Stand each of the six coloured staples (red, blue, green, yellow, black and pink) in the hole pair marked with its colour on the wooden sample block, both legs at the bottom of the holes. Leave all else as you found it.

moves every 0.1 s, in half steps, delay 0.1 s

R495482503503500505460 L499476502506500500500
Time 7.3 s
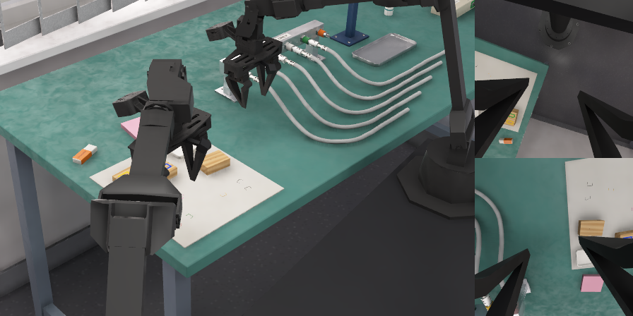C535 R521715605502600499440501420066 L488701509500600497440498420066

R494486492501494504460
R494490476500482506460
R490498452500462506500
R487508426500442508500
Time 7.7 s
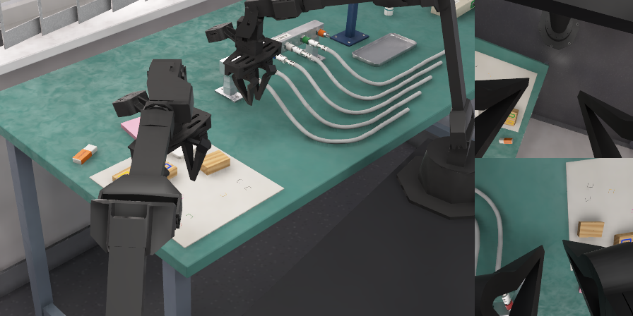C535 R521716603502600499447500415026 L488701509500600497440498420066

R485516407500426508500
R488526396498414508500
R494540391497410505500
R500554392495410503500
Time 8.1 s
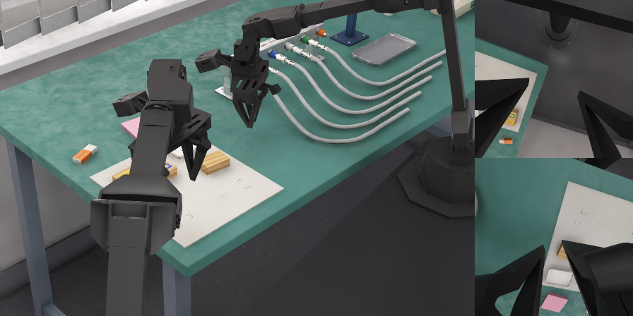C535 R520723588502600498489498401024 L488701509500600497440498420066

R504562406496424501500
R507566425496440499500
R506556448498460501500
R500542467
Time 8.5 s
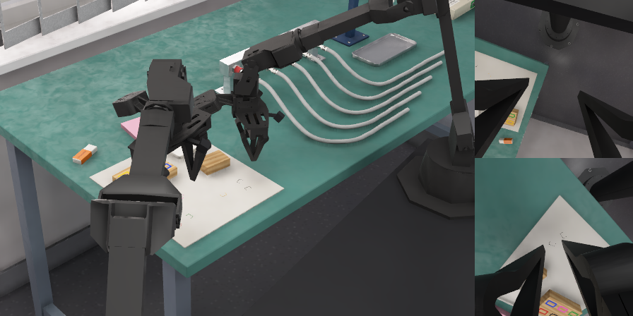C535 R521734575504600497526496404024 L488701509500600497440498420066

R496526482499490502500
R496512491
hold
hold
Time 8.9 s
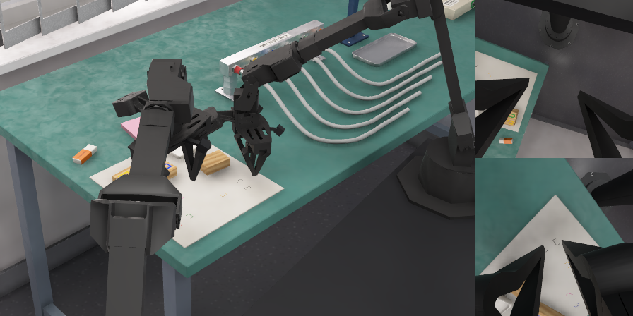C535 R521738573504600497530495405024 L488701509500600497440498420066

hold
R495502495
R492510492
R490520489
R489526487499500502500
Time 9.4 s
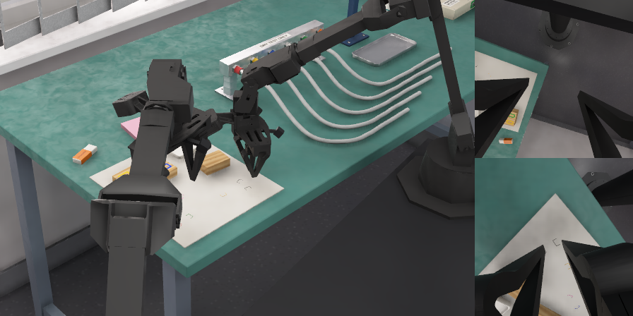C535 R521740573504600497530495405024 L488701509500600497440498420066

R489526487
R491522487
R492512490
hold
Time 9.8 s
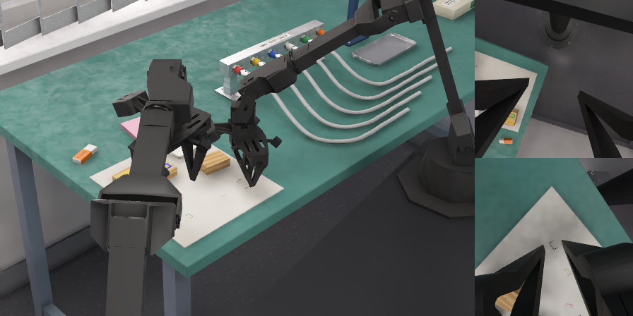C535 R520744572504600496530495405024 L488701509500600497440498420066

hold
hold
R495504495
R493512494
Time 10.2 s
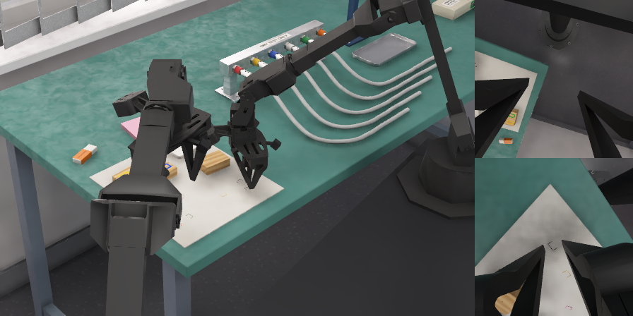C535 R520745571504600496530495405024 L488701509500600497440498420066

R495514495
hold
hold
R495502495
R495504497
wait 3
R498496491500500506500
R502488486500500508500
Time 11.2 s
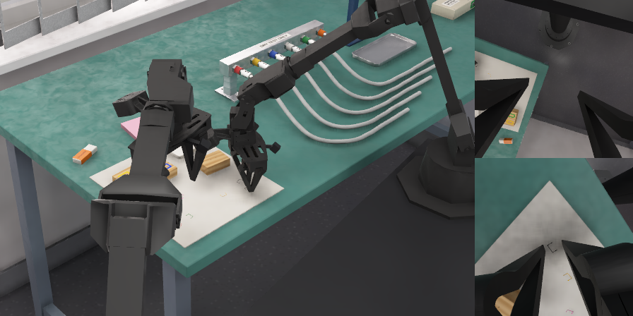C535 R520746571504600496530495405023 L488701509500600497440498420066

R503486482500500508500
R504486478
R502486476
R500486475
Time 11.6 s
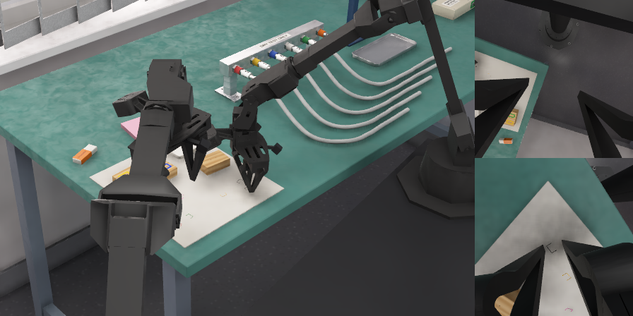C535 R520746571501600497529496404024 L488701509500600497440498420066

R501486473
R501486471499496504500
R504488476499486504500
R504488486501474504500
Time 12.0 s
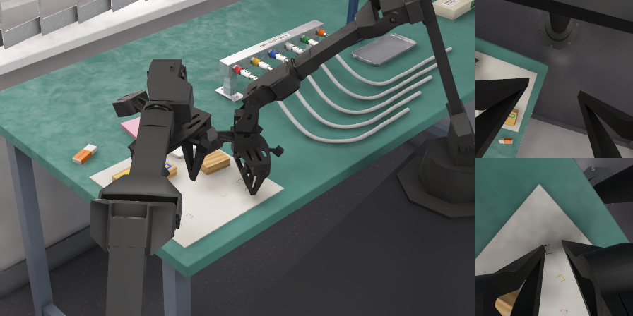C535 R521746567502600497531496405024 L488701509500600497440498420066

R504488493501464502500
R503486495501458502500
R506486493501454502500
R508486494501454502500
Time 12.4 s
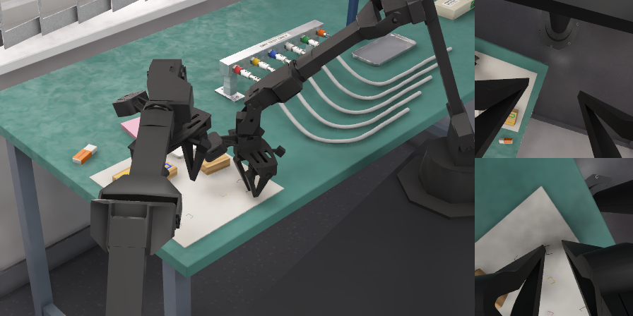C535 R522746567502600497548496412024 L488701509500600497440498420066

R507486496499454502500
R507484496499458502500
R508484494499468502500
R509486490501480504500
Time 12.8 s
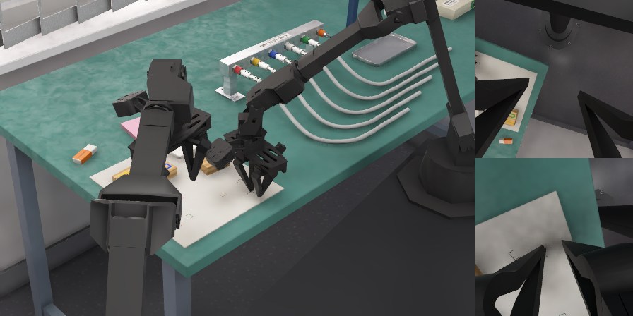C535 R524746567504600498568496427024 L488701509500600497440498420066

R508486486
R507488483
R509488482499498504500
R509488482
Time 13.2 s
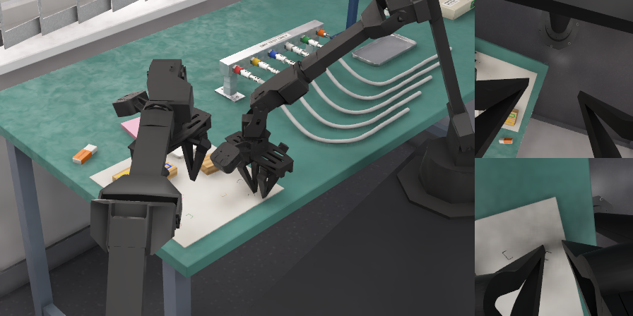C535 R526746565504600499572496431024 L488701509500600497440498420066

R509488482
R510488480
R510488480
R510486480
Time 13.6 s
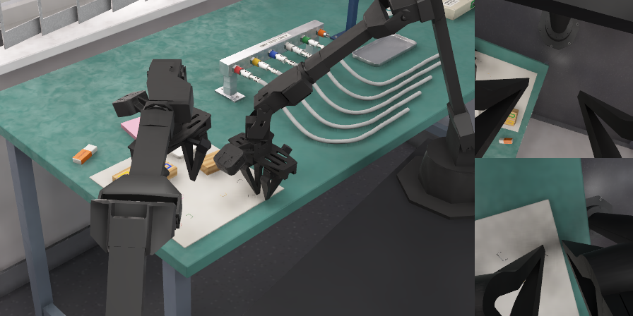C535 R527746564503600498572497431024 L488701509500600497440498420066

R508484479
R505484481
R505484483
R505484483
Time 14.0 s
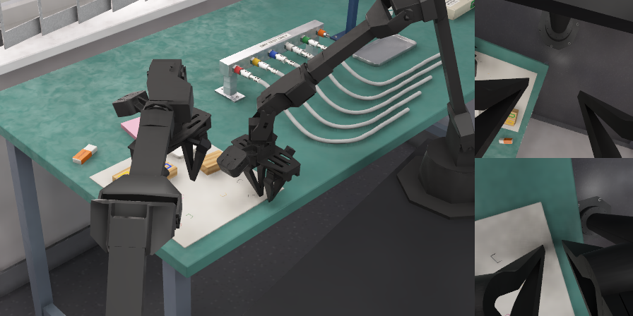C535 R529746563504600498572496431024 L488701509500600497440498420066

hold
hold
R497484489
hold
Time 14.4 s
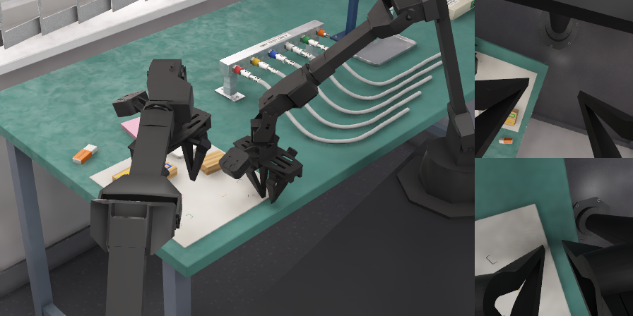C535 R530746562504600498572496431024 L488701509500600497440498420066

hold
R491476496500500506500
R487468501502500509500
R482458506501500511500
R480450511
R481450509
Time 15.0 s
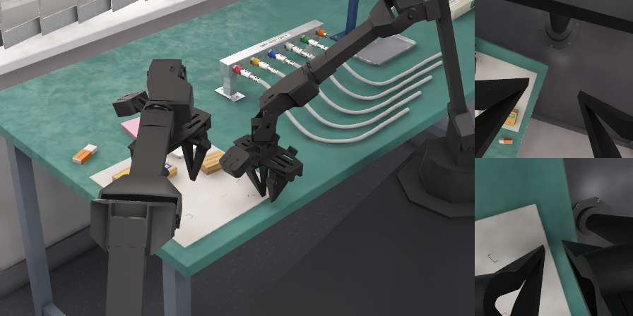C535 R529745562503600499572497431024 L488701509500600497440498420066

R479450509500504508500
R474456512498510506500
R466464518499518502500
R455472523498524501500
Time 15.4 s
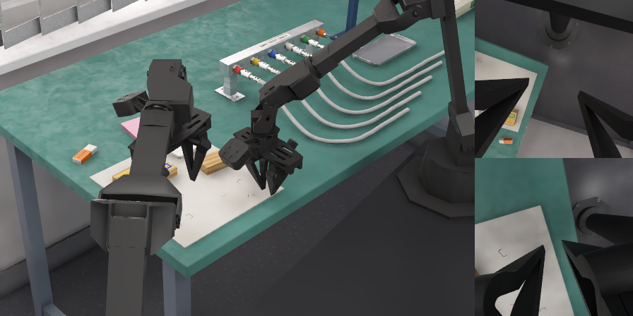C535 R529741563504600499571496429024 L488701509500600497440498420066

R450486524498524501500
R456502517
R464508509499510504500
R475506502
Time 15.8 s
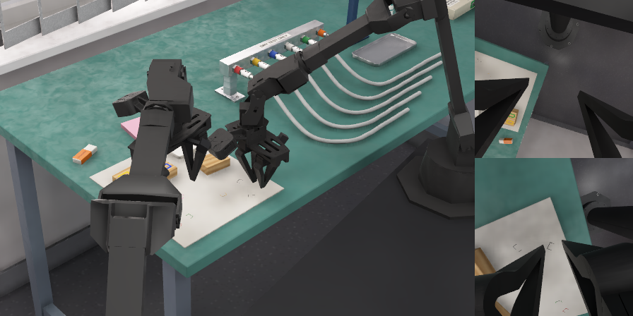C535 R523741566505600498563495422024 L488701509500600497440498420066

hold
hold
hold
R484492498
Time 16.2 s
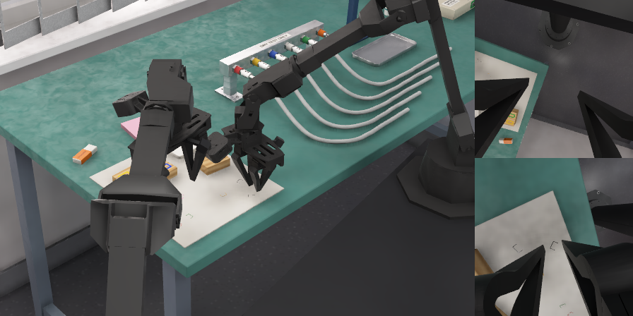C535 R522742566505600498562495422024 L488701509500600497440498420066

R485494496
R483498493
R482502489
R480502489
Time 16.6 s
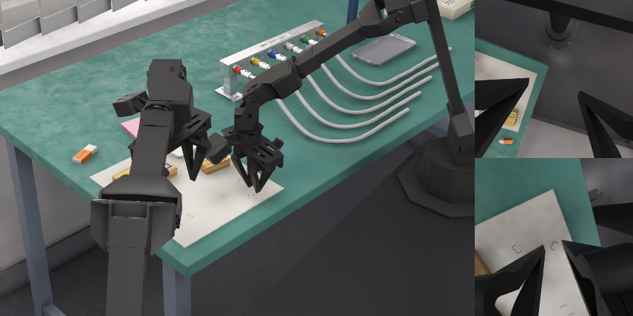C535 R522744566505600498561495421024 L488701509500600497440498420066

R480500489
R480496490
hold
hold
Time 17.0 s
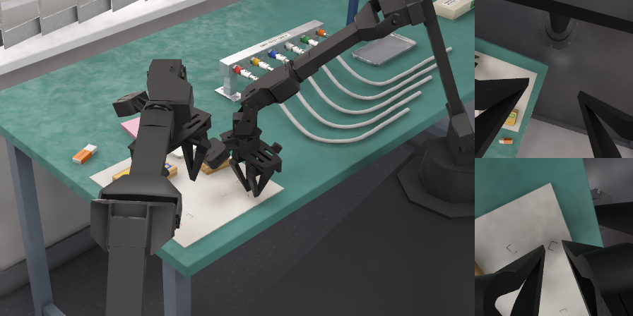C535 R521745565505600498561495421024 L488701509500600497440498420066

hold
R485494494
R486498492
hold
R487496493
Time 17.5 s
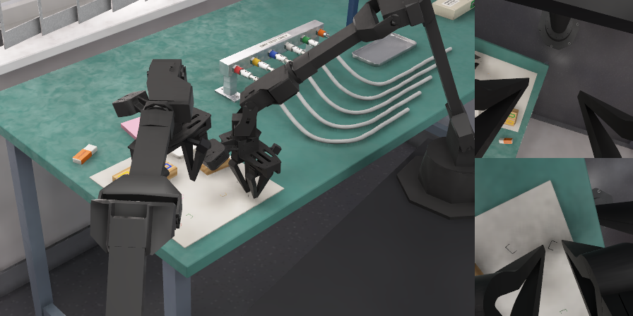C535 R521746565505600498561495421024 L488701509500600497440498420066

hold
hold
R489494495
R489496495
hold
hold
hold
R489498495
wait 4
R494494484499498504500
R498488475497496503500
R501486471
R504486470
R504486468
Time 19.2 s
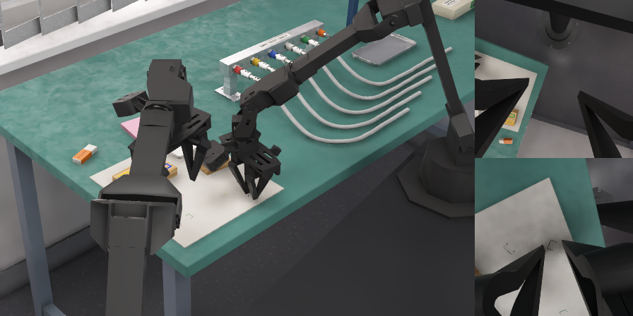C535 R521746564505600497561495421024 L488701509500600497440498420066

R506486469498498501500
R506486469
R508486469498494501500
R510486470499482502500
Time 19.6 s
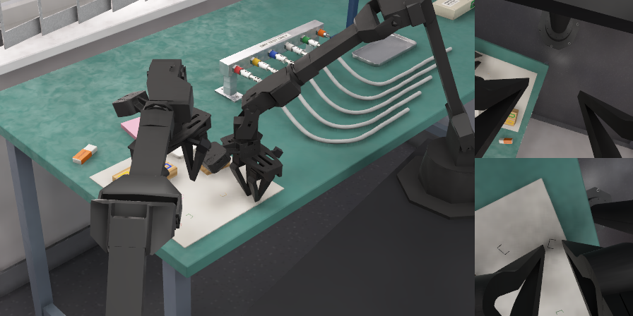C535 R522746562505600497561494421024 L488701509500600497440498420066

R512486472499472502500
R510486478499472504500
R507486489499482504500
hold
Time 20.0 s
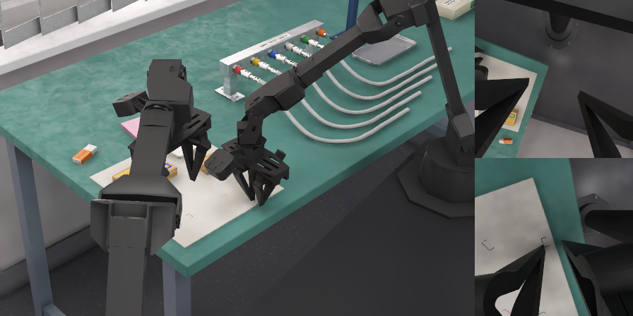C535 R524746559506600497571494430024 L488701509500600497440498420066

R499486498501496504500
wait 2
R499488498
R501488498
R503488497
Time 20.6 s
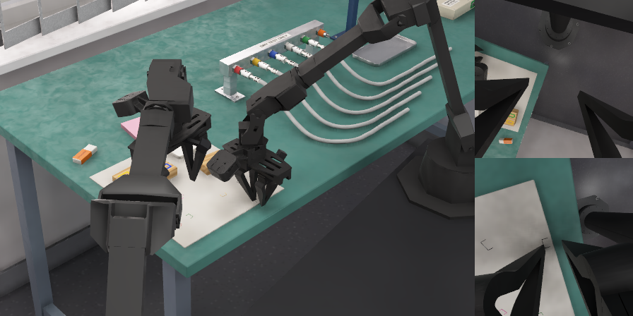C535 R525746559505600497572494430024 L488701509500600497440498420066

R505488495
R505488495499498502500
R506488493
R506486493
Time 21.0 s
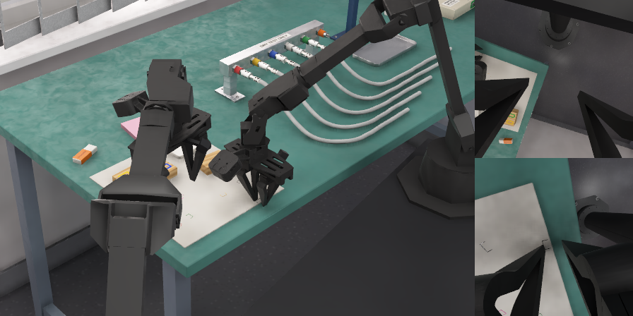C535 R526746559505600498572494431024 L488701509500600497440498420066

R506486491
R504486493
R502488494
R502488494
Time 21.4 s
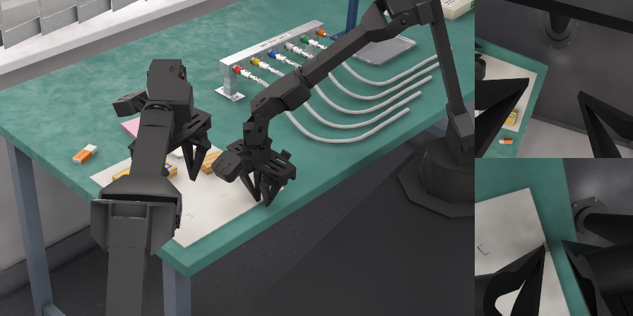C535 R527746559506600498572494431024 L488701509500600497440498420066

hold
hold
hold
hold
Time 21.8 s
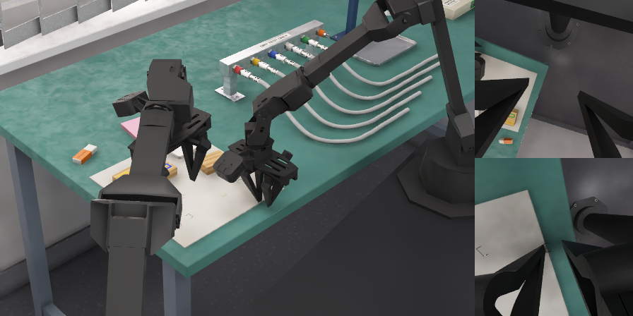C535 R528746559506600498572494431024 L488701509500600497440498420066

hold
R490480497500500506500 L503492505503492495460
R485470500500500508500 L508510508501482488460
R482458506499500510500 L517526513500466477460
R479446509499498510500 L522538518499452467482
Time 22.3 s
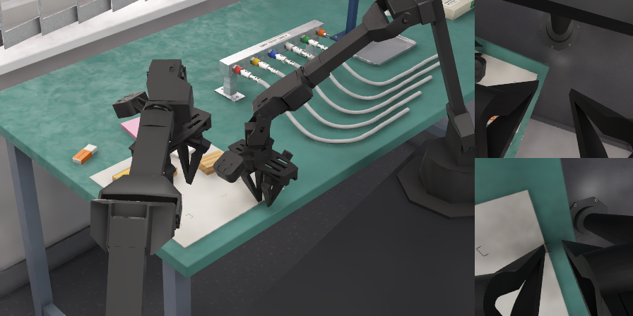C535 R528746559506600498572494431024 L489702509504600497444500417021

R482452512499490510500 L527540522496440460500
R489464510500476508484 L531538525493432455500
R492472506500456508500 L533534525490428452500
R495476505500436508500 L534532528486426451500
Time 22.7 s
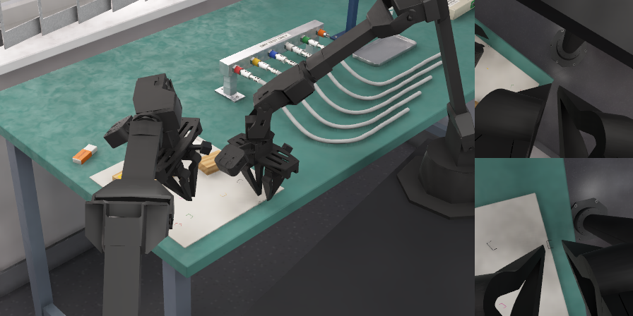C535 R527743560505600498578495437024 L494710512525597498475505403009

R498478506500418508500 L531524531482424450500
R500478506499408510500 L528520536478422449500
R498476506499402510500 L523512537476422448500
R498476506499400510500 L519508538473420447500
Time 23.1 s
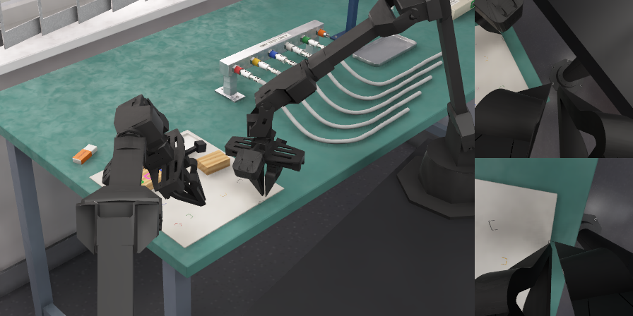C535 R528742560504600499598496479005 L500716517550587504518494402009

R499478504500400508500 L512504540469420446500
R501480504500402508500 L505502543465418445500
R499480504500406508500 L495498544463418443500
R499478502500414508500 L486496546462418442500
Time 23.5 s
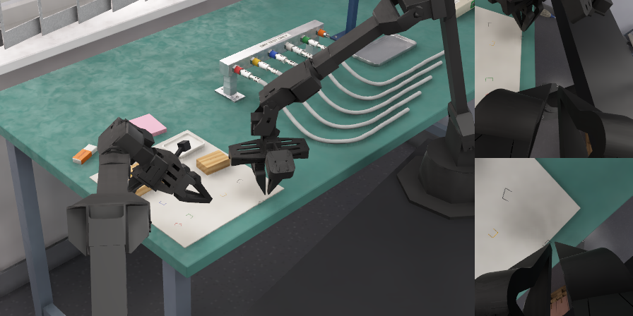C535 R529742561503600500593497536005 L502719523568572515553465423009

R498478501500430506500 L477496548458418441500
R498480501500450506500 L470496550456420439500
R496480501500470506500 L461498552455420436500
L453500552453422436500
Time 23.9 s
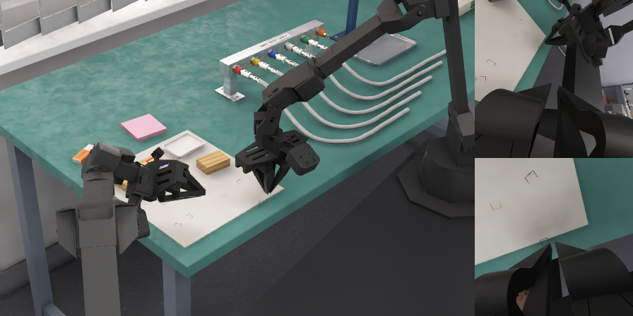C535 R530742562502600501573498568005 L499721530578554532563431464009

L445500550453424436500
L442500547456430439500
L449498536464442449500
L460496527475456462500
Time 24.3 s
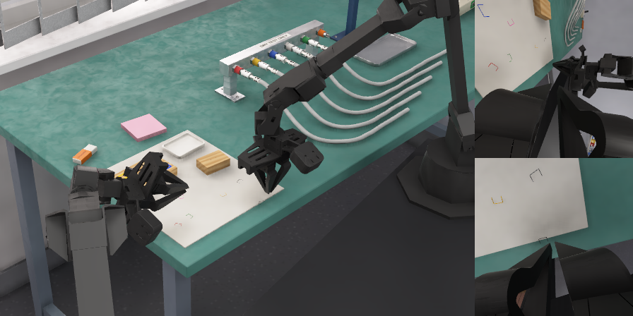C535 R530741562502600501571498571005 L492724537576539551541409509009

L475490516486474476500
hold
L492486506500494494500
hold
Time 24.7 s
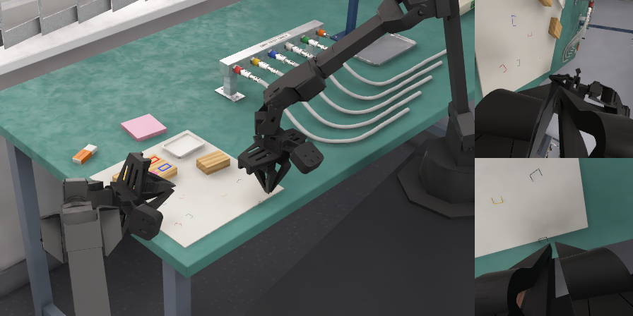C535 R530741562502600501571498571005 L488725539573535558527406522009

L493484504
hold
R490484497
R487490494
R484500492499496504500
R481508487
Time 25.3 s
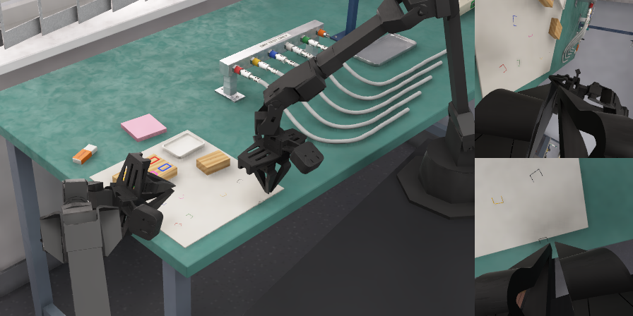C535 R530741562502600501571498571005 L488726539573535558527406523009

R479514484498494501500
R477510484
R479506486499494504500
hold
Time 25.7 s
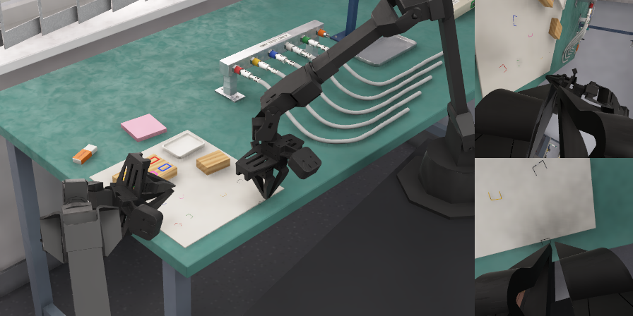C535 R529745560503600500569498572005 L488726539573535558527406523009

hold
hold
hold
R492496498
R498502501
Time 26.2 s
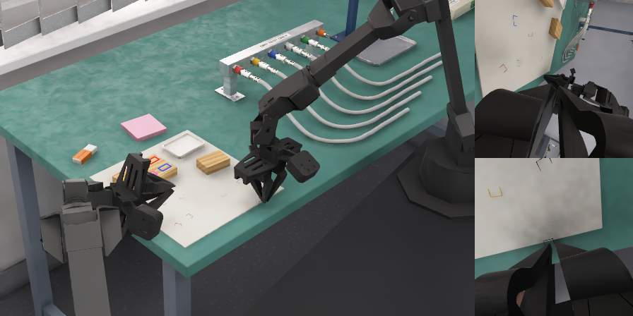C535 R529746560503600501569498573005 L488726539573535558527406523009

R499504502
hold
hold
hold
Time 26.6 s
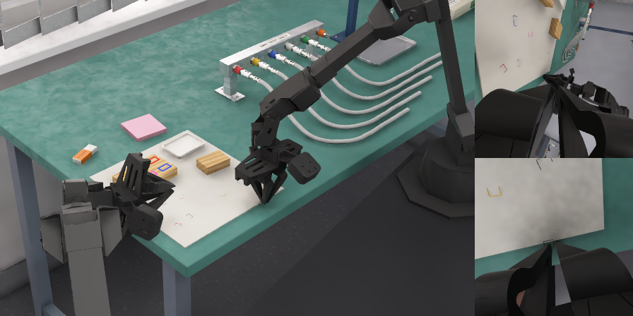C535 R529747560502600500568499573005 L488726539573535558527406523009

hold
R497492503
R497488505
hold
R495488505
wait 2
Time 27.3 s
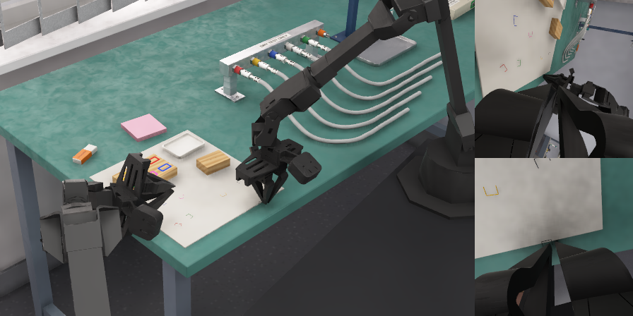C535 R529747560502600500568498573005 L488726539573535558527406523009

hold
R494490500
R494490498
R494492498
hold
hold
hold
hold
R495490497
R495488497
hold
hold
hold
hold
hold
hold
R495490497
hold
hold
hold
hold
hold
hold
R493488496
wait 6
R495490497
hold
hold
hold
hold
hold
R493488496
R492486498
hold
hold
R490486497
hold
hold
R491488496
R491490496
hold
hold
hold
hold
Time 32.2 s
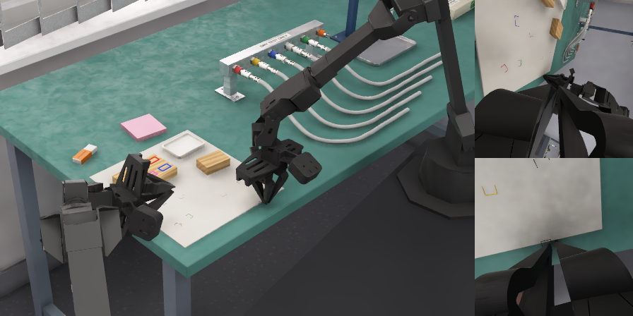C535 R529747560503600501568498573005 L488726539573535558527406523009

hold
R491492496
R488494497
hold
R488494497
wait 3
R488490497499500504497
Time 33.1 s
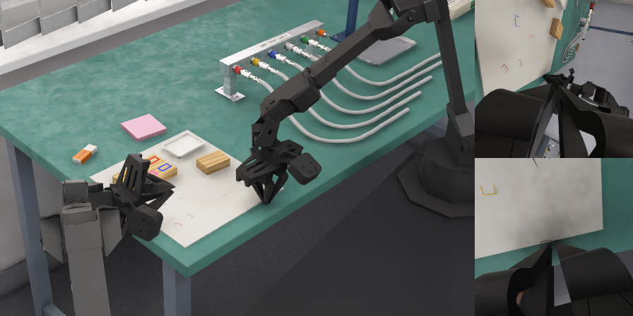C535 R530747560503600501568498573005 L488726539573535558527406523009

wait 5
R486482498498500506500
R484474498500500508500
R484462500
R482452504499500510500
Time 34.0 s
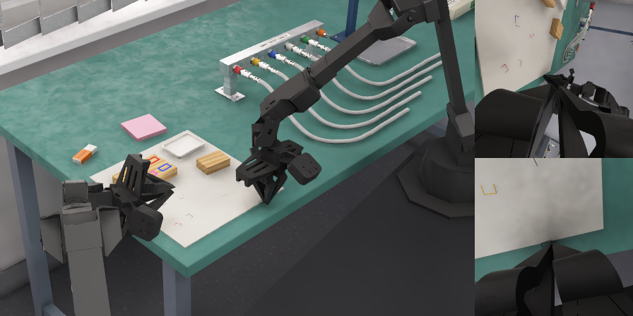C535 R530747560503600500568498573000 L488726539573535558527406523009

R482448504
R480450505
hold
hold
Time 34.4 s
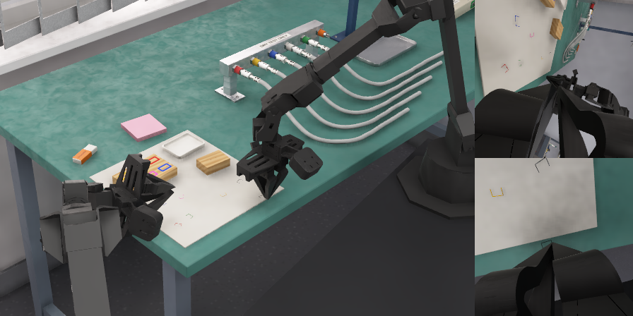C535 R530743560502600500568498573000 L488726539573535558527406523009

hold
hold
R478460496 L509468496510508511500
R474444495 L526462486515520523500
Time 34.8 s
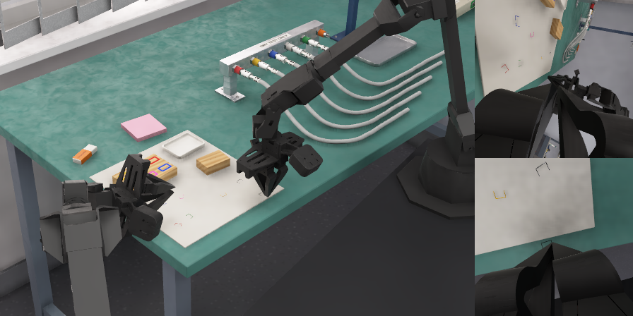C535 R529742560502600500568498573000 L488726539573536558527407523009

R469414500499496512500 L546464469522538543500
R472392511498490516500 L562462454528554559500
R487378527498482522500 L567466441531568570500
R505374545497474526500 L561474435533574579500
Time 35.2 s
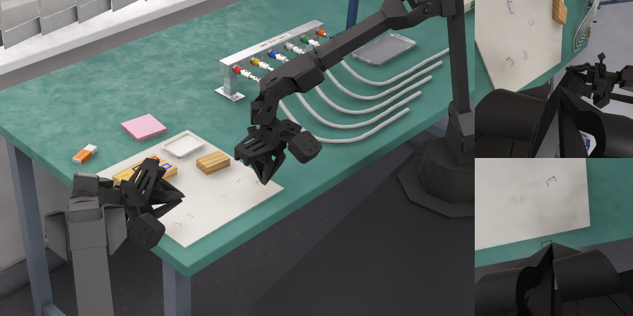C535 R528731561499600500564501577000 L495728532574551544555417504009

R519376561500470531500 L541478432532578581500
R532386566502466532500 L522478433532580581500
R526400559506466533500 L504474439528580580500
R510416540508468531500 L488468445528580580500
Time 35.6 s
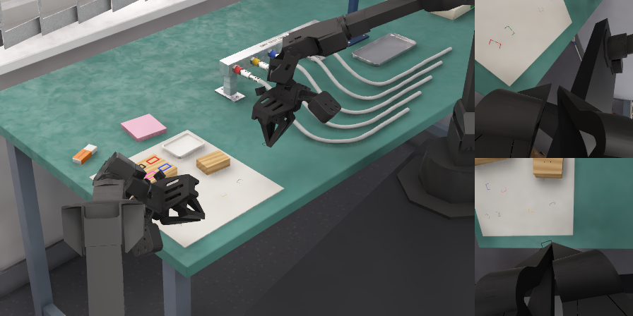C535 R531715571484599499547509588000 L500731520560577522578449464009

R471442507511470530500 L475458454526580579500
R433466478511470528500 L465448462525580579500
R404482456512470526500 L455436467522578580500
R383490442510470525500 L448426476520576580500
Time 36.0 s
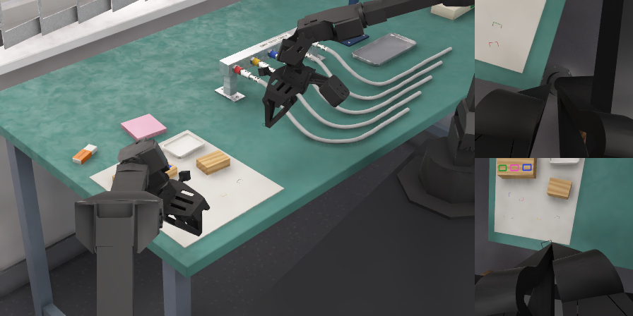C535 R525710570472596501532509594000 L495730512530595510567487427009

R376492430508470525500 L443410483518576581500
R376494422508472525500 L439400488516574581500
R384494413507472527500 L434386493513572582500
R399496413506474524500 L433374495511568582500
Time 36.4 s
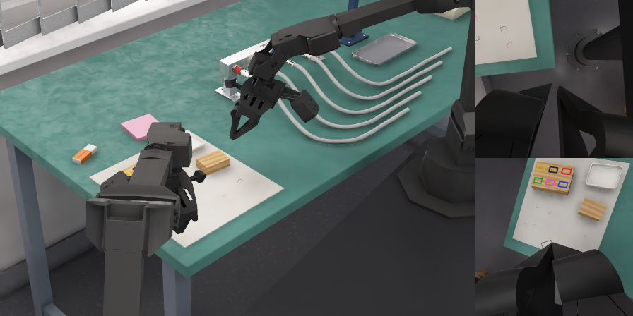C535 R508712559462593500516507598000 L485721509491599511530513405009

R419494425503480521500 L433366497511564584500
R439492442502486517500 L435360501509560583500
R460486464 L432364513508556585500
R474482481499496510500 L425372526506552586500
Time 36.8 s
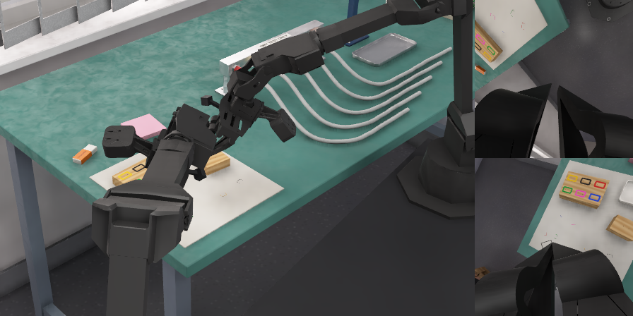C535 R498714550456590498506506600000 L474705509454586523487519403009

R482480491500498508500 L418400536499550589500
L417422546495552590500
L428432551491552589500
L446438554487554588500
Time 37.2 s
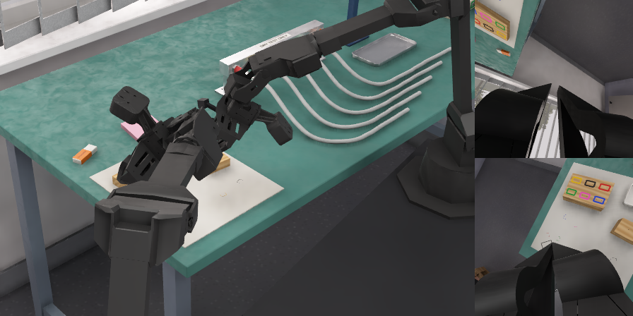C535 R498714549455589498506505600000 L462694516427558538454501411009

L464440557483556589500
L480438559480558590500
L501442560476558589500
L519450561474560590500
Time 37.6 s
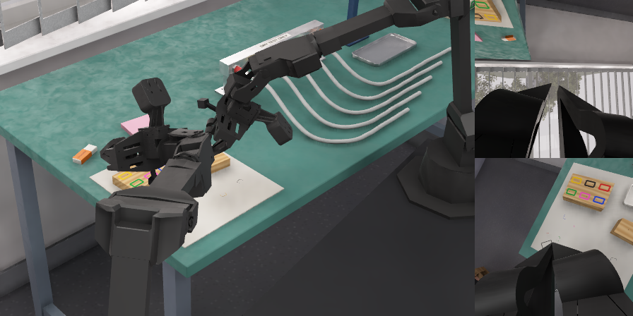C535 R498714549455589498506505600000 L459687525422526557437465431009

L538462558470560589500
L554474554468560591500
L568486549467560593500
L577498545465560592500
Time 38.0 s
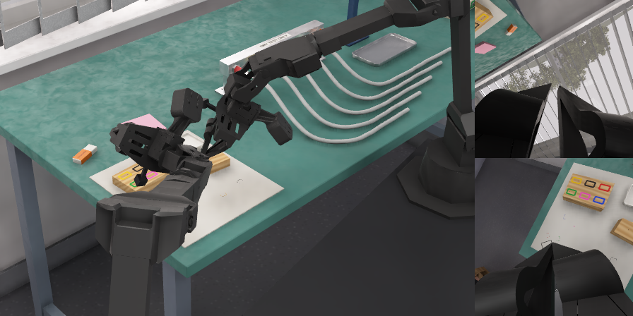C535 R498714549455589498506505600000 L466684534438504579446425462009

L583512539465558592500
L587526529463558592500
L591542516463558592500
L592554506463558592500
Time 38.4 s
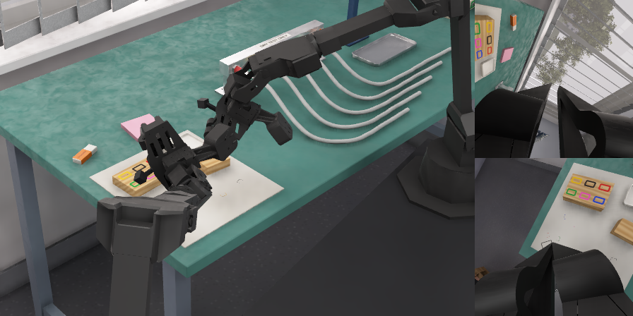C535 R498714549455589498506505600000 L481689539468498595484402493009

L590568495463558592500
L583578491466556588500
L570570500474548576500
L554554514480538559500
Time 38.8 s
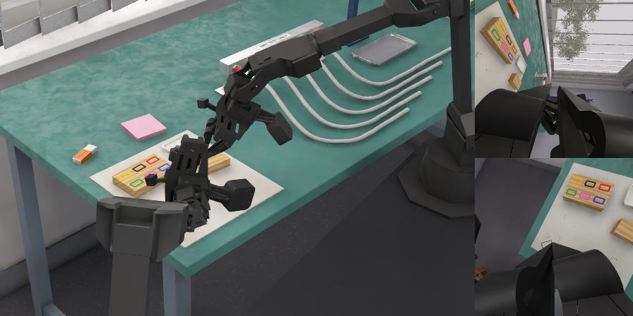C535 R498714549455589498506505600000 L495702539497510599532406510009

L533530523490524539500
L515504529498514522500
L504484526
hold
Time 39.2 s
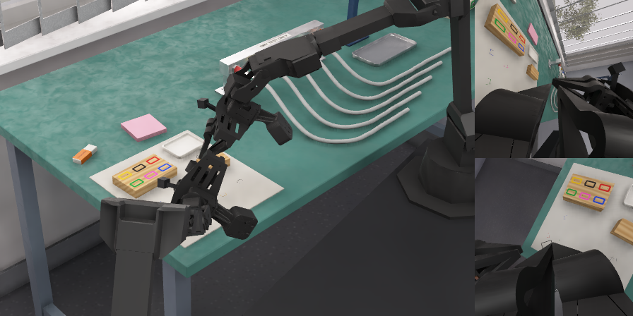C535 R498714549455589498506505600000 L500710541506517598549413512009

hold
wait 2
L498472516
L500472525
L502474532
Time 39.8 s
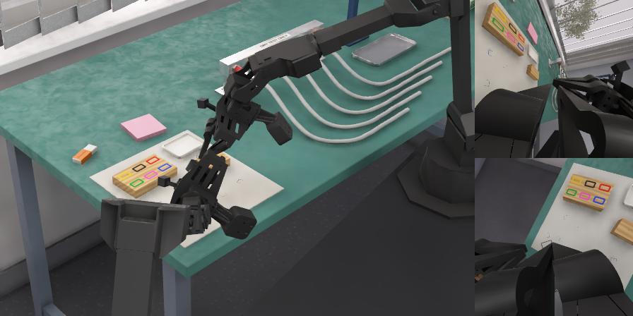C535 R498714549455589498506505600000 L500710542507517598549414512009

L501474533
L501474527
hold
hold
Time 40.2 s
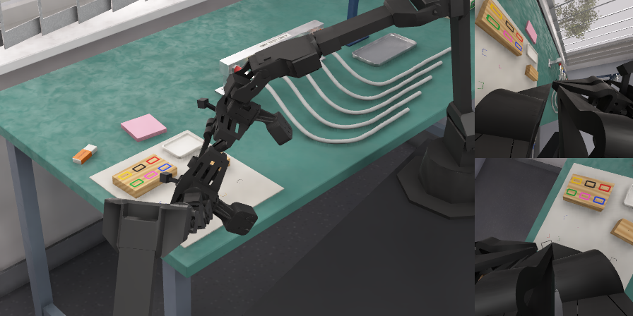C535 R498714549455589498506505600000 L501711545506517598549414512009

hold
hold
L499460510
L501450513
L500442515
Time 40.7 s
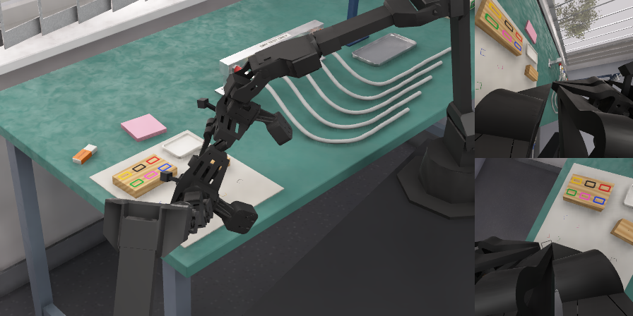C535 R498714549455589498506505600000 L501711546506518598550414513009

L502432515
L502424515
L502414515
L502408515
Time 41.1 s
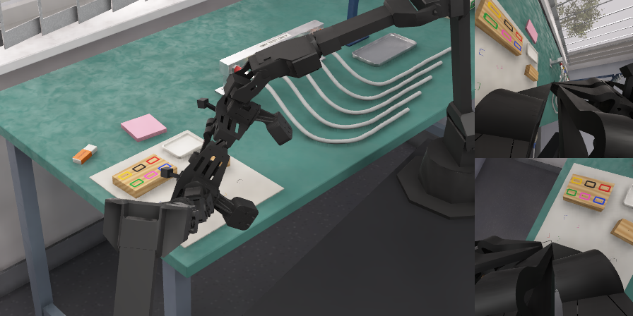C535 R498714549455589498506505600000 L501710547506520598550415514009

L503402513
L505394514
L506384516
L510374517
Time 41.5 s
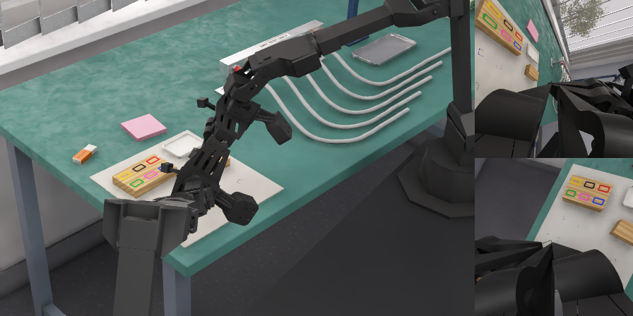C535 R497714550455589498506505600000 L500709548506523597550415517009

L511366520
L513358520
L515352521
L516352517
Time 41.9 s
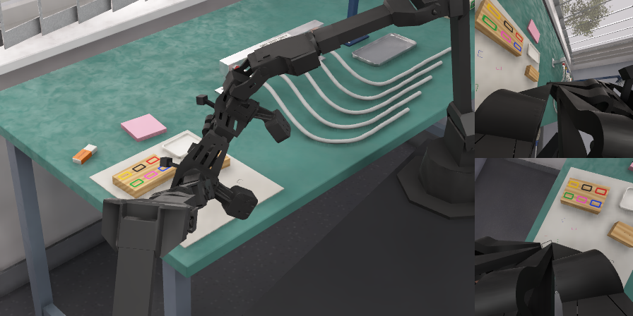C535 R497713551454589499507505600000 L500707549505526596550416520008

hold
hold
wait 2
L522374504
L522390495
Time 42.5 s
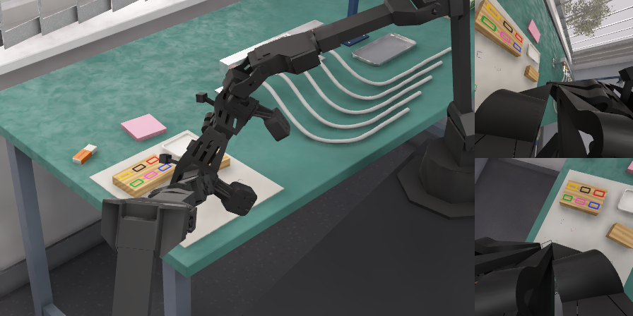C535 R496712552454589499507505600000 L499707550505527596550416521008

L522406489
L523424483
L522438479
L522452479
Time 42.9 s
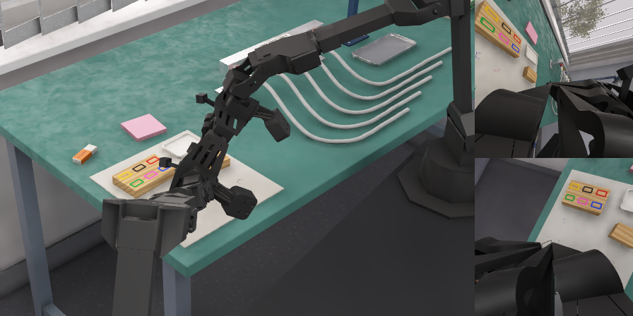C535 R496712550453588498506505600000 L500707548505521598550415516009

L520464478
L513478481
L502482486
L493484494
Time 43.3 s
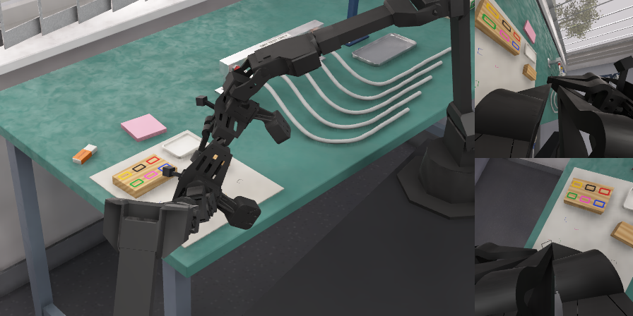C535 R497713549454589498505505600000 L502709545506518598550414513009

hold
L491480502
hold
hold
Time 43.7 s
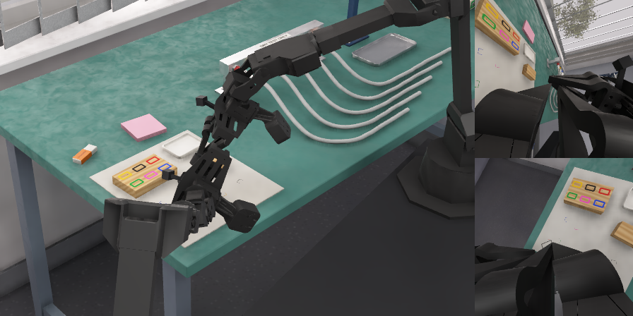C535 R497713549454589498505505600000 L502708544507516598550414511009

hold
L490474506
L485466510
L482456514
L479446515
L484442514
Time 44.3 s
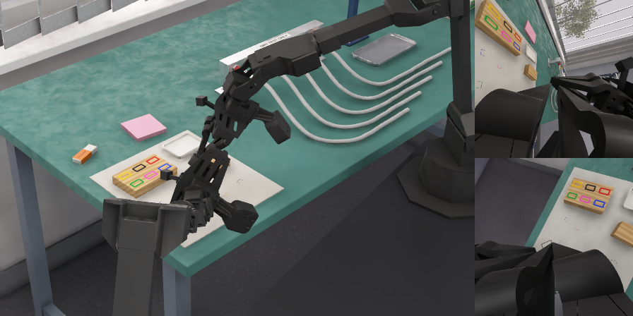C535 R497713549454589498505505600000 L500709545507518598550414513009

hold
hold
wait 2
L497438512
L496434514
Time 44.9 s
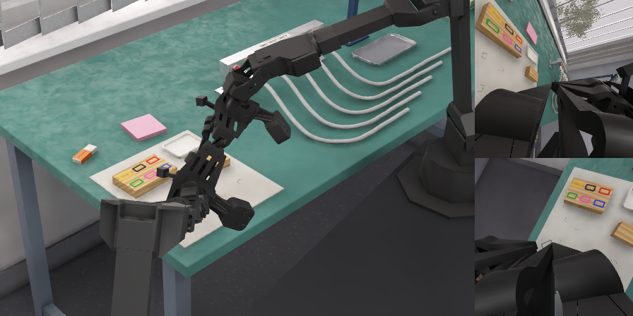C535 R497713549454589498505505600000 L499709545506519598550415514009

L497434512
hold
L496438509
hold
hold
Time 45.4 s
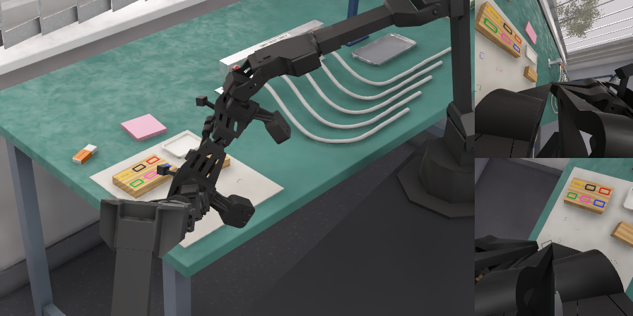C535 R497713549454589498505505600000 L499708546507520598550414514009

L496440507
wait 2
L496450509
L496458514
L496468515
L495478517
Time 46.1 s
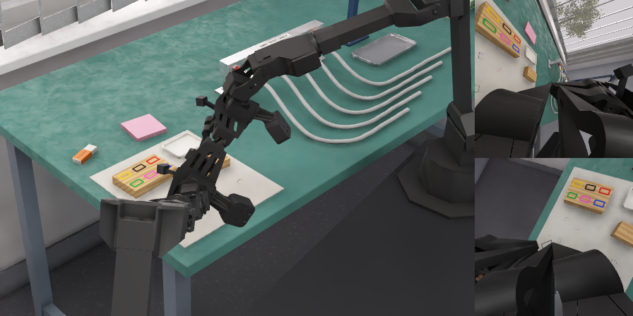C535 R497713549454589498505505600000 L499707546507519598550414513009

L494484513
hold
hold
L493468511
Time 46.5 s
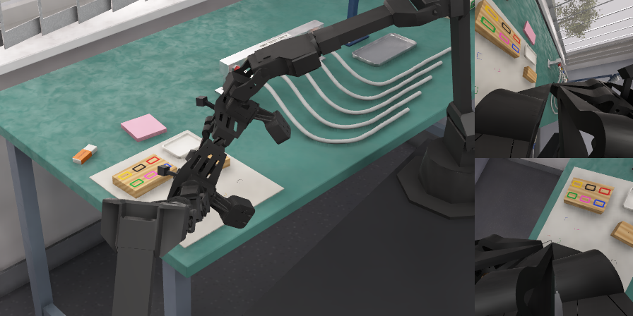C535 R497713549454589498505505600000 L500709547507518598550414512009

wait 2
L495462511
L495454511
L495448511
L496442509
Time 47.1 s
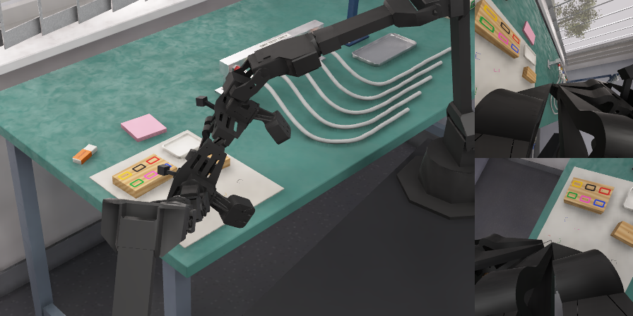C535 R497713549454589498505505600000 L500709547507518598550414512009

hold
hold
hold
hold
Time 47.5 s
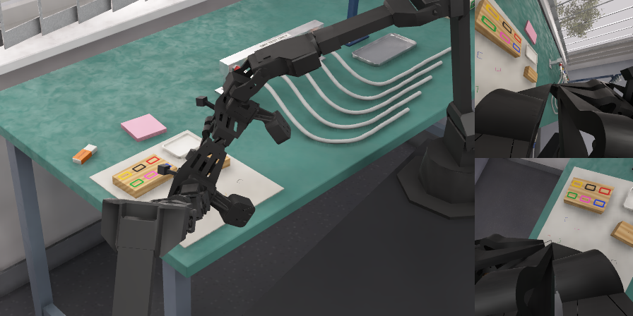C535 R497713549454589498505505600000 L500709547507520598550414514009

hold
L497436510513500499490
hold
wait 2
L498436508
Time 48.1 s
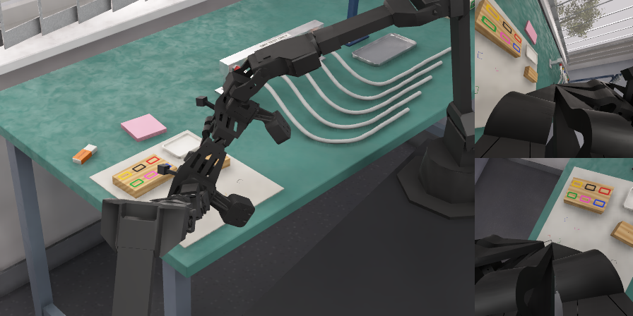C535 R497713549454589498505505600000 L499709548507520598550414514000

hold
hold
R497488495499500504508
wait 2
R497486495
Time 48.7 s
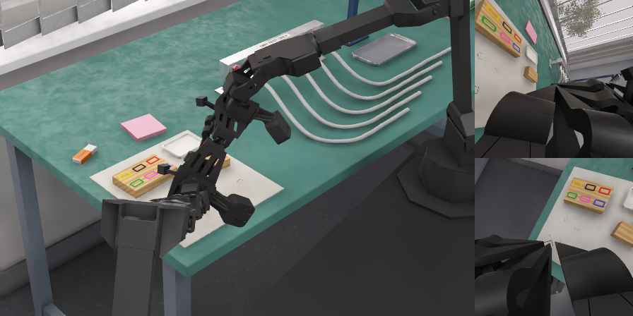C535 R497713549454589498505505600006 L500709548507520598550415514000

R502476494
R508464494498500506500
R518458494498500508500
R524454494
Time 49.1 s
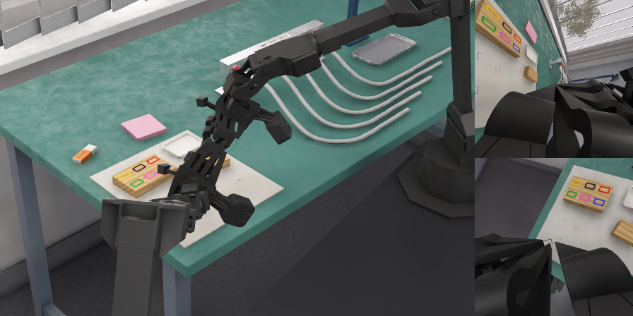C535 R498713549455589498506505600006 L500709548507520598550415514000

R524458494
R519466493
hold
R503472495
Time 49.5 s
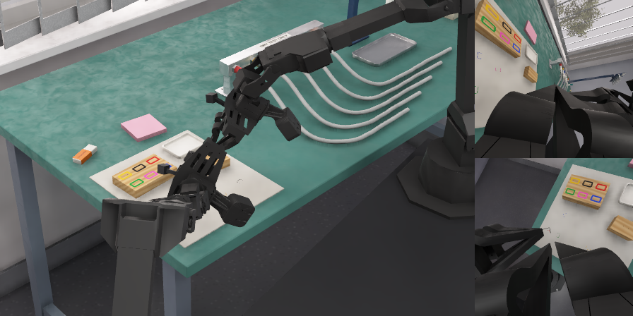C535 R502711549454589498506506600006 L500709548507520598550415514000

hold
hold
R499464496498502508503 L496458507511500511500
R499458498496504507500 L497476505509502527500
R497464503490514499500 L497488505513506553500
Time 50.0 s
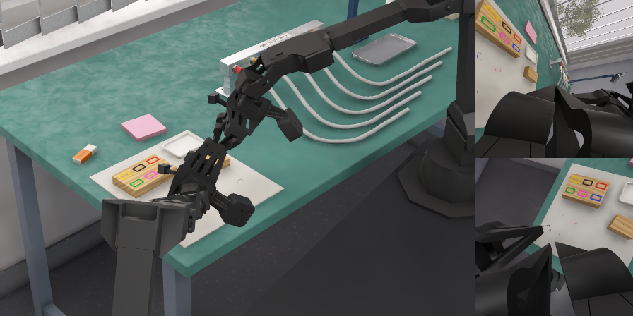C535 R502711549454589498506506600008 L499709548506519598553416513000

R494474509480526490500 L499500504513508574500
R483482516466546481500 L498506501513508592500
R478496521456560470500 L496506499515508601500
R472500519448568463500 L496506499513506601500
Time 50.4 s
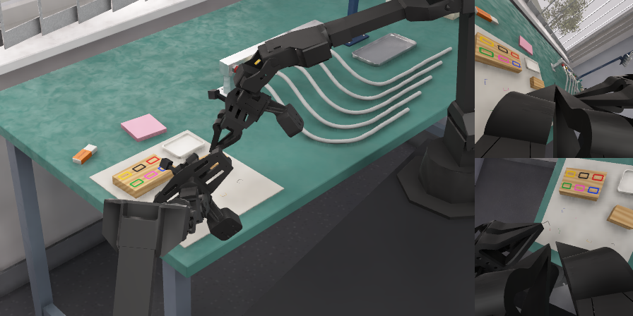C535 R502710550461592494523516596008 L498711548503517599584447506000

R470500513442570460500 L494504500512504596500
R467494508441568457500 L494500500510502579500
R467488506440566455500 L496494499507500558500
R467478506440562455500 L500490500506500533500
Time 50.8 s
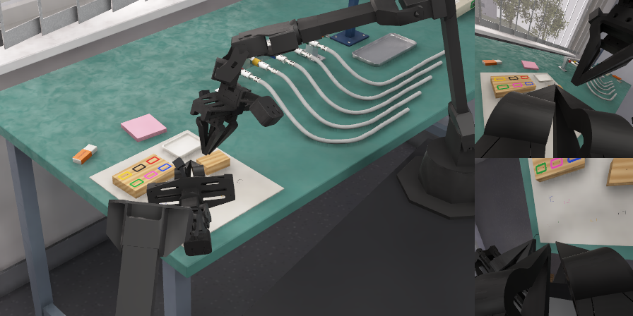C535 R499713552480595477563531572008 L496714548498512599600497502000

R469472508440558455500
R468464510441552455500
R470458513441546457500
R471452517443540458500
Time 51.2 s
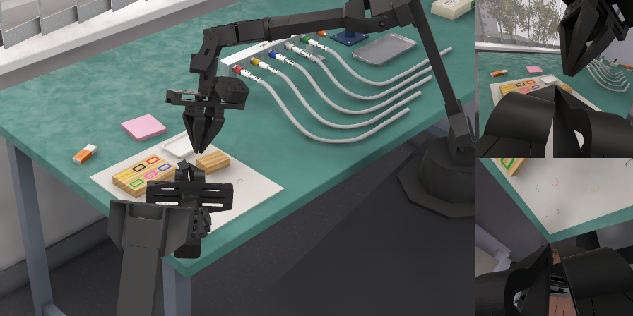C535 R495712553494587451589527537008 L495715548496512599600506503000

R475450518446534461500
R480460511454526469500
R486472498464518478500
R493486481476508488500
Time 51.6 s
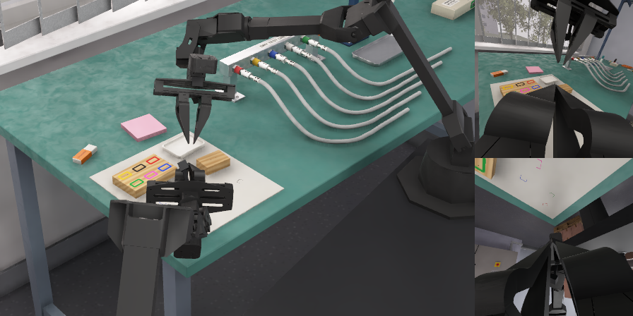C535 R492708555501571429599511513008 L495715548496512599600506503000

R498494470486502496500
R499492473
R500490477
hold
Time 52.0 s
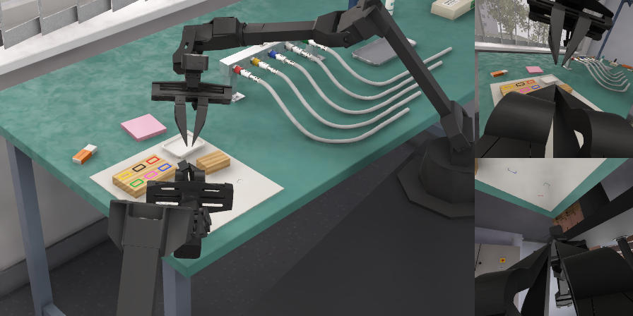C535 R492710553503565424599507510008 L495715548496512599600506503000

hold
hold
hold
R497488489
R497496481
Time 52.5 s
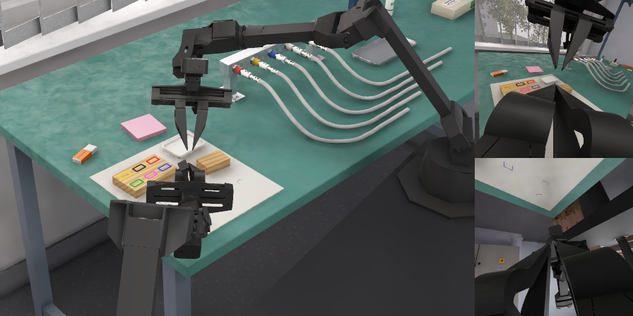C535 R492710552503565424599507510008 L496715548496512599600506503000

R496502476
R497506472
hold
R498496485
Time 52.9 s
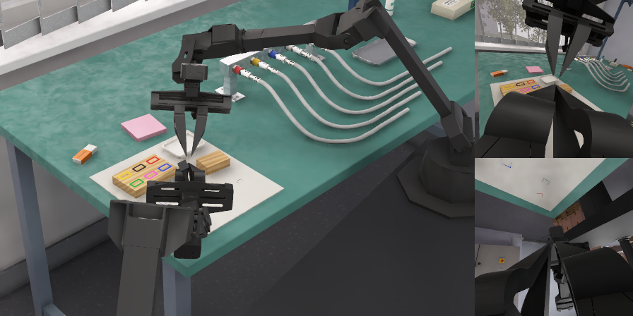C535 R492713549503565424599507510008 L496715548496512599600506503000

hold
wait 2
R499492489
R498496485
hold
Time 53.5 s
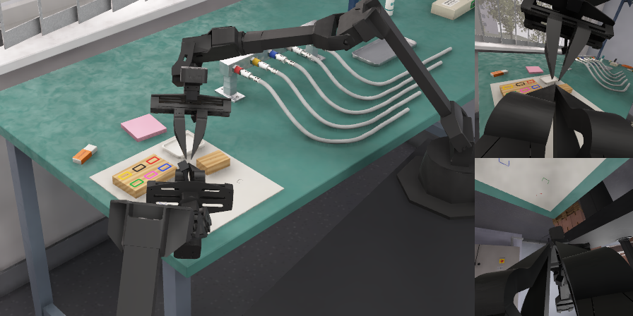C535 R492713549503565424599507510008 L496715548496512599600506503000

hold
hold
hold
hold
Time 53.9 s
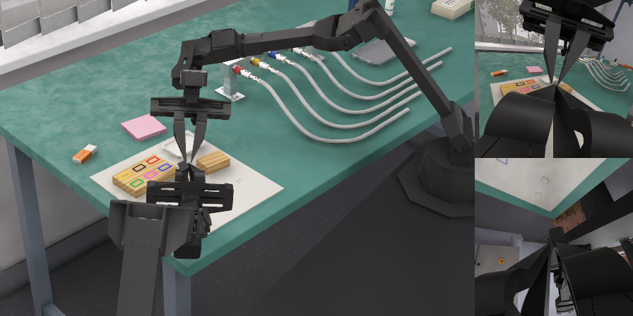C535 R492714547503565424599507510008 L496715548496512599600506503000

R499488496 L506480502
R501488498
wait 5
R499486504
R500486508
hold
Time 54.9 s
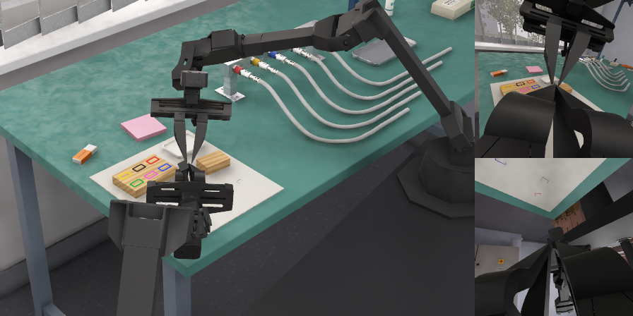C535 R492714547503565424599507511008 L496715548496512599600506503000

hold
R498486508
hold
hold
R497486503499500504492
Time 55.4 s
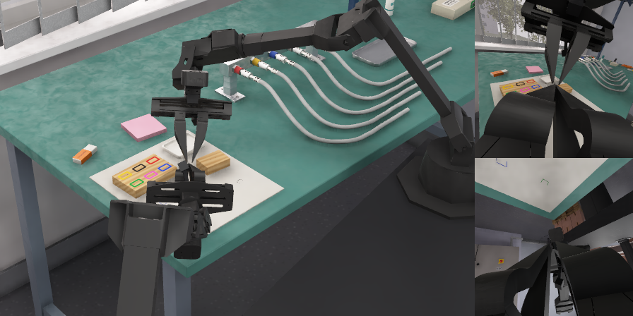C535 R492714548503565424599507510008 L496715548496512599600506503000

hold
hold
hold
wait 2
L504480501506500502510
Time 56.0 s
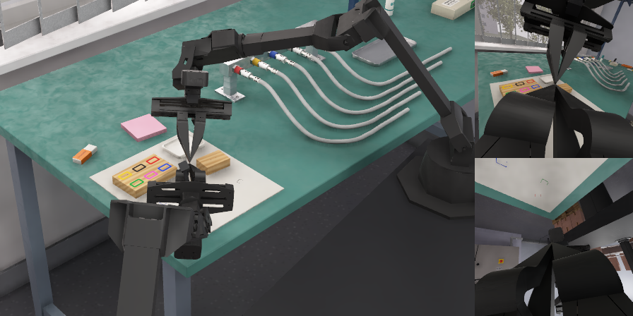C535 R492714548503565424599507510000 L496715548497512599600506503000

L502478501506500502508
hold
L504478501
L505462497506502500500
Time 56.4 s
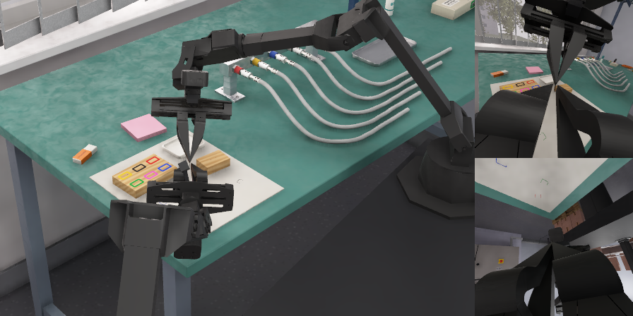C535 R492714548503565424599507510000 L496715548496511599600507503006

L504448491509502498500
L491442485
L475432485511498497500
L454434486
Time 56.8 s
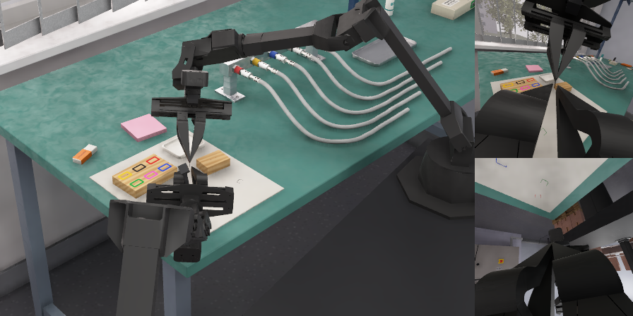C535 R492714548503565424599507510000 L496715545498512599600506502006

L437442489
R497486503 L429448494
L433450497508498500500
L445450498
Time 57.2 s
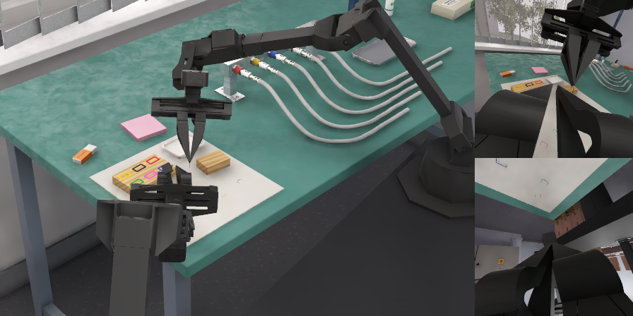C535 R492714548503565424599507510000 L486714544496512599600505503006

L461450500
L477450500
L489450501
hold
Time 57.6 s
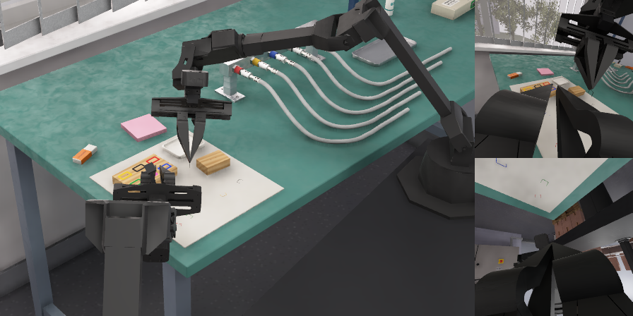C535 R492714548503565424599507510000 L482714544496512599600506503006

hold
R484492514501508502500
R466498528504520501500
R442506553506538500500
R423512579509552498500
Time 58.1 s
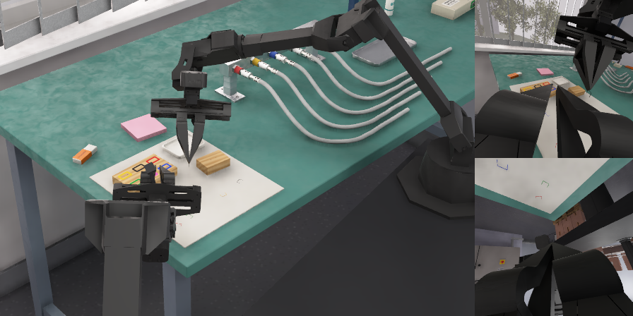C535 R490716550501566425600505506000 L482714544496512599600506503006

R416520600509564498500
R413528611509570498500
R414528620509572498500
R416526621506570500500
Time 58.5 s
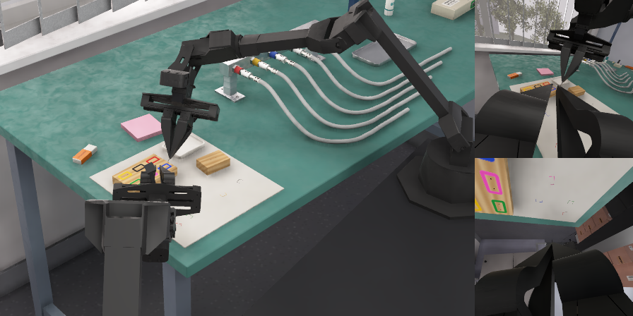C535 R479723564479570432596501472000 L482714544496512599600506503006

R422526608506562502500
R429528587503550505500
R445524550
R460516516
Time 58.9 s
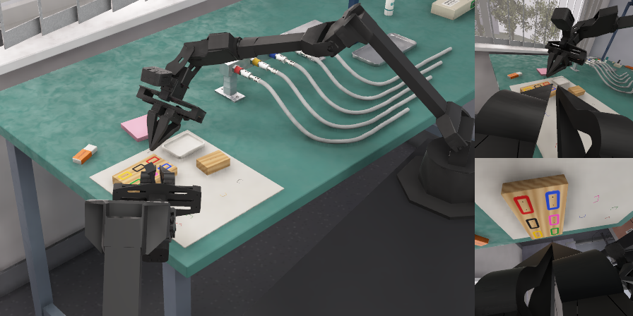C535 R468731580461572443582500443000 L482714544496512599600506503006

R473500499
hold
R485478494
hold
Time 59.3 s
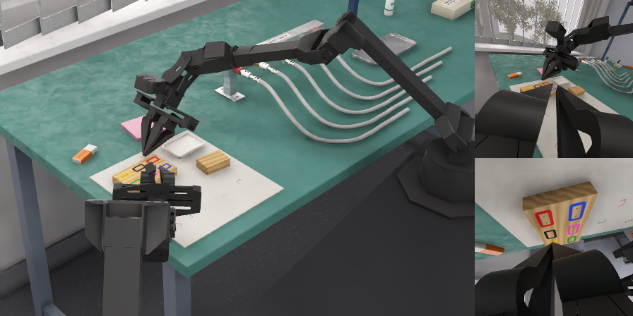C535 R466735581459573445580500440000 L482714544496512599600506503006

hold
hold
R486480496
R486484496501502504500
R485488496
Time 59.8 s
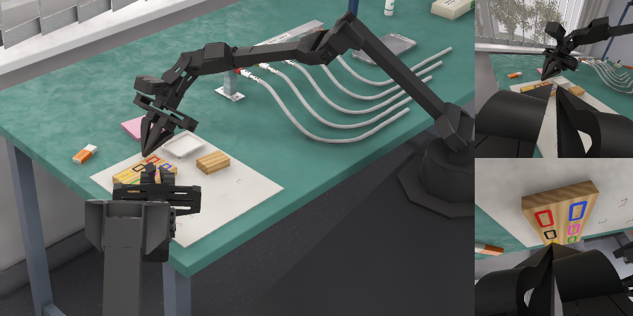C535 R466736581458572445580500440000 L482714544496512599600506503006

R483488495501504504500
R481486493
R481484493
R483480493502502507500
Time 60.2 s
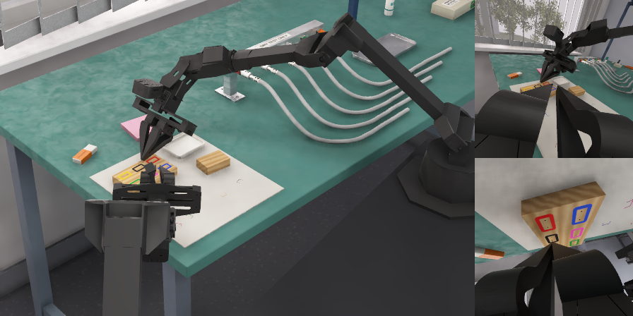C535 R465738581458573446579499438000 L482714544496512599600506503006

hold
hold
hold
hold
R491470494
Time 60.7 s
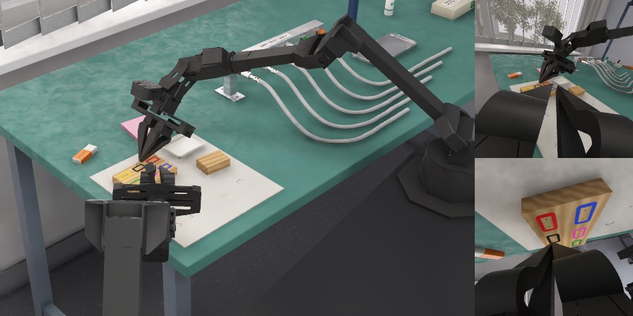C535 R464738580457573447578500438000 L482714544496512599600506503006

R492466492
R492464492
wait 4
R494468498
R496474501
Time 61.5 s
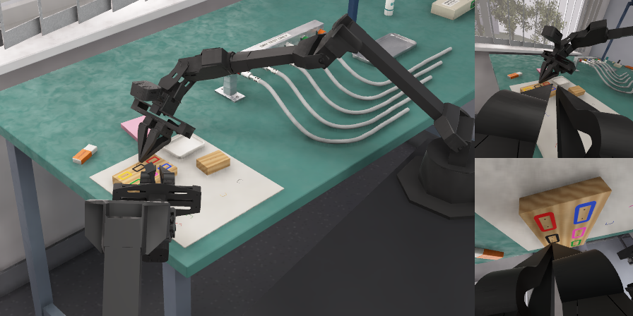C535 R464738580457573447578500438000 L482714543496512599600506503006

R495474503
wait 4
R492470500
R490472497
R491472496
hold
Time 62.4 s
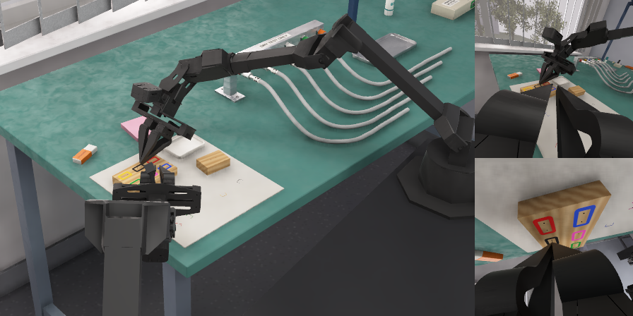C535 R464739580458573447578500438000 L482714543496512599600506503006

hold
hold
hold
R491472494
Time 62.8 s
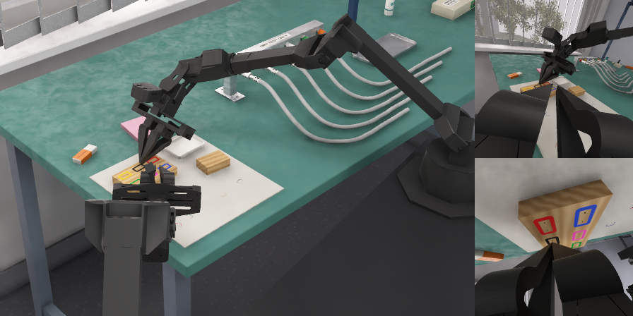C535 R464739580457573447578500437000 L482714543496512599600506503006

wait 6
R490474491
hold
hold
hold
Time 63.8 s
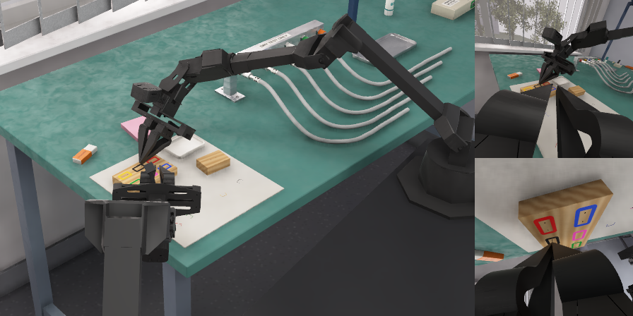C535 R464739580457573447578500437000 L482714543496512599600506503006

hold
hold
hold
R490472491
R489472493
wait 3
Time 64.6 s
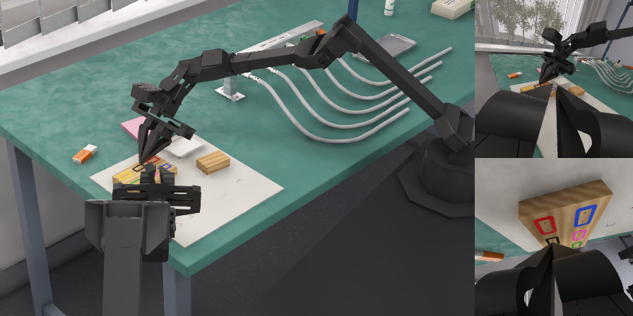C535 R464739580457573447578500437000 L482714543496512599600506503006

hold
hold
hold
R489470493
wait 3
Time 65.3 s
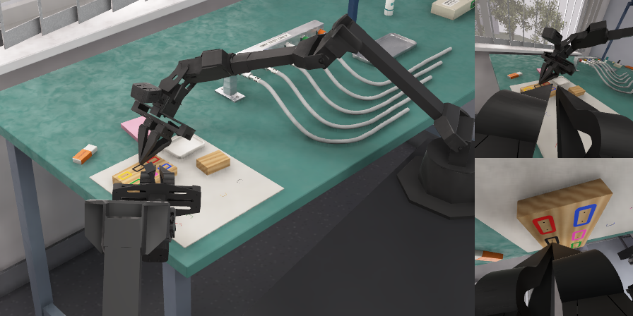C535 R464739580457573447578500438000 L482714543496512599600506503006

hold
hold
R489472495
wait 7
R486472496
hold
hold
hold
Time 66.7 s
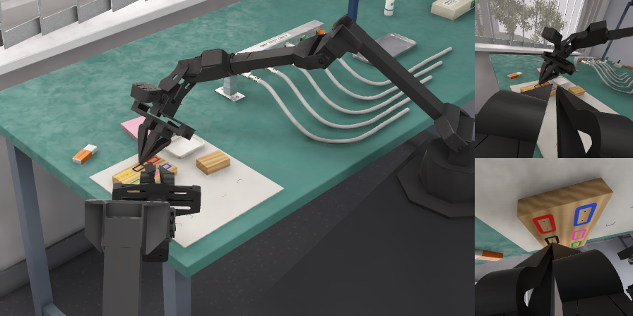C535 R464739580457573447578500438000 L482714543496512599600506503006

R489474495
hold
hold
R489476495
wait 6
R492482500
R493484502
R493486504
hold
hold
hold
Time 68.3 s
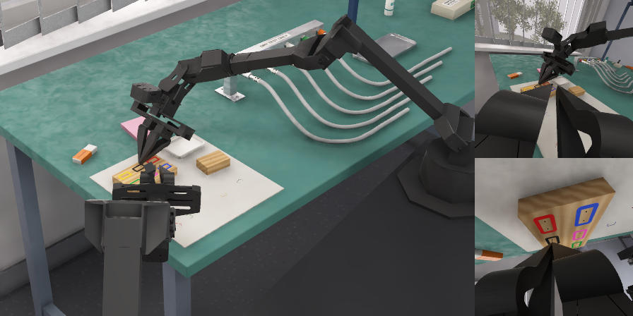C535 R464739580457573447578501438000 L482714543496512599600506503006

hold
R492478500
R490472497
hold
hold
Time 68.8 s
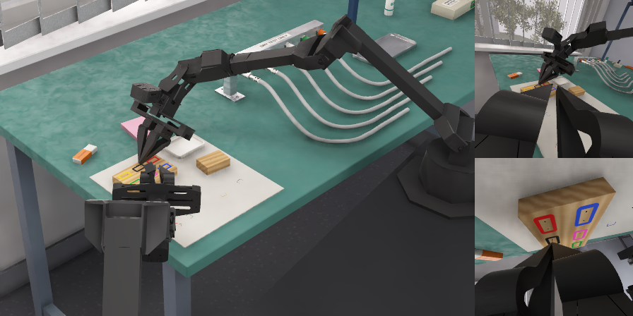C535 R464739580457573446578500438000 L482714543496512599600506503006

hold
hold
hold
R489472501
R491474504
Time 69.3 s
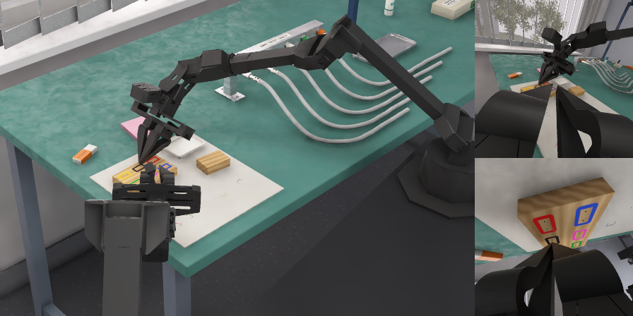C535 R464739580457573446578500438000 L482714543496512599600506503006

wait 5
R490472506
hold
hold
R490472506
hold
hold
hold
R490474506
R490478508
hold
hold
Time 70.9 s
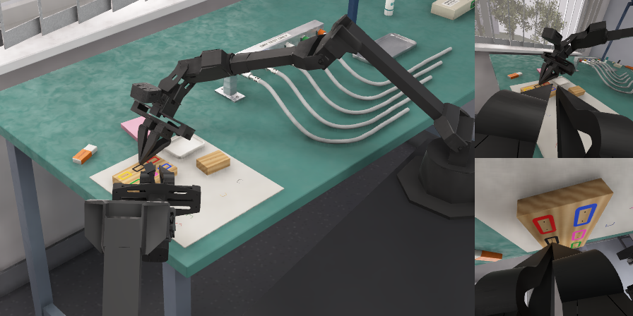C535 R464739580458573446579500438000 L482714543496512599600506503006

hold
hold
hold
R490478506
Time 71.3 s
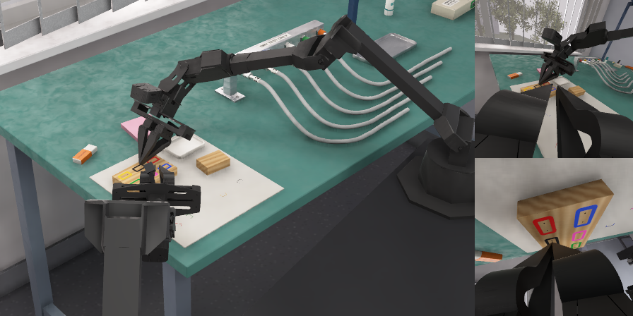C535 R464739580458573446579500438000 L482714543496512599600506503006

R490482506
hold
hold
hold
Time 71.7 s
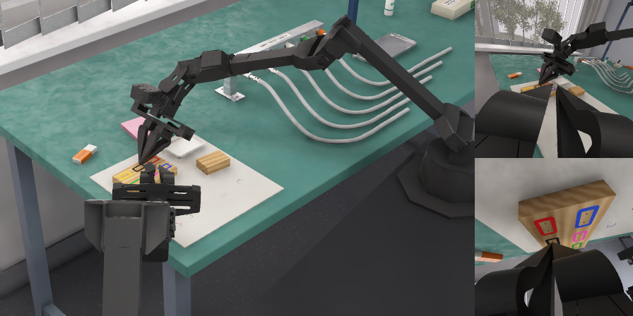C535 R464740580458573447578500438000 L482714543496512599600506503006

hold
hold
hold
R492482506
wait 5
R492480506500500506510
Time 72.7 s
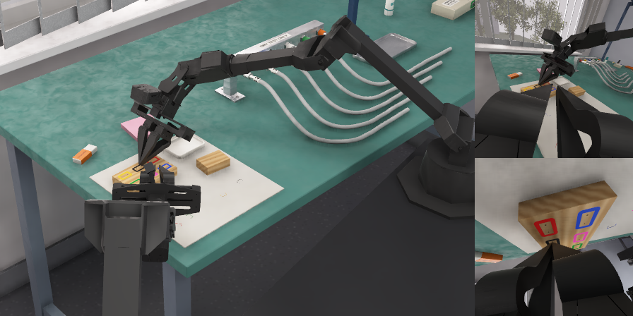C535 R464740580458573446579500438000 L482714543496512599600506503006

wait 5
R492474506
R490464508500502506500
R488450507
R488436505502502509500
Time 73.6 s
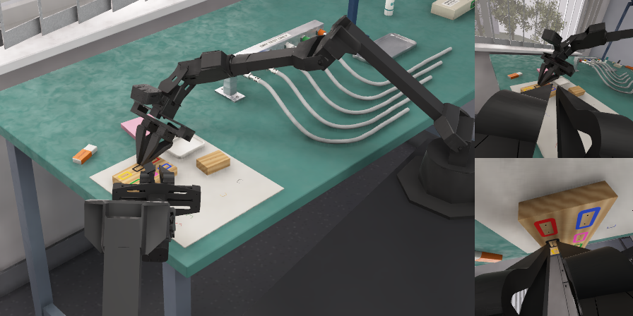C535 R464740580458573446579500438010 L482714543496512599600506503006

R492428498502502509500
R499420487502500509500
R508414479
R513416473
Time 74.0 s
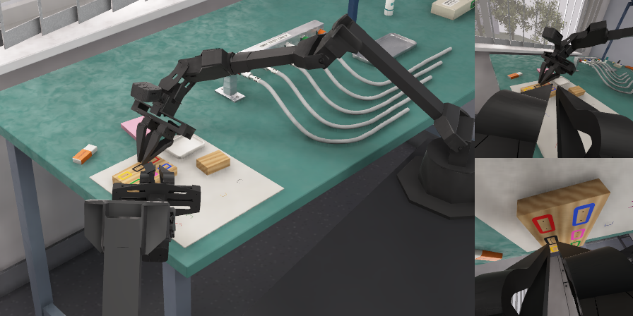C535 R465737579458573446578500438010 L482713543496512599600506503006

R514420471
R511428476501498511500
R504436485
hold
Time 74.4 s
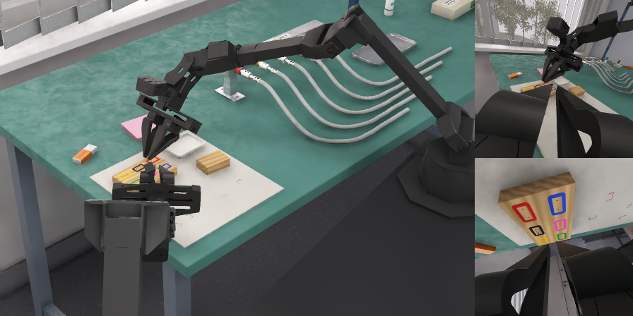C535 R468733576458573446579499438010 L482713543496512599600506503006

hold
hold
R505452489507494506520 L504452491511500490503
R522456479511488499500 L513450474516500479500
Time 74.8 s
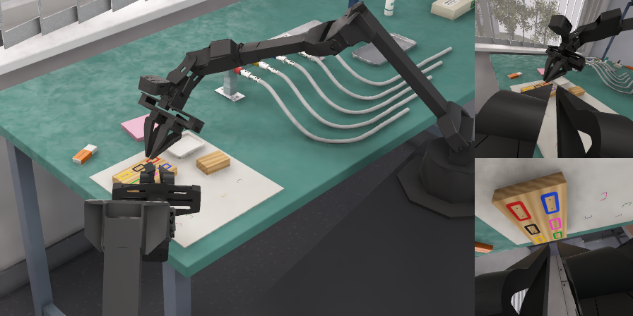C535 R469732575459573446579499439011 L482713543496512599600506503007

R545454464522478489500 L522448450520498464500
R564454453532470482500 L532446428524498448500
R576454448542464476500 L541448409528500435500
R579458444548462474500 L544456398528500427500
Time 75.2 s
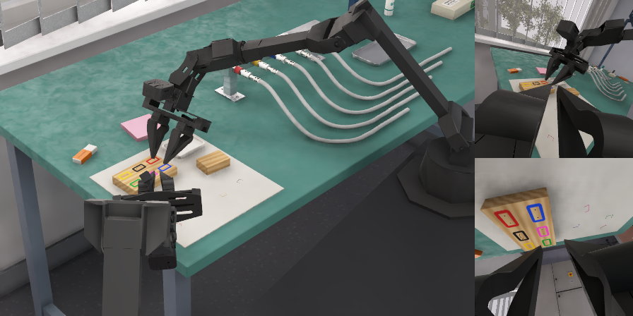C535 R477732571473583451585497448030 L484713535496508600599484505008

R570470438555464473500 L548474397527502420500
R556482428556466478500 L556494405526502416500
R540496418557470482500 L566502422529504415500
R528506416554474485500 L570504440529504421500
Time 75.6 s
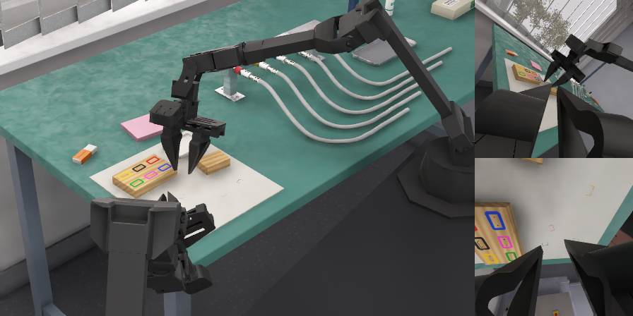C535 R489734561497596473593493464030 L491713519497497600581441501008

R513512427545480493500 L559510456523504438500
R498518444535484499500 L541504471515502458500
R490512468522492502500 L519498484510500478500
L506492493
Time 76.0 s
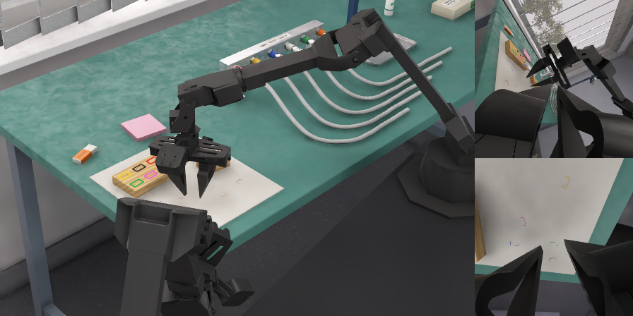C535 R493739550506600497596493473030 L500716513497488599557418492008

R488486499505500505500
R487482501
hold
R489488495
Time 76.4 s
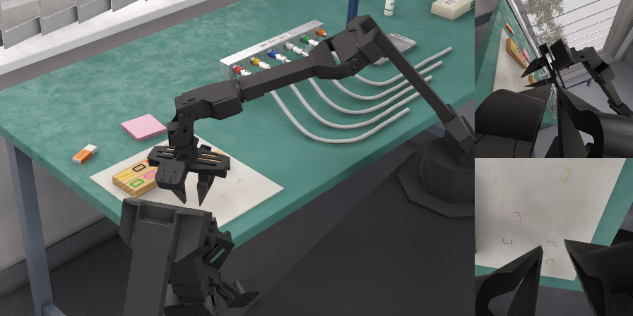C535 R493740549506600501596494474030 L500716512496487599555417492008

R489496493
R488504491
R489510489
R489512487
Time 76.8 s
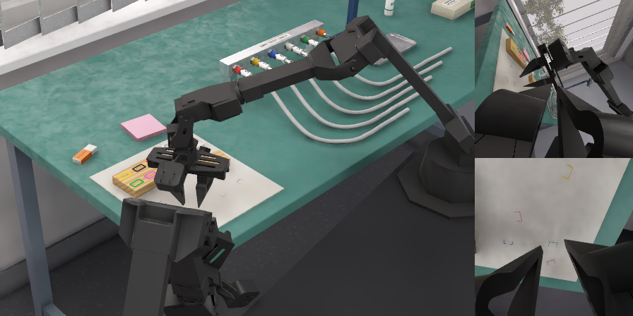C535 R492742549506600501596495474030 L500716512496487599555417492008

R489508487
R489500489
hold
hold
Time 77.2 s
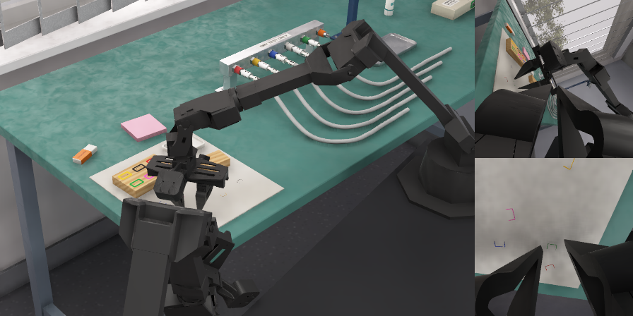C535 R492745548506600501596494474030 L500716512496487599555417492008

hold
R486484492498498506500
R482484489
R480486489
hold
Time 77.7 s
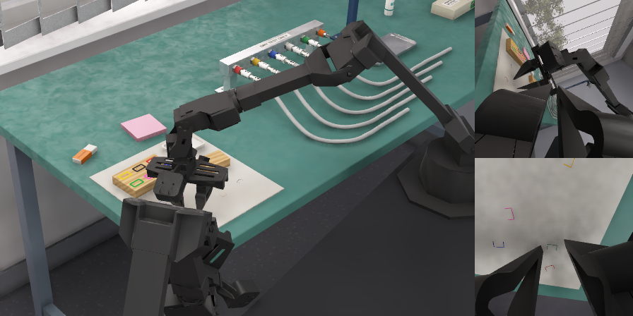C535 R492746548506600501596494474030 L500716512496487599555417492008

R490480489
R496474491
R499474489
hold
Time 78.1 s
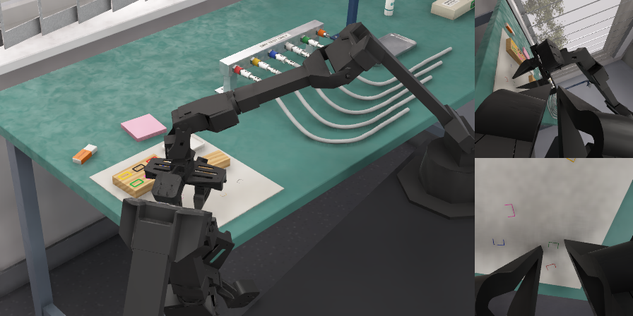C535 R491746547506600501596494474030 L500716512496487599555417492008

R501472490
R505472489498500506500
R507472487
R507472487
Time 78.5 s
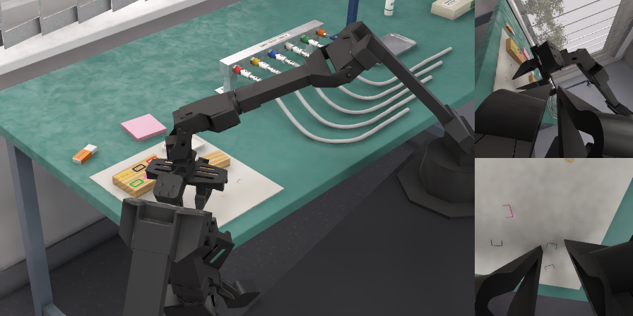C535 R492746547506600501596495474030 L500716512496487599555417492008

R508472486
R510472486
R512472485
R512472487
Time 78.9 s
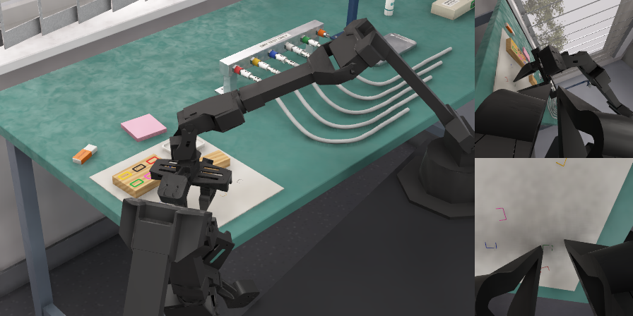C535 R495746547506600501596494474030 L500716512496487599555417492008

R510474486
R510474486
R510474486
R509474488
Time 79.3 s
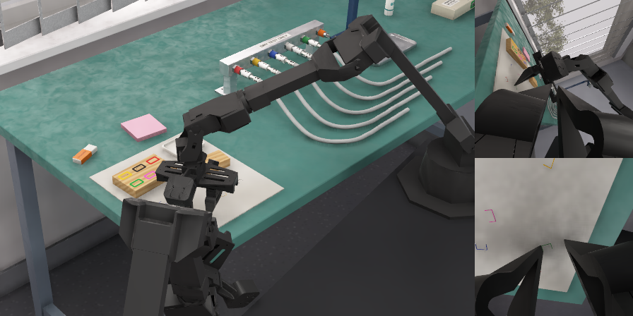C535 R497746546506600501596494474030 L500716512496487599555417492008

R507474489
hold
hold
hold
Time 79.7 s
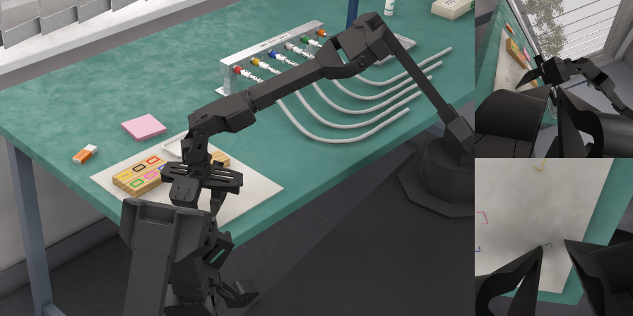C535 R499746545506600501597495474030 L500716512496487599555417492008

hold
R502474492
R506474491
R511474490498496506500
R511474489498492506500
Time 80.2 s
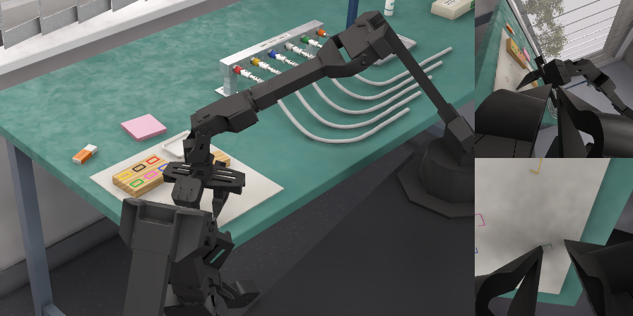C535 R501746545506600501597494474030 L500716512496487599555417492008

R511476490498482506500
R510476492498472506500
R509476496498464506500
R507476498499460504500
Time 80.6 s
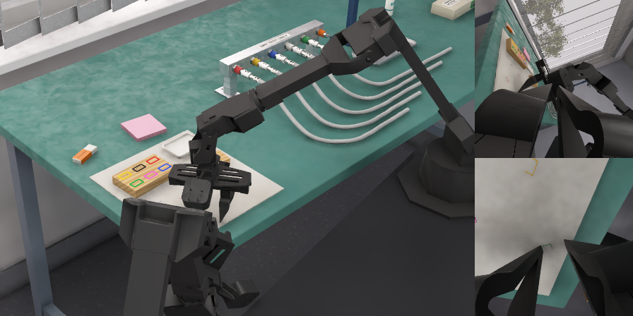C535 R503746545506600501599494487030 L500716512496487599555417492008

R504478499501458504500
R504478499501458504500
R504478499498458506500
R506478500498460506500
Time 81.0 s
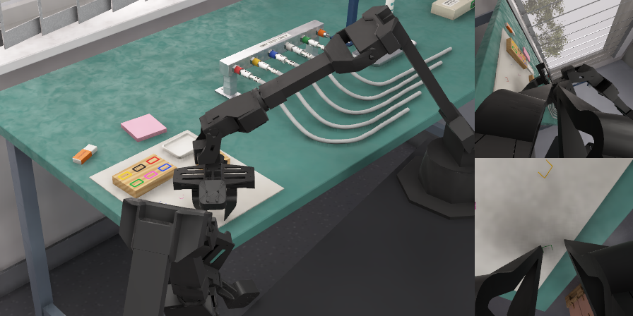C535 R505746545506600503599494510030 L500716512496487599555417492008

R508478500498464506500
R510478503499470504500
R511478505499478504500
R511478505
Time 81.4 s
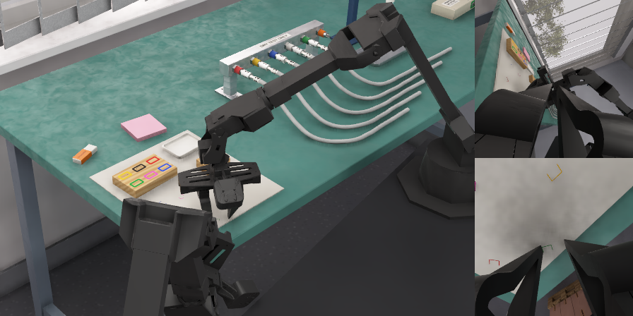C535 R507746546506600503596494527030 L500716512496487599555417492008

R511478507
R512478509
R512478509500500506500
R511478511
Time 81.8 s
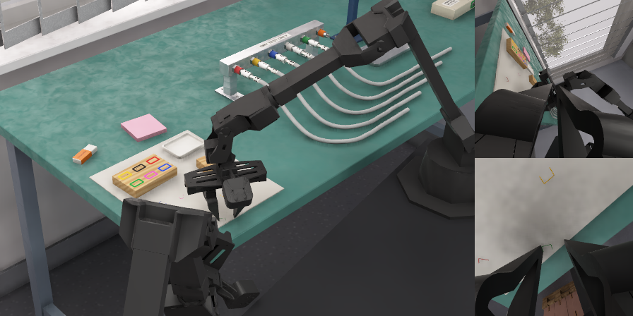C535 R510746547506600503595493529030 L500716512496487599555417492008

R510476511 L504488501
R508476510498502506500
hold
hold
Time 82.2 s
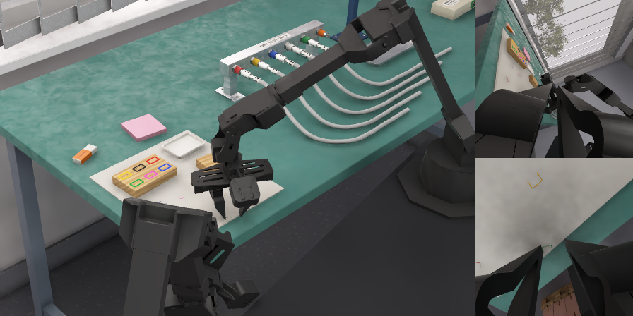C535 R513746548506600503595493529030 L500716512496488599555417492008

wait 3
R493478502
R495478505
R497478503
R499480504
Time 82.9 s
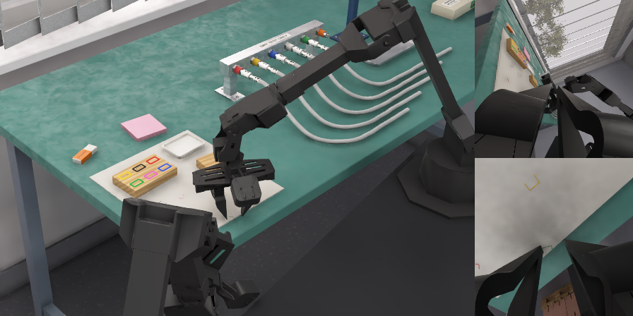C535 R514746548506600503595494529030 L500716512496488599555417492008

R501480504
R501478504
R501478504
R499478504
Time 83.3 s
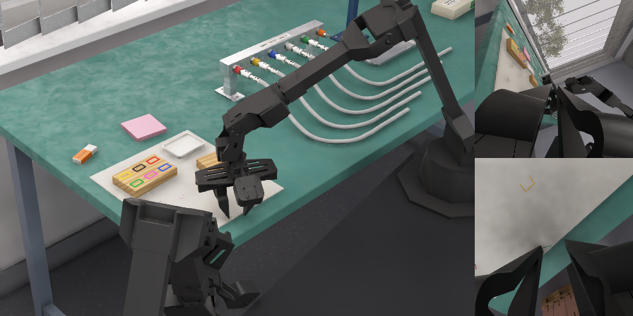C535 R515746548506600503595494529030 L500716512496488599555417492008

R497478503
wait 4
R485470502498500508500
R477460500499500510500
R471448499
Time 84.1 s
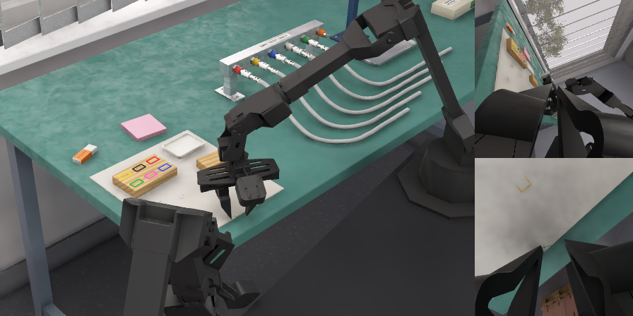C535 R516746548506600503595493529030 L500716512496488599555417492008

R468438496499500512500
R475446493497498512500
R486462490495496511478
R493474488495494511500
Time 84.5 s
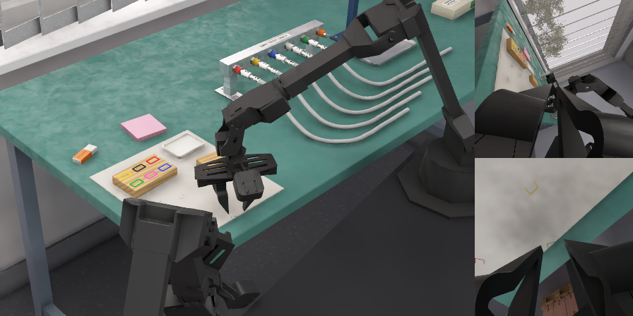C535 R514743548505600503595494530015 L500716512496488599555417492008

R496482484493492513500
R500484485
R498484485495494511500
R497480487
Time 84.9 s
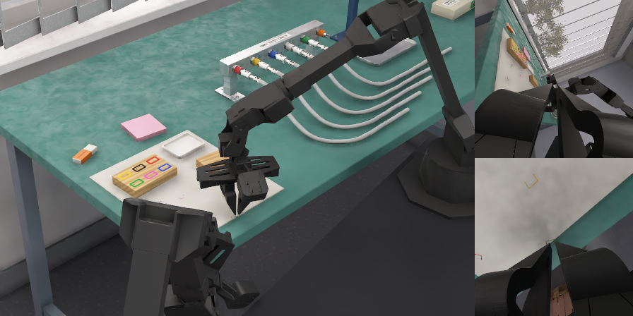C535 R515744547503600501595497532006 L500716512496488599555417492008

R494476490497496510500
hold
hold
R492480492
R494486492
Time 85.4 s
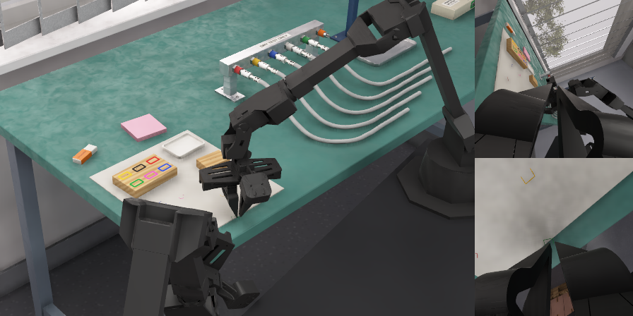C535 R515745546502600501594498533006 L500716512496488599555417492008

R494488492
hold
hold
hold
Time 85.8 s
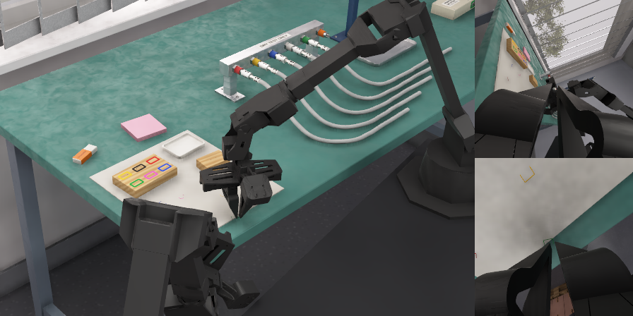C535 R515745546500600500594499533006 L500716512496488599555417492008

hold
R497492495
R501498496
R501498496
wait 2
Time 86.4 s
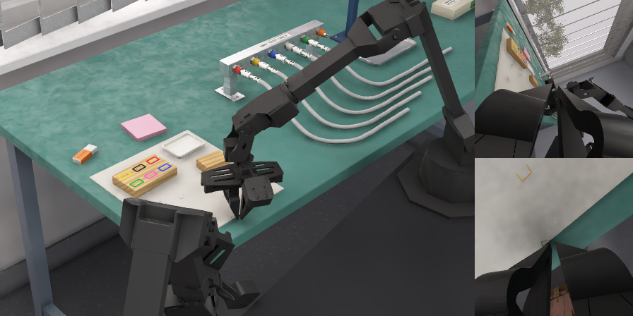C535 R516746546500600500594500533006 L500716512496488599555417492008

hold
hold
R500494494
R502496494
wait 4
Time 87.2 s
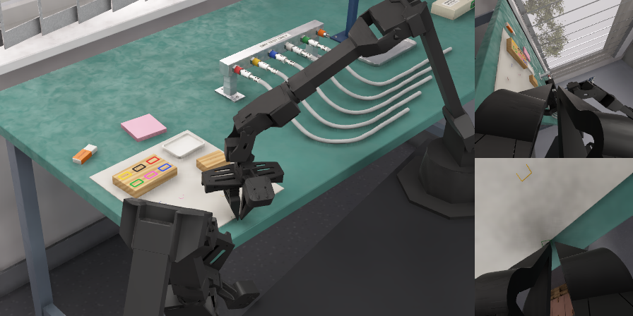C535 R516746546499600500594501533006 L500716512496488599555417492008

hold
R496488493
R492482492
R492480492
R488480491
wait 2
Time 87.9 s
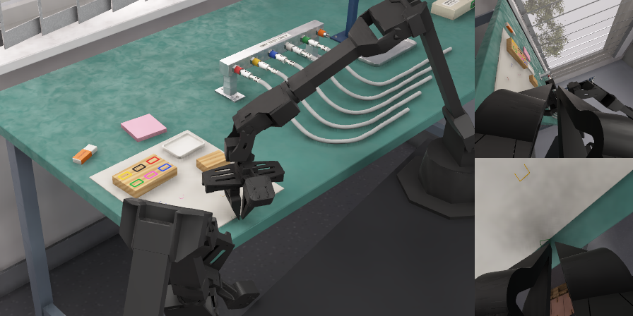C535 R516746546500600500594499533006 L500716512496488599555417492008

hold
R487490494
R485496496
R485498496
hold
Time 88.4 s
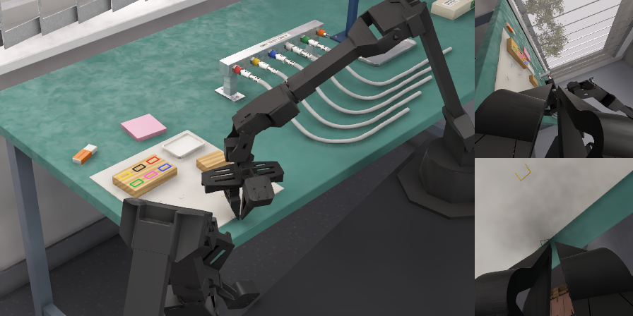C535 R516747546501600500594499533006 L500716512496488599555417492008

hold
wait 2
R486488496497498505497
hold
hold
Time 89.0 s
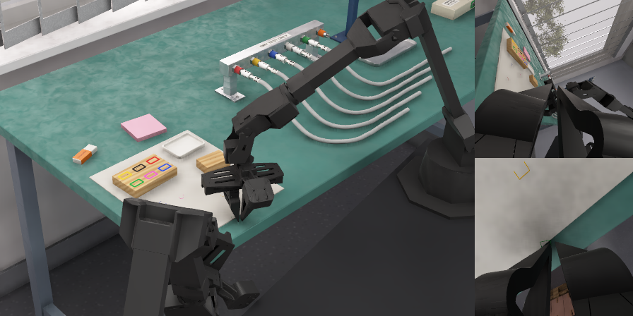C535 R516747546500600500594500534000 L500716512496488599555417492008

hold
hold
hold
R485478500498500506500
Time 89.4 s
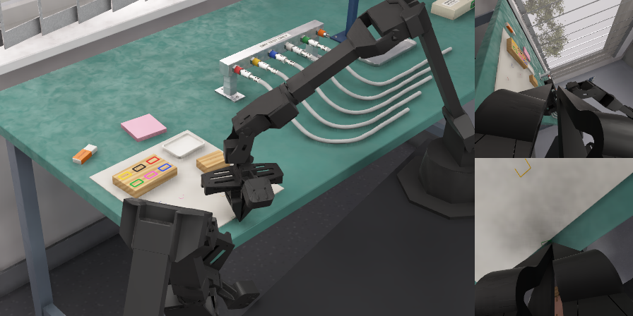C535 R516747546500600499594500534000 L500716512496488599555417492008

R485468502500500508500
R484458506
R485448510
R483442510
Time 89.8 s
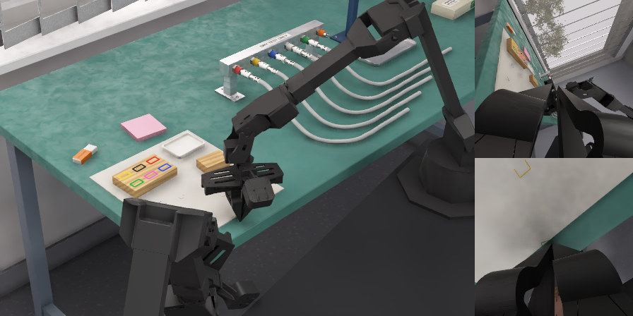C535 R516747546501600500594499534000 L500716512496488599555417492008

R483442508
hold
hold
hold
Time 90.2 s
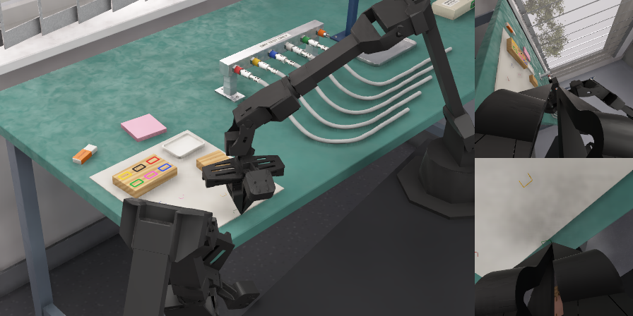C535 R517743547501600500594499534000 L500716512496488599555417492008

hold
hold
R475452500
R471434501 L500482500
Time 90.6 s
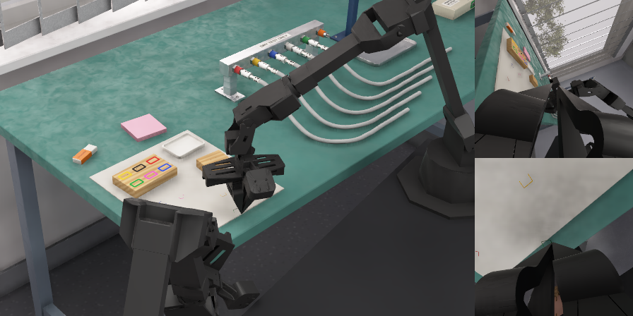C535 R517743547501600500594499534000 L500717512496488599555417492008

R469406506501490513500 L488464497511500497500
R470384513502478517500 L475442493520500493500
R479374525506458522500 L459422491531500492500
R488374538512440526500 L451410497538500489500
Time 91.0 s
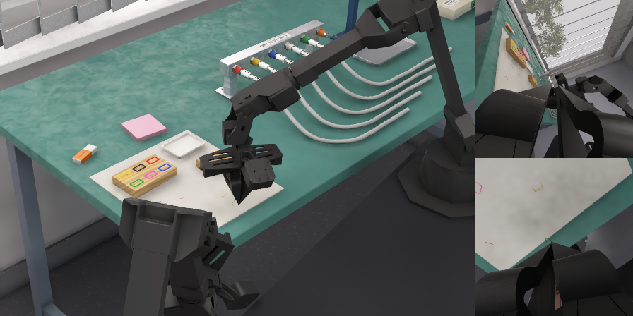C535 R515734548499600501591500541000 L499715511496485599554416489008

R497378549519424530500 L460426518537502491500
R505386553527414530500 L477448548536502491500
R485392540533408532500 L502472579533504494500
R460398516537404533500 L521490599528504497500
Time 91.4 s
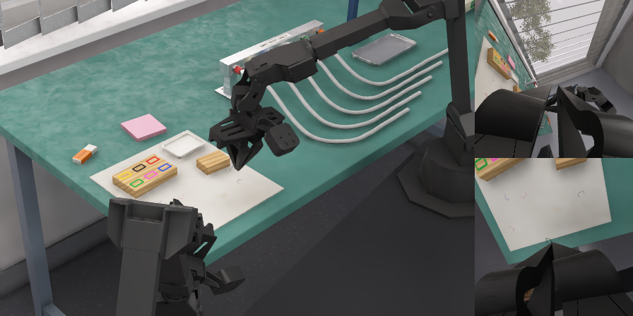C535 R515718555484598508564504576000 L493707515495468595550417475008

R430424492540402529500 L530496605528504497500
R407446467543404526500 L529494601526502496500
R393456453541410523500 L521488591521500497500
R395468449540418521500 L514478578517500498500
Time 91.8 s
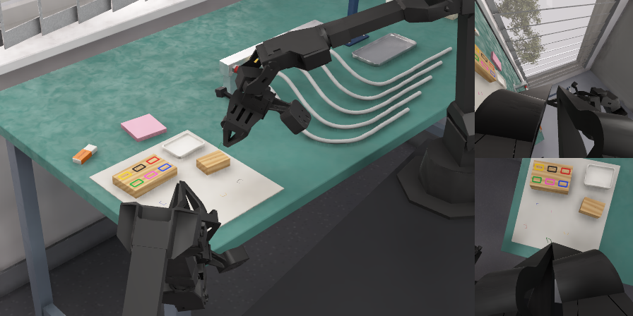C535 R505710555466593516516489598000 L496710530496458590548420465008

R413470454534434519500 L504470563
R434472462526452517500 L500466548
R456474472515470512500 L496468530508498500500
hold
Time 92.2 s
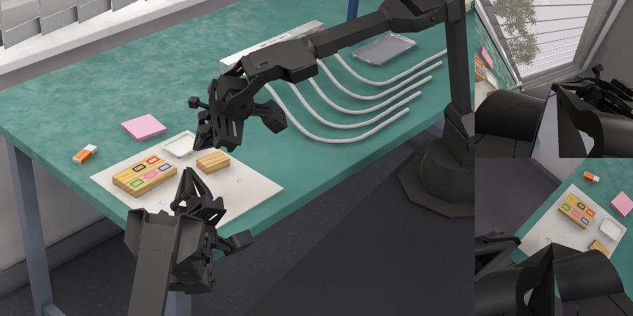C535 R493708548454587518482471594000 L498709539496454589547421462008

L493474511
hold
hold
hold
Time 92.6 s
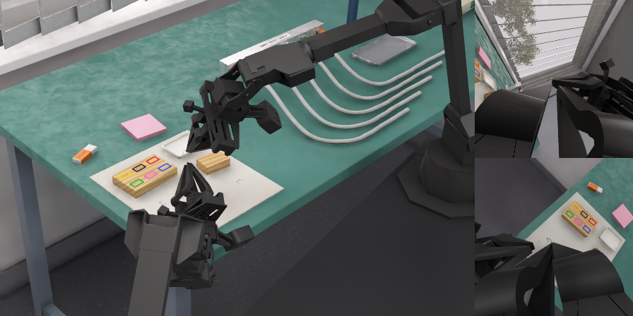C535 R492708547453586518479469593000 L498709541496454589548421461008

L491476512
L488476522
L486478529
L484476531
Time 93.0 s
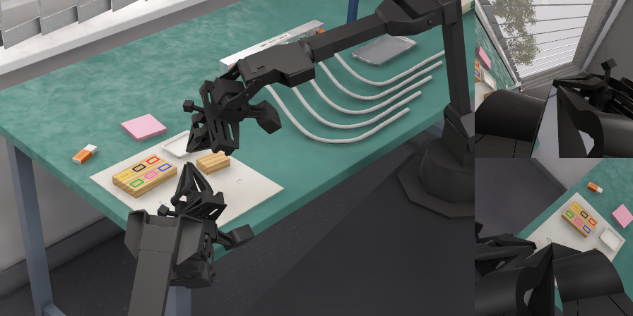C535 R492708547453586518479469593000 L497709542495454589548421461008

hold
L490474516
hold
hold
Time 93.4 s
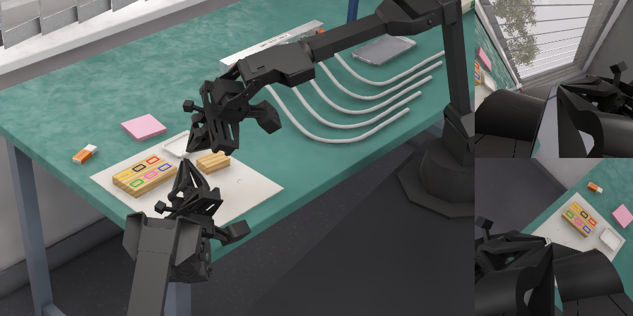C535 R492708547453586518479469593000 L496710545495454589548421462008

hold
hold
L500466508
L503462513
L503460513
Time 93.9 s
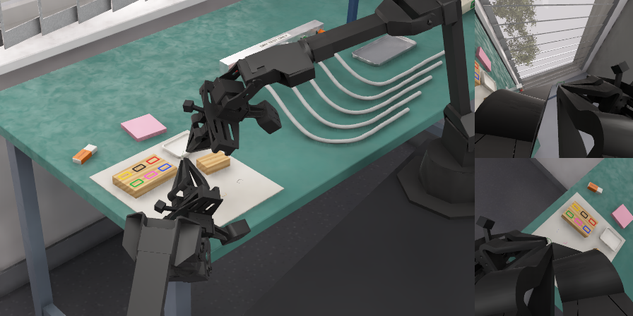C535 R492708547453586518479469593000 L496709546495454589548421462008

hold
hold
hold
hold
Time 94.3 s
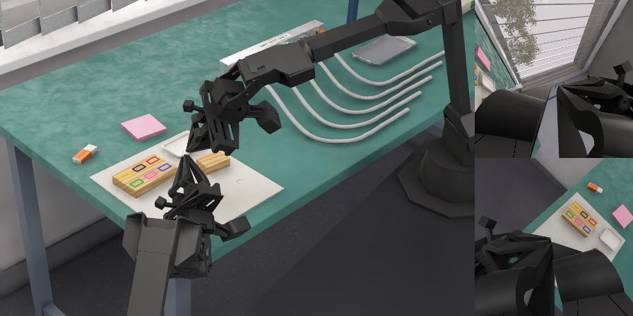C535 R492708547453586518479469593000 L496709547495454589548421462008

L499470502
L498470499
L498472499
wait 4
L498474499506500500492
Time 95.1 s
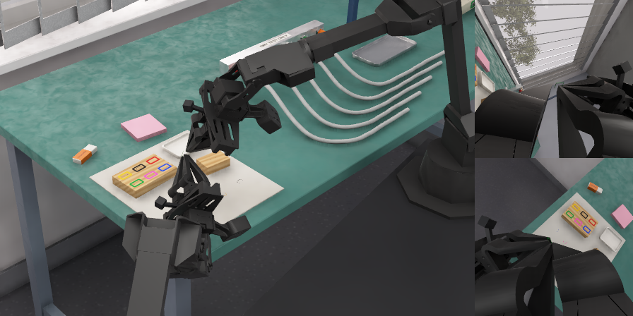C535 R492708547453586518479469593000 L496709546495454589548421462008

hold
hold
hold
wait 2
R494476498498500506500
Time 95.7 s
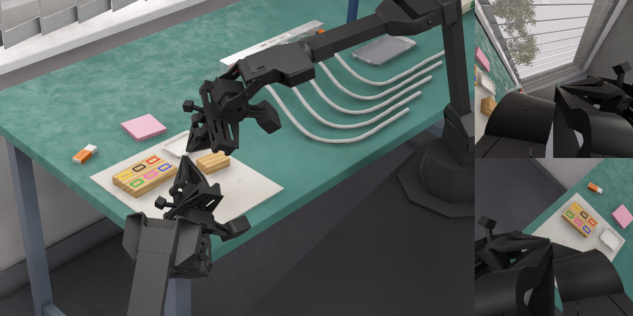C535 R492708547453586518479469593000 L496708546495454589548421462000

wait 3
R493476496498498506509
R491476494
R492476492500498506500
R491474494
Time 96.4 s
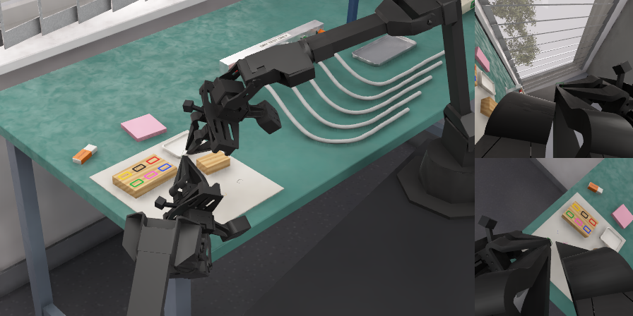C535 R492708547453586518479469593008 L496709546495454589548421462000

R498466493
R504458493
R508452494498500508500
R510446494
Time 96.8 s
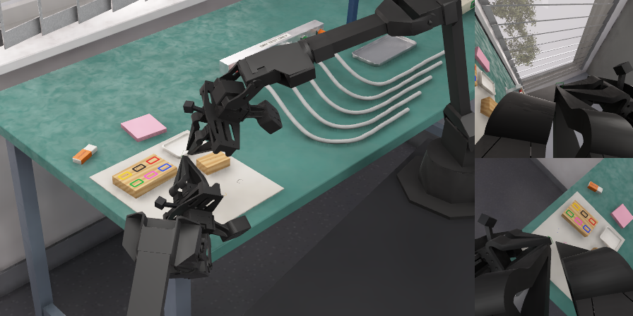C535 R493708547454587519478469592008 L496709546495454589548421462000

R510448492
R510454492
hold
hold
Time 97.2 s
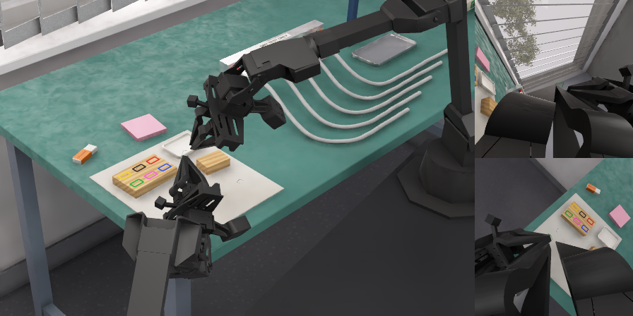C535 R494705547453586518479469593008 L496709546495454589548421462000

hold
hold
R502460492 L504458507502496507500
R504452493496504509500 L513444514498492514500
R502444499487518509500 L521438524488486528500
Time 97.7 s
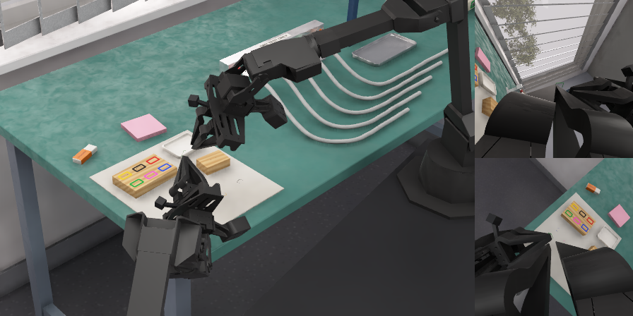C535 R495705546453586519479469593008 L496710547495457590552422465000

R498440506478534511500 L531430531481484539500
R494450513467556508500 L539430533475484547500
R490466520459576506500 L541434532473488549500
R489476526452590502500 L536436526479492540500
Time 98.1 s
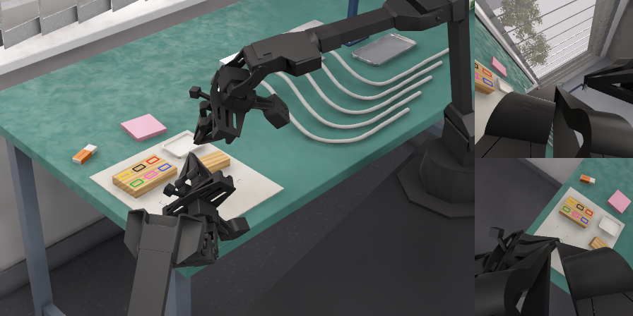C535 R495701547457589518505483598008 L500710552495473596573434485000

R491486525451596499500 L530436520488496530500
R492482523451598499500 L522434512498498516500
R495480519452598500500
R495478517455598498500
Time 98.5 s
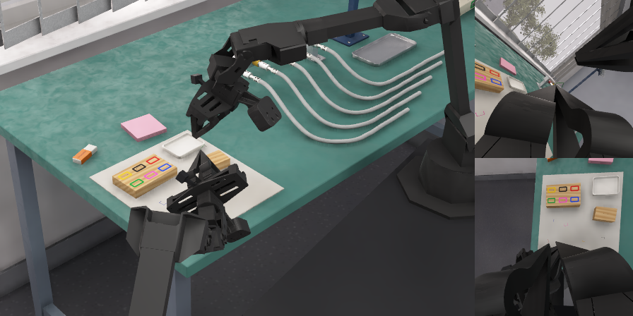C535 R495702551469594514557507582008 L503711554497483599582443493000

R495478517455598496500
R494476515458600495500 L505430503513500499500
R494474513458600493500
R495472511461598492500
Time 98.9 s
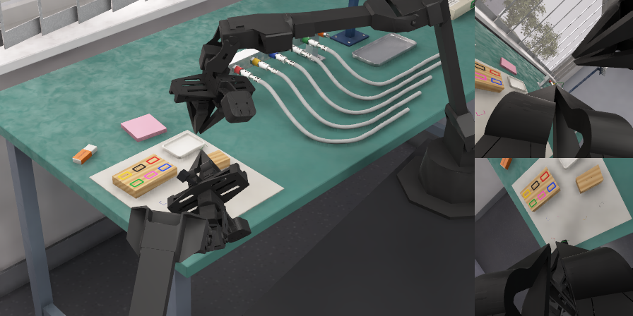C535 R496701553479598506592517535008 L503711554497484599582444494000

R496470509463596490500
R497468510464596488500
R497466510466594487500
R497464510467594483500
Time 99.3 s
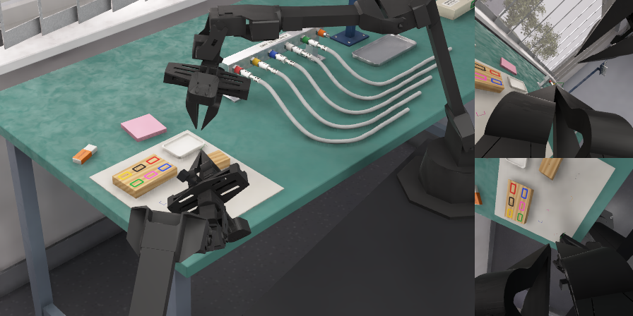C535 R496699554489599496597510478008 L503711554497484599582444494000

R500464508470592482500
R500466508472588480500
R500468506474584481500
R501486502478570482500
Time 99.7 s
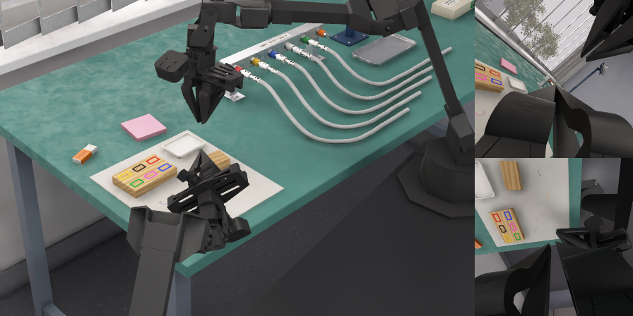C535 R497697555497599484573492432008 L503711554497484599582444494000

R501504498483556485500
R500516492488534491500
R502520486
R501516488
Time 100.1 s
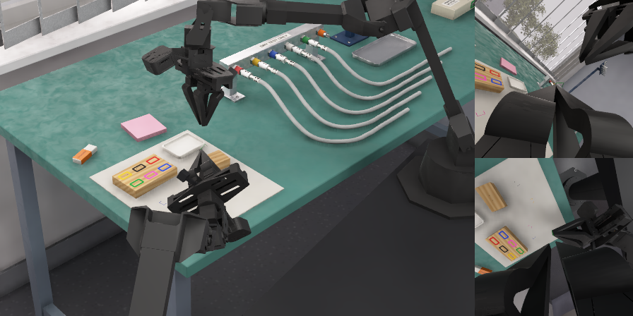C535 R497700555500597478554481418008 L503710554497484599582444493000

hold
hold
hold
hold
R498500491
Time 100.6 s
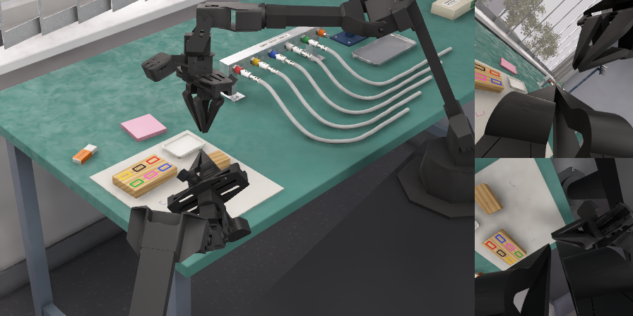C535 R498702554500597477553480417008 L503710554497483599582444493000

R498512491
R499520489499500502500
R499522489
R499512489
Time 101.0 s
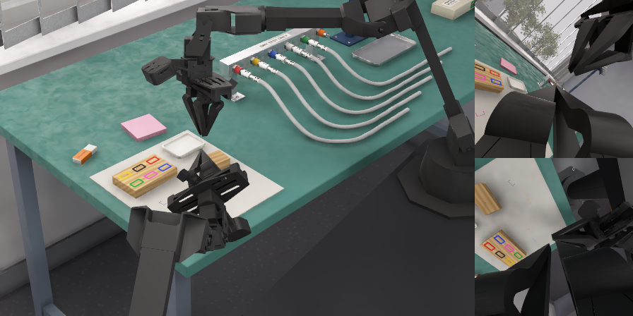C535 R497705554500597477552480417008 L503710554497483599582444493000

R498504491
hold
L505432503
hold
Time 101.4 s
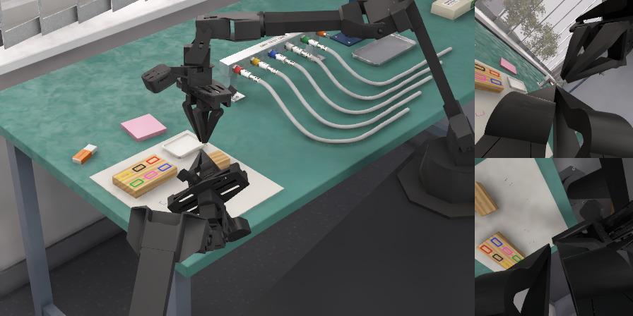C535 R497707553500597477552480417008 L503710554497483599582444493000

hold
R500494492
R501498490
hold
hold
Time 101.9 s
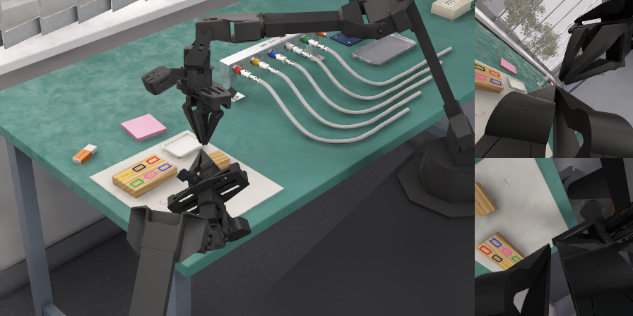C535 R498708553501597477552480417008 L503710554497483599582444493000

hold
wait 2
R498488493499500504492
hold
hold
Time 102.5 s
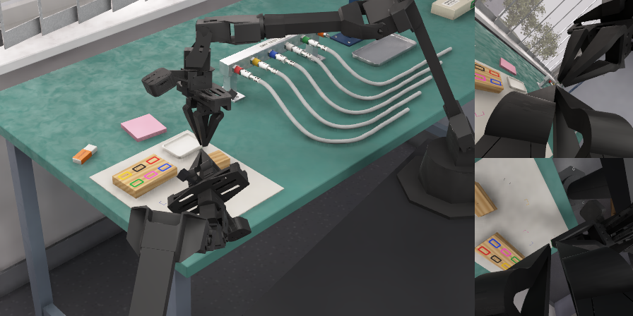C535 R498708553501597477552480417000 L503710554497483599582444493000

hold
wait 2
L505432503513500499510
L505434505513500499508
hold
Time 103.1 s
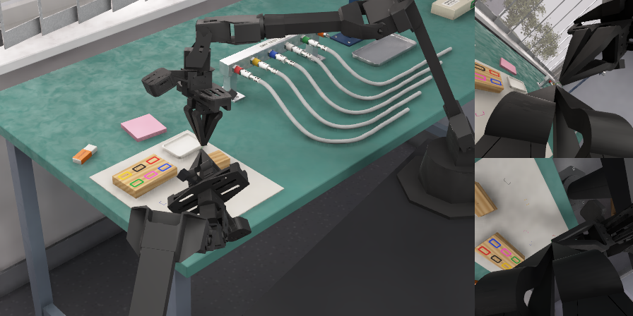C535 R498708553501597477552480417000 L503710554496484599582444494010

R500488494 L505434503
L505442495511502497500
L507452487509502496500
L513468483507502496500
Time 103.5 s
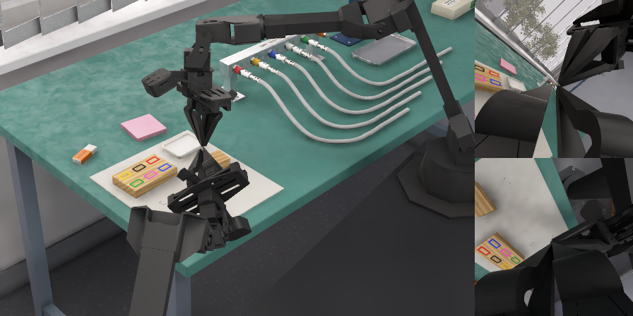C535 R498709553501597477552480417000 L503710554497483599582444493006

L520482480507502498500
L523490483505502497500
L522496487504502499500
L515496491
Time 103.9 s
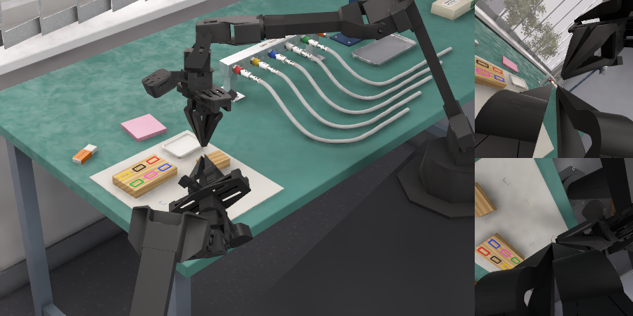C535 R498709553501597477552480417000 L505713551497484599582443493006

hold
hold
hold
R488494497494496507500
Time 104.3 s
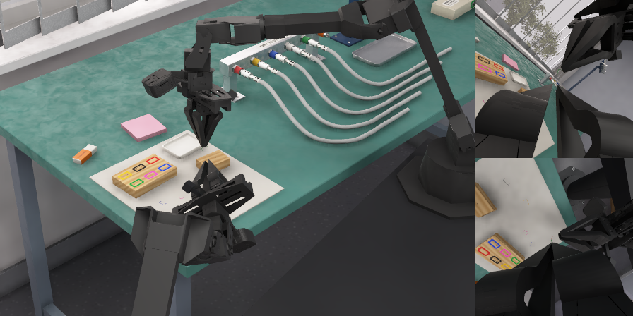C535 R498709553501597477552480417000 L506714550497484599582443493006

R477502500487490511500
R455518505478484521500
R436528514471482532500
R418532522466482541500
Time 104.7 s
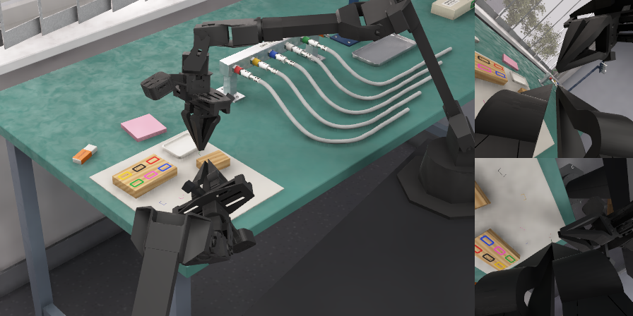C535 R494712552498595470559477423000 L506714550497484599582443493006

R409534530466482549500
R403534538469486554500
R400528550472492559500
R401524563478498558500
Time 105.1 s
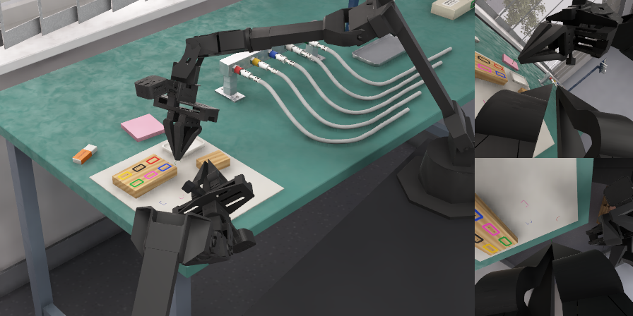C535 R482721556481586453573480434000 L506714550497484599582443493006

R405520570485502558500
R414522566491506551500
R428524551494508540500
R446520525497506528500
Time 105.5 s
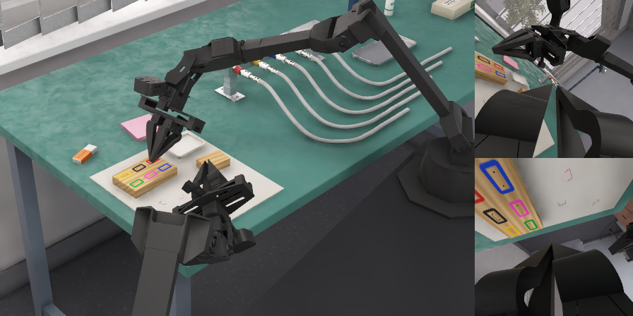C535 R469729566459573446577496436000 L506714550497484599582443493006

R463510500
R473496491499500512500
hold
hold
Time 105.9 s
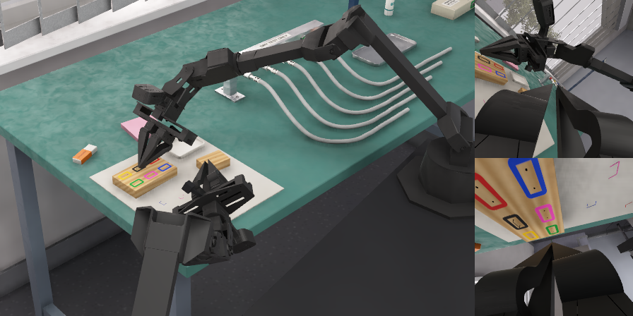C535 R465734568453570446575500434000 L506714550497484599582443493006

hold
hold
R491484494501498504500
R494492492499498502500
R494498490
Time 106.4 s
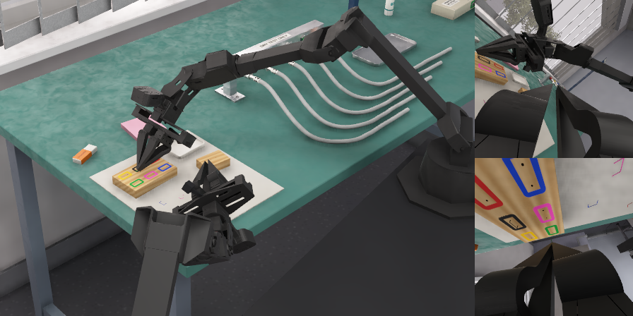C535 R465735568453570446576500435000 L506714550497484599582443493006

R493498488
R490492489
R489490489
hold
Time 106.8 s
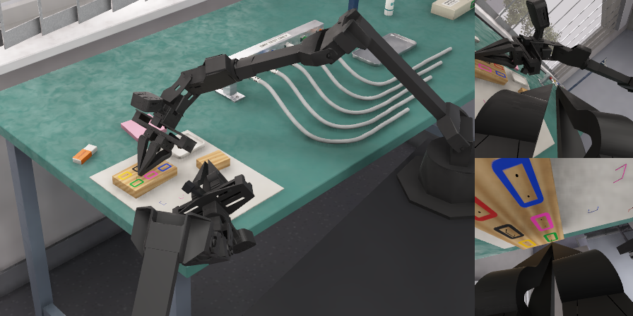C535 R465738567454570445576498435000 L506714550497484599582443493006

hold
hold
R491478496502500507500
hold
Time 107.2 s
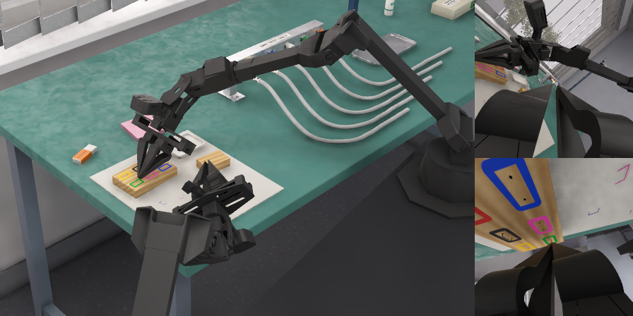C535 R465739566455570445576498435000 L506714550497484599582443493006

hold
R489476493
R486474492
hold
hold
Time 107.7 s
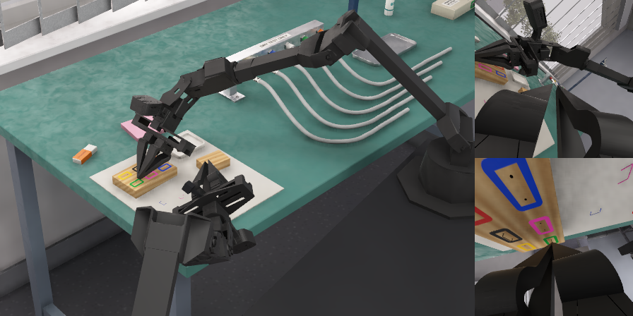C535 R464739566454571446576499435000 L506714550497484599582443493006

R487474494
hold
hold
R488480499
R487484501
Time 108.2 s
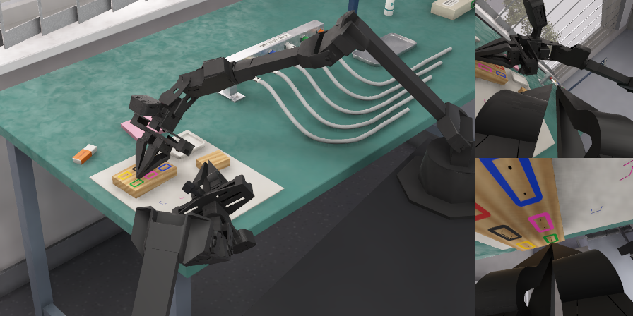C535 R464739566454571446576499435000 L506714550497484599582443493006

hold
hold
hold
hold
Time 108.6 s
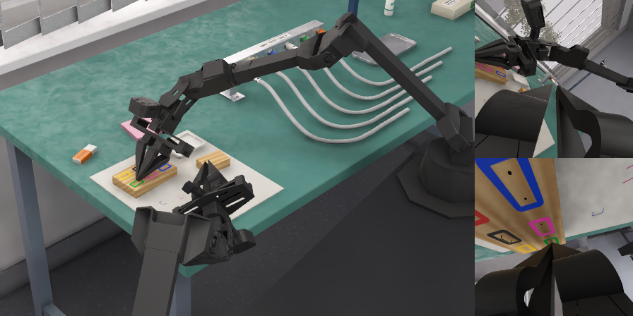C535 R464740566455571446576499435000 L506714550497484599582443493006

hold
R487478501
R487480501
hold
R487478501
hold
hold
hold
R489468501
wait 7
R489468501500500506510
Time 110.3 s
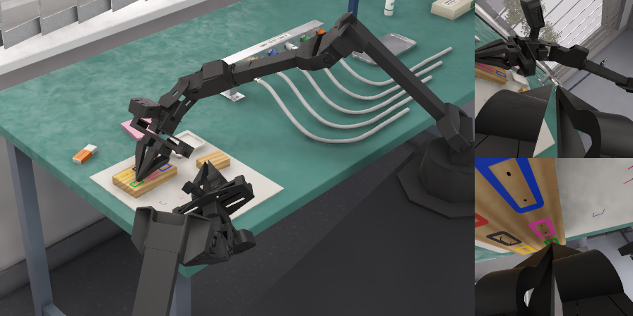C535 R464740566455571446576499435000 L506715550497484599582443493006

hold
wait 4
R489464503
R487460503
R487450503500500508500
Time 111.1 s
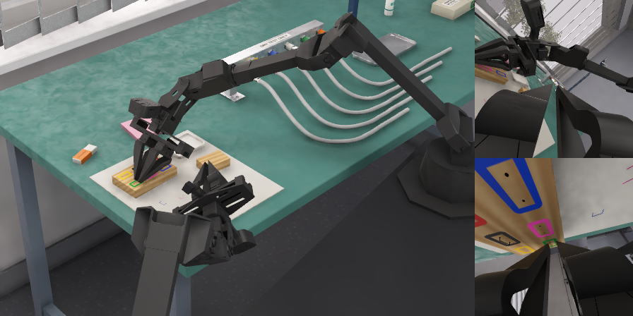C535 R464740566455571445576498435010 L506715550497484599582443493006

R487438501
R493428496
R501420490
R510412480
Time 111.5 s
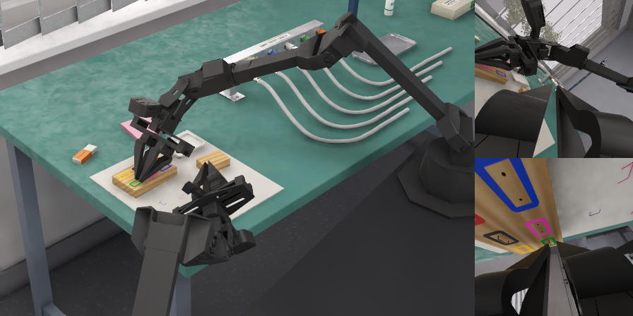C535 R465738566455571445576498435010 L506715550497484599582443493006

R515416473
R512424470
R507432473
hold
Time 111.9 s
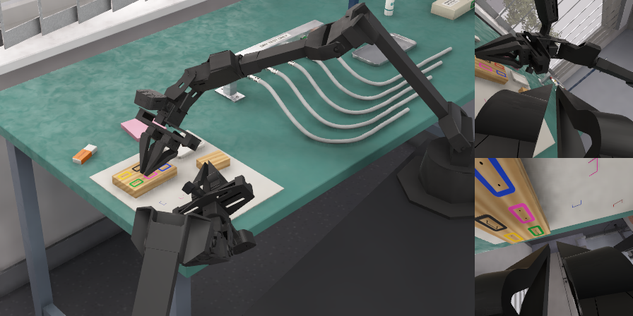C535 R468733562455571445576498435010 L506715550497484599582443493006

R496446491
hold
hold
R498466483505492503520 L492464490508500494503
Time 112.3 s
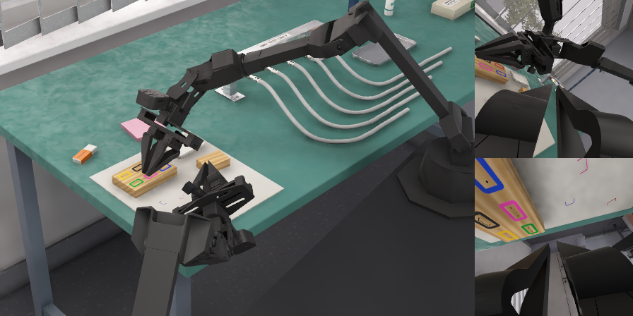C535 R469732561455571445576498435010 L506715550497484599582443493006

R506482469509484498500 L482452475509500488500
R519492443519470491500 L470450451511500480500
R531498421529460485500 L458442431513502474500
R543502414539452479500 L451448411515502469500
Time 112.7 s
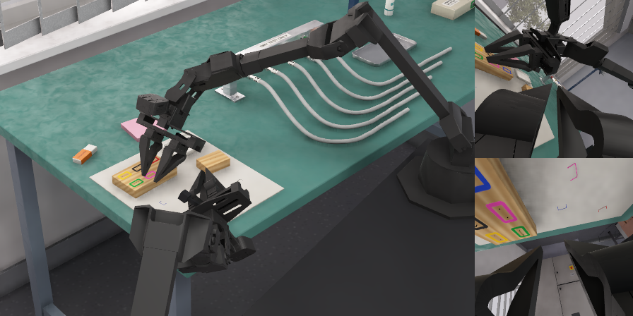C535 R473734556467578446583497445030 L503715543497484599577437493008

R548500420547450477500 L447460395513504466500
R548496436554452477500 L450462383511504466500
R543492456559458479500 L453460380512506464500
R536488472563464482500 L459456382511506466500
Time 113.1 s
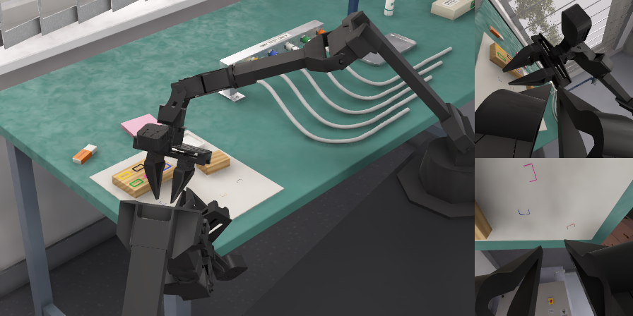C535 R482737544493593464595495468030 L495716526496484599563423490008

R529486483562470485500 L466456387511506466500
R518490488554478492500 L474456404510506472500
R506496491543484495500 L482458427510506480500
R496504493529492501500 L487462455507504487500
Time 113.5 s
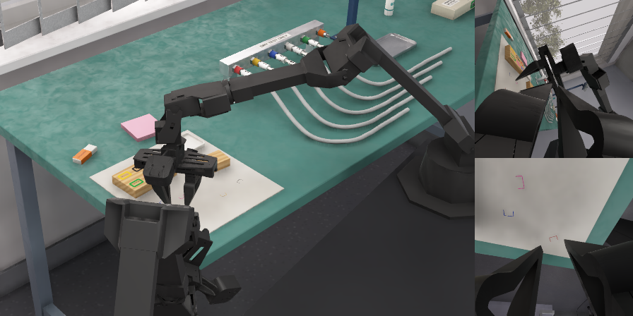C535 R487739542505600494598494481030 L491714510496483598549414487008

R489506495
R487500494
hold
R486484496500500506500
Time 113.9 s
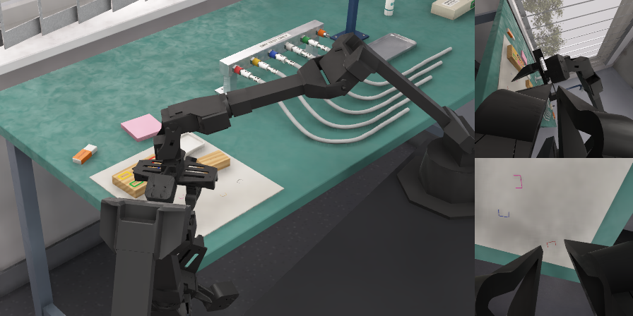C535 R487742542507600501598494482030 L491714507497483599547413487008

R487480494 L496470499
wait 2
R494490492499500504500
R496498491498500501500
R493500488497500503500
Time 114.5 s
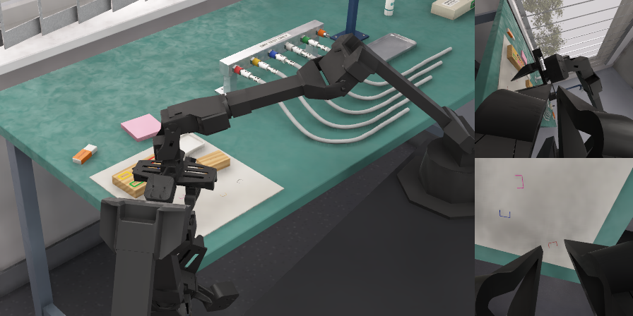C535 R487743542506600502598494482030 L491714507497483599547413487008

R487498486498500506500
R483494487
R483492487
R484488490
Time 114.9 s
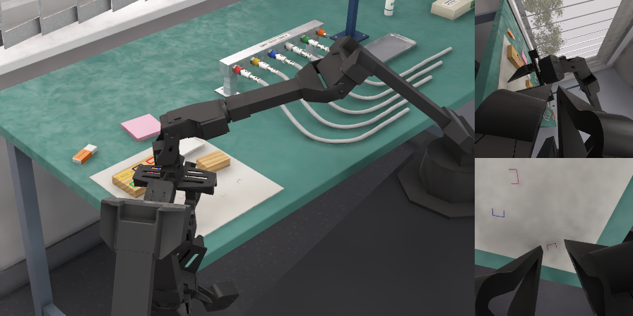C535 R487745541507600501598493482030 L491714507497483599547413487008

R486486490
R492480490
R499474489
R501474490
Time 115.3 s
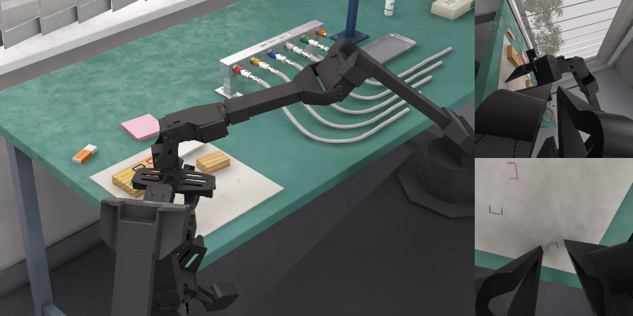C535 R486746541507600501598494482030 L491714507497483599547413487008

R505474489
R507474489
R509474488
R511474489
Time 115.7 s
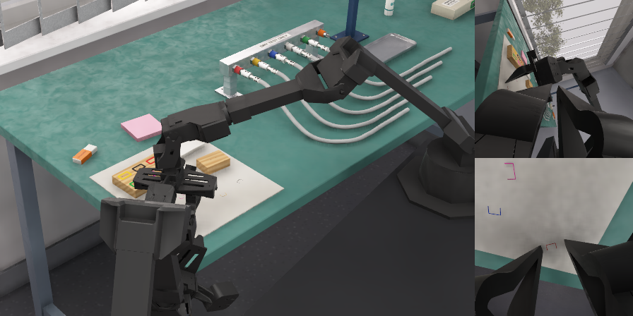C535 R487746541506600501598495482030 L491714507497483599547413487008

R512474487
R514474487
R514474487
R512474487
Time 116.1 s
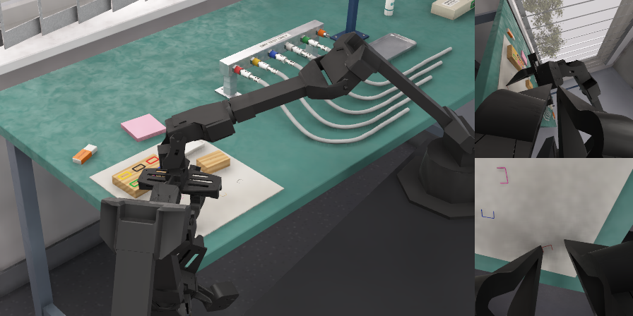C535 R490746540506600502598494482030 L491714507497483599547413487008

R513474489
R513476489497498505500
R513476489497492505500
R513474491498480506500
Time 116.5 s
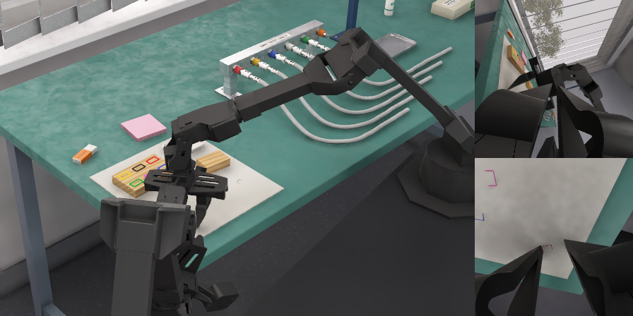C535 R493746540506600501598494482030 L491714507497483599547413487008

R512474493499470504500
R510474492499470504500
R503474495499478504500
R499474496
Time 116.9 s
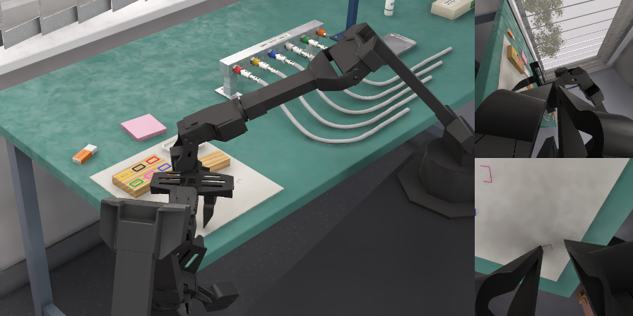C535 R495746539507600502600493496030 L491714507497483599547413487008

hold
R495474495498496506500
hold
hold
R499474498498486506500
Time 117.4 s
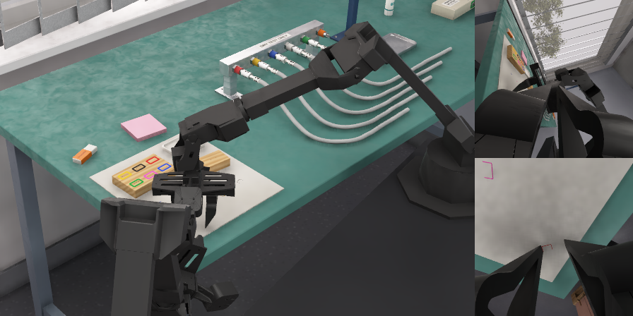C535 R496746539507600502600493499030 L491713507497483599547413487008

R502474499499474504500
R504474499499468504500
R504474499499464504500
R506474500498462506500
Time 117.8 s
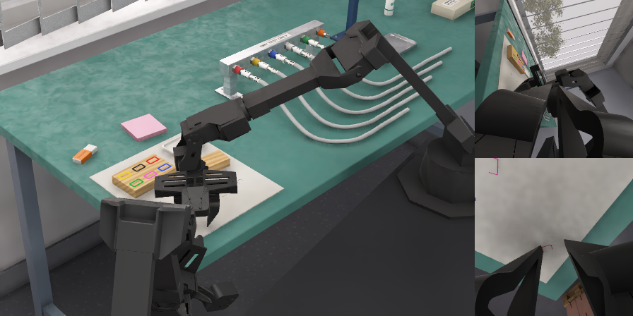C535 R497746540507600503599493514030 L491713507497483599547413487008

R508474500498462506500
R508476500498470506500
R510476503
R509476504
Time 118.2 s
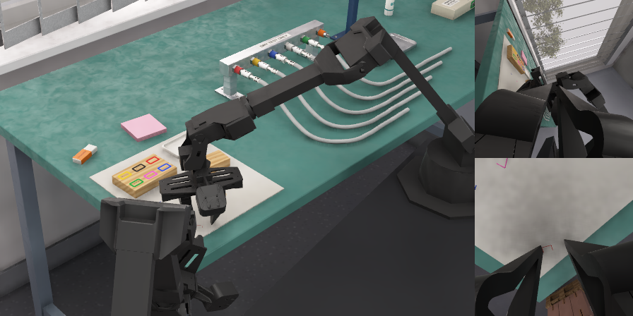C535 R499746541506600503595493530030 L491713507497483599547413487008

R511476507
R511474507
R510474509
R510476511
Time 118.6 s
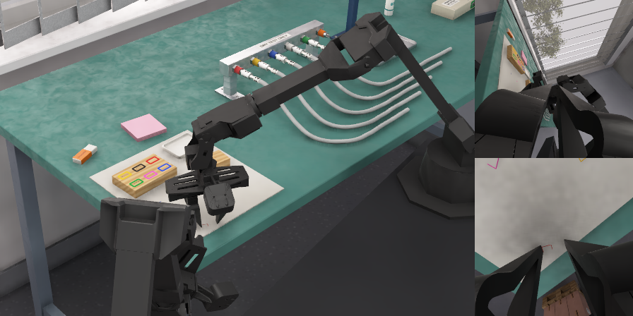C535 R502746542506600504595493532030 L490713507497483599547413487008

R510476511
R511476511
R511476511
R511476511
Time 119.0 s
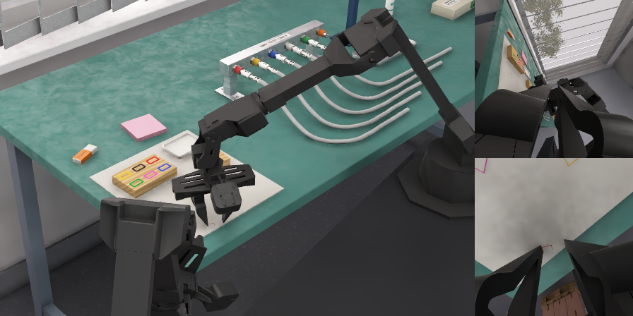C535 R505746543506600504595493532030 L490713507497483599547413487008

R511476511
R510476511
R510476511
R508478508
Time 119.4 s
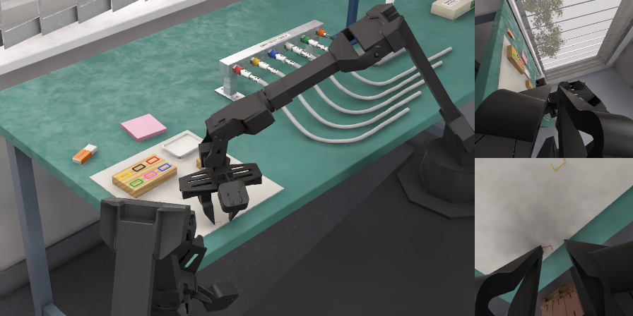C535 R508746544506600503595493532030 L490713507497483599547413487008

R509478506
R509480506
R507480506
hold
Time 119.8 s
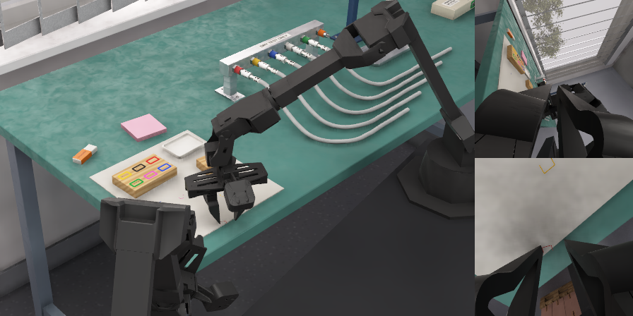C535 R511746544506600503595493532030 L490713507497483599547413487008

hold
hold
R495480505
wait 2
R497480505
hold
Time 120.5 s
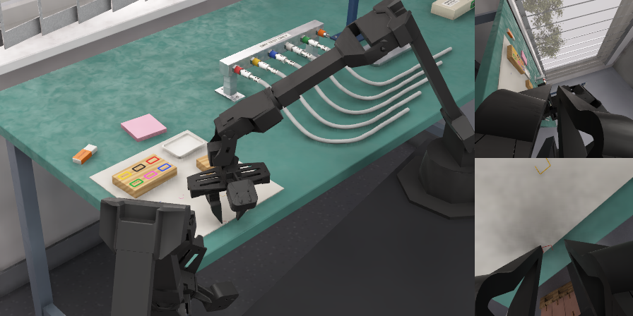C535 R511746545506600503595493532030 L490713507497483599547413487008

R498480506
R498480506
hold
hold
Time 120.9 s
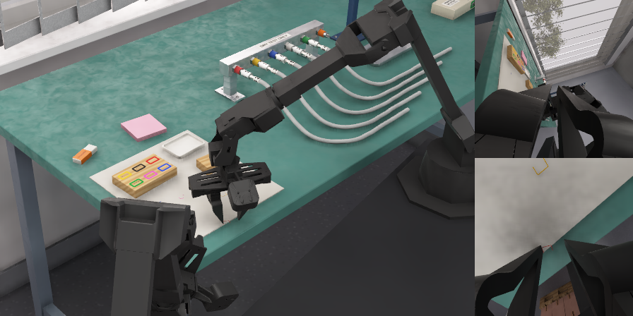C535 R512746545506600503595494532030 L490713507497483599547413487008

hold
hold
R497480505
R499478504
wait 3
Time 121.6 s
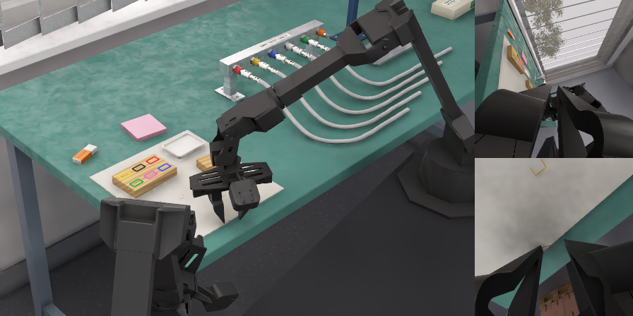C535 R512746545506600503595493532030 L490713507497483599547413487008

hold
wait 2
R487470501498500506500
R482462499498500508500
R476448498497500510500
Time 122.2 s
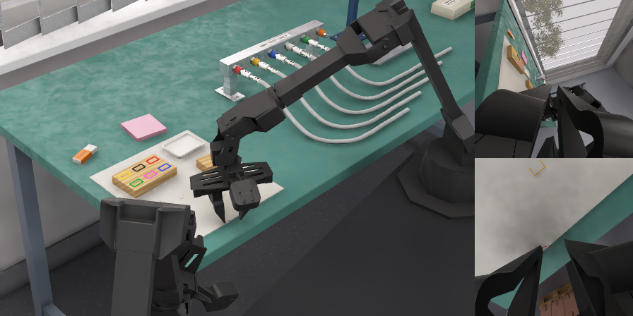C535 R513746545506600504595493532030 L490713507497483599547413487008

R470438496
R477444494497498512500
R488460491497498512478
R493474488494496513500
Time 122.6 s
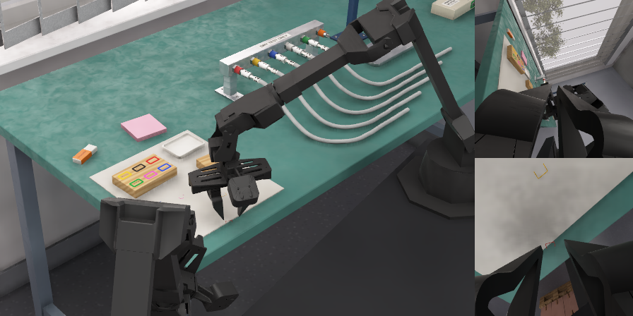C535 R512743545506600503595493532030 L490713507497483599547413487008

R498482485494496513500
R498482483493494513500
R498480485
hold
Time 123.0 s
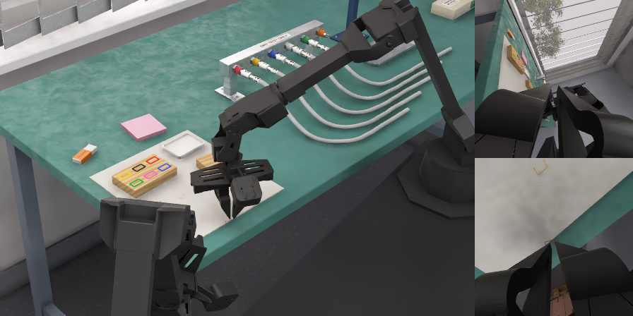C535 R512744544503600501594497533006 L490713507497483599547413487008

hold
hold
hold
R491480496497498510500
R492488498
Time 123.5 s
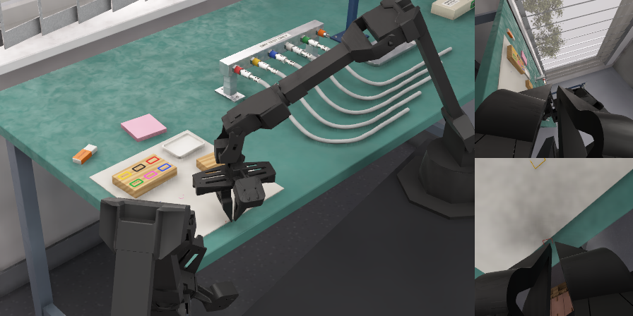C535 R513745543503600500594497533006 L490713507497483599547413487008

R492496500
R494498500
R493496502
hold
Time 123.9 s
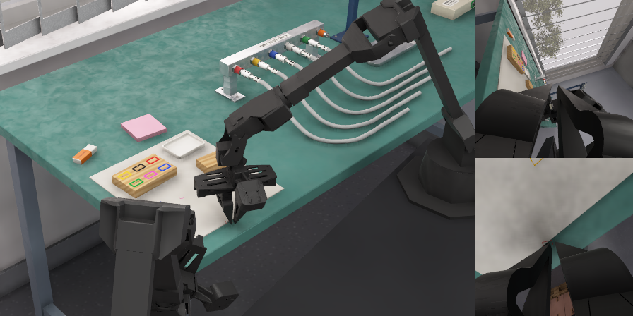C535 R513747543500600500594500534006 L490713507497483599547413487008

hold
hold
hold
R495488503499500502497
hold
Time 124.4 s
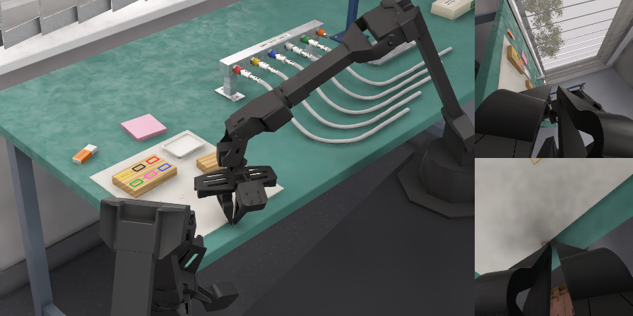C535 R513747543500600500594500534000 L490713507497483599547413487008

hold
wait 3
R493480502499500504500
R493474502
R493464504498500506500
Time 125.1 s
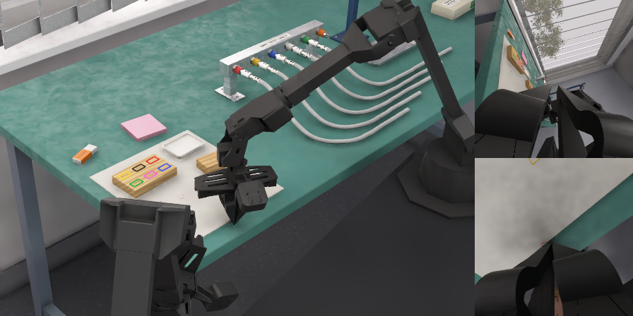C535 R513747543501600500594499534000 L490713507497483599547413487008

R492456506
R492448508
R494448509
R492454506
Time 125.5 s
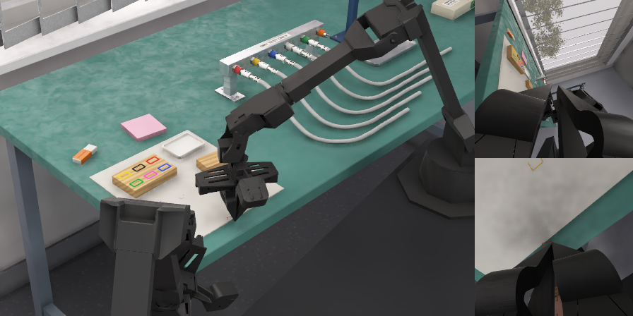C535 R514744544501600500594499534000 L490713507497483599547413487008

hold
hold
hold
R481456501 L499476502
R471438501499498510500 L501478502504500499500
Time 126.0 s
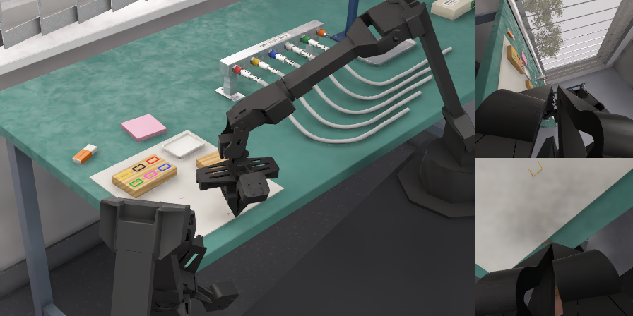C535 R514743544501600500594499534000 L490713507497483599547413487008

R460414502500486515500 L501480502
R450398503503470521500 L501480504
R445396504507446529500 L505480520
R441404503512426534500 L508482539504500499500
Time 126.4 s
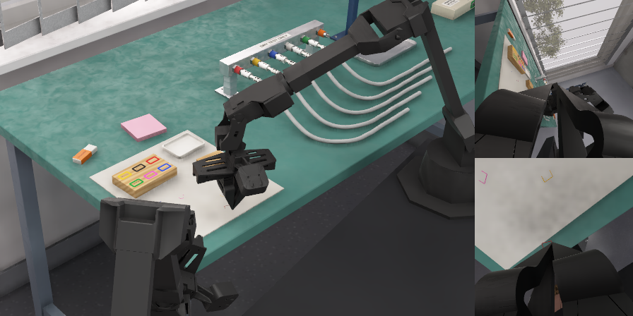C535 R511736545499600502590501544000 L490714507497484599547413487008

R441416503519410538500 L517486569504498499500
R444424502523402539500 L525494594501496498500
R444424500529398539500 L537496611
R446426500533398538500 L543496619501498496500
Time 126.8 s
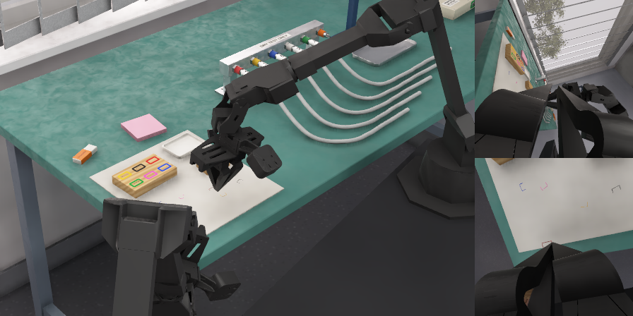C535 R503727546481598506557506582000 L492714517495485599547412489008

R447422498536402536500 L540490616501498496500
R452420495536410534500 L529482607
R460426494532428529500 L515474585
R470436494523446523500 L502472563504498499500
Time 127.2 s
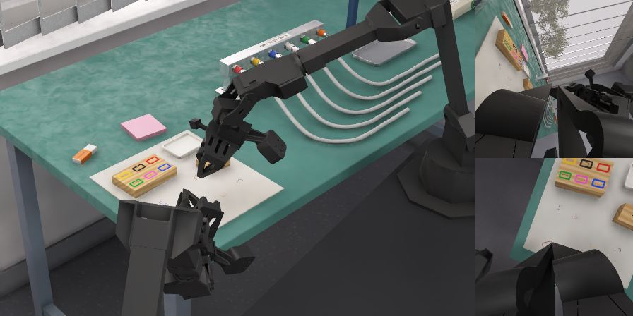C535 R496720547462592509506492600000 L497716534494487599545411492008

R481448495514466516500 L494472540504498499500
hold
hold
hold
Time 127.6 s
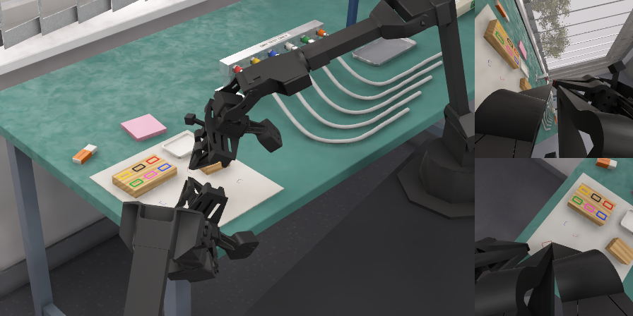C535 R493717547456589510488484598000 L498716539493488599545411492008

hold
hold
L500472516
L504472524
L507472529
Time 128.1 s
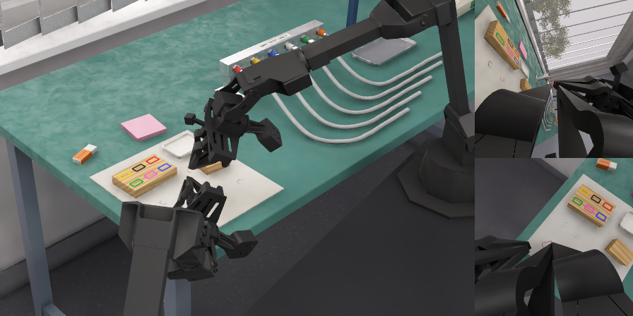C535 R493717547456589510488484598000 L497716540493488599545411493008

L509472529
L508474523
hold
hold
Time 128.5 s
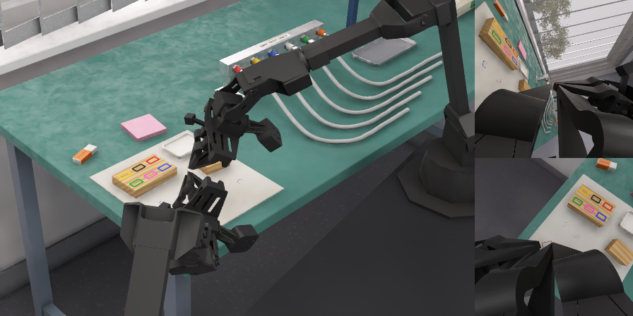C535 R493717547456589510488483598000 L498716543492488599545411493008

hold
hold
L503468511
L498466514
L498466514
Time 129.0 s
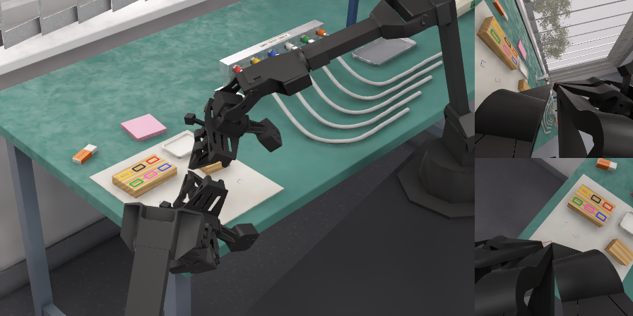C535 R493717547456589510488483598000 L498715544493488599545411493008

L497466512
hold
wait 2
L496468507508500500492
hold
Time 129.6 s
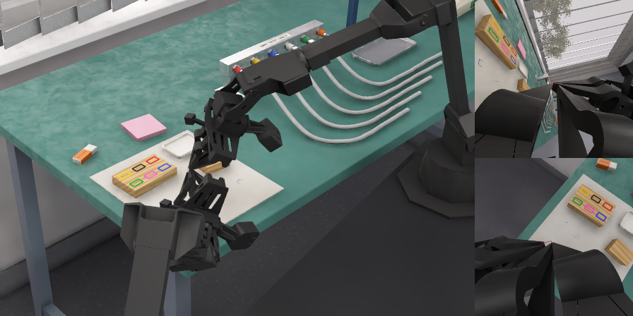C535 R493717547456589510488483598000 L498715544493489599545411493008

hold
hold
hold
hold
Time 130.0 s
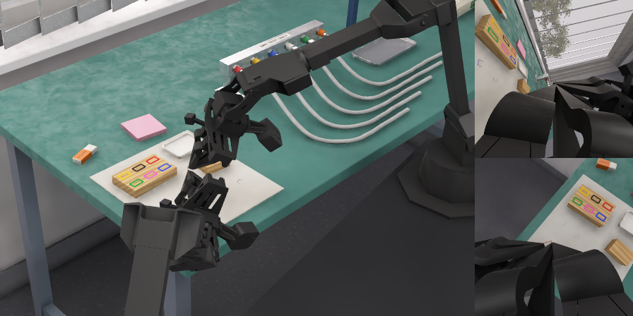C535 R493717547456589510488483598000 L498715544493489599545411493000

R492478498498500506500
hold
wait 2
R495472497498500506509
R495468497
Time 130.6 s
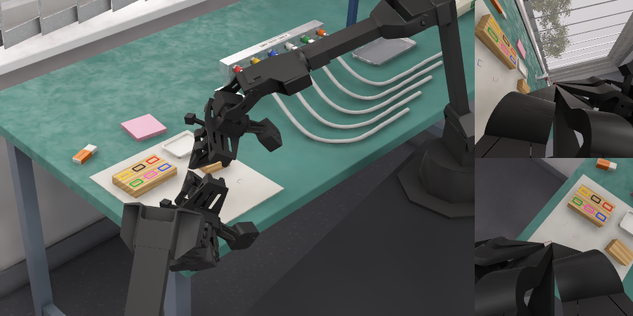C535 R493717547456589510488483598001 L498715544493489599545411493000

R495466497498498508500
R495466495
R498462493
R502460494
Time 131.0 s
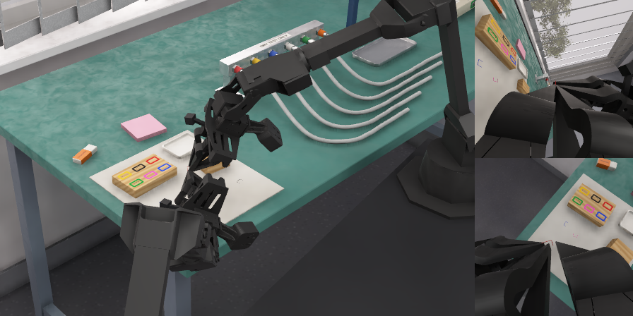C535 R493717547456589509488484598008 L498715544493489599545411493000

R506454493
R508452492
R508452492
R506454491
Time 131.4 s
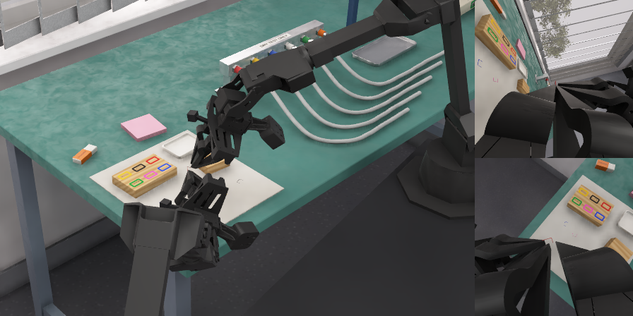C535 R495715546455589509488484598008 L498715544493488599545411493000

hold
hold
hold
hold
R502462494498500506500 L493458502506498510500
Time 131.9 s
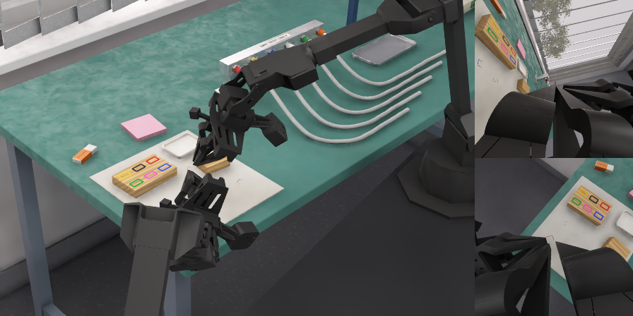C535 R495714546455589509488483598008 L498715544493488599545411493000

R503456497497504505500 L490448497504498524500
R503444505488516505500 L484438490499496543500
R502436517479530503500 L480428482496494561500
R502440532469548494500 L478424482494494577500
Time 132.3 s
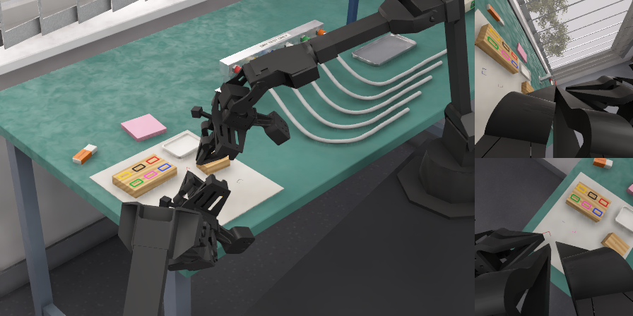C535 R497713546458591509493487599008 L497714543494491599563422497000

R505450545458566485500 L480432489493494589500
R509452546450576476500 L486448505489496594500
R510452540445578473500 L494462523489496596500
R510454532444576471500 L504468538490500591500
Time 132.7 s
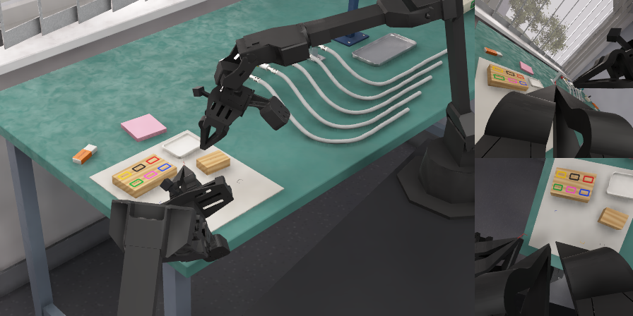C535 R499708553473596500531509594008 L495713542495499600594466504000

R508452525442574470500 L514462549495502581500
R500454516440572468500 L517470546498504564500
R489460510436570467500 L515478535498502547500
R478468505435568464500 L512476524501502527500
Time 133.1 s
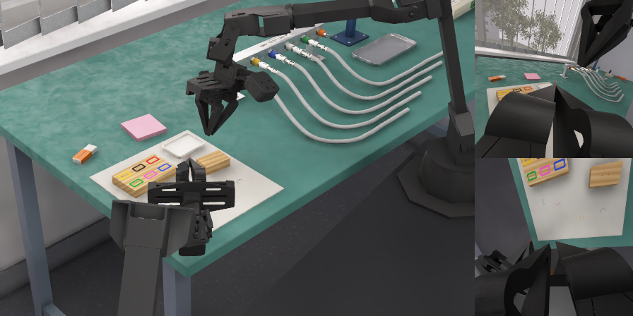C535 R501704556488596477570525567008 L497712548497503600600507503000

R470474502434566462500
R464476503434562460500
R462476502436556462500
R464482495444544469500
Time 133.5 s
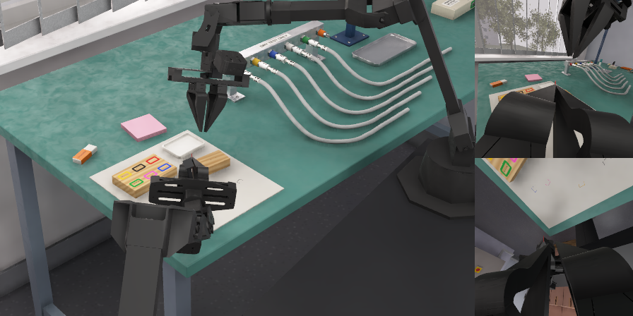C535 R497703557496585447594522528008 L497712549497504600599512503000

R471490486456532478500
R480500474473518487500
R490508468483508493500
R494502476492502500500
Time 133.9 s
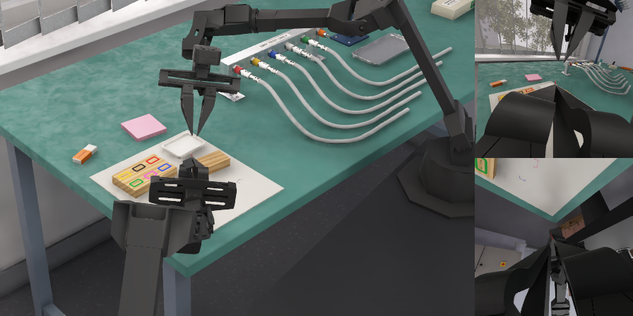C535 R494705555497574432599513511008 L497712549497504600599512503000

R499498481
hold
hold
hold
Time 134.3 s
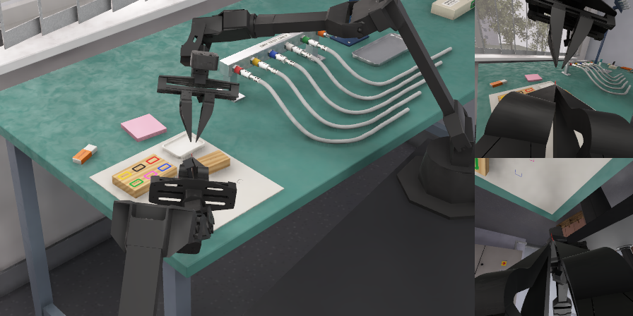C535 R494707553498573431599513510008 L497712549497504600599512503000

hold
R497492487
R495498480
R493504473
R493506471
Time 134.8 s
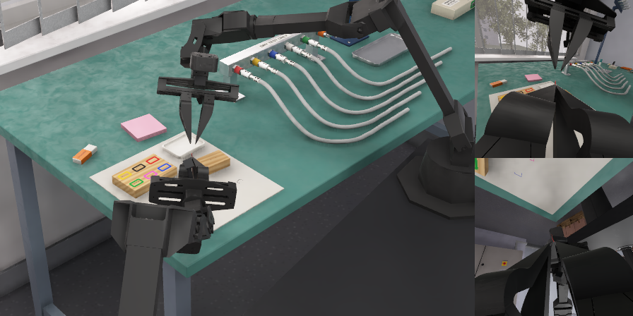C535 R493708552497573431599513510008 L497712549497504600599512503000

R494502476
hold
hold
hold
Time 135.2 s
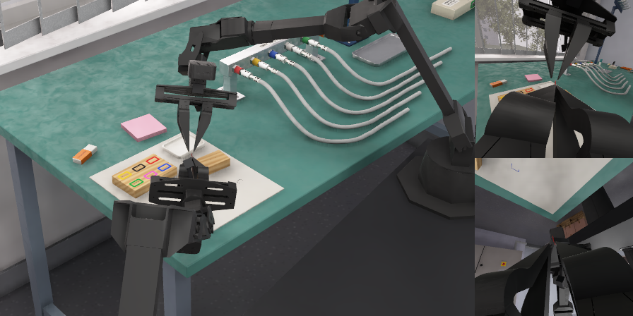C535 R493710550498573431599513510008 L497712549497504600599512503000

hold
R500490494
R500492492
R500492492
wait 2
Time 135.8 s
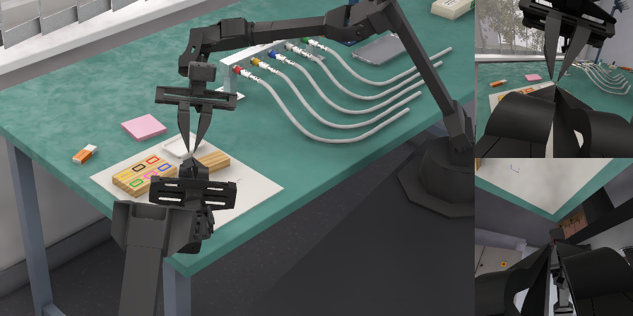C535 R493710550498573431599513510008 L497712549497504600599512503000

hold
hold
R500484492
R500482492
hold
R500480492
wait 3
R500478492499498504492
hold
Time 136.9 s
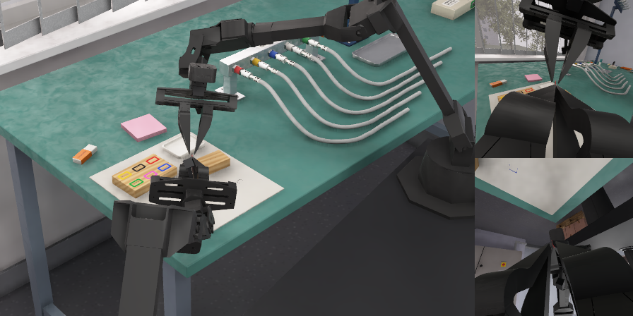C535 R493711549498573431599512510008 L497712549497504600599512503000

hold
hold
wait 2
L506468508508502500510
L506468508508502500508
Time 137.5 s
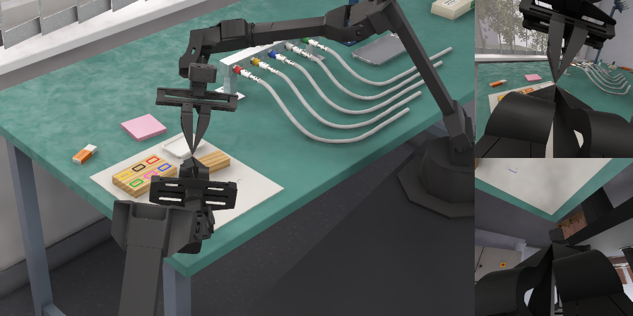C535 R494711549498573431599512510000 L497712549497504600599512503004

hold
L504466507
L506458502
L503450495509500496500
L491446487
L476444483509498496500
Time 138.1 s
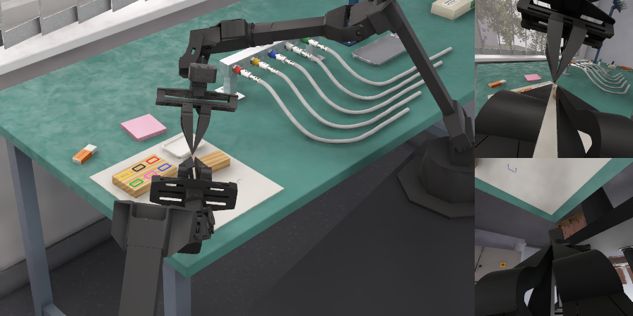C535 R494711549499573431599512510000 L497713549497504600599513502006

L458438485
L440438486
L430442490
L431442494508498500500
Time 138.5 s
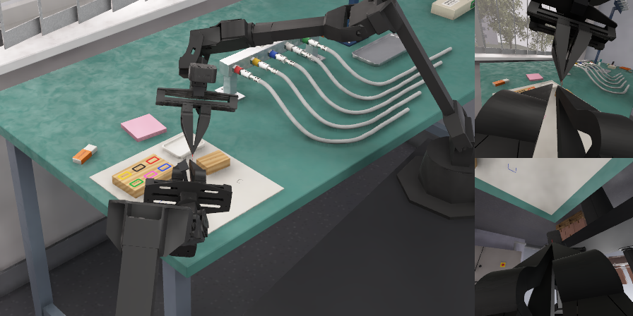C535 R494711549499573431599512510000 L493712546497505600599511502006

L445446496508500500500
L461448498
L478450498
hold
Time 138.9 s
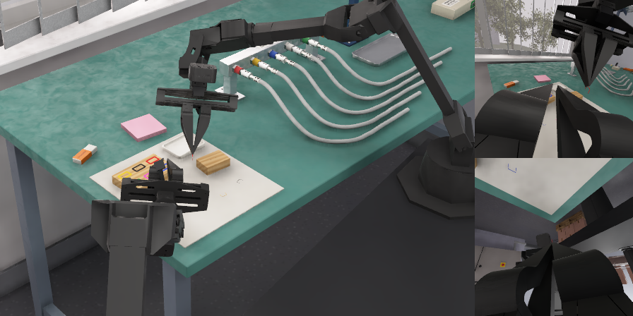C535 R494711549499573431599512510000 L484711545497505600599511503006

hold
hold
R486482507499508504500
R473488522499516502500
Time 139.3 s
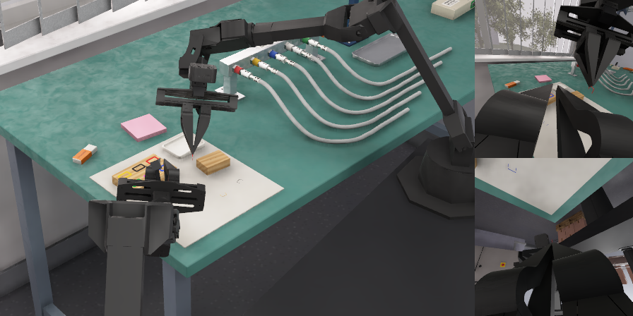C535 R494711549499573431599512510000 L484711545497505600599512502006

R455498544500532500500
R440510569501544498500
R433520590499556498500
R432526602499562498500
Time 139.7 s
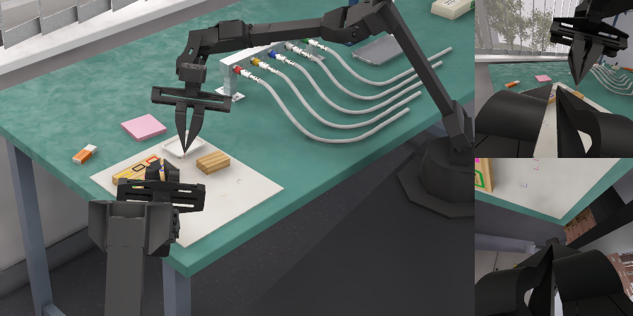C535 R487715557488573433599508491000 L484711545497505600599512502006

R433528611499564498500
R434526617499564498500
R438526618496564499500
R440526617496560499500
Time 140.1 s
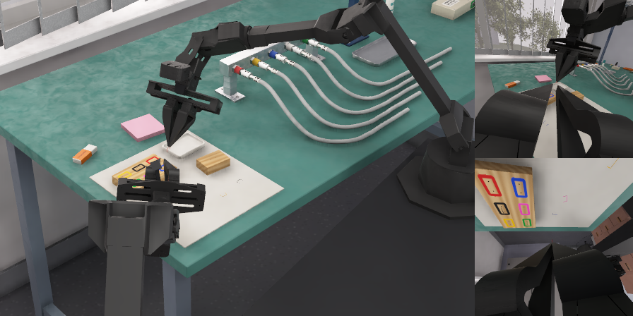C535 R478723574469574440590502457000 L484711545497505600599512502006

R447530598496550501500
R456532573497538503500
R466526536
R471516509
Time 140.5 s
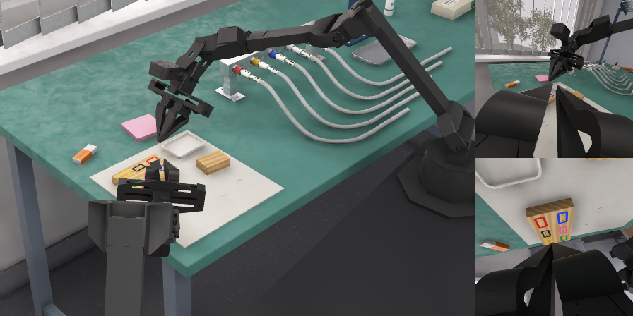C535 R473732587458574447578500437000 L484711545497505600599512502006

R476500496
hold
hold
hold
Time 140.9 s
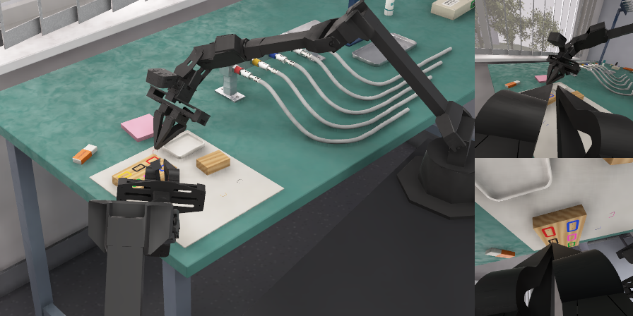C535 R471735587457574448577500436000 L484711545497505600599512502006

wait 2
R486476498
R484480498
R482484497501502504500
R482488497
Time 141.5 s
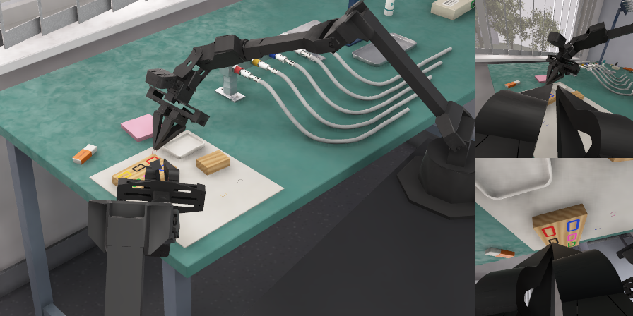C535 R471735587457574448577500436000 L484711545497505600599512502006

R482490497501504504500
R484488498
R484484498
hold
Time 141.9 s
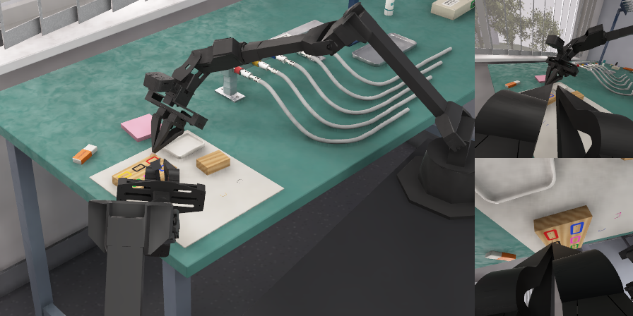C535 R470737587457574449576499435000 L484711545497505600599512502006

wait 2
R491484494
R494492492
R496494491
hold
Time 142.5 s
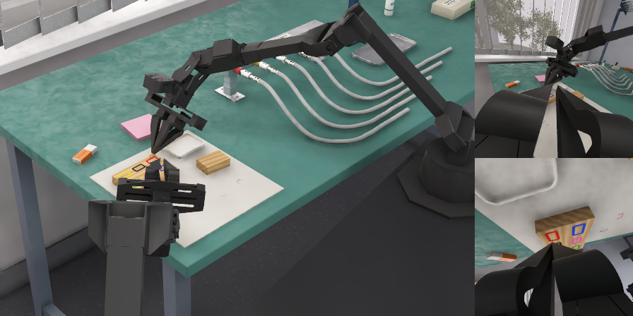C535 R470738587456574449575500434000 L484711545497505600599512502006

hold
hold
R493480496
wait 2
R488474497
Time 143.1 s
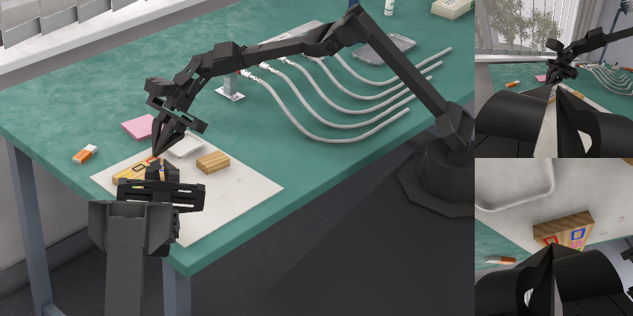C535 R470739586456574449575499434000 L484711545497505600599512502006

R485470500
hold
hold
hold
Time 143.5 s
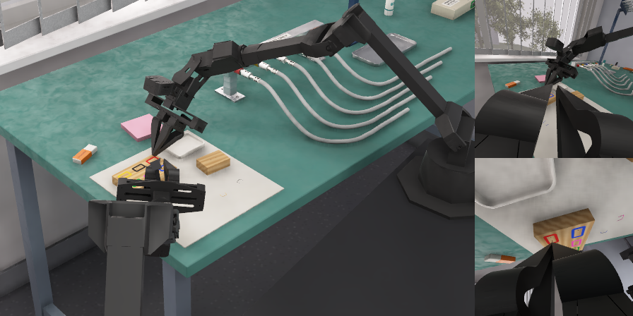C535 R470738586456574449576499435000 L484711545497505600599512502006

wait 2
R487482501
R485486500
R487486501
R487484501
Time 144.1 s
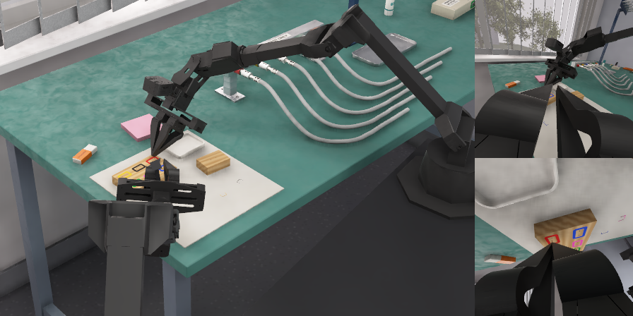C535 R470739587456574449576499435000 L484711545497505600599512502006

hold
hold
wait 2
R491480504
R492478508
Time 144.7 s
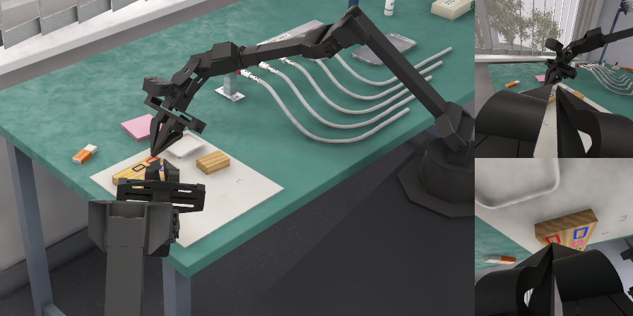C535 R469739587456574449576499435000 L484711545497505600599512502006

hold
hold
hold
hold
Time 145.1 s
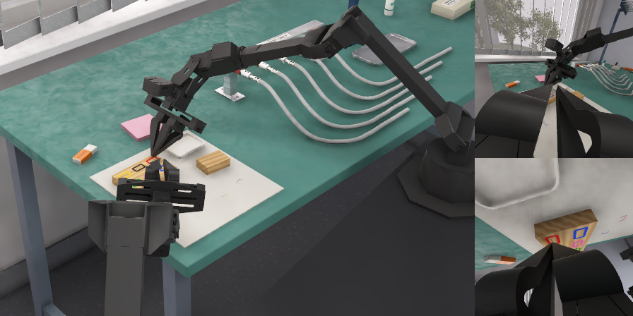C535 R470739587456574448576499435000 L484711545497505600599512502006

hold
R491474510
R489472510
R492470508500500506500
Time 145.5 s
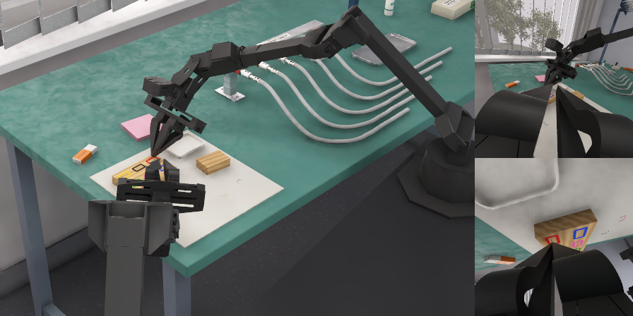C535 R470739587457574448576499435000 L484711545497505600599512502006

R494472509
R494472507499500504500
hold
hold
hold
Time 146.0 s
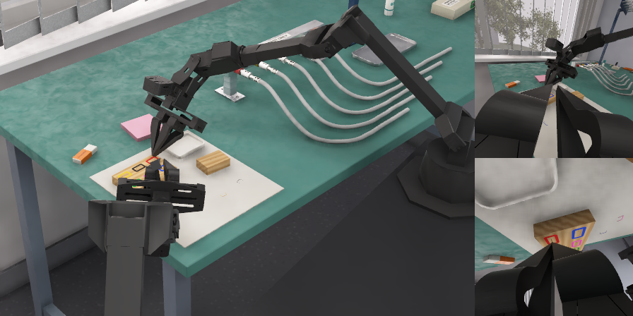C535 R470739586458574447577498436000 L484711545497505600599512502006

hold
R489476510
R489478510502502507500
R490480508
hold
R492482506501502504500
R493484504
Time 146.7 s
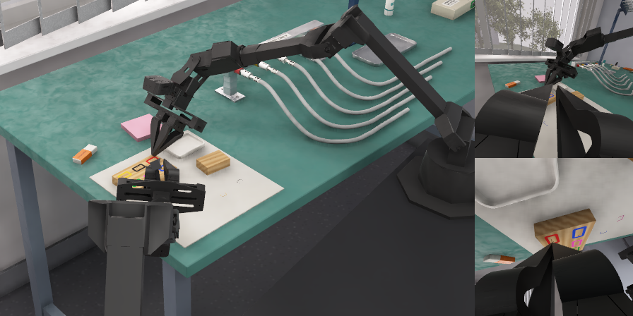C535 R470739587457574448576499435000 L484711545497505600599512502006

hold
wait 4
R495482505
R495482503
R495484503
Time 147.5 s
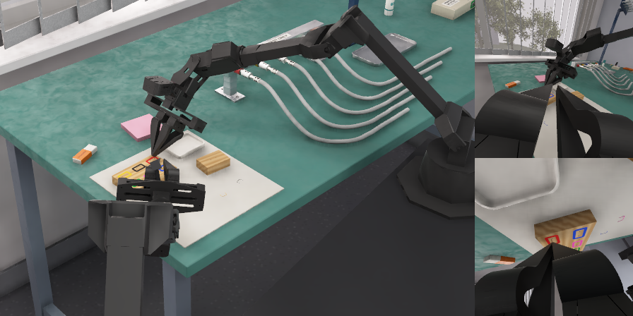C535 R470739587457574448576499435000 L484711545497505600599512502006

R497484503499500504500
R498486501
hold
hold
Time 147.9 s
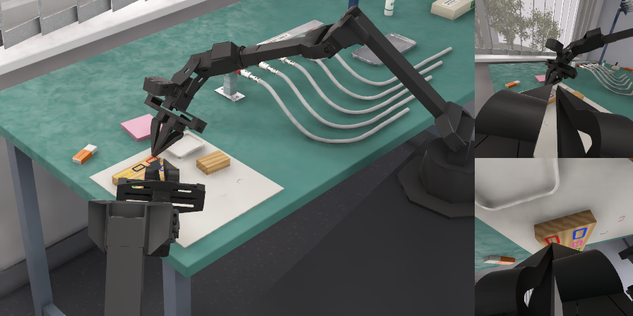C535 R470739587457573447576498435000 L484711545497505600599512502006

R497486503501500502500
hold
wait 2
R495484503
R495482503
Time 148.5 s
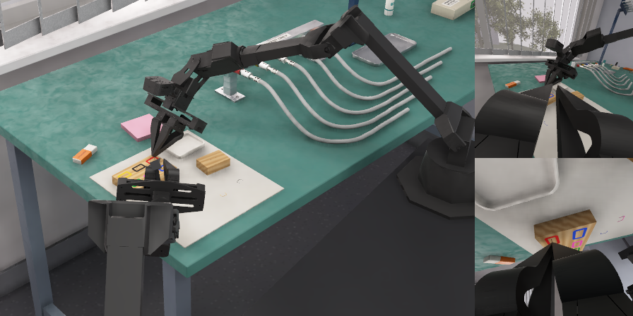C535 R470739587457573447576498435000 L484711545497505600599512502006

hold
hold
hold
hold
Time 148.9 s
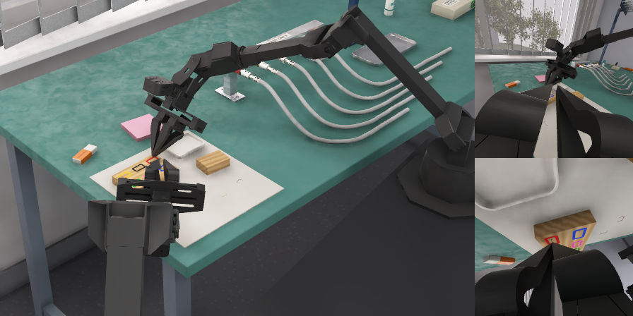C535 R470739587457574447576498436000 L484711545497505600599512502006

hold
R493484504
R493486504
hold
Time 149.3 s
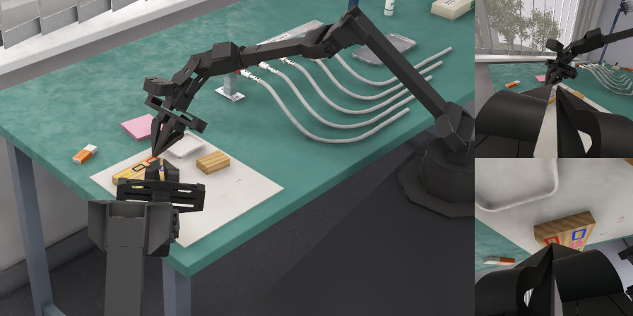C535 R470740587458574447576498436000 L484711545497505600599512502006

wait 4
R489468501500500506500
hold
hold
R489468503
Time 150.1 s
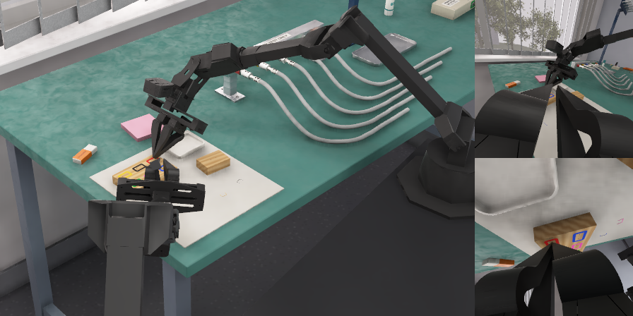C535 R470740587458574447577498436000 L484711545497505600599512502006

R489468503502500507510
hold
hold
hold
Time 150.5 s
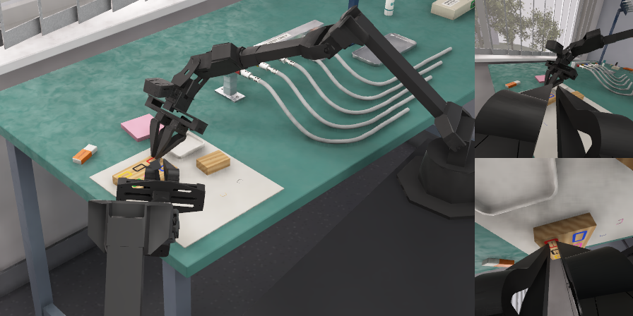C535 R470740587458574447577498436010 L484711545497505600599512502006

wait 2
R488466505500502506500
R488464505
R486454505
R486442505502502509500
R490432497502500509500
R497424489 L497452503
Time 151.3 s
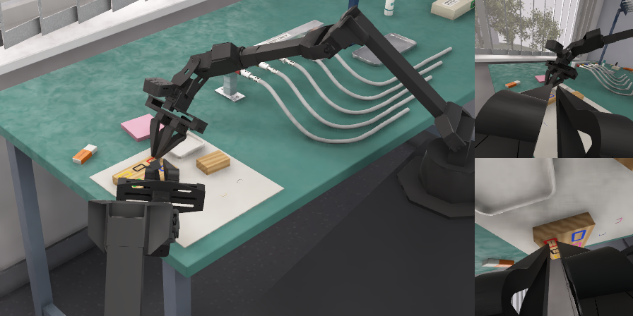C535 R471740586459574447576497436010 L484711545497505600599512502006

R503412480
R509412473
R510420472502498509500
R509430475
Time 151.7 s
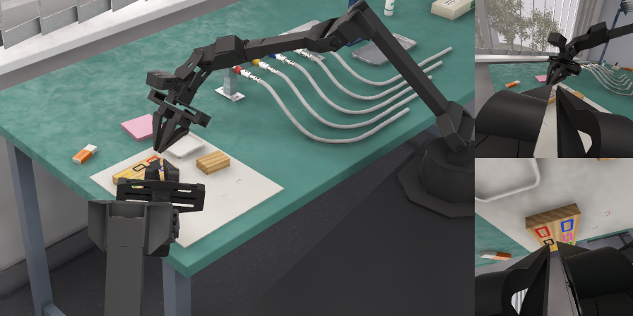C535 R473733584458574447577497436010 L484711545497505600599512502006

R504440485
hold
hold
hold
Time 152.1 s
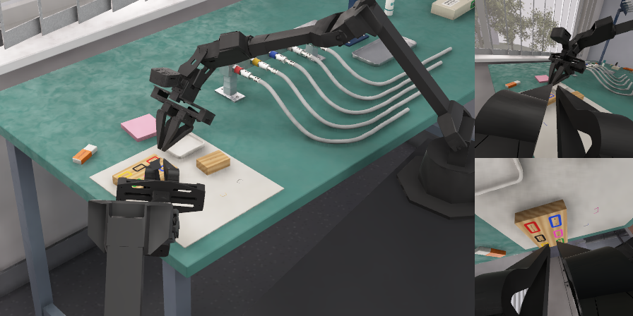C535 R475732582459574447577497436010 L484711545497505600599512502006

R492448492508490510520 L504452493511500489503
R494444484516478510500 L512452478514500477500
R505442474528458510500 L513452452518500457500
R515444467540442506500 L514450431522500442500
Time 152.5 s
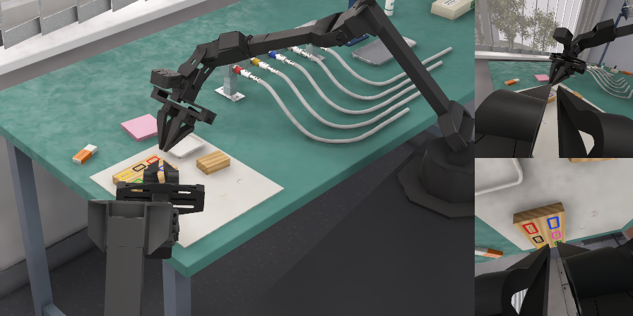C535 R476731581464577447582500443025 L484711542497504600600500503008

R527462462548430500500 L516452415524502426500
R528478458553424494500 L518458410526502416500
R517490451558422491500 L526478416526504412500
R503500441563422490500 L535498429524506409500
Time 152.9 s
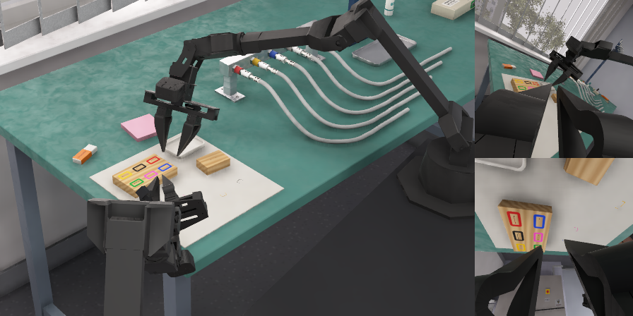C535 R481731575487591460598505480030 L486711529496496600590456502008

R487510424565426490500 L543506445523508413500
R474514412562432492500 L543510462521508421500
R470518418553446495500 L536514474517506436500
R474520433542460499500 L525506484514504454500
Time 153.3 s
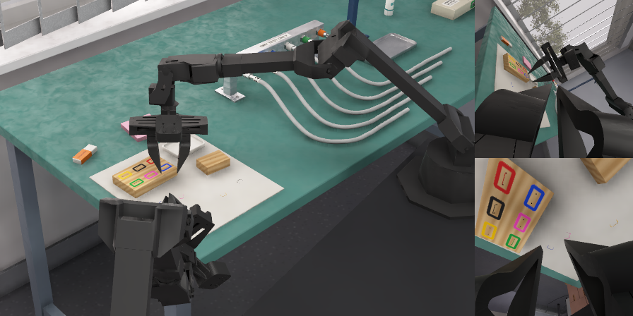C535 R480736563505599490598497519030 L492714521496488599560421493008

R479516461526478503500 L515498491511502474500
R483512485515490506500 L507494496
R486500498
hold
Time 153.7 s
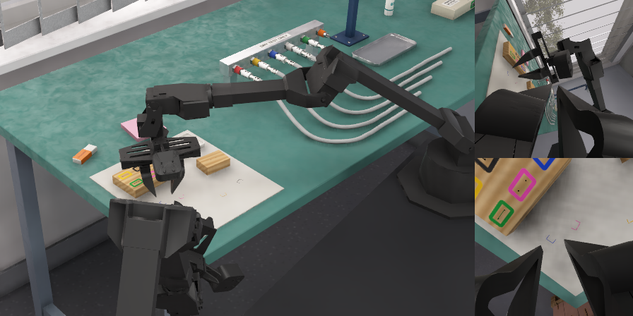C535 R478741557506600503596494528030 L493716520495485599552415490008

L504488499
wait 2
R494482500
R493480504
R493494502
R494508500499502504500
R492512498
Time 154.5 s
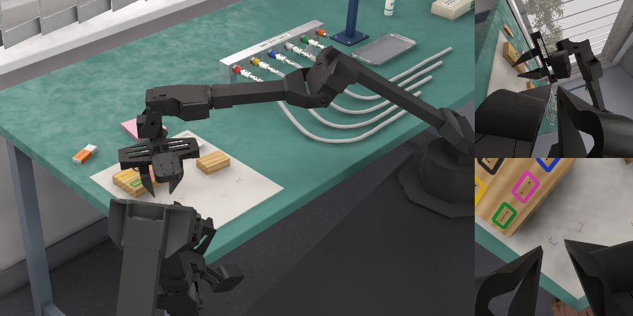C535 R478742558505600503596494528030 L493716520495485599551415490008

R495510497499502502500
R495502497
hold
R496484499
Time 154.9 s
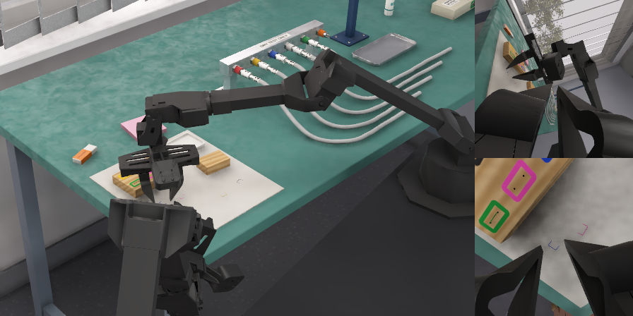C535 R478746558506600503596493528030 L493716520495485599551415490008

R499476502
R501472502
R503472505
R504472507
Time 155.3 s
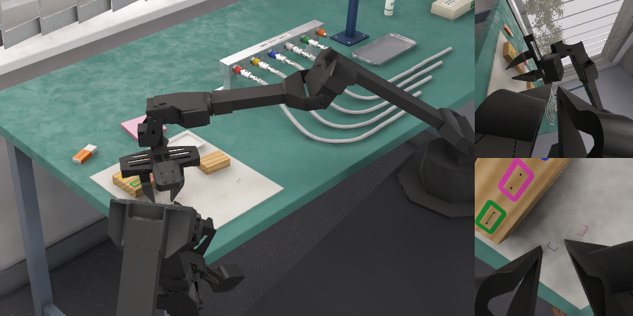C535 R479746558506600503596494528030 L493716520495485599551415490008

R506472510
R508472510501504504500
R509474513501506504500
R510474511499516504500
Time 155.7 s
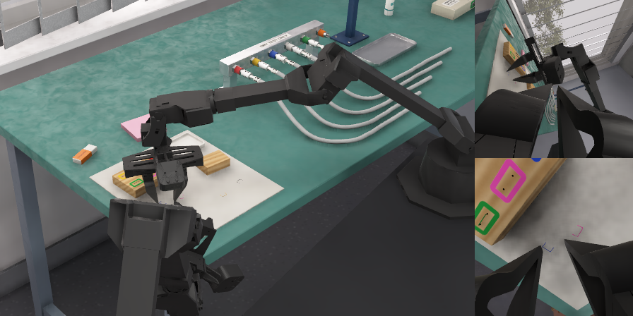C535 R480746558506600503596493527030 L493716520495485599551415490008

R508472508499526504500
R507472506499534504500
R503472503500538506500
R502472499500538506500
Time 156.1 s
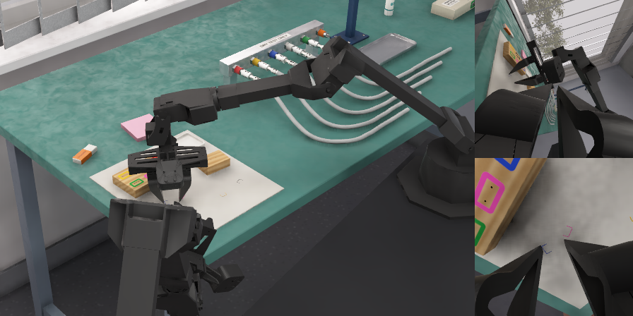C535 R483746558507600502599493512030 L493716520495485599551415490008

R503472497500538506500
R502472494498538506500
R503472490498536506500
R505472489498530506500
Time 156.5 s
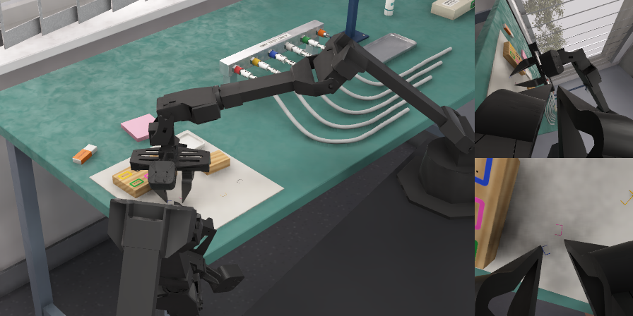C535 R484746558507600501599493490030 L493716520495485599551415490008

R507472487498524506500
R508472486498516506500
R508472486
hold
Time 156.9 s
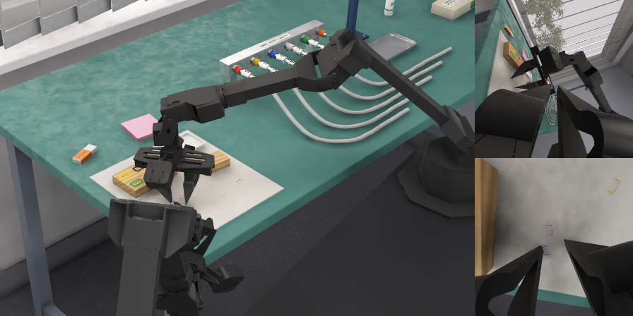C535 R486746557507600500598493479030 L493716520495485599551415490008

hold
hold
hold
R498474491
R505474489
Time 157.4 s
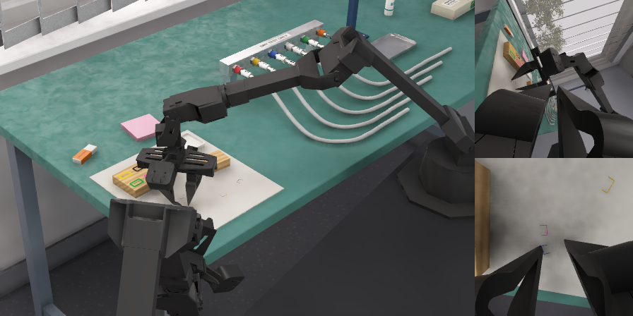C535 R487746557507600500598493479030 L493716520495485599551415490008

R509474488
R512474487
R512474485
R512474487
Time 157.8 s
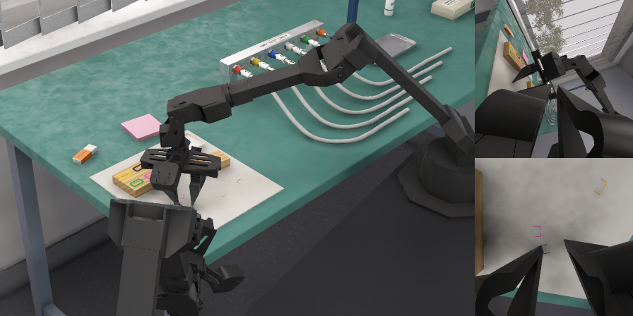C535 R489746556507600500598493479030 L493716520495485599551415490008

R512474487
R511474489
R511474490
R513474491
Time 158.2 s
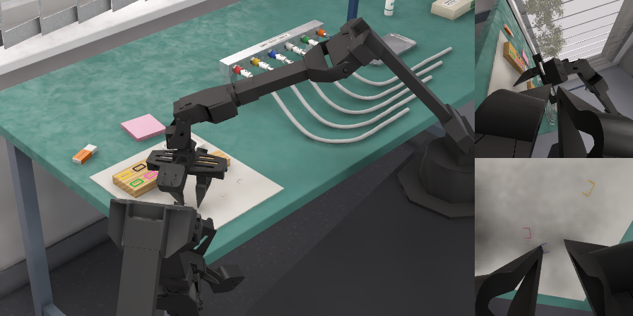C535 R492746555507600500598493479030 L493716520495485599551415490008

R513476491
R513476489
R512476487
R512478487
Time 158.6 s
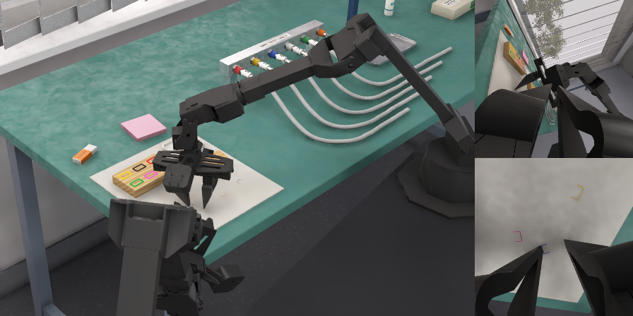C535 R495746554507600500598493479030 L493716520495485599551415490008

R511478489
R513478489
R515478490
R515478490
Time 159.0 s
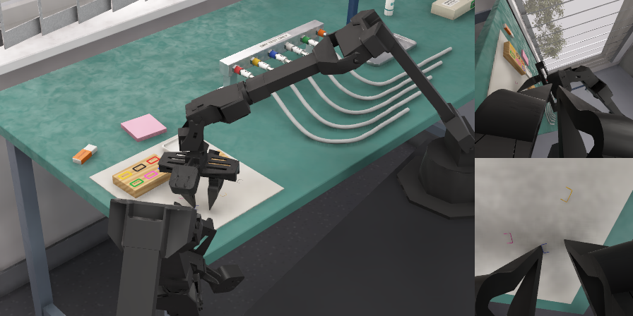C535 R498746554507600500598494479030 L493716520495485599551415490008

R513478489
R513478489
R513478489
R513478489
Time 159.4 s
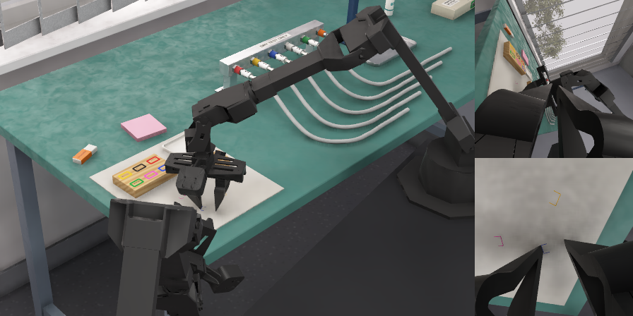C535 R501746553507600500598494479030 L493716520495485599551415490008

R513480489
R513480491501502504500
R513480489501508504500
R513480489501518504500
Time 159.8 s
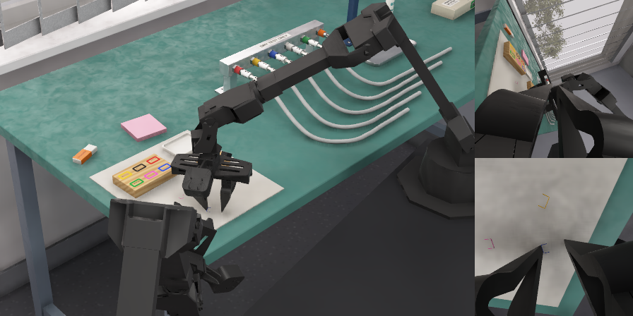C535 R504746552507600501597494477030 L493716520495485599551415490008

R512480487498528506500
R510480486498534506500
R507480483498540506500
R505480483499540504500
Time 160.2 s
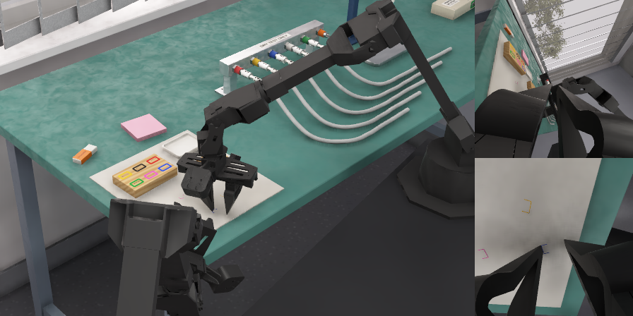C535 R506746551506600500591494460030 L493716520495485599551415490008

R502480484499534504500
R502480486499524504500
R499480489498514506500
R498480491
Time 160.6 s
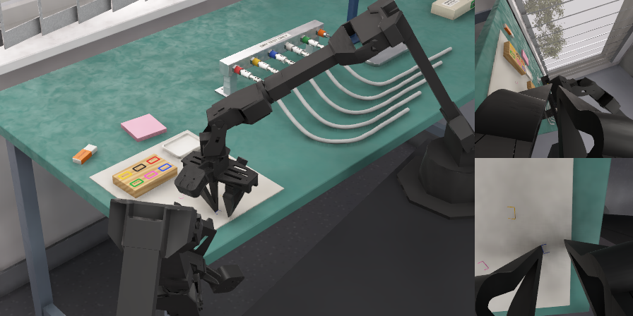C535 R507746550506600499584494446030 L493716520495485599551415490008

hold
R496480493499502504500
hold
hold
hold
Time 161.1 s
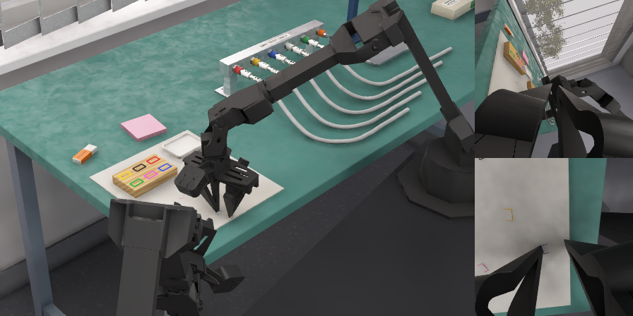C535 R508746550506600499583494445030 L493716520495485599551415490008

hold
hold
R495480486500514506500
R497480481500528506500
R500480477500536506500
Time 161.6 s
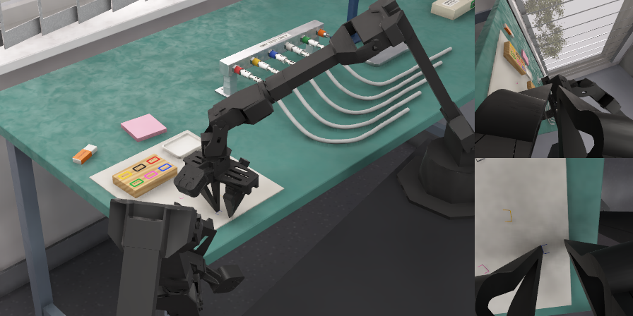C535 R508746549506600499579494439030 L493716520495485599551415490008

R502480476498536506500
R504480476498530506500
R504480478498522506500
R506480479
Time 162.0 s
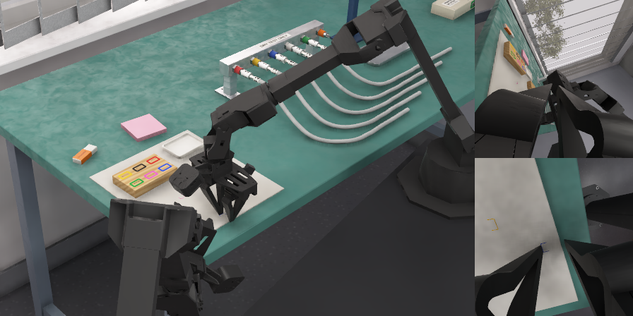C535 R509746546505600498567495426030 L493716520495485599551415490008

R508480479
R508480479
R508480479
R505480481
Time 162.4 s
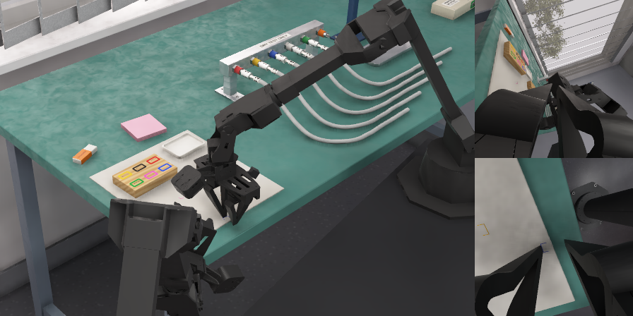C535 R511746545505600498565495424030 L493716520495485599551415490008

hold
R499482489
hold
hold
R498482493
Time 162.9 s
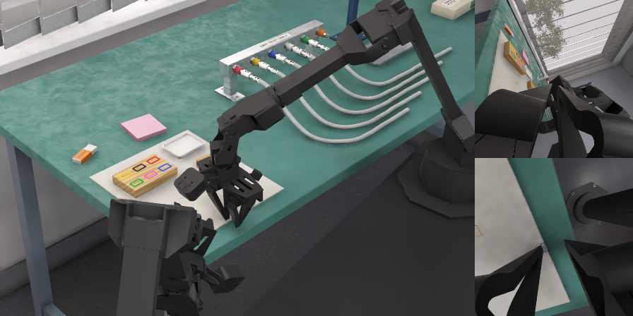C535 R512746543505600498566495425030 L493716520495485599551415490008

R498482491
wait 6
R498482491
hold
hold
hold
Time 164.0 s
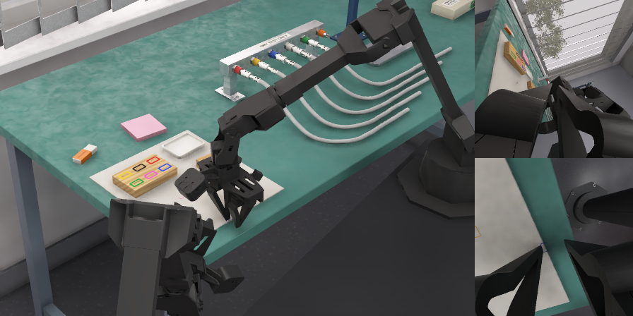C535 R512746543505600498565495425030 L493716520495485599551415490008

hold
R498482491
hold
hold
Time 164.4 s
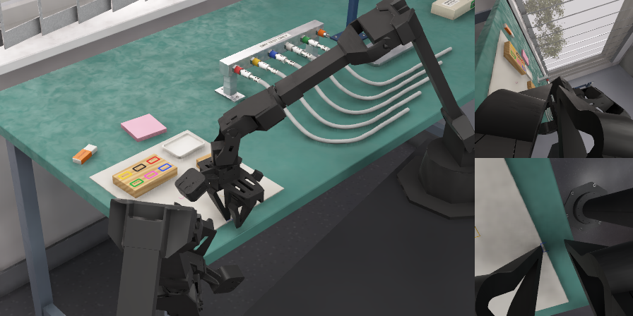C535 R512746542505600498566495425030 L493716520495485599551415490008

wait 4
R493474496498502506500
R490466499500500508500
R484454504499500510500
R481442509499498510500
R485446510498488508500
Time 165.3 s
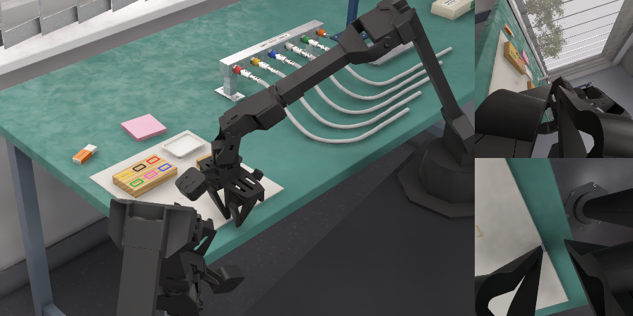C535 R512745543504600499566496425030 L493716520495485599551415490008

R489456511498472508478
R488464507497446510500
R489466503497422512500
R493470502497402512500
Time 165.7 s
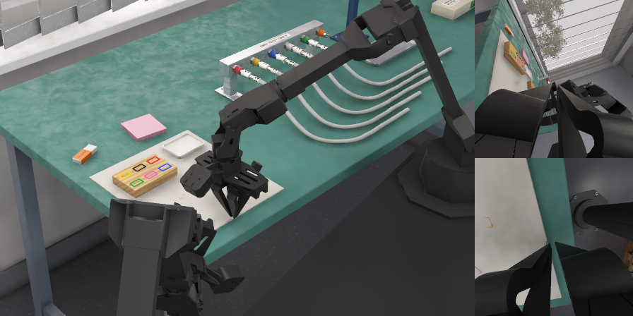C535 R512743544504600499583496445006 L493716520495485599551415490008

R495470503497394510500
R497470503499388510500
R497470503499388510500
R495470503499388510500
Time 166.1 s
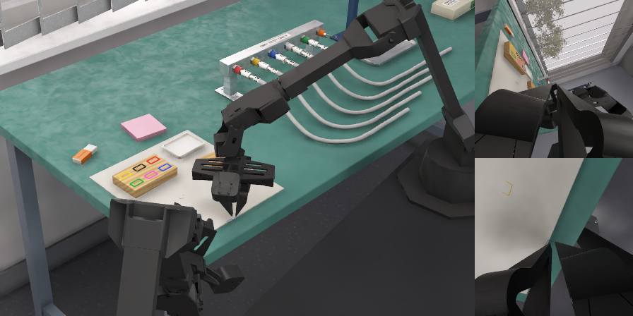C535 R513743545503600500600497505006 L493716520495485599551415490008

R496474501497392510500
R499488498498406506500
R503504495499426504500
R500506492499452502500
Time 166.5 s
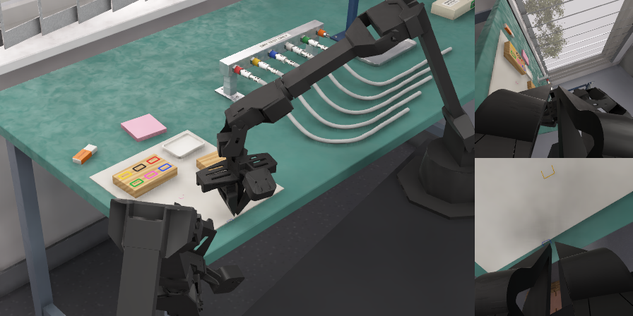C535 R514743546503600501582498557006 L493716520495485599551415490008

R498506491499474502500
hold
R495498495
hold
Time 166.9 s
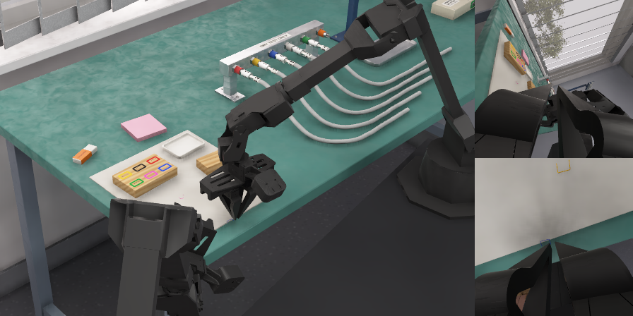C535 R514745545503600501576497565006 L493716520495485599551415490008

hold
hold
R490492491
R484490490
R482488489
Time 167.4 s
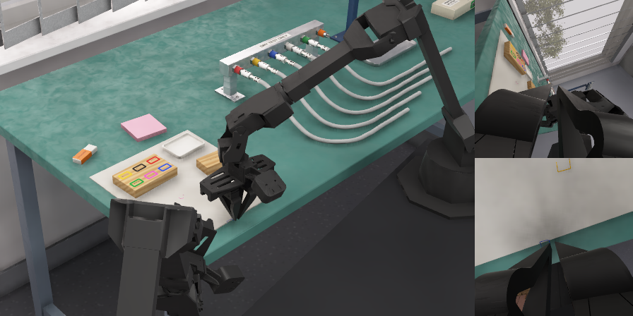C535 R514746545504600501576497565006 L493716520495485599551415490008

hold
hold
R487486493
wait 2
R492494492
R496500491
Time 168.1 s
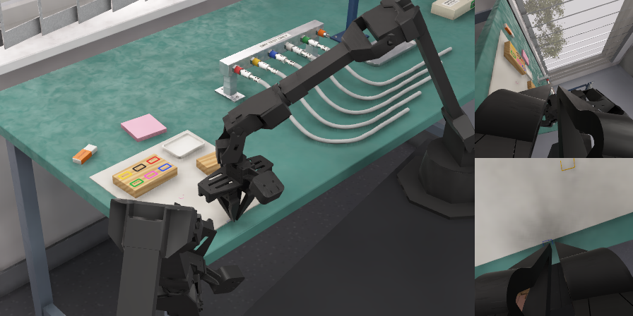C535 R514746545504600501576497565006 L493716520495485599551415490008

R498502491
hold
hold
hold
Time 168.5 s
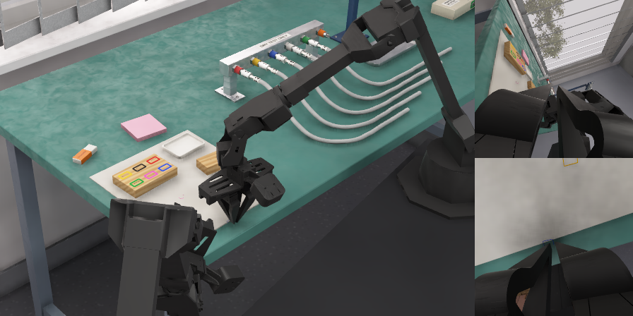C535 R514747544503600501575498566006 L493716520495485599551415490008

hold
R497494495499498502497
hold
hold
hold
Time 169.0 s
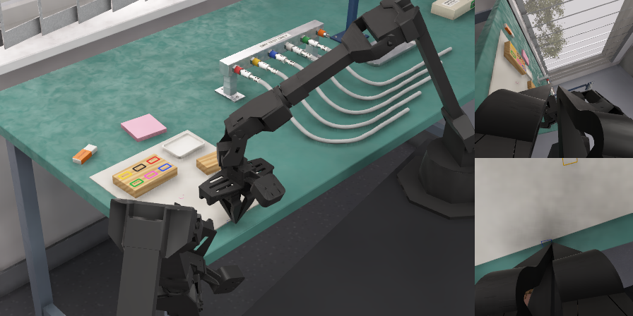C535 R514747544503600501575497566000 L493716520495485599551415490008

hold
hold
R493482496498498506500
R489470495
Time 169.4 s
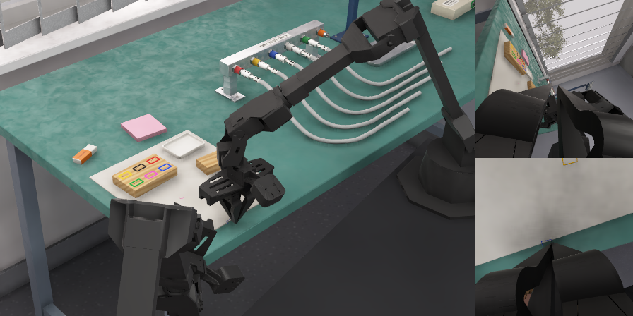C535 R514747544503600501575497566000 L493716520495486599551415490008

R490460499498500508500
R490450506
R488444505
R490446508
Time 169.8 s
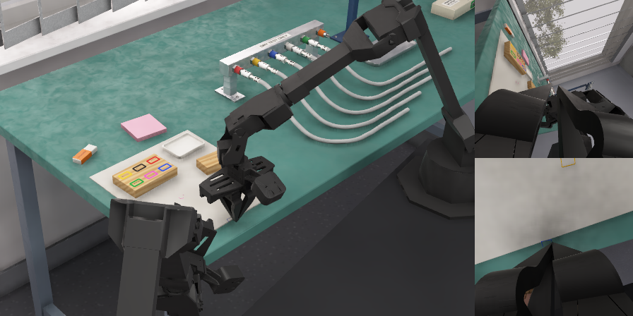C535 R514745544502600501575498566000 L493716520495486599551415490008

R490454506
hold
hold
hold
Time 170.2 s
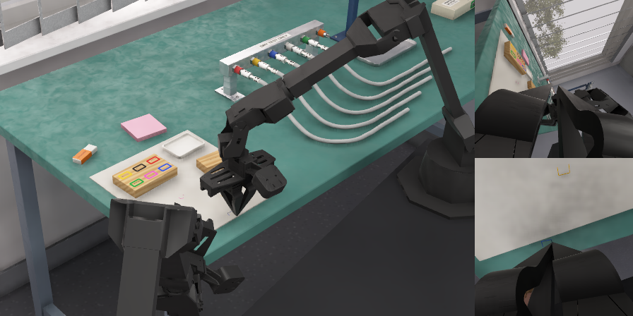C535 R514743545503600501575497566000 L493716520495486599551415490008

R482454499499500510500
R475436500499498512500
R465416505500490516500
R455400507503480521500
R449400511509462529500
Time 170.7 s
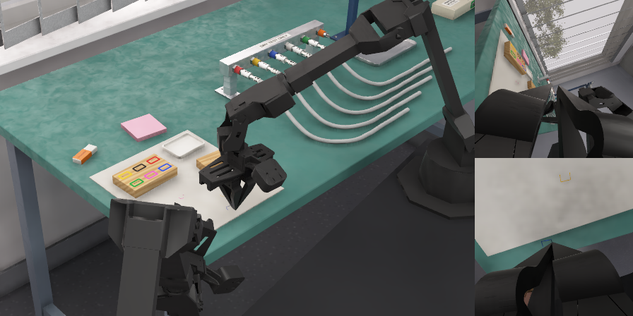C535 R512737545500600502572499569000 L493716520495486599551415490008

R447404513515446537500 L505482505
R440410509521430545500 L511478520508500500500
R435414501526418548500 L519472538514498502500
R436418498531412548500 L526468565520496503500
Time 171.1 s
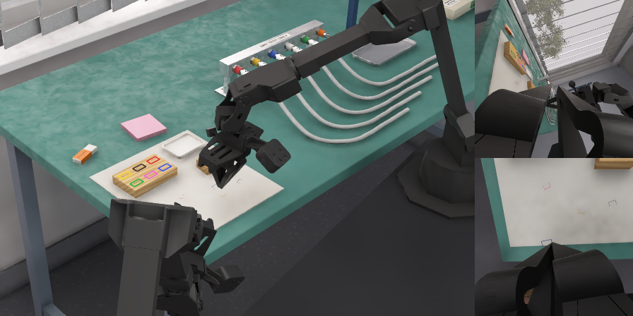C535 R504727548480598509544501590000 L493716522495484599552415489008

R438414498535412549500 L534468582524494504500
R443410497537416547500 L532466589524494504500
R450410493536424543500 L527466586522494504500
R462420488530438535500 L514464572518496503500
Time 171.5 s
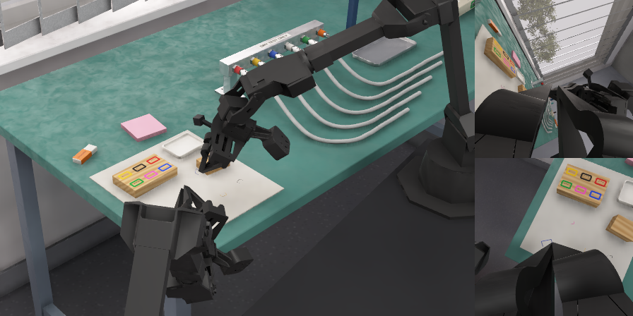C535 R496718548455589512499486599000 L498714534492475596555418483008

R473432487521454528500 L500464554512496501500
R482444489513472520500 L495468534
hold
hold
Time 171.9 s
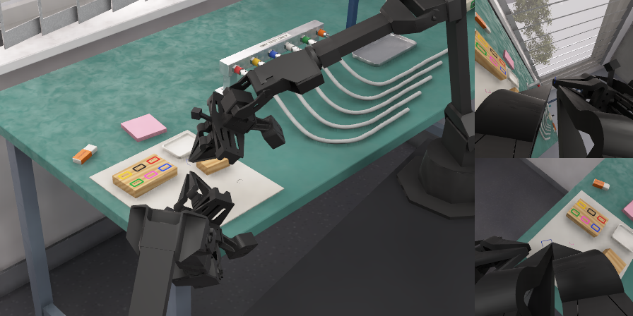C535 R493713547446583511482476595000 L498713540491472596555419481008

L492474508
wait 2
L493466513
L490458520
L489450526
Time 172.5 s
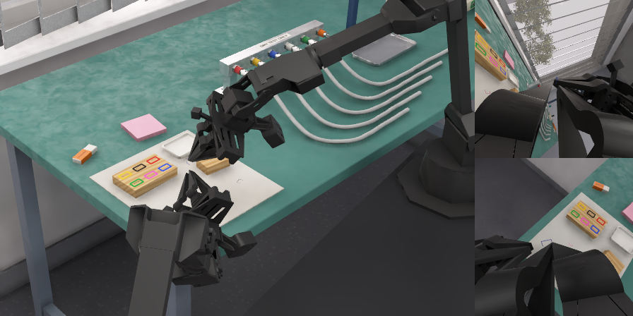C535 R493713547445583511481475595000 L498713541491472596555419482008

L488446528
L490448522
hold
hold
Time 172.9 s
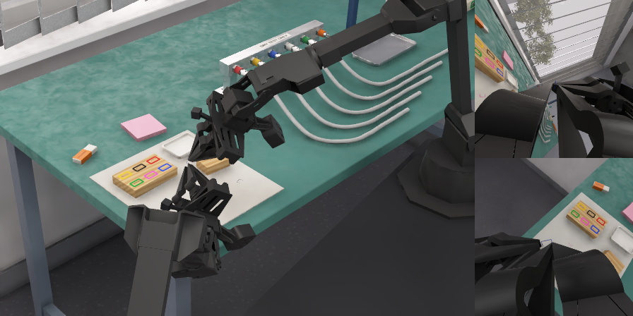C535 R493713547445583511481475595000 L497711544491473596555419482008

L496456507
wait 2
L496452507
L497448510
L497446510
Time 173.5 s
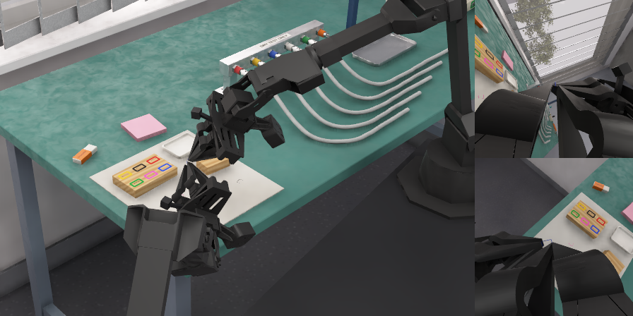C535 R493713547445583511481475595000 L497711544491474596555419483008

hold
hold
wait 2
L496446507511498499492
hold
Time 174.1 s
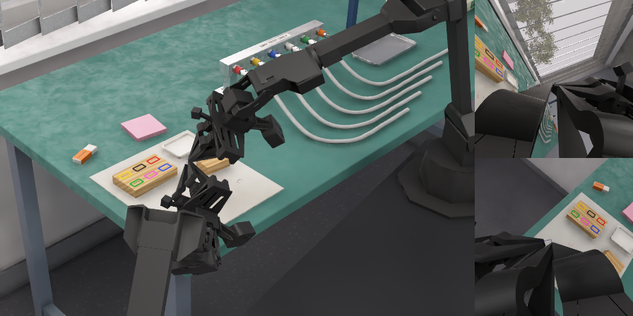C535 R493713547445583511481475595000 L497711545491474596556419483008

hold
hold
hold
hold
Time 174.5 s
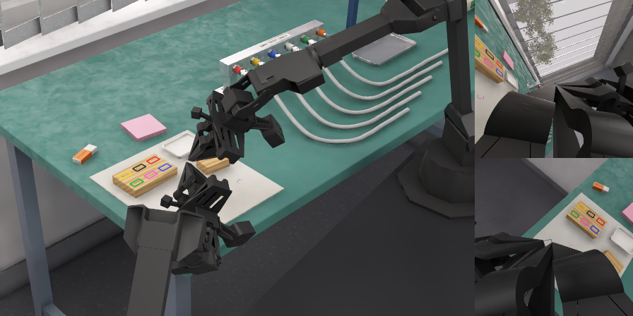C535 R493713547445583511481475595000 L497711545491474596556419484000

R495466495500498508509
hold
hold
R497466495
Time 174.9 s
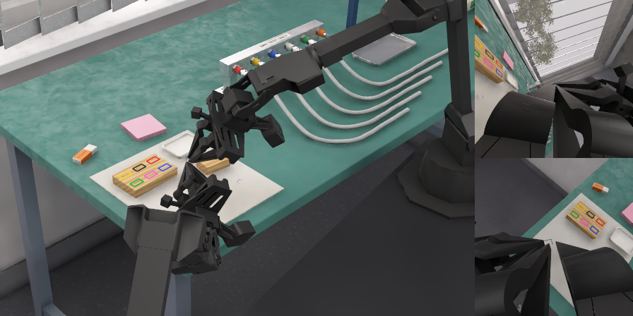C535 R493713547445583511481474595008 L497711545491474596556419483000

R500464494
R503460495
R510456494
R514454493
R514454493
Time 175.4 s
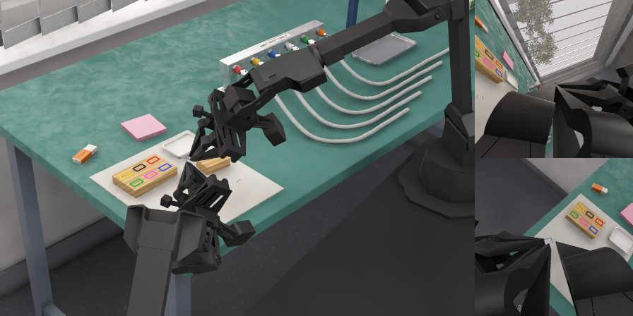C535 R494712547445583511481474595008 L497711545491474596556419483000

R510456492
hold
hold
hold
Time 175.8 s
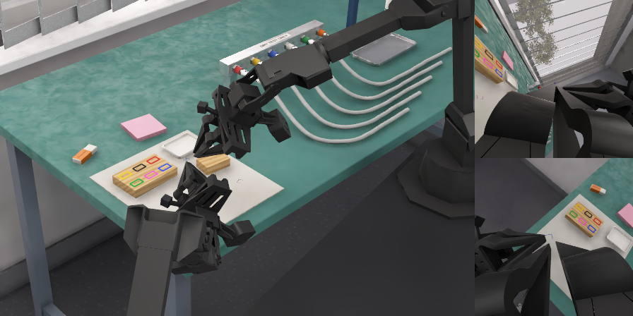C535 R495710547445583511481474595008 L497711545491474596556419483000

R502470494
L497448503510500501500
R503464495 L491446494508496510500
R505458497497502505500 L484440481504494526500
R507448512491514504500 L470428463498488547500
R509438529481530501500 L459418450493484566500
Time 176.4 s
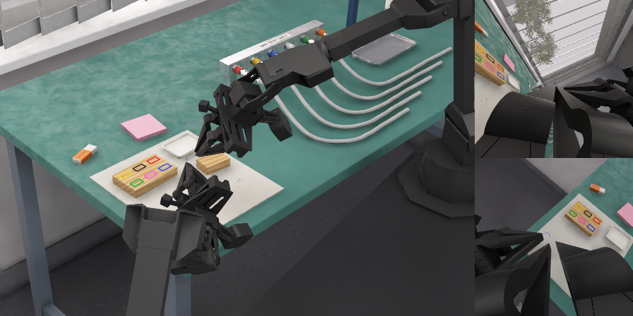C535 R497709547446583512482475595008 L496710542492476597566426487000

R516428550466548497500 L458418449491480582500
R524424566455564490500 L466430458487480594500
R533424569444574485500 L487456493484482599500
R540424560439576480500 L509480529484486599500
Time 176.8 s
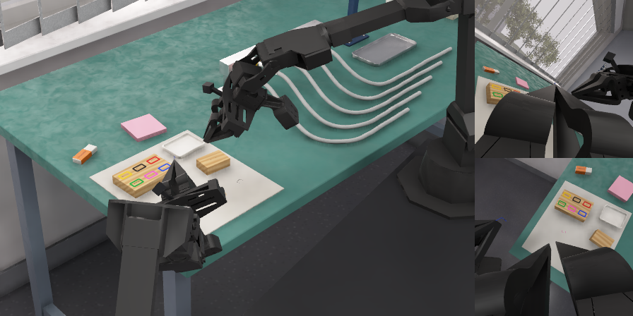C535 R501704556458590509511495599008 L491705536492482598595468502000

R542422544437572479500 L525492561485488595500
R536424528435568479500 L533494577489492588500
R518442511431566478500 L533500569492494570500
R495462495427564472500 L532494552495498550500
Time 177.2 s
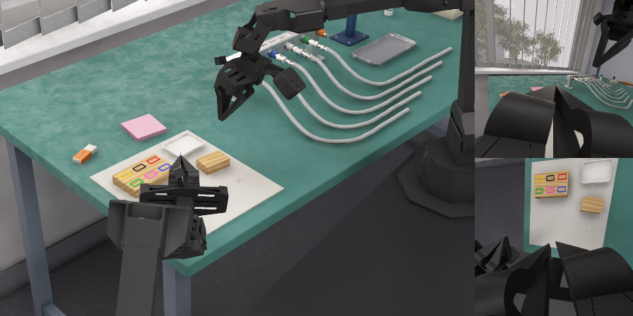C535 R508698562473596491550522584008 L494708545494489599597521508000

R469482484423564469500 L522484533499500529500
R450496476422562467500 L515476521503500513500
R437496473424558467500
R432496474425554470500
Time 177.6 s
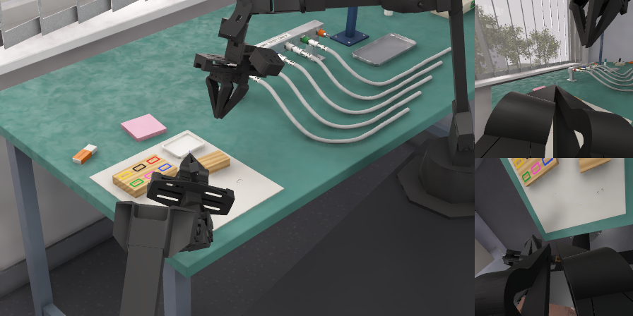C535 R503699559483590459581536547008 L496710549495492600594533508000

R436500475436544475500
R445506473451534483500
R463510469468520489500
R478510465
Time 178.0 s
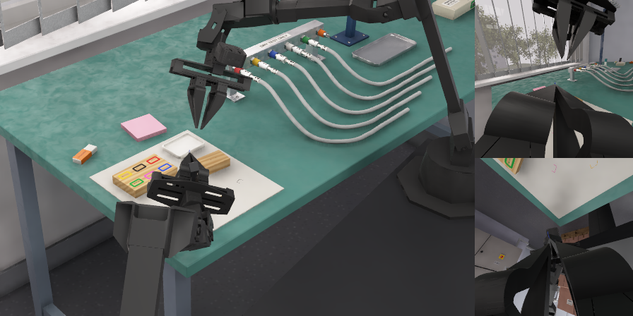C535 R495703555485577437593533518008 L496710549495492599594533508000

R487502472492502500500
hold
hold
hold
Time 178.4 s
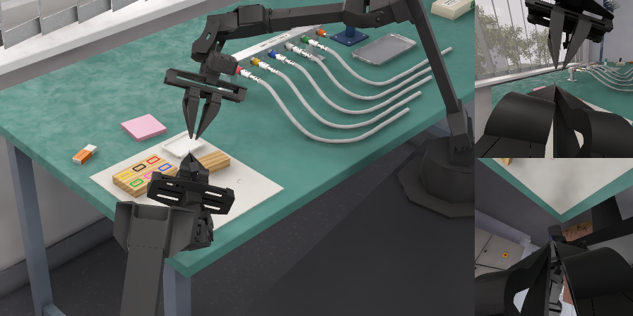C535 R494705552485575435593532516008 L496710549495492599594533508000

hold
R492488490
R490494485
R486500482
R485500479
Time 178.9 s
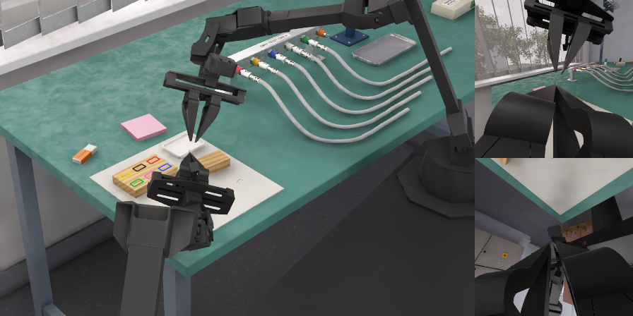C535 R494706551486575435593532516008 L496710549495492599594533508000

R486496482
hold
hold
hold
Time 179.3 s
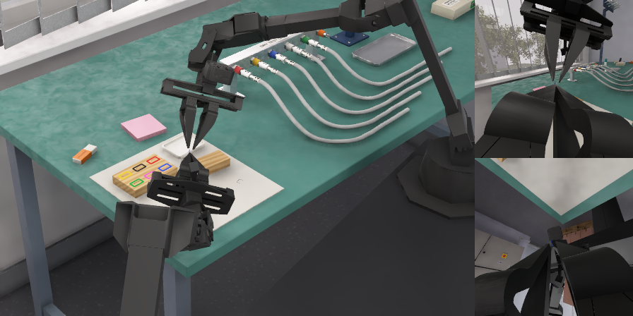C535 R493708549486575435594532516008 L496710549495492599594533508000

hold
R494484492
R493488488
R495490488
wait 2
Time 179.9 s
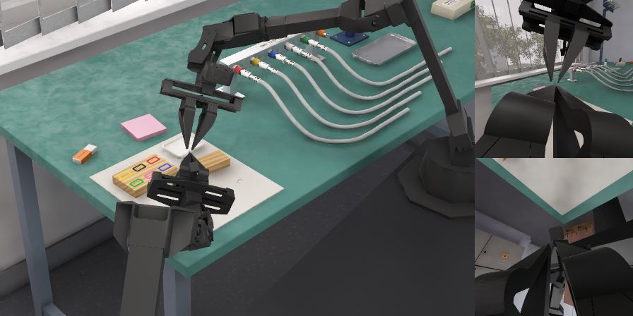C535 R492708549485575435593532516008 L496710549495492599594533508000

hold
hold
R498488493
hold
R498490493
hold
hold
R498488493
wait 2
R498488493499500504492
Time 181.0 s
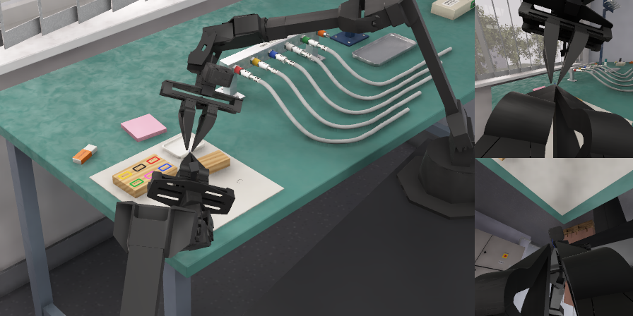C535 R492709549485575435593532515008 L496710549495492599594533508000

hold
hold
hold
hold
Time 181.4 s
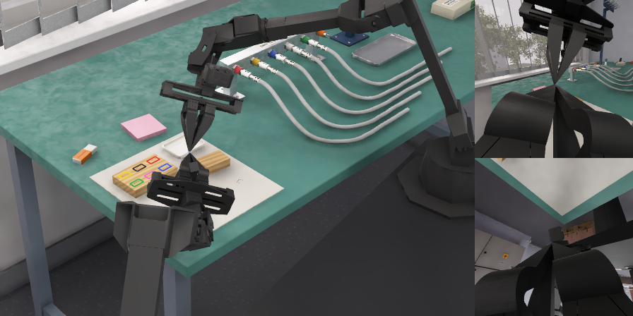C535 R492709549485575435594532515000 L496710549494492599594533508000

hold
L507470504508502500510
L507470504508502500508
hold
L505470503
L506462500
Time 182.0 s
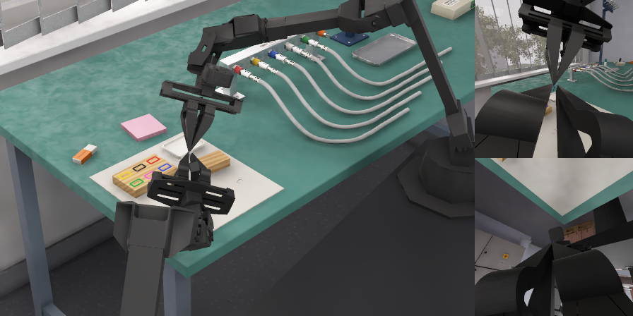C535 R492709549485575436594532515000 L496710549495491599594533508006

L504454493509500496500
L491452485
L478446482
L461436481509500498500
L442432485
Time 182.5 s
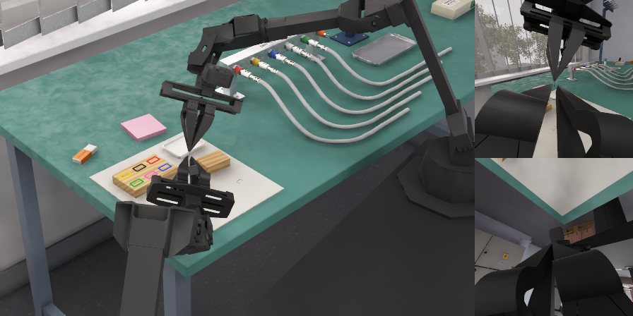C535 R492709549485575436594532515000 L496710547495492600594532507006

L432430490
L434430493
L447434496
L464438497
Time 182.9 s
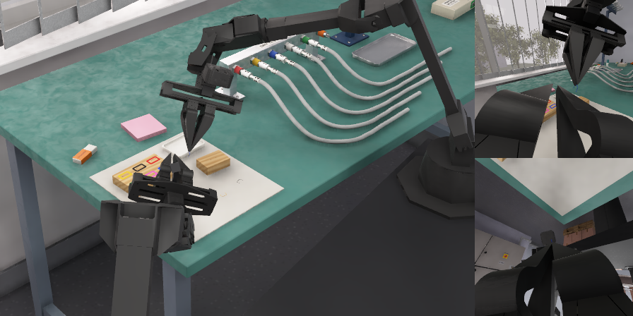C535 R492709549485575436594532515000 L486707545494492600594532508006

L478444498508500500500
hold
hold
L496450499
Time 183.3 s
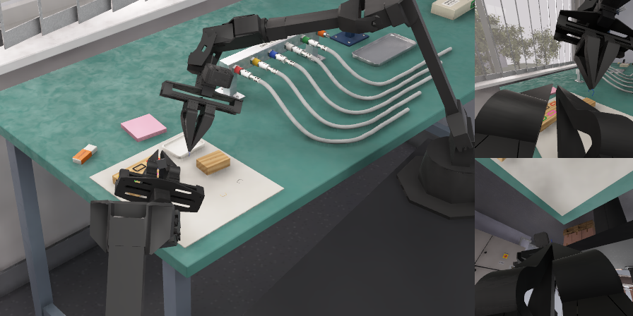C535 R492709549485575436594532515000 L483706545495492600594532508006

R497486495497500503500
R490494508496510499500
R480504528493522494500
R468520558491542487500
R458530586486558484500
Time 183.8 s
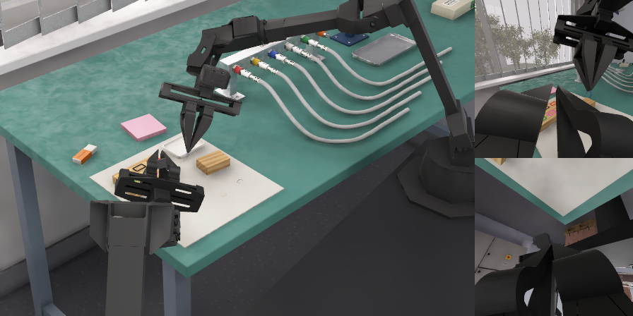C535 R490711551482574435596528506000 L483706545495492600594532508006

R455540608482572481500
R459546617479578478500
R462550620477582477500
R465552615477578477500
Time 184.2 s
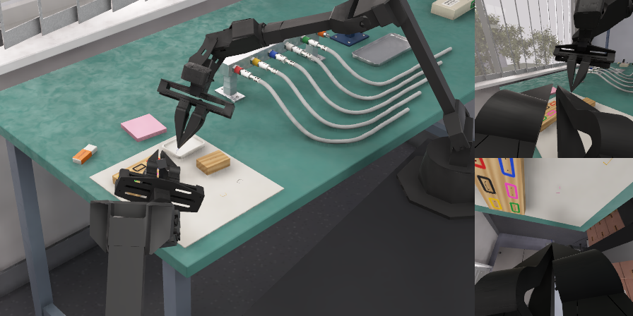C535 R484720568466571439593514465000 L483706545495492600594532508006

R469554595480568482500
R469554568483552487500
R468544535489532495500
R468530510496516501500
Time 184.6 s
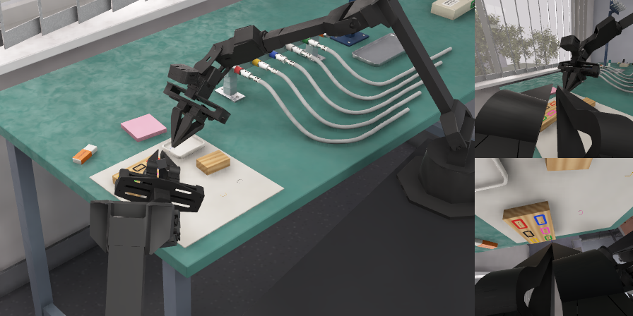C535 R480731581454570445578501437000 L483706545495492600594532508006

R471508501
hold
R481480495
hold
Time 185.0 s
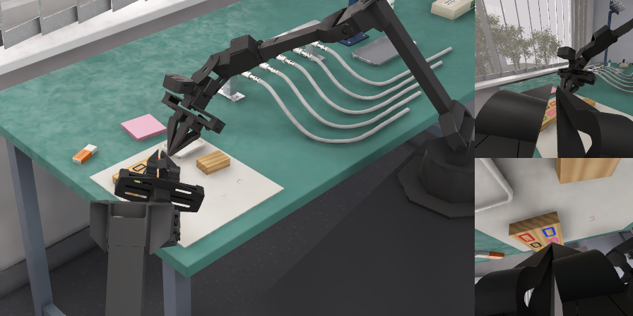C535 R478735581453570446576500435000 L483706545495492600594532508006

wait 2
R486480498
R484484498
R482488497
R483492495499502504500
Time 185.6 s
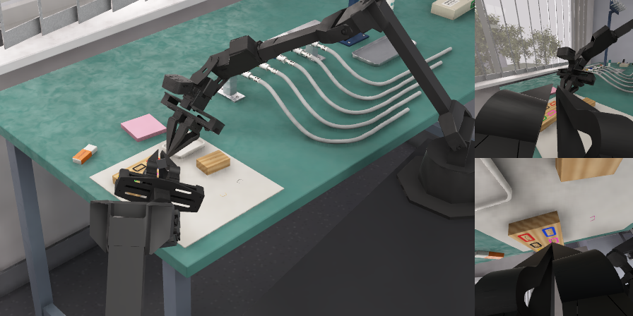C535 R478735581453570446576500435000 L483706545495492600594532508006

R483492495
R483490495501504504500
R482486497
R484482498500502506500
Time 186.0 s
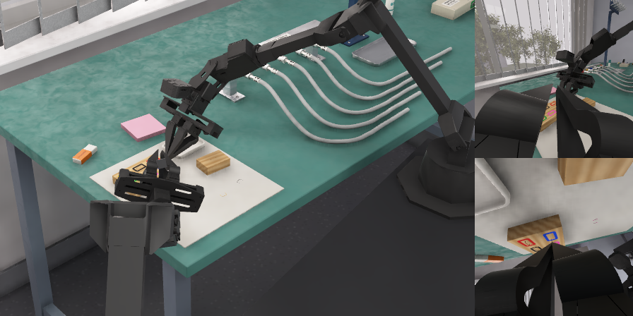C535 R477737581453570446575500434000 L483706545495492600594532508006

hold
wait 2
R488484497
R488488497
hold
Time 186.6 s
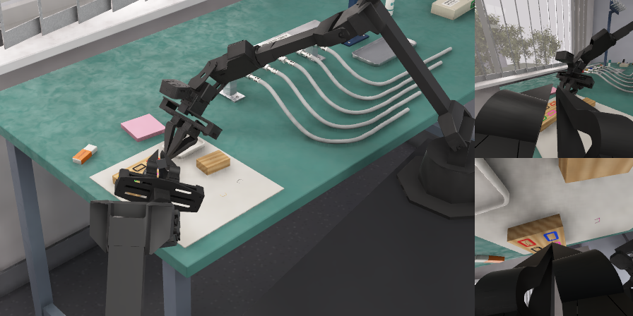C535 R477738580453570446575499434000 L483706545495492600594532508006

R488486497
hold
hold
hold
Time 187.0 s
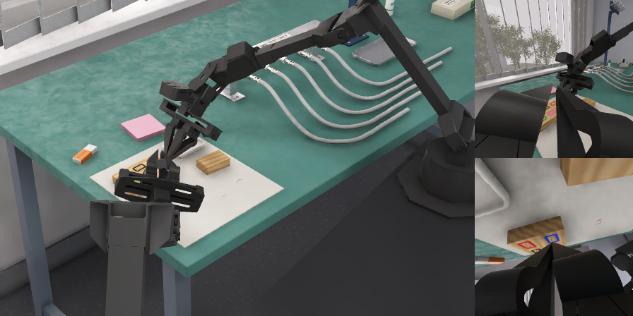C535 R477738580453570446575499433000 L483706545495492600594532508006

R488486497
R488490497
hold
hold
hold
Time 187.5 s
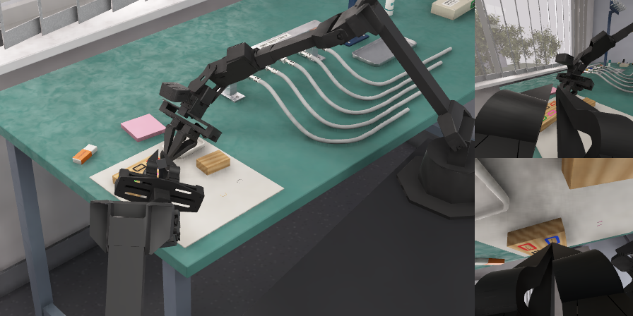C535 R477739580453570446575499433000 L483706545495492600594532508006

hold
hold
R488484497
R488486497
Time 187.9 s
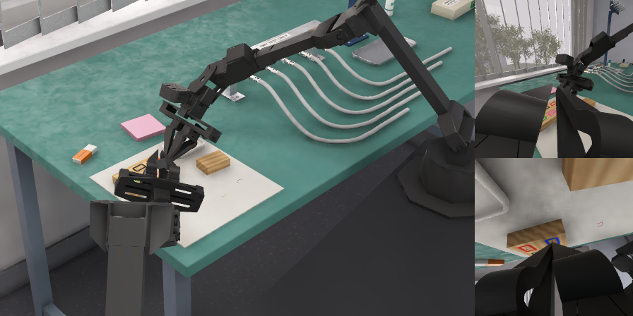C535 R477740580453570446575499433000 L483706545495492600594532508006

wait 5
R491472502500500506500
hold
hold
hold
R491472504500500506510
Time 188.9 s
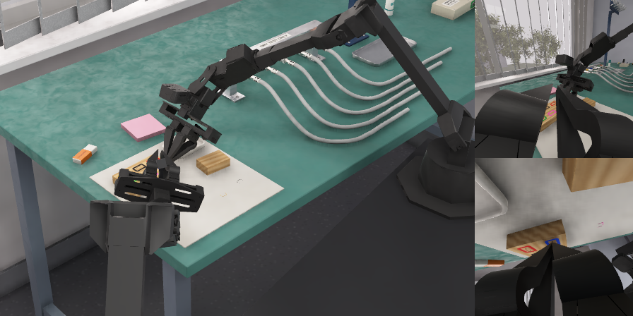C535 R477740580452569446575499433000 L483706545495492600594532508006

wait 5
R487468501
R485462500
R484450500502500509500
R484438500
R489428493
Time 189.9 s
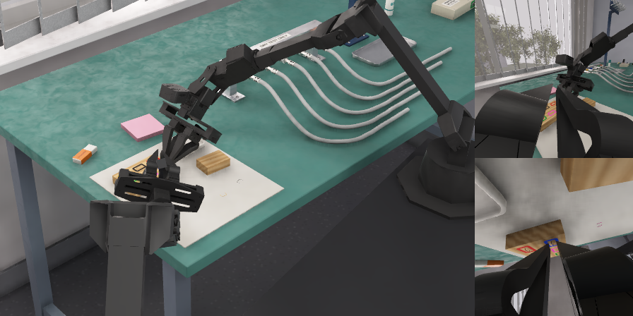C535 R477740580453569446575498433010 L483706545495492600594532508006

R497418487502500509500
R507414481
R517420476
R517430476
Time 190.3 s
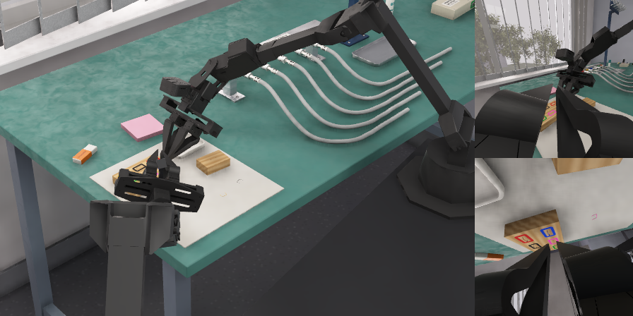C535 R478734579453569446575499433010 L483706545495492600594532508006

R511438480502500509500
R504448485
hold
R495458495
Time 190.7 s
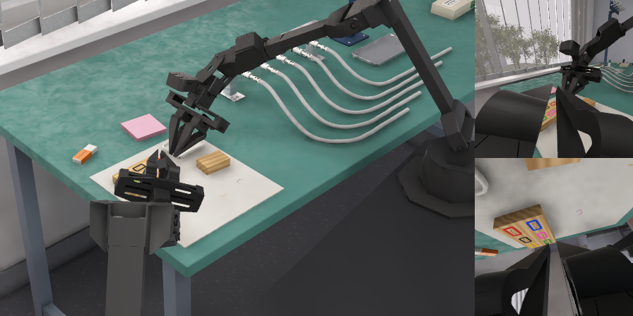C535 R481731576453569446575499433010 L483706545495492600594532508006

hold
R493460496504496509516 L498452499509500496503
R500458494510488511500 L504452491510502486500
R512458493519474513500 L513454481512504472500
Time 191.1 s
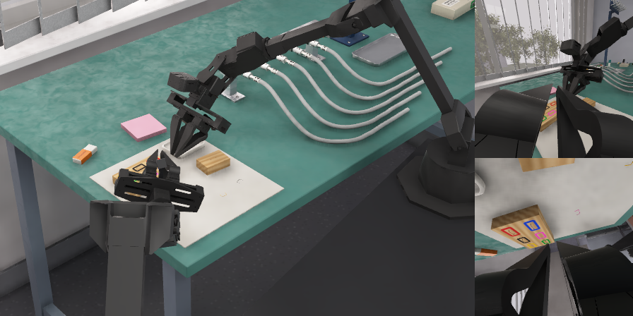C535 R481731576453570446575499434026 L483706545495492600595531508008

R528456487532454519500 L517456465515506450500
R545456485546434522500 L524456455517510430500
R559460489554418523500 L531462446519512414500
R566464493560408522500 L533470447519514404500
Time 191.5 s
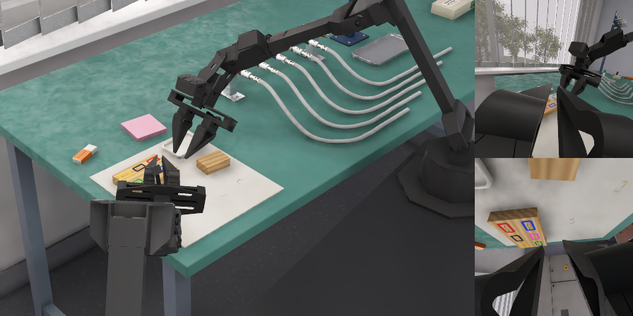C535 R487730575462576447589514456026 L484707540495492600600502505008

R570468500561404518500 L540492465518514399500
R569470504560402516500 L547508486517514397500
R565476499559402513500 L553520502514514400500
R555482488557400513500 L558530509512512408500
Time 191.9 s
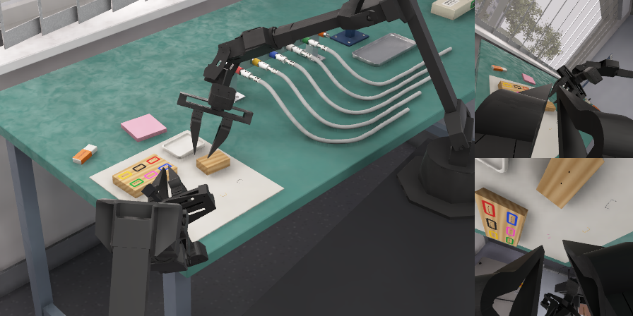C535 R499730575482589459596526514026 L490709534495488599584446497008

R544490476555396511500 L550512513513510427500
R533494467554394508500 L538498512512508447500
R524496465552394508500 L523486508511504468500
R517498467548398507500
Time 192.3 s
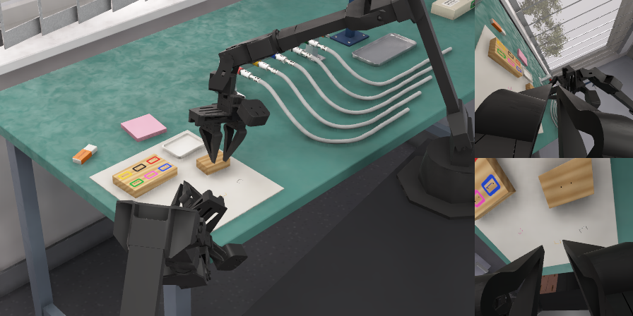C535 R507733572497598481569515570026 L497716535496487599557418492008

R508512471541412503500
R502528478531432500500
R498536485521456499500
R498540491
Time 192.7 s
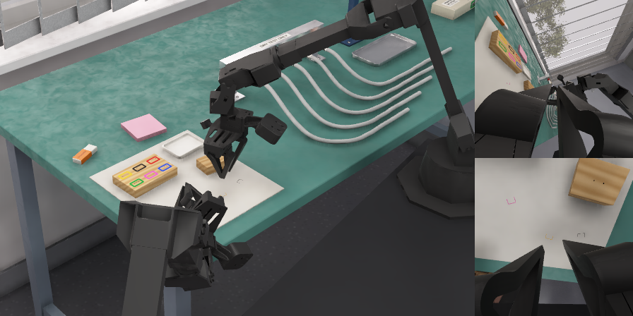C535 R509737567502600502529498596026 L497716535495487599553416492008

R497524495506488502500
hold
hold
hold
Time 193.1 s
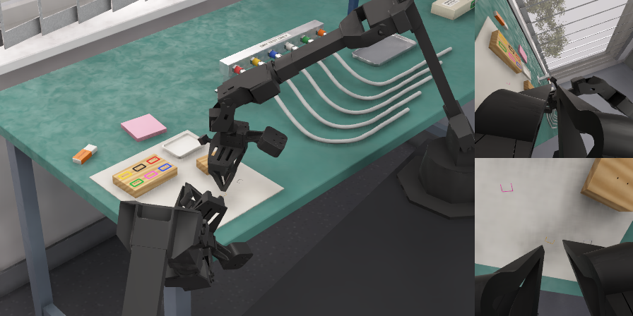C535 R509742566502600506523494597026 L497716535495487599553416492008

hold
R491494496
R486498492499500504500
R482500491498500506500
R476498489
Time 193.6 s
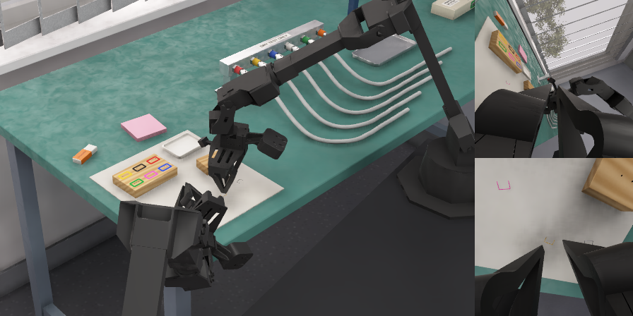C535 R509744566503600506523494597026 L497716535495487599553416492008

R478496490
R480496490500500506500
R484494492
R485492494
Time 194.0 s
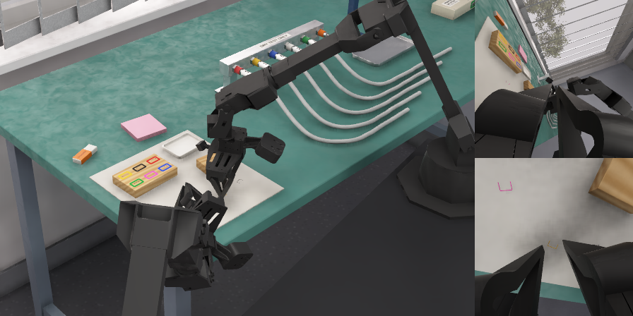C535 R508746566502600505523494597026 L497716535495487599553416492008

R489488501
R493486511501500504500
R496484514
R498480516
R498480516
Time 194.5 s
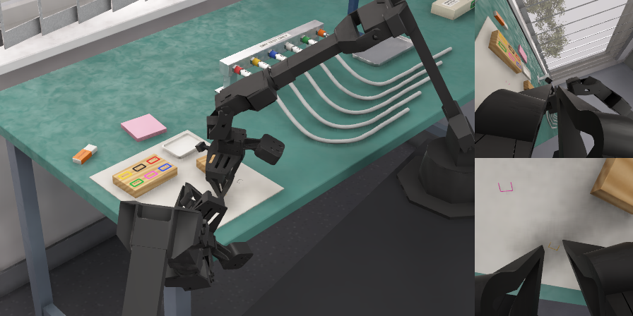C535 R508746566502600506523494597026 L497716535495487599553416492008

R498478516
R496478515
R497478518500504506500
R499478520500516506500
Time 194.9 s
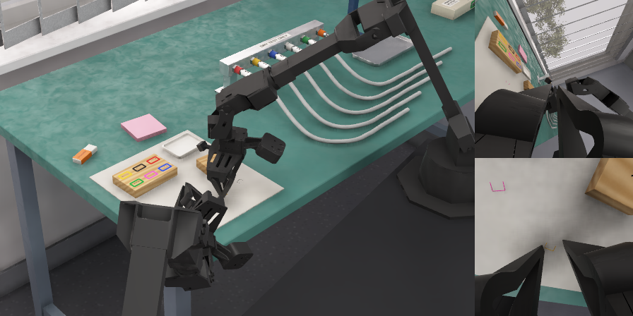C535 R509746567503600506522494597026 L497716535495487599553416492008

R500478523500528506500
R500478523500538506500
R500478515500538506500
R499478510501538504500
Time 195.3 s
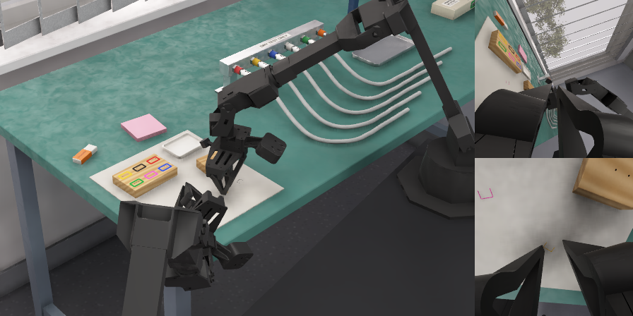C535 R510746569503600506536494593026 L497716535495487599553416492008

R501478511501538504500
R502478509499538504500
R500478508498538506500
R500478508500538506500
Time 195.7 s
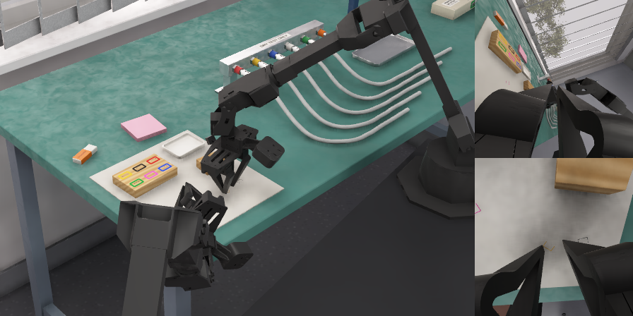C535 R511746570504600505554493584026 L497716535495487599553416492008

R500478508500538506500
R500478506500538506500
R500476506500538506500
R500476506500538506500
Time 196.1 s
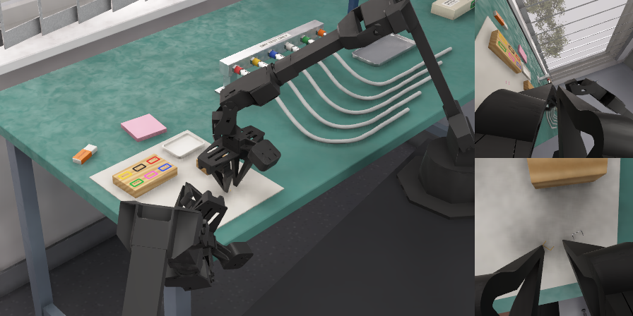C535 R512746570505600504571493570026 L497716535495487599553416492008

R499476504500538506500
R499478502500538506500
R499478502500538506500 L507476506
R499478502500538506500
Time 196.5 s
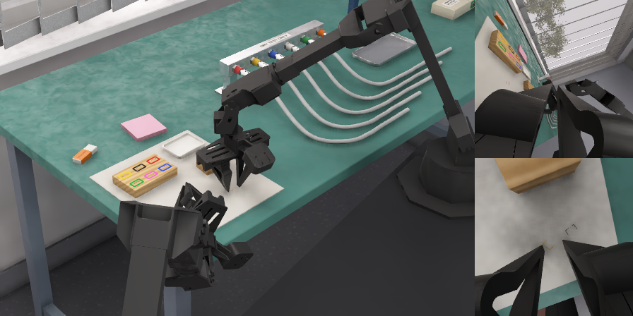C535 R513746570506600504584493554026 L497716535495487599553416492008

R499480502498536506500
R497480503498526506500
hold
hold
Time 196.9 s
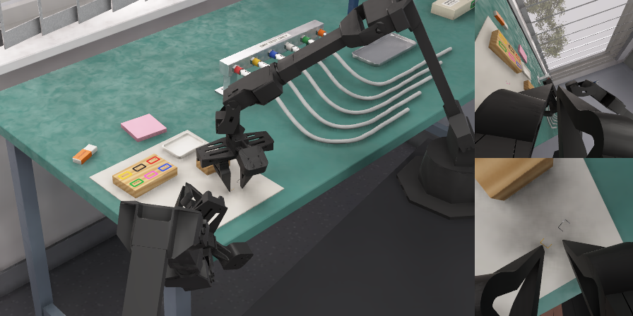C535 R514746570506600503592493539026 L497717535495487599553416492008

R495480505501504504500
hold
hold
R486476498500502506500 L507474506
R478472496502500509500
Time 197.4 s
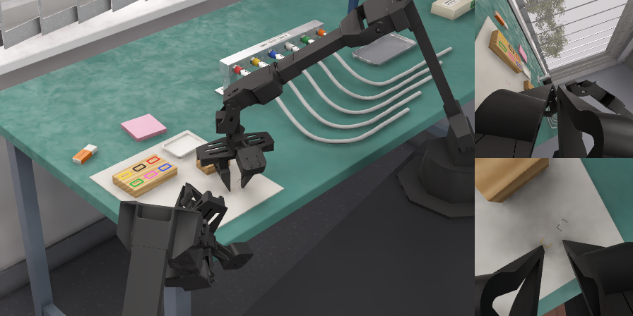C535 R514746570506600503592493538026 L497717535495487599553416492008

R473476501
R471480509500498506500
R477486510
R487494511
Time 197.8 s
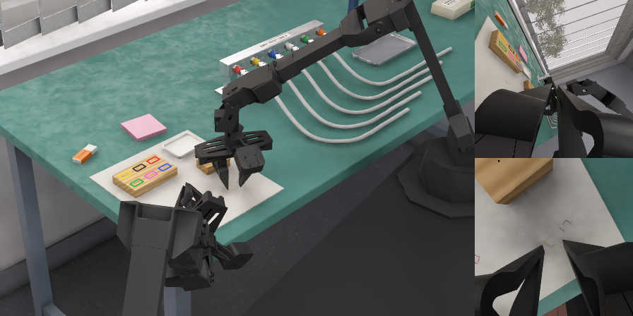C535 R512745570505600503592494538026 L497717535495487599553416492008

R495490511
R499484510
R502484507
R502482507
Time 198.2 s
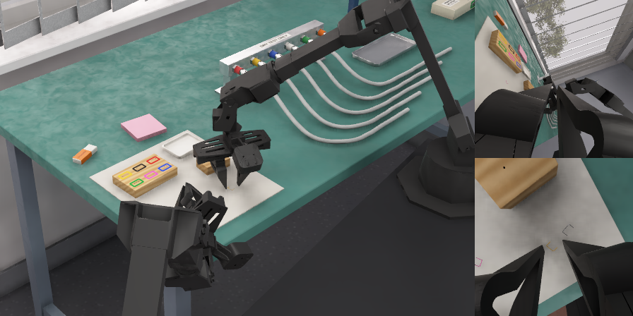C535 R513746572506600503592493538026 L497717535495487599553416492008

R502480507
R506480510
R508480510
R508480508501504504500
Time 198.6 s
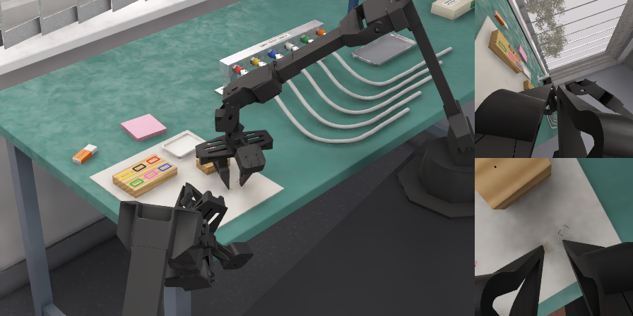C535 R514746572506600503592493538026 L497717535495487599553416492008

R507480506501512504500
R507482504501524504500
R507482504500534506500
R505482503500538506500
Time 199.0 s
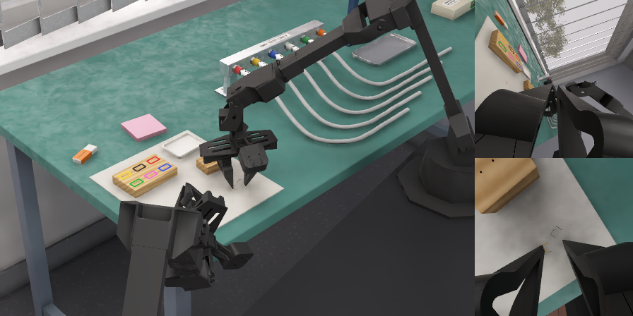C535 R516746572507600503595493531026 L497717535495487599553416492008

R503482505498530506500
R499482504
hold
R495482505501504504500
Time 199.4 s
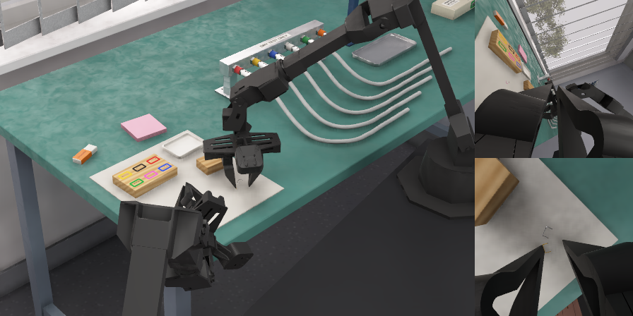C535 R517746572506600502598493518026 L497717535495487599553416492008

hold
hold
hold
R498482501501514504500
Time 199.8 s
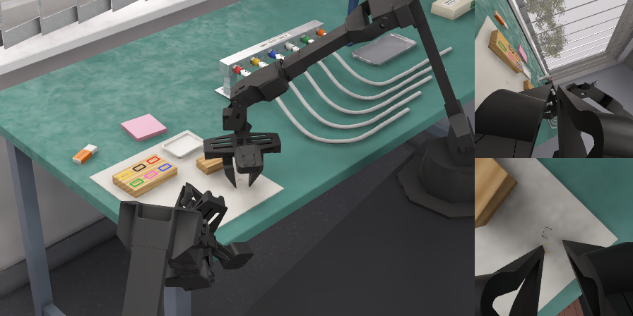C535 R517746572506600502598493517026 L497716535495487599553416492008

R500484500501528504500
R502482499501538504500
R503482497501542504500
R502482494500544506500
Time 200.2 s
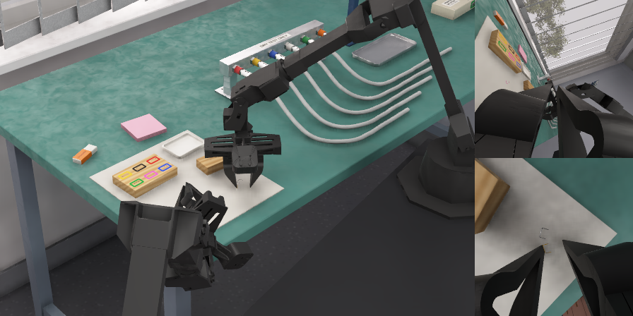C535 R518746572507600501600493502026 L497716535495487599553416492008

R502482492500544506500
R501482490500542506500
R504482486499542504500
R502484484499540504500
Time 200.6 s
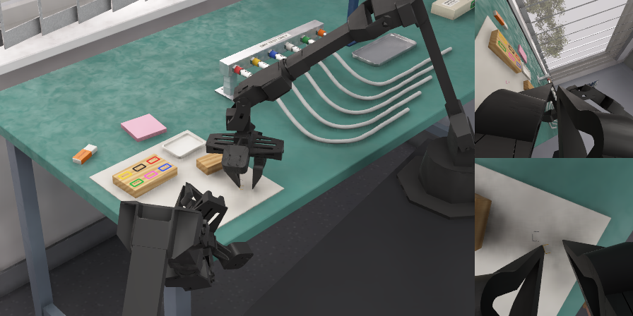C535 R519746571507600500597494477026 L497716535495487599553416492008

R503484482498538506500
R505484481500528506500
R508484484501518504500
R510484486501510504500
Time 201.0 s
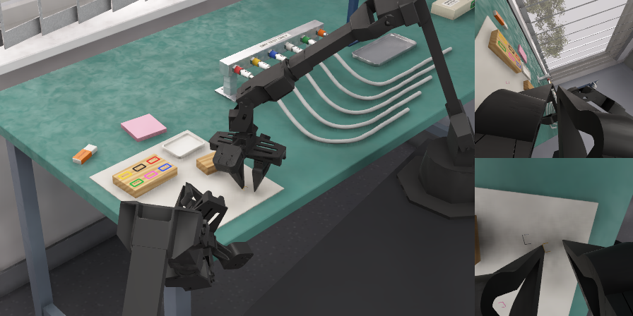C535 R521746569506600499591494458026 L497716535495487599553416492008

R511484489501508504500
R512484487501514504500
R510484486499524504500
R506484485499532504500
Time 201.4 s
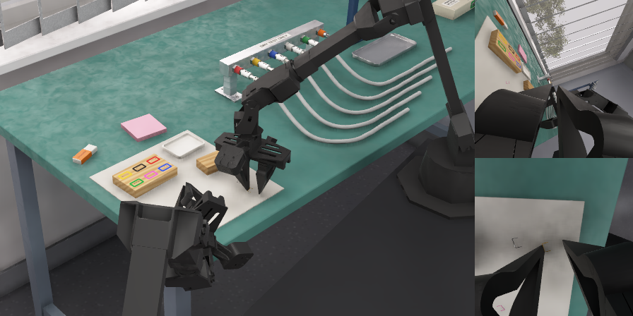C535 R523746568506600499588494452026 L497716535495487599553416491008

R504484485500538506500
R502484486500538506500
R500484484500536506500
R497484487499526504500
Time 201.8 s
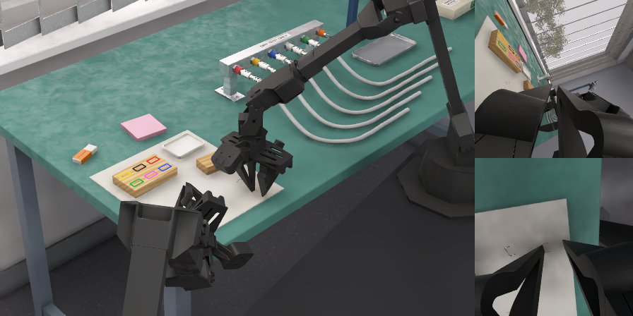C535 R525746566506600498576494435026 L497716535495487599553416491008

hold
hold
hold
hold
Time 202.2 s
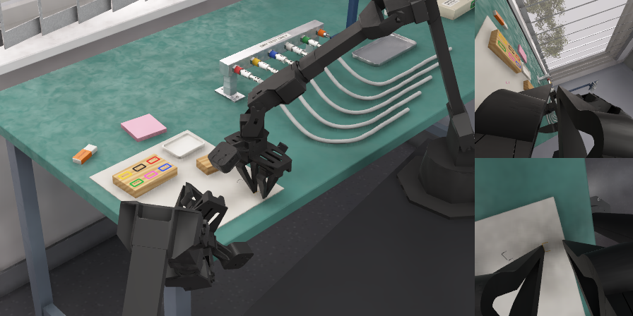C535 R525746565506600497570494429026 L497716535495487599553416491008

hold
hold
R496484493501508504500
R499484487501512504500
R502484484501512504500
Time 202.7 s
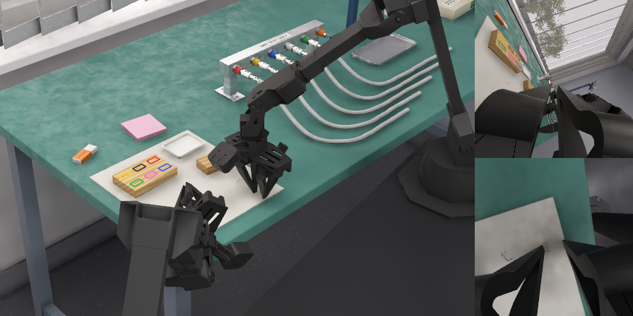C535 R525746565506600497568494427026 L497716535495487599553416491008

R507484481
R507486481
R508486479
R508486479
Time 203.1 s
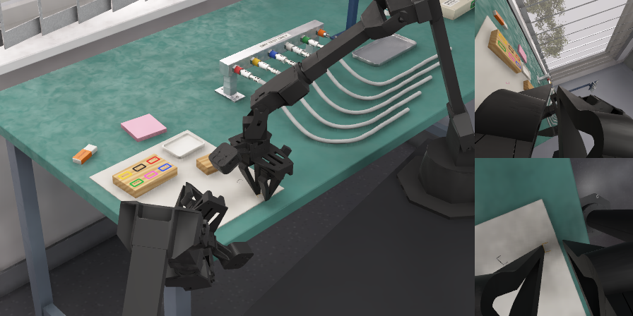C535 R527746563506600498565494424026 L497716535495487599553416491008

R508486479
R505486483
R502486486
hold
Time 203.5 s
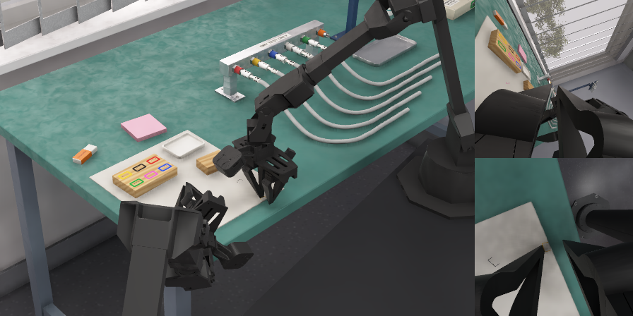C535 R529746561506600498565495424026 L497716535495487599553416491008

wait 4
R497484495
R498484493
hold
hold
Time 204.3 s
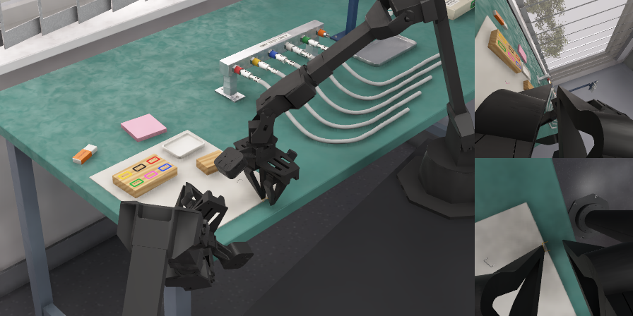C535 R529746560506600498565494425026 L497716535495487599553416491008

hold
hold
hold
R490476497498500508500
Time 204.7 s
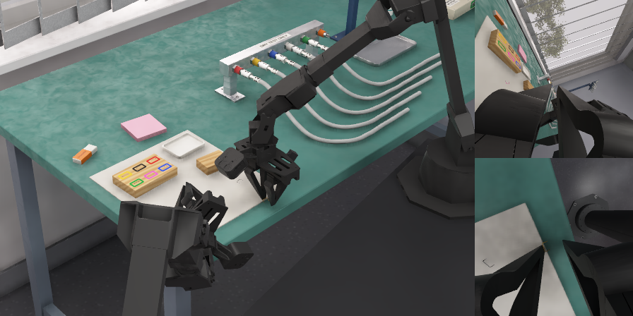C535 R529746560506600498565494425026 L497716535495487599553416491008

R484468500500500508500
R480456505499500510500
R477448508499498510500
R481452509499486510500
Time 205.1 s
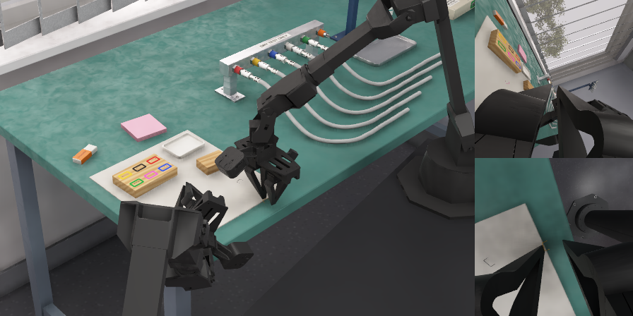C535 R530745560506600498565494425026 L497716535495487599553416491008

R487464509500470508482
R492474508500446508500
R494478507499422510500
R494478507497404510500
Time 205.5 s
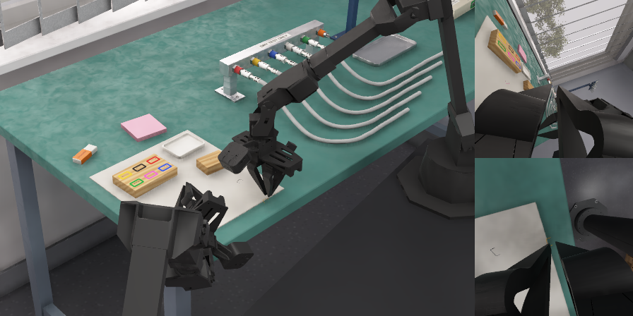C535 R529742561505600498579495439006 L497716535495487599553416491008

R497480505497394510500
R498480508497390510500
R500480508499388510500
R498480508499390510500
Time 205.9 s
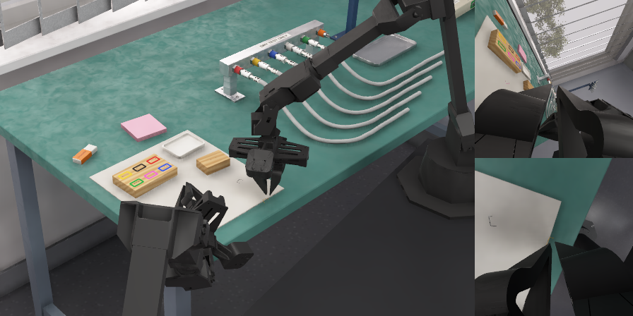C535 R530742561504600499600496497006 L497716535495487599553416491008

R498482506499394510500
R501494504498408506500
R502506501499426504500
R501510498499454502500
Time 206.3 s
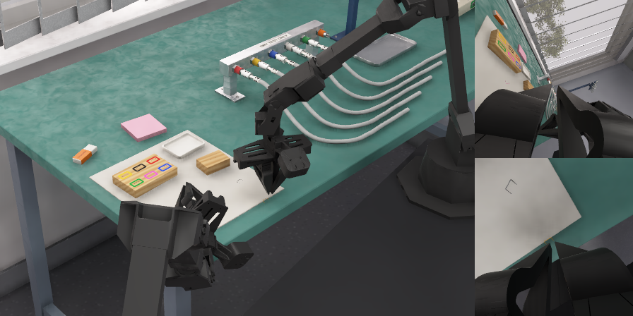C535 R531743562503600500584498554006 L497716535495487599553416491008

R499512496501474502500
hold
hold
hold
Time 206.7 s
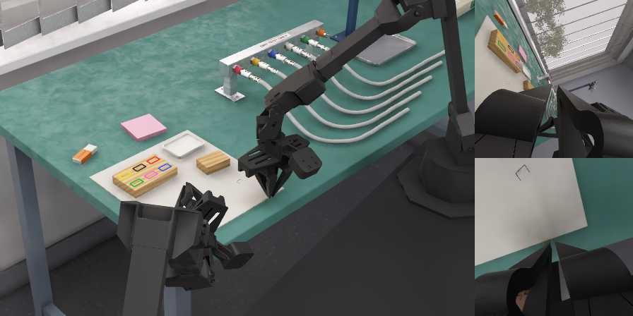C535 R531745562502600500576498565006 L497716535495487599553416491008

hold
R494504498
R492510498
R490510499
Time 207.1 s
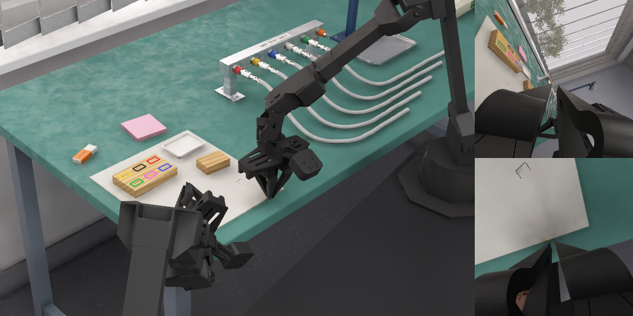C535 R531746562502600500575498566006 L497716535495487599553416491008

R490504499499498502500
hold
hold
hold
R490492499499500504497
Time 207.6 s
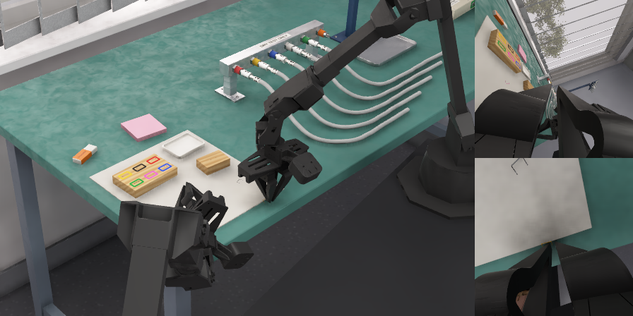C535 R531747562503600500575497566006 L497716535495487599553416491008

hold
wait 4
R488482499498500506500
R485470500500500508500
R484458504
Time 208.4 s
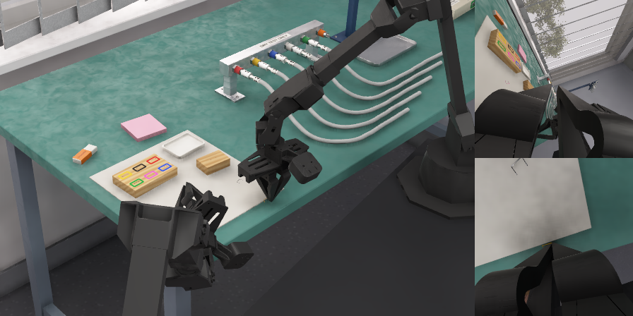C535 R532747562503600500575497566000 L497716535495487599553416491008

R486448507499500510500
R483446508
R483450508
R484460506
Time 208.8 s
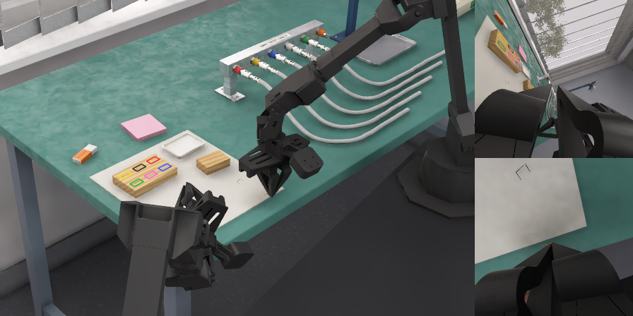C535 R532743562502600500575498566000 L497716535495487599553416491008

R482466504
hold
hold
R476462496499500510500
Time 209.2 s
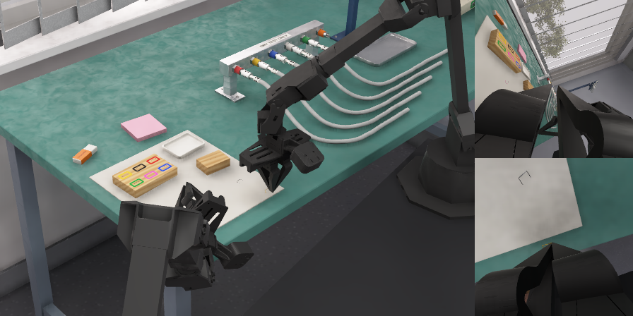C535 R532742563503600500575498566000 L497716535495487599553416491008

R469446492 L505476503
R456424488500492515500
R442408485503482519500 L505474503506502500500
R424400482507466529500 L507462504506500510500
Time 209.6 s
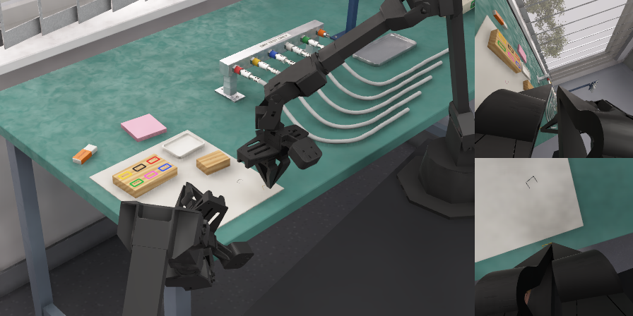C535 R529737562501600501574499567000 L497716535495487599553416491008

R410400480511450538500 L509450504506498524500
R396408472516436548500 L509438504504494547500
R387412464521428555500 L512424503503490565500
R384408455524422558500 L514410508502490577500
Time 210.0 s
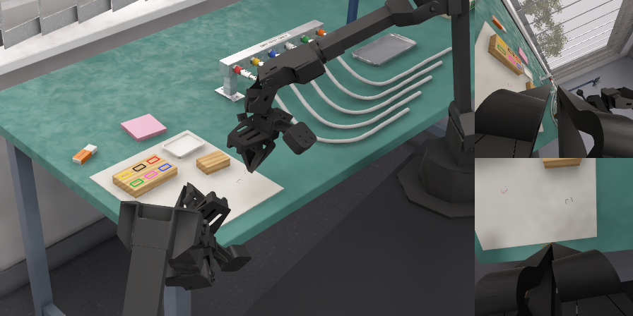C535 R517726560484599505553504585000 L497716536495488599567426494008

R385400449526420559500 L515410514503490583500
R394392447528426557500 L506430522501490573500
R404392448527434555500 L497448534502492556500
R423400455523446545500 L495456536503494534500
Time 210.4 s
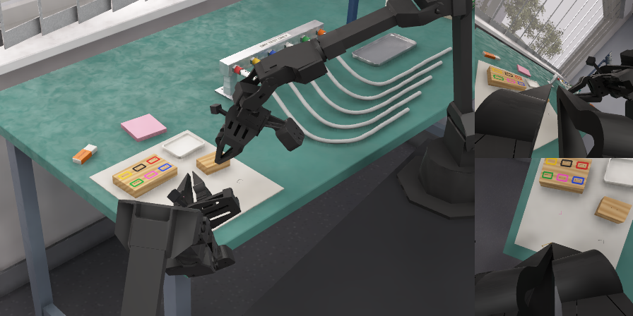C535 R501717553457590506512499599000 L499711537495490599593464501008

R444414462517460538500 L491462533
R462430478510476525500 L489470524
hold
R484450492 L493472511506498502500
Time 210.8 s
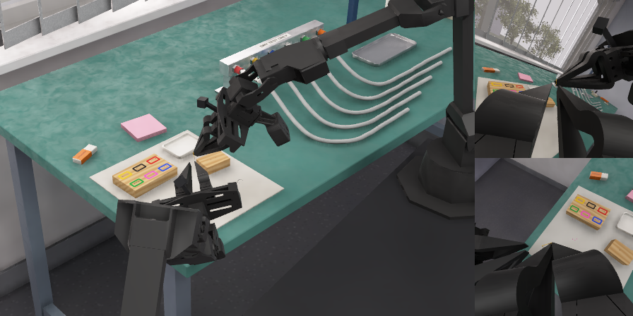C535 R494710548444583503491490599000 L498709541495490599597474502008

hold
hold
hold
L494470513
L492468521
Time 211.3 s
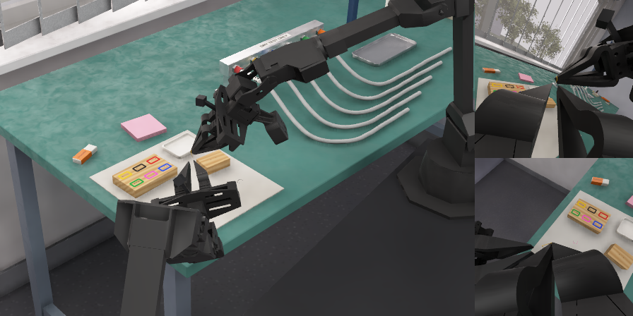C535 R494710548444583503491490599000 L498709541495490599597475502008

L493466527
L492466529
hold
hold
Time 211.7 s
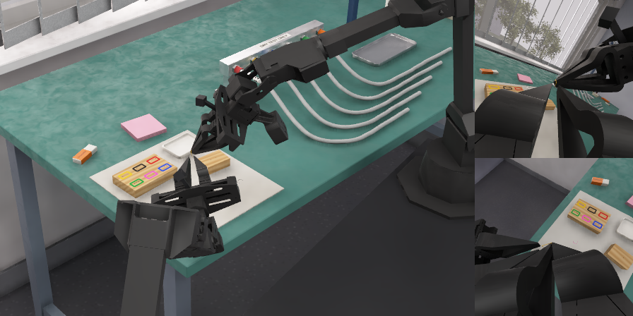C535 R494710548444583503491490599000 L498708545495490599597475502008

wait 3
L497464510
L499456512
L501456513
hold
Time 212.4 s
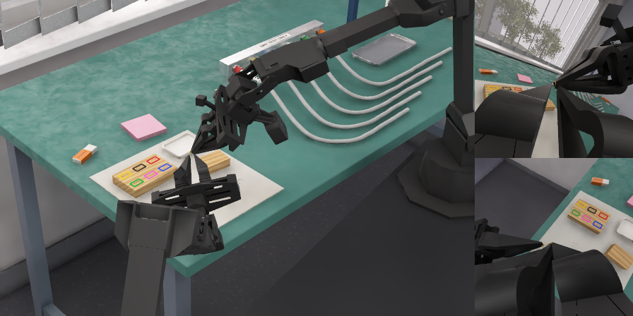C535 R494710548444583503491490599000 L498708545495491599597475503008

hold
hold
hold
L501460504508500500492
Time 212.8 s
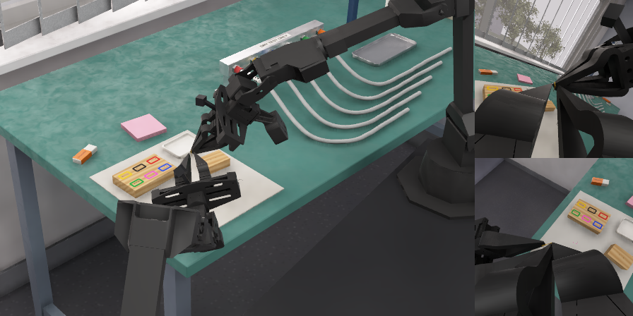C535 R494710548444582503491490599000 L498707546494491599597475503008

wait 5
R491462496499498510508
R493462496
R492464498500500508500
R495464497
R499466496
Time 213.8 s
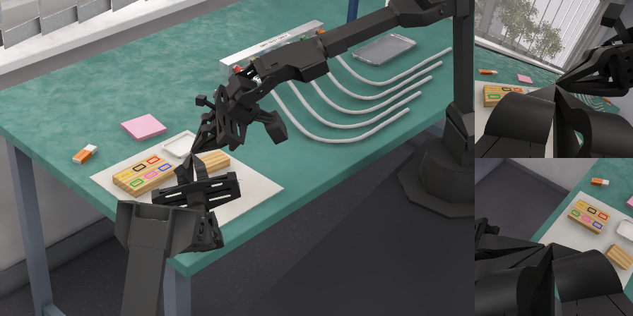C535 R494710548444582504490489599004 L498707546494491599597475503000

R506466493498498506500 L503460505
R510462492
R514460493498498506500
R512458493
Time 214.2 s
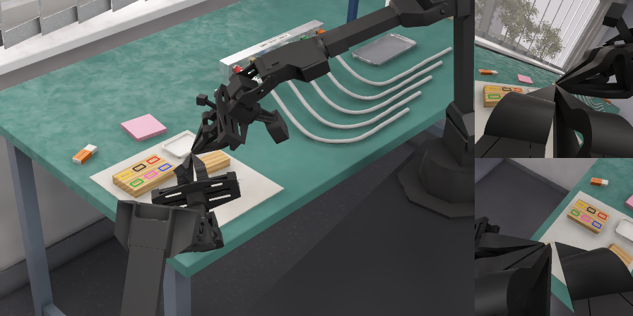C535 R495709548444583504490489599006 L498707546494491599597475503000

R510460494
R508464494
hold
R501468496
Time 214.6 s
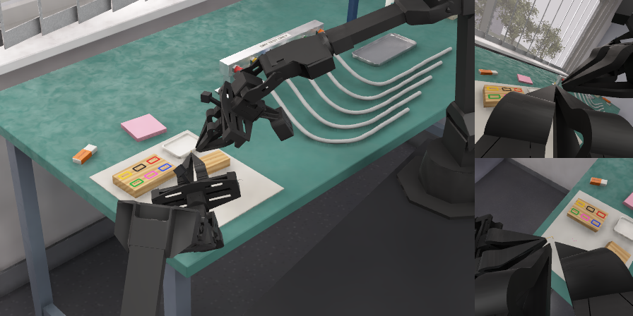C535 R496708548444583504490489599006 L498707546494491599597475503000

hold
R499468496498500508503 L501462504
R501466496 L496468507506498510500
R502464499497504505500 L489476510504498524500
R498466506488516499500 L484478512502496540500
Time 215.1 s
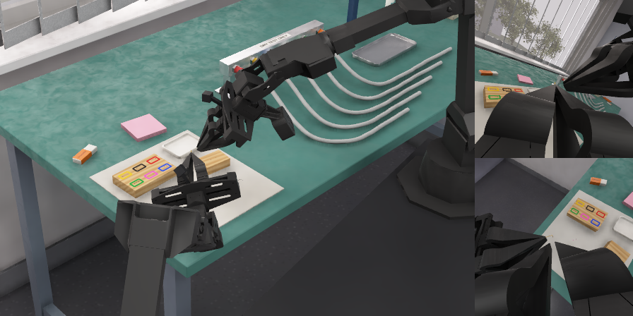C535 R497707548444583504491489599006 L498707546494491599598480504000

R494470515477532492500 L479480515499494549500
R484472523462552486500 L477478515499494549500
R479484532452566477500 L482474514501496542500
R478492529444576469500 L487472511504498526500
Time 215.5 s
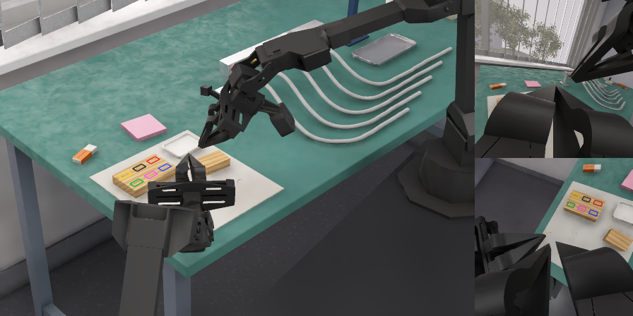C535 R497707550453588502514505599008 L496709547494493600600507506000

R477490523441578466500
R476484514437576463500
R475478508437572463500
R476472504437568463500
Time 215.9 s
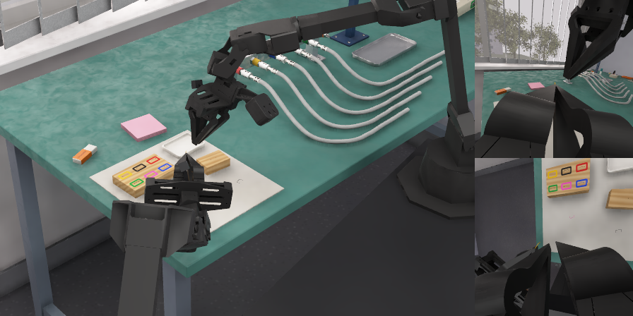C535 R494708553472595488557527578008 L495709547495494600599512506000

R477466502438564461500
R481458501440558461500
R483450502440554459500
R487446503442546460500
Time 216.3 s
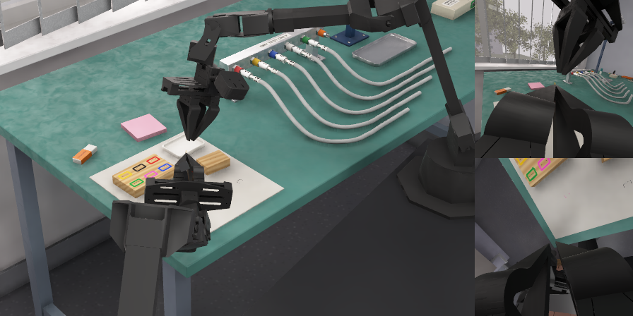C535 R492705553487592463586529543008 L495709547495494600599512506000

R487446503446540463500
R490458499454530469500
R492472492465522476500
R495490480477512486500
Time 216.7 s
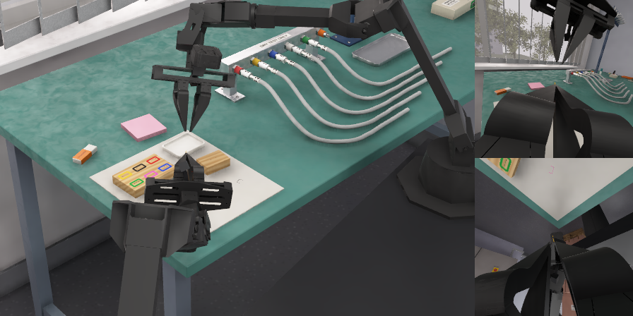C535 R491701553497582442597517518008 L495709547495494600599512506000

R499502471485504494500
R498502475
R501498480496498501500
hold
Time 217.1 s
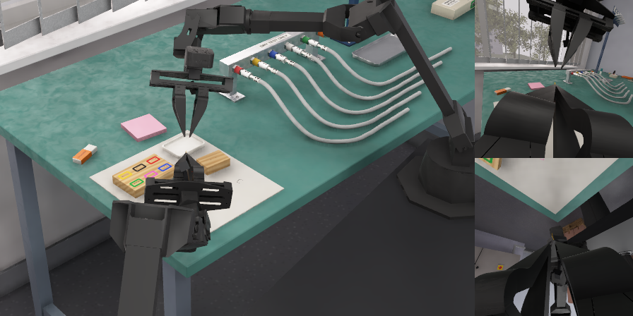C535 R491703551499578438598514515008 L495709547495494600599512506000

hold
hold
R497496489
R494502482
R494508478
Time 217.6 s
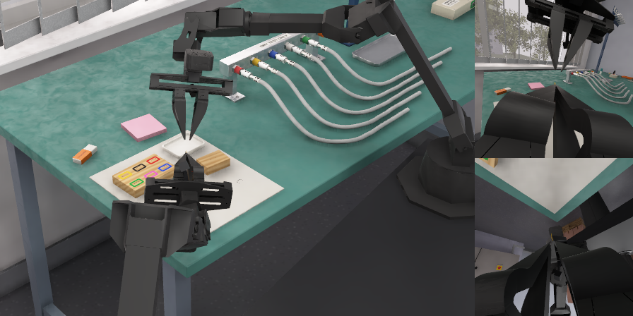C535 R491704550499578438598513515008 L495709547495494600599512506000

R496508476
R499504481
hold
hold
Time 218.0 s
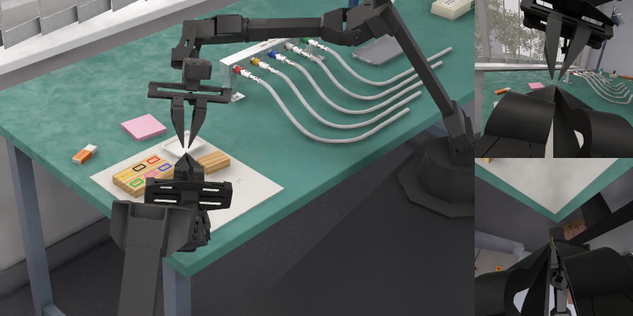C535 R491707548499578438598513515008 L495709547495494600599512506000

R498488493
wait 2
R498490491
R499492489
hold
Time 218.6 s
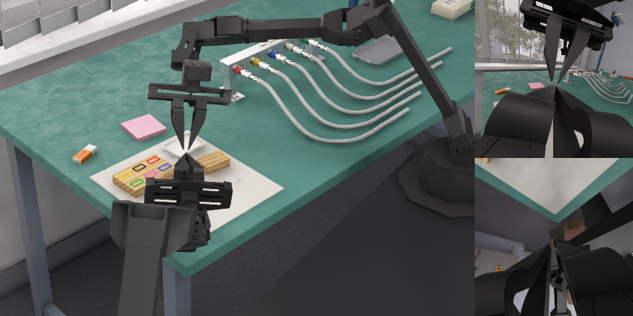C535 R491708548499578438598513515008 L495709547495494600599512506000

hold
hold
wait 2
R498488493499498504492
hold
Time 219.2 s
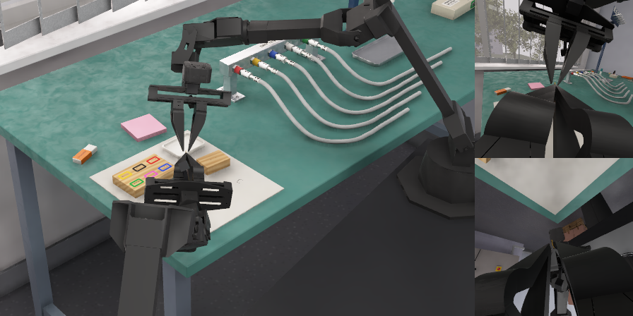C535 R491708547499578438598513515008 L495709547495494600599512506000

hold
hold
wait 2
L498470506506500502510
L498470506506500500508
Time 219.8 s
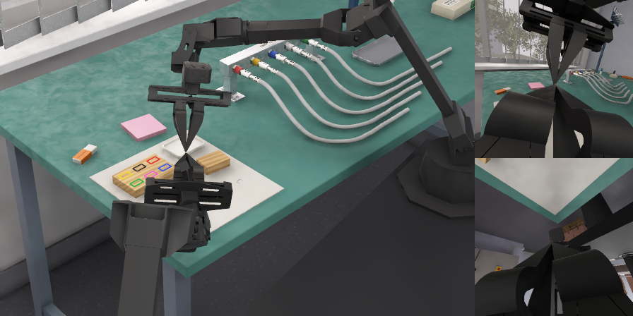C535 R491708547499578438598513515000 L495709547495494600599512506000

hold
L499468504
L501460498509500498500
L501452490
L490450483
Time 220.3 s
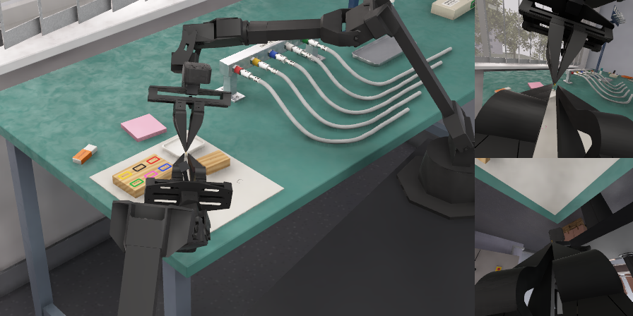C535 R491708547499578438598513515000 L495709547495494600599512506006

L477446479
L460442481
L441446487
L432448490
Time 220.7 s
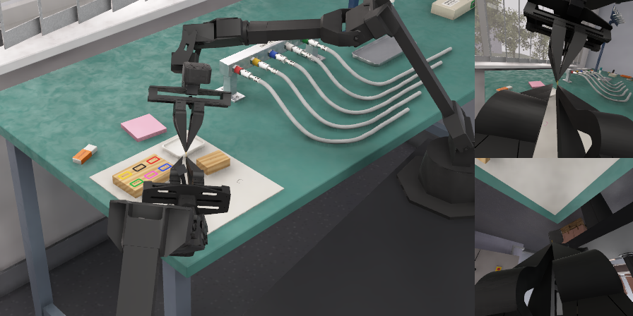C535 R491708547499578438598513515000 L492709544495495600599511505006

R498484493 L433446495
L445446496
L461446498
L478448498
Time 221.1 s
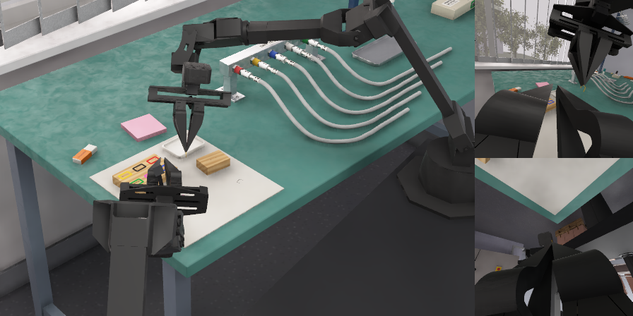C535 R491708547500578438598513515000 L483709543494495600599511506006

hold
hold
hold
R484490504499508504500
R471496515498518501500
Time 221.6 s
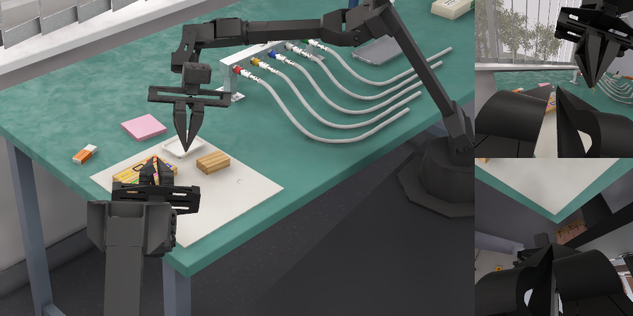C535 R491708547500578438598513515000 L481709543495495600599511506006

R448510532496534501500
R427518549494548500500
R410526565494560500500
R400530573492566500500
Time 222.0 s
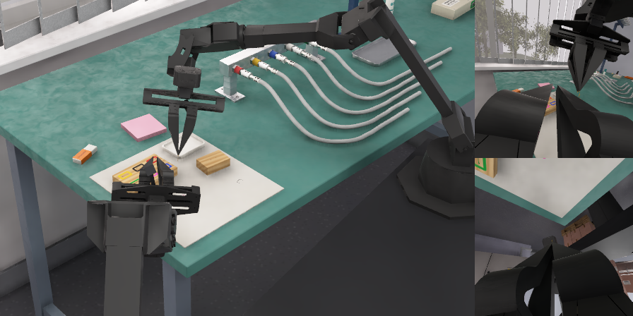C535 R484713551491577437599510497000 L481709543495495600599511506006

R399532577490570499500
R404532580487572501500
R411534584485570500500
R420534584485564502500
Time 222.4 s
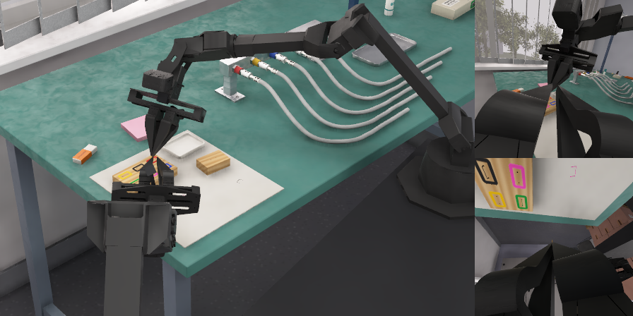C535 R470723563470575441592504460000 L481709543495495600599511506006

R431534573487554503500
R444530554491540504500
R458522526494524507500
R468510504498510508500
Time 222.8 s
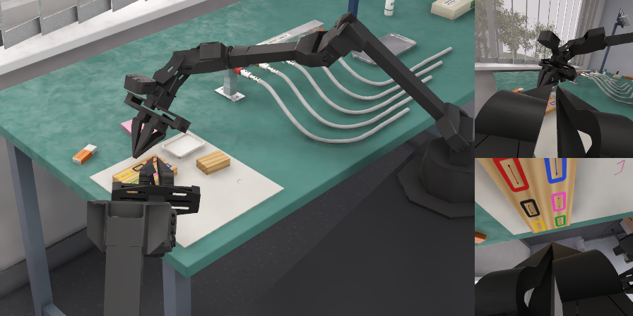C535 R461732573456573447577499436000 L481709543495495600599511506006

R477496494
hold
hold
hold
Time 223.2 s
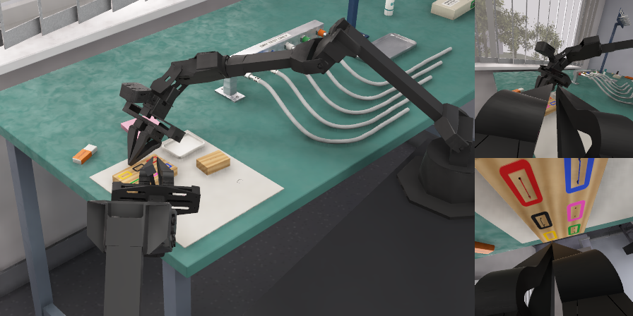C535 R459736574455572448575499434000 L481709543495495600599511506006

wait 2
R486474496
R485478496500502506500
R483480495
R481480495
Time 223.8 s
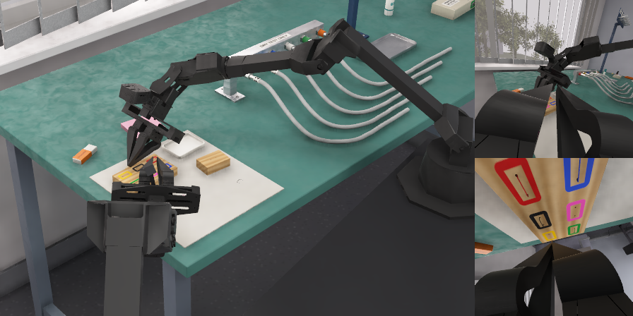C535 R459737573454572448575499434000 L481709543495495600599511506006

R481480493500502506500
R481480493
hold
hold
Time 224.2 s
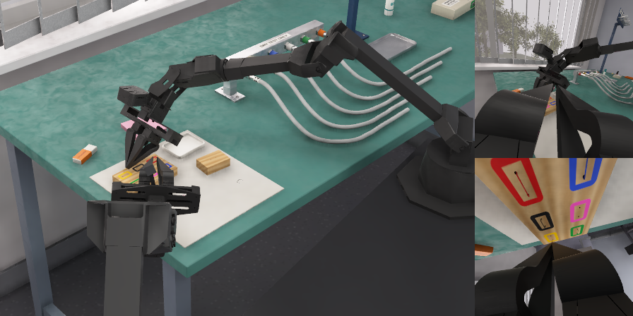C535 R458738573454572448574499433000 L481709543495495600599511506006

hold
hold
R486478496
R486480496
hold
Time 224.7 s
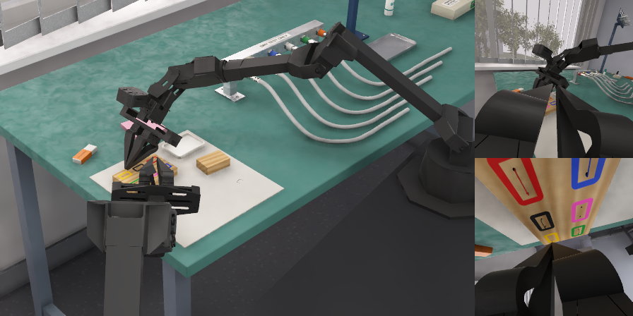C535 R457738573454572448574499433000 L481709543495495600599511506006

R488478497
hold
hold
R489474495
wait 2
R489474493
R488474491
hold
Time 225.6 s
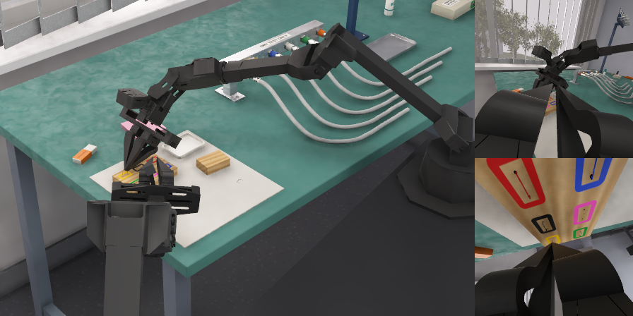C535 R457739573454572448574499433000 L481709543495495600599511506006

hold
hold
hold
hold
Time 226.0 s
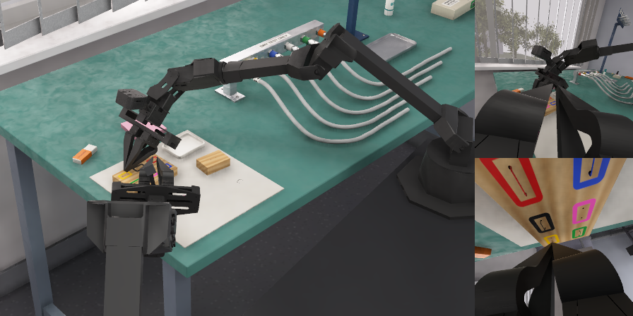C535 R457739573454572448574499433000 L481709543495495600599511506006

R490474499
R493476504
R492476506
hold
hold
hold
hold
hold
R492476508
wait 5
R490476506
R490478506
hold
hold
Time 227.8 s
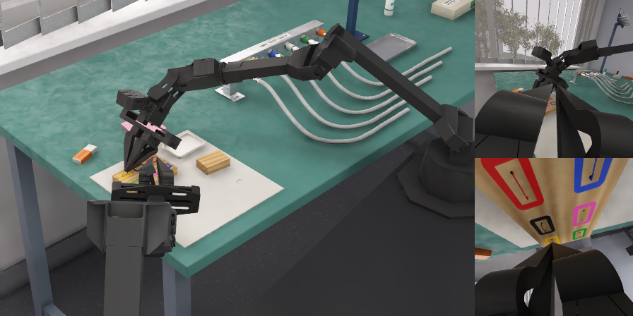C535 R457740573454572448574499433000 L481709543495495600599511506006

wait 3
R488478505
R488480505
hold
hold
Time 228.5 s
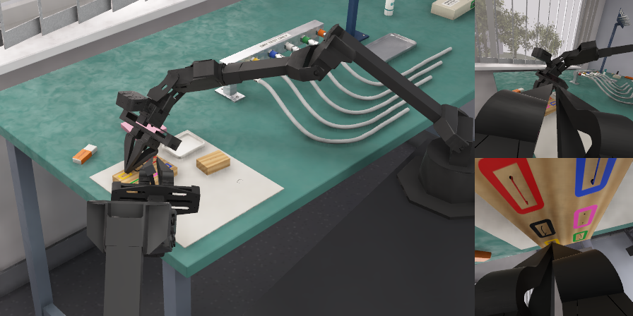C535 R457740573454572448574499433000 L481709543495495600599511506006

hold
hold
hold
R489464501
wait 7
R489464501500500506510
hold
hold
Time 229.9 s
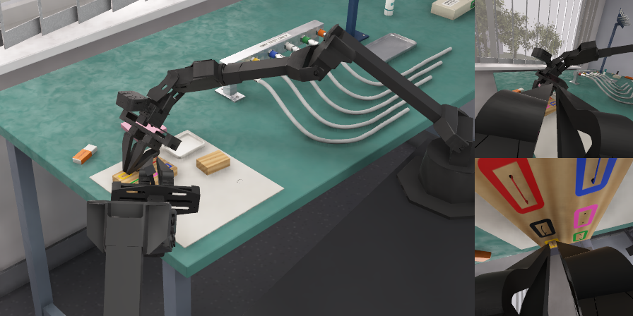C535 R458740573454572448574499433010 L481709543495495600599511506006

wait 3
R489460503
R491456504
R490448506
R491440504
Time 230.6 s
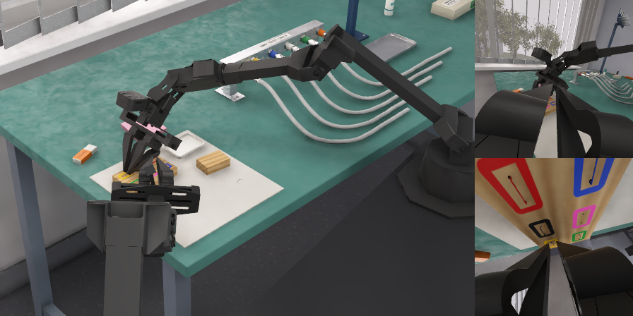C535 R458740573455572448575498433010 L481709543495495600599511506006

R493428496500502508500
R497416487
R504406478501500511500
R507408473503498513500
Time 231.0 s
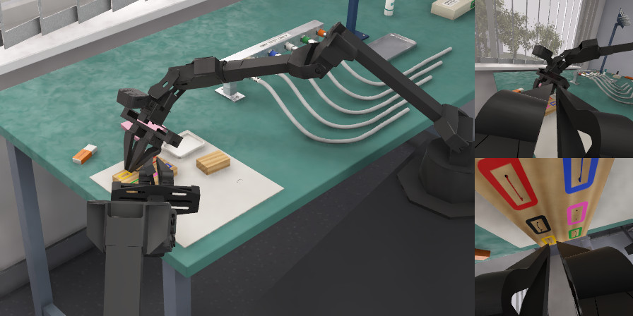C535 R459737572455572448574497433010 L481709543495495600599511506006

R510416472
R509424475
R504434485
hold
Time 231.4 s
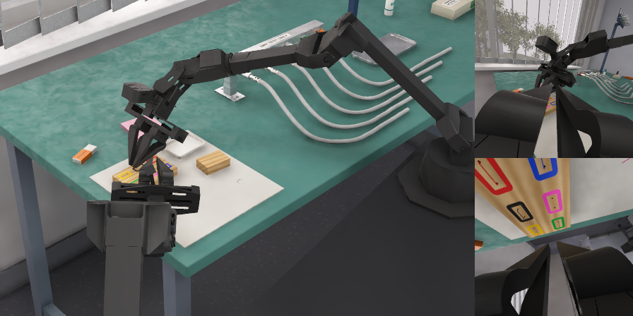C535 R462733568455572448575498433010 L481709543495495600599511506006

hold
hold
R499448496510490511520 L505450489510502486503
R512450493517476513500 L515450473512504470500
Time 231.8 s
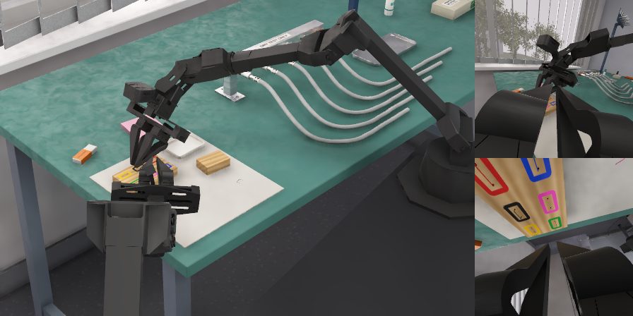C535 R462733568455573448575499434025 L481709543495495600599510506007

R533448494533456515500 L523448452516506446500
R549448494546438514500 L535448437520510425500
R564446500554424514500 L546464438520512408500
R571446504559416513500 L551482449518512399500
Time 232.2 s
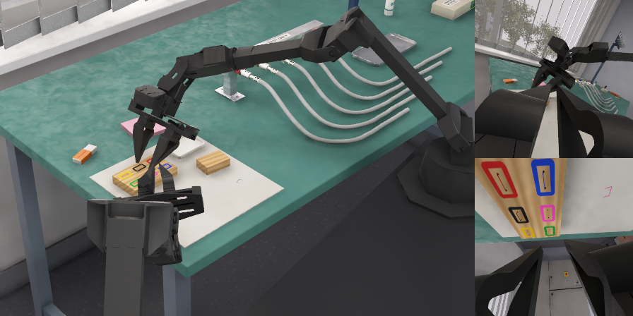C535 R470732569467582452591513460030 L484708535495492600596472502008

R573452507560410510500 L559492472519512397500
R567462503561410506500 L566492495519512404500
R556480492558408501500 L561500504517510422500
R545496479556406498500 L549500509513508443500
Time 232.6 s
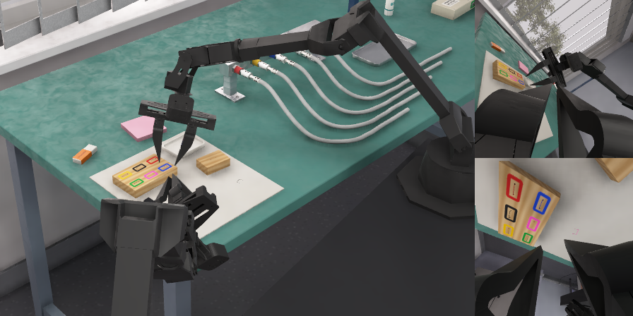C535 R482732570488594469597518515030 L493711531496488599567426494008

R532502471555406496500 L528488510511504466500
R520502470553410495500
R509508473545424495500 L504476507
R499516479536442497500
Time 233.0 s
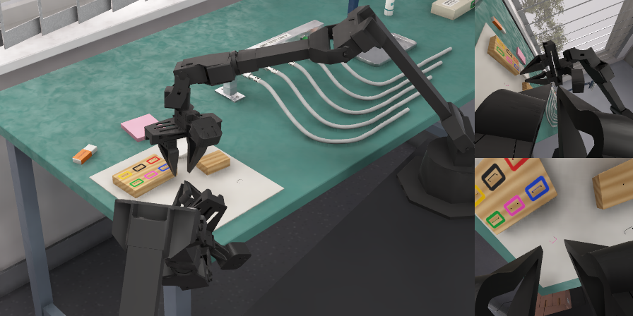C535 R488736565502600495578502563030 L496713531495487599556417492008

R491518487523462500500
R485512494
R484502498
R484492500
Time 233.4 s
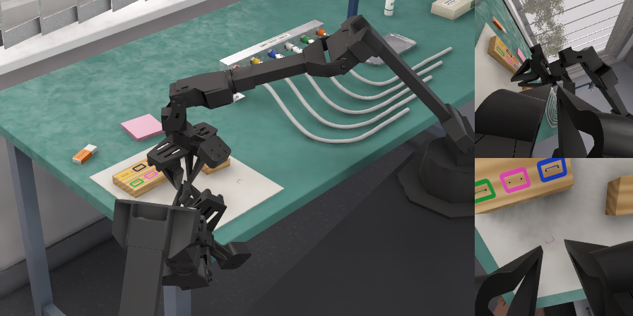C535 R488742564505600505567493574030 L496713531495487599556417492008

hold
hold
hold
R488492497
R491500496501500504500
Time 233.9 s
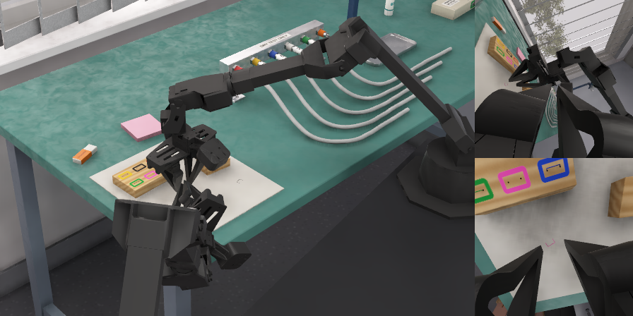C535 R488742564505600505567493574030 L496713532495487599556417492008

R489502493
R489502493501502504500
R486498490
R486494490
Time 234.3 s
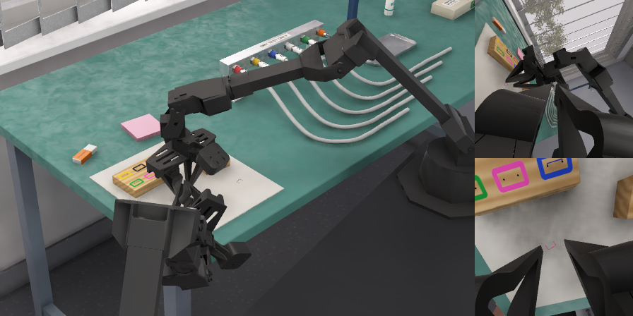C535 R488745564505600505567493574030 L496713532495487599556417492008

R486492490
hold
R492482500
R494476509
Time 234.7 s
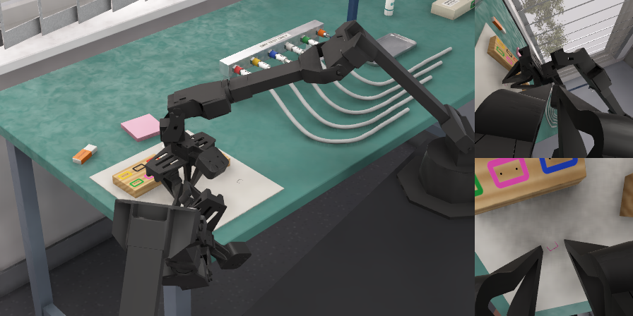C535 R487746563505600505567493574030 L496713532495487599556417492008

R497474512500498506500
R498474516
R499472518
R503472521
R504472524
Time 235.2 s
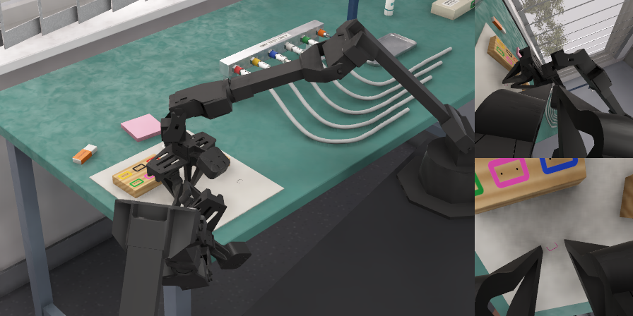C535 R488746563504600505566493575030 L496713532495487599556417492008

R504472526
R505472526501508504500
R506472524500516506500
R505472520500528506500
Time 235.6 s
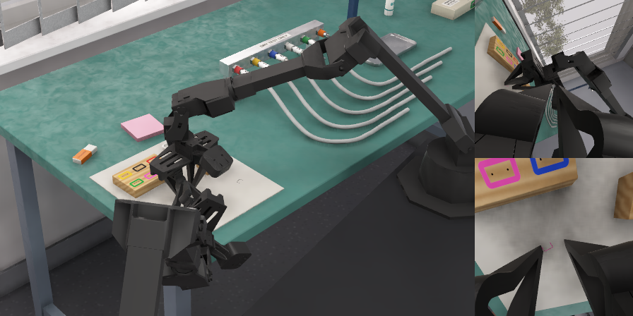C535 R490746565505600505567493574030 L496713532495487599556417492008

R502472515500536506500
R502474509498538506500
R502474507498538506500
R502474507498538506500
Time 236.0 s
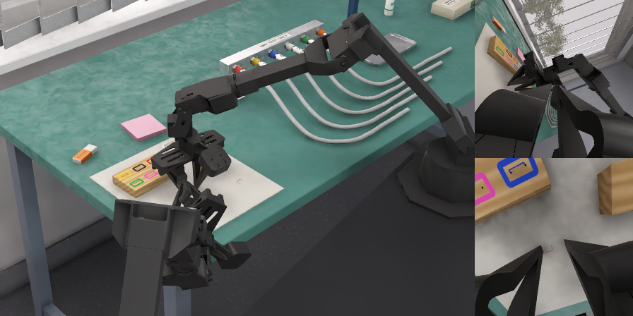C535 R491746567505600504580493560030 L496713532495487599556417492008

R502472507500536506500
R500472506500530506500
R499474504500522506500
hold
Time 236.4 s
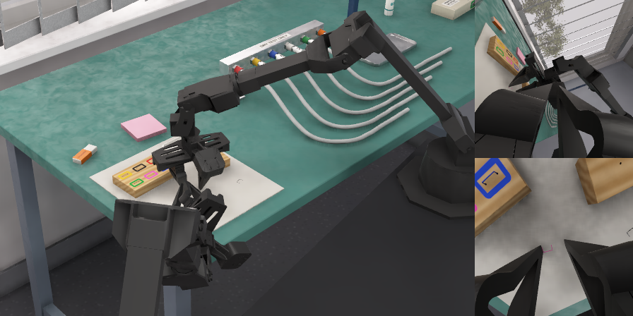C535 R493746567506600504589493545030 L496713532495487599556417492008

hold
hold
hold
R497474503498514506500
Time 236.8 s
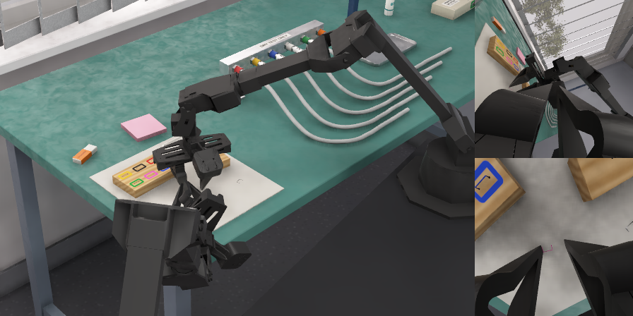C535 R493746567506600504591493542030 L496713532495487599556417492008

R501474502498524506500
R503474503498532506500
R503474503500534506500
R504474501500536506500
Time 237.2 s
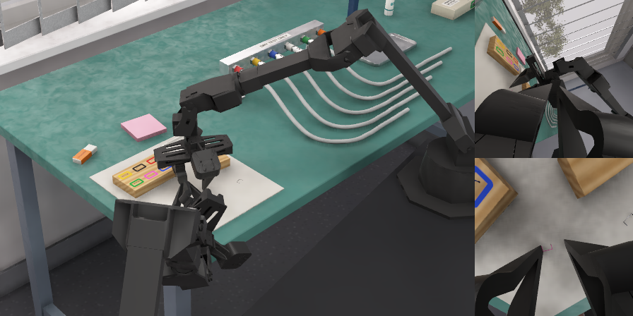C535 R494746567506600503595493531030 L496713532495487599556417492008

R504474501500536506500
R502474499500536506500
R503472497500536506500
R501474496498536506500
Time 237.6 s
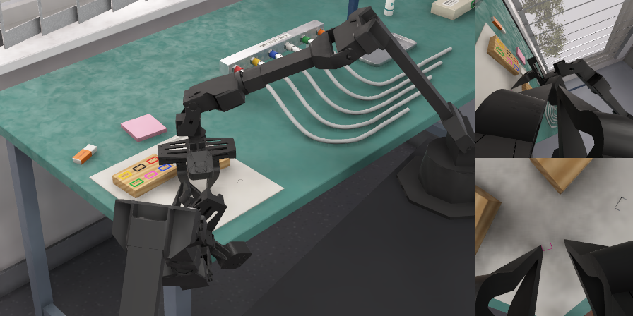C535 R496746567507600502599493511030 L496713532495487599556417492008

R501474496498536506500
R502474494498536506500
R502476494500536506500
R502476494500534506500
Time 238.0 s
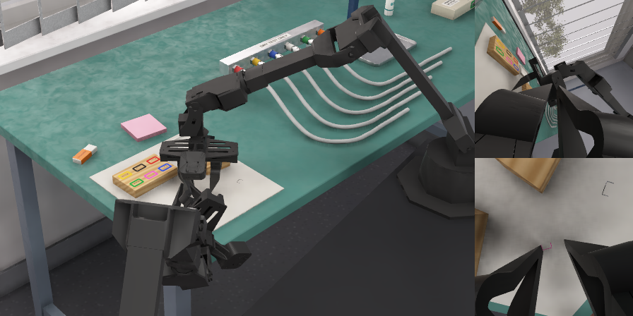C535 R497746566507600501599493491030 L496713532495487599556417492008

R500476492500534506500
R501476488500534506500
R500476485498534506500
R500474484498532506500
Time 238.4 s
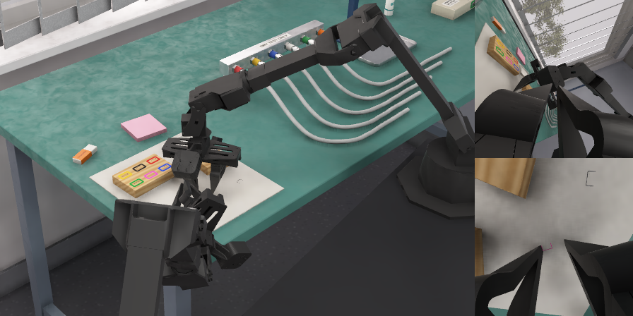C535 R498746566507600500596494471030 L496713532495487599556417492008

R498474483498532506500
R500474484500530506500
R500474485500528506500
R500476485500520506500
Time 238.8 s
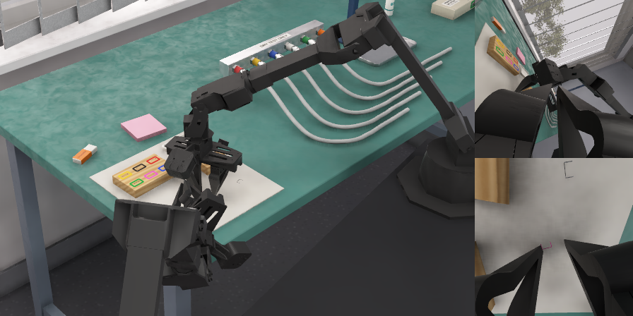C535 R500746564507600499589494454030 L496713532495487599556417492008

R501476488500514506500
hold
hold
hold
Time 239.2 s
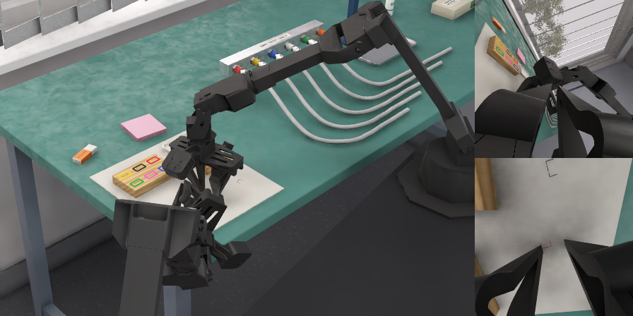C535 R501746563506600499585494447030 L496713532495487599556417492008

hold
R487470501500488506500
R482464506500474508500
R482460506500462508500
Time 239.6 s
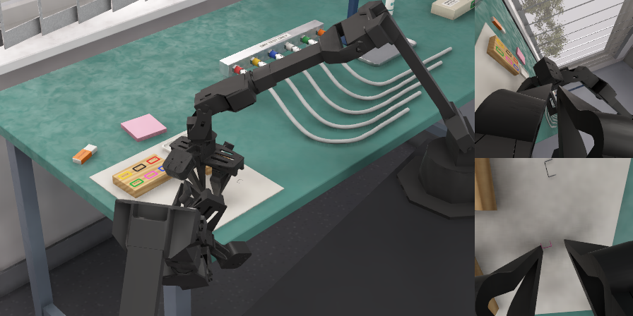C535 R501746563507600499588494452030 L496712532495487599556417492008

R482458504500460508500
R484460504500460508500
R487462503500460508500
R487462503499460510500
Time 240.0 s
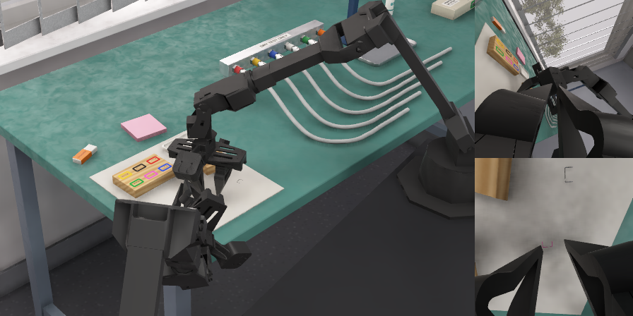C535 R501746563508600500596493474030 L496712532495487599556417492008

R487462503499460510500
R485464500499460510500
R487466501500458508500
R487468501500458508500
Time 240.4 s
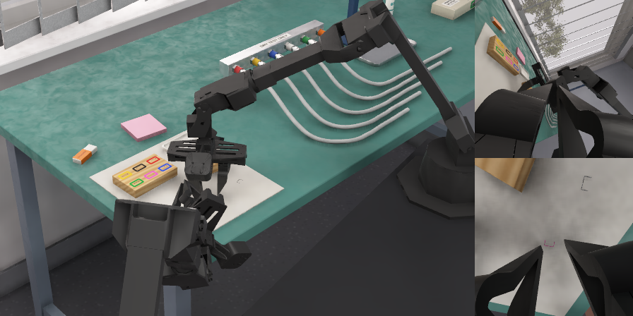C535 R501745564507600501600493496030 L496712532495487599556417492008

R487470501500458508500
R487472501500460508500
R489474501500460508500
R491478502500460506500
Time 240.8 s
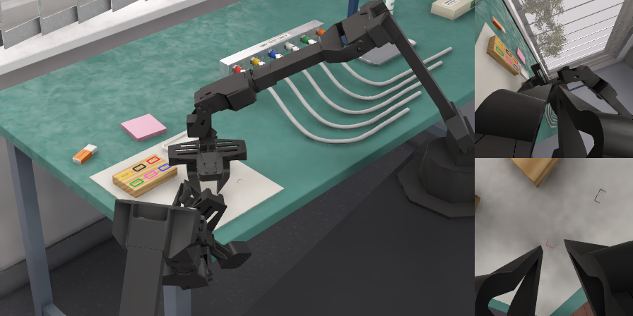C535 R501745565506600502598494519030 L496712532495487599556417492008

R493482502501462504500
R494486500501472504500
R496490499
R498486499
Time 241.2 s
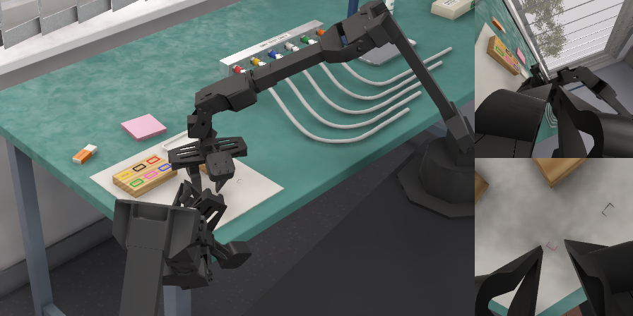C535 R501746565506600503593493535030 L496712532495487599556417492008

R499478502
R499476504
R500476506499500504500
R502476509
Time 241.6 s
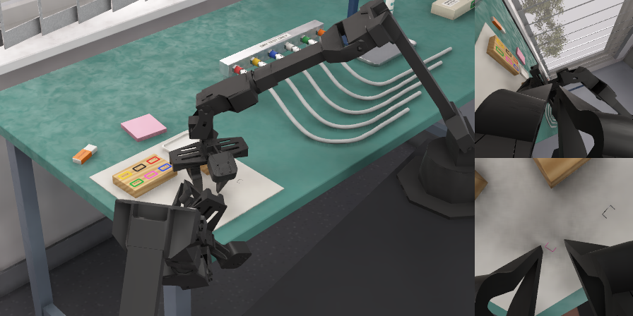C535 R501746565506600503593493536030 L496712532495487599556417492008

R505476512
R507476514
R507476514
R507476514501504504500
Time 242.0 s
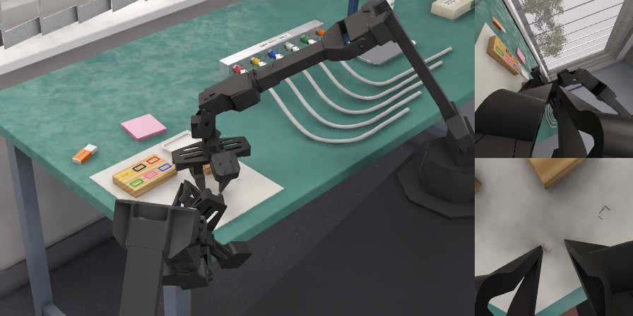C535 R503746566506600503593493536030 L496712532495487599556417492008

R506476510500508506500
R507476506500518506500
R505476503500528506500
R506476502500534506500
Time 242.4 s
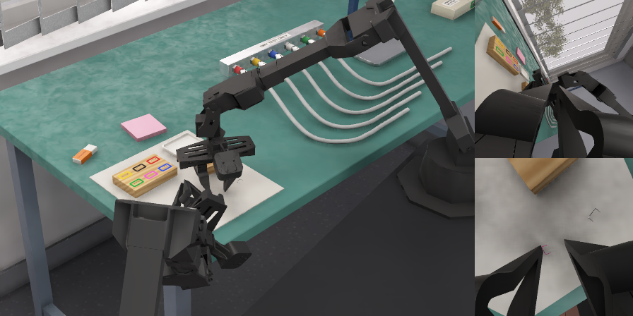C535 R505746567506600503596493528030 L496712532495487599556417492008

R504476501498536506500
R499476502498526506500
R497476503498516506500
hold
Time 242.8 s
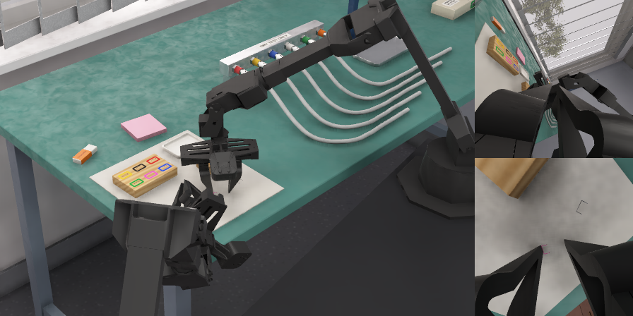C535 R506746566507600502599493514030 L496712532495487599556417492008

hold
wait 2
R496476499500514506500
R499476496500526506500
R500476492500534506500
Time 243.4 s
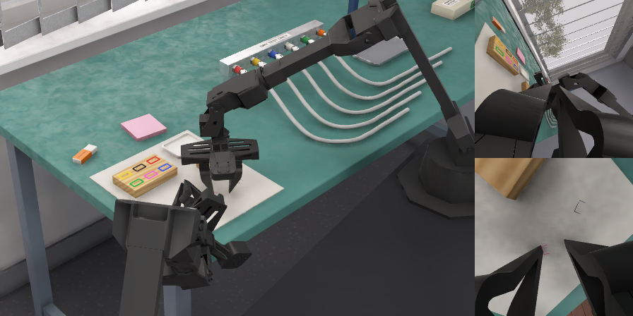C535 R507746567507600502599493510030 L496712532495487599556417492008

R501476488500536506500
R500478485500536506500
R500478484500536506500
R503478482500538506500
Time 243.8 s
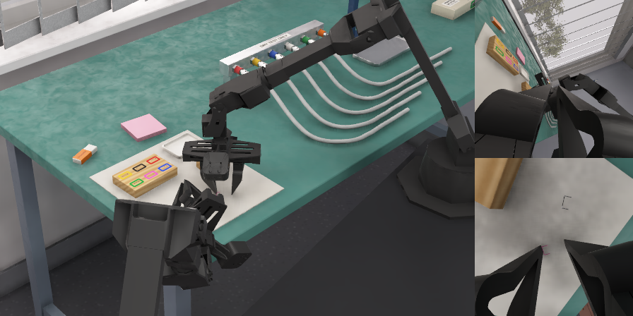C535 R508746566507600501599493489030 L496712532495487599555417492008

R505478483498536506500
R508478484498526506500
R510478486
R512478487
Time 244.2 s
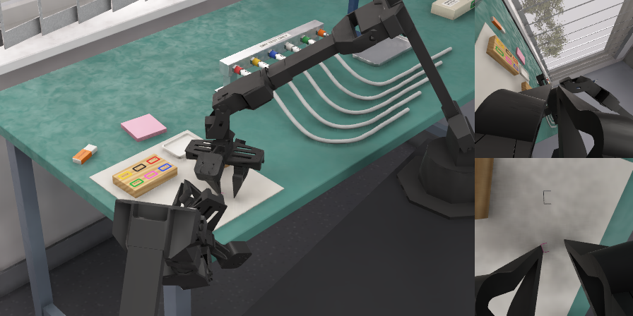C535 R510746564507600500595493471030 L496712532495487599555417492008

R512478487500502506500
R511478489
R511478489
R511478490
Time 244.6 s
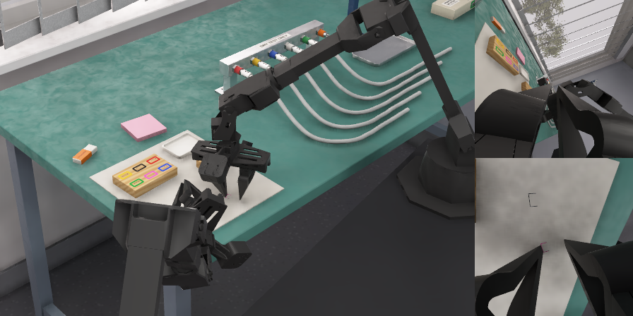C535 R513746563507600500595493469030 L496712532495487599555417492008

R511478490
R511478489
R511478489500504506500
R510478486500516506500
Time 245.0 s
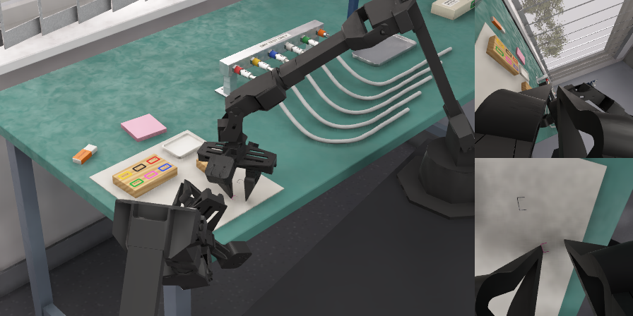C535 R516746562507600500595494469030 L496712532495487599555417492008

R508478484498526506500
R505478483498536506500
R502480484498538506500
R500480485500534506500
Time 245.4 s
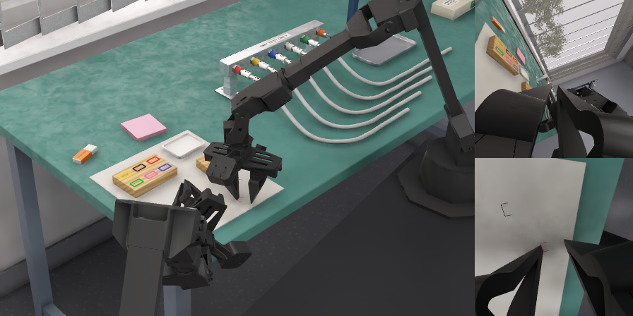C535 R518746560507600499589493455030 L496712532495487599555417492008

R499480487500526506500
hold
hold
hold
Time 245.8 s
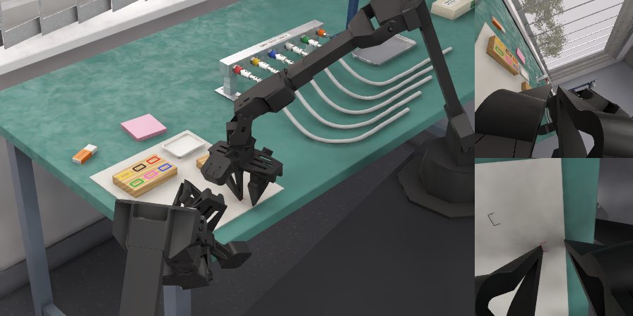C535 R519746559507600499582494443030 L496712532495487599555417492008

hold
hold
R496482491498514506500
R499482487498528506500
R502482484498538506500
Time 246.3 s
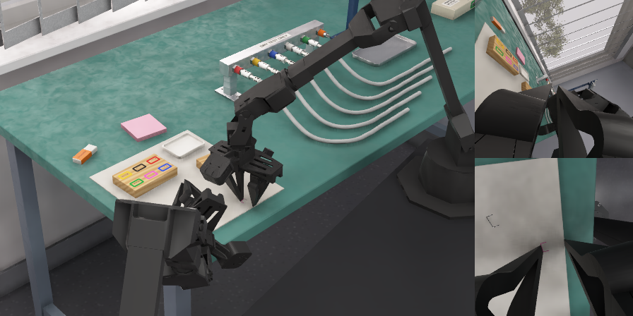C535 R520746559506600498578494438030 L496712532495487599555417492008

R503482482500538506500
R505482481500528506500
R506482479
R506482477498506506500
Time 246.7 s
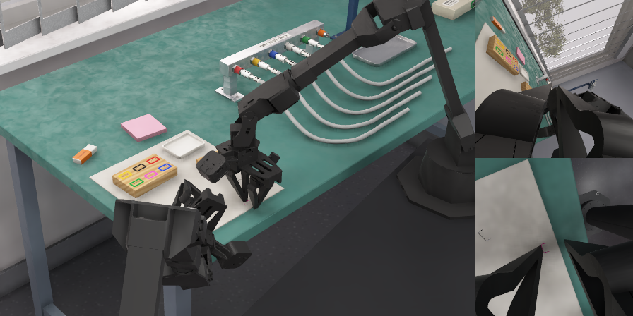C535 R521746557505600498566495425030 L496712532495487599555417492008

R506482479
R505482483
R502482484
hold
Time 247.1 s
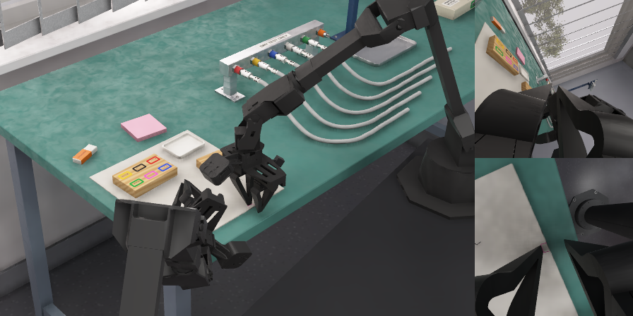C535 R523746554505600498565495424030 L496712532495487599555417492008

hold
hold
hold
R495482495
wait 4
R488474497
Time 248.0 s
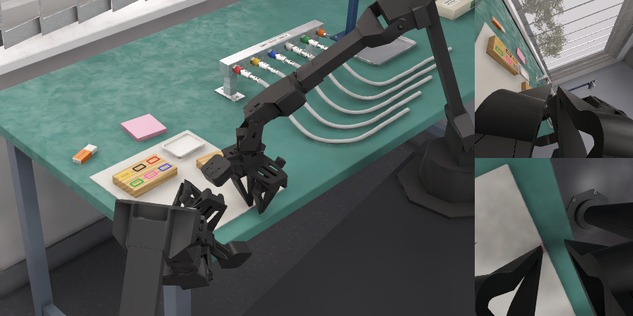C535 R523746554505600498565495425030 L497712532495487599555417491008

R484466498500502508500
R478456505499500510500
R473446509499498512500
R477450510499486512500
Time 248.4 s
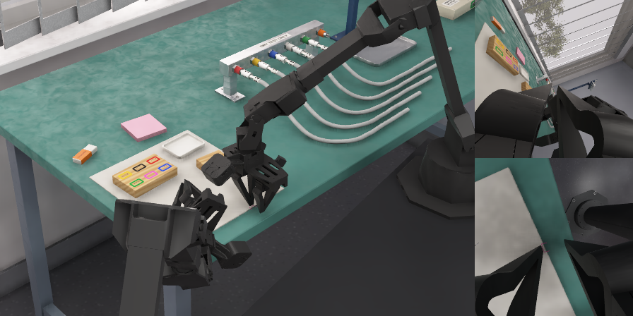C535 R523745554505600498566495425030 L497712532495487599555417491008

R482460512499472510478
R487468509499446510500
R490472506499422510500
R493472504499404510500
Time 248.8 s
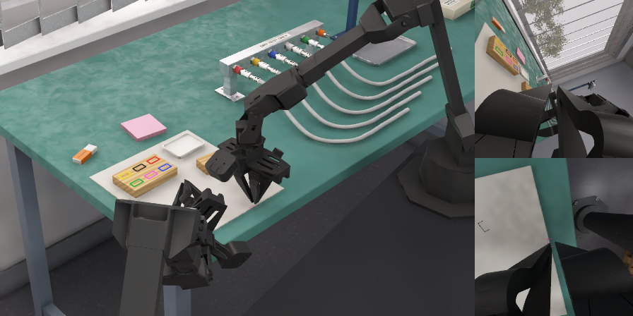C535 R523743555504600498583496445006 L497712532495487599555417491008

R497474503499394510500
R499476502499388510500
R501476502499386510500
R500478500499388510500
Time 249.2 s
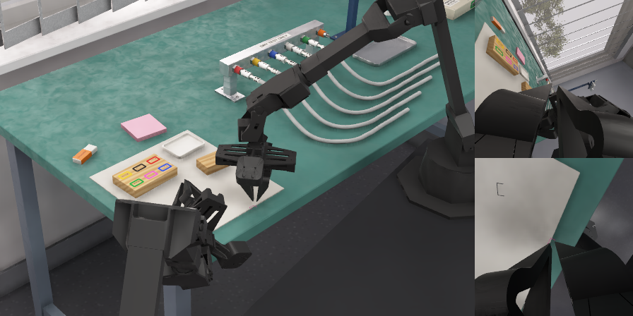C535 R524742556503600499600497505006 L497712532495487599555417491008

R500480500500392508500
R501492498500408506500
R503504497501426502500
R502506494499452502500
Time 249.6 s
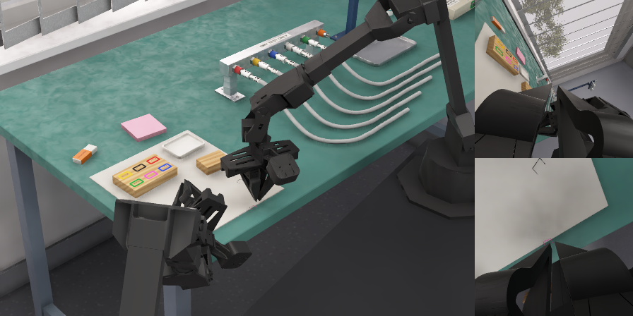C535 R525743557502600500583498556006 L497712532495487599555417491008

R500506492499472502500
R500504494
hold
R497498495
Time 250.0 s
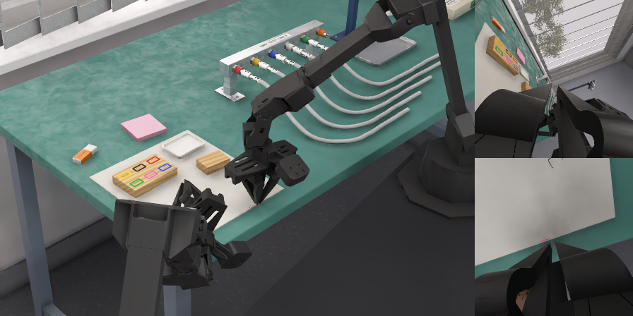C535 R525744556502600500576498565006 L497712532495487599555417491008

hold
hold
hold
R496500493
R494504490
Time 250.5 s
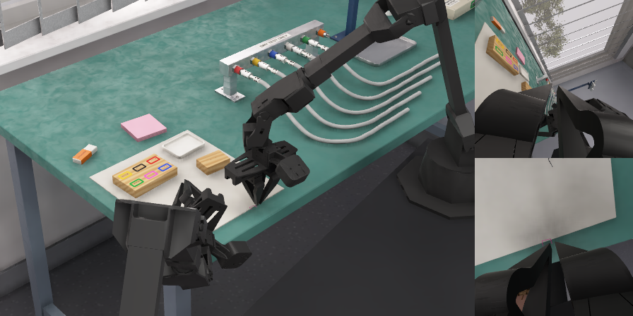C535 R525745556502600500576498565006 L497712532495487599555417491008

hold
hold
hold
hold
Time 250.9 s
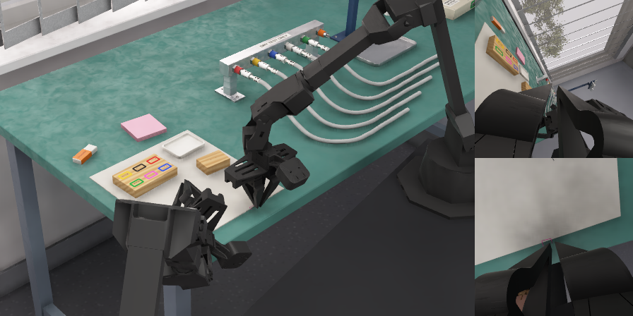C535 R525746555502600500575498566006 L497712532495487599555417491008

hold
R492498498
R492500500
R491500502
hold
R491494502
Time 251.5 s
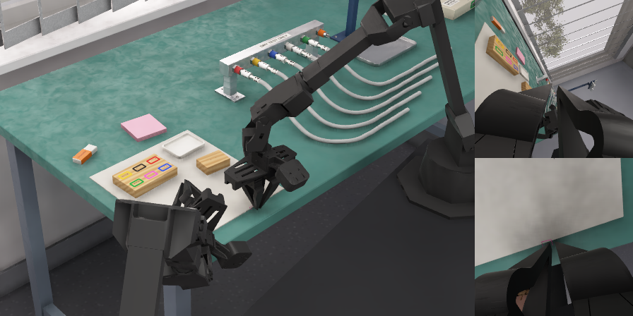C535 R525747555503600500575498566006 L497712532495487599555417491008

hold
hold
R491492502499500504497
hold
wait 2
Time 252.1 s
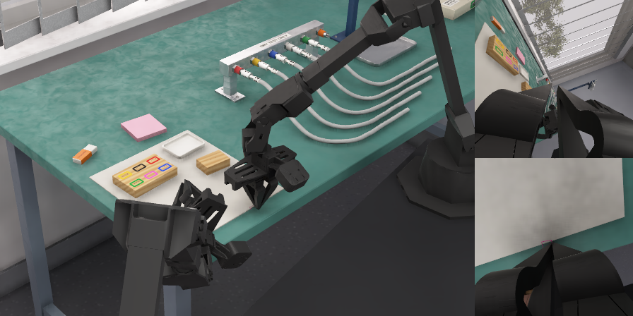C535 R525747555502600500575498566000 L497712532495487599555417491008

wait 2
R489480501498500506500
R485468502500500508500
R484456504
R484446506499500510500
R484444506
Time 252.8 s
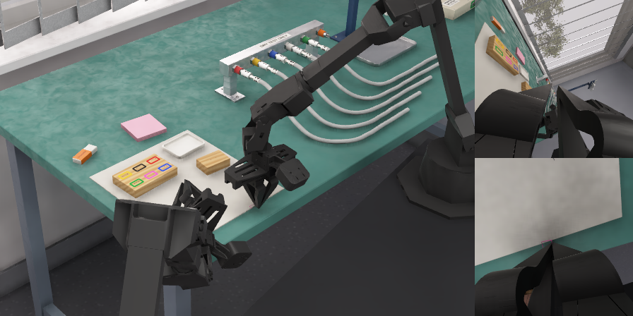C535 R525745556502600501575498566000 L497712532495487599555417491008

R484446504
R484456504
hold
hold
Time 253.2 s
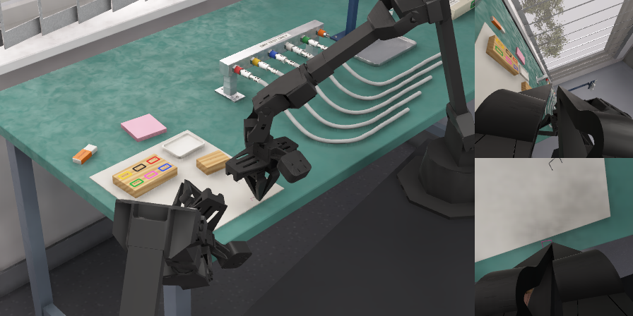C535 R525742556502600501575498566000 L497712532495487599555417491008

hold
R478456496
R472440490499500510500 L503478503
R459420489502490515500
R448406486505478522500
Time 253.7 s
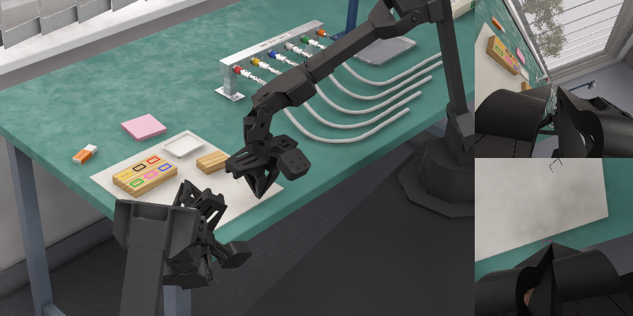C535 R524739556502600501575498566000 L497712532495487599555417491008

R429402485513458530500
R417404486518440540500
R407410484525426546500
R402410478530416551500 L505478505507500498500
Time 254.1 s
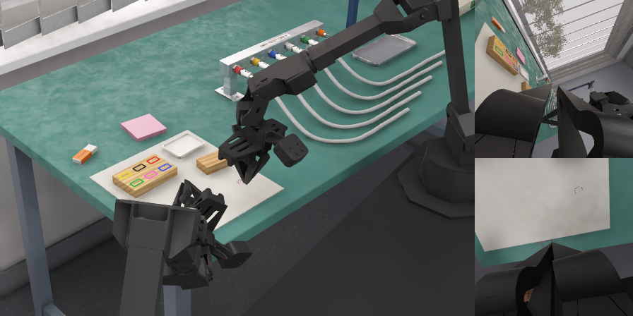C535 R516729555489599507558501582000 L497712532495487599555417491008

R401406474533412554500 L510478511516498500500
R404402470536412553500 L513476520526496503500
R410400466538416551500 L518476534536494505500
R415400463537422549500 L517474544538492506500
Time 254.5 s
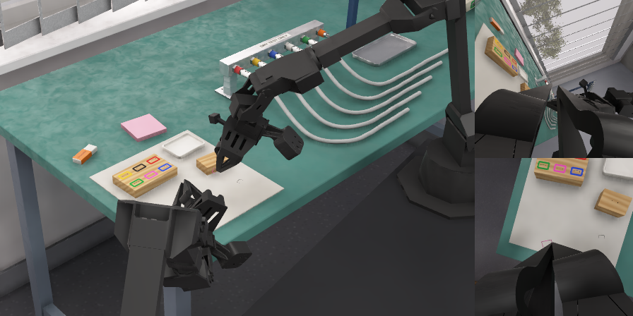C535 R503721552462592512513492599000 L497713533494481598556418488008

R429406465530436541500 L509472544532492504500
R444416469522452535500 L498468539
R462432480514472524500 L495466528
L493468517510498501500
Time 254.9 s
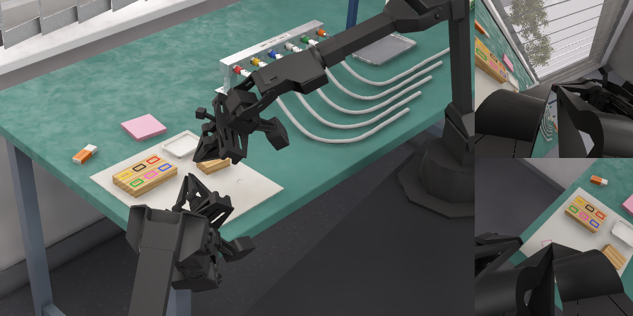C535 R493713547444582510482475595000 L498713539491468594559422479008

R484452490 L493472511
R488456491499496512500
hold
hold
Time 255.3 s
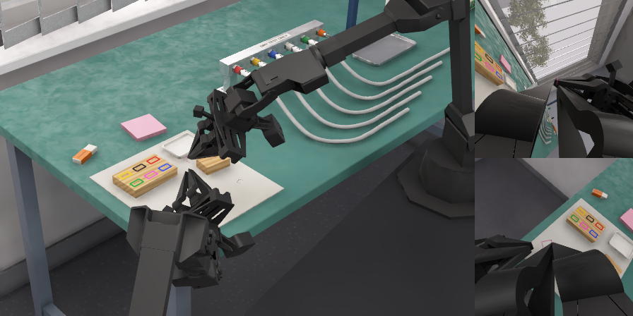C535 R492712547441580510479473594000 L498712540491468594559422479008

L495468511
L493462517
L494456523
L491454525
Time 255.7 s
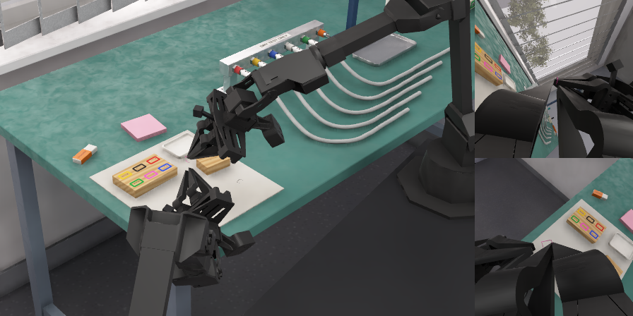C535 R492712547441580510479473594000 L498711541491468594559422479008

L492456521
hold
hold
hold
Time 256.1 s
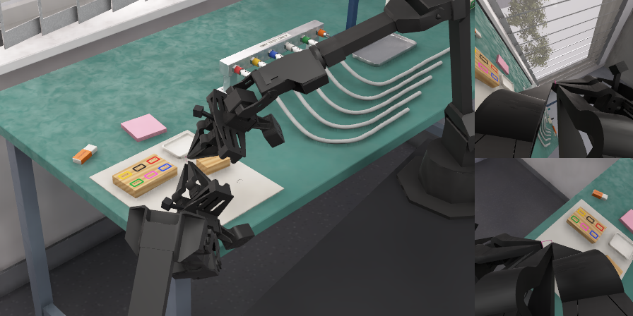C535 R492712547441580510479473594000 L498710543491468594559422479008

hold
L494464507
L493462511
L493460511
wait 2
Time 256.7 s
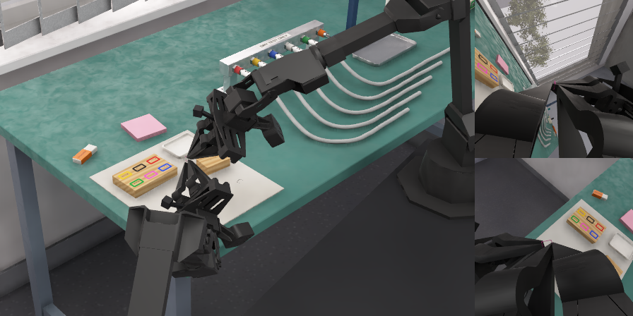C535 R492712547441580510479473594000 L497710544491468594559422479008

hold
hold
L497462505508500500492
hold
hold
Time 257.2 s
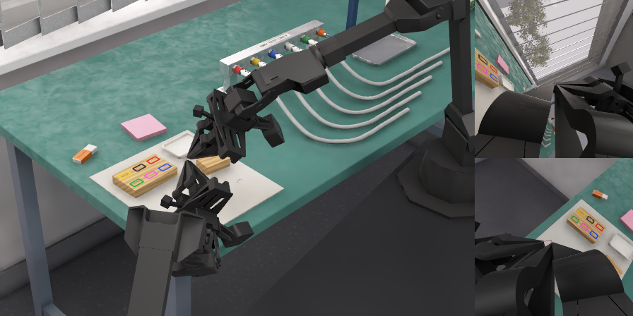C535 R492712547441580510479473594000 L497710544491468594559422479000

hold
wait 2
R491458494499498510509
R491458496
hold
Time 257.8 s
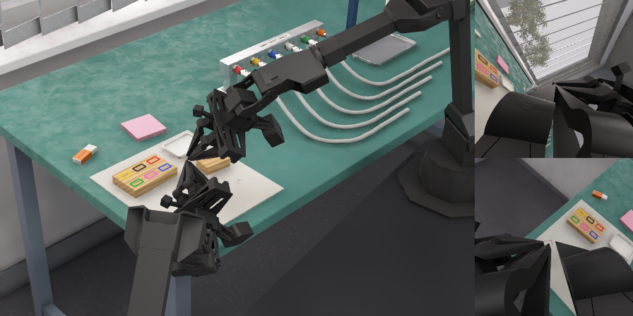C535 R492711547441580510479472594008 L497709544491468594559422479000

R493458494
R500460494498500508500
R504460491
R510458492498498506500
R512456493
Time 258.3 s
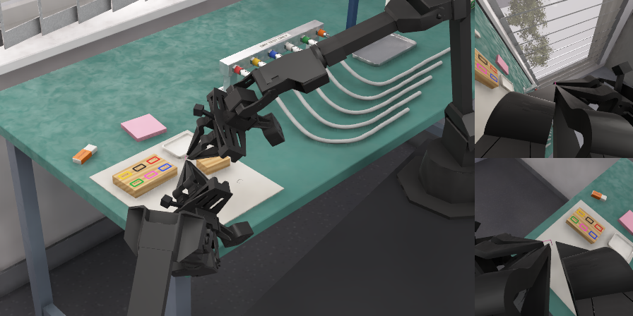C535 R492711547441580511479472594008 L497709544491468594559422479000

R514456495
R512458495
R508462494
hold
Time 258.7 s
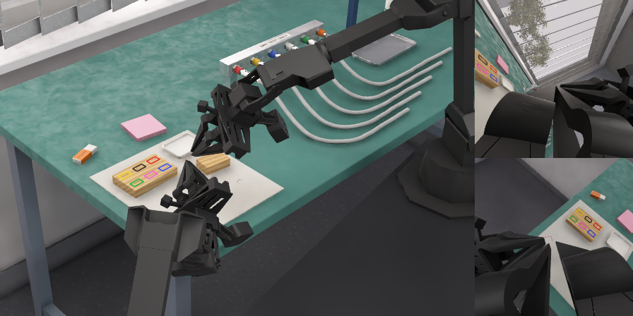C535 R494709547441580510479472594008 L497709544491468594559422479000

hold
hold
R503464495 L491450496506496510500
R507458498497502505500 L486438484504492524500
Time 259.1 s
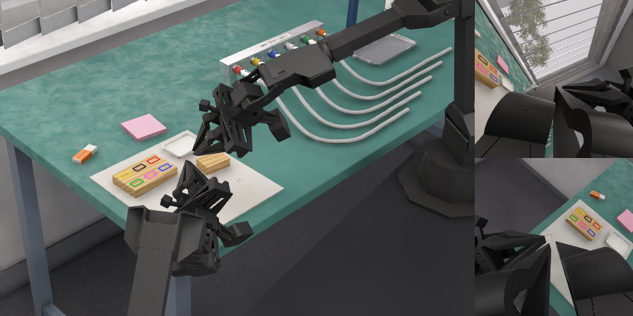C535 R495708547441580510479472594008 L497710544491468594560423480000

R511446513491514504500 L474422464498486545500
R515436529481530501500 L464410449496480563500
R520428549466550495500 L461414446492476578500
R523424562455564490500 L464428455487474590500
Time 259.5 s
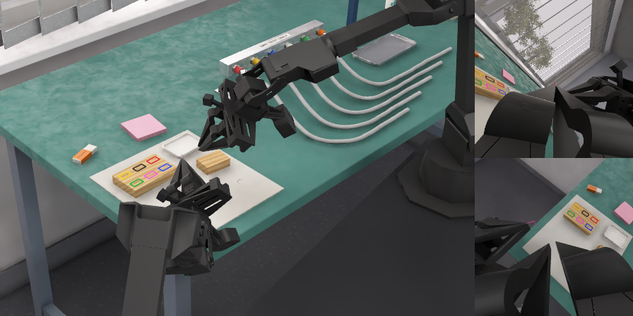C535 R498705549446583512490480598008 L494704538492472596583445491000

R530424566446572486500 L486456492483474595500
R536426559441576482500 L508480533483476597500
R540424546437574481500 L524494564484480593500
R535424532433570480500 L535496580488484584500
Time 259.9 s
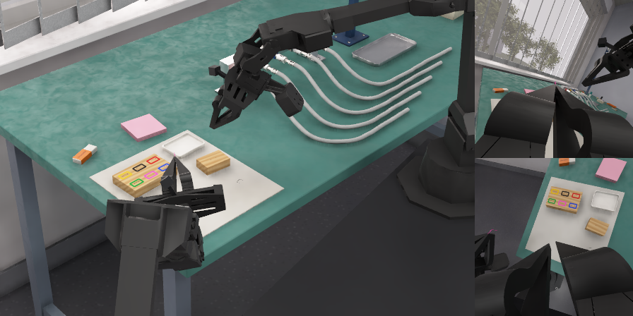C535 R504700559462593505530508595008 L492704539492480598600499508000

R519440515432566476500 L537500570491490566500
R496458499429564473500 L534492552496494547500
R469480484425562470500 L524484533499498527500
R449494474422562467500
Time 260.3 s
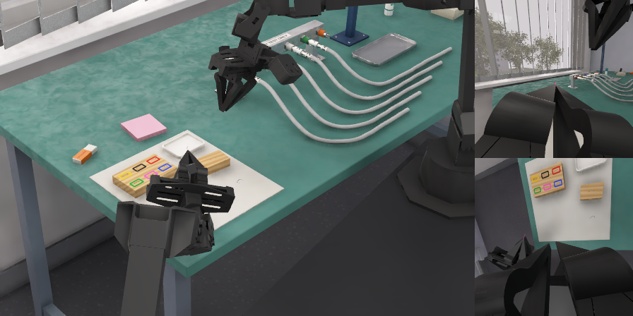C535 R506695560476595480565531569008 L496707548493485599594531512000

R435496472424558467500
R432494474428552468500
R439498473438540475500
R449504472451530481500
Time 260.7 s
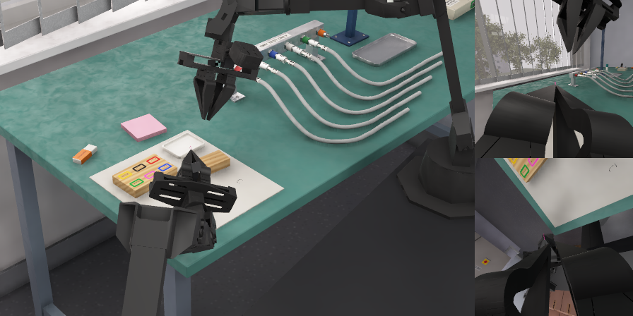C535 R497698556484585450588535531008 L497708549493485599594532511000

R466510466470518490500
R481512464483508495500
R489504470
hold
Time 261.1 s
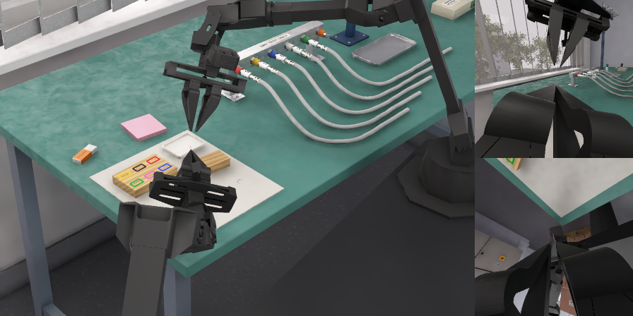C535 R493702552485579441592533520008 L497708549493485599594532511000

R498492485
hold
hold
R496496491
R495502486
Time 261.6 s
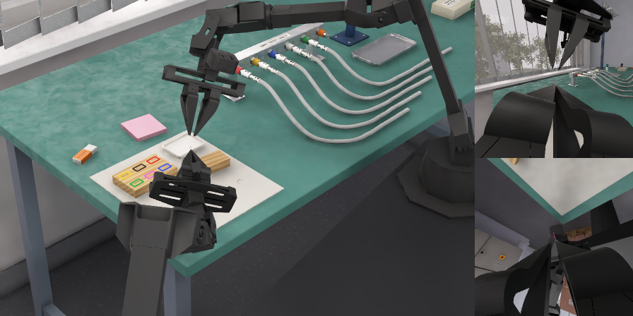C535 R493702551485579440592533520008 L497708549493485599594532511000

R496510482
R499512481
R498506485
hold
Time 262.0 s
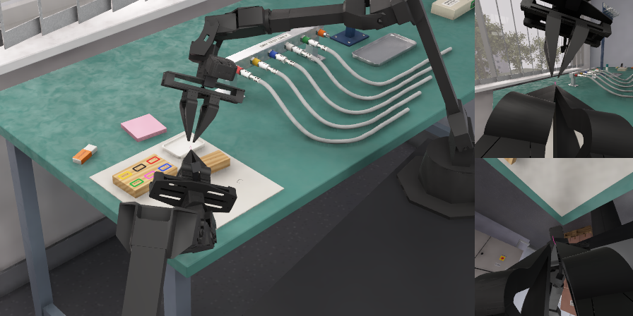C535 R493705549485579440592533520008 L497708549493485599594532511000

hold
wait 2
R499494489
R497496487
R497496487
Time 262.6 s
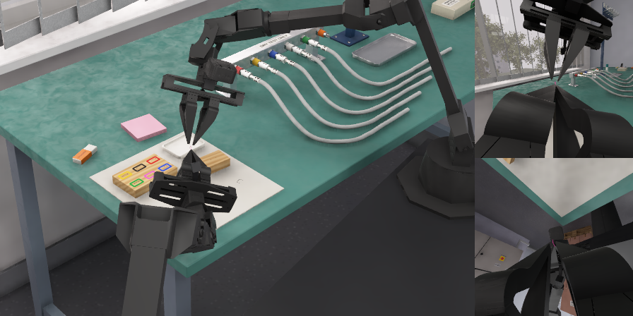C535 R493706549485579440593533519008 L497708549493485599594532511000

hold
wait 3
R500488494
R500486494
R500484494
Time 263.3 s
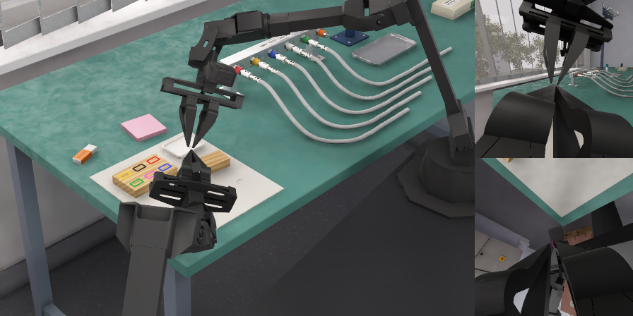C535 R493707549485579440593533519008 L497708549493485599594532511000

hold
hold
hold
hold
L505466503
L505464503
L505462503
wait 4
R500484494499498504492
hold
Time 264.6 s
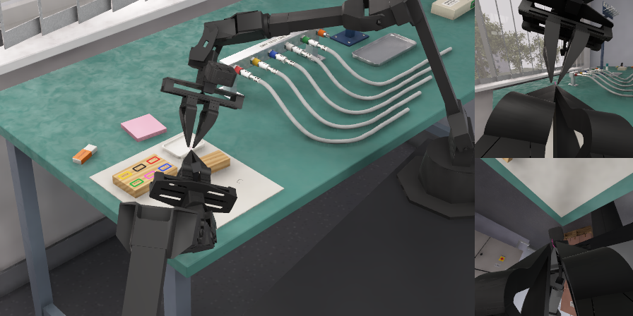C535 R493707549485579440593533519008 L497708549493486599594533511000

hold
hold
hold
hold
L505460503508500500510
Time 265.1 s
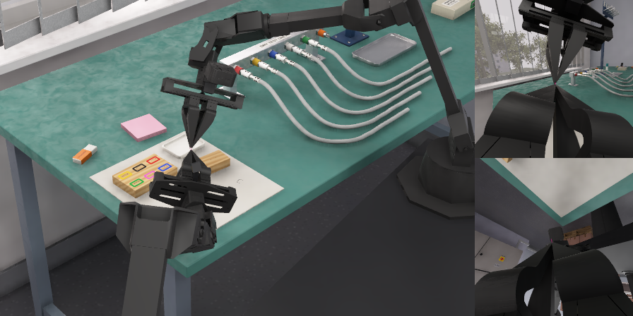C535 R493707549485579440593532520000 L497708549493486599594533511000

L505460503508500500508
hold
L506460502
L507456496509502498500
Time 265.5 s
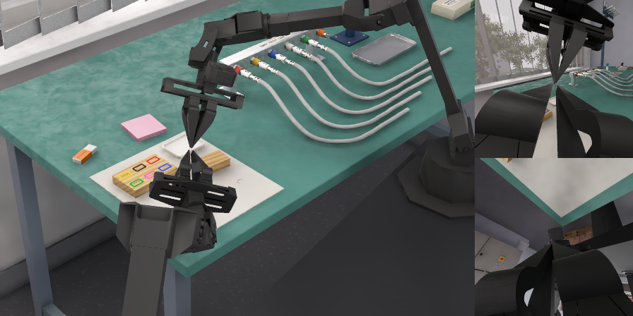C535 R493707549485579440593532520000 L497708549493486599594533511006

L507450487
L497448481
L483440479
L466434479
L449432482511498499500
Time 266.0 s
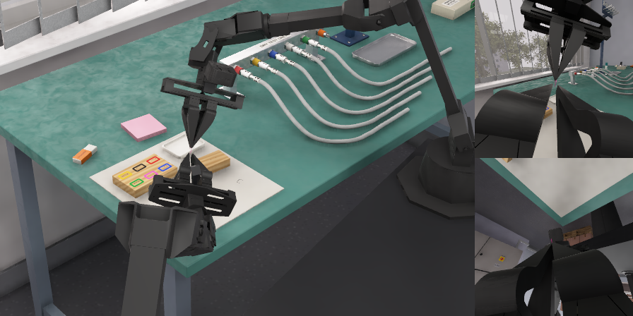C535 R493707549485579440593532520000 L497708546494487599594532510006

L435432487
L437434489
L448436492
L460440494508500500500
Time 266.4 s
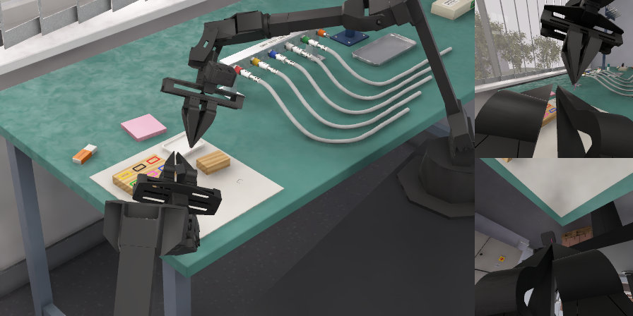C535 R493707549485579440593532520000 L488706544493486599594532511006

L476442496
hold
hold
hold
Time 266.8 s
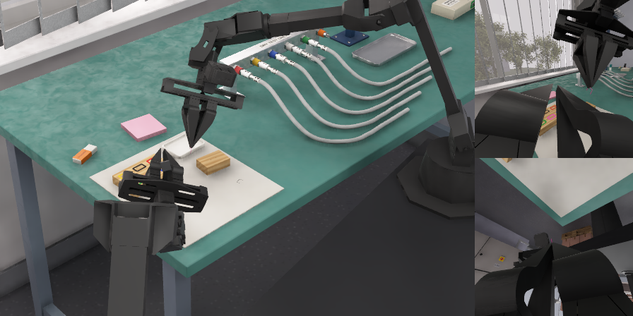C535 R493707549485579440593532520000 L484704544493487599594532511006

R485488509496510501500
R471496523495524497500 L496452499
R450514547490546491500
R433526567485564488500
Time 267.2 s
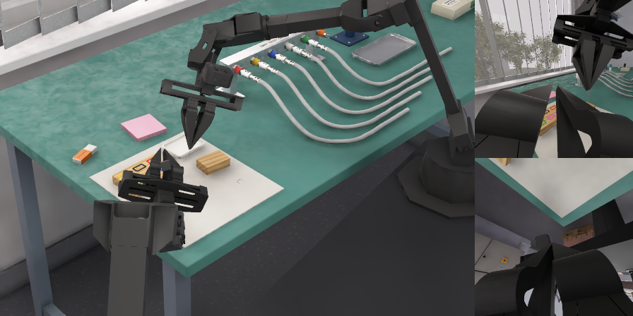C535 R491709550483578440595529510000 L484704544493487599594532511006

R422538585479576484500
R417544596478584482500
R418548600476586481500
R422550597476582483500
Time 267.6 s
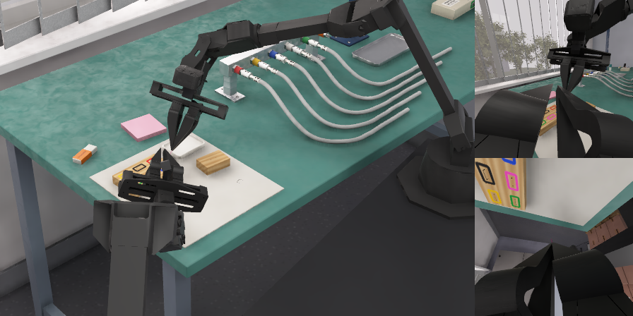C535 R480720564467575443593514465000 L484704544493487599594532511006

R430550583476570488500
R442548563482556491500
R456538532
R467524506495516503500
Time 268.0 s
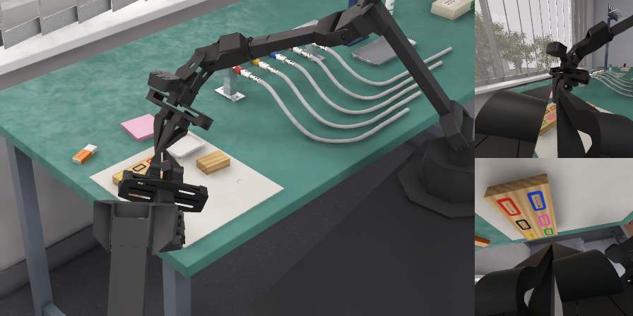C535 R472731575456573448576501435000 L484704544493487599594532511006

R475506491
hold
hold
hold
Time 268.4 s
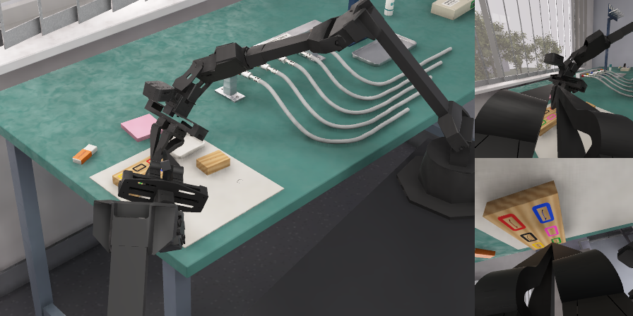C535 R471735574455573449575500434000 L484704544493487599594532511006

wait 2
R491484496501498504500
R493492494
R494496492499500504500
R494496492501500504500
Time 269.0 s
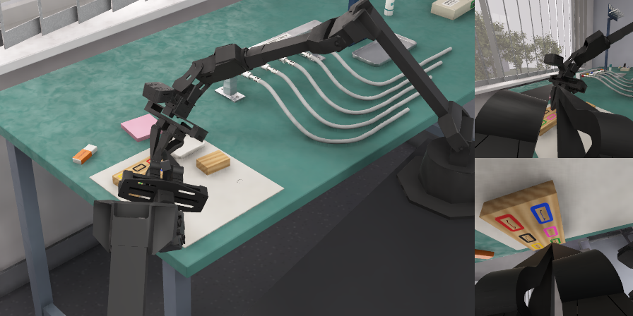C535 R471736574455573448575499434000 L484704544493487599594532511006

R494498492
R494498490
hold
hold
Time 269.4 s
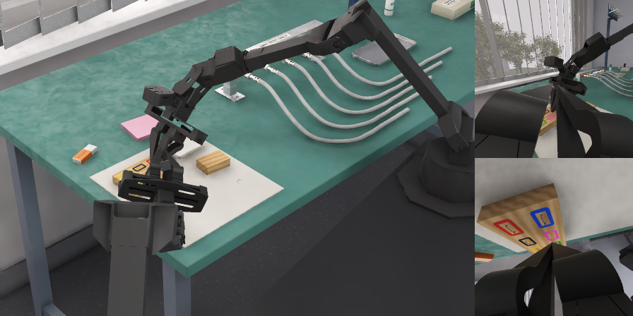C535 R470738574454573449574500433000 L484704544493487599594532511006

hold
hold
R493488494
R491490496499500504500
hold
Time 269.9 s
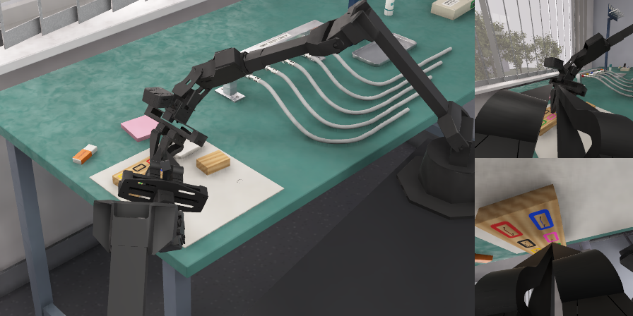C535 R470738573455573449574500433000 L484704544493487599594532511006

hold
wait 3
R488476497
R486472496
hold
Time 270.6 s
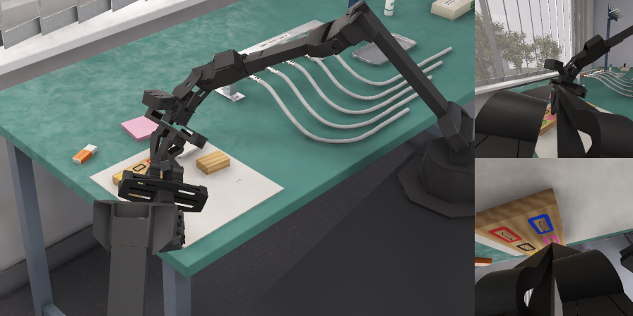C535 R471739573455573449574499433000 L484704544493487599594532511006

hold
hold
R488474497
hold
hold
R486472498
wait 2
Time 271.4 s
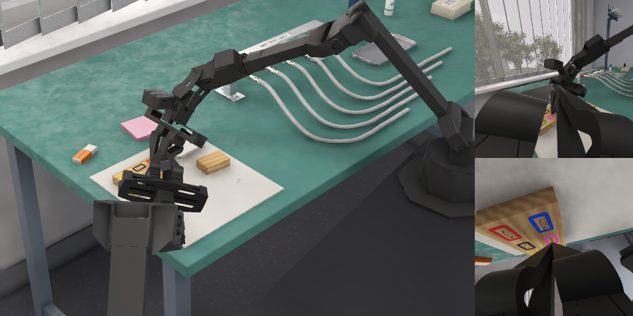C535 R470738573455573449574499433000 L484704544493487599594532511006

R488474499
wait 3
R490478499
R490482499
hold
hold
R492482498
hold
R492482498
hold
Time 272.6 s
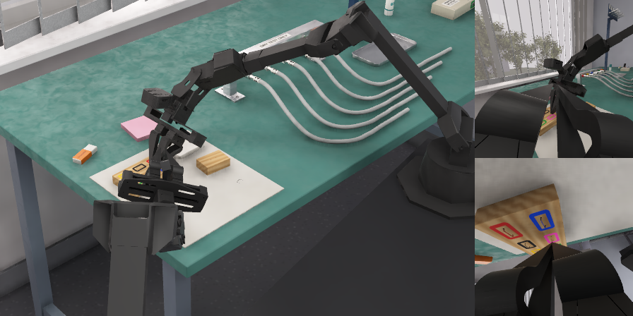C535 R470738573455573449574499433000 L484704544493487599594532511006

hold
R492484498
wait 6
R490484499
hold
R490484499
hold
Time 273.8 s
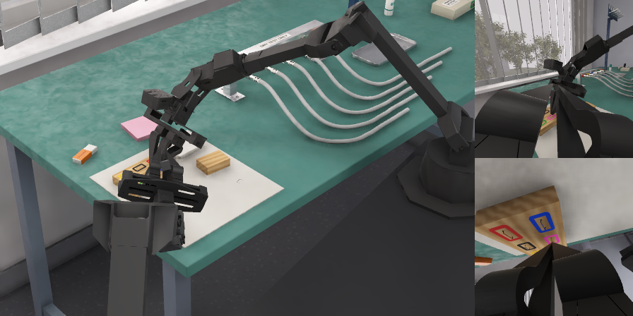C535 R470739573455573449574499433000 L484704544493487599594532511006

hold
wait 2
R488482499
R488484499
hold
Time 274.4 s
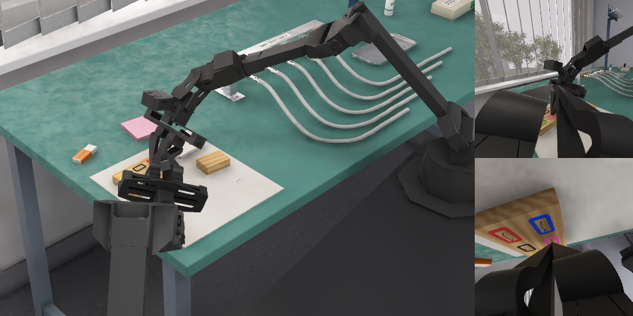C535 R470740573455573449574498433000 L484704544493487599594532511006

hold
R488480499
hold
hold
R489470501
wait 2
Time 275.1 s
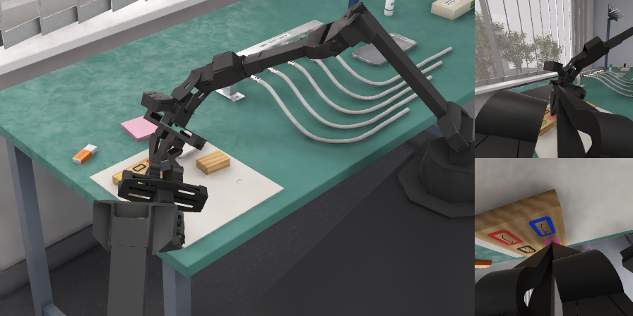C535 R470740573455573448574498433000 L484704544493487599594532511006

hold
R489470503500500506510
hold
R489470503
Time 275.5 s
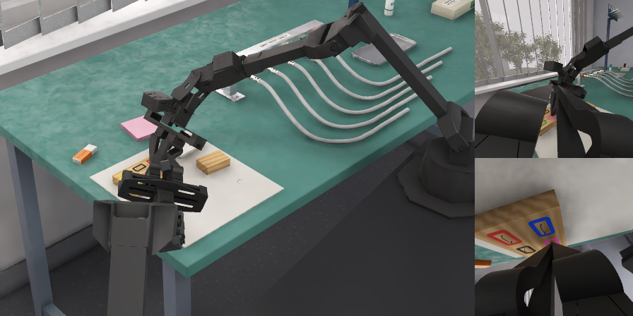C535 R470740573455573448575498433010 L484704544493487599594532511006

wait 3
R489468501
R490462497
R490454497
R491442496
R496432491
R504424485
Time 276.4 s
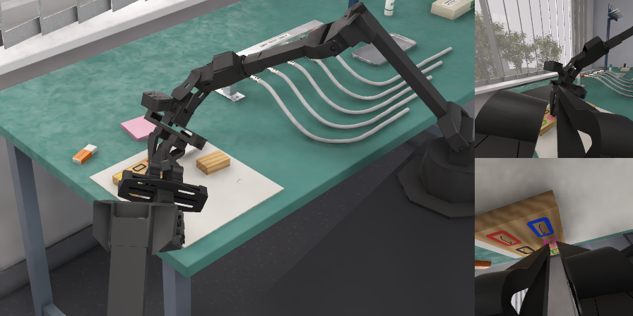C535 R471739573456573448574497433010 L484704544493487599594532511006

R510420478
R513422474
R511428476
R508434479
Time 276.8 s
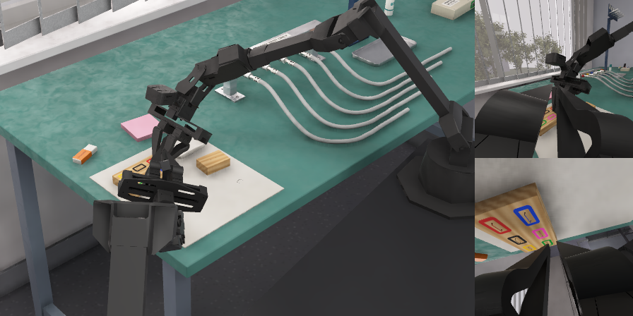C535 R474734570456573448575498434010 L484704544493487599594532511006

hold
R496450491
hold
R493454494
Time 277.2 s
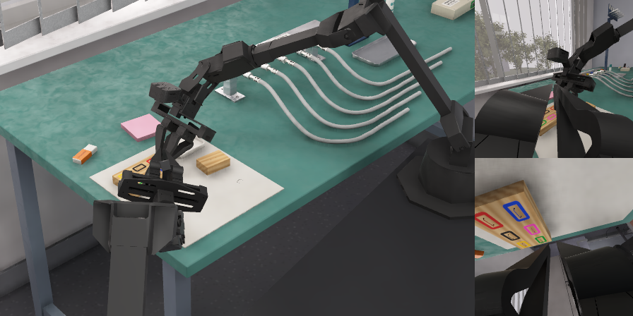C535 R475733569456574448575498433010 L484704544493487599594532511006

hold
R493452496502500509530 L497454497509500498534
R500446508 L495452486
R513436522 L491450471
R537418539 L489446447511500499500
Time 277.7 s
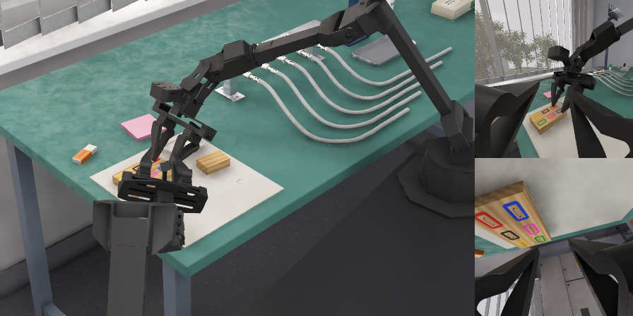C535 R476731569456574448575498434040 L484704542494488599594532510040

R560400553502502509500 L485446430
R579386562 L486450428511500499500
R590382559 L487454439
R596388550 L490458460
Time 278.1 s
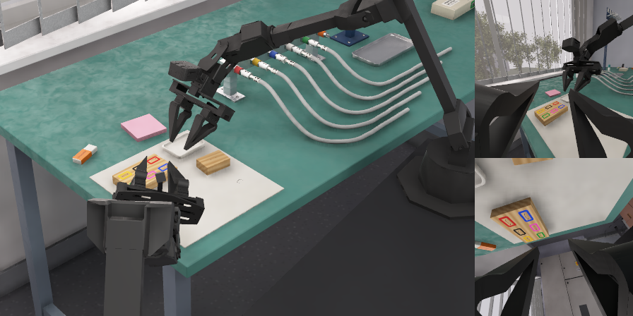C535 R488720577456573448574498433040 L483703532494487599594532510040

R597400540
R583416530 L494458490
R563432521 L495458495
R536450512
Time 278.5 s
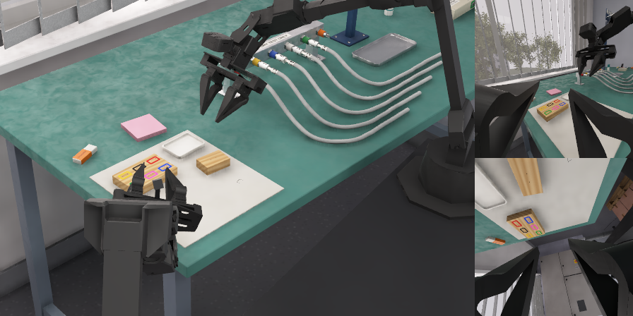C535 R501710582455573448574498433040 L482703529494487599594532510040

R517462505
hold
hold
hold
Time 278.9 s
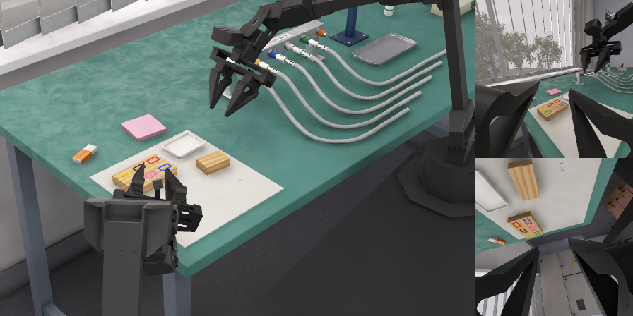C535 R504709583455573448574498433040 L482703529494487599594532510040

hold
hold
hold
hold
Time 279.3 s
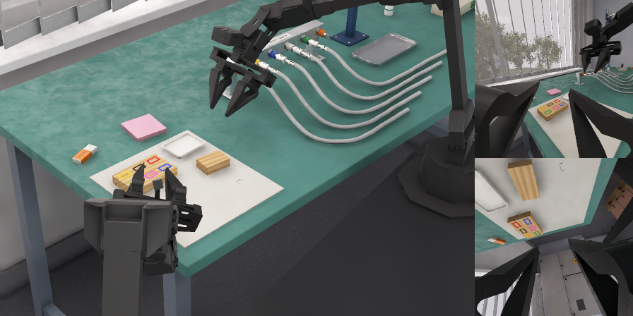C535 R504709583455573448574498433040 L482703529494487599594532510040

hold
hold
hold
hold
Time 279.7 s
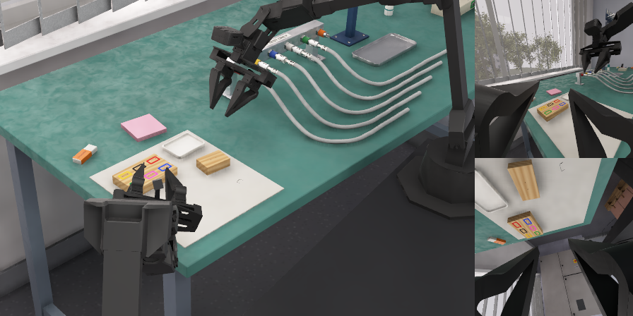C535 R504709583455573448574498433040 L482703529494487599594532510040

done
